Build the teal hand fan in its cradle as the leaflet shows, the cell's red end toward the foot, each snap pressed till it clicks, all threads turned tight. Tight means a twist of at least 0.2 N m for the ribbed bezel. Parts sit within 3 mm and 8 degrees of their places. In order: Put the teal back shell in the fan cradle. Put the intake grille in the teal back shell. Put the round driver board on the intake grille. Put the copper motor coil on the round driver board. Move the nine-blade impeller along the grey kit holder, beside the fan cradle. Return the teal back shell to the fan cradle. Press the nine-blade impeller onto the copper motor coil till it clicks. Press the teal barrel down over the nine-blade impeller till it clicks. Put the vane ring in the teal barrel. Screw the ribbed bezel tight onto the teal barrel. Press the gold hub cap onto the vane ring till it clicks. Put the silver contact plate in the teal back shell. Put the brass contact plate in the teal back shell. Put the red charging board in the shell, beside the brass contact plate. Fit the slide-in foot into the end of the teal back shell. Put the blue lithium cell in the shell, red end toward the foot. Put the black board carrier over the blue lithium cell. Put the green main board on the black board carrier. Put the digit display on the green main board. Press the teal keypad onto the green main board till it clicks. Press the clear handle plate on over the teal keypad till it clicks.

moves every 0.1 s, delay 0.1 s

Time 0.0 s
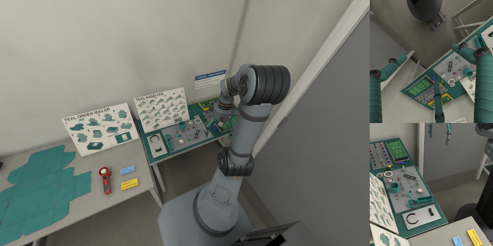C546 R547646375500600499409499459128e547540326

hold
B505500500
B517500500
B533500500
B546500500
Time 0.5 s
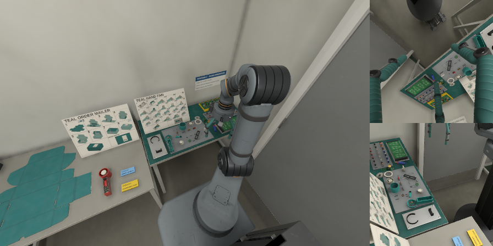C546 R547646376499600500409499459128e546540328

B554500500
B556500500
B550500500
B540500500
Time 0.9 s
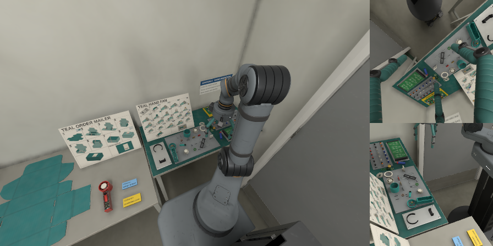C546 R547646375500600499409499459128e548540323

B524500500
hold
hold
hold
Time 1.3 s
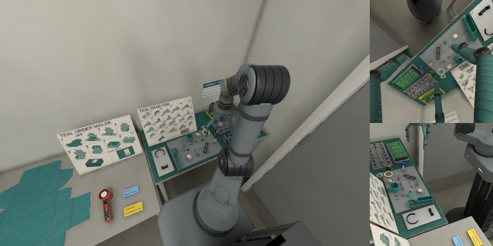C546 R547646375500600499409499459128e547540326

hold
hold
hold
hold
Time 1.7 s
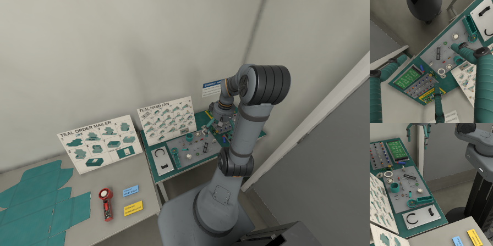C546 R547646375500600499409499459128e547540326

hold
R500503500e500503500
R500510501e500510500
R500518500e500518501
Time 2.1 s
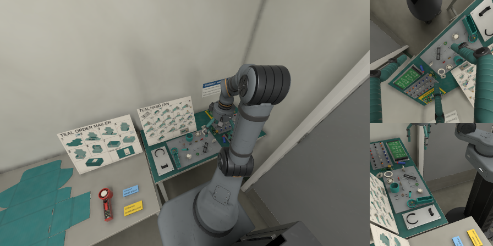C546 R547646375500600499409499459128e547540326

R500524500e500521502
R500527500e500522503
R500524500e500521501
R500521500e500521499
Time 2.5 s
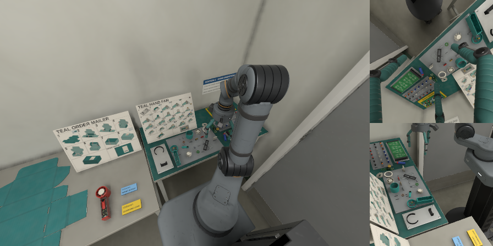C546 R547648375500600499409499459128e547540327

R500519500e500521499
R500515500e500520497
R500508500e500514496
hold
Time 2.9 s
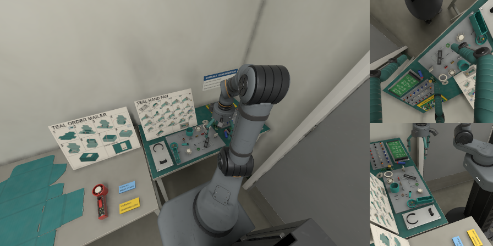C546 R547646375500600499409499459128e547540326

R500500500
hold
hold
R494504499500503500460
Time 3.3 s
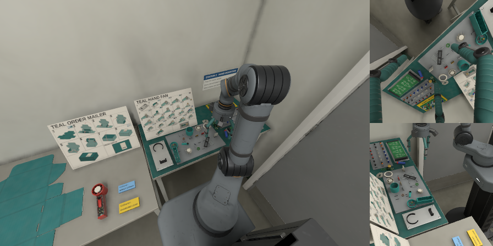C546 R547646375500600500409499459128e547540326

R487507498501506500460
R477513497501512499460
R467518495502517499460
R459523494502520499460
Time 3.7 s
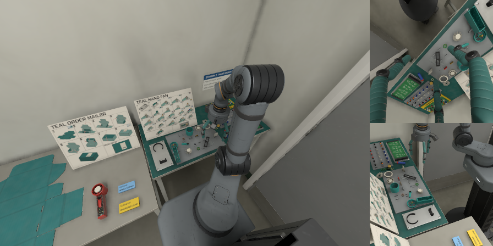C546 R540650374500600500404501471108e544540327

R456524494503522499460
R454525493503523499466
R454525493503524499500
R454525493503524500500e466506521
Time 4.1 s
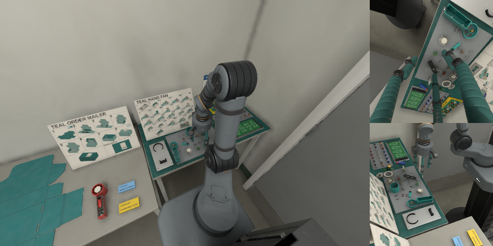C546 R522661371504600504400504503072e531540332

R454526493503524501500e467509522
R456526493504524501500e463512519
R455525493504524501500e459515516
R454525492504523501500e460518511
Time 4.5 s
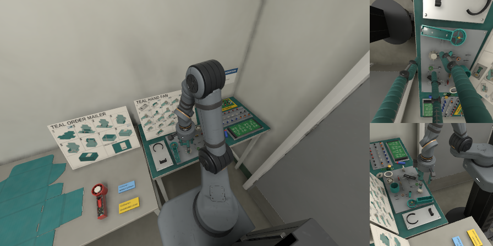C546 R502672368507600507407504538060e514544341

R457524493504522501500e464521506
R465520494503519502500
R474515496502515502500
R484509498501509501500
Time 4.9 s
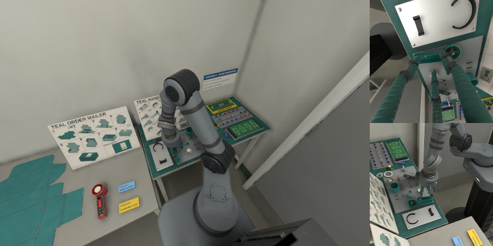C546 R485682365509599510424501565060e496554345

R493504499501504501500
hold
R501500500
hold
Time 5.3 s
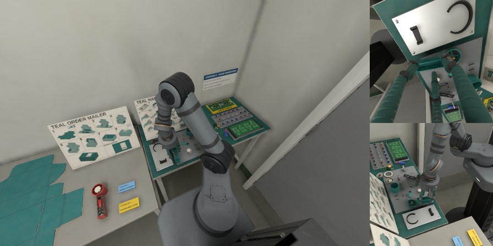C546 R483683365509599510426500567060e494555345

hold
hold
R501500500
R502500500
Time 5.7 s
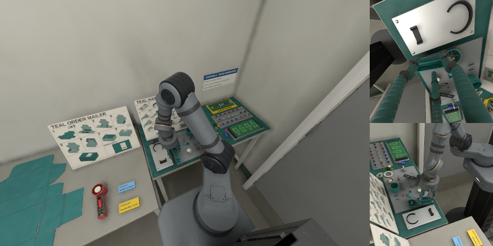C546 R483683365509599510426500567060e494555345

R503502501500501500500
R505503501
R504508501
R504512501
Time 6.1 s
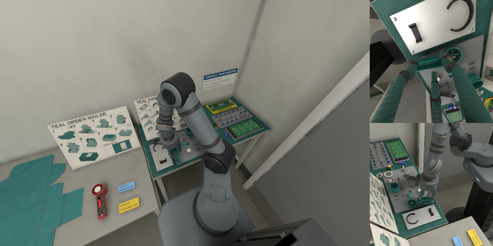C546 R485685365509599510427499568060e495556346

R502512501
R501509501
R500505501
R500502500
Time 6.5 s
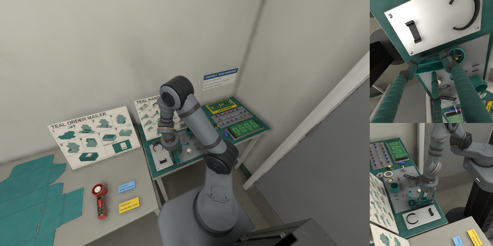C546 R486689366509599510427500568060e494559347

hold
hold
R501500500500500500475
hold
R500500500
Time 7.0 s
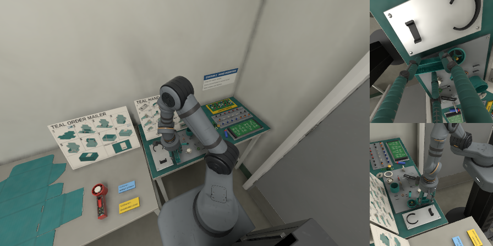C546 R486689366509599510427500568054e494560347

hold
hold
hold
hold
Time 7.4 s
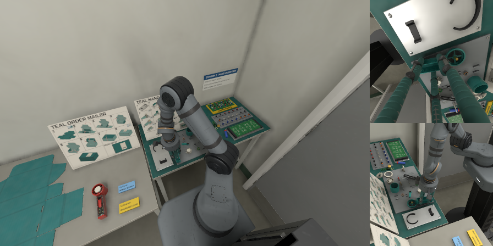C546 R485689366509599510427500568041e494560347

R500500500500500500493
hold
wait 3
R500496500
R499492500
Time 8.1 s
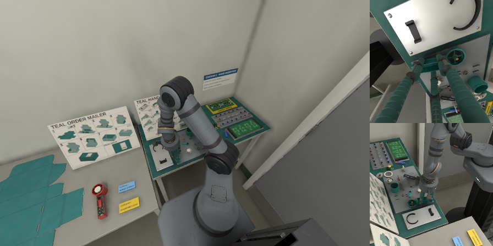C546 R485688366509599510427500568040e494559347

R493488500499499501500
R485485499498498501500
R474486498497496502500
R465489497496495503500
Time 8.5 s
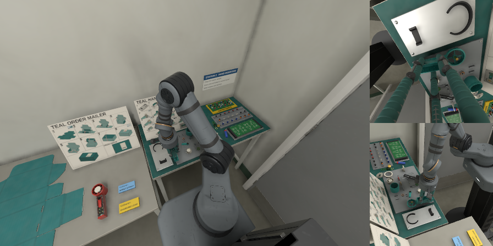C546 R481683366507599508425500566040e494556346

R460491496495495504500
R461494496495495504500
R470498497497495503500
R479500499498496503500
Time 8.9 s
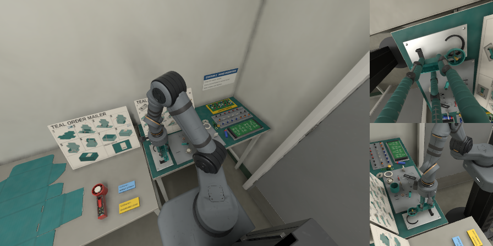C546 R465680364502600502421500561040e488555345

R489501499
R496501500
hold
hold
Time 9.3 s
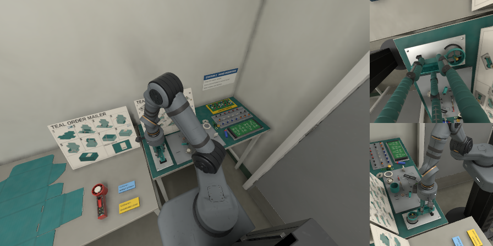C546 R461680364500600501419499559040e485556345

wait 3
R501504500
R501508500
R501510500
R500509500
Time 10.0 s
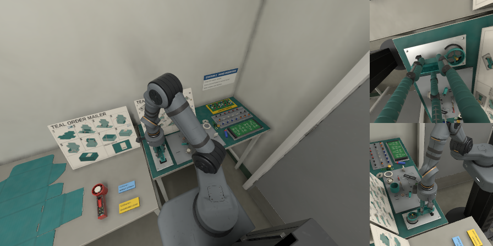C546 R461683364500600501419499559040e484558347

R500508499
R500508499
R500508500
R500506500
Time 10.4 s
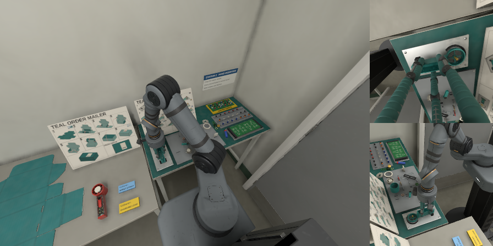C546 R461686364500600501419499559040e482559347

R500503500
hold
hold
R500501500500500500516
hold
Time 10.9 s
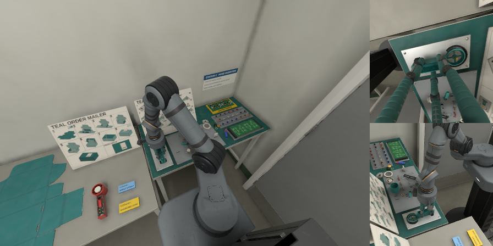C546 R461687364500600501419500559040e482560348

hold
hold
hold
hold
hold
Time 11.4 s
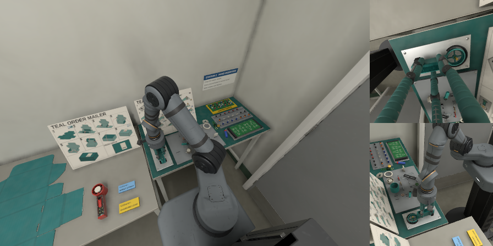C546 R461687364500600500419500559045e481560348

hold
R500500500
hold
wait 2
R500495500
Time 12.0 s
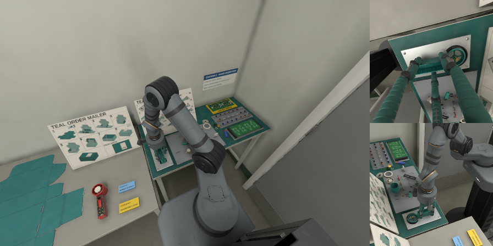C546 R461687364500600501419500559056e481561348

R501490500
R503482502500499500500
R506478506500497500514
R514480514501494499500
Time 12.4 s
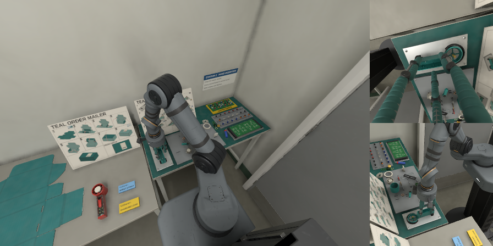C546 R462681365500600501418499557056e486556346

R524486523501490499500
R533493531501486499500
R539499537501483499500
R541502539501482499500
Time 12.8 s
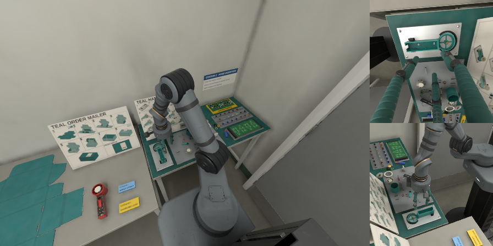C546 R475677377500600502408499540070e497554351

R541502539501482499500
R541501539502482499500
R542501538502482499500
R542502538502482499500
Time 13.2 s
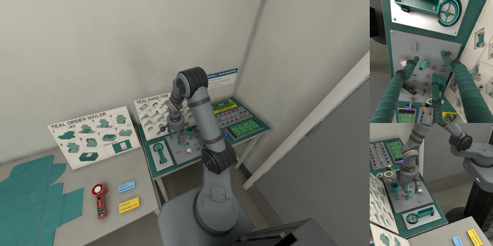C546 R490678391500600504402500518070e506556358

R541502538502482499500
R541502538502482498500
R541502539502482498500
R541502538502482498500
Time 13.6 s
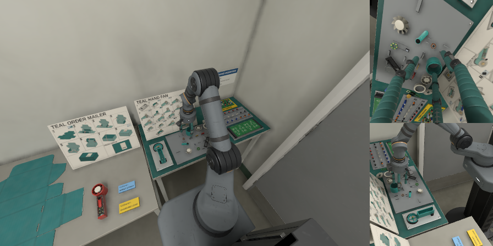C546 R508678408500600506400501491070e518560365

R541502538502482498500
R541501539502482498500
R540501540502483498500
R537502541502483498500
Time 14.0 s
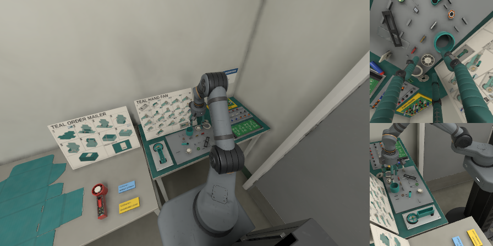C546 R527679427501600508407503462070e532569375

R534502543502483498500
R530503544502485498500
R525505543502487498500
R518511535502489498500
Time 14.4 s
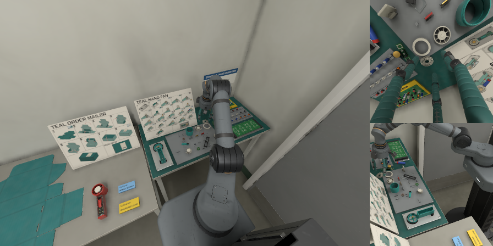C546 R539680442500600509417505445070e538579382

R513517524502492499500
R506519513501496499500
R502517506
R499512503
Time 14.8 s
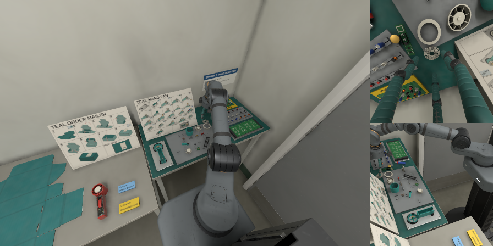C546 R544688451501600509423506437070e539596388

hold
R500501501501500500500
hold
hold
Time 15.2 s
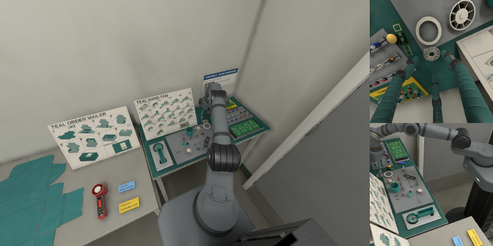C546 R544690451501599510423507437070e540596388

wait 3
R499501500
R498502500
R497503500
R497505501
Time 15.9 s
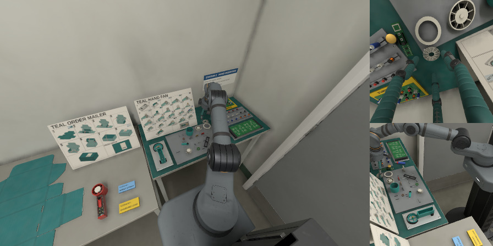C546 R543690451501599510423507437070e539597389

R497508501
R499509501
R500508501
R500505501
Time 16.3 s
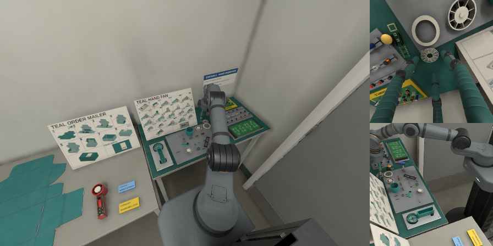C546 R543694452501599510423507437070e539600389

hold
hold
R500500500500500500484
hold
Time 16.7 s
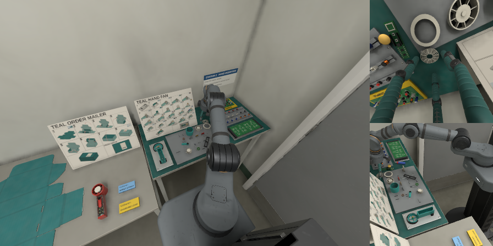C546 R543694452501599510423507437070e539600389

hold
hold
hold
hold
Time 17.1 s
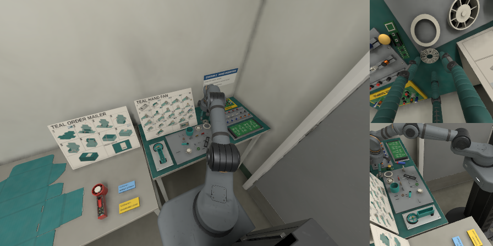C546 R543694452501599510423507437059e539600389

R500500500500500500494
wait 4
R500495500
R500489500
R500480500
R499474498
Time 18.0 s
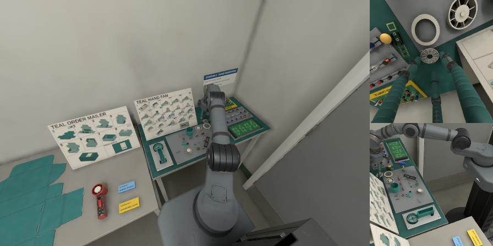C546 R543691452501599510423507437059e539597389

R497472493
R494475485500499501500
R488482473501498501500e502460481
R483491463501498501500
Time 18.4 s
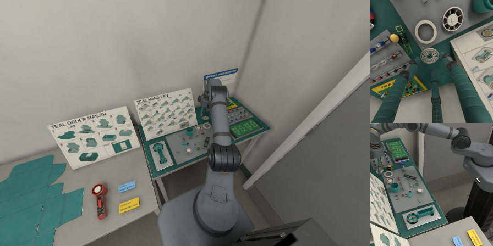C546 R541680448500599512423508436059e539582383

R478496457501498501500
R473499456500497502500
R466502460500496502500
R460502465501496502500
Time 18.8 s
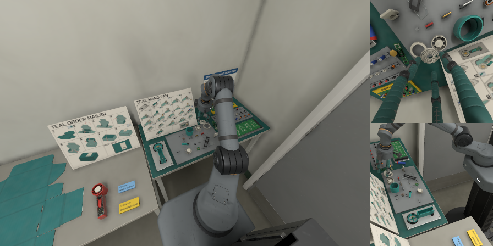C546 R532678432499599514425509434059e537570375

R456501469501497502500
R453501472501497502500
R452501473501496502500
R452501473502496502500
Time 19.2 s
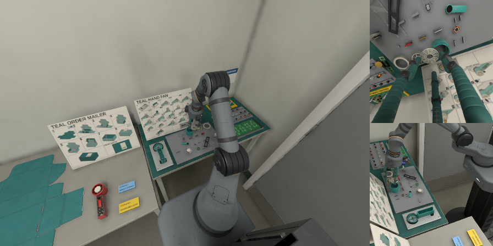C546 R514679419496598517428509431059e528563368

R453501473502496502500
R453501473502496502500
R452501473502496502500
R452500474502496502500
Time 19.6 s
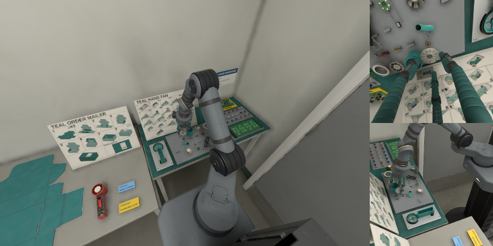C546 R492679406492598521433510427059e512559360

R452500473502497502500e473498483
R452501473502497502500
R454501473503497502500
R454502473503497502500
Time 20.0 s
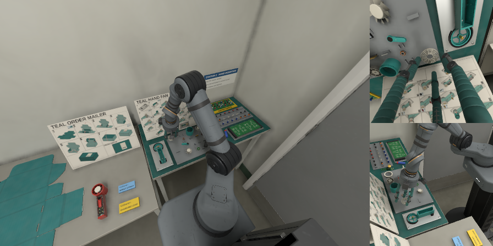C546 R474679396489597523436511424059e503559354

R460506477502497502500
R469510482501498501500
R481513489501498501500
R490513494
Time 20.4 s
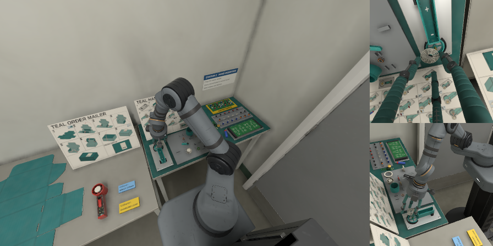C546 R456682386487596526439513422059e492564347

R497509498
R499505500
hold
hold
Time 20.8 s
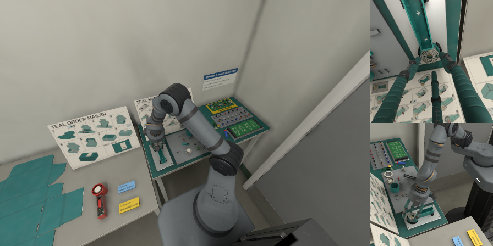C546 R454686385486595527440513421059e492566347

hold
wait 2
R499500501
R498500501
hold
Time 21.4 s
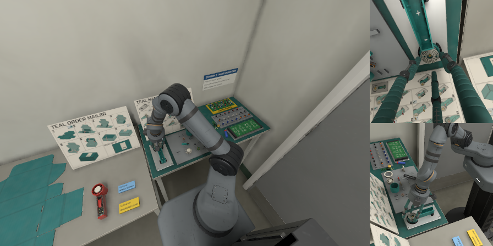C546 R454686385486595527440513421059e491566347

hold
R500504500
R500508500
R500509500
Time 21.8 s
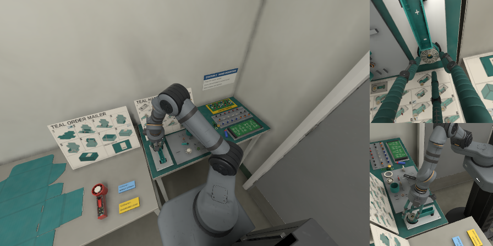C546 R454686385486595527440513421059e491567347

R500507500
hold
hold
R500502500500500500510
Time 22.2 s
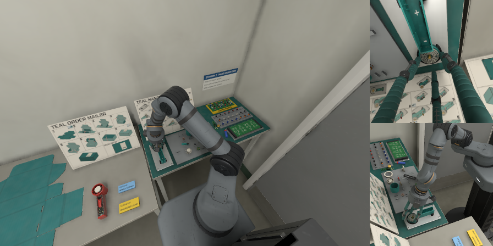C546 R453689385486595527440514421059e490569348

R500502500500500500509
hold
R501502500
hold
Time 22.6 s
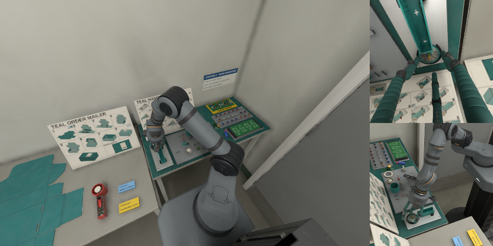C546 R454689385486595527440514421068e491569348

hold
hold
R500496500
R500490500
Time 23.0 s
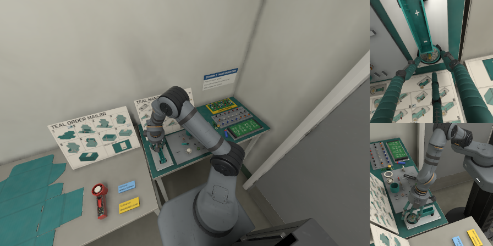C546 R454689385486595527440514421067e491569347

R501482501500499500500
R505476500500497499467
R514479499499492497500
R526485498499487494500
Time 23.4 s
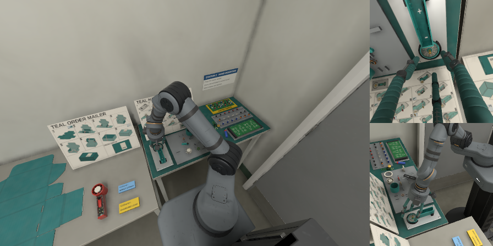C546 R455681385486595527443514419066e494561347

R538495497498480491500
R548503496498475490500
R553508496497472489500
R555509496496471489500
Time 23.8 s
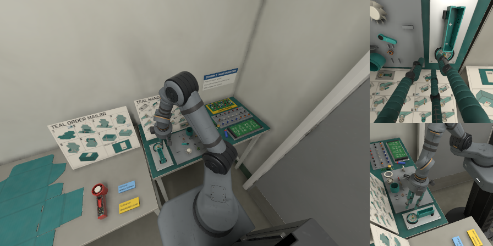C546 R469679384489597521467517407038e499556349

R553508496496470490500
R553508496496470490500e522500513
R555508496495470491500e527501513
R554508496494470492500e528504513
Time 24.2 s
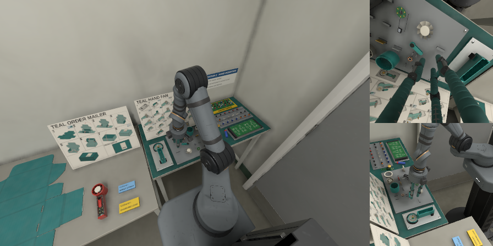C546 R493682382496599512512513402035e507554355

R552509496494471492500
R546509497495473493500
R537508498496479495500
R525508498497486497500
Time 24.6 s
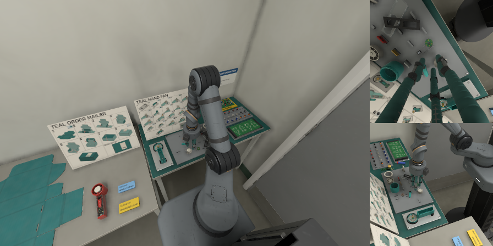C546 R514686380503600504552502415035e518556361

R512505500498492498500
R504503501
hold
hold
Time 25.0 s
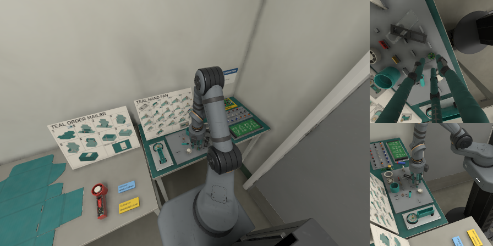C546 R521689379505600501563498423035e522558364

hold
hold
hold
R500500499500497500500
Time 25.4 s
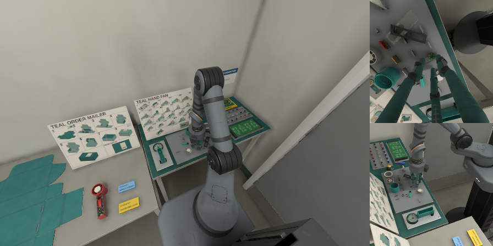C546 R521689380505600501563498422035e522558364

R500500499500493501500
R501501498499488501500
R501503497498485501500
R501506497499486501500
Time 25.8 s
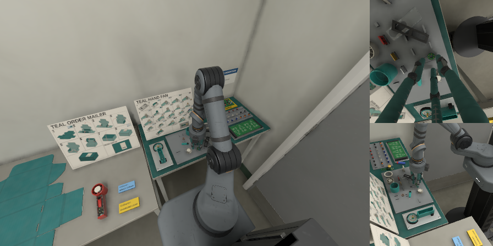C546 R521689379504600500575498433035e522558365

R501509498499490501500
R501509498499494501500
R500508500500498500500
R500505500
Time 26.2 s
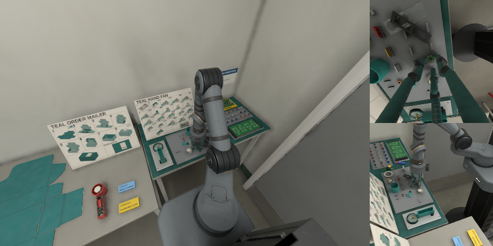C546 R522692378502600500581498441035e522560367

R501502500500500500488
hold
hold
R500502498
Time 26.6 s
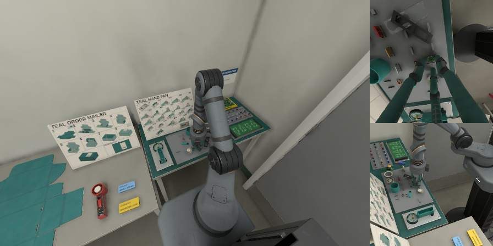C546 R522693379502600501581498442029e523561367

hold
hold
R500502499500500500495
hold
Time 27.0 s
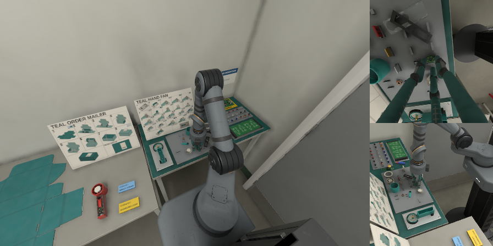C546 R522693378503600500581498442027e523561367

hold
hold
hold
hold
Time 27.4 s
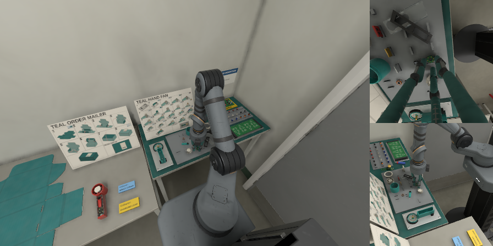C546 R522693378503600501581498442027e523561366

R500497500499501500500
R499492500499502500500
R491486501500506500500
R481483501502512501500
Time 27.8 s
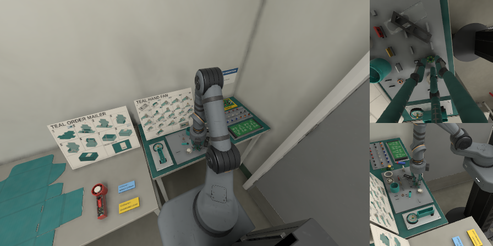C546 R520690378502600500579498438027e521558365

R468484502503521502500
R457488503503528503500
R450492504503532503500
R446494504504535504500
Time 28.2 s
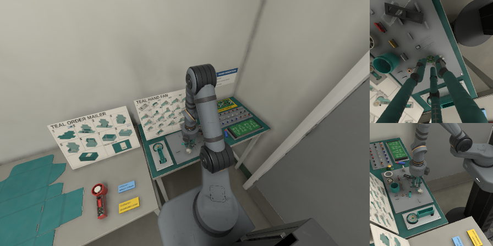C546 R504684380500600505550504414027e510554359

R446494504504536505500e467499488
R446494504504536506500
R446494504503536507500
R446494504503536507500
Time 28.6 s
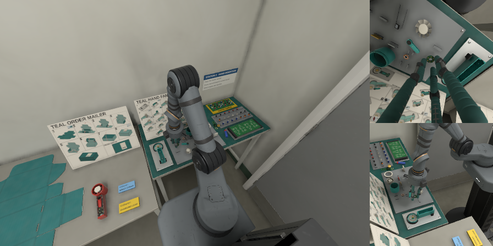C546 R483682381498599510506510401027e499554355

R447494504503535507500
R449496504503534507500
R457501503502528507500
R468508503501521506500
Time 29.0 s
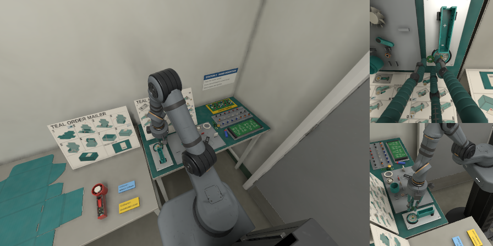C546 R461680383495599516456512411027e484555351

R482512503501513504500
R492514501501506502500
R497510500
R500505500
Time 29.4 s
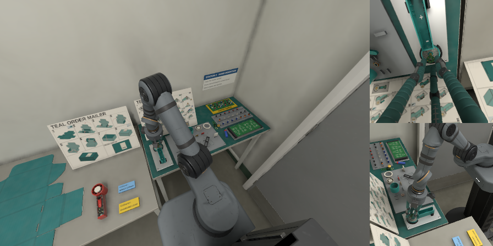C546 R454685383493598518442511420027e475559352

hold
hold
hold
hold
hold
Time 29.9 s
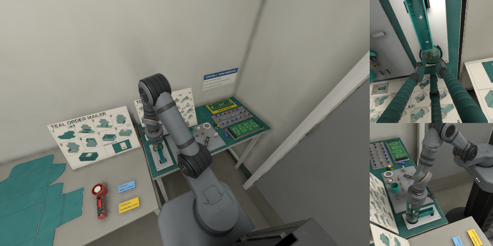C546 R454686384493598518442511420027e475560352

R500500499499500500500
R500501498498500500500
R500502498
R500502499
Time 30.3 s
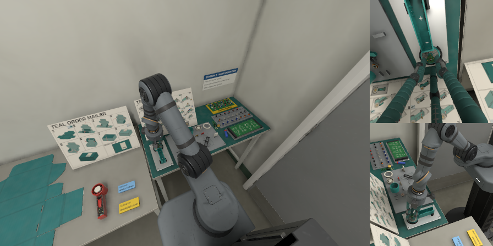C546 R454686383493598517442509419027e475560352

R500503500
R500504500
R500503500
hold
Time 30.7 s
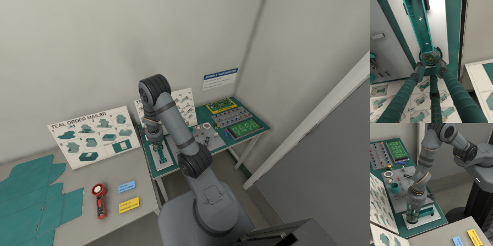C546 R454687383493598516442509419027e475561353

hold
R500502500
R500504500
R500505500
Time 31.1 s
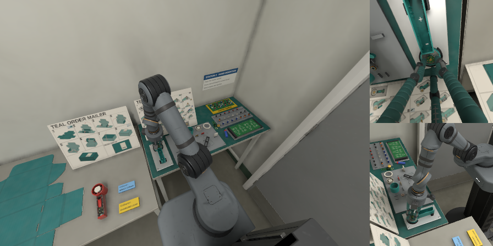C546 R454688383493598516442509419027e474561353

R500504500
R500503500
R500501500500500501510
R500500500500500500509
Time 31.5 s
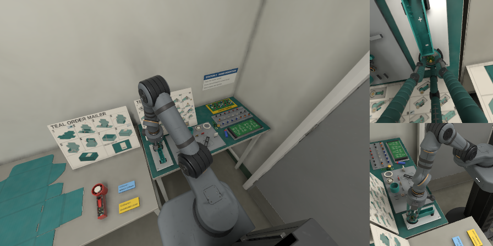C546 R454689383493598516442509419028e474562354

hold
hold
hold
R500501501
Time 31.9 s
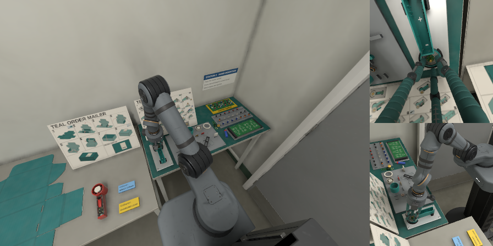C546 R454689383493598516442509419035e474562354

hold
hold
R501497501
R503492502500501500500
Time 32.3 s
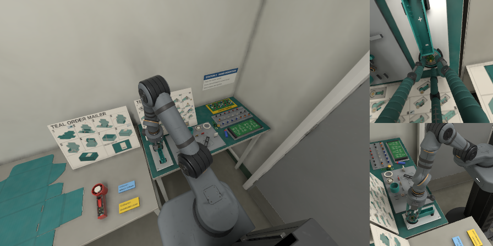C546 R454689383493598516442509419035e474562354

R510489505499502500500
R520489508497502500488
R533494513496503499500
R544500517495505499500
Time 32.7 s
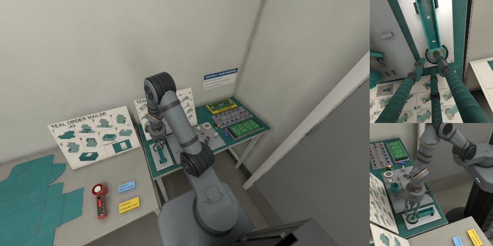C546 R463685386494599513439507421030e482559356

R550504519494506498500
R551505520494505498500
R551505521495505498500
R550506520495506498500
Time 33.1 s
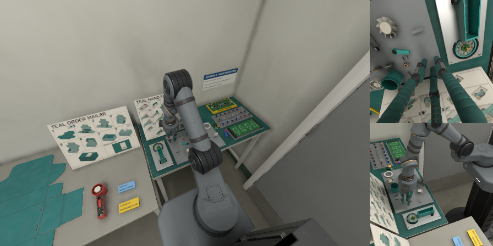C546 R484687395498600505432502426025e498561365

R542505517496505498500
R532503512497503498500
R519502507498502499500
R509501503
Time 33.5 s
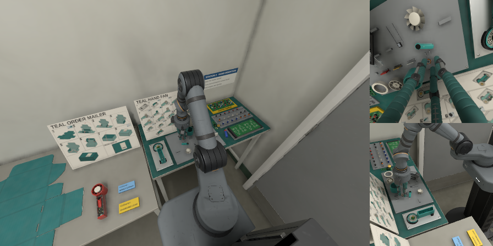C546 R497688400499600500429500430025e506564370

hold
hold
hold
R500500500
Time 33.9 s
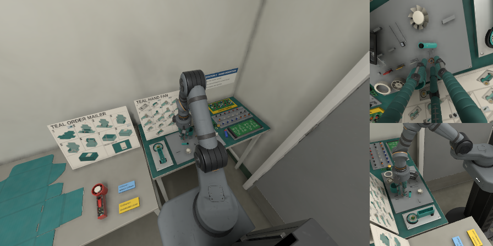C546 R499688400499600500428499430025e508564371

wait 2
R500502500
R500504501
R500507501
R500510501
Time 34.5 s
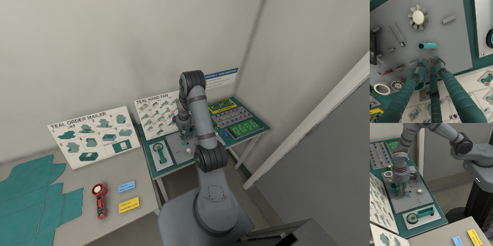C546 R499690401500600500428500430025e508566372

R500510500
R499508500
R499505500
R500502500
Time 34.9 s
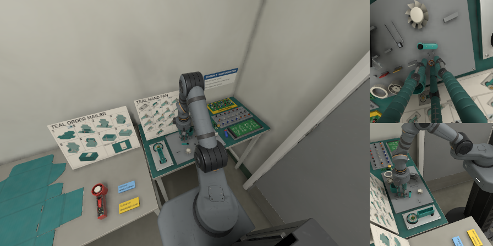C546 R499693401500600500428500430025e507568374

hold
R500500500500500500487
hold
hold
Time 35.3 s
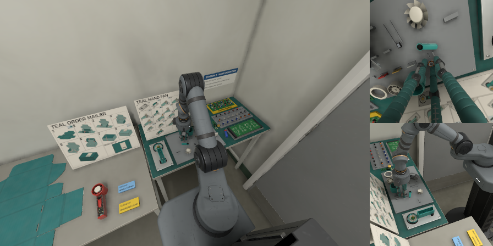C546 R499694401500600500428500430020e507568374

hold
hold
R500500500500500500493
R500500500500500500504
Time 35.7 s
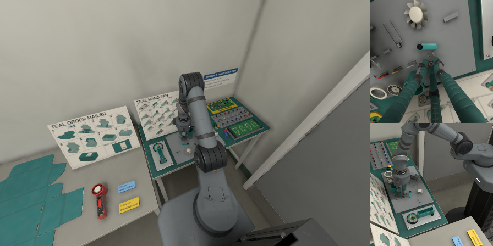C546 R499694401500600500428500430017e507568374

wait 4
R500496500
R498492499
R492488496500499500500
R484486493500498500500
R473488488500497499500
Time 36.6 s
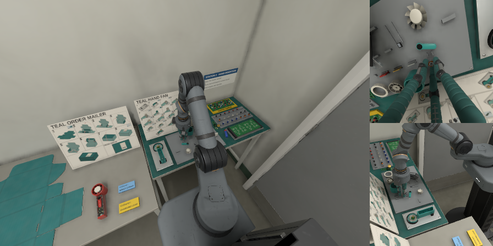C546 R496690400499600500429500430017e505564371

R464492484500496499500
R458495481500495500500
R456497480500495501500
R456497480500495501500
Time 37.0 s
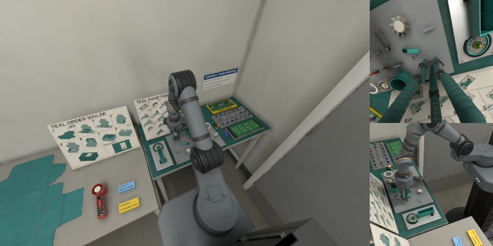C546 R481686393500600500433500425017e493562364

R456497481500495500500
R457498481500495500500
R461499482500496500500
R471501487500497501500
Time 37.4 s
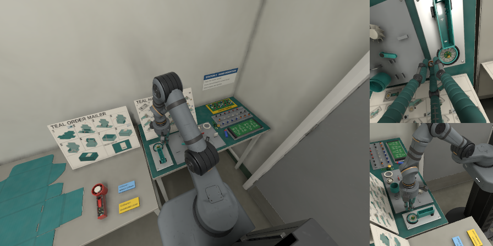C546 R465685386500600501438501421017e483562359

R480503491500497501500
R489503495
R496502499
hold
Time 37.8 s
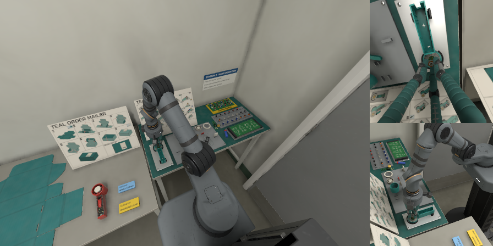C546 R455686381500600501441500419017e476563356

hold
R500500500
hold
hold
R500501500499500500500
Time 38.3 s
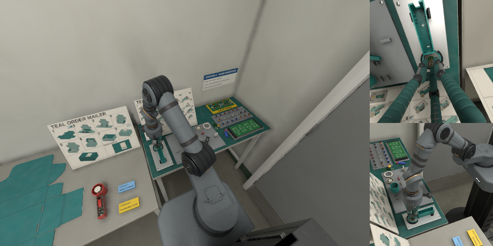C546 R455687381499600501441500419017e477564356

R500503499
R500504500499500500500
R500504500
R500503500
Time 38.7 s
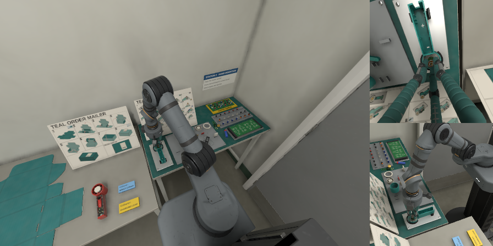C546 R455688381500600499442499419017e476565357

R500501500
hold
hold
R500502500
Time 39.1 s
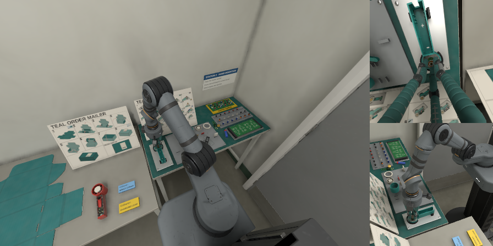C546 R455688381499600499441499419017e476565358

R500503500
R500504500
R500505500
hold
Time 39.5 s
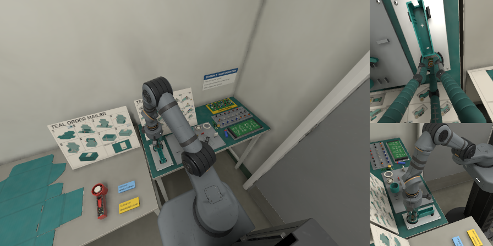C546 R455690381500600499441499419017e476566358

R500501500500500500510
hold
hold
hold
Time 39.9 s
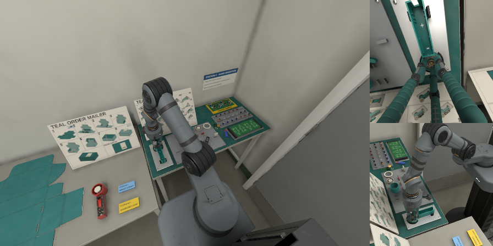C546 R455690381500600499441499419026e475566358

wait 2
R500496500
R500491500
R501482500
R503477499
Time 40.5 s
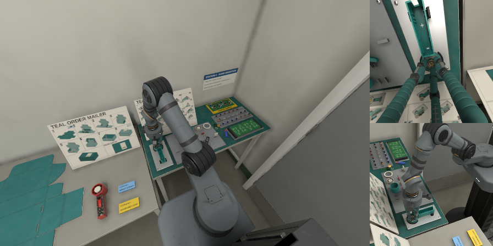C546 R455688381500600499442499419026e477564357

R510477499
R519483498500500499527
R531493496
R541502495
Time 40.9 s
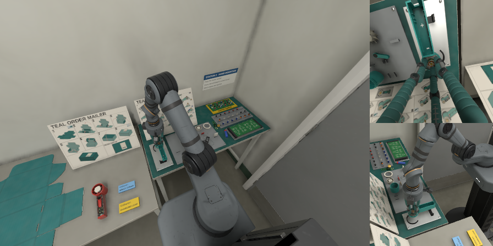C546 R459679381500600500442500419027e482558354

R547507494
R549508493
R549508493500500499500
R549508493
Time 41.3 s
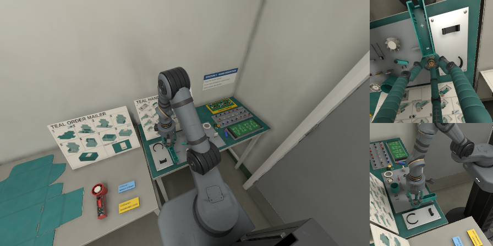C546 R481682378500600500442500419051e496555356

R549509493
R547509493499500498500
R541511493
R529507496
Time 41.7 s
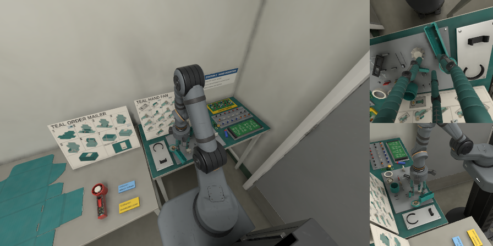C546 R498685375500600500441500419053e505555360

R517503498
R508500500
hold
hold
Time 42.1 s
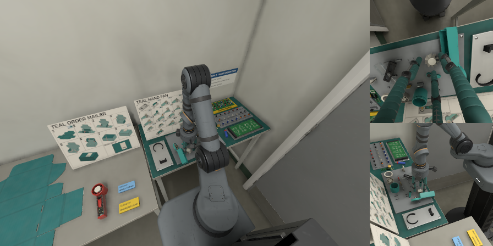C546 R507687374502600499442500419054e510555362

R499500500
hold
R500500500
hold
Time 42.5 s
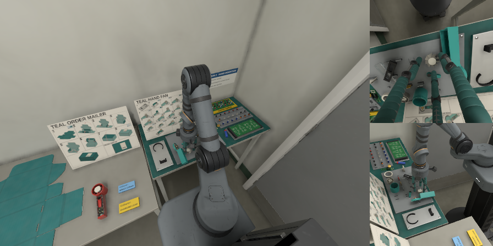C546 R507687374502600499442501419054e510555362

hold
hold
R499501500e504501498
R499502500501500501500
R500503499
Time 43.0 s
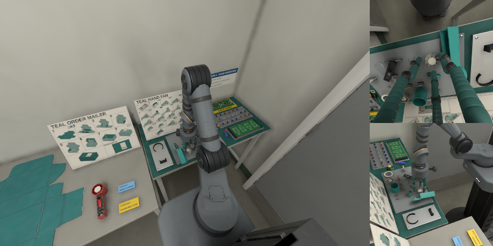C546 R507687374502600500442501419054e511556361

R499507499500501502500
R498511499
R500512500
R500509500e501508505
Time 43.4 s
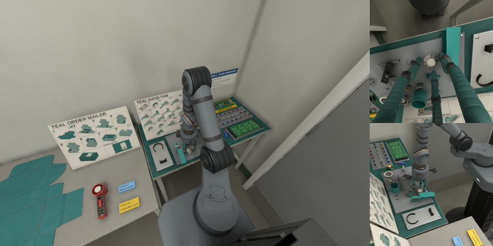C546 R507691374500600500441500419054e510559364

R500505500e503505501
Re502502499
hold
hold
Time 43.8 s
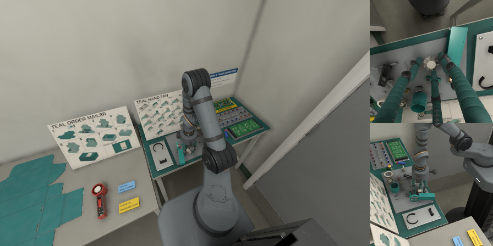C546 R507692374500600500441500419054e510560365

hold
R500500500500500500484
hold
hold
hold
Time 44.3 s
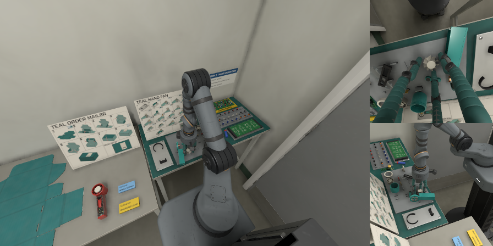C546 R507692374500600500441500419048e510560365

hold
hold
hold
R500500500500500500496
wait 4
R499496500
R497492500e504494491
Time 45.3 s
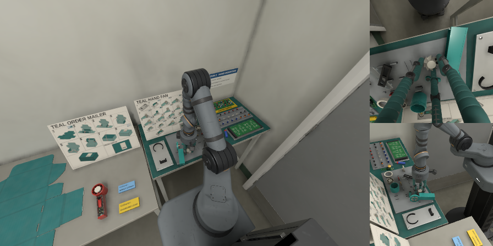C546 R507692374500600500441500419041e510560365

R488487501e499491486
R478484503e493490485
R466484505
R456487506
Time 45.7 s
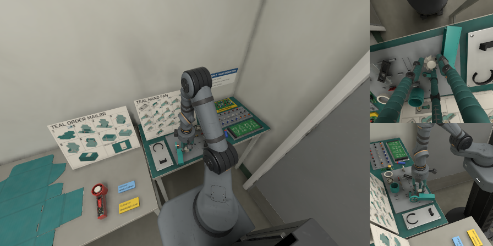C546 R502687374500600500441500419041e509557360

R451489507
R450489507
R450489507
R450490507
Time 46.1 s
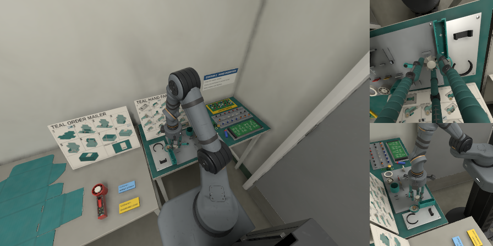C546 R479681378500600500441500419041e495557355

R452492507501500501500
R455494507
R465502505
R477511503
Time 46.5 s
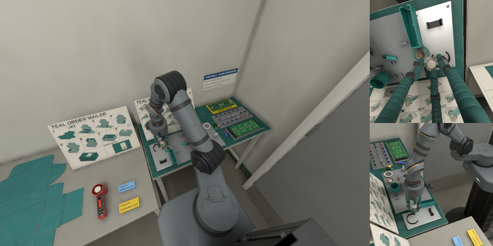C546 R462679380500600500441500419041e487559354

R489516502
R496516501
R499511501
R500505500
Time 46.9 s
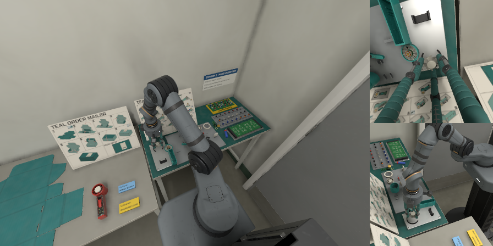C546 R455684381500600500441500419041e480564356

hold
hold
hold
hold
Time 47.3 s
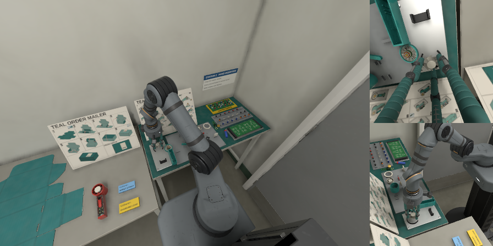C546 R455685381499600501441500419041e480564356

hold
R501497501
R504495503
R512495509
R520497515
R528502522
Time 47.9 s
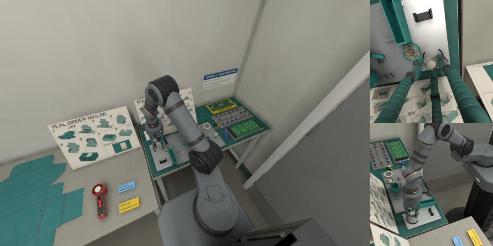C546 R458684384500600501441500419041e484563358

R535507528
R536510529500500499500
R534512527
R525511520
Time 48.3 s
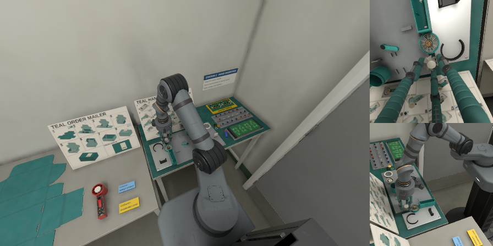C546 R472687395500600500441500419041e493567366

R517510513
R509506507
R503503503
hold
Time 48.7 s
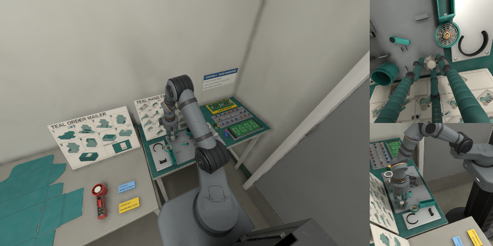C546 R479690400500600500441500419041e496569369

hold
hold
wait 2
R500502500
R500504500
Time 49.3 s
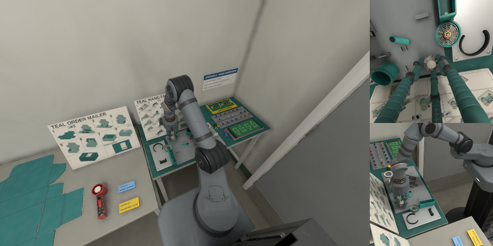C546 R479690400500600501441501419041e495569369

R500505500
R500505500
hold
R500501500500500500510
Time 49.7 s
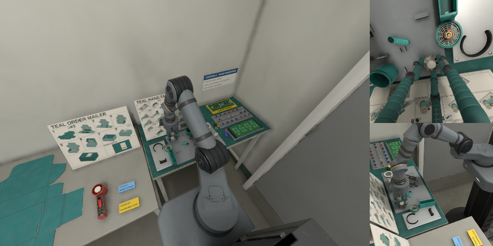C546 R479692400500600500441501419041e495571370

hold
hold
hold
hold
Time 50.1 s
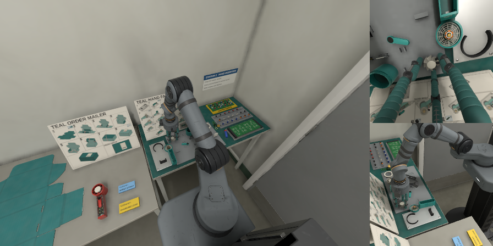C546 R479693400500600500441501419052e495571370

hold
R500495500
R500489500
R500482499500498501500
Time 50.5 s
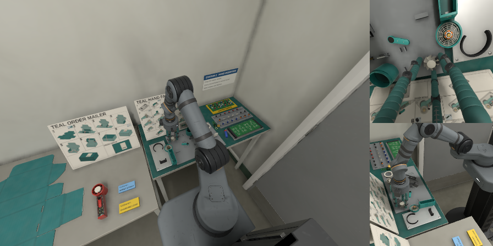C546 R479690400500600501441501419052e496569369

R501477495500495501509
R502478489500487501500
R502483482500478502500
R503492475500470503500
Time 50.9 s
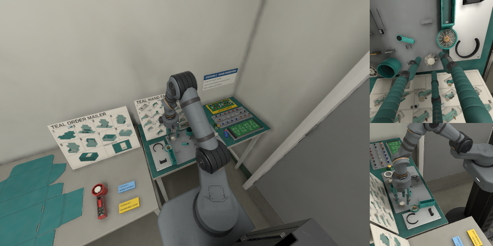C546 R479683397498600501453500412061e498564365

R504497470501464504500
R504500467501461504500
R504500467502461504500
R505500467503461504500
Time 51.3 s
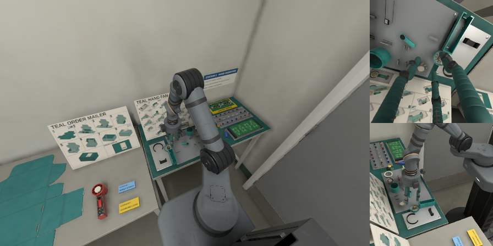C546 R481681384492600501504501400061e503558359

R505500467503461504500
R504500468503462504500
R504501470504464504500
R503502475504470503500
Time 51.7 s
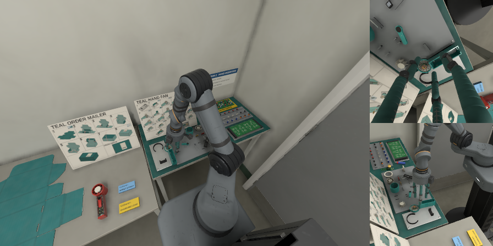C546 R483681368486599501562510422061e511555349

R502502482502478502500
R501502490501487501500
R500502496500495501500
hold
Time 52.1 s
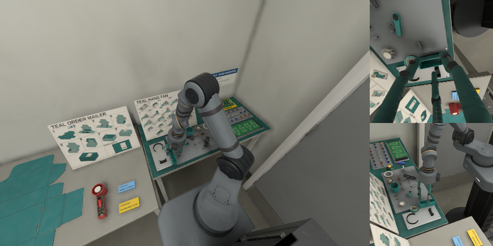C546 R484682363483599500577513438061e514556345

hold
hold
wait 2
R500501500
R499504500
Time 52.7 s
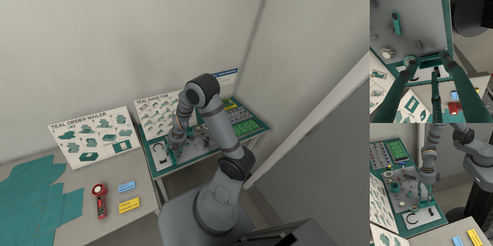C546 R484682363483599500577513438061e514556345

R498509500500499499500
R497512500
R497512500
R499510500
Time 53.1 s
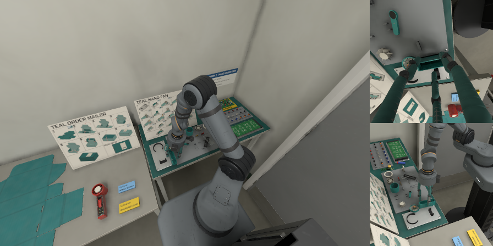C546 R483686363484599500578512438061e512559347

R500505500
hold
R499500501
R499500500501500500475
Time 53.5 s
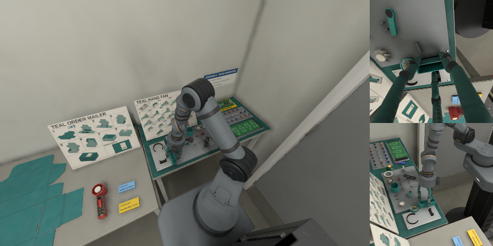C546 R483688363484599500578512438061e511561347

R500500500
hold
hold
hold
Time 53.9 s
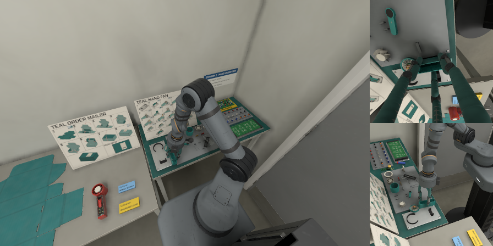C546 R483688363484599501578513438047e511561347

hold
hold
R500500500500500500493
hold
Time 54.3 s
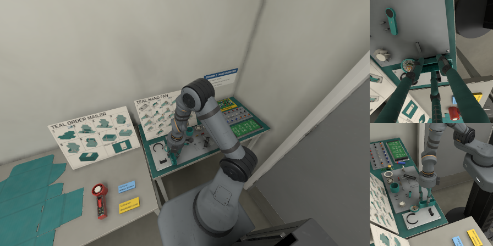C546 R483688363484599501578513438041e511561347

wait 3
R500496500
R499491500
R494487501500500498500
R486485501500500496500
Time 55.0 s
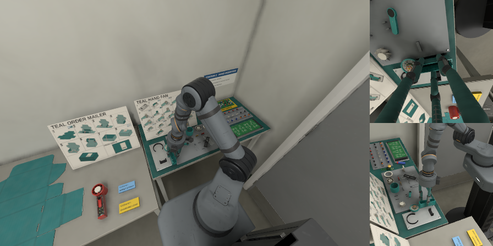C546 R482686363484599501578513438040e511560347

R474488503500499493500e466489501
R466491504500498491500e457495500
R468495504501498491500
R473497503502498493500
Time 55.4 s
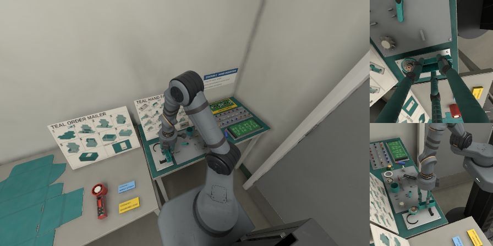C546 R471680365494600500580505440040e495555347

R483498502501499495500
R492499502
hold
R500500500
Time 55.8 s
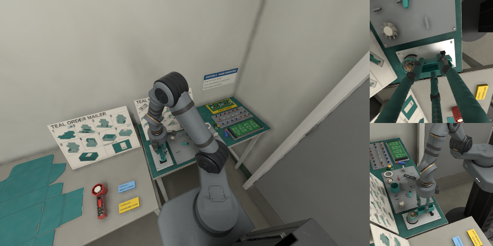C546 R465680366500600500581500441040e489556347

hold
hold
hold
R499502500499500500500
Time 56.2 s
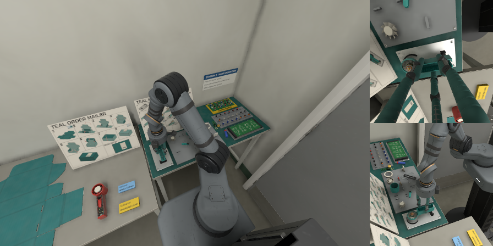C546 R465680366500600501581500441040e489556346

R497504499498500499500
R498504499
R499504500
R500506500
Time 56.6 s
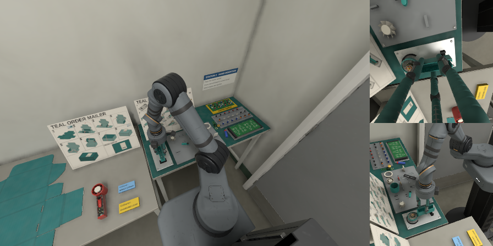C546 R464681365501600499581498441040e488557347

R500508500
R499509501
R500508500
R500507500
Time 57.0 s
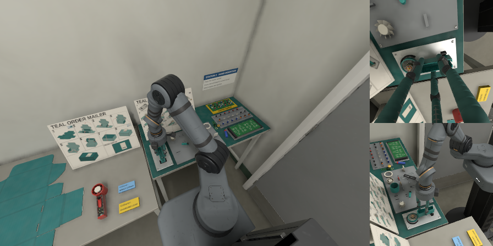C546 R464684365501600499581499441040e486559349

R500506500
hold
hold
hold
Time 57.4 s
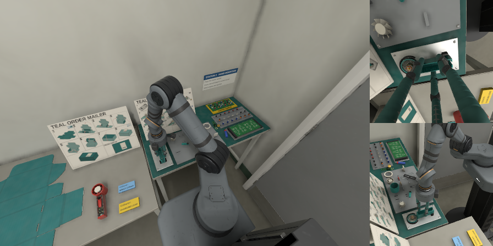C546 R464687366500600499581499441040e485561349

R501501499499500500516
hold
hold
hold
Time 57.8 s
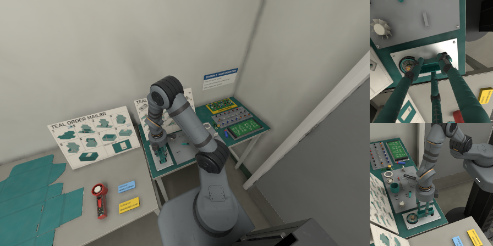C546 R464687365500600499581499441053e485561350

hold
hold
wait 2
R500495500
R500490501
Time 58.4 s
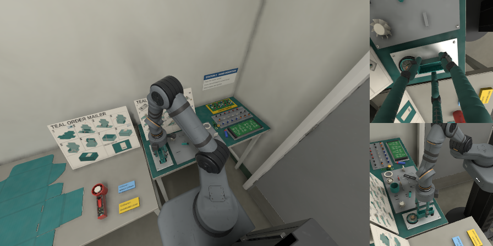C546 R464687365500600499581499441056e486560349

R502484505500498500500
R504481511500497500497
R510486522500494500500
R515494533501491500500
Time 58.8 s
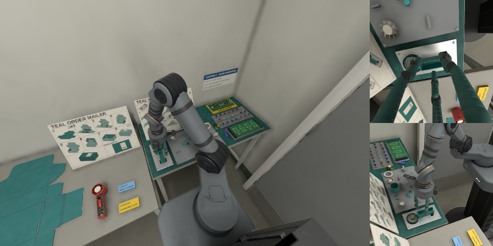C546 R465680369500600499583499444053e491557350

R519502543501488500500
R520508548501486500500
R521511549501486500500
R520511545501487500500
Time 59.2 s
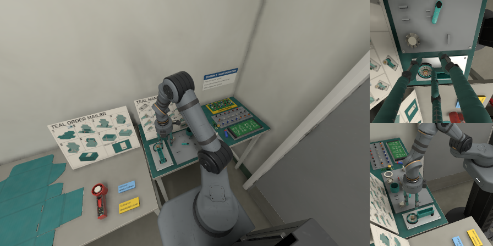C546 R473681387500600499592500460053e497562360

R515511534501490500500
R509510522501494500500
R504507511501497500500
R502503504
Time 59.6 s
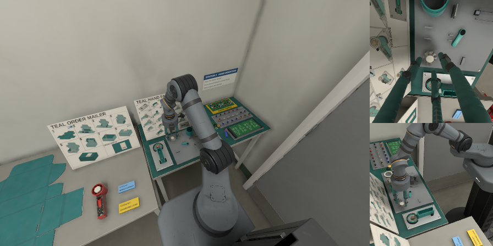C546 R478685399500600499596500471053e499567367

hold
R500500500
hold
hold
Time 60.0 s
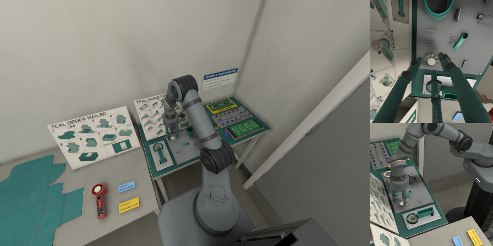C546 R479686400500600500596500472053e499568367

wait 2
R499501500
R499502499
R499504499500499500500
R499508499
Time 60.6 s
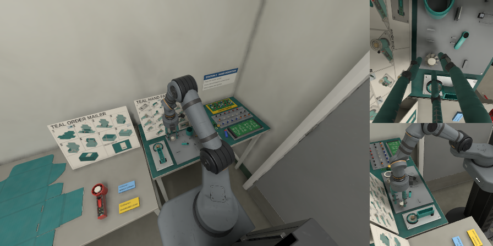C546 R479687400500600500596500472053e499568367

R499512499
R500512499
R500509500
R500505500
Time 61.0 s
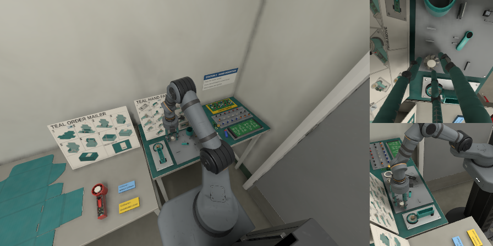C546 R479691400500600500596500473053e498571369

hold
hold
R500500500500500500484
hold
hold
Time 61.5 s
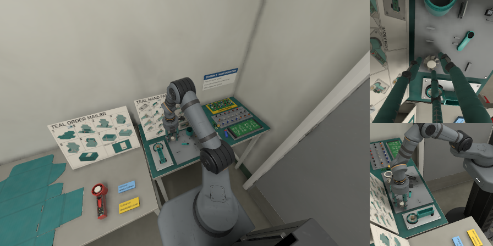C546 R478692400500600500596500473052e498572369

hold
hold
hold
hold
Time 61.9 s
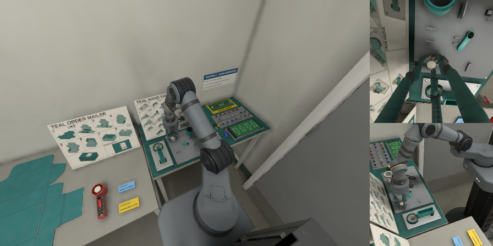C546 R478692400500600500596500473041e498572369

hold
R499496499
R497492498
R490487492500498500500
R481485485500496500500
R471485477500494500500
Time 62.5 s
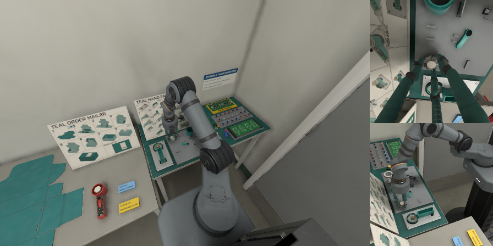C546 R475688398499600500597501475041e496568366

R464488472500493500500
R462492471500492499500
R465495474500493500500
R474500480500495500500
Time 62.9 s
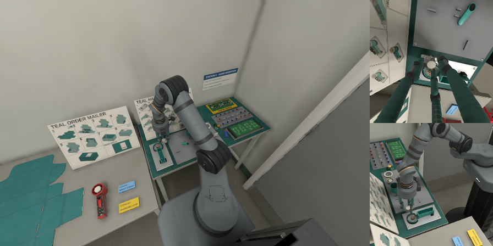C546 R461683386500600501599500485041e486565357

R484503487500497500500
R492504494
R497503498499499501500
R500502500
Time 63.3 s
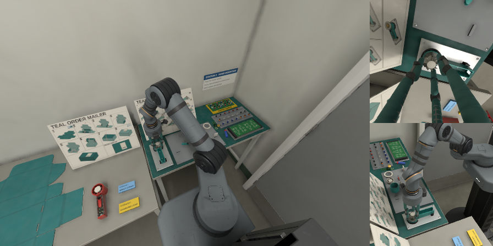C546 R455684381501600501599500489041e482566355

hold
hold
hold
hold
R500501500
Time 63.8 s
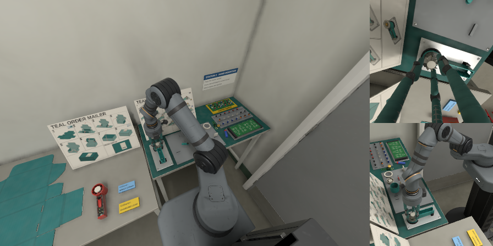C546 R455685381500600500599500489041e483566356

R500503500
R500504500
R500505500
R500505500
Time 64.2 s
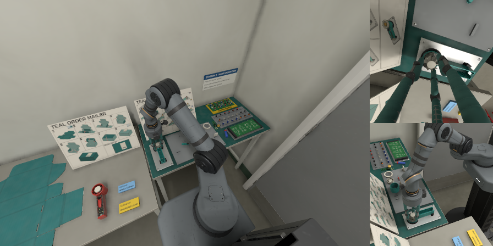C546 R455686381500600500599500490041e482567356

R500505500
hold
hold
hold
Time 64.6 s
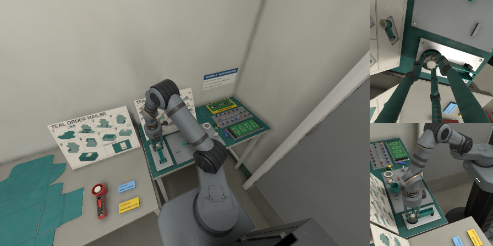C546 R455688381500600500599500489041e482568357

R500500500500500500510
hold
hold
hold
hold
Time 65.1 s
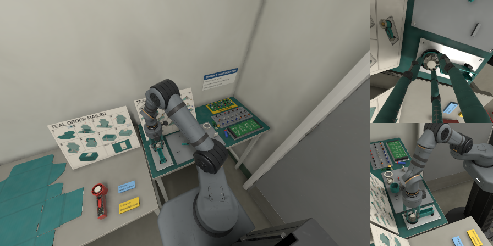C546 R455688381500600500599500489052e482568357

R500496500
R500492500
R500489499
R500490499
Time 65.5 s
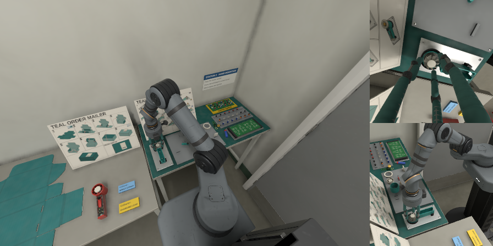C546 R455686381500600500599500489052e483566356

R500494500
hold
hold
R500500500500500500460
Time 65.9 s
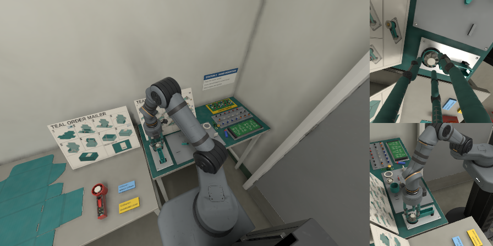C546 R455683381500600500599500490051e483565355

R500500500500500500460
R500500500500500500460
R500500500500500500460
hold
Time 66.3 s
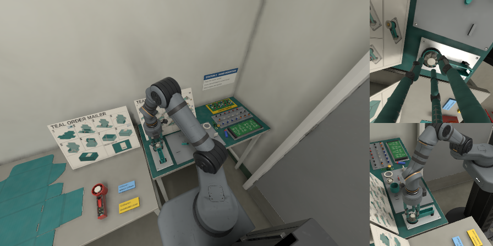C546 R455683381500600500599500490035e483565355

hold
hold
hold
hold
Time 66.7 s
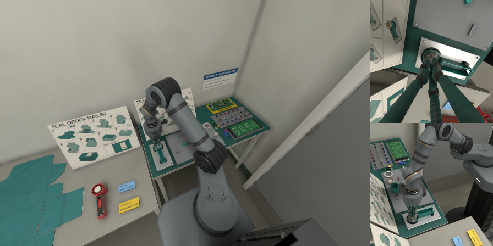C546 R455683381500600500599500490004e483565355

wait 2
R500502500
R500504500
R500505500
R500505500
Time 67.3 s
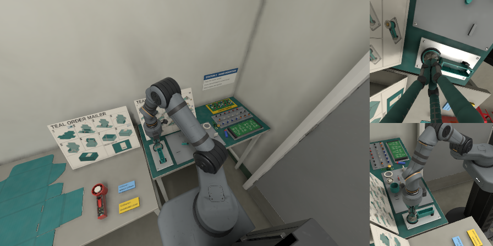C546 R455684381500600500599500490004e483565356

hold
hold
R500503500500500500497
hold
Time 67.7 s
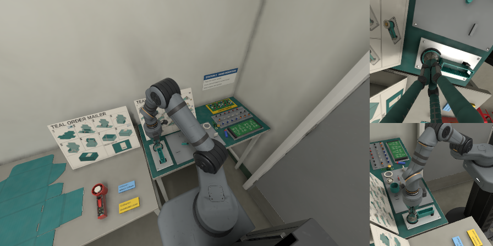C546 R455685381500600500599500489003e483566356

hold
hold
hold
R500506500
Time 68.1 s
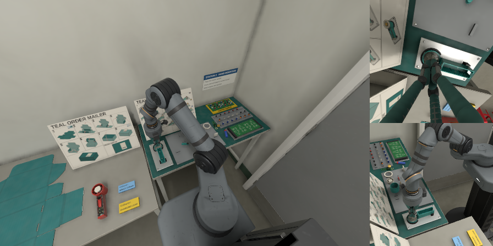C546 R455685381499600500599501489002e482566356

R500509500
R500513500
R500516500
R500516500
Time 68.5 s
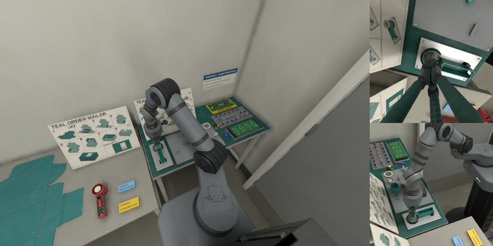C546 R454685382499600501599501489002e482566357

hold
hold
R500514500
R500509500
R500503500
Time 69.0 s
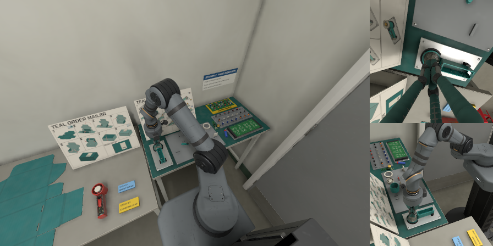C546 R454685382499600501599501490002e482566357

R500502500
hold
hold
R500498501500501500540
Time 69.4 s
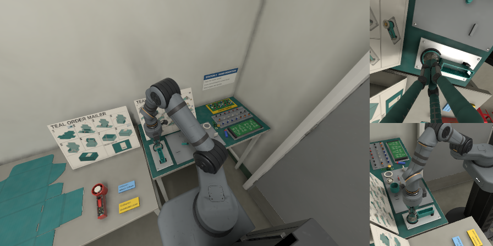C546 R455685381500600500599500490002e482566356

R502494502500501499540
R508489505500502500540
R517487510500504500540
R529490517500508500540
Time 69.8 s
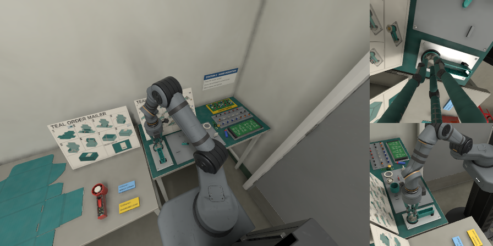C546 R457682383500600500599500487025e485564356

R537495522500510500540
R541498526500511500500
R543499527500511500500
R544500527500512500500
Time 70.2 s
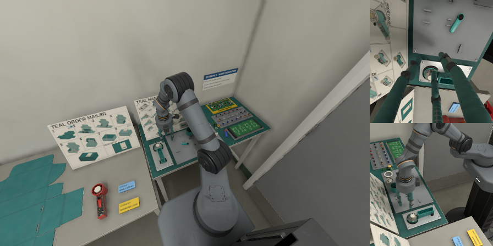C546 R475680394500600500596500471065e498562361

R545500527500512500500
R545500527500512499500
R545500527500512499500
R542501527500511500500
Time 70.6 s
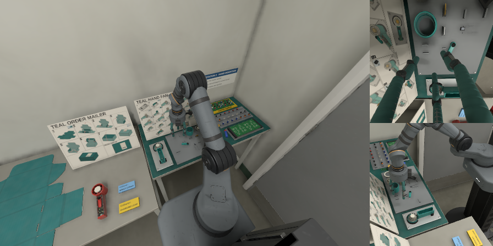C546 R494679405500600500589500454069e510564368

R541501526500511500500
R534501520501509500500
R524502514501506499500
R513502508500503499500
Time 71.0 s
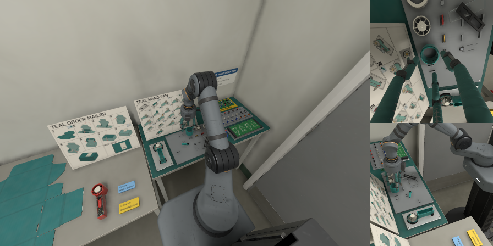C546 R508680413499600500582500443069e518566372

R505501504
R501501501501501500500
R500500500
hold
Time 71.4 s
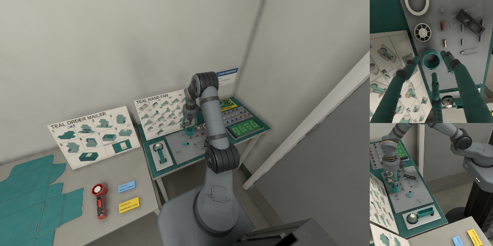C546 R510680415500600500581500441069e520567373

hold
hold
R500500500500498500500
R500501500500496500500
R499501500500493500500
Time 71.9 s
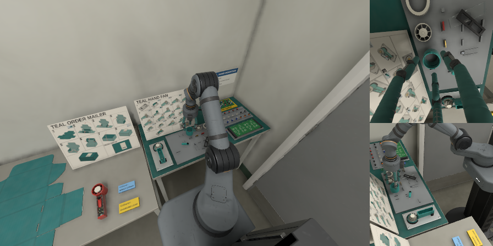C546 R510680415500600500582500443069e521567373

R499502499500491500500
R499504499500491500500
R499508499500492500500
R499512500500495500500
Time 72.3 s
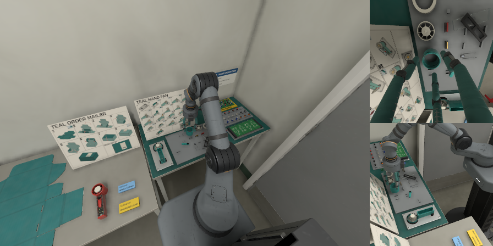C546 R510682415500600500589500455069e520568374

R500515500
R500513500
R500508500500500500500
R500503500
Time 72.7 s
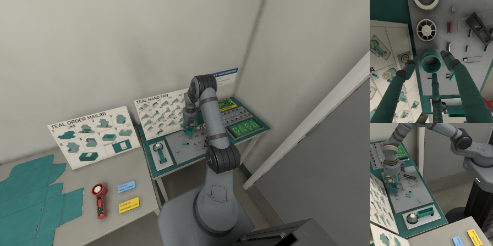C546 R510687415500600500590500456069e520571376

R500501500
R500501500500500500478
hold
hold
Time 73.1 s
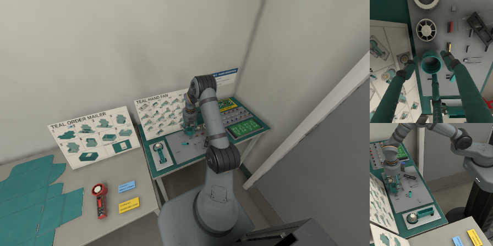C546 R510688415500600500590500456065e520571376

hold
hold
hold
hold
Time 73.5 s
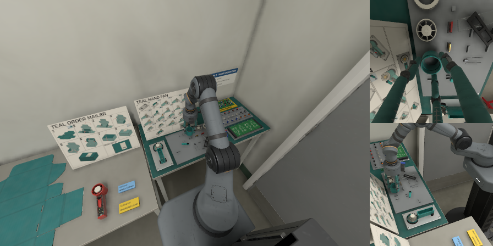C546 R510688415500600500590500456057e520571376

hold
hold
hold
R499496500
R497492498500499500500
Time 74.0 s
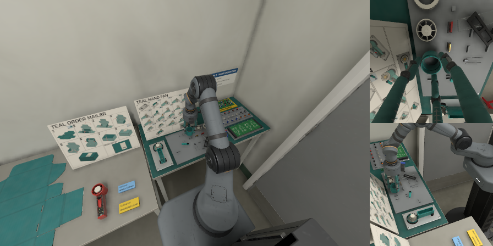C546 R510688415500600500590500456057e520571376

R490488493500498500500
R481486488500497500500
R470486482500495500500
R461489477500493500500
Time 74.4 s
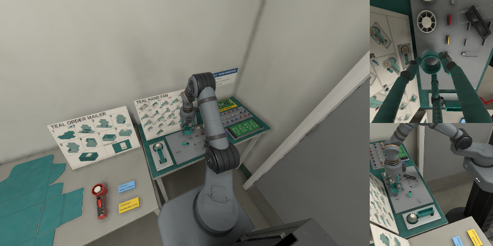C546 R502682410500600501592501460057e515566371

R457492474500492500500
R456493473499492500500
R456493473499492500500
R455493473500492500500
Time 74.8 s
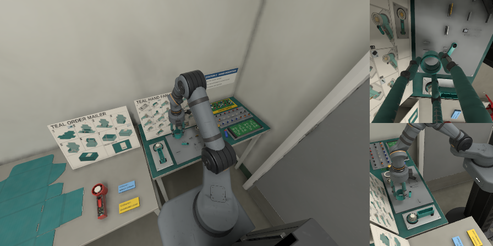C546 R483678399500600501596500472057e504562364

R455493472500492500500
R455493473500492500500
R458494474499493500500
R461496476500493500500
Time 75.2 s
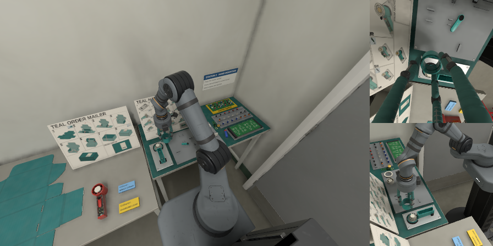C546 R465676387500600501598500483057e492560356

R469498481500495501500
R479500487500496501500
R489502494
R496502498
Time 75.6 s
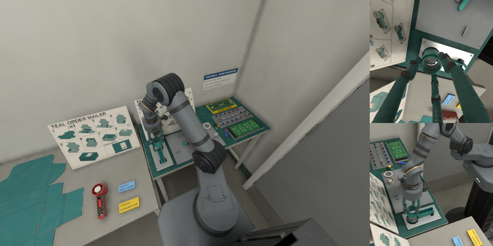C546 R455675381500600501599500489057e486560353

hold
hold
hold
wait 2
R500501501499500500500
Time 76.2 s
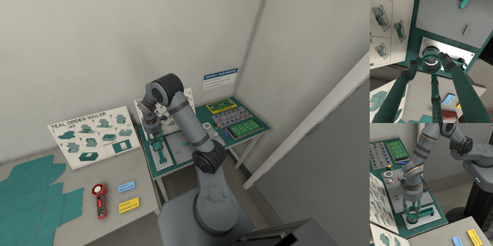C546 R455676381500600501599501489057e485560353

R500502501
R499502501
R499502500
R500504500
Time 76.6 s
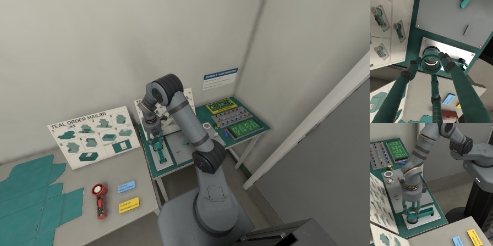C546 R455676382500600500599500489057e485561353

R500506500
R501505499
R501502497
R501501497
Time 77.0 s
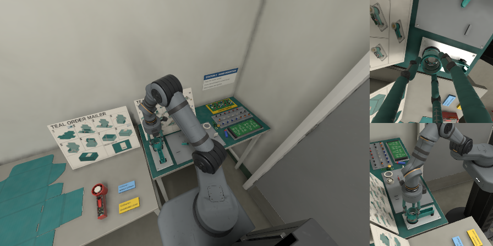C546 R455678381500600500599500489057e485562354

R500501499
R500502501
R500503501
R500510501
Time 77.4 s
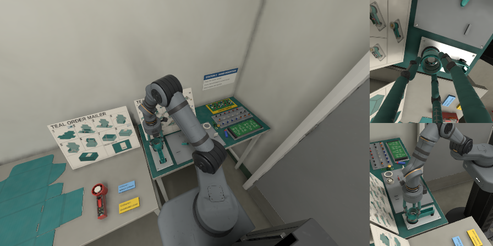C546 R455679381500600500599500489057e484562354

R500516500
R500514500
R500509500
hold
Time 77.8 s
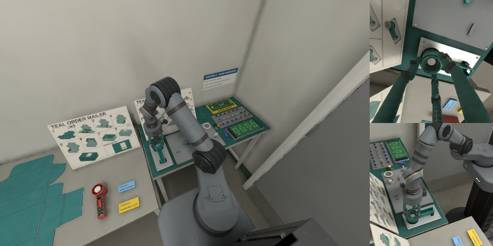C546 R455684381500600500599501489057e482565356

R500504500
hold
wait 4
R500508500
R500512500
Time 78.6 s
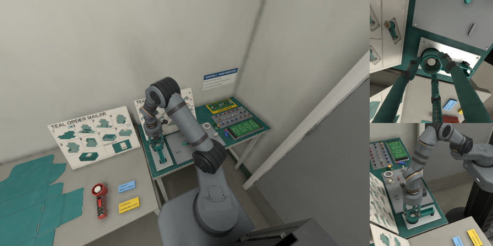C546 R455684381499600500599501489057e482565356

R500514500e498510504
R500517500e498512505
R500517500
hold
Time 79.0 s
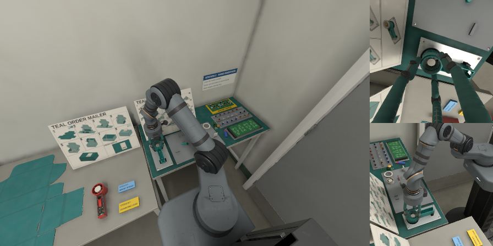C546 R454685382498600502599502489058e482566357

hold
R500514501
R500510501
R500506501
R500501501
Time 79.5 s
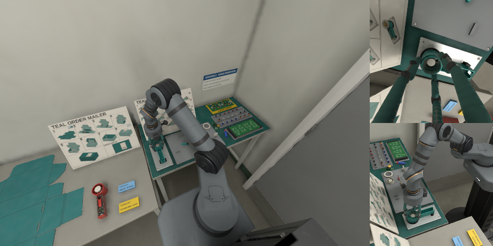C546 R454685382499600501599501489057e483566356

R500497501
hold
R500497500
hold
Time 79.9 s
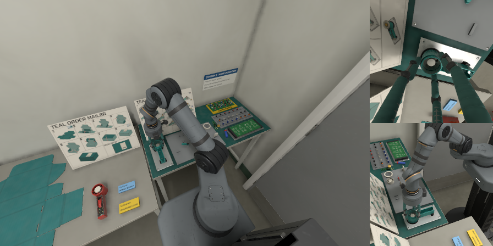C546 R455685381500600500599500489057e483566356

hold
hold
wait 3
R500501500
hold
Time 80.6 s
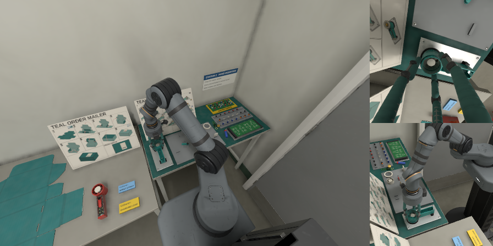C546 R455684381500600500599500489057e483566356

R499501500500499500500
R499502500
hold
R500501500
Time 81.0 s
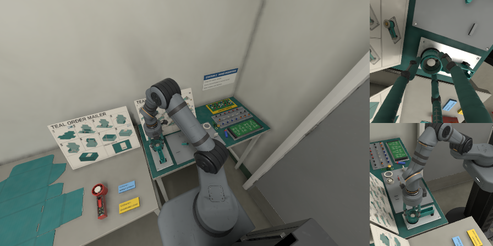C546 R455685381500600500599500490057e483566356

R500500500500500500512
hold
hold
hold
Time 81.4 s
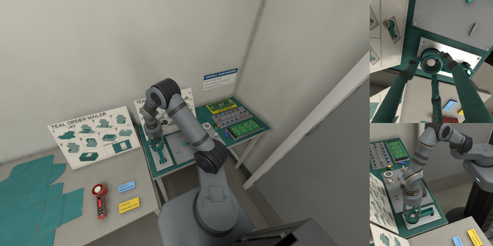C546 R455685381500600500599500490065e483566356

hold
hold
R500501500501500500500
R500501500502500501500
R500500499504500501500
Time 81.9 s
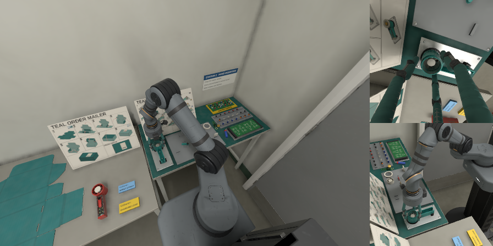C546 R455685381499600501599501490069e483566356

R500500499504500501500
hold
R500500500501500500500
R500500501
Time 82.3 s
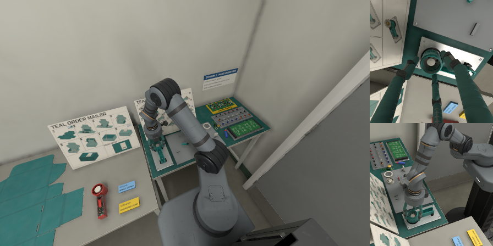C546 R455685381498600505599502490069e483565354

R500500500500500500478
hold
hold
hold
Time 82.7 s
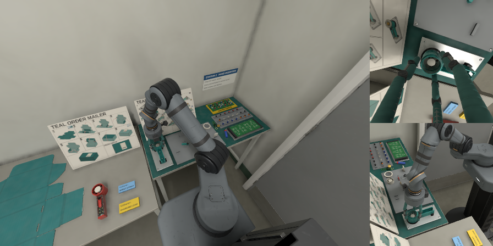C546 R455685381498600506599502490058e483565354

hold
hold
hold
hold
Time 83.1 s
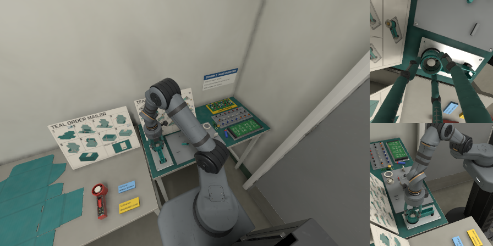C546 R455685381498600506599502490057e483565354

hold
hold
R500500500499504500500
R500501501498507500500
R499501501497509500500
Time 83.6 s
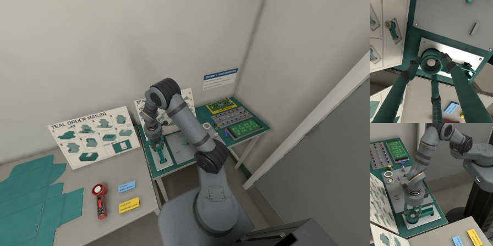C546 R455685381499600505599502486057e483565354

R498501500497510500500
R499502500498511500500
R499502500498509499500
R499502500498500499500
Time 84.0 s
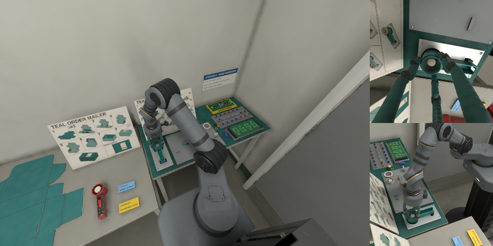C546 R454685382500600502597500474057e482566356

R499502500499490500500
R500502500500484500500
R501502500500481500500
R500501500500481500500
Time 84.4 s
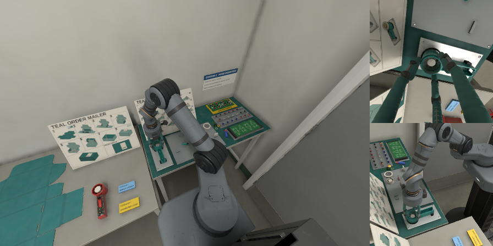C546 R454685381500600501600500492057e482566356

R500501501500484500500
R500501500500499500500
R500501500500513500500
R500501500500513500500
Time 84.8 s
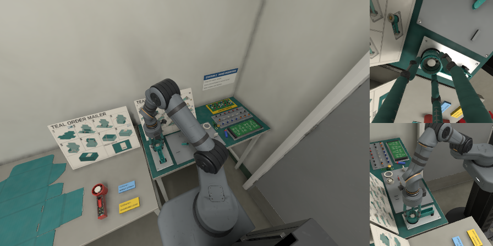C546 R455686381500600501600500499057e482567356

R499500500500507500500
hold
hold
R499504500
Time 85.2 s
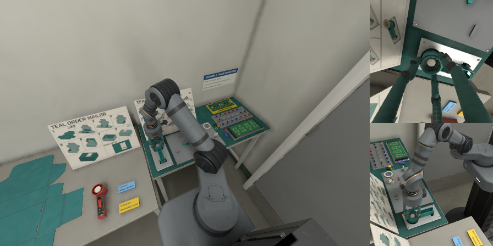C546 R455686381500600501600500491057e482567356

R499508500
R499511500
R499514500
hold
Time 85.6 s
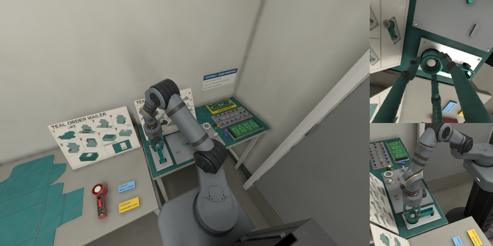C546 R454686382500600500600500490057e481567357

R499514499
hold
hold
R499510500
R499505500
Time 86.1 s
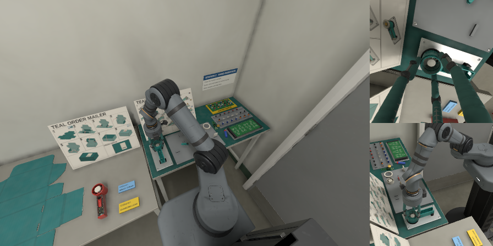C546 R454686382500600501600500490057e481567357

R499500500
R499497499
R499496499
hold
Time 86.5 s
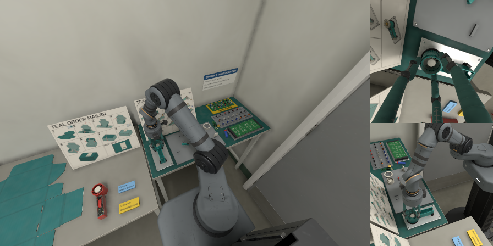C546 R455685381500600501600500490057e482566355

hold
hold
hold
hold
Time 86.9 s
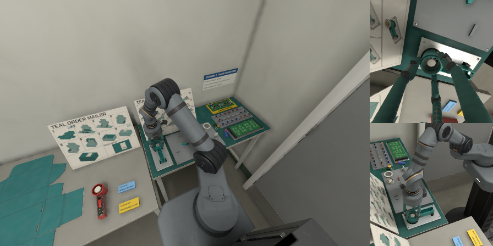C546 R455685381500600501600500490057e482566355

hold
R499503500
R499507500
R499509500
R499510500
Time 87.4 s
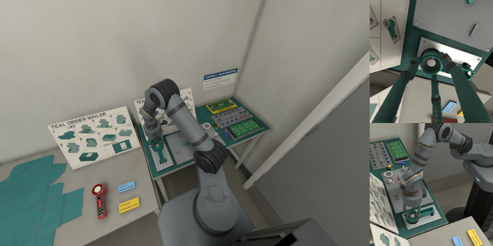C546 R454686381500600501600500491057e482567356

R499514500
R499517500
R499518500
hold
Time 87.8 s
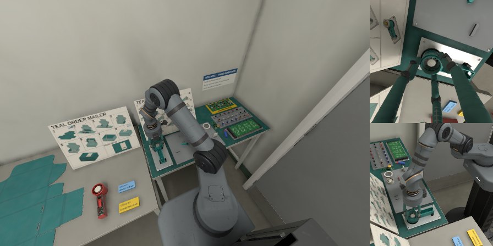C546 R454686382500600501600500490057e481567358

hold
R499517500
R499514500
R499510500
R499506500
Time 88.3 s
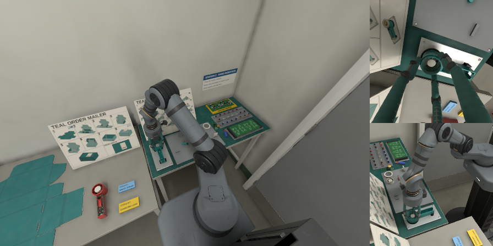C546 R454686382500600501600500490057e481567357

R499502500
R499498500
R499495500
R500495500
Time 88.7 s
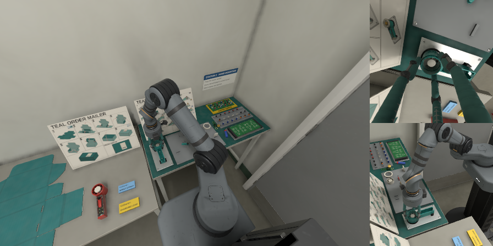C546 R455686381500600501600500491057e482567356

hold
hold
hold
hold
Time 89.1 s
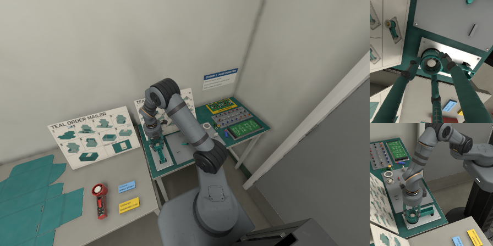C546 R455685381500600501600500490057e482566356

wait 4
R500501499
hold
R500502499
R500502500
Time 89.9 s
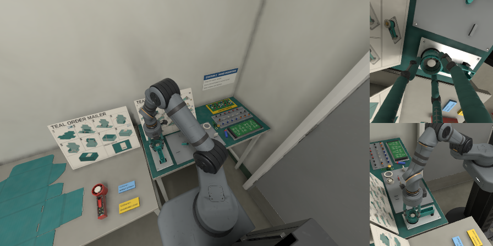C546 R455685381500600501600500490057e482566356

R500502500
R500501500500501500512
hold
hold
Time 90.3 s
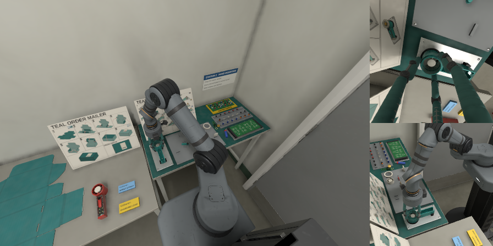C546 R455686381500600501599500489065e482566356

hold
hold
hold
R500495500
R501489500
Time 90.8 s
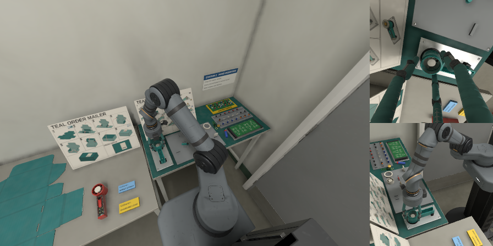C546 R455686381500600501599500489069e482566356

R503483502500501500500
R508481504500502500490
R518484511500505500500
R528490517500507500500
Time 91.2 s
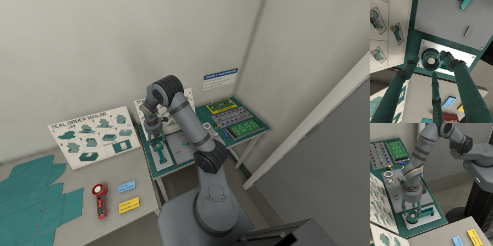C546 R458678383500600501599500486063e488561355

R538498523499510500500
R544504526499512500500
R547507528500513500500
R546507529500512500500
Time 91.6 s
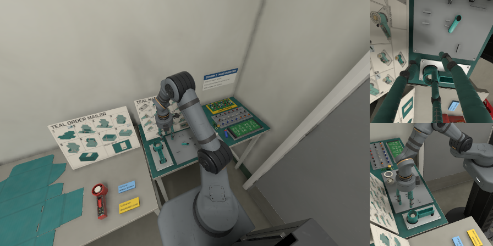C546 R476678394500600500595500470059e499561361

R546506529500512500500
R547507528500513500500
R547507528501513500500
R547507528501513499500
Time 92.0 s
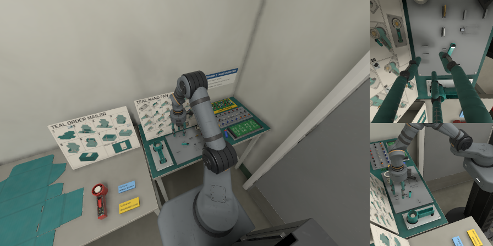C546 R493681404499600500589500455059e508564367

R546506528501512499500
R546507528500512500500
R546507528500512500500
R544506526500512500500
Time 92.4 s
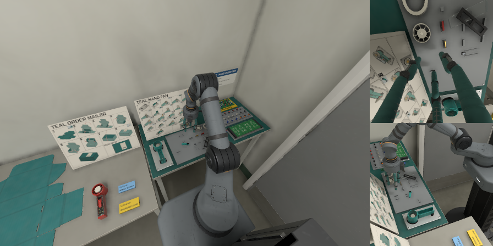C546 R513684416499600499579500439059e521569374

R536505522501510499500
R527504516501508499500
R515503509
R507501505501502500500
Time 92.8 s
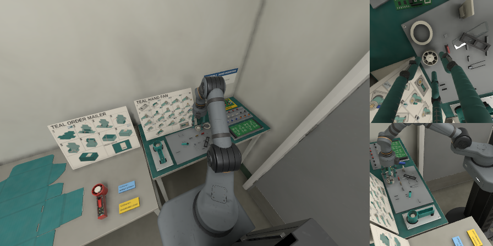C546 R527686425500600500570500429059e530574379

R502501502
hold
hold
hold
hold
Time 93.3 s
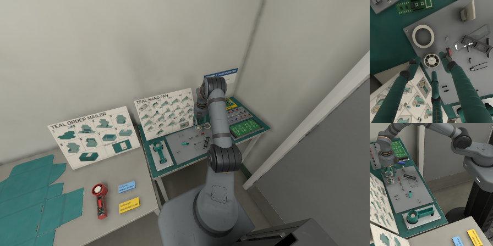C546 R528686426500600500569500428059e531575380

R499500500500498500500
R499500499500495500500
R499501499500492500500
R499503500500490500500
R499507500500490500500
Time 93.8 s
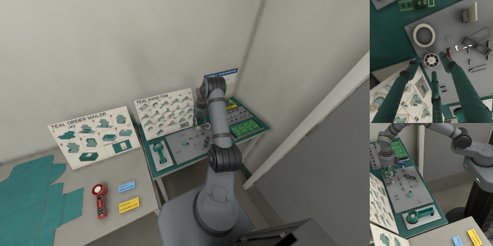C546 R528686425500600500575500434059e531576380

R499510500500493500500
R499510499500496500500
R500508500
R500505500
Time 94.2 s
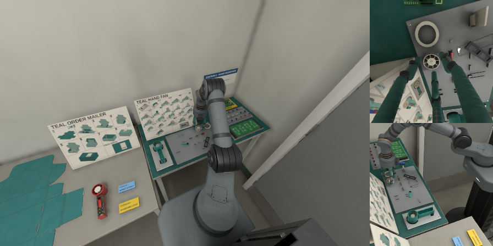C546 R527690425500600500581500442059e531578381

hold
hold
R500500500500500500481
hold
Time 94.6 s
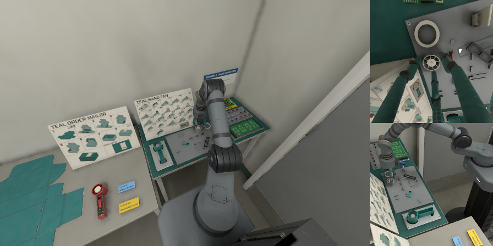C546 R527691425500600500581500442059e531578381

hold
hold
hold
hold
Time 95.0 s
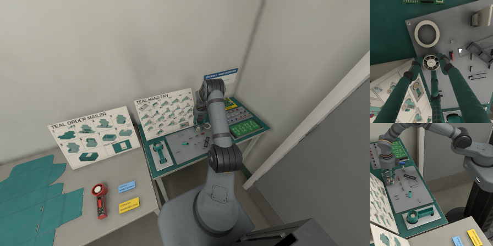C546 R527691425500600500581500442048e531578381

R500500500500500500492
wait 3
R499496499
R497491498
R490487494500498500500
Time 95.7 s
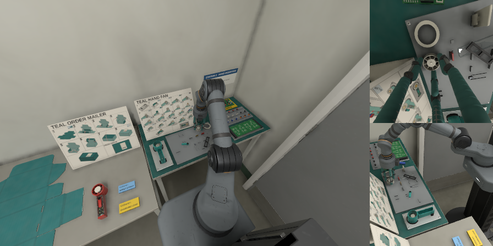C546 R527690425500600500581501442047e531577381

R480486488500496500500
R469486481500494499500
R460488476499492499500
R456490474499491500500
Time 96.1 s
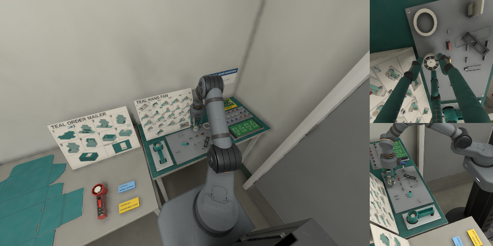C546 R517684419500600501585500447047e523570375

R455491473499491501500
R455492472500491501500
R455492473500490500500
R454492472499490500500
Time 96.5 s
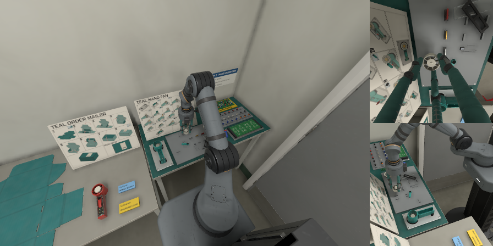C546 R498681407500600501591501459047e511564368

R454491472499491500500
R455491473500491500500e476494481
R455492473500491500500
R455491473500491501500
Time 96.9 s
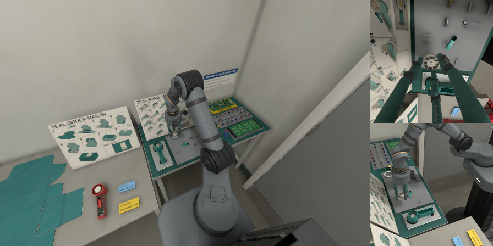C546 R481677397500600501596500471047e503561362

R455492473499491501500
R459495475499491500500
R464499478500493500500
R475503484500495501500
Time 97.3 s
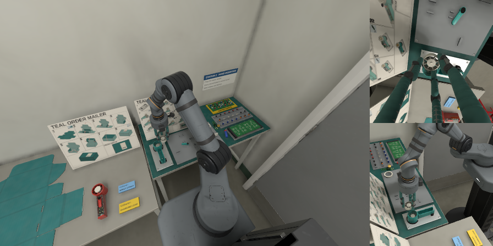C546 R461674385500600501599500486047e489560353

R485506491500497501500
R493505497
R498504499
hold
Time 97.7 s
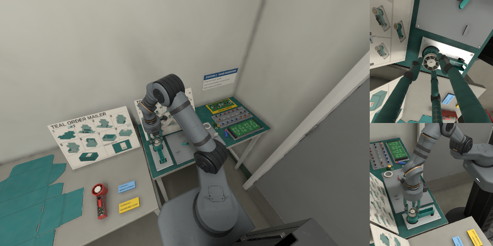C546 R455676381499600501599501489047e486561353

hold
hold
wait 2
R500501500499499500500
R500502500
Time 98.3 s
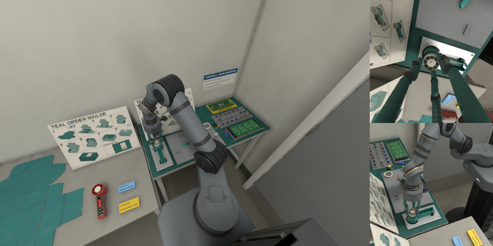C546 R455676381499600501599501489047e486561353

R500503501
R500504500
R500503500
hold
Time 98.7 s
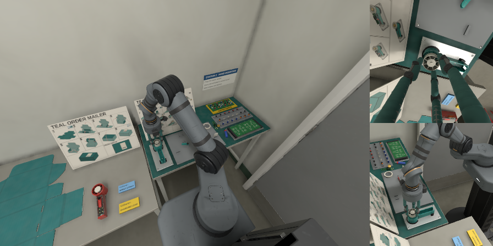C546 R455678381499600500599501490047e486562353

hold
R500504500
R500507500
R500506500
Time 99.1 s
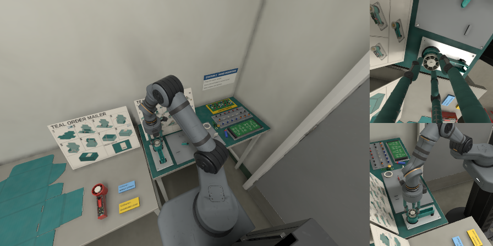C546 R455679381499600500599501490047e485562354

hold
hold
hold
R500500500500500500510
hold
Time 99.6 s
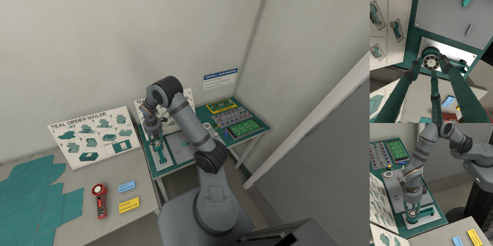C546 R455680381499600500599501490047e485563354

hold
hold
hold
hold
R501496501
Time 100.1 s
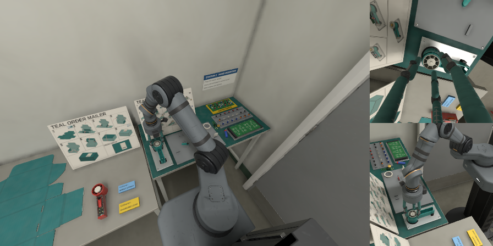C546 R455680381499600500599501490057e485563354

R503493502500501500512
R511491506500504500500
R522493511500506500500
R533497519500509500500
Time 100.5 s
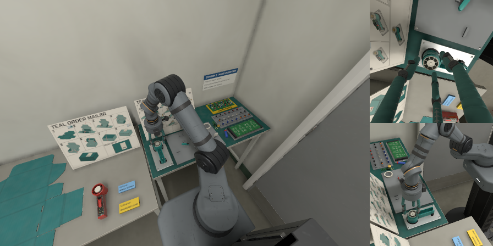C546 R458677383499600500599501486069e487562354

R541502523499511500500
R546505526499513500500
R547506526500513499500
R547507526500513499500
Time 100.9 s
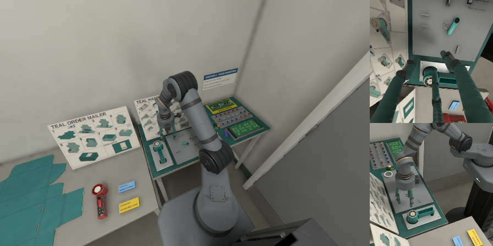C546 R478678394499600499595500468069e501561361

R547507527501513500500
R547507527501513500500
R547506526500513499500
R547506526500513499500
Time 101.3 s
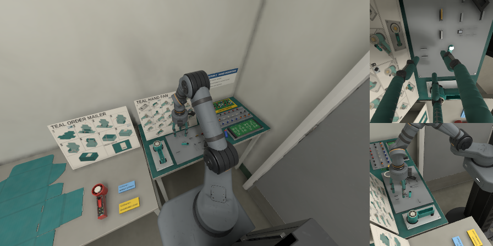C546 R495681404499600500588500452069e510563367

R547507526500512500500
R547507526501512500500
R548506527501513500500
R547506526500514499500
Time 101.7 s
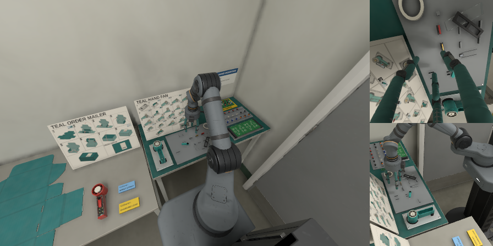C546 R515684415499600500577500437069e523568374

R547506526500513499500
R546507526501512499500
R544507524501512500500
R535506519501510500500
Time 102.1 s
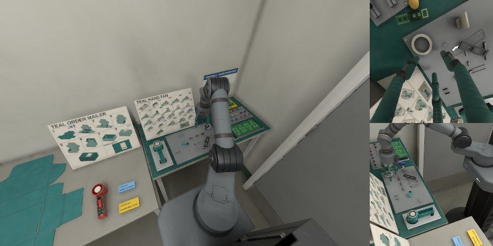C546 R537687427499600499562500422069e537577381

R526505515501507499500
R514504509501504499500
R506502504
hold
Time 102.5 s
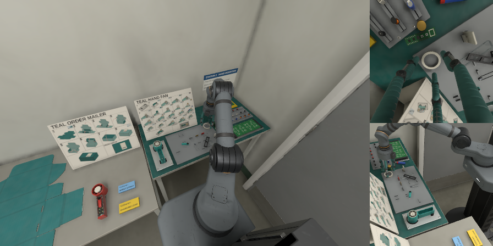C546 R545688432500600500556500417069e542582383

hold
hold
hold
hold
R500500500500496500500
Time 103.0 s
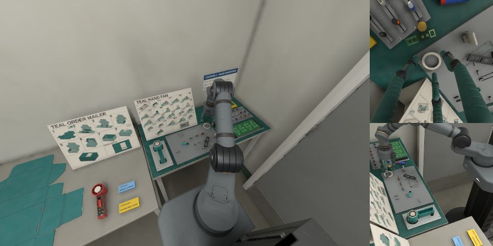C546 R545688432500600500556500417069e542582383

R499500500500491500500
R499501500500484500500
R498503500500479500500
R499507500500481500500
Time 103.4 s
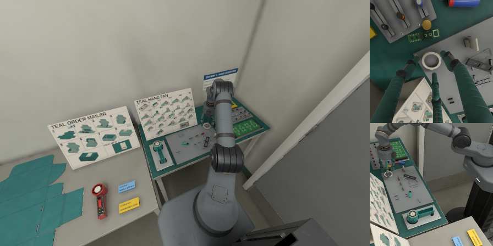C546 R545689432500600500573500431069e542582383

R499510500500486500500
R499510500500493500500
R499508500500498500500
R500505500
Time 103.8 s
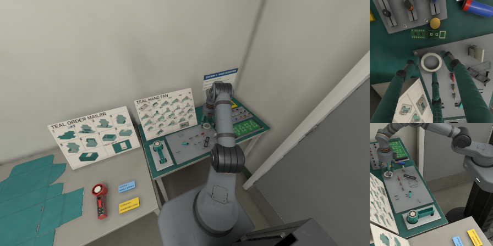C546 R544693432500600500581500441069e542585384

R500502500500500500483
hold
hold
hold
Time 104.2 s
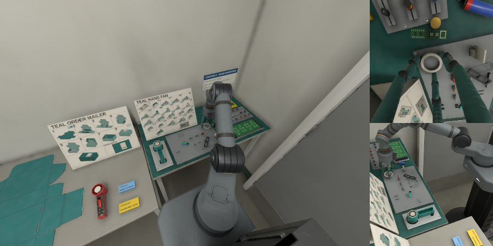C546 R544693432500600500581500442058e542585384

hold
hold
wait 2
R499496499
R496492498500499500500
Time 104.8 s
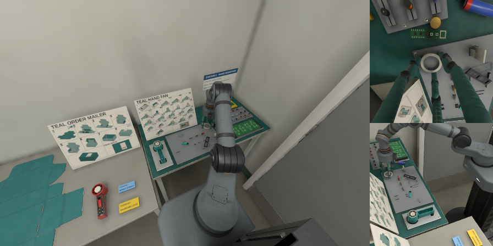C546 R544693432500600500581500441058e542585384

R488487494500498500500
R478485488500496500500
R466487481500494500500
R458490476499492500500
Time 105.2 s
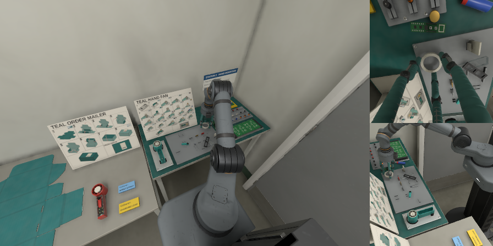C546 R538688428500600501583501445058e537577380

R453491474499491500500
R451492473499491500500
R451493472500492500500
R451493472500491500500
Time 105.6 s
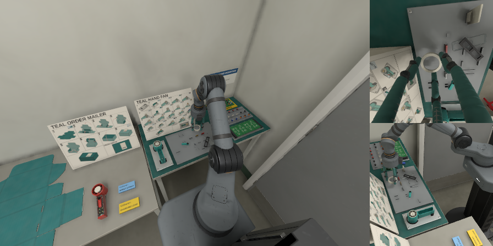C546 R518684417500600501590500456058e524568374

R452492473499491500500
R451492473499491501500
R451493473499491501500
R451493472499491500500e473494482
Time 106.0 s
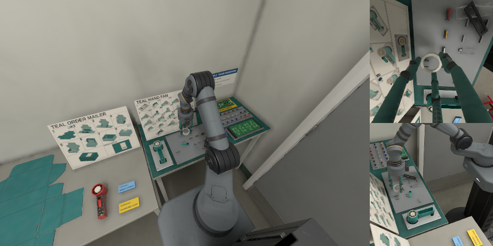C546 R500681407500600501594500467058e514564369

R451492472500492500500
R452492473500492500500
R452492473499491501500
R452493473499491500500
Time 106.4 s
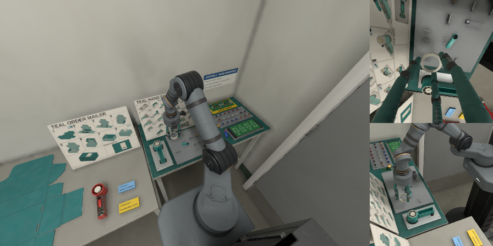C546 R476677393501600501598500481058e498561359

R455495475500492500500
R460498478500493500500
R470502483500494501500
R481506489500496501500
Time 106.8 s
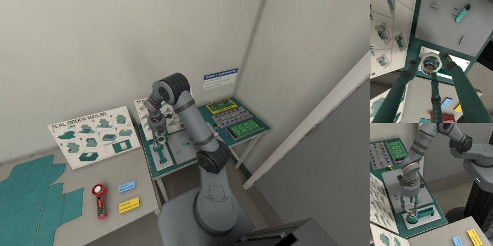C546 R460676384501600501600499491058e490561354

R491506495
R497503499
R500502500
hold
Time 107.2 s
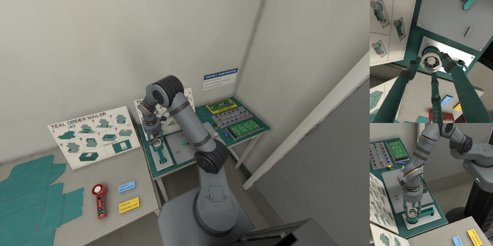C546 R455678381500600501600500494058e486562353

hold
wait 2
R500501500
R500503500499500500500
R500505500
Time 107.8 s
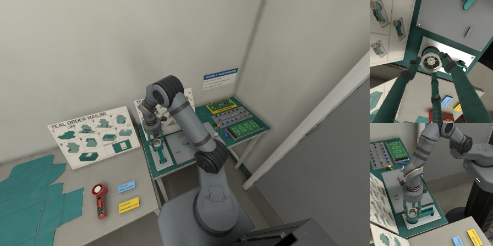C546 R455678381500600500600500494058e485563354

R500504501
hold
R500500500
hold
hold
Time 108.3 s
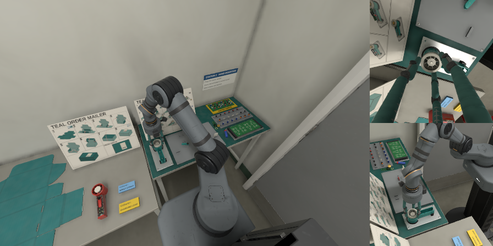C546 R455680381500600500600500494058e485563354

R500500500500511500500
R500500500500525500500
R500500500500539500500
R500500500500549500500
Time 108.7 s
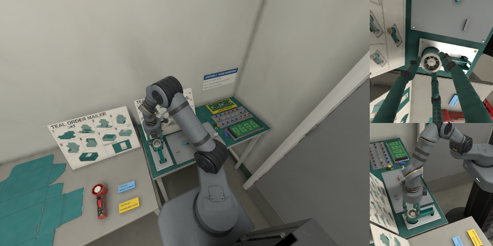C546 R455680381500600500596500470058e485563354

R500500500500554501500
R500500500500555501500
R500500500500555501500
R499501500500555501500
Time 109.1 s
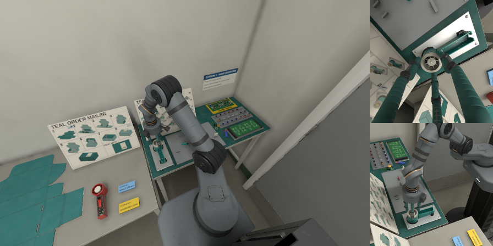C546 R455680381500600500546500411058e484563354

R499501500500556501500
R500501500500555500500
R500501500501555500500
R500500500501555501500
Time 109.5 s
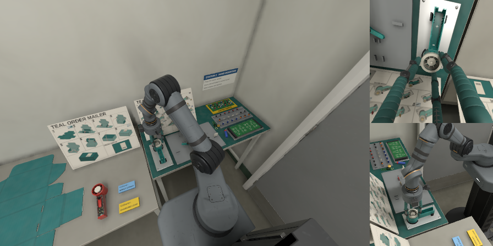C546 R455680381501600500457500410058e482562354

R500500500501556501500
R500501500501556501500
R500501500501555501500
R500501501501555501500
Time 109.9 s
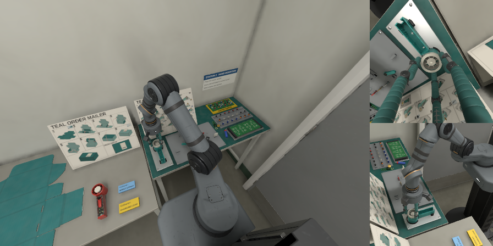C546 R455680381500600500405500470058e481561354

R500501501501556501500
R499501501501556501500
R499500500501555500500
R499500500501556500500
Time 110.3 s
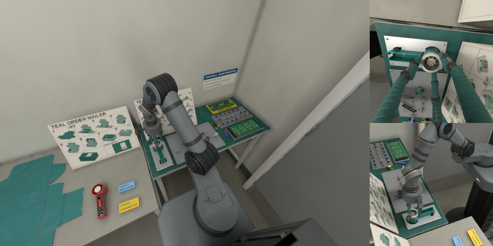C546 R455680381500600500413500549058e480560354

R500501500501556500500
R500501501500555501500
R500501501500554501500
R500500501500551500500
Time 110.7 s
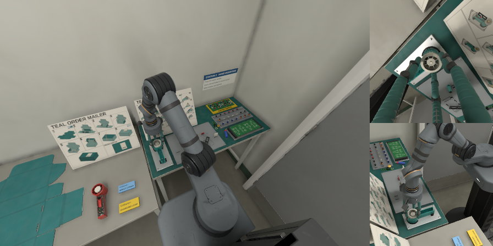C546 R455680381499600500476500597058e478560354

R500500500501538499500e499500499
R500500500501523500500
R500501500500511500500
hold
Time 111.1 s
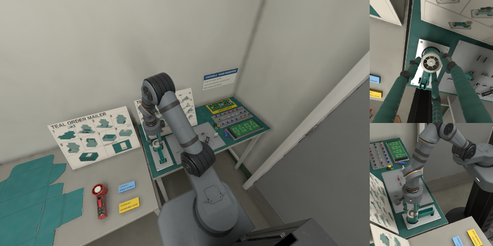C546 R455680381500600500516500599058e478560354

R499500500500501500500
hold
hold
R500500500500500500510
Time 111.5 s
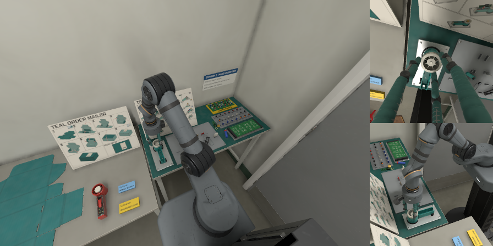C546 R455680381500600500516500599058e478560354

hold
hold
hold
R500500500500498500500
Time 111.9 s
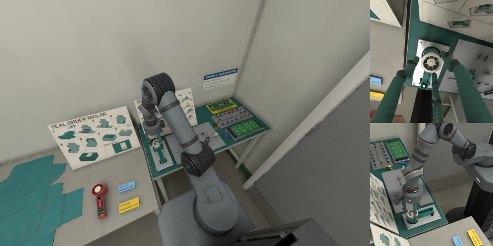C546 R455680381500600500516500599068e478560354

R500500500500488500500
R500500500500476500500
R501500500500462500500
R500500500500450500500
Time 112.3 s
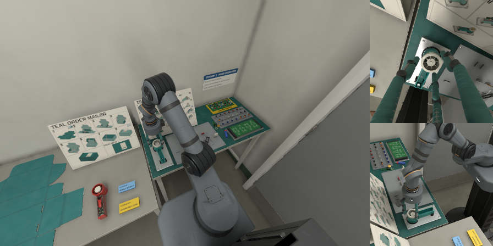C546 R455680381500600500483500599068e479560354

R500500500500445500500
R500500500500444499500
R500500500500443499500
R500501500500443500500
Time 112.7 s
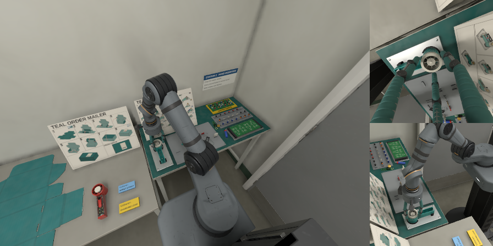C546 R455680381500600500416500554068e480561354

R500501500500444500500
R500500500500444500500
R500499500500444499500
R500500500500444499500
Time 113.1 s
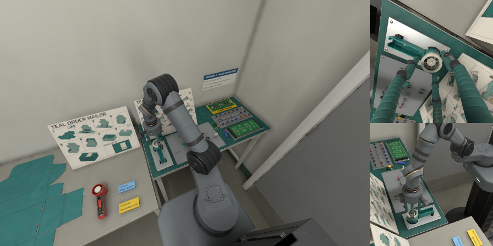C546 R455680381500600500401500485068e481561354

R500500500500444500500
R500500500499444500500
R500500500499444499500
R500500500500444499500
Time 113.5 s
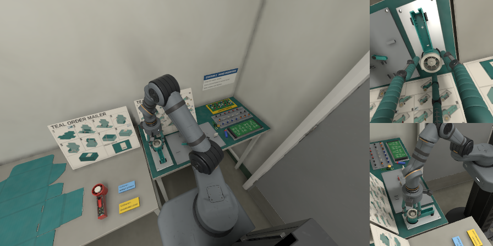C546 R455680381500600500454500411068e482562354

R500500500500444500500
R500500500500443500500
R500500500500444500500
R500500500500444499500
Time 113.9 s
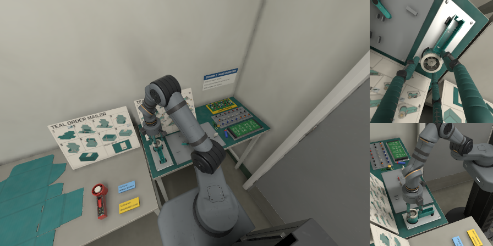C546 R455680381500600500535500406068e483562354

R500500500500444499500
R500500500500444500500
R500500500500445500500
R500500500500448500500
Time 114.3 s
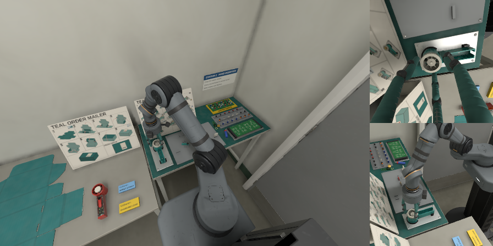C546 R455680381500600500593500462068e484563354

R500500500500462499500
R500500500500477500484
R499500500500489500500
hold
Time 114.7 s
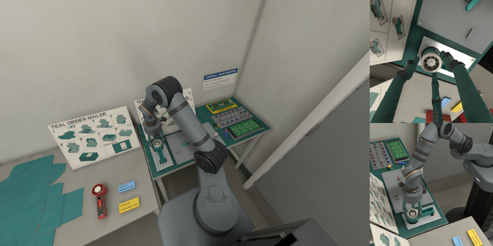C546 R455680381500600500600500502060e484563354

hold
hold
hold
R500500500500502500493
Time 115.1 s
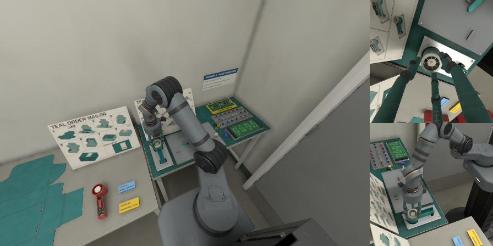C546 R455680381500600500600500502058e484563354

R500500500500513500504
R500500500500526500500
R500500500500541500500
R500500500500552501500
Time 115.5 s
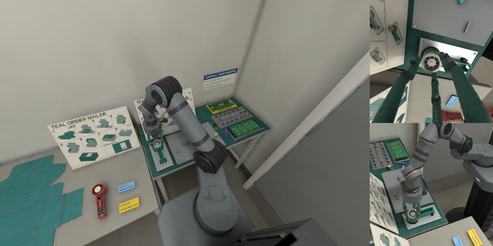C546 R455680381500600500594500466058e484563354

R500500500500558501500
R500500500500559500500e500502500
R500501500500560500500
R500500500500560501500
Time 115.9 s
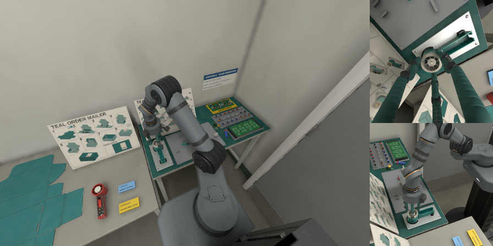C546 R455680381501600500545500411058e484563354

R500500500500560501500
R500500500500559500500
R500501500500559500500
R499501500500559501500
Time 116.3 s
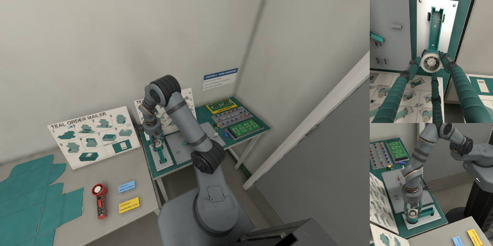C546 R455680381500600500460500408058e483562354

R500500500500560501500
R500500500500559500500
R500501500500559500500
R500501500501559500500
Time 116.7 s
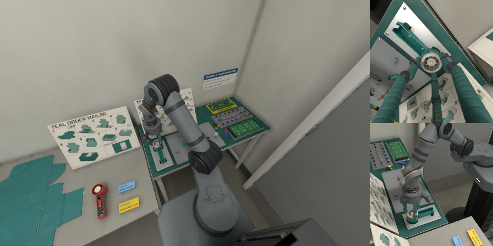C546 R455680381500600499404500472058e482562354

R500501500501560500500
R500501500500559500500
R500501500500559500500
R500501500500560500500
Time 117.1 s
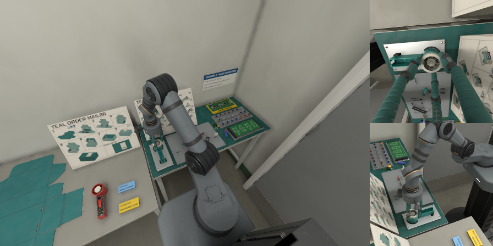C546 R455680381500600500417500556058e480561354

R500501500500559500500
R500501500500557500500
R500501500500545500500
R500501500500530500500
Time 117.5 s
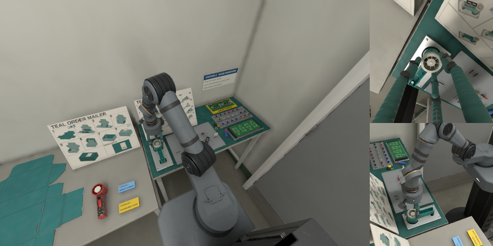C546 R455680381500600500487500599058e479560354

R500500500500515500500
R500500500500505500500
hold
hold
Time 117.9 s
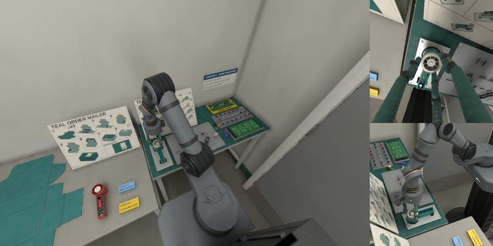C546 R455680381500600500507500600058e478560354

R500500500500500500510
hold
hold
hold
hold
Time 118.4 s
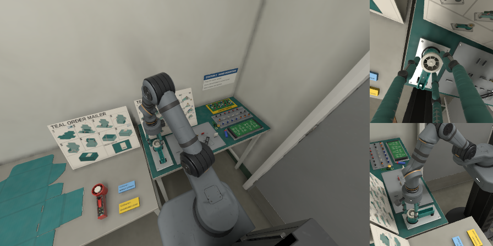C546 R455680381500600500507500600068e478560354

hold
R500500500500493500500
R500500500500482499500
R500500500500467499500
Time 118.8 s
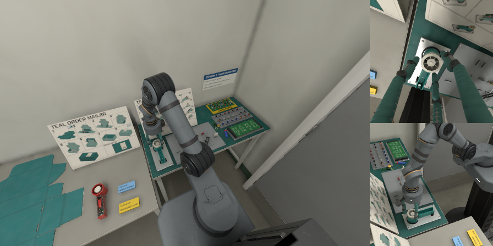C546 R455680381500600500494500600068e478560354

R499500500500452500500
R500500500500444500500
R500500500500441500500
R500501500500441500500
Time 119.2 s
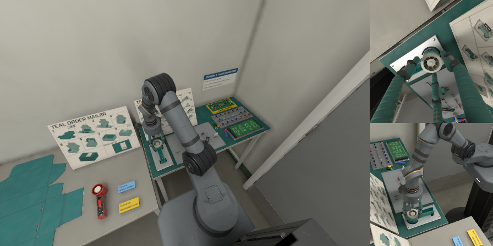C546 R455680381500600500426500567068e479560354

R500501500500441500500
R500500500500441500500
R500499500500440500500
R500500500500440499500
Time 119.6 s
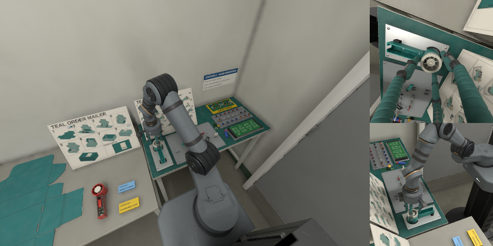C546 R455680381500600500401500486068e481561354

R500500500500441499500
R500500500500441500500
R500500500500440500500
R501500500500441499500
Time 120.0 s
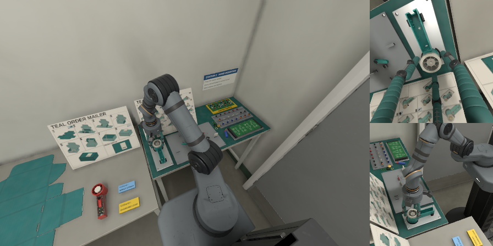C546 R455680381500600501448500415068e482562354

R500500500500441499500
R500500500499441499500
R500500500499440500500
R500500500500440500500
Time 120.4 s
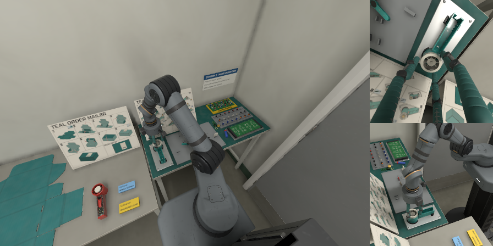C546 R455680381500600500521500402068e483562354

R500500500500440500500
R499500500500441499500
R500500500500441499500
R500500500500449500500
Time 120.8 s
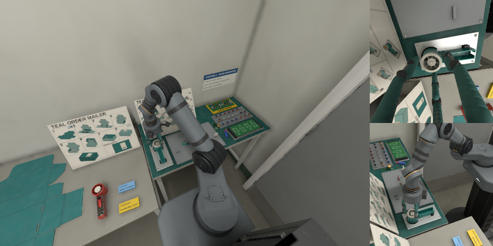C546 R455680381501600500593499465068e484563354

R500500500500463500500
R500500500500478500484
R500500500500491500500
hold
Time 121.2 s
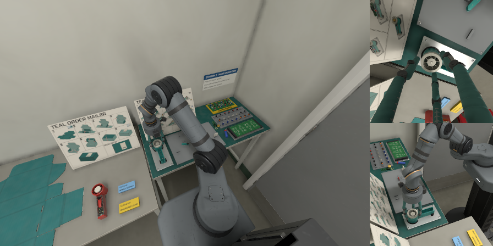C546 R455680381500600500600500501064e484563354

hold
hold
R500500500500500500500
R500500500500506500493
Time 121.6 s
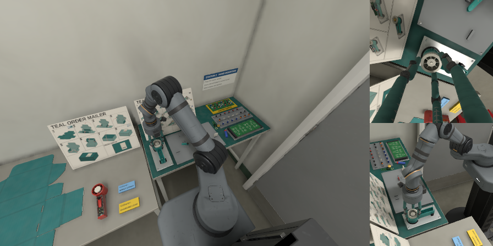C546 R455680381500600500600500501058e484563354

R500500500500518500504
R500500500500533500500e502502500
R500500500500548500500
R500500500500556501500
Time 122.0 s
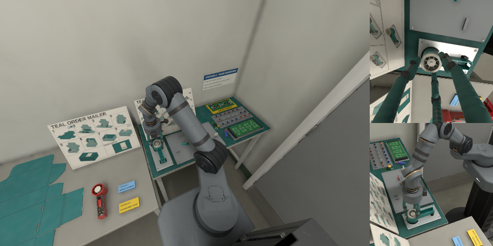C546 R455680381501600500594499467058e484563354

R500500500500559501500
R499500500500559500500
R499500500500560500500
R500500500500560501500
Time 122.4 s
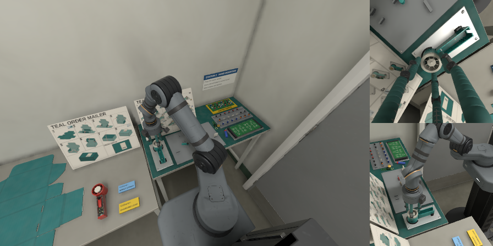C546 R455680381501600500536500407058e484563354

R500500500500560501500
R500500500500559500500
R500500500500559500500
R500500500500559500500
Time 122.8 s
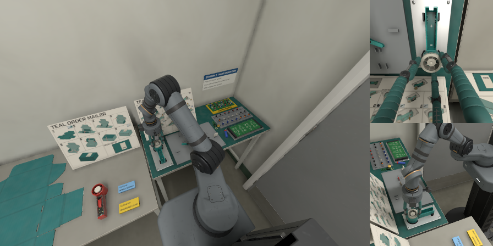C546 R455680381500600500450500413058e483562354

R500500500500560500500
R500500500501560500500
R500500500501559500500
R500501500500559501500
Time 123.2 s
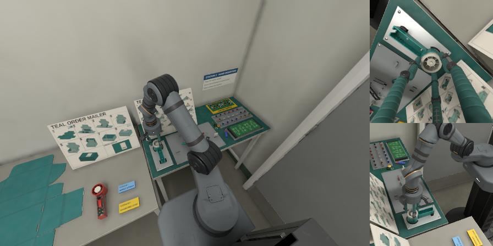C546 R455680381501600500401501483058e481562354

R500501500500559501500
R500500500500559500500
R500500500500560500500
R500501500500560500500
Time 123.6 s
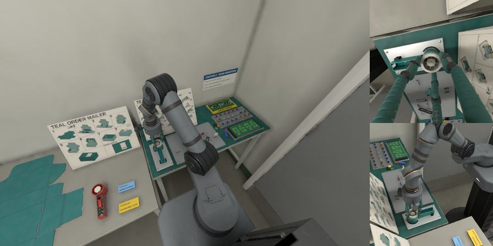C546 R455680381500600500424500565058e480561354

R500501500500559500500
R500500500500551500500
R500500500500537500500
R500500500500522500500
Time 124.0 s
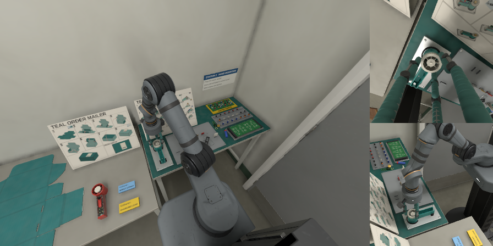C546 R455680381500600500493500600058e478560354

R500500500500510500500
hold
hold
R500500500500500500510
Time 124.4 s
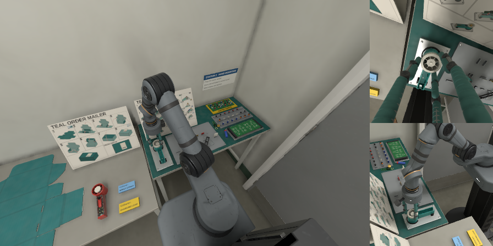C546 R455680381500600500507500600058e478560354

hold
hold
hold
R500500500500498500500
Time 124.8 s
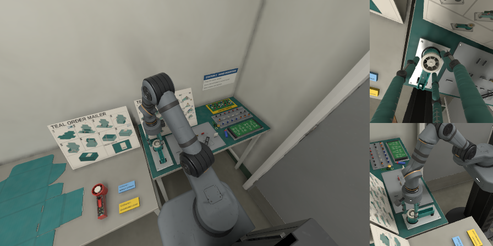C546 R455680381500600500507500600068e478560354

R500500500500487500500
R500500500500474500500
R500500500500459500500
R500500500500448500500
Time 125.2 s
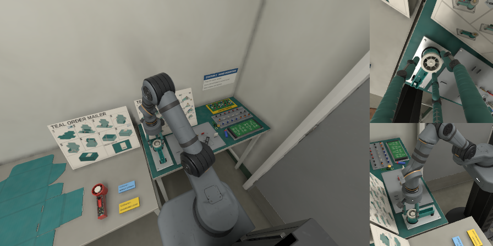C546 R455680381500600500471500596068e478560354

R500500500500442499500
R500500500500440499500
R500500500500441500500e507503501
R500500500500441500500
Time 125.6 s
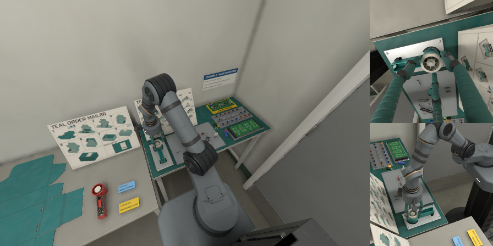C546 R455680381501600500413501549068e479561354

R501500500500441500500
R499500500500440500500
R499500500500441500500
R500500500500441500500
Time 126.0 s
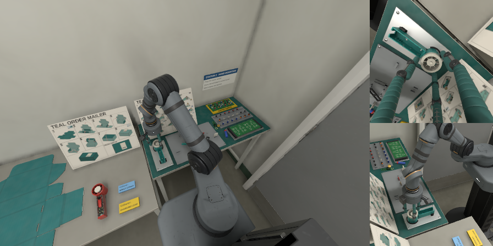C546 R455680381500600501407500464068e482561354

R501500500500441499500
R500500500500440499500
R499500500500440499500
R500500500499440499500
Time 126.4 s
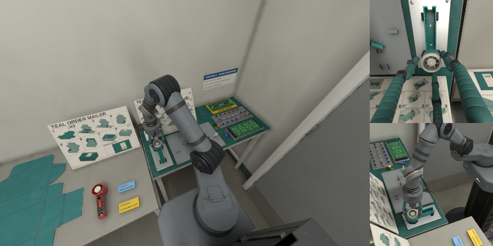C546 R455680381500600501468501405068e483562354

R501500500499441499500
R500500500500441500500
R500500500500441500500
R500500500500441500500
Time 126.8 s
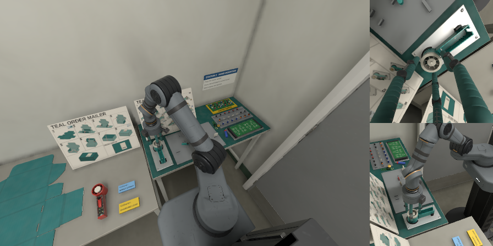C546 R455680381500600500552500415068e483563354

R500500500500441499500
R500500500500444499500
R500500500500455500500
R500500500500469500485
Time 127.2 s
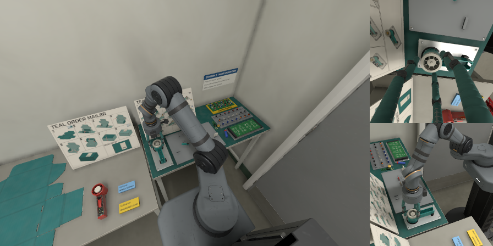C546 R455680381500600500598500482068e484563354

R500500500500485500500
hold
hold
hold
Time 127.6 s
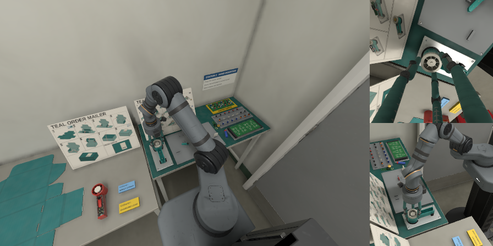C546 R455680381500600500600500502058e484564354

hold
R500500500500502500493
R500500500500512500504
R500500500500524500500
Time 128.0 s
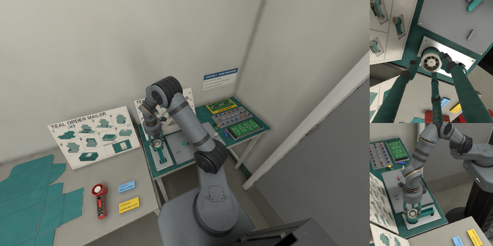C546 R455680381500600500600500498058e484564354

R500500500500539500500
R499500500500550500500
R499501500500556501500
R500501500500557501500
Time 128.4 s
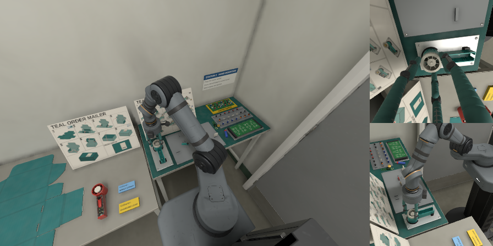C546 R455680381500600500581500441058e484563354

R500501500500557500500
R500501500500557500500
R500501500500558501500e501499500
R500501500500557501500
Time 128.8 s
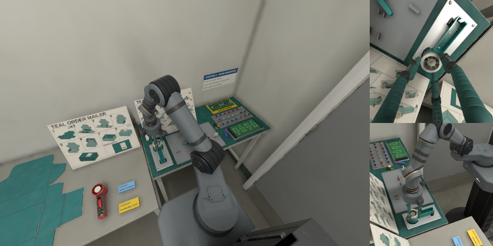C546 R455680381500600500510500400058e483563354

R500501500500557501500
R500501500500557500500
R500501500500557500500
R500501500501557501500
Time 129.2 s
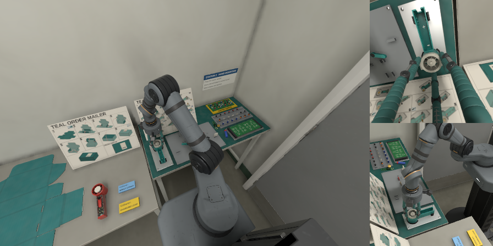C546 R455680381500600500425500434058e482562355

R500501500501557501500
R500501500500557500500
R500501500500557500500
R500501500501557500500
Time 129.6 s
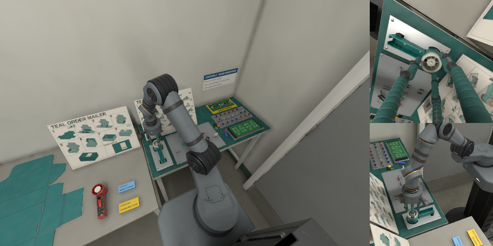C546 R455680381500600500401500513058e480561355

R500501500501556500500
R500501500500555500500
R500502500500550501500
R500503500500544500500e500501500
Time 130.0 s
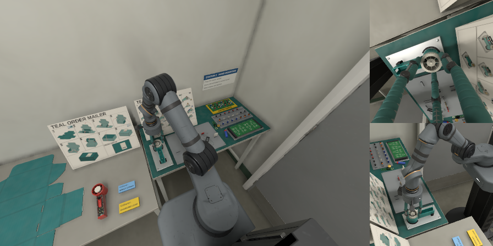C546 R455680381500600500434500575058e479561354

R499503500500538500500
R500504500500534500500
R499504500500531500500
R499504500500527500500
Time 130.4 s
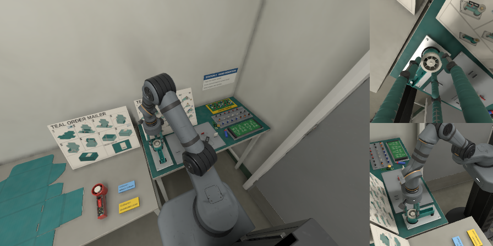C546 R455680381500600500481500598058e479561355

R499504500500520500500
R499504500500513500500
hold
R499504500500503500500
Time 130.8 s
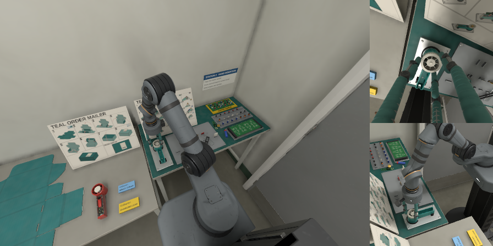C546 R455680381500600500505500600058e478560354

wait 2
R499503500
R499502500
hold
R499501500
hold
R499501500500501500510
hold
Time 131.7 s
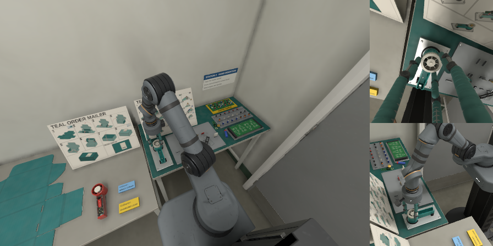C546 R455680381500600500506500600058e478560354

hold
hold
hold
hold
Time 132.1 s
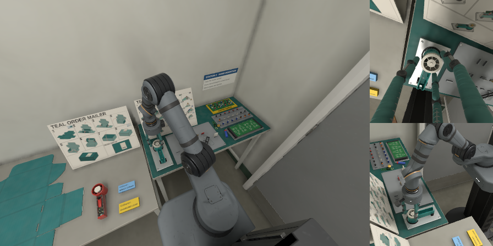C546 R455681381500600500507500600068e478560354

R500495500
R501490501
R507486503501499500500
R514485506501498499472
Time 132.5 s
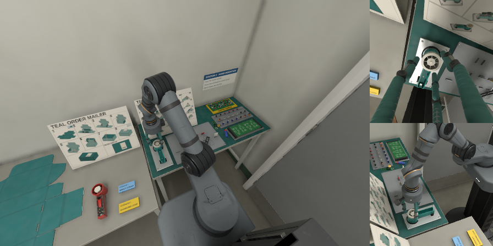C546 R456677382500600500506500600068e480558353

R526489512500497497500
R536496517500496496500
R545502521500495495500
R549505522500494495500
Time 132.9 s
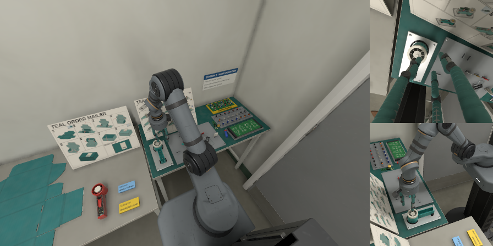C546 R470675388505600501500499600047e488557355

R550506523500495495500
R550507523501495494500
R550507523501494494500
R549506523500494494500
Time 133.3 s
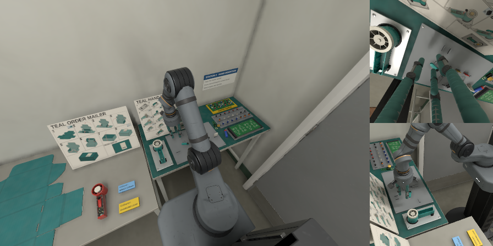C546 R491677398513599502492499600040e498559363

R550506523500494494500
R550507522500494495500
R550506523500495495500
R550506523500495494500
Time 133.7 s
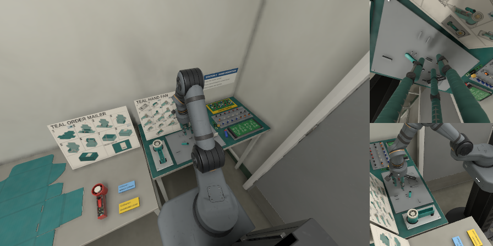C546 R510680406519598502484501599040e505561368

R549506523500494494500
R549506523500494494500
R550506523500495494500
R550506523500495494500
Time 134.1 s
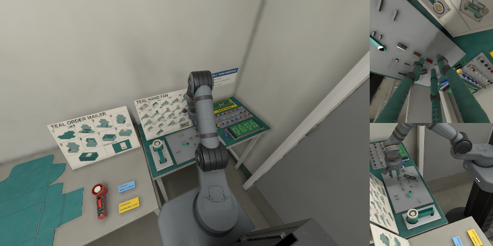C546 R531682416526596503476504597040e516566375

R550506523500494494500
R550506523500494494500
R548506522500494495500
R546506521500495495500
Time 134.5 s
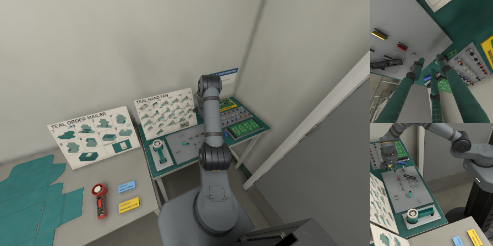C546 R553685426533594504468507595040e526573380

R537505518500496495500
R527504513500497496500
R515503508
R507501504
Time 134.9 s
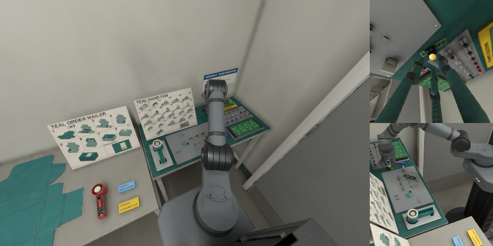C546 R568688433538592505464510593040e535581384

hold
hold
hold
hold
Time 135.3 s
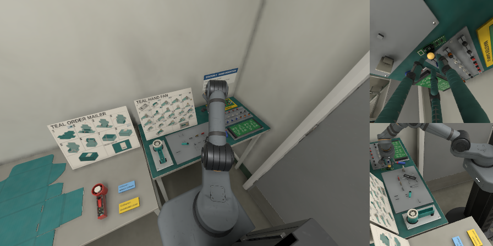C546 R568688433538592506464509593040e536581384

hold
R499501500500500499493
R499501500500500498500
R499502501501500496500
R499503501501500495500
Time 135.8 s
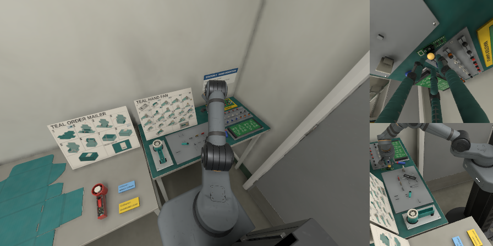C546 R568688433540592506464510593034e535582385

R500506501501500496500
R502509501501500497500
R504509501
R504507501500500499500
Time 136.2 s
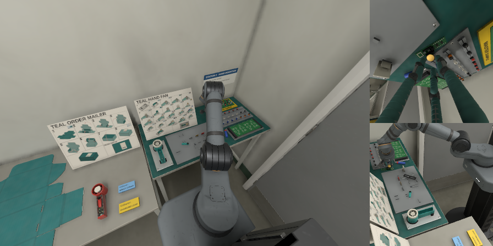C546 R568691433545589507465511593033e532585386

R503504500
hold
hold
hold
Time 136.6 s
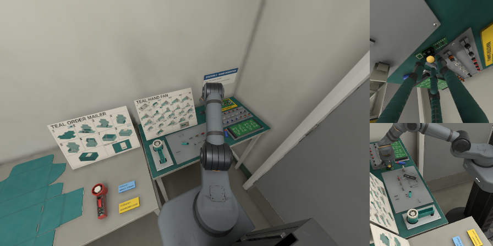C546 R569692434546589507465511593033e533586386

R501501500500500500491
hold
hold
hold
hold
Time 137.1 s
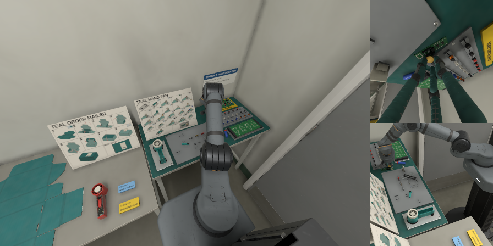C546 R570692433546589507465511593024e533586386

hold
R500500501500500500509
hold
hold
hold
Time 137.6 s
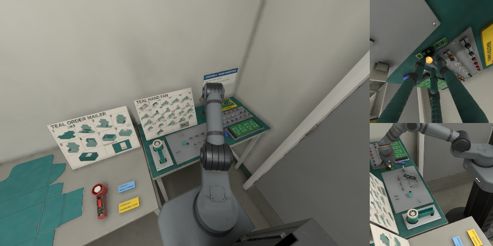C546 R569692434546589507465511593033e533586387

R499500500
R498499500
R497496500
R496492499
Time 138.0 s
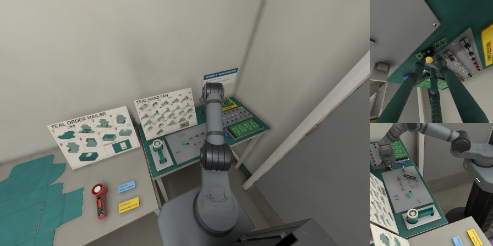C546 R569691433546589507465511593033e532585386

R496491499
R496492499
R497495500
R499497500
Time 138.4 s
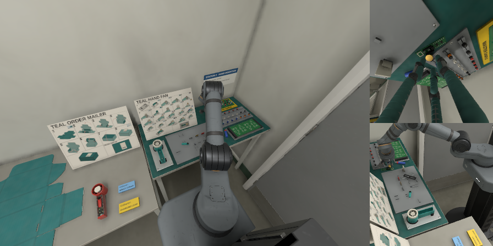C546 R567688433546589507465511593033e531583385

hold
hold
R500500500
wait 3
R501500499501499501500
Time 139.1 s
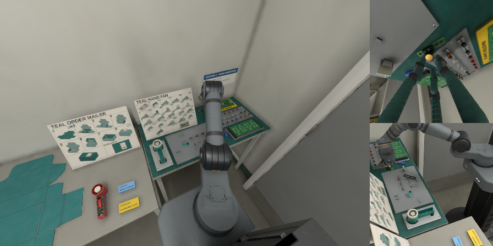C546 R567688433546589507465511593033e531582385

R502501498501499504500
R504501498502498507500
R505501497502497509500
R504501496502497509500
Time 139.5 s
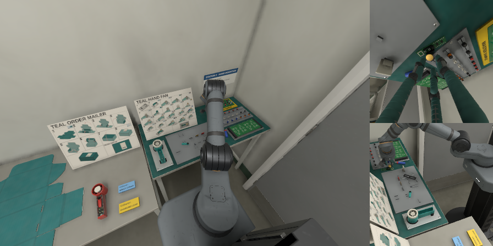C546 R568688433541591509463507592033e534580384

R504501497502498508500
R502500499502499505500
R502500499501499503500
hold
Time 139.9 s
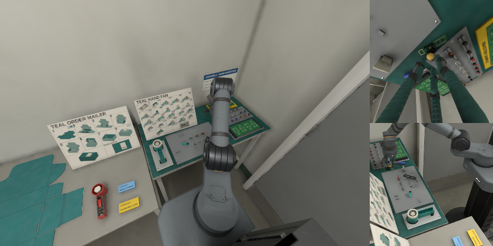C546 R569688432530594514459500591033e541576381

hold
hold
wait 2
R500502501
R501504501
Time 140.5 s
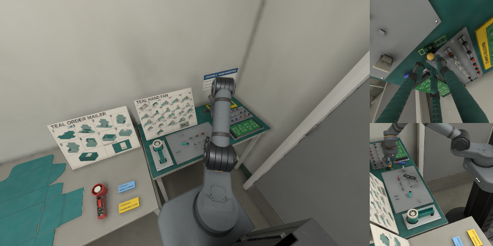C546 R570688432530595514459500591033e541576381

R502507501499500501500
R504510501
R504510501
R503508501
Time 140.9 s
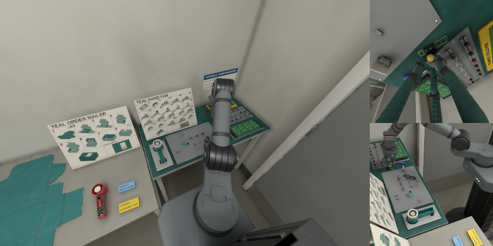C546 R571692432529595513459500591033e543579383

R501504501
hold
R500500501500500501500
R500500500500500501491
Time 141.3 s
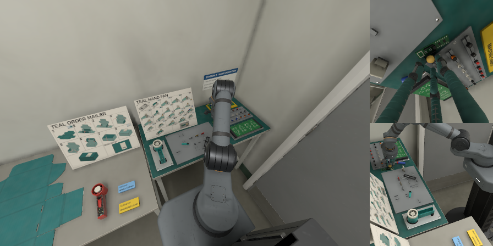C546 R571693432529595513459500591033e543580383

hold
hold
hold
hold
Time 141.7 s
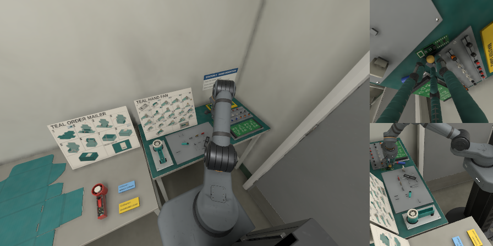C546 R571693432528595513459500591029e543580383

R500500500500500500494
hold
hold
R500495500
R498490500
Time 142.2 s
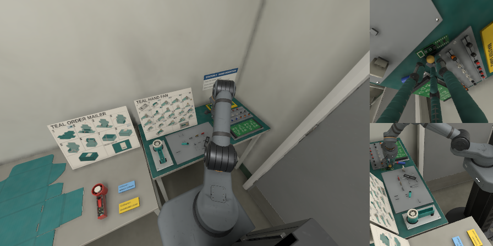C546 R571693432528595513459500591028e543580383

R491485497498496500500
R482484492496491499500
R469485487494486499500
R458489483492481499500
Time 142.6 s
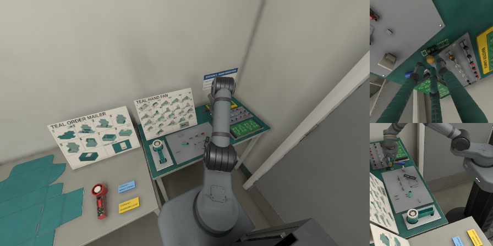C546 R566687430527595512451503587028e541575381

R452492480491477500500
R449494479490475500500
R448495478490475500500
R447495479490475500500
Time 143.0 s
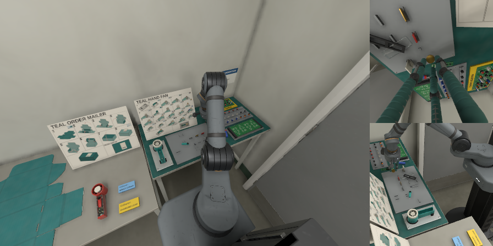C546 R542683421524597509422514560028e526567376

R447495479490475501500e475492491
R447495478491475501500
R449496477491475502500
R448495478491474502500
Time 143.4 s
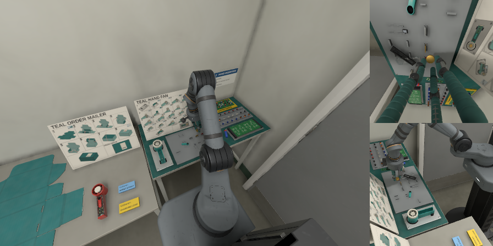C546 R523682412521598505406519530028e517565373

R447495479492475502500
R448495479492475502500
R448495478492474503500
R448495479492474503500
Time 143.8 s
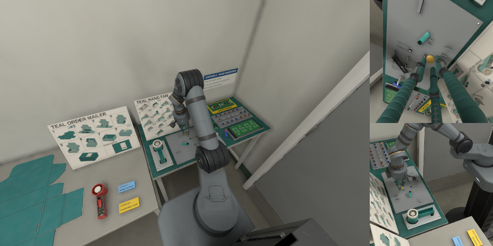C546 R498679402517599501402517485028e502562366

R448495479493474503500
R448495479493475503500
R448494478494475504500
R448495479494474504500
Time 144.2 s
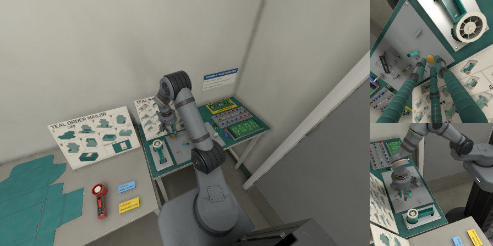C546 R476676393513599497415509449028e490562361

R451496480494475504500
R454498481495477503500
R465502485496483503500
R477504490497488503500
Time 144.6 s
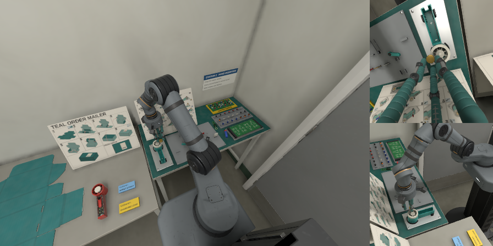C546 R457676385511599493436502423028e480564357

R488505496
R496504499500498501500
hold
hold
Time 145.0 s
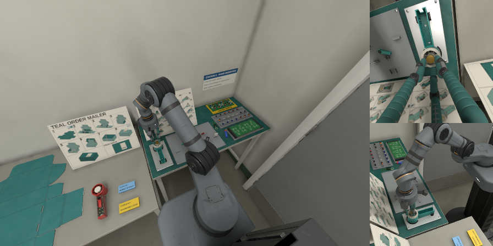C546 R453677384509599492440499420028e478566357

hold
hold
hold
R500500500500500503500
R501500500500500506500
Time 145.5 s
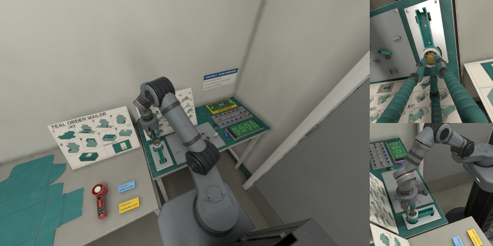C546 R454677384509599493440499420028e478565357

R501501501500500505500
R500502501
hold
hold
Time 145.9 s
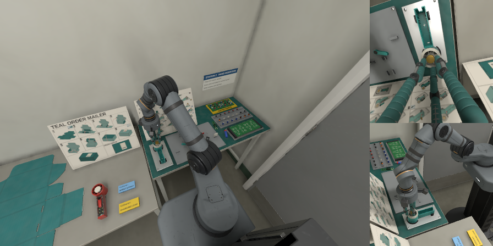C546 R454678384503600493440496420028e481564358

hold
R501500500
R500500500500500500510
R500500500500500500509
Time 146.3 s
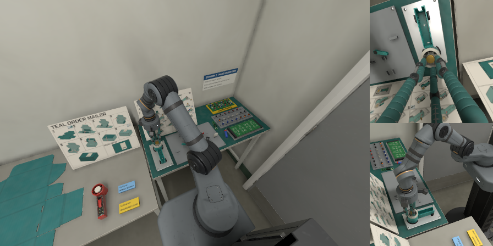C546 R454678384503600493440496420029e481564358

hold
hold
hold
R500499500
R500498500
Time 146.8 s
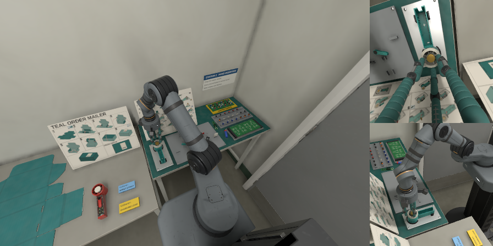C546 R454678384503600493440496420037e481564358

R500498500
R500498500
hold
hold
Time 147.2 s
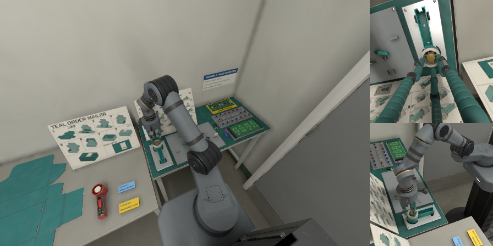C546 R454677384503600493440496420037e481564357

R500500500500500500469
hold
hold
hold
hold
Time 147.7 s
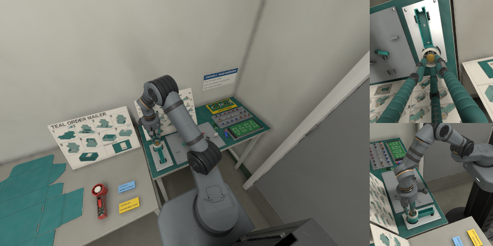C546 R454677384503600493440496420024e481564357

hold
hold
hold
hold
R501500498501500501500
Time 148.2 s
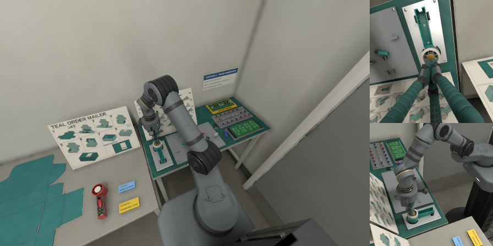C546 R454677384503600493440496420003e481564357

R501501497502500501500
R502501495503500501500
R501501494504500502500
R502502495504500502500
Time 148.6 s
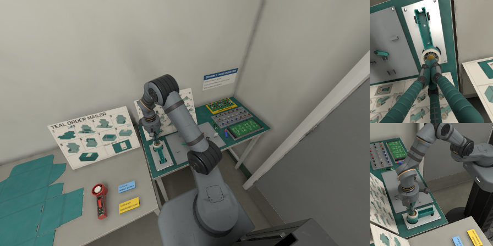C546 R454677383502600495440498420003e482562356

R502503496503500501500
R501503498
R500504499
R500503500500500500500
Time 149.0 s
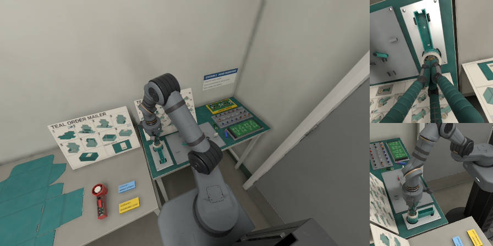C546 R455678381500600500440500420003e482561354

hold
hold
R500505500
R500509500
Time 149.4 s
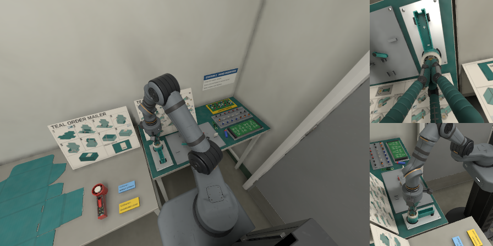C546 R455679381500600500440500420002e482561354

R500512500
R500515500
R500515500
hold
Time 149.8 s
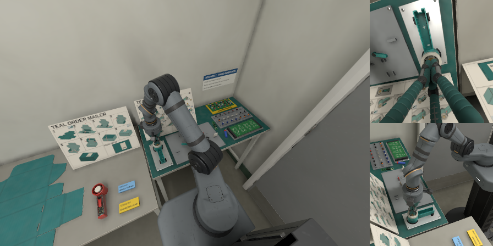C546 R454679382499600501440500420002e481561355

hold
R500514500
R500508500
R500503500
R500501500
hold
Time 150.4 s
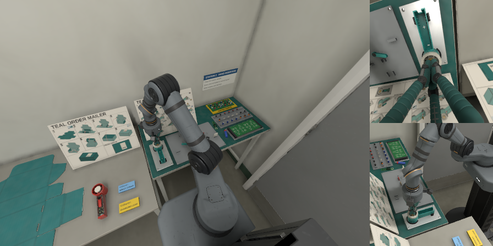C546 R455679381500600500440500420002e482561354

hold
R500498500500500500532
R502494501500499500500
R509491503500495500500
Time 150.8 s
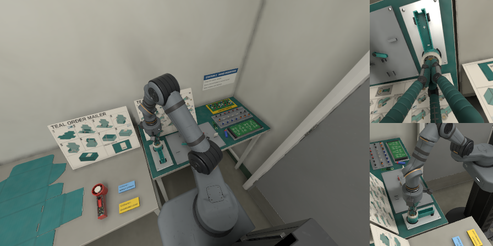C546 R455679381500600500440500420003e482561354

R518491505500491500500
R529496509500485500500
R538502512500480500500
R544506514500477500500
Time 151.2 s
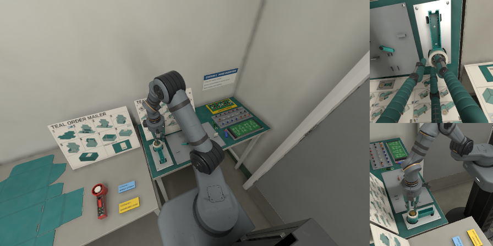C546 R464676384500600500455500411038e492558355

R546508515500476500500
R547509515500476499500
R546510515500476499500
R546509515500476499500
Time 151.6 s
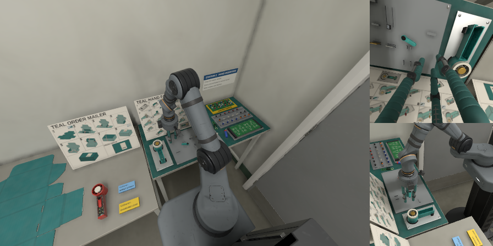C546 R484679390500600500488500401038e504559361

R547509515500475499500
R546509514500476500500
R543509514500477500500
R535508511500481499500
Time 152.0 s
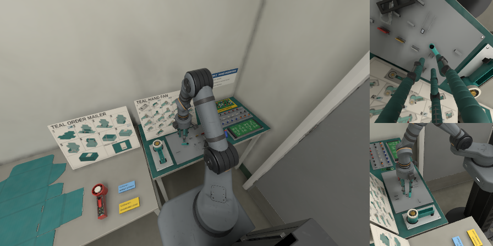C546 R501683396500600500520500402038e514560365

R525507508501486499500
R513504504501492499500
R506502502
hold
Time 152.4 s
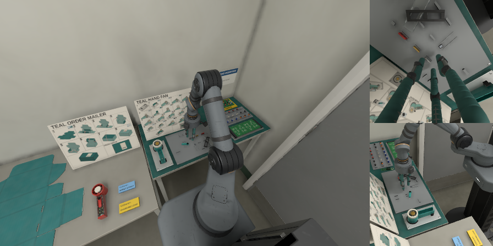C546 R512685399500600500541500409038e522563368

R500501500500500500500
hold
hold
hold
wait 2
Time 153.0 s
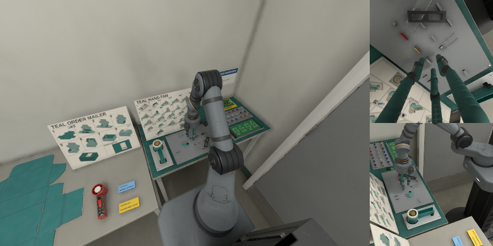C546 R513686399500600500541500409038e522563368

R501501500
R501503500
R501506500
R501509499
R500510499
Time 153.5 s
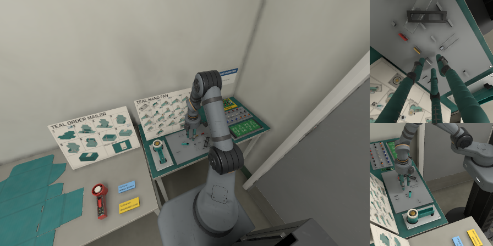C546 R513688399500600500541500409038e522564369

R500509500
hold
R500502500
hold
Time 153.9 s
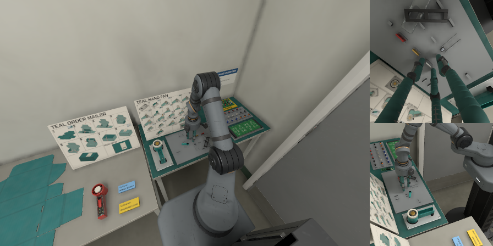C546 R513691399500600500541500409038e521566371

R500500500500500500484
hold
hold
hold
hold
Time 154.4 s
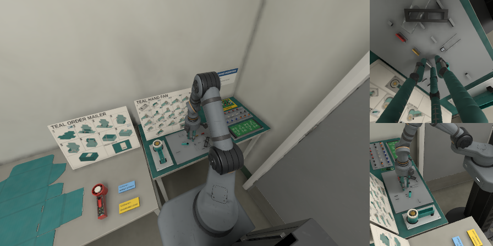C546 R513691399500600500541500409028e521566371

hold
hold
R500500500500500500505
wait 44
R500496500
R499490499
R493484496
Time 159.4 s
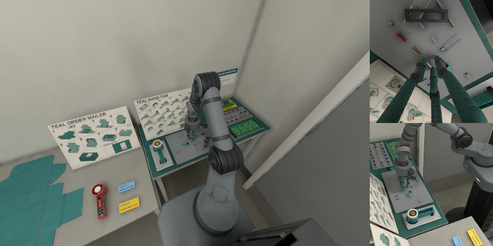C546 R513689399500600500541500409027e522565369

R485481491
R474483485
R464487480
R456490476
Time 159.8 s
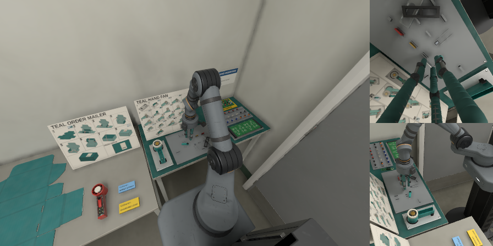C546 R505682395500600501541501409027e515559363

R453492473500501500500
R452492473
R452492473e473496481
R452492473
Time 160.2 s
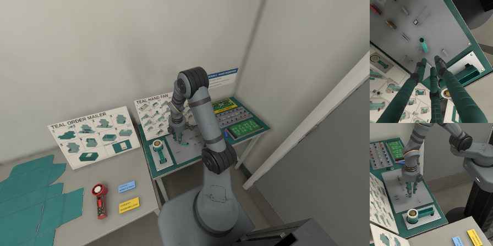C546 R485678383501600501540501408027e503556355

R454493474
R456496476
R462499479500501501500
R473504484
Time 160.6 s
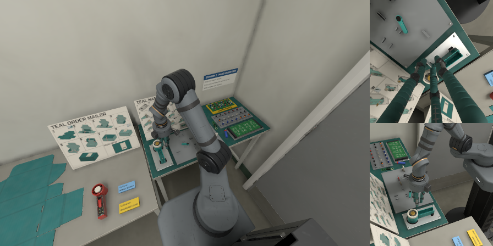C546 R466676373501600501540501408027e491555348

R484506491
R493506496
R498504499
hold
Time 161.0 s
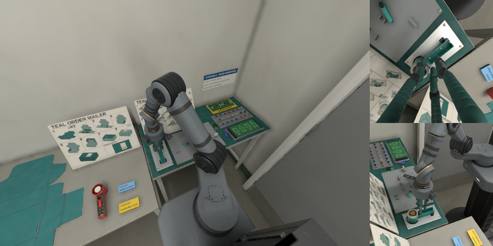C546 R460678369500600501539501408027e487557347

hold
hold
hold
hold
R502501500499481499500
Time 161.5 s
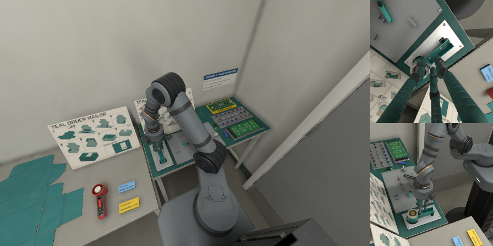C546 R460678369500600501539501408027e487557347

R504501500499464499500
R504502501500462500500
R503502501500469500500
R502503501500481500500
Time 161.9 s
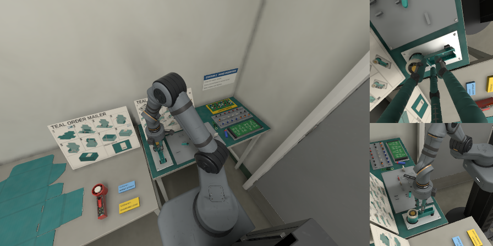C546 R462679369500600500578500438027e488557348

R500504501500496500500
R498504501500518500500
R496502502500535500500
R495502503500538500500
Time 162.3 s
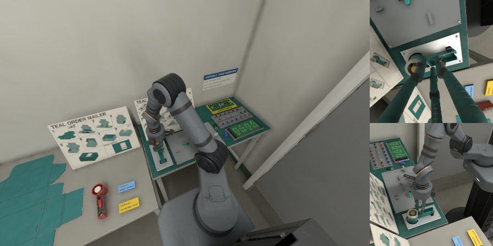C546 R461680370500600500570500429027e487558349

R495502503500531500500
R497503502500518500500
R499504501
R500505501
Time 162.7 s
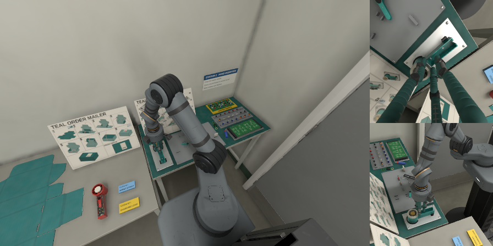C546 R460682371501600500539500408027e485559350

R500505500
R500504500
hold
hold
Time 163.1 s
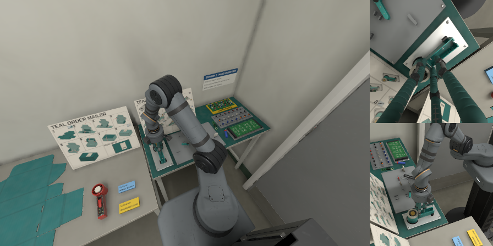C546 R460683371500600500539500408027e484560350

R500501500500500500510
R500501500500500500508
hold
hold
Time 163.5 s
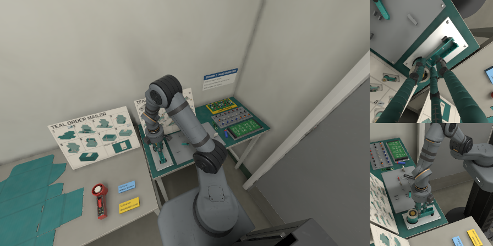C546 R460683371500600500539500408035e484560350

hold
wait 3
R500496500
R500491500
R500482500
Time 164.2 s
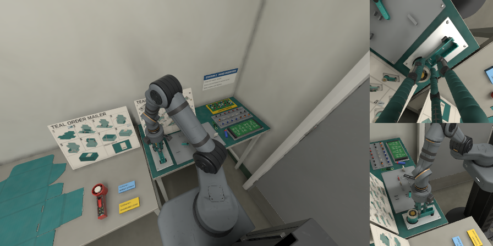C546 R460682371500600500539500408035e485559349

R502475501
R507475504
R514481508500500500489
R525491515
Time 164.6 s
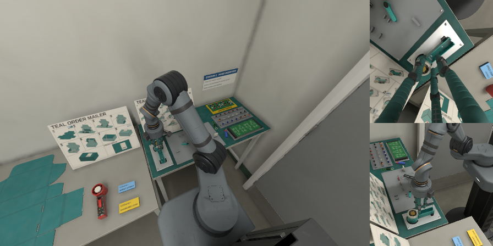C546 R462672372500600501539501408035e492554347

R534501520
R541508523
R544511525
R544512526500499499500
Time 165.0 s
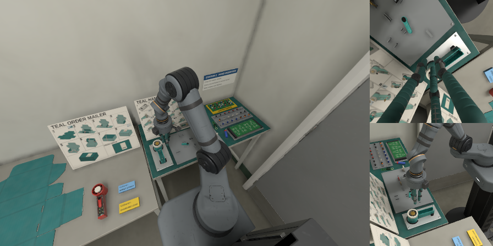C546 R474673379500600500539500408024e499554351

R544512525
R543512525
R544512525500500500500
R543512525
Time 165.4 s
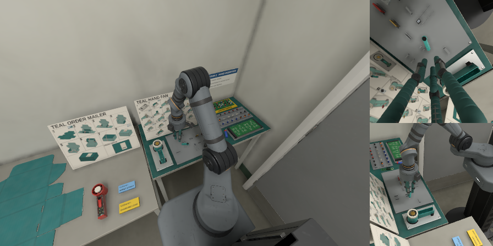C546 R495678391500600500540500408024e513558361

R544512525
R543511525
R542510524501499500500
R535509520
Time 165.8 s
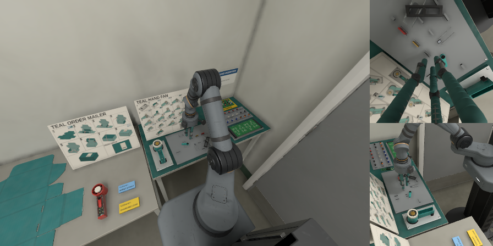C546 R511683401500600499540499408024e521562367

R527507515
R515504509
R507502504
hold
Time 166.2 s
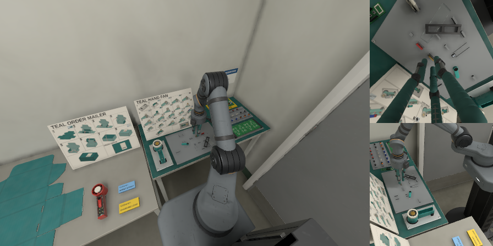C546 R523686407499600500541500409024e530566372

hold
hold
hold
hold
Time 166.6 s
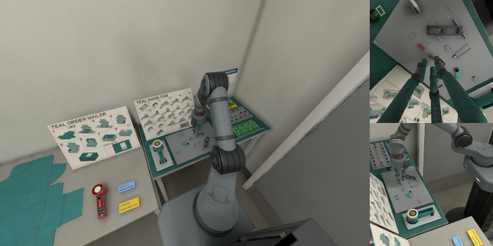C546 R523686408500600500541500409024e530566372

R500501500
R500503500
R499507501
R499511501
R500511501
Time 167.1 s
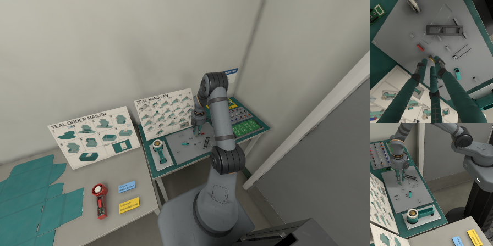C546 R523688408500600500541500409024e529568373

R500508500
R500504500
hold
hold
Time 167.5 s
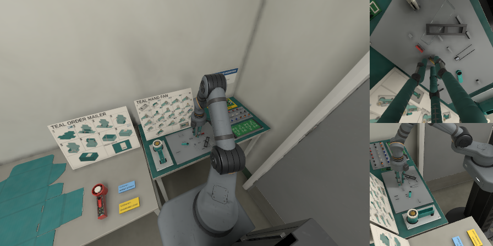C546 R523691408500600500541500409024e529569374

R500500500500500500476
hold
hold
hold
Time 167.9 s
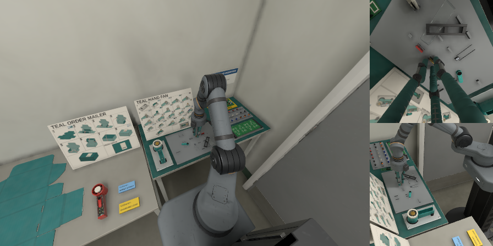C546 R523691408500600500541500409016e529569374

hold
hold
hold
hold
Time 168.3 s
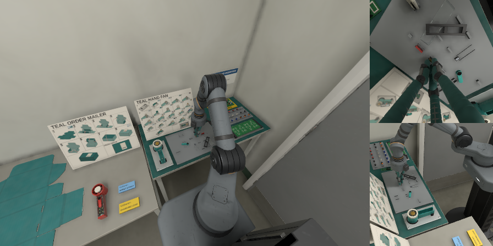C546 R523691408500600500541500409007e529569374

hold
hold
R500495500
R499490499
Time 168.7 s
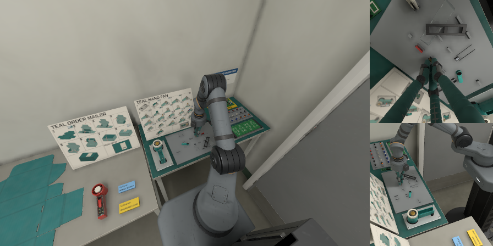C546 R523691408500600500541500409007e529569374

R494484495
R487482489
R476484479
R467489472
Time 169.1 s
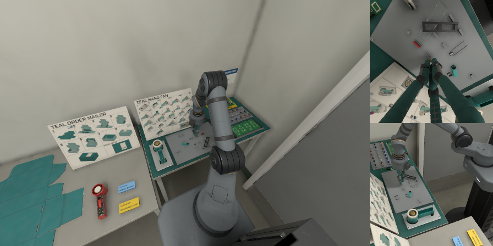C546 R518684403499600501541501409007e526563369

R461492467
R458494465499501500500
R457495464
R458495464
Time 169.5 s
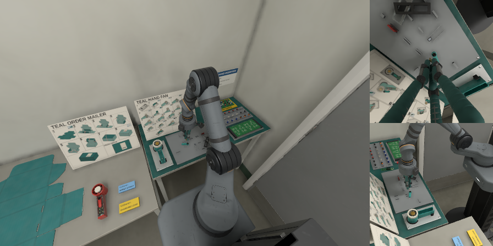C546 R503681390500600501540500408007e517558362

R458495463
R457495463
R457495464500501501500e474495477
R458495464e475496477
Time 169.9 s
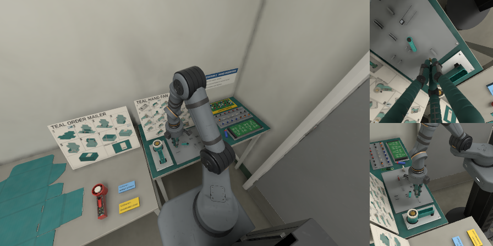C546 R485679375500600501540500408007e504554353

R461496465e475497479
R464499469e475499483
R472502476
R481504484
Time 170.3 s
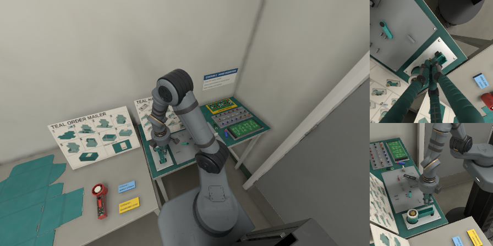C546 R469678361500600501539501408007e493552344

R491504492
R497503498
hold
hold
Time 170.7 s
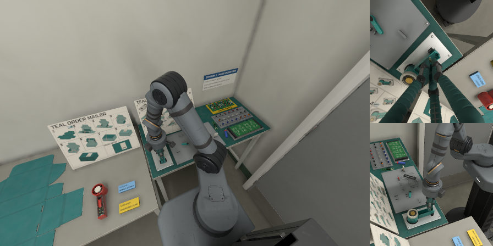C546 R465679358500600501539501408007e488553342

hold
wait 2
R500500500500481499500
R500501500499464499500
R499502499499461499500
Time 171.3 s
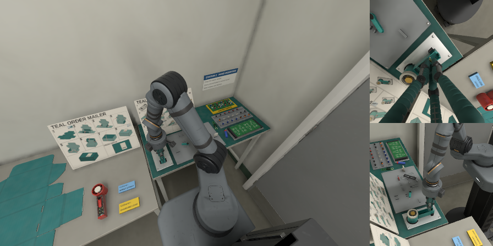C546 R465679358500600501548501413007e488554342

R499502499500469500500
R500503500501482500500
R500504500500497500500
R500504501500518500500
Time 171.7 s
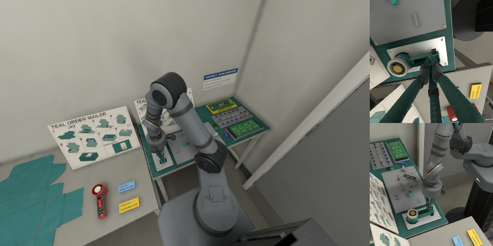C546 R465680358500600500582500443007e487555343

R501503501500534501500
R501502500500537501500
R500501500500531500500
R500502500500518500500
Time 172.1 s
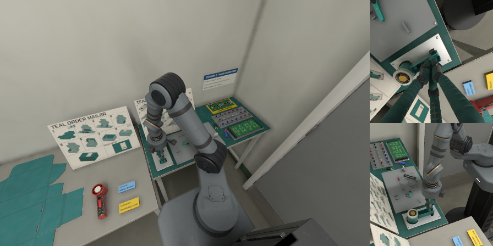C546 R465681358500600500554500416007e487555343

R500504501
R501505500500501500500
R500505500
hold
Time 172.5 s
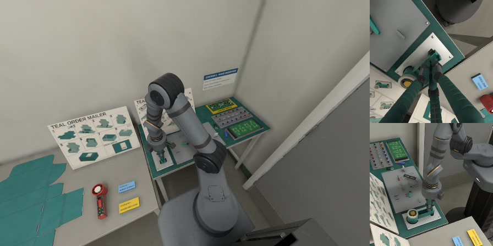C546 R465683358500600500539500408007e485556344

hold
R500500500
R500497500
hold
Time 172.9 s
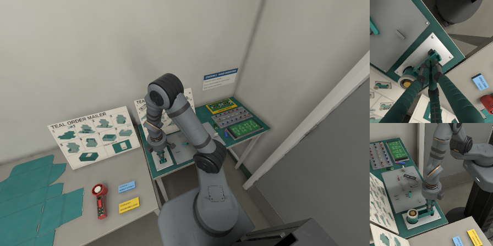C546 R465683358500600500540500408007e486556344

R500499500
R499502501
R499505501
hold
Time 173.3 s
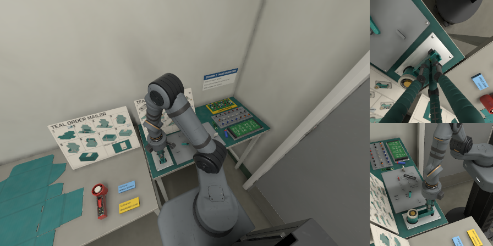C546 R465683358500600500540500408007e486556344

hold
R500500500
R500497500
R501497499
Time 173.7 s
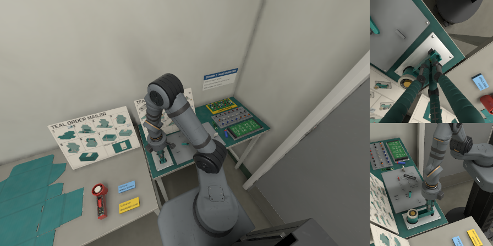C546 R465683358500600500540500408007e486556344

hold
R500502499
R500505500
R500504500
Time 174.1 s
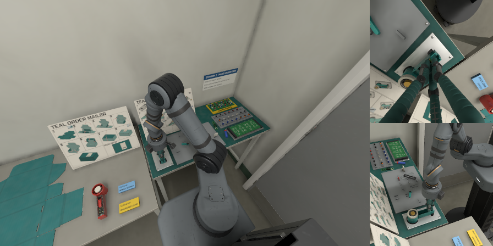C546 R465683358500600500540500408007e486556344

hold
R500501500
hold
R500501500500500500512
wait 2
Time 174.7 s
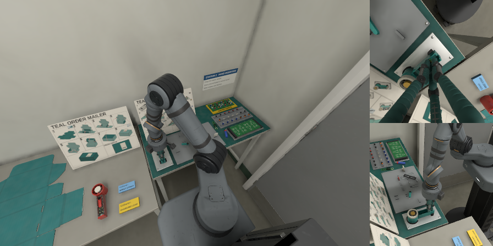C546 R465683358500600500540500408009e485556344

hold
hold
hold
hold
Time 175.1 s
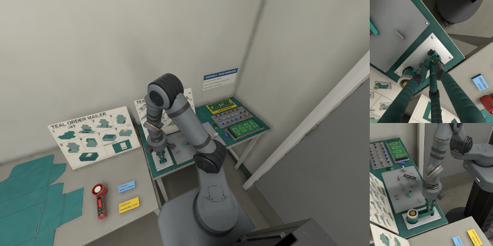C546 R465683358500600501540500408018e485556344

R500497501
R501493502
R507489506
R515488511500500500507
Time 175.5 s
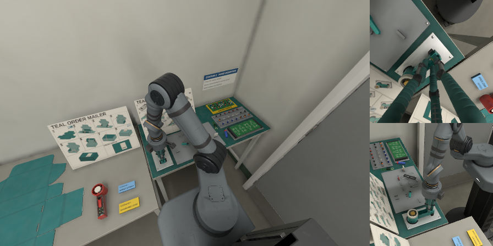C546 R466682358500600500540500408019e487555343

R525492519
R533498527
R539503531
R541504532
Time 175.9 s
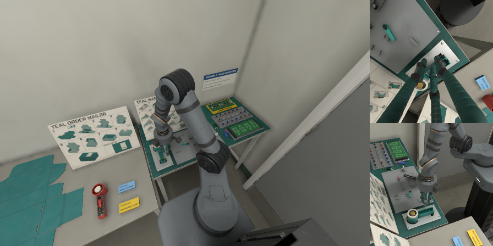C546 R475679366500600500540500408026e496553347

R541505533
R541505533
R542505533500499499500
R541505533
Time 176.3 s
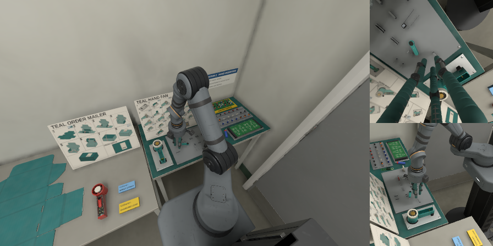C546 R495681381500600500540500408026e511556358

R541505532
R541505533
R542505533
R542505533
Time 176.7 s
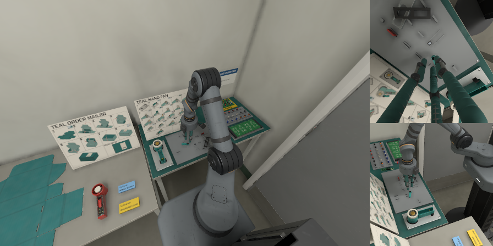C546 R510683393500600499541499409026e520559364

R541505532
R539505531
R533504526
R525503520
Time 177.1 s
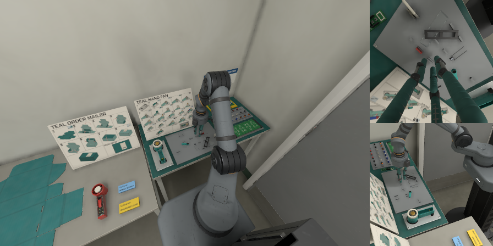C546 R529685409500600499541499409026e534567373

R514501511
R506500505
R501500502
hold
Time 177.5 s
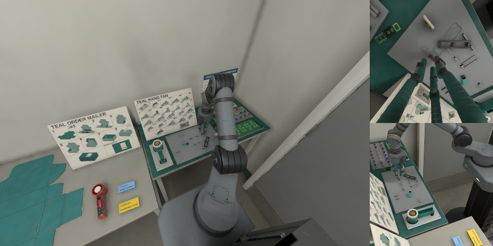C546 R534686413500600499541500409026e537568374

R500500500
hold
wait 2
R499502500
R499504500
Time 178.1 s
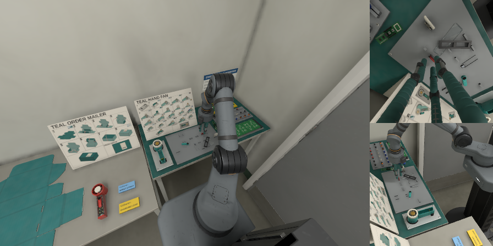C546 R535686413500600500541500409026e537568374

R499507500
R500510500
R500510500
R500508500
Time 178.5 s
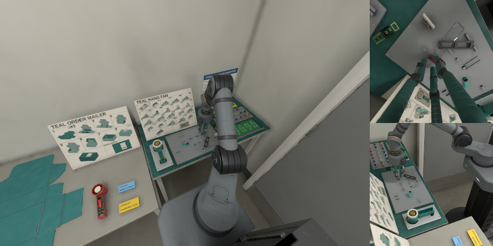C546 R534689413500600500541500409026e537570375

R500504500
R500502500
hold
R500500500500500500481
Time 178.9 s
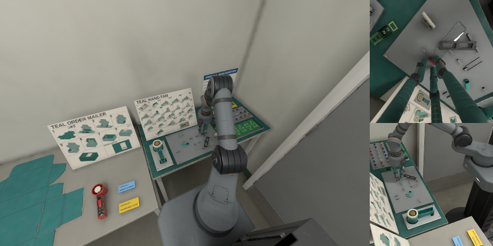C546 R534691413500600500541500409026e537571376

hold
hold
hold
hold
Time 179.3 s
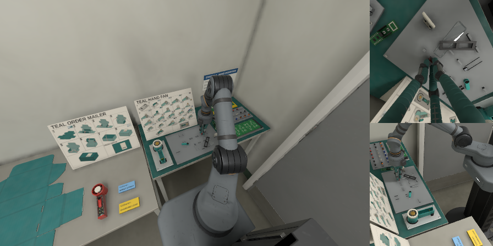C546 R534691413500600500541500409011e537571376

hold
hold
R500500500500500500496
hold
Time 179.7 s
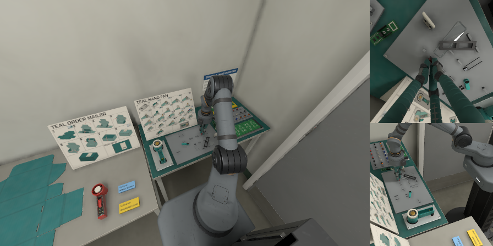C546 R534691413500600500541500409010e537571376

hold
hold
hold
R500495500
R499490499
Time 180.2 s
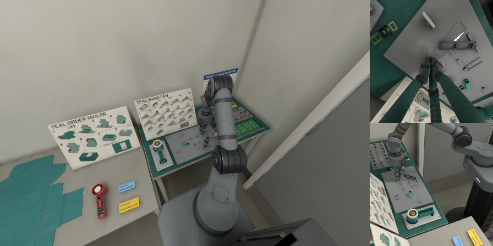C546 R534690413500600500541500409009e537571376

R494485495
R486483489
R476485481
R467489474
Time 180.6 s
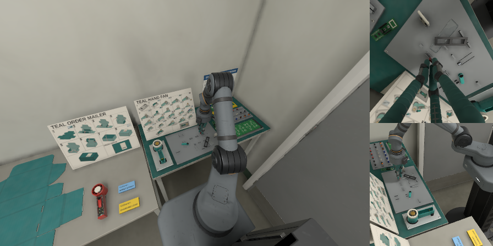C546 R530684410500600500541500409009e535567373

R460493468
R457495465
R457496465
R457496465
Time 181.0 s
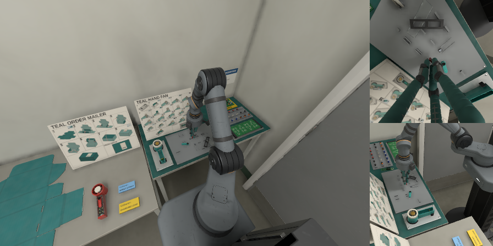C546 R511681394501600501541500409009e521558363

R457496465
R457496465
R457496465e474494479
R457495465500501501500
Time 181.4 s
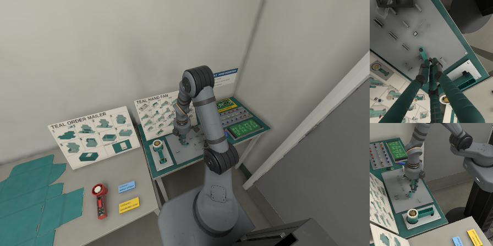C546 R493679379501600501541500409009e509554355

R458495464
R457496465
R459498467
R462499470499500500500
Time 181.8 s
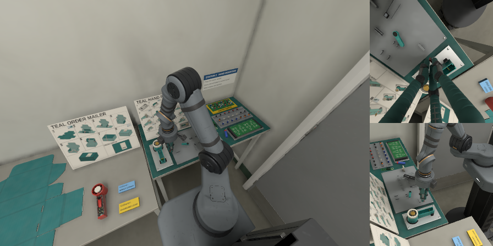C546 R475678364501600501540501408009e496552345

R471501476
R480503483
R490503492
R496502498
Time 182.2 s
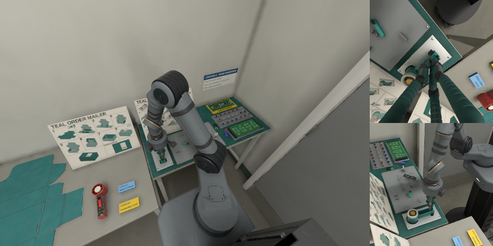C546 R466678357501600501540500408009e490553341

R500501500
hold
hold
hold
hold
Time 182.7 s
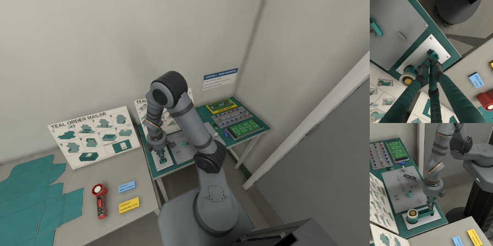C546 R466679357500600500540500408009e489553341

R500501499500477500500
R499502498500455499500
R499502498500451499500
R499502499500461500500
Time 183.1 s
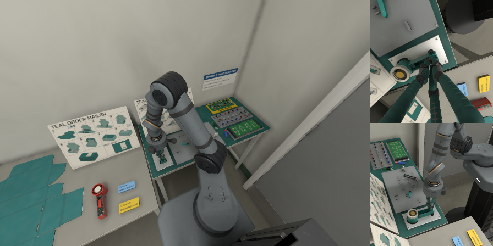C546 R466679356501600500579500438009e488554341

R500503500500478500500
R501504500500496500500
R500503501500522500504
R500502501499543500500
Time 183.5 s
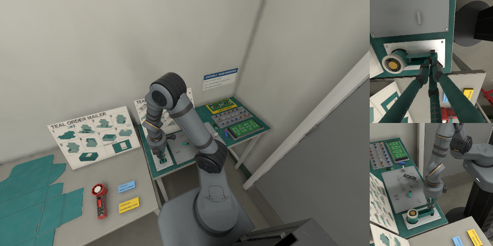C546 R466680356501600500586500450009e488554341

R501502500499546500500
R501503500500539500500
R501503500500523500500
R500504500
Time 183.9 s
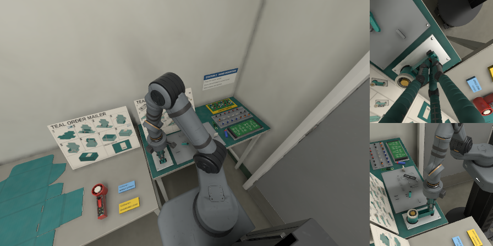C546 R466682356501600499542499409009e487555342

R500505501
R500505501
R500503500
R500503500501500500500
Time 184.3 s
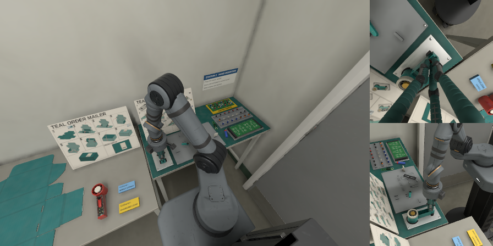C546 R466683356501600499540499408009e486556344

hold
hold
R500500500
R500498500
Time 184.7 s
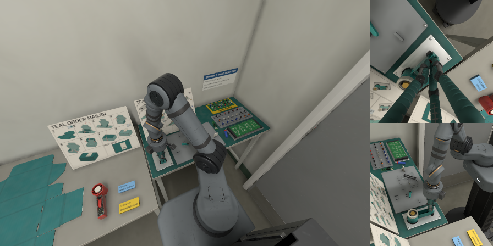C546 R466683356501600500540500408009e486556343

R500497500
R500498501
R500502501
R500505500
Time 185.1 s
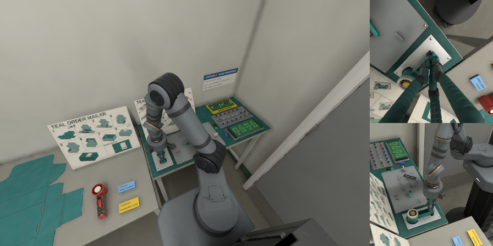C546 R466683357501600500540500408009e486555343

R499504500
hold
hold
R500501500500500500511
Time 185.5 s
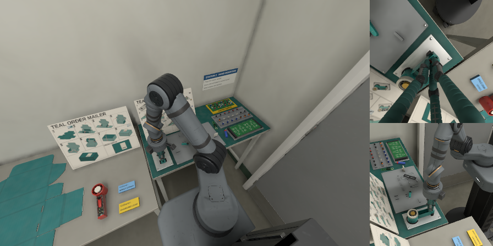C546 R466683357501600500540500408009e485556343

hold
hold
hold
hold
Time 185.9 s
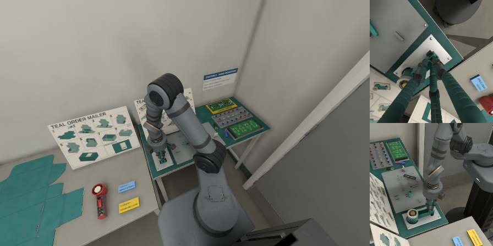C546 R466683357501600500540500408019e485556343

hold
hold
hold
R500498500
R502494501
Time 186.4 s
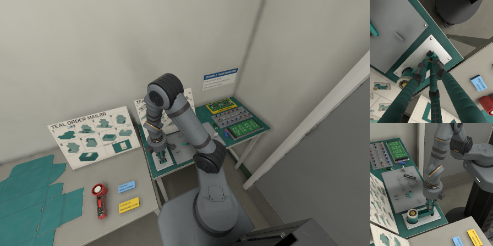C546 R466683357501600500540500408019e485556343

R510489505
R520487510501500500506
R531491516502500500500
R539496521502500499500
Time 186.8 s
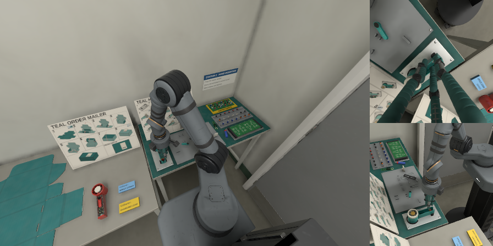C546 R474678361501600502540501408026e494552344

R545499524503499498500
R547500525503499498500
R548500525503500499500
R547500526503500499500
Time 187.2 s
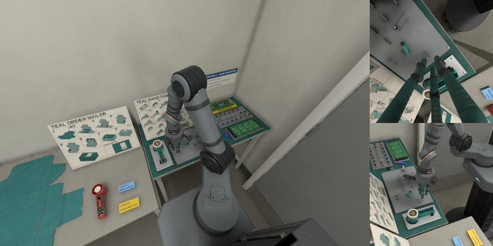C546 R491678370502600505541504409027e503551347

R547500525503499498500
R548500525504499498500
R548500526504500498500
R547500526503500498500
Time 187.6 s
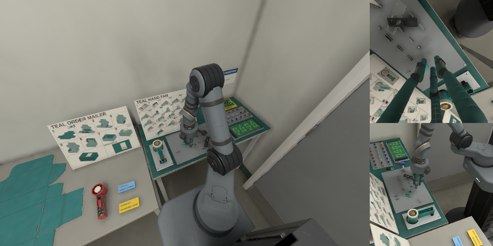C546 R511679380503600509542507409027e518551352

R547500526503500498500
R548499526504500498500
R548499526504499499500
R548499526503499499500
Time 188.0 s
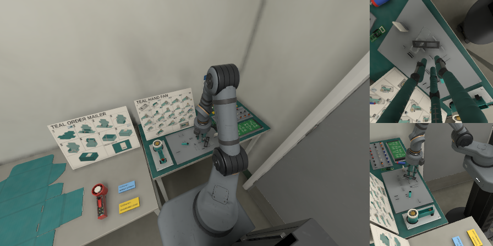C546 R531679391505599514542510410027e531552356

R547499525503500498500
R545499524503500498500
R538499521503500498500
R529499516503500499500
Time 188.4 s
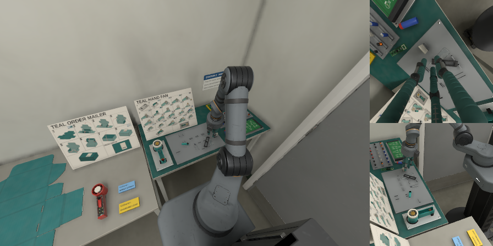C546 R550679401506598517543513411027e544555359

R517499509
R508499504
R502499502
hold
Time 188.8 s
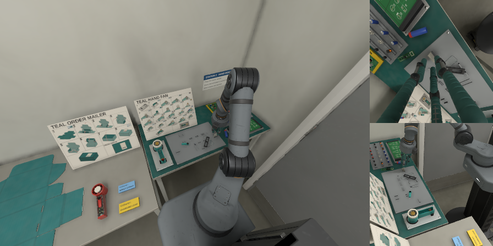C546 R557679405506598519543515411027e550556360

hold
hold
hold
hold
R500501500501502500500
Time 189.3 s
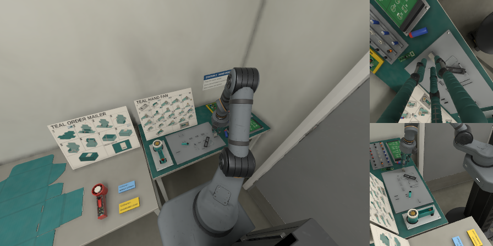C546 R557679405507598519543515411027e550556360

R501501500502504500500
R501502501502505500500
R501506501502505500500
R501509502
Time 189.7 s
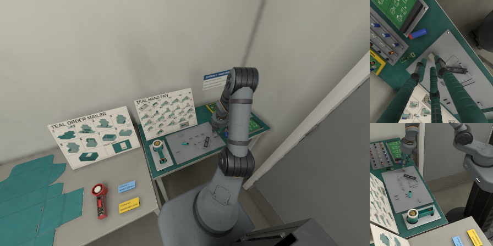C546 R557679405508597521539517409027e549556360

R501509502501502501500
R500508502
hold
R500501501
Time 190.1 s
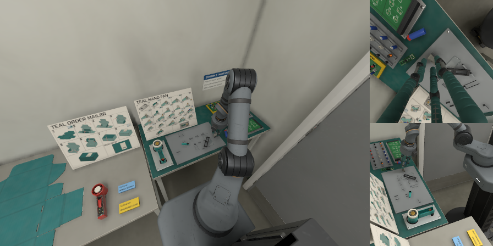C546 R557683405508597522535518408027e550559363

hold
R501500500500500500480
hold
hold
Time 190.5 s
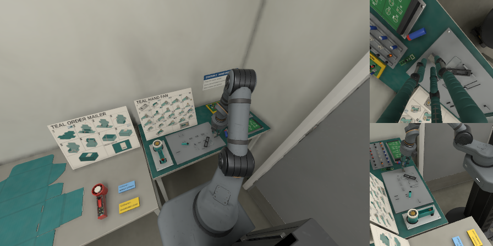C546 R558683406508597522535518408026e550559363

hold
hold
hold
hold
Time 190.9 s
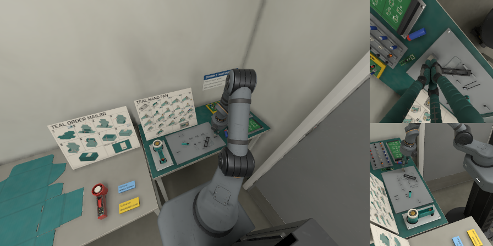C546 R558683406508597522535518408003e550559363

hold
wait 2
R499500500500500500523
hold
hold
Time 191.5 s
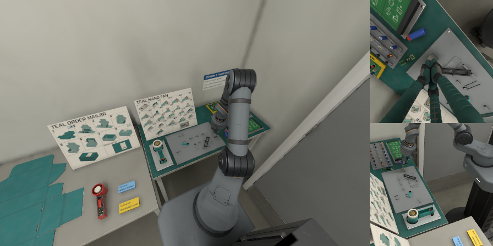C546 R557683406508597522535518408008e550559363

hold
R501502500
R501502500
R501501500
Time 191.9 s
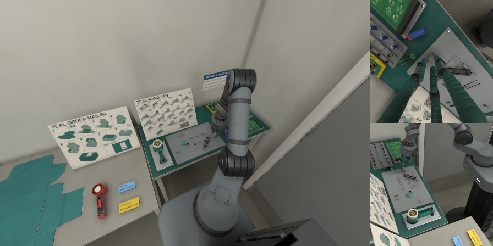C546 R557683406507597523535519408026e550559363

R500499500
R500496499
R500493498
R500491498
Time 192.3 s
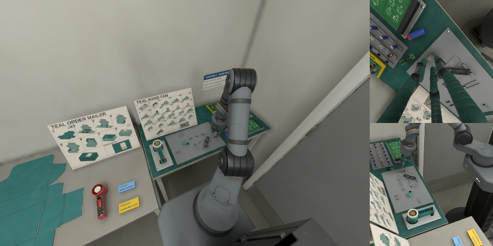C546 R557682405508597522535518408026e550558362

R500491498
R499493499
R499497499
hold
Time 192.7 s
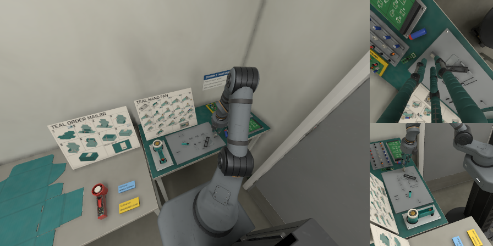C546 R557679405508597522535518408026e549556360

hold
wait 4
R501500499499498501500
R503501499499497504500
R504503498498495507500
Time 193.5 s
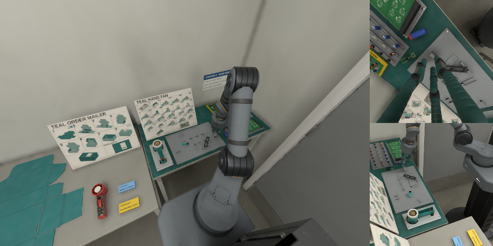C546 R557679404507597522536518408026e550555359

R503505498498494510500
R500509500499494509500
R499512501500496507500
R498512502500498504500
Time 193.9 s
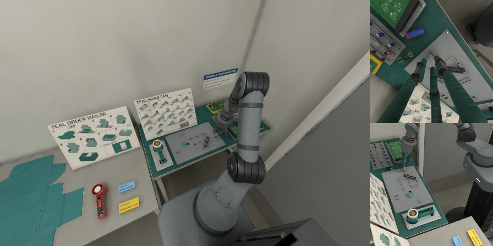C546 R558682404493598520541520411026e560561358

R499510502
R499506502
hold
hold
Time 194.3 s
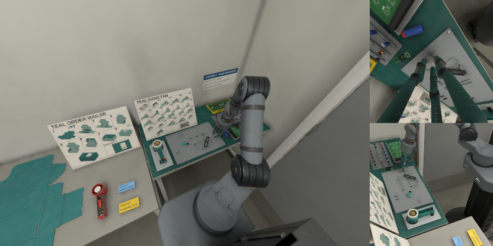C546 R558685405491598519541521411026e561564359

R500500499500500500481
hold
R500500500
hold
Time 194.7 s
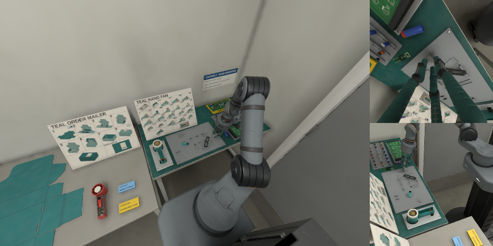C546 R558685405491598519541521411016e561564359

hold
hold
R500500500500500500496
hold
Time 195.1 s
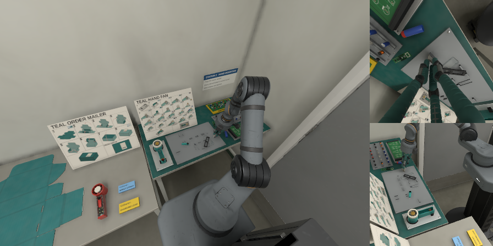C546 R558685405491598519541521411011e561564359

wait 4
R500496500
R500490499
R496484497
R489482494499500499500
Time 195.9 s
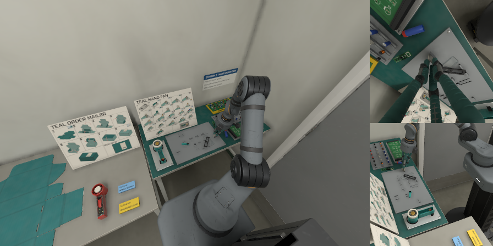C546 R558682404491598520541522411010e561561356

R478484488
R468488482498500499500
R461493477497500499500
R456496475496500499500
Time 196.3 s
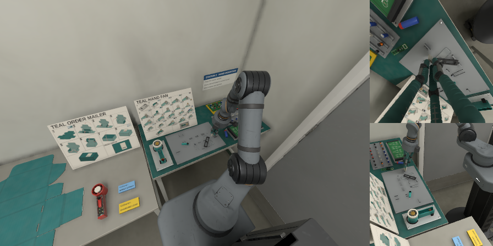C546 R547676398492598518541520411010e551554352

R454498474496500499500
R454498473496500499500
R455497473497501499500
R455497473497501499500
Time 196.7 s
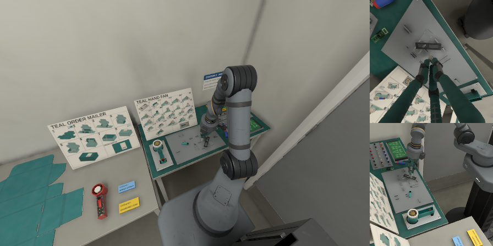C546 R528675387494599513542515410010e536549350

R454498474497501499500e470496489
R454498474496501499500e475499487
R455497473496501500500e478501486
R455497472497501500500
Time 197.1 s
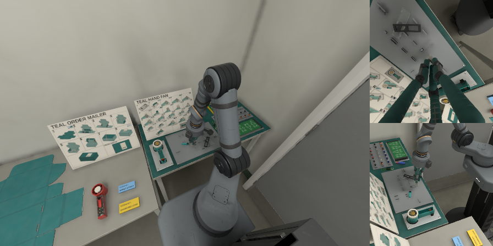C546 R511674377497599510541511409010e526548346

R454498472497500500500
R454498473496500499500
R454497474496501499500
R455497473497501500500
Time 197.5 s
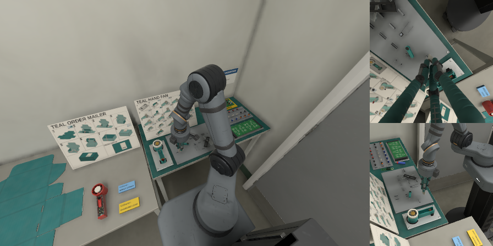C546 R490672364499600505541505409010e511548340

R457499474497500500500
R461500476497500500500
R469502482497500500500
R479503488498500500500
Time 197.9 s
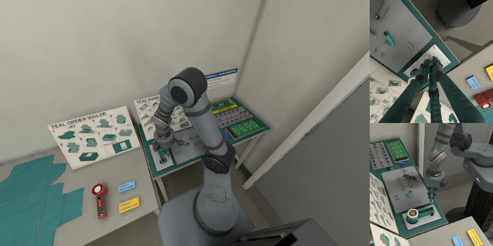C546 R472672354500600502540501408010e499549336

R489503494
R496502498
hold
hold
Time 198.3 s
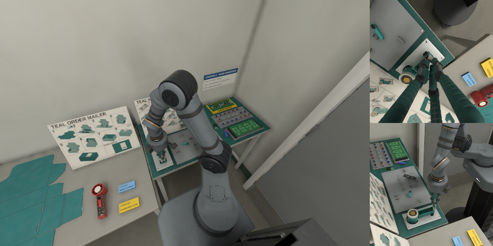C546 R468673351500600500540500408010e496550336

hold
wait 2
R500502500
R501503499
R501504499
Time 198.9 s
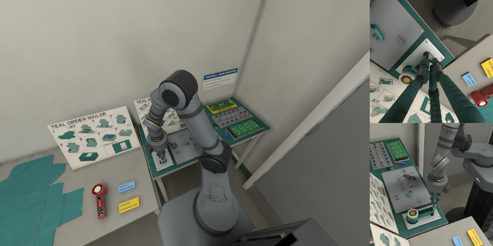C546 R468674351500600500540500408010e496550336

R500503500500499500500
R499503502
R499502503
R499501502
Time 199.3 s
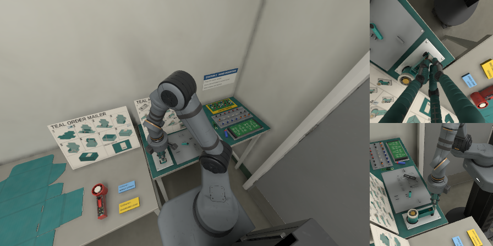C546 R468675352500600500541500409010e495551337

R500501501
R500502500
R500503500
R500504499
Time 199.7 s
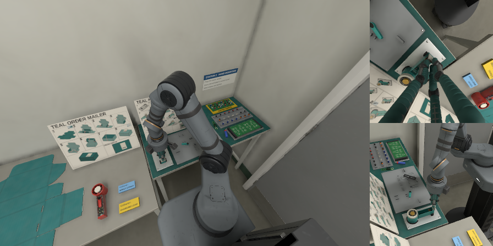C546 R468675352500600500541500409010e494551337

R500504499
R501504499
R501505499
hold
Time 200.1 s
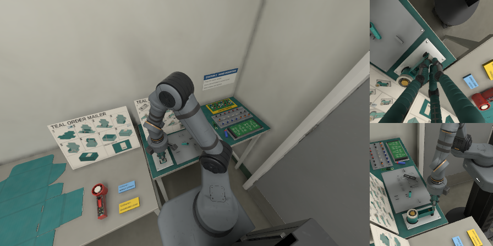C546 R468677352500600500541500409010e493552338

hold
hold
R500503500
R500507500
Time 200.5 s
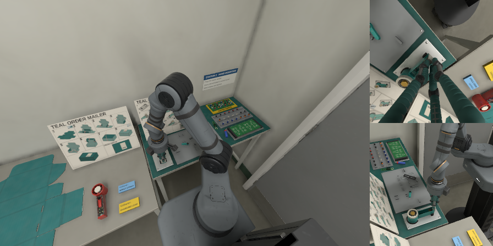C546 R468678352500600500541500409010e493552338

R500510500
R500510500
R500507500
R500505500
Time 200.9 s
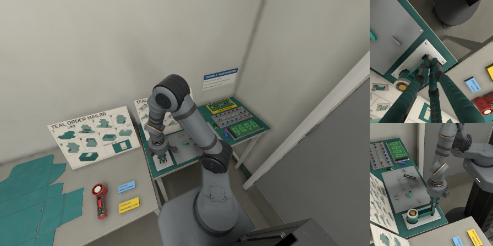C546 R468682352500600500541500409010e490555339

R500503500
hold
hold
R500501500499500500513
hold
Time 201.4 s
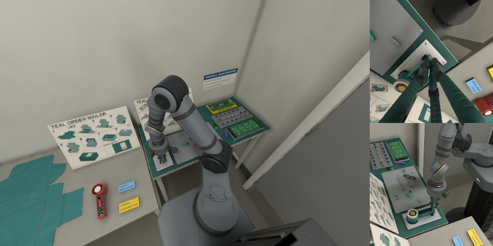C546 R468683352500600500541500409011e489556340

hold
hold
hold
hold
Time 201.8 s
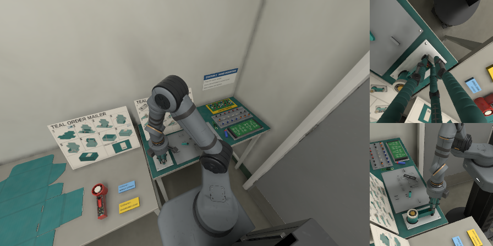C546 R468683352500600500541500409023e490556340

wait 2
R501497501
R503493502500501500500
R510490506500503500500
R518489511500505499514
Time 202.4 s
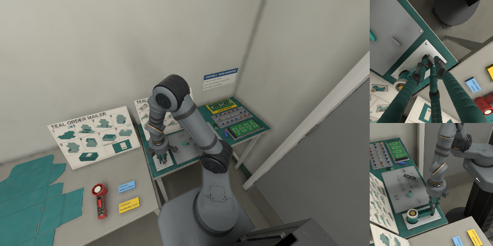C546 R469681352500600500540500408023e493554340

R530494517500508499500
R539500522500510499500
R546503525500511499500
R547504526501511499500
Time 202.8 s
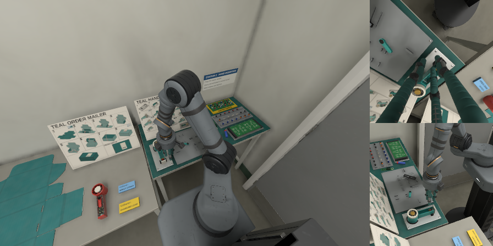C546 R480679359501600499530499405034e500552343

R547505525501512499500
R546505526501512499500
R547505526500512499500
R547505526501512499500
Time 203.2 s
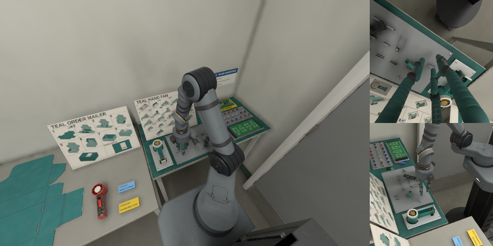C546 R500681369502600500513499401037e513553351

R547505526501512499500
R547505526501511498500
R547504526501511498500
R547504526501512499500
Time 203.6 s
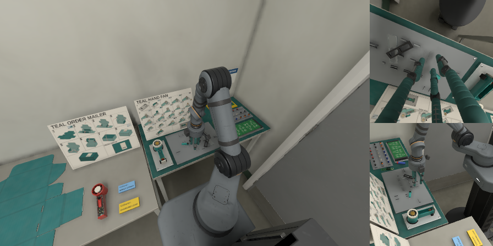C546 R523683382503600499494500400037e530557359

R547504526501512499500
R547505526501512498500
R547505526501512498500
R547505526501512498500
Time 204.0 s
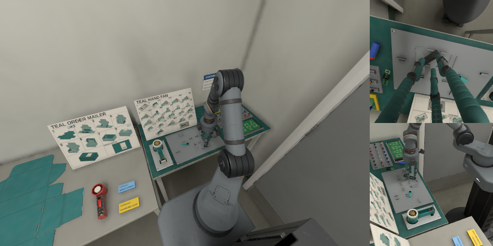C546 R540685391503600499478500402038e540560364

R547505526501512499500
R547505526501512499500
R546504525502511498500
R544504524502511498500
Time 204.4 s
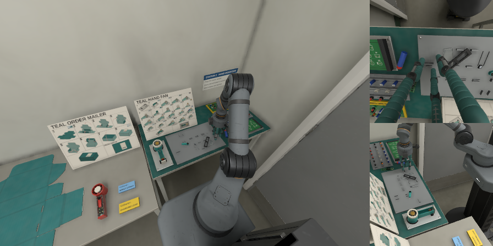C546 R563688404504600499459501409038e556568370

R537504520501509499500
R529503516501507499500
R517502510501504499500
R507501505501502499500
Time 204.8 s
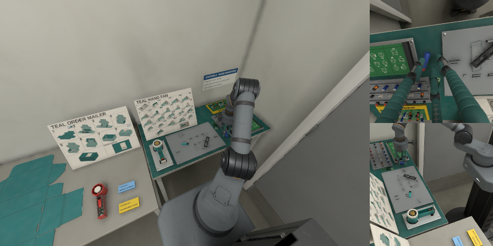C546 R576689411505600499449502414037e562573372

hold
hold
R500499500
hold
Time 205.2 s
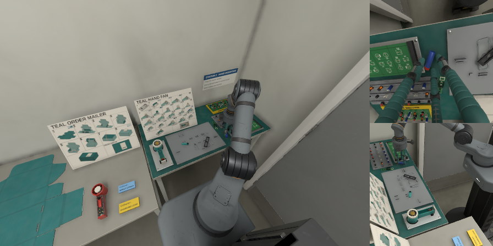C546 R578689412506600500447503415037e563574372

hold
hold
R500502500
R500504500
R500507501
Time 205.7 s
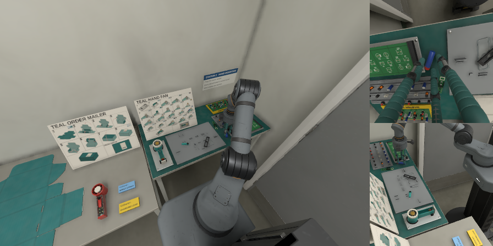C546 R578690412506600500447503415038e563574373

R500510501
R500511500
R500508500
R500504500
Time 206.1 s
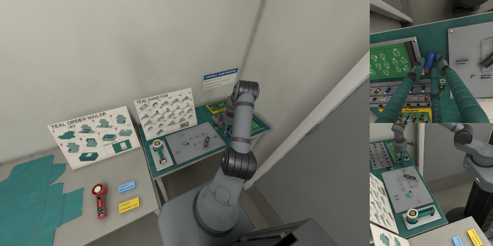C546 R578693413506600500447503415037e563576374

hold
hold
R500500500500501500484
hold
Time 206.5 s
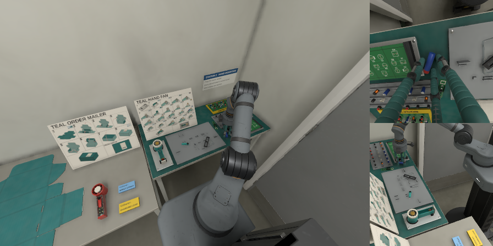C546 R578694413506600500447503415037e564577374

hold
hold
hold
hold
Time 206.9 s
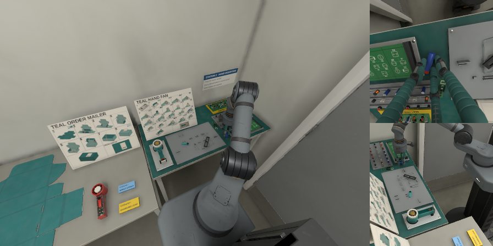C546 R578694413506600500447503415028e564577374

R500500500500500500493
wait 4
R500496500
R498491499500501500500
R492486496500505500500e497491492
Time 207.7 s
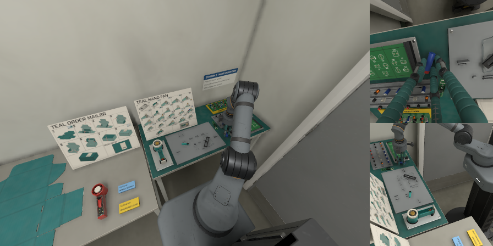C546 R578693413506600500447503415027e563577374

R483483493500511501500e492486491
R471486488501520501500
R459490485501527501500
R451494483501530501500
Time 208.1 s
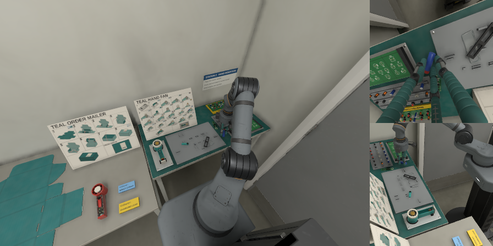C546 R566687408505600500425504433027e556568370

R450495481501533502500
R450496480500534502500
R449496479500534502500
R448496480500534502500
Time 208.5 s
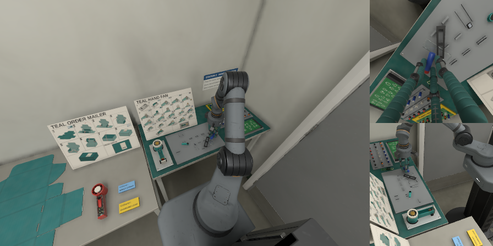C546 R545685399503600499403503476027e543562367

R449496480500535502500
R450496480500535502500
R449496480500534502500
R449496480499534502500
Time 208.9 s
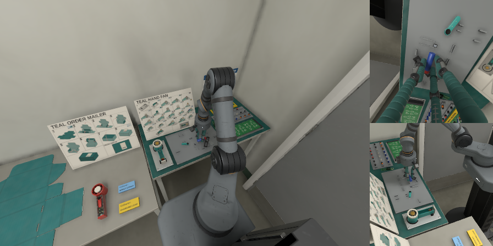C546 R526683392501600499402502521027e532559365

R449496480499534502500
R449496480499535502500
R450496480499534501500
R449496480499534501500
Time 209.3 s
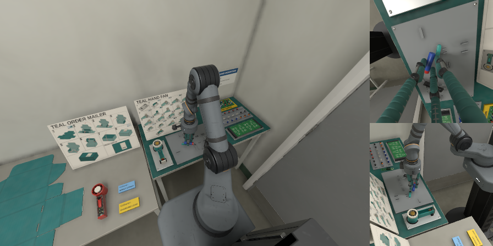C546 R502681382499600498429500570027e513555360

R449496480499534501500
R449496479498535502500
R450496480498534502500e471499486
R452497481498533501500
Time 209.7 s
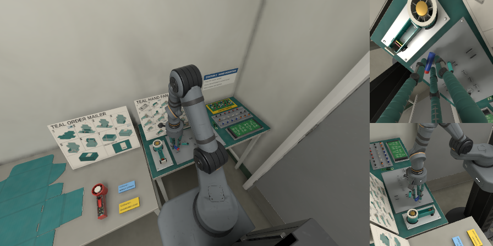C546 R483680375497600498466501594027e501553355

R455498482498530501500
R463500486498524501500
R475502490499517501500
R488502495499510501500
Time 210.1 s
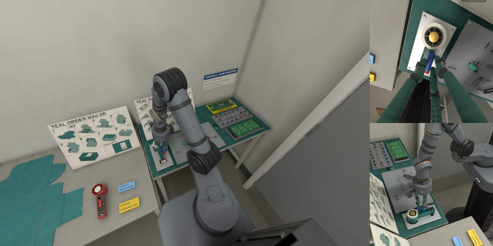C546 R466679368495600497505503600027e489554350

R496502498
hold
hold
hold
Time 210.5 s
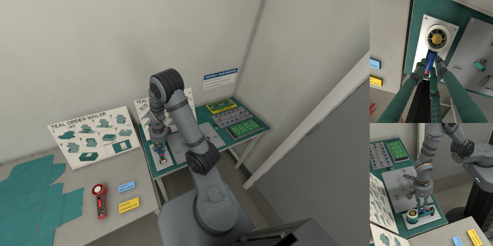C546 R463680367494600496511504599027e486554349

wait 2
R499500499501500497500
R499501499502500494500
R498504500502500495500
R499506500
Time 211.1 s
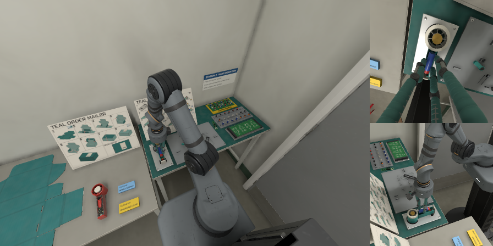C546 R463680367498600498511503599027e483555349

R501506500
R501504500
R500502500
hold
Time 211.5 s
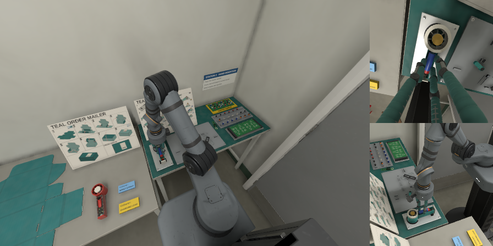C546 R463683367500600499511501599027e481556349

hold
R500501500500500500510
hold
hold
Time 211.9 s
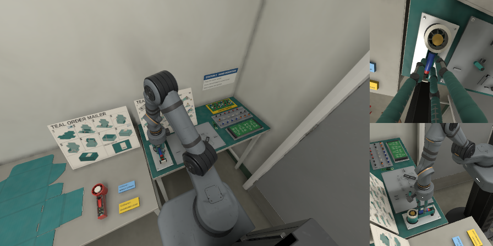C546 R463683367500600499511501599032e481556349

hold
hold
hold
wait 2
R500496500
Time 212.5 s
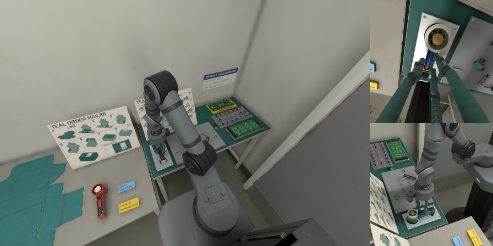C546 R463683367500600499511501599037e481556349

R502492501
R509489503500499499500
R519488507500498500508
R531493511500496500500
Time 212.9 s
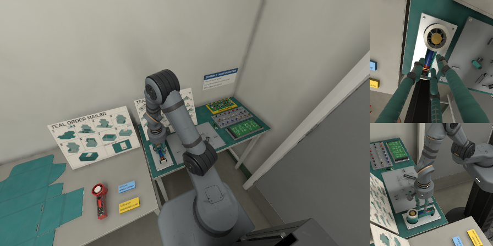C546 R465680367501600499510501599037e483554348

R542499515500495500500
R548504518500495500500
R551506519500495500500
R551507518500494500500
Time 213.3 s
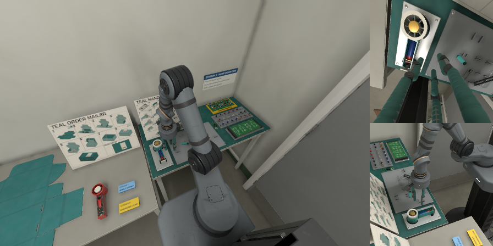C546 R481679373500600499504501600046e496552352

R552507518500494500500
R552507518501494499500
R552507519501494499500
R551506519501494500500
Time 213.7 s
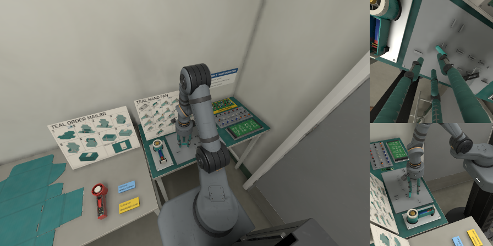C546 R505682382500600499494501600046e515555361

R552506518500495500500
R551507518500495499500
R549507517501494499500
R540505515501495500500
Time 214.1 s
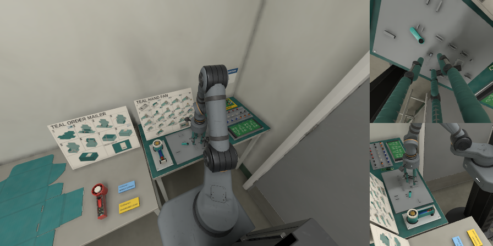C546 R524685389500600499487501599046e527557366

R531503511501497500500
R519502507501498499500
R508501503
R502500501
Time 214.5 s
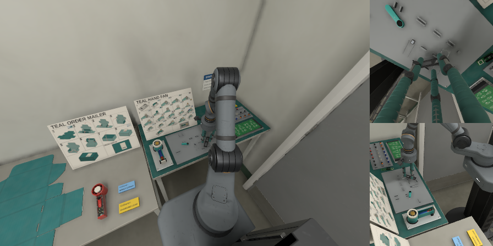C546 R538686394499600500481500598046e538560368

hold
hold
hold
hold
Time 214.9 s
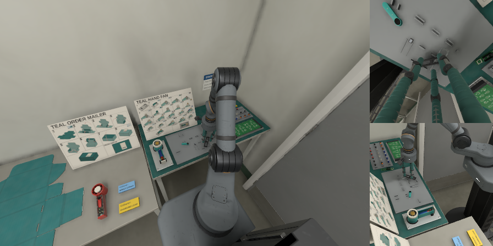C546 R539686394500600500481500598046e538560368

hold
R500501500
R500502499
R500503499
R501506499
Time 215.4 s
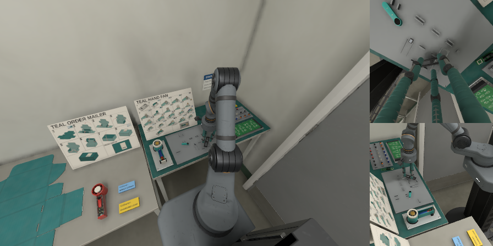C546 R539687394500600500481500598046e538560368

R501510499
R501511500
R500508500
R500505500
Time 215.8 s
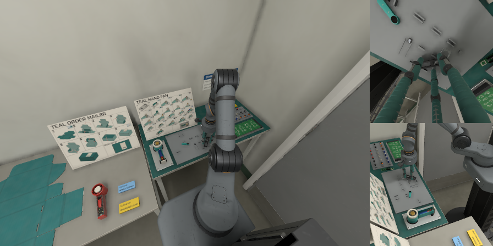C546 R539691393500600500481500598045e538563371

hold
R500500500
hold
R500500500500500500482
hold
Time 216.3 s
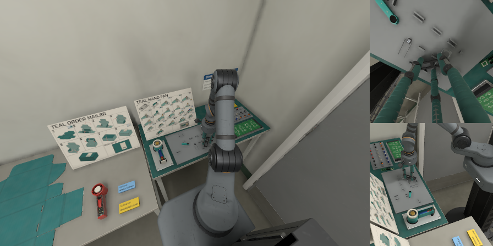C546 R539691393500600500481500598045e538563371

hold
hold
hold
hold
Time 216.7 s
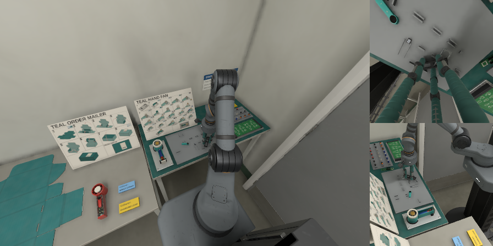C546 R539691393500600500481500598035e538563371

R500500500500500500491
hold
hold
hold
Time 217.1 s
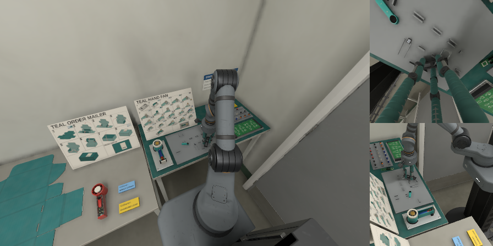C546 R539691393500600500481500598034e538563371

hold
R499496500
R496492499500499500500
R488488495500497500500
R478486491499494500500
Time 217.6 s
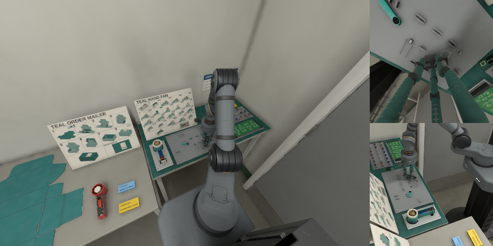C546 R537688392500600501479499598034e536561369

R465487486499491500500
R456490483500488500500
R451491480500487500500
R450492480500486501500
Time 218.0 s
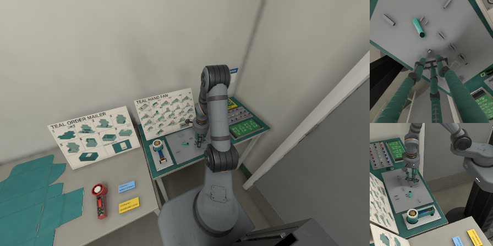C546 R520683386500600501464499593034e523555363

R450493480500486501500e468494484
R450493480499486500500e468495483
R450493479499486500500
R450493479500487501500
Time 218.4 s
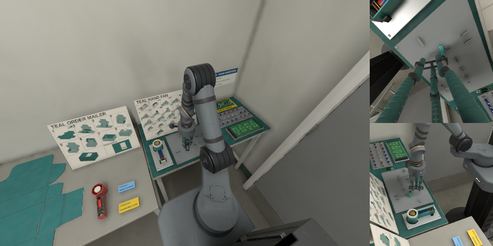C546 R498680377501600501445500583034e509552356

R450493479500487501500
R450492480500486501500
R450493480500486500500
R452494480500487500500
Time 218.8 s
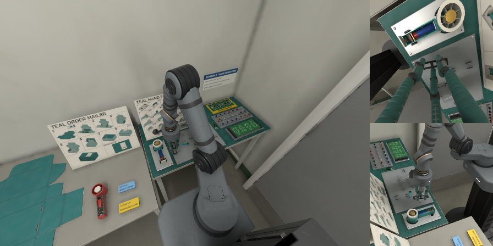C546 R477677368500600501429499571034e495551347

R457499483500488500500
R466504486500490501500
R479509491499494501500
R490511496
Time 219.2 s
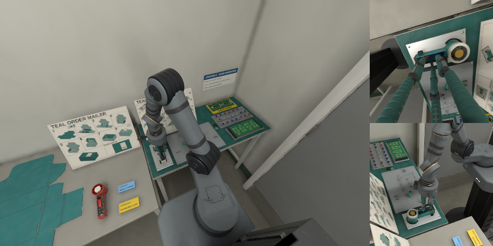C546 R463678362500600501420500560034e484553344

R496509499500499501500
R499505500
hold
hold
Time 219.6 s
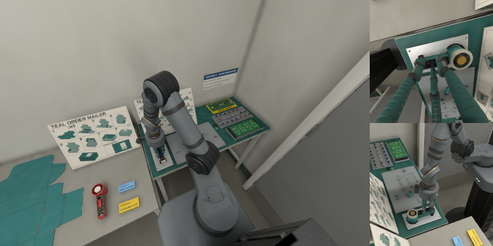C546 R462681362499600501419499559034e482554345

hold
hold
hold
R501500501495500503500
R502499501490501506500
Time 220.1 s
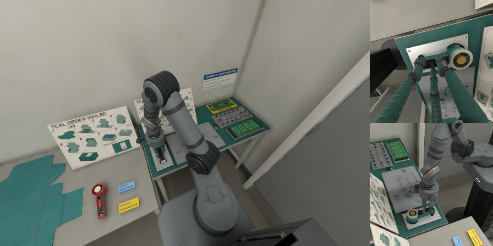C546 R462681362499600500419499559034e482554345

R502498502488501508500
R501498502489500508500
R500500500493500506500
R499503500
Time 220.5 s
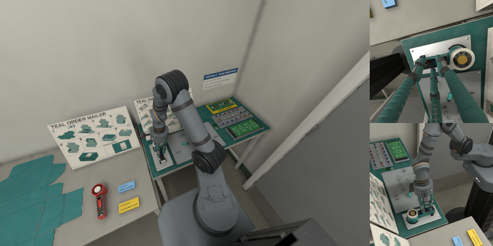C546 R462680363489598485420500560034e490556352

R500503502
R501501504501500499500
R501501503503500496500
R500502501505499492500
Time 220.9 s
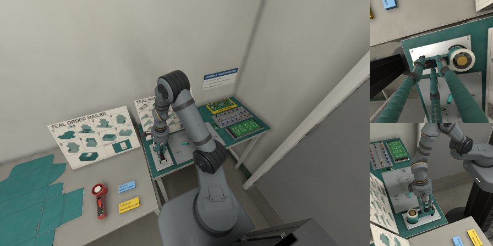C546 R463681363489598485420500560034e491558353

R499503499506499489500
R498502499506499490500
R499502499506500495500
R500501500506500500500
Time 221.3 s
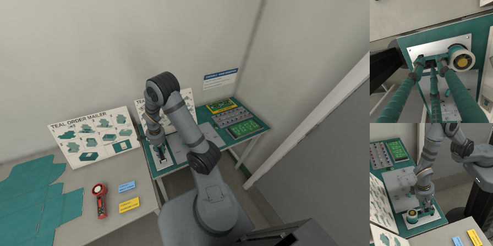C546 R462682363502600493419506559034e483557350

R501500500505500502500
R500501499504500502500
hold
R499501498
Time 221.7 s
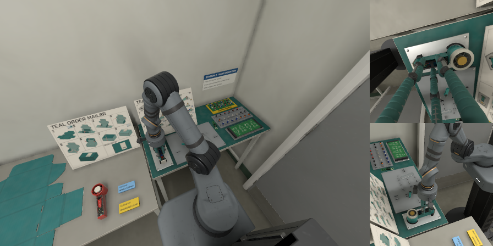C546 R462682363500600500419500559034e482556346

hold
hold
R501501500500500500510
R501501500500500500509
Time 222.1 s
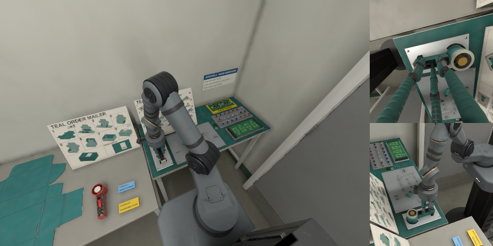C546 R462683363500600500419499559035e481556346

hold
hold
hold
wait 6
R500500499
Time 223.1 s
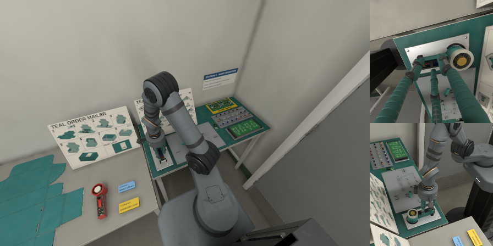C546 R462683363500600500419499559043e482556346

hold
R500499499
hold
hold
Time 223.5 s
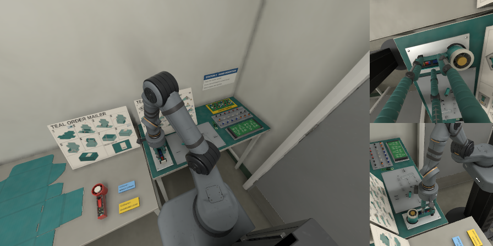C546 R462682362500600500419500559043e482555346

R500500500500500500484
hold
hold
hold
hold
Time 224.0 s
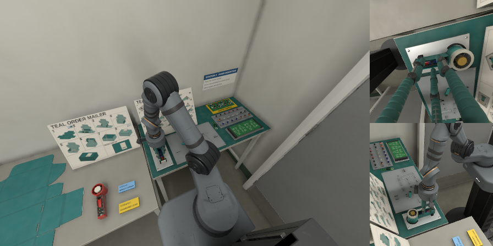C546 R462682362500600500419500559033e482555346

hold
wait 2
R500500500500501500525
hold
hold
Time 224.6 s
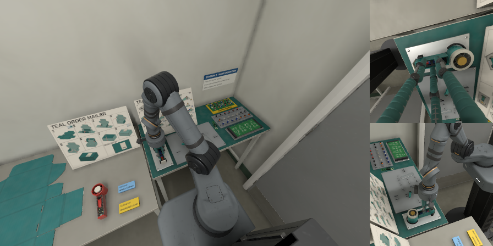C546 R462682362500600500419500559028e482555346

hold
hold
hold
hold
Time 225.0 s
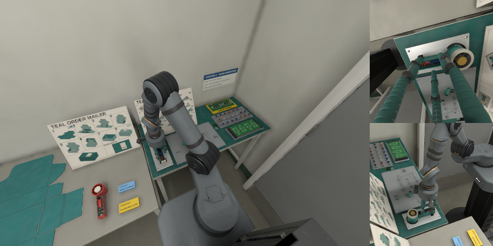C546 R462682362500600500420500560052e482555346

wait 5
R500496500
R501491501
R507487505500501500500
R514486511500503500481
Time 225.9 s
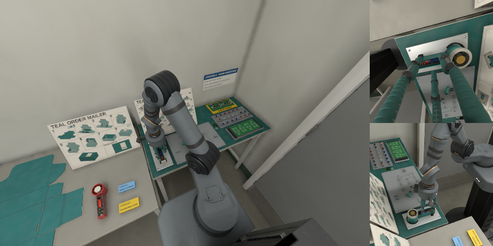C546 R463680362500600500420499560052e483554345

R524490519499505500500
R533497525499507500500
R540503530500508500500
R543505532500509500500
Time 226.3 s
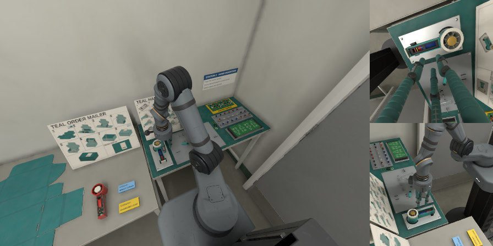C546 R476677373499600500426500567033e495552350

R544506532500510500500
R544506533501510499500
R545506533501509499500
R544506533500509500500
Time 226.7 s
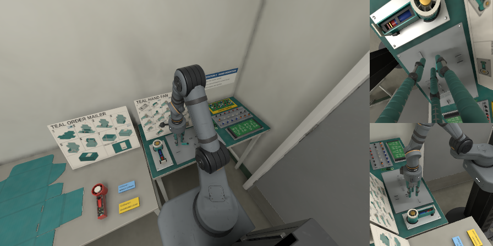C546 R492679385499600500435500576033e504554357

R544506533500510500500
R544506532501510500500
R544506533501509499500
R544506533501509499500
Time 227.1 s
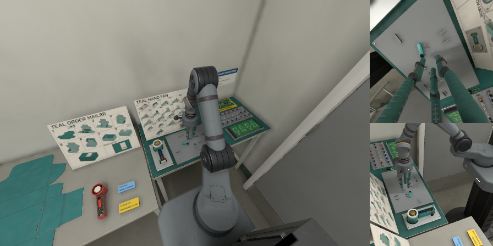C546 R511682399499600499447500585033e518558366

R543506532501509500500
R544506532501510500500
R544506532500510500500
R543506533500509500500
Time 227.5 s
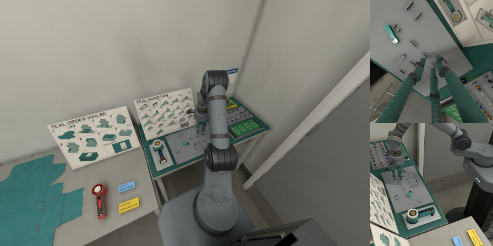C546 R532685415499600499460500592033e533567376

R544506533501509499500
R544506532501509499500
R543505532501510500500
R541505531501509500500
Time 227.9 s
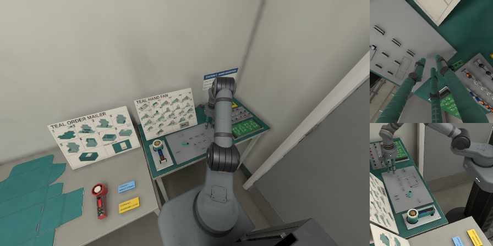C546 R551687428498600499474501597033e545579382

R535505527501507499500
R526504521501506499500
R515502513
R507500507
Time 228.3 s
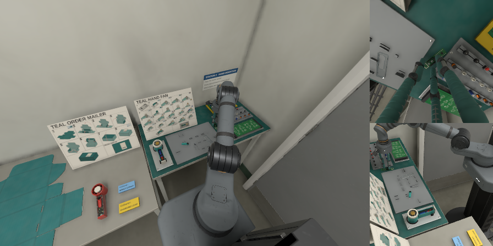C546 R562689437499600499482501598033e551591385

R503499503501501500500
R501500501501501500500
hold
hold
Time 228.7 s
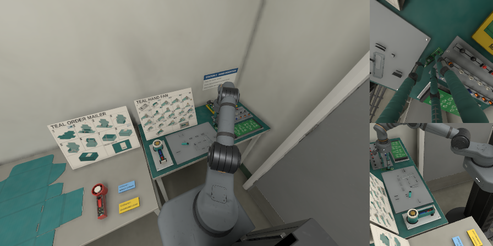C546 R563689438499600500483500599033e551591386

hold
hold
R499500500
R499501501500500499500
R498503501
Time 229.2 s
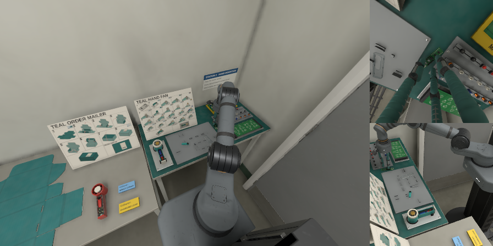C546 R562689438499600500483500599033e551591386

R498507501500501499500
R499511501
R500511501
R500509500
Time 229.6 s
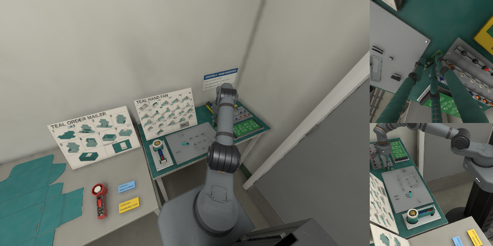C546 R562692438500600500484500599033e550593386

R500505500
hold
hold
R500500500500500500486
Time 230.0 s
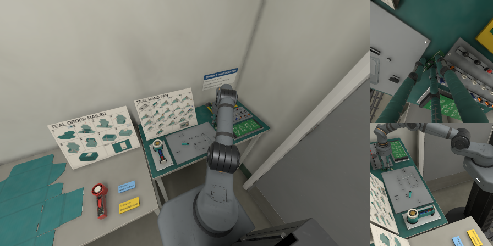C546 R562694438500600500484500599033e550594387

hold
hold
hold
hold
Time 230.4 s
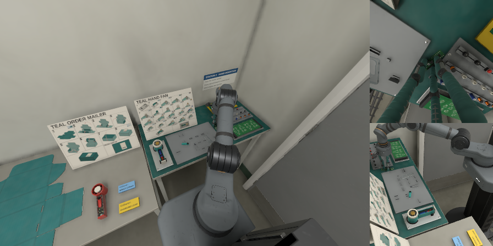C546 R562694438500600500484500599024e550594387

hold
hold
R500500500500500500505
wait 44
R500496500
R499491499500499500500
R494485495500494500500
R487482490500487500500
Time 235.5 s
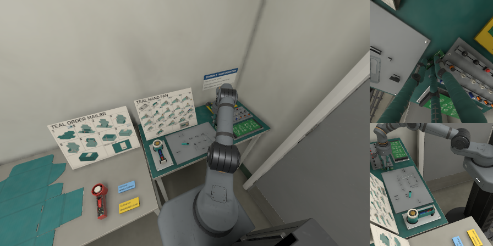C546 R562692438500600500483500599023e550592386

R477484483499477500500
R468488476499469500500e487469487
R461491471499463500500
R459493468499460500500
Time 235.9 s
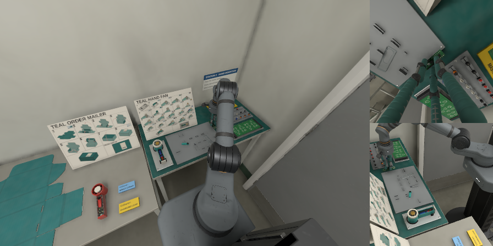C546 R551686430501600501448500585023e544576380

R458494467499459501500
R457495467498458501500
R458495467498459500500
R457495467499458500500
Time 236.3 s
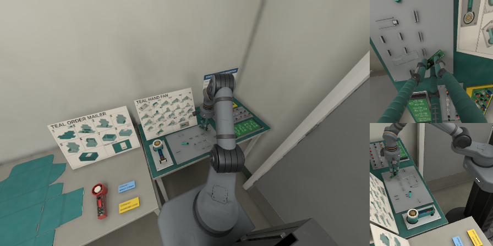C546 R533683416500600500408500539023e534566373

R457494467499458500500
R457494467499459500500
R458494468499459501500
R458495468499459501500
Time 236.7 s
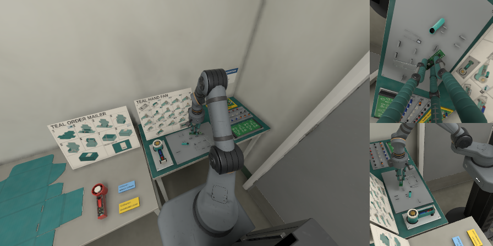C546 R517681403500600501401500486023e525561367

R458495468499459500500
R457495467499458500500
R457494467499459500500
R457494468499459500500
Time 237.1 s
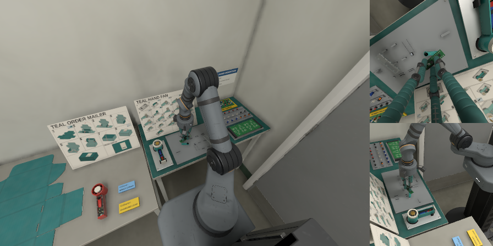C546 R499678389500600500428500431023e515556359

R458494468499459500500
R458495467499459501500
R458495467500459501500
R459495469500460501500
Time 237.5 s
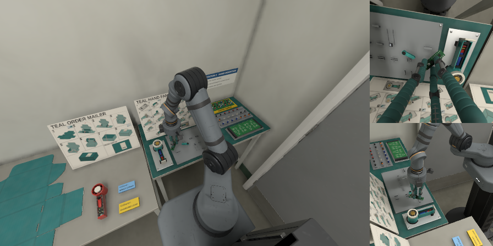C546 R481676376500600500481500402023e504554351

R465500473499465500500
R472506478499472500500
R482511486500482501500
R491512493500491501500
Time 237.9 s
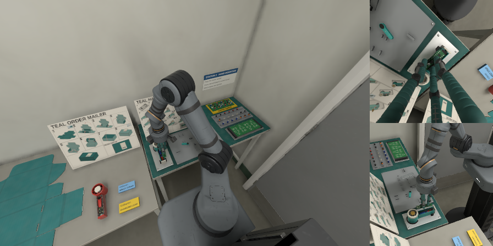C546 R465676363500600499536500407023e492555344

R497509497
R499504500
R500501500500500500500
hold
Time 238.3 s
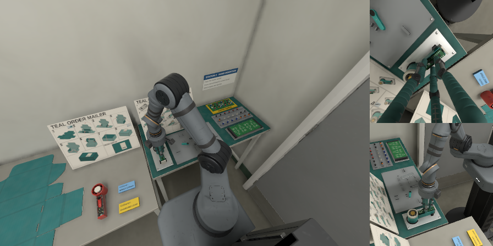C546 R464680362499600499540500408023e490556345

hold
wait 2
R500500500499500495500
R499499500499500489500
R498499500499500486500
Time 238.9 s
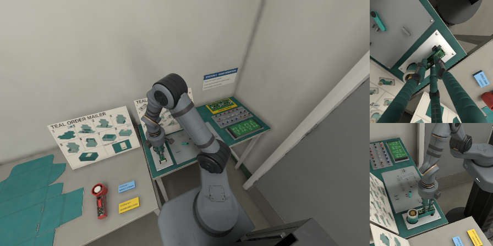C546 R463679362507600498540495409023e486557345

R498500500500500487500
R500501500500500492500
R500503500
R498503501
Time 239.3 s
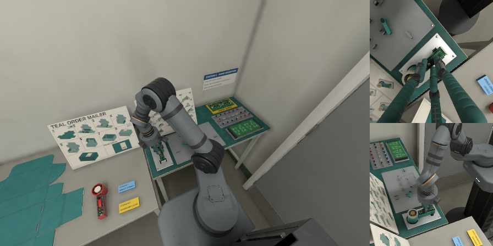C546 R463680362519598497539490409023e479560345

R496502502500499501500
R498501501499500505500
R501502500497501509500
R503502501496501512500
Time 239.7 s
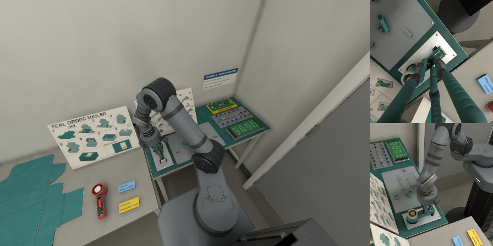C546 R463681362515599497540491409024e480560346

R502501501497501511500
R501502500500500508500
R501503499502500504500
R501503499503500502500
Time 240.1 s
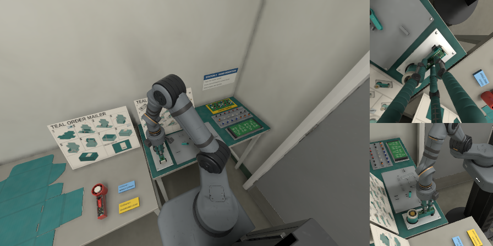C546 R463682362501600495540495409023e487559348

R501503500504500501500
R501503500
R501502499
hold
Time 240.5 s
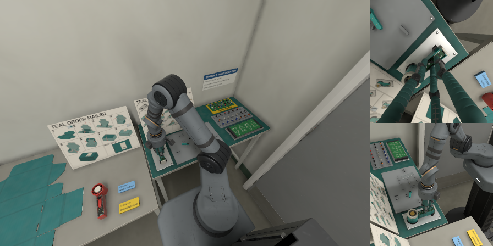C546 R464683362500600499540499408023e488558346

hold
R500501500500500500510
R500501500500500500508
hold
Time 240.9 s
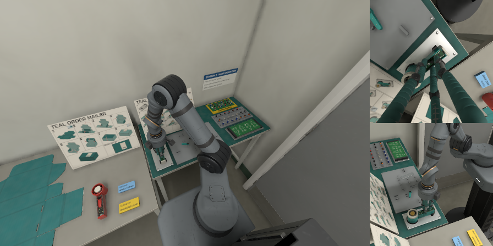C546 R464683362499600499540499408026e488558346

hold
hold
hold
R500497500
R501492501
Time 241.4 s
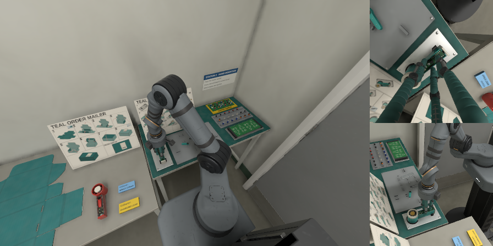C546 R464683362500600499540499408031e488558346

R506488503500499500500
R513488506500497500491
R523494512500494500500
R533501517500491500500
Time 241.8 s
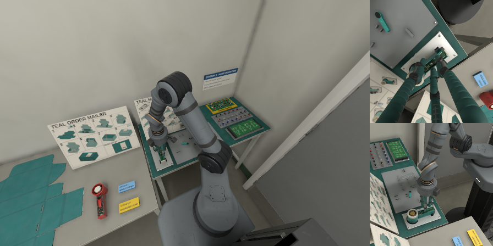C546 R469678365499600499545499410026e494555346

R539506520500489500500
R542508521500489500500
R543510522501489499500
R543510522501488499500
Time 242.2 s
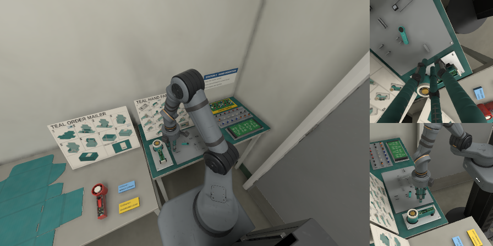C546 R486681374499600499558500419023e505556353

R544510522501488499500e529508515
R544510522501489500500e532509514
R543510521501489500500
R540509521501489500500
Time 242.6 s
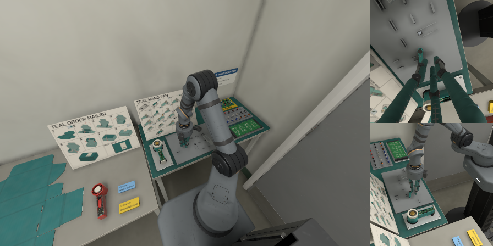C546 R505686383499600499571500430022e518560359

R534508518501490499500
R527506513500493499500
R516503508500496499500
R507502504
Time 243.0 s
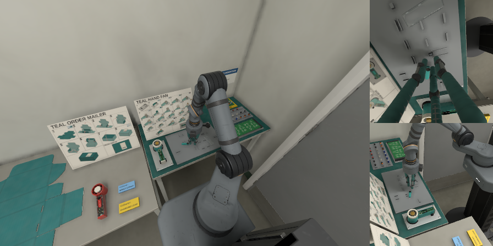C546 R516688388500600499578500438022e525562363

R501501501501499500500
hold
hold
hold
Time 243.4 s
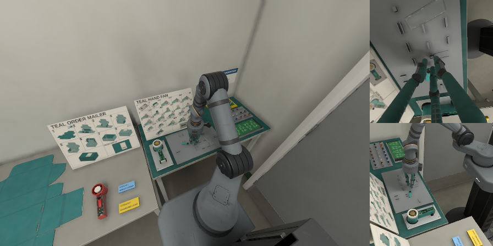C546 R517689389500600500579500439023e526562364

hold
R500500500
hold
R501501499
R501503498
R501507498
R501510499
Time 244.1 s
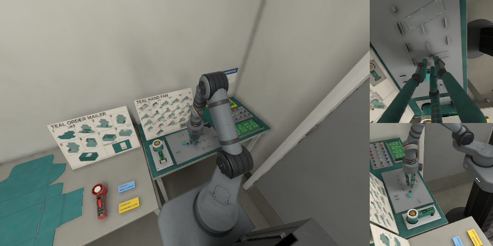C546 R517689388500600500579500439023e526563364

R501510500
R500508500
R500504500
R500502500
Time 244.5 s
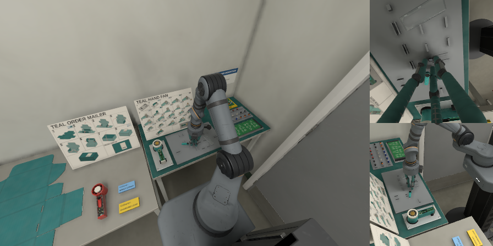C546 R517693388500600500579500439023e525565366

hold
hold
hold
R500502500500501500488
hold
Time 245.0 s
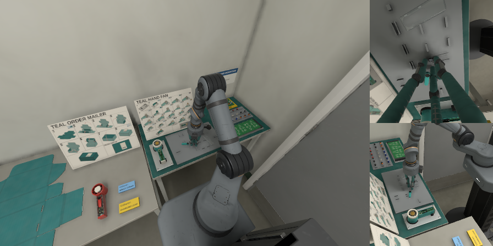C546 R517693388500600500579500439022e525565366

hold
hold
hold
hold
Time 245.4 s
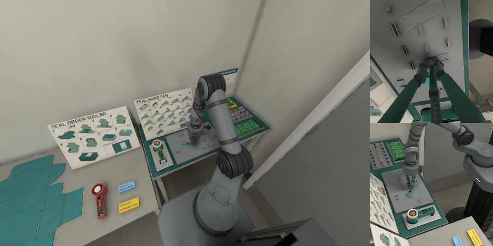C546 R517693388500600500579500438016e525565366

R499501500500500501494
hold
hold
R499498500500500500500
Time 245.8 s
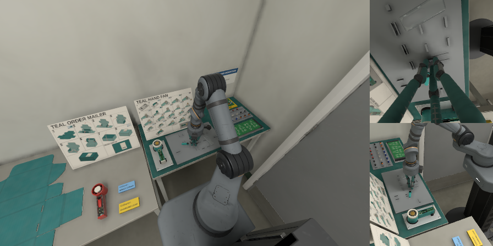C546 R517693388500600500579500438015e525565366

R497494500
R490490498500504500500
R481488496500508500500
R469492494500512500500
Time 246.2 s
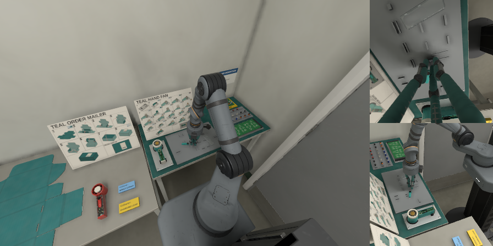C546 R515691388500600500577500436015e524564364

R459497493500515500500
R453500492500518500500
R451501491500519500500
R453502491500518501500
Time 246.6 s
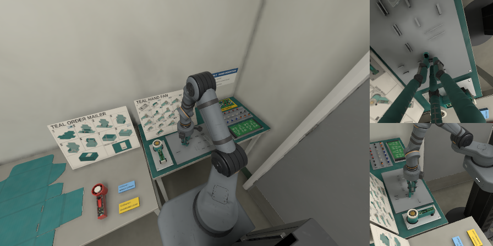C546 R500689385500600500562500421015e513562362

R457503493500516501500
R467504494500513501500
R477505496500510500500
R488504498
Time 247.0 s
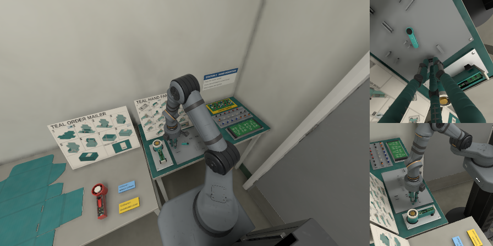C546 R482690382501600500542500409015e499564360

R496502500
R500501500500500501500
hold
hold
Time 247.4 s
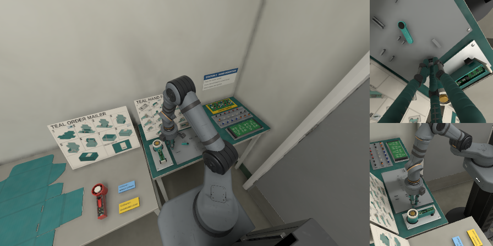C546 R479691382500600501537500407015e496565360

hold
hold
R501502500
R501504500
R501505500
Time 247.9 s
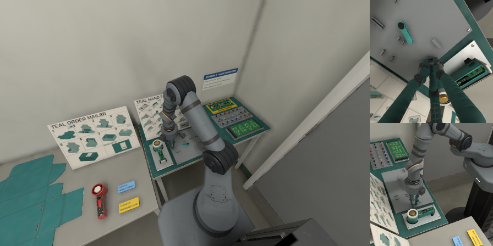C546 R479692381500600500537500407015e496566360

R500504501
R500502501499500500500
R500501500499500500510
R500500500500500500509
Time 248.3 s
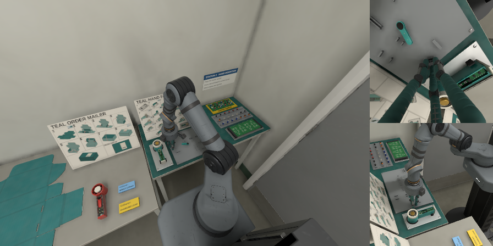C546 R479693382500600500537500407015e496567361

hold
R500500500
hold
hold
hold
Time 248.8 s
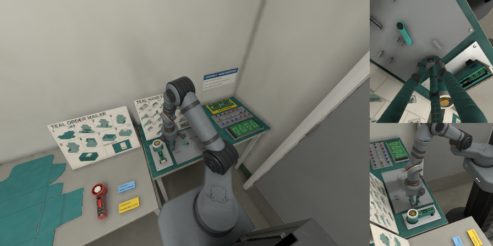C546 R479693382500600500537500407025e496567361

R500497500500498500500
R501495500500495500500
R502493499500487500500
R503492499500478500500
R504494499500468500500
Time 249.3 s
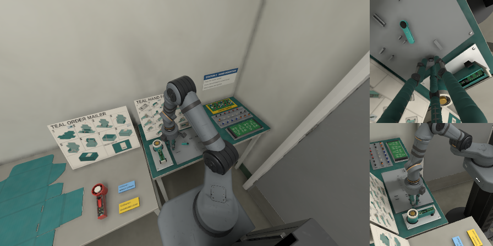C546 R479691381500600500546500411025e497566360

R505496500500461500500
R505497500500459500500
R504497500500460500500
R504498499500466499500
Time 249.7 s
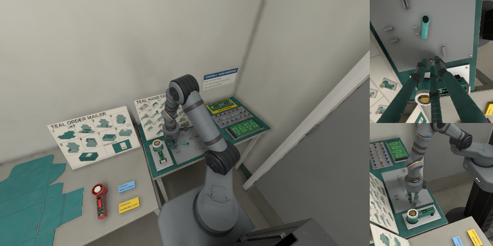C546 R481689381500600500588500453025e500564359

R503498499500473499500
R502499500500484500500
R501500500500493500500
hold
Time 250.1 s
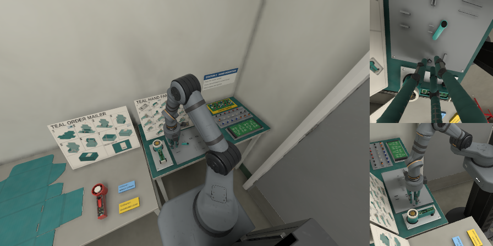C546 R483688381500600500599500484025e501563359

hold
hold
hold
hold
R499501500
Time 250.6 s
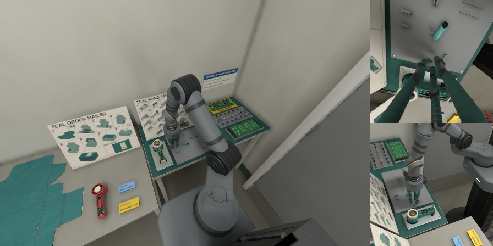C546 R483688381500600500599500486025e501563359

R499503500
R499507500
R500510500
R500510500
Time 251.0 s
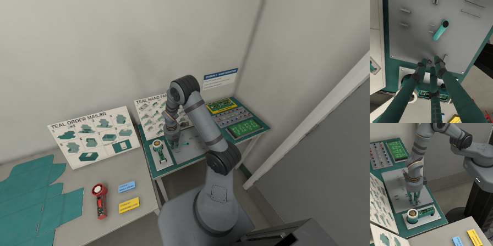C546 R482691381500600500599500485025e500565360

R500508500
hold
R499501500
hold
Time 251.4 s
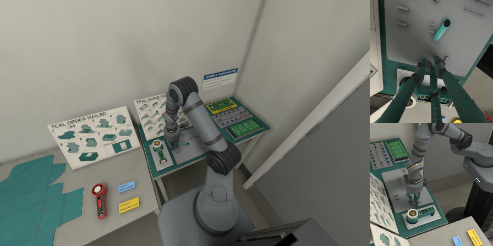C546 R482693381500600500599500485025e499567361

R500500500500500500487
hold
hold
hold
hold
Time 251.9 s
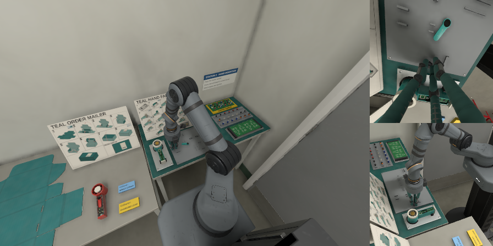C546 R482693381500600500599500485016e499567361

hold
hold
R500500500500500500506
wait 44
R500497500
R498492499500502500500
R493485496500509500500
R487481493500517500500
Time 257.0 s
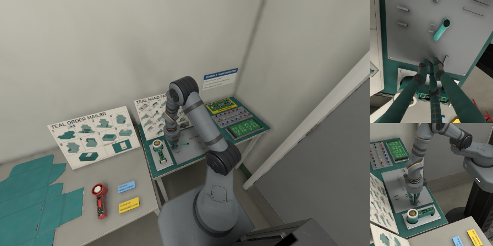C546 R482691381500600500598500483016e499564359

R479479489500527500500
R473480486500536500500
R469481484500541500500
R469483483499541500500
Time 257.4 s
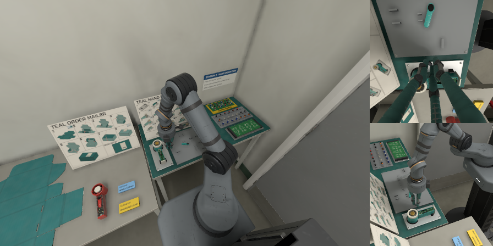C546 R472682376500600501582500443016e494559352

R472488485499537501500e488497488
R478496489500530501500e490501492
R487504493500519500500
R493508497500509500500
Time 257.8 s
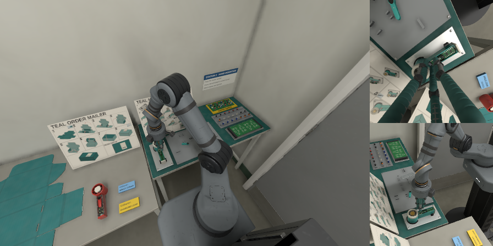C546 R461678370501600500544500410016e489559348

R497508499500503501500
R499504500500501501500
R501501500
hold
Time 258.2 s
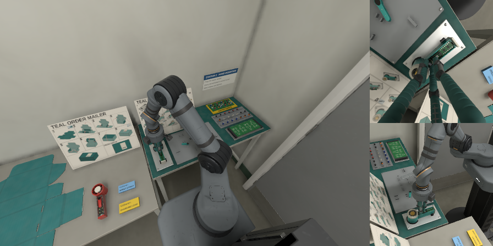C546 R460681369500600500540500408016e488560348

hold
hold
hold
R499503501496500498500
R498505502492500496500
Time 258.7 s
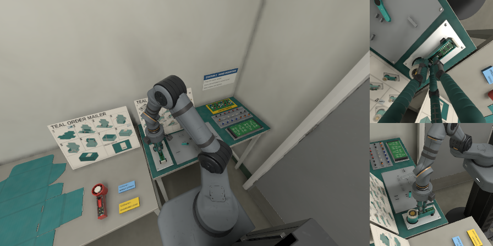C546 R460681370500600500540500408016e487561350

R498506502493500497500
R499504501
R501501499
R501501499
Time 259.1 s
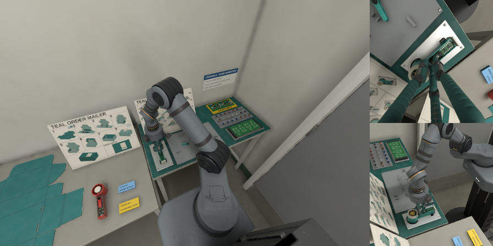C546 R460683370504600492540491409016e485563352

hold
hold
R500501500500500500510
hold
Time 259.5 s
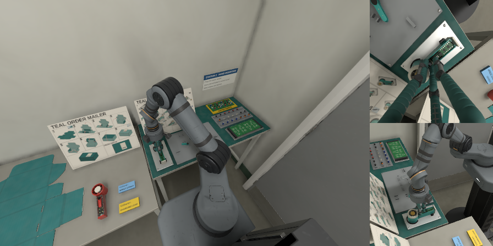C546 R460683370504600492540491409016e485563352

hold
hold
hold
hold
R499499500
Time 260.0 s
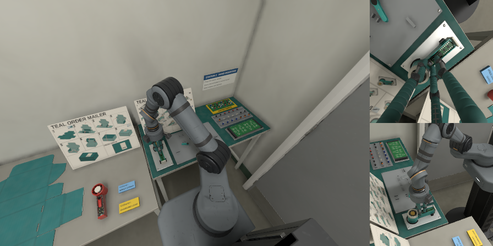C546 R460683370504600492540491409025e485563352

R498497499501500500516
R495496496502500501500
R493497492503500502500
R492498490504500502500
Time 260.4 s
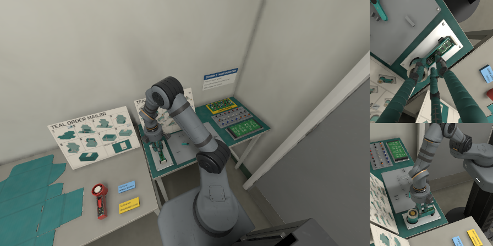C546 R459682369503600494540494408034e485562351

R491500490504500502500
R493501493503500502500
R496503496502500501500
R499503498
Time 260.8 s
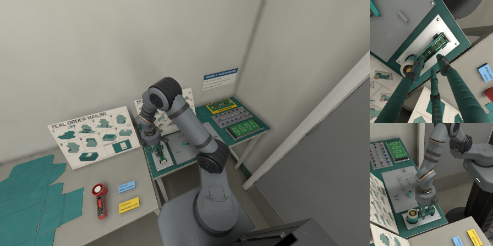C546 R456682365500600500540500408042e484560347

R500503499
R499501500
hold
R499501500500501500500
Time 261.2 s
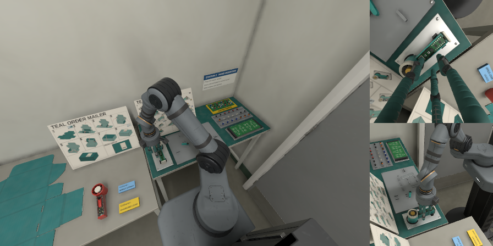C546 R455682365500600500540500408042e483561346

hold
R500499500
R502497501499500500491
R505497505497500499500
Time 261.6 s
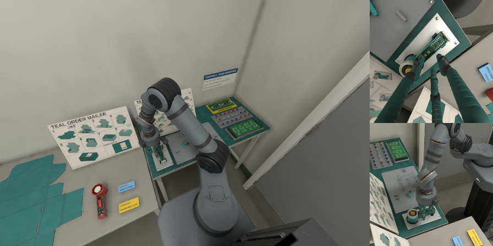C546 R455682365500600500539500408041e484560346

R508498509496500498500
R510500511495499498500
R510500511496499498500
R506500508497500499500
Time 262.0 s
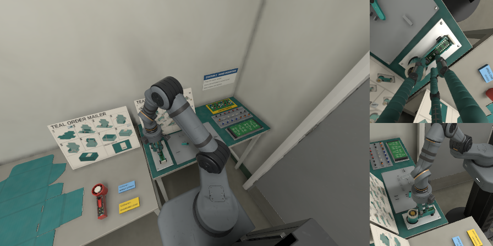C546 R459681369503600493540493408033e486562351

R503500503
hold
hold
R500500500
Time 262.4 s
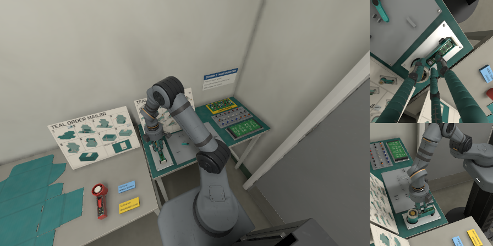C546 R460681370503600492539491409033e486562352

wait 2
R499498499
R498497498501500500509
R496498495502500501500
R493499492503500501500
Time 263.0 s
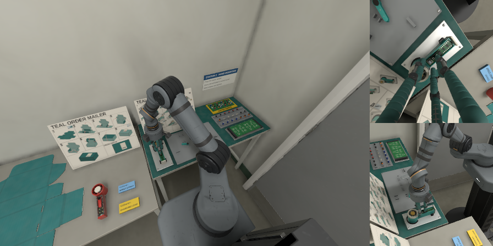C546 R459681369503600493540493408033e486561351

R491501491504500502500
R490502490504500502500
R493504493503500502500
R496504496502500501500
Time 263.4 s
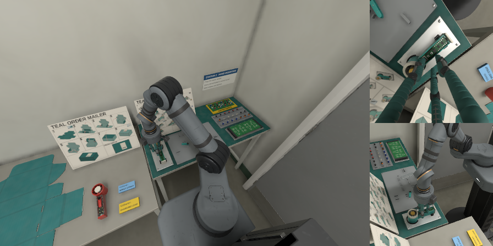C546 R456681366501600499540499408041e484560347

R499504498
hold
R500501500
hold
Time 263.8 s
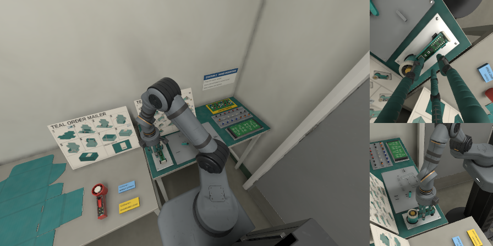C546 R455682365500600500540500408042e483561346

hold
hold
R501498500
R502497501500500500491
R505497505498500499500
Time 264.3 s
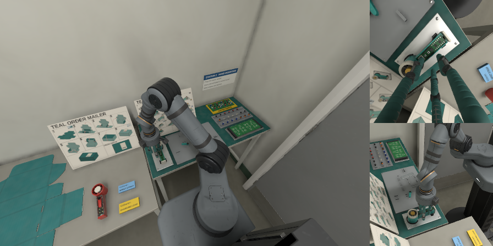C546 R455682365500600500540500408042e484560346

R508498509496500498500
R509500511495500498500
R509501511496500498500
R507500508497500498500
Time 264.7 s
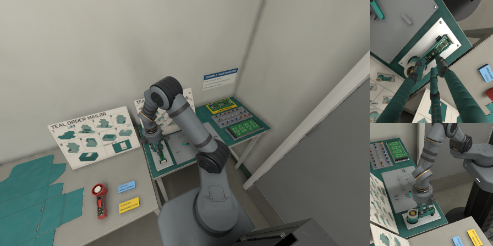C546 R459682368502600494539494408033e485562351

hold
hold
hold
R500500500
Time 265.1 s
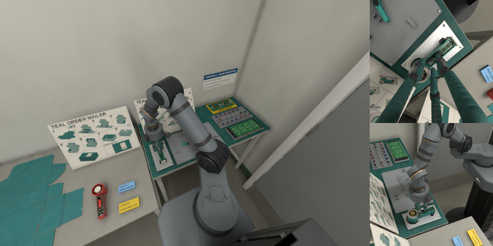C546 R460681370504600492539491409033e486562352

hold
hold
R500495500
R501490500
R503483501500502500500
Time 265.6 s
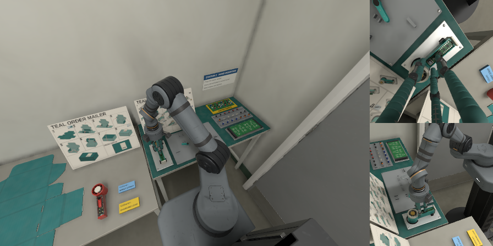C546 R460680370504600492539492408033e486561351

R506479504500506500540
R515484509501514499540
R525494514502523499540
R534506520503533499537
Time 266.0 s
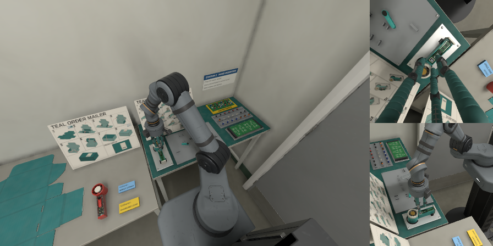C546 R464673373503600493526492404041e493557351

R541515525503540499500
R545520527503543499500
R545520526503543499500
R544520525503543500500
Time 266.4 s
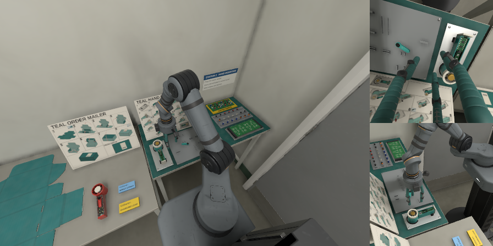C546 R482680383502600496467497406074e503559359

R543519525503541500500
R538516522503535500500
R528512517502527500500
R516508509502517500500
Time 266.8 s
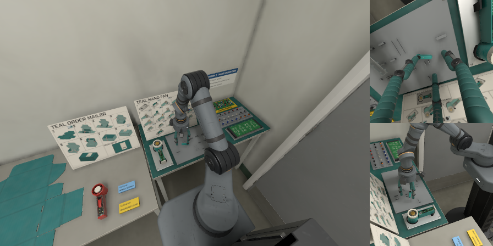C546 R499687392500600499422499438074e512564367

R507504504501508500500
R502501501
hold
hold
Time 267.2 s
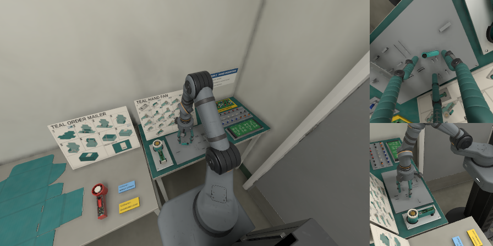C546 R502689394500600500415500447074e513564368

hold
hold
R500502500
R500504500
R499507500
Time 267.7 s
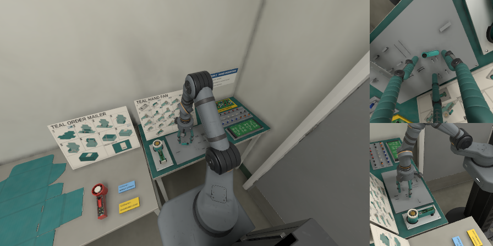C546 R502689394500600500415500447074e513565368

R499509500
R499510500
R500508500
R500504500
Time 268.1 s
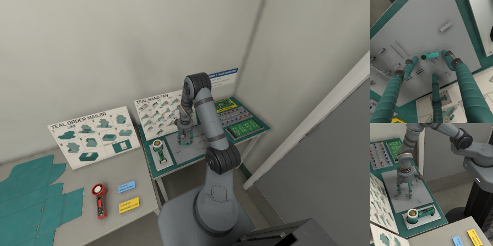C546 R502693394500600500415500447074e512567370

hold
R500500500
R500500500500500500483
hold
hold
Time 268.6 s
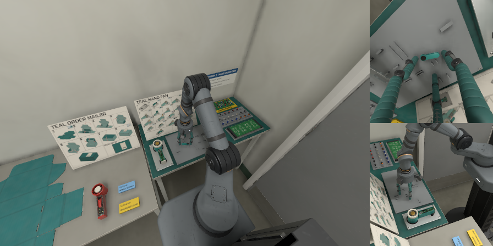C546 R502694394500600500415500447071e512568370

hold
hold
hold
R500500500500500500492
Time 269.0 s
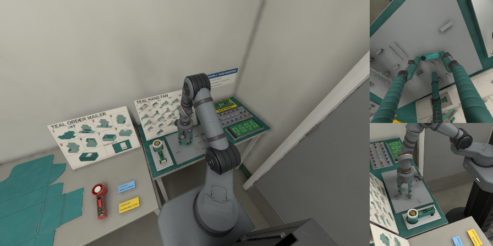C546 R502694394500600500415500447063e512567370

R500501500500500500504
hold
hold
hold
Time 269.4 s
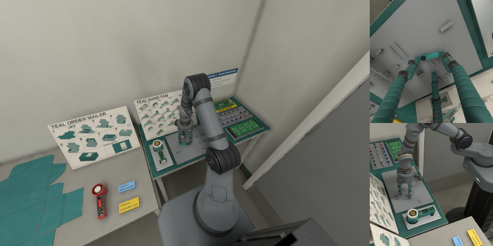C546 R502694394500600500415500447063e512568370

hold
R500497500
R498494500
R493491498
R487491496
R478495494
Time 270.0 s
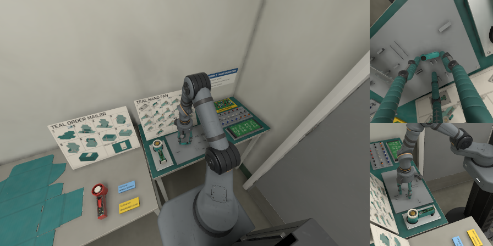C546 R500691394500600500415500447063e510565368

R472500492
R472503492
R478504494501500500500
R487504497
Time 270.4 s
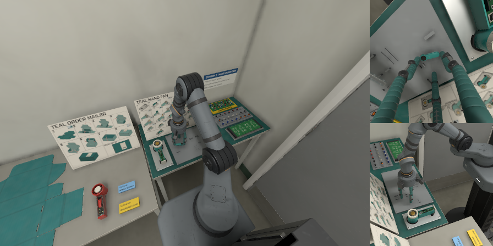C546 R490691391500600500415500447063e504565366

R494502498500500501500
hold
hold
hold
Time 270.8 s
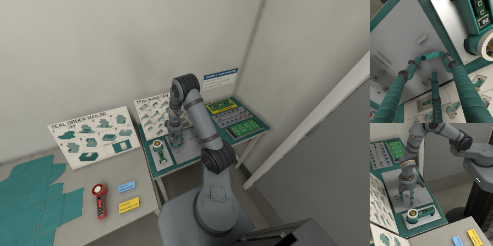C546 R486692390500600500415500447063e501566366

hold
hold
R501502501499501500500
R501504501499502500500
R501505502499503500500
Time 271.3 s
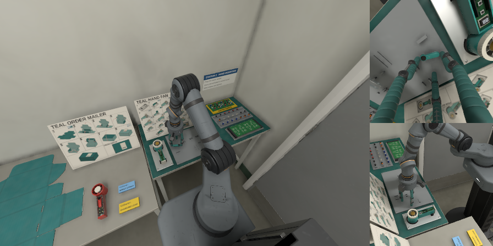C546 R487692390500600500415500447063e501567367

R501505501499503500500
R500503500
R500501500500500500510
hold
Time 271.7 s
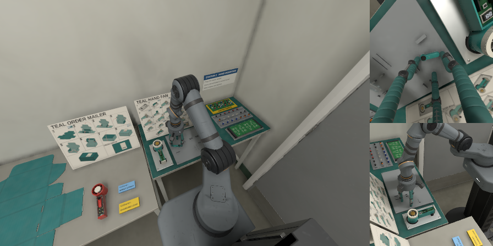C546 R487694391500600498413499450063e501568368

hold
hold
hold
hold
R500496500500499500500
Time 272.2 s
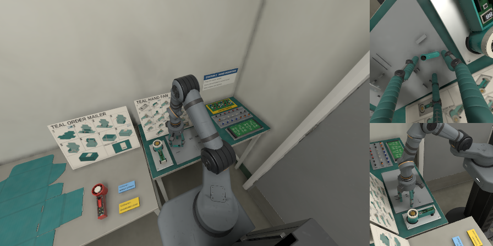C546 R487694391500600498413499450073e501568368

R500493500500496500462
R500490498500487500500
R500490497500477500500
R499492496501466500500
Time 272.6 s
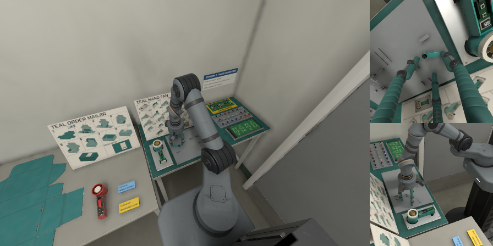C546 R487690390500600499424499435060e502565366

R499496495501458500500e505499492
R499498494500454500500e505500493
R501498495500455500500e502498496
R500499496500462500500e502497496
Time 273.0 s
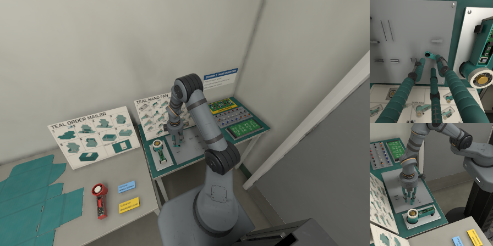C546 R487689388500600500479500402035e503565363

R499499497501470500500e500498497
R500499498500482500500
R500500499500492500500
R500500500500497500500
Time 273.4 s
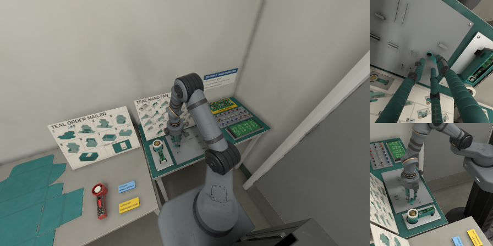C546 R487688387500600500508500400035e504564362

R500500500
hold
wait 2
R500502499
R500504499
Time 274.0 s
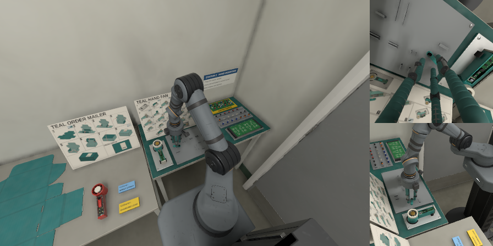C546 R487688387500600500510500400035e504564362

R500507499
R499510500500499500500
R499510500
R500508500
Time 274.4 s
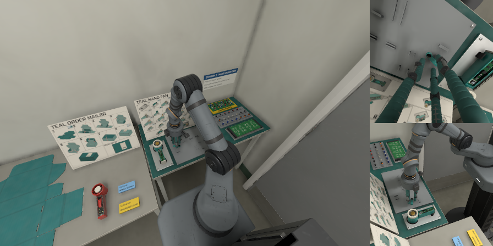C546 R487691387500600500510500401035e503566363

R500504500
hold
hold
R500500500500500500480
hold
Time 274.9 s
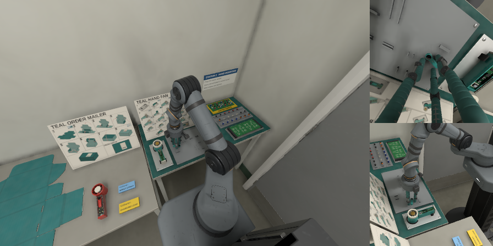C546 R486693387500600500510500401035e502567364

hold
hold
hold
hold
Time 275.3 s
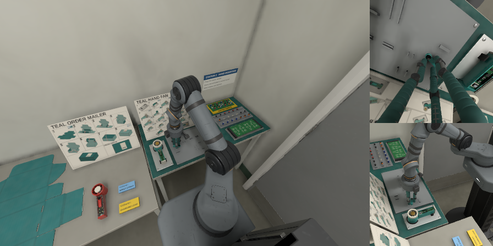C546 R486693387500600500510500401025e502567364

hold
hold
hold
hold
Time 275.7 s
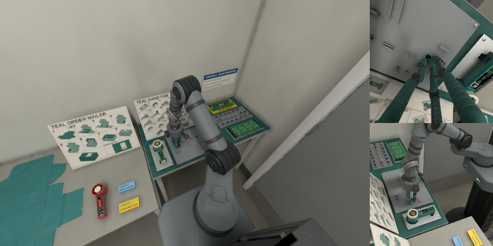C546 R486693387500600500510500401024e502567364

R500496500500499500500
R498491498500496500500
R494486495500488500500
R489482491500478500500
R484482487500466499500
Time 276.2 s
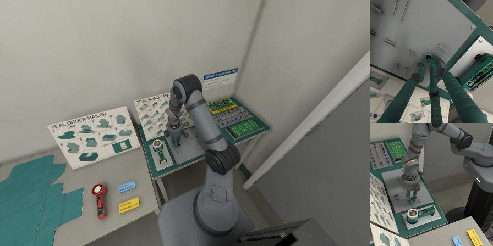C546 R485690386500600500519500402024e502565362

R479484483500456499500
R476485482500451500500
R475485482499449500500
R477485481499449500500
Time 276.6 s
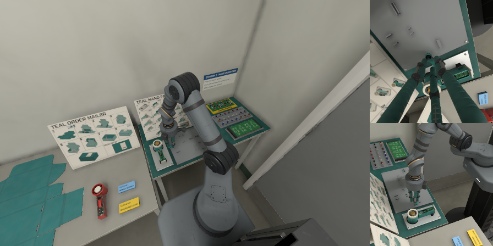C546 R476682378500600500577501437024e498559353

R476485481500449500500
R476486481500450500500
R477488482500451500500
R481496485500459500500
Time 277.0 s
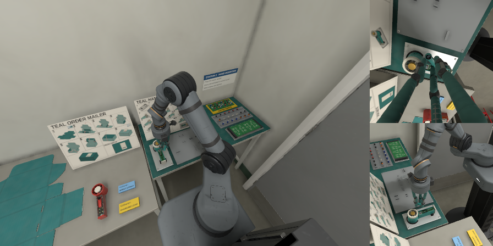C546 R467676371500600500600500497024e495556348

R486504488500469500500
R491511494500481500500
R496514497500491501500
R498512499
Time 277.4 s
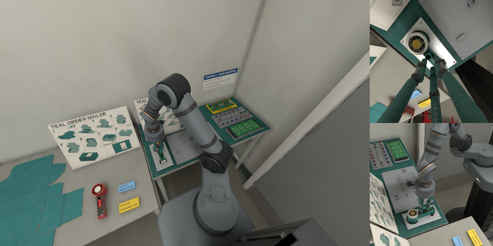C546 R460678366500600500589500545024e490558346

R500506500
R501502500500500500500
hold
hold
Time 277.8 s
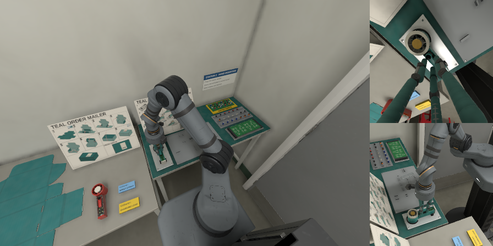C546 R460680366499600500589501546024e489559346

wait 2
R500502500499501499500
R500504500499502499500
R500505500
R500504500
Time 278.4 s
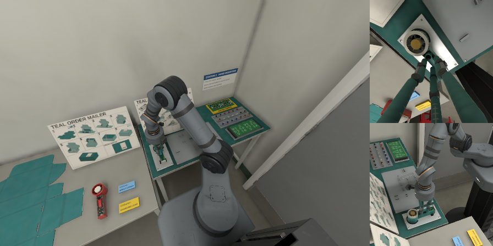C546 R460681366500600499590500544024e488560347

R500502499
hold
hold
hold
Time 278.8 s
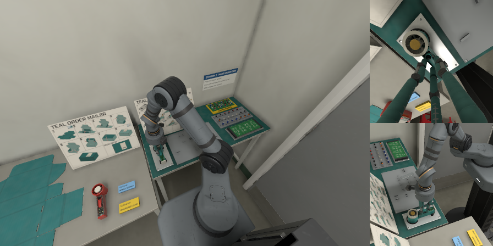C546 R460682366500600499590500544024e488560347

R500500500499500500510
R500500500500500500508
hold
hold
R500499500
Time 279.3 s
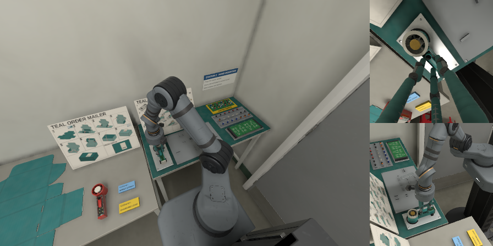C546 R460682366500600499590500544033e488560347

R500497501
R500495500
R500494500
R500495500
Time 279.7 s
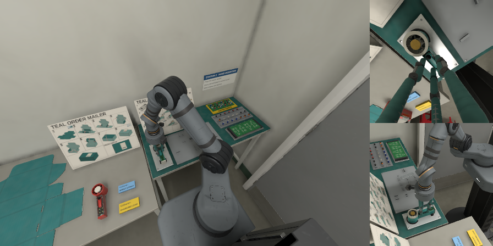C546 R460681366500600499590501544033e488560347

hold
hold
R500501500499500500474
hold
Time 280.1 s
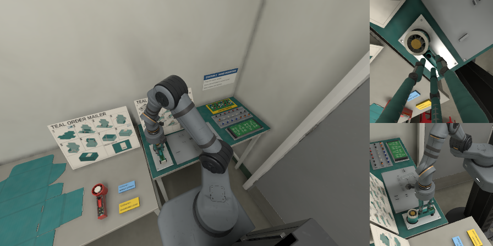C546 R460680366500600499590501544033e489559347

R500500500
hold
hold
hold
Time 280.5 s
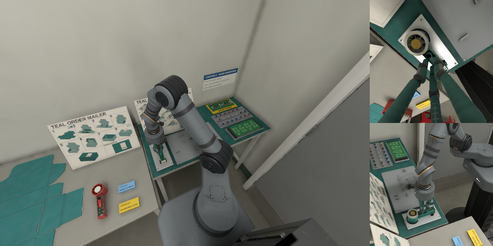C546 R460680366500600498590501544013e489559347

hold
hold
hold
R501501501501500500500
R502502502
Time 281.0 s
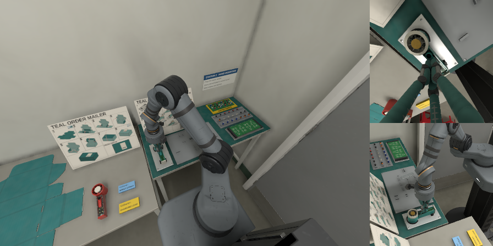C546 R460680366500600498590501544003e489559347

R503503502501500500500
R503503502501500500500
R502504501
R501504500
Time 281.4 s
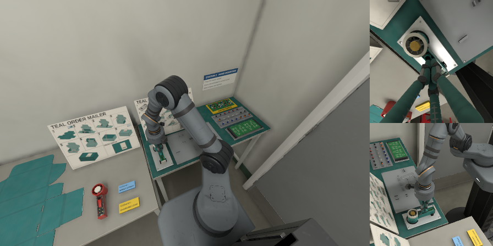C546 R462681367500600500590500544003e489560347

hold
R500502500
R500502500500500500497
hold
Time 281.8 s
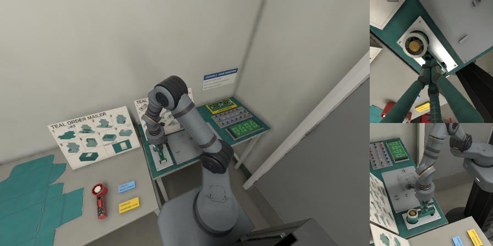C546 R461681367500600500590500544002e489560347

hold
hold
hold
R500506500
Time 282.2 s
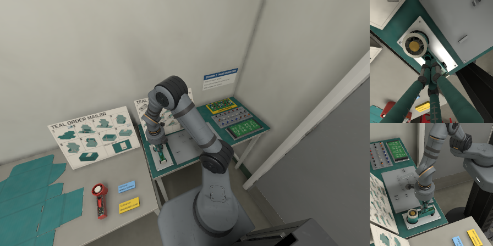C546 R461681367500600500590500544002e489560347

R500509500
R500512500
R500514500
R500514500
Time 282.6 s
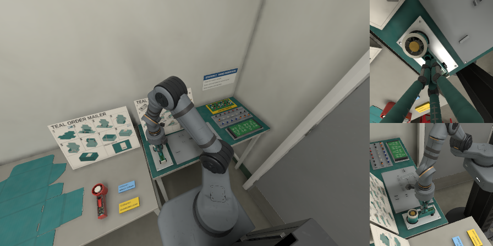C546 R461682367499600500590501544002e488560348

hold
hold
R500513500
R500508500
R500502500
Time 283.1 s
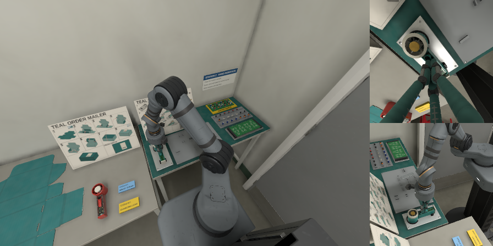C546 R461682367499600500590500544002e488560348

R501501500
hold
hold
R500497500500500500540
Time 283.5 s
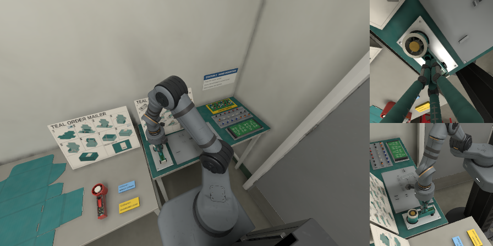C546 R461682367500600500590500544002e489560347

R502492500500500500540
R507487503500502500540
R516486506500505500540
R528491511500509500539
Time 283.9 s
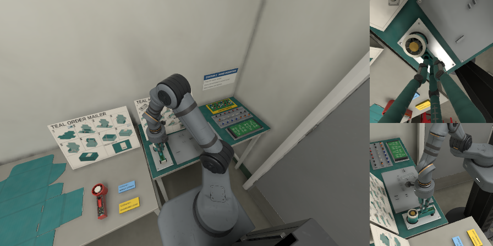C546 R464678367500600500591500542019e491558346

R539498514500512500500
R547504517500514500500e532500510
R551507518500515499500
R553509518500515500500
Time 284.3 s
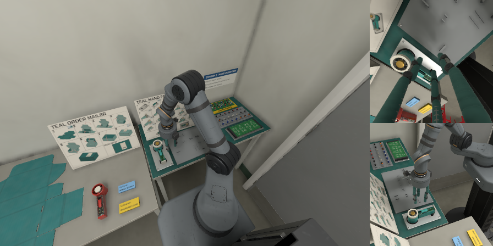C546 R483678375500600500597500523054e506556350

R552509518500515500500
R551508519500516500500
R552508518500516499500
R553509518500516499500
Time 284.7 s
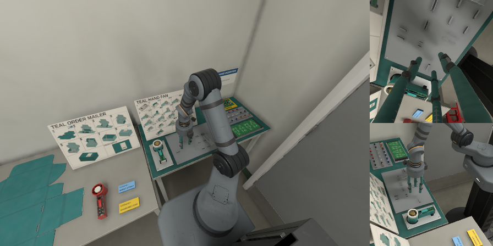C546 R503681381499600500600501502054e517556355

R552508519500515499500
R552508519500515500500
R552508519500516500500
R552508518501516499500
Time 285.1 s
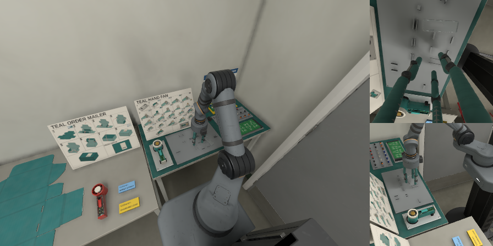C546 R525685389499600499598501479054e531559361

R549508517501515499500
R541507514501512499500
R531505511500509499500
R519502507500505499500
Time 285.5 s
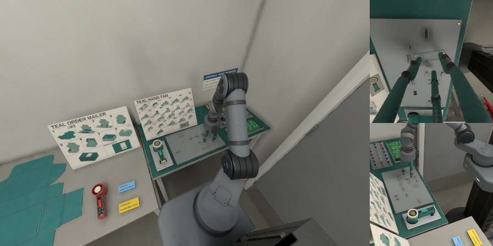C546 R545688396500600500591500459054e547564366

R508501504501502500500
R502500501501501500500
R500500500
hold
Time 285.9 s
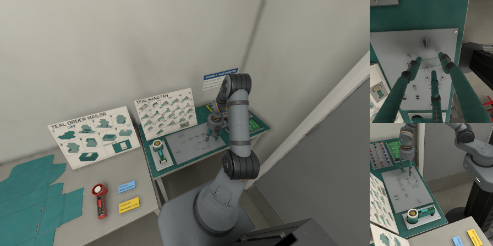C546 R548688397499600500590501456054e549565366

hold
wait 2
R499501500
R498502500
R497503500
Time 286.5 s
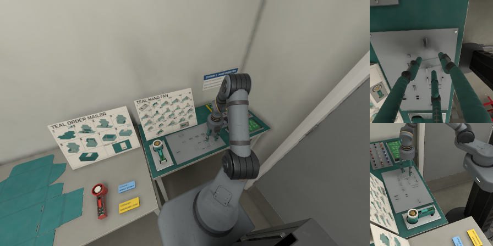C546 R548688397500600500590500457054e548565366

R498506500
R499510500
R499510500
R499508500
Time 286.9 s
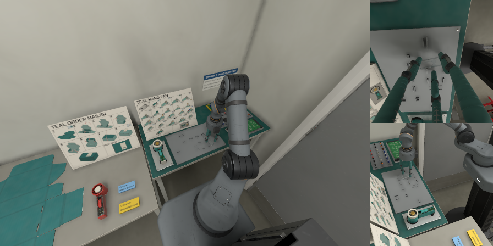C546 R547691397500600500590500456054e548566368

R500505500
hold
hold
R500500500500500500479
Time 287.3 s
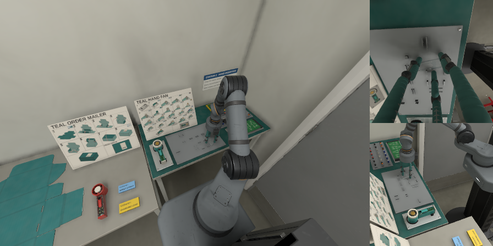C546 R547693397500600500590500457054e548568369

hold
hold
hold
hold
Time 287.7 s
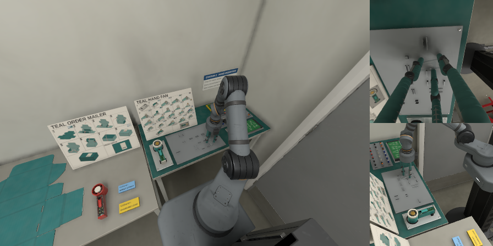C546 R547693397500600500590500457043e548568369

hold
hold
hold
hold
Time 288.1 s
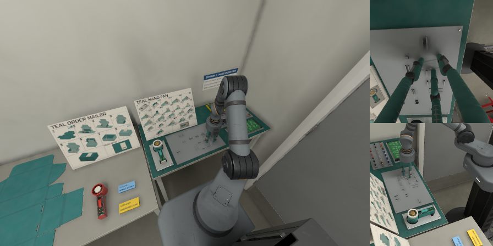C546 R547693397500600500590500456042e548568369

hold
R500495500
R499490499
R495485497
R488481494500501500500
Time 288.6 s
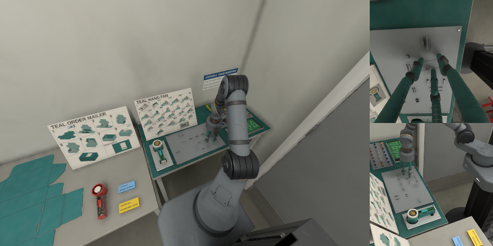C546 R547691397500600500590500456042e548566368

R477482490
R467486486499502500500
R459491482499503500500
R454494480500503500500
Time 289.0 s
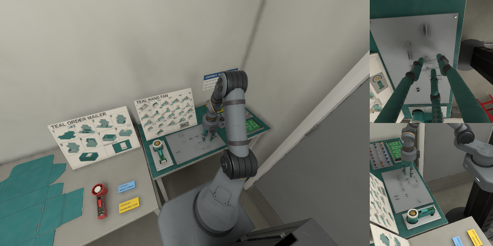C546 R536684392500600500589500454042e538559362

R452494479500503500500
R452494479500503501500
R452494478499503501500
R453494478499503501500e472497486
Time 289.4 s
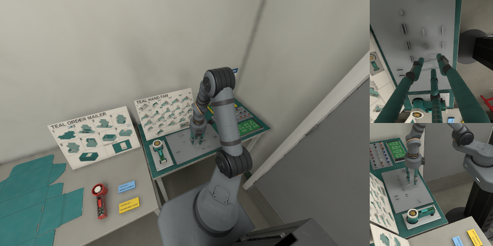C546 R516681383500600501587500450042e524555356

R453494479499503500500
R453494478500503501500
R452494479500503501500
R452494479500503501500
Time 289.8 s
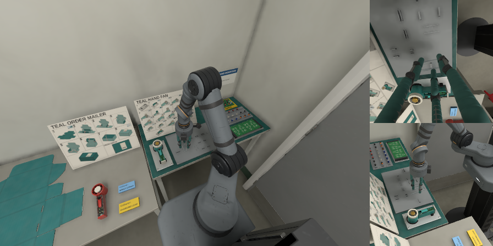C546 R495678374500600501584500446042e511553350

R453495479499503500500
R454495479499503500500
R458498481500503501500
R464502484500503501500
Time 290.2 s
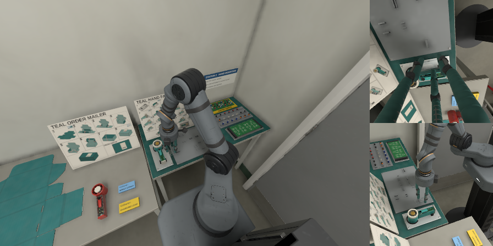C546 R476676365501600501582500442042e498553344

R476506488
R486508493
R494506498
R498503500
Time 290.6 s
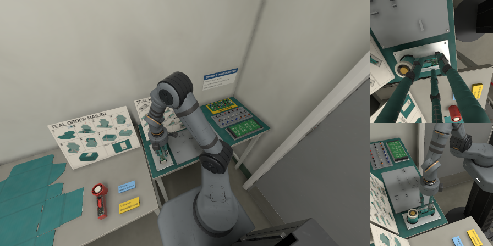C546 R467678361501600501581500441042e493555343

R500501500
hold
hold
hold
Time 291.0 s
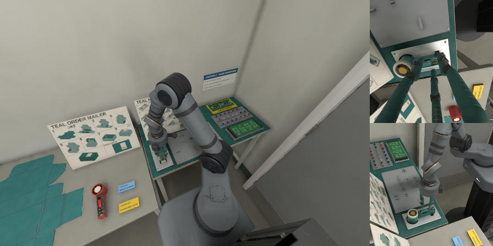C546 R466679361500600501581500441042e492555343

hold
R499500503497500499500
R498500505495500498500
R498500504496500498500
R499501502
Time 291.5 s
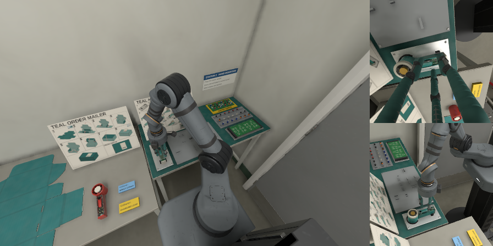C546 R466679362502600495581495441042e491557346

R500502500
R501503500
R501502500
R500501499
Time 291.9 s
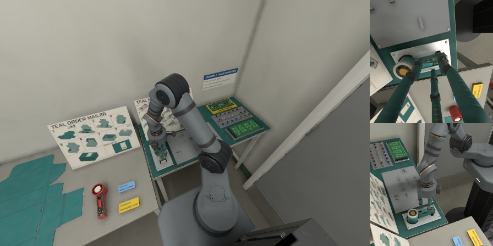C546 R466680362502600496581496441042e490557346

R500502498502501501500
R500504498505500502500
R500502499504500502500
R500500500
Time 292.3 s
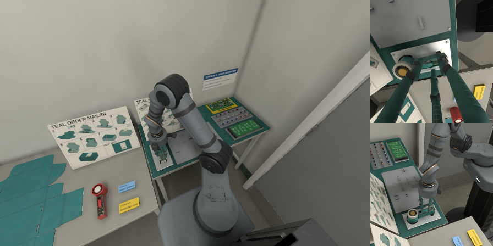C546 R466681362500600500580500440042e490557345

hold
hold
R500502500
R500504500
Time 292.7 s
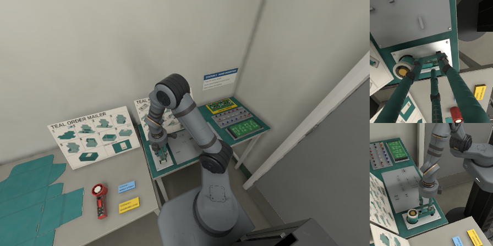C546 R466681362500600500580500440042e490557345

hold
hold
hold
R499500500
hold
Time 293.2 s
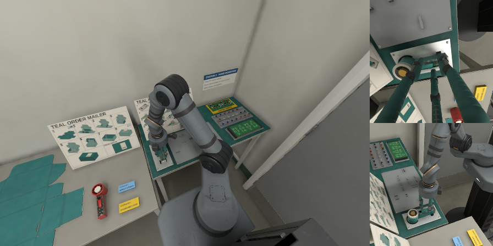C546 R466682362500600500580500440042e490557345

R500500500
hold
hold
hold
hold
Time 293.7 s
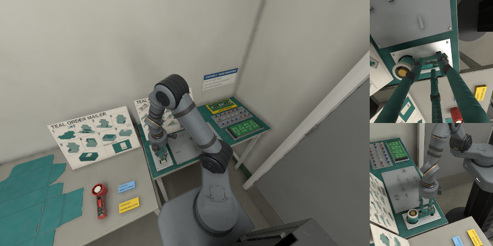C546 R466682362500600500580500440042e490557345

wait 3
R500504500
R500508500
R500512500
R500514500
R500514500
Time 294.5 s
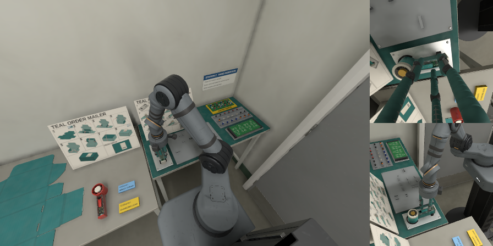C546 R465683362499600500580501440042e489558346

hold
hold
hold
R500510500
R500505500
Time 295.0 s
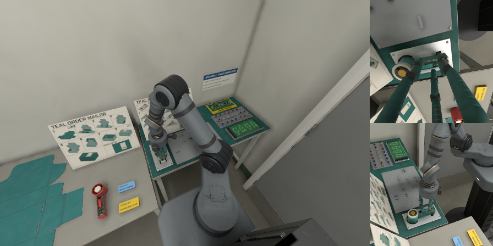C546 R465682362499600500580501440042e489558346

R500501500
R500497500
R501496500
hold
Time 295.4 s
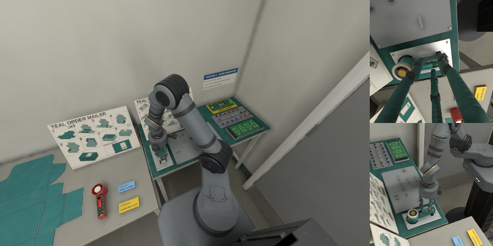C546 R466681362500600500580500440042e490557345

hold
hold
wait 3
R500500501
hold
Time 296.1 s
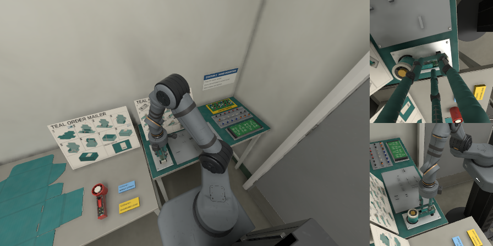C546 R466681362500600500580500441042e490557345

R499500501
R499501501
R499501501500499500500
R499501501
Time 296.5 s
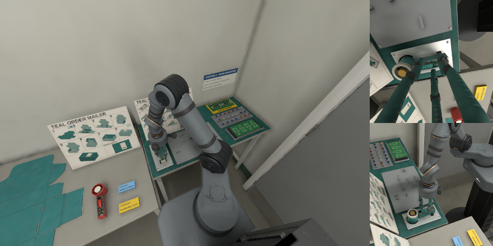C546 R466682362500600500580500440042e490557345

R500501500
R500501500500500500514
hold
hold
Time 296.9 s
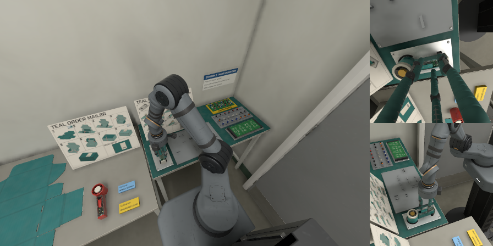C546 R465682362500600500581500441048e489558346

hold
hold
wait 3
R500497500500500500540
R500492500501500500540
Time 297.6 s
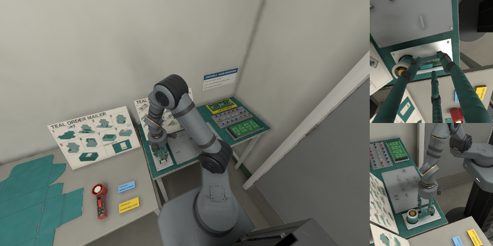C546 R465682362500600500581500441056e489558346

R501485499500500500540
R502479497500500500539
R503473494
R505468490
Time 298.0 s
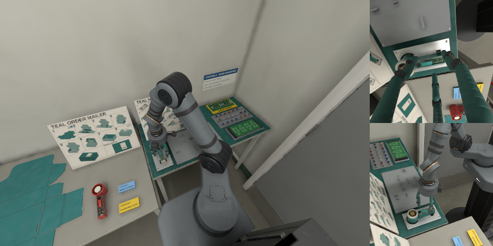C546 R466676362500600500581500441078e493554343

R506464486
R507464484
R506469485
R505477488
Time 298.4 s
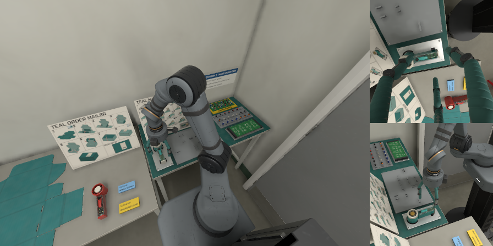C546 R468662357500600501581501441100e503546335

R503487493
R501494497
hold
hold
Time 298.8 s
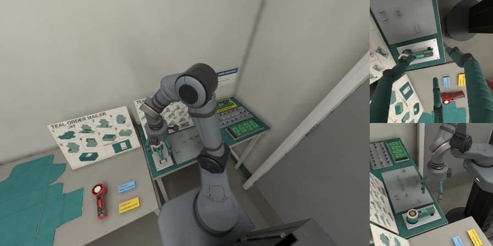C546 R469655353500600500581500441100e508543330

hold
hold
hold
hold
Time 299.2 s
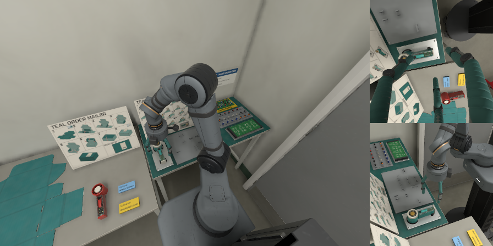C546 R469655353500600500581500441100e508543330

hold
hold
hold
hold
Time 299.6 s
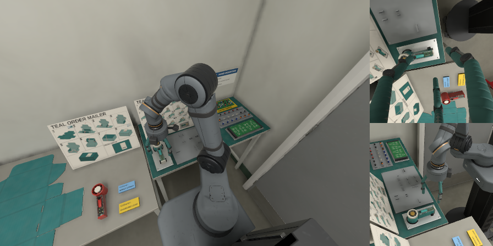C546 R469655353500600500581500441100e508543330

done
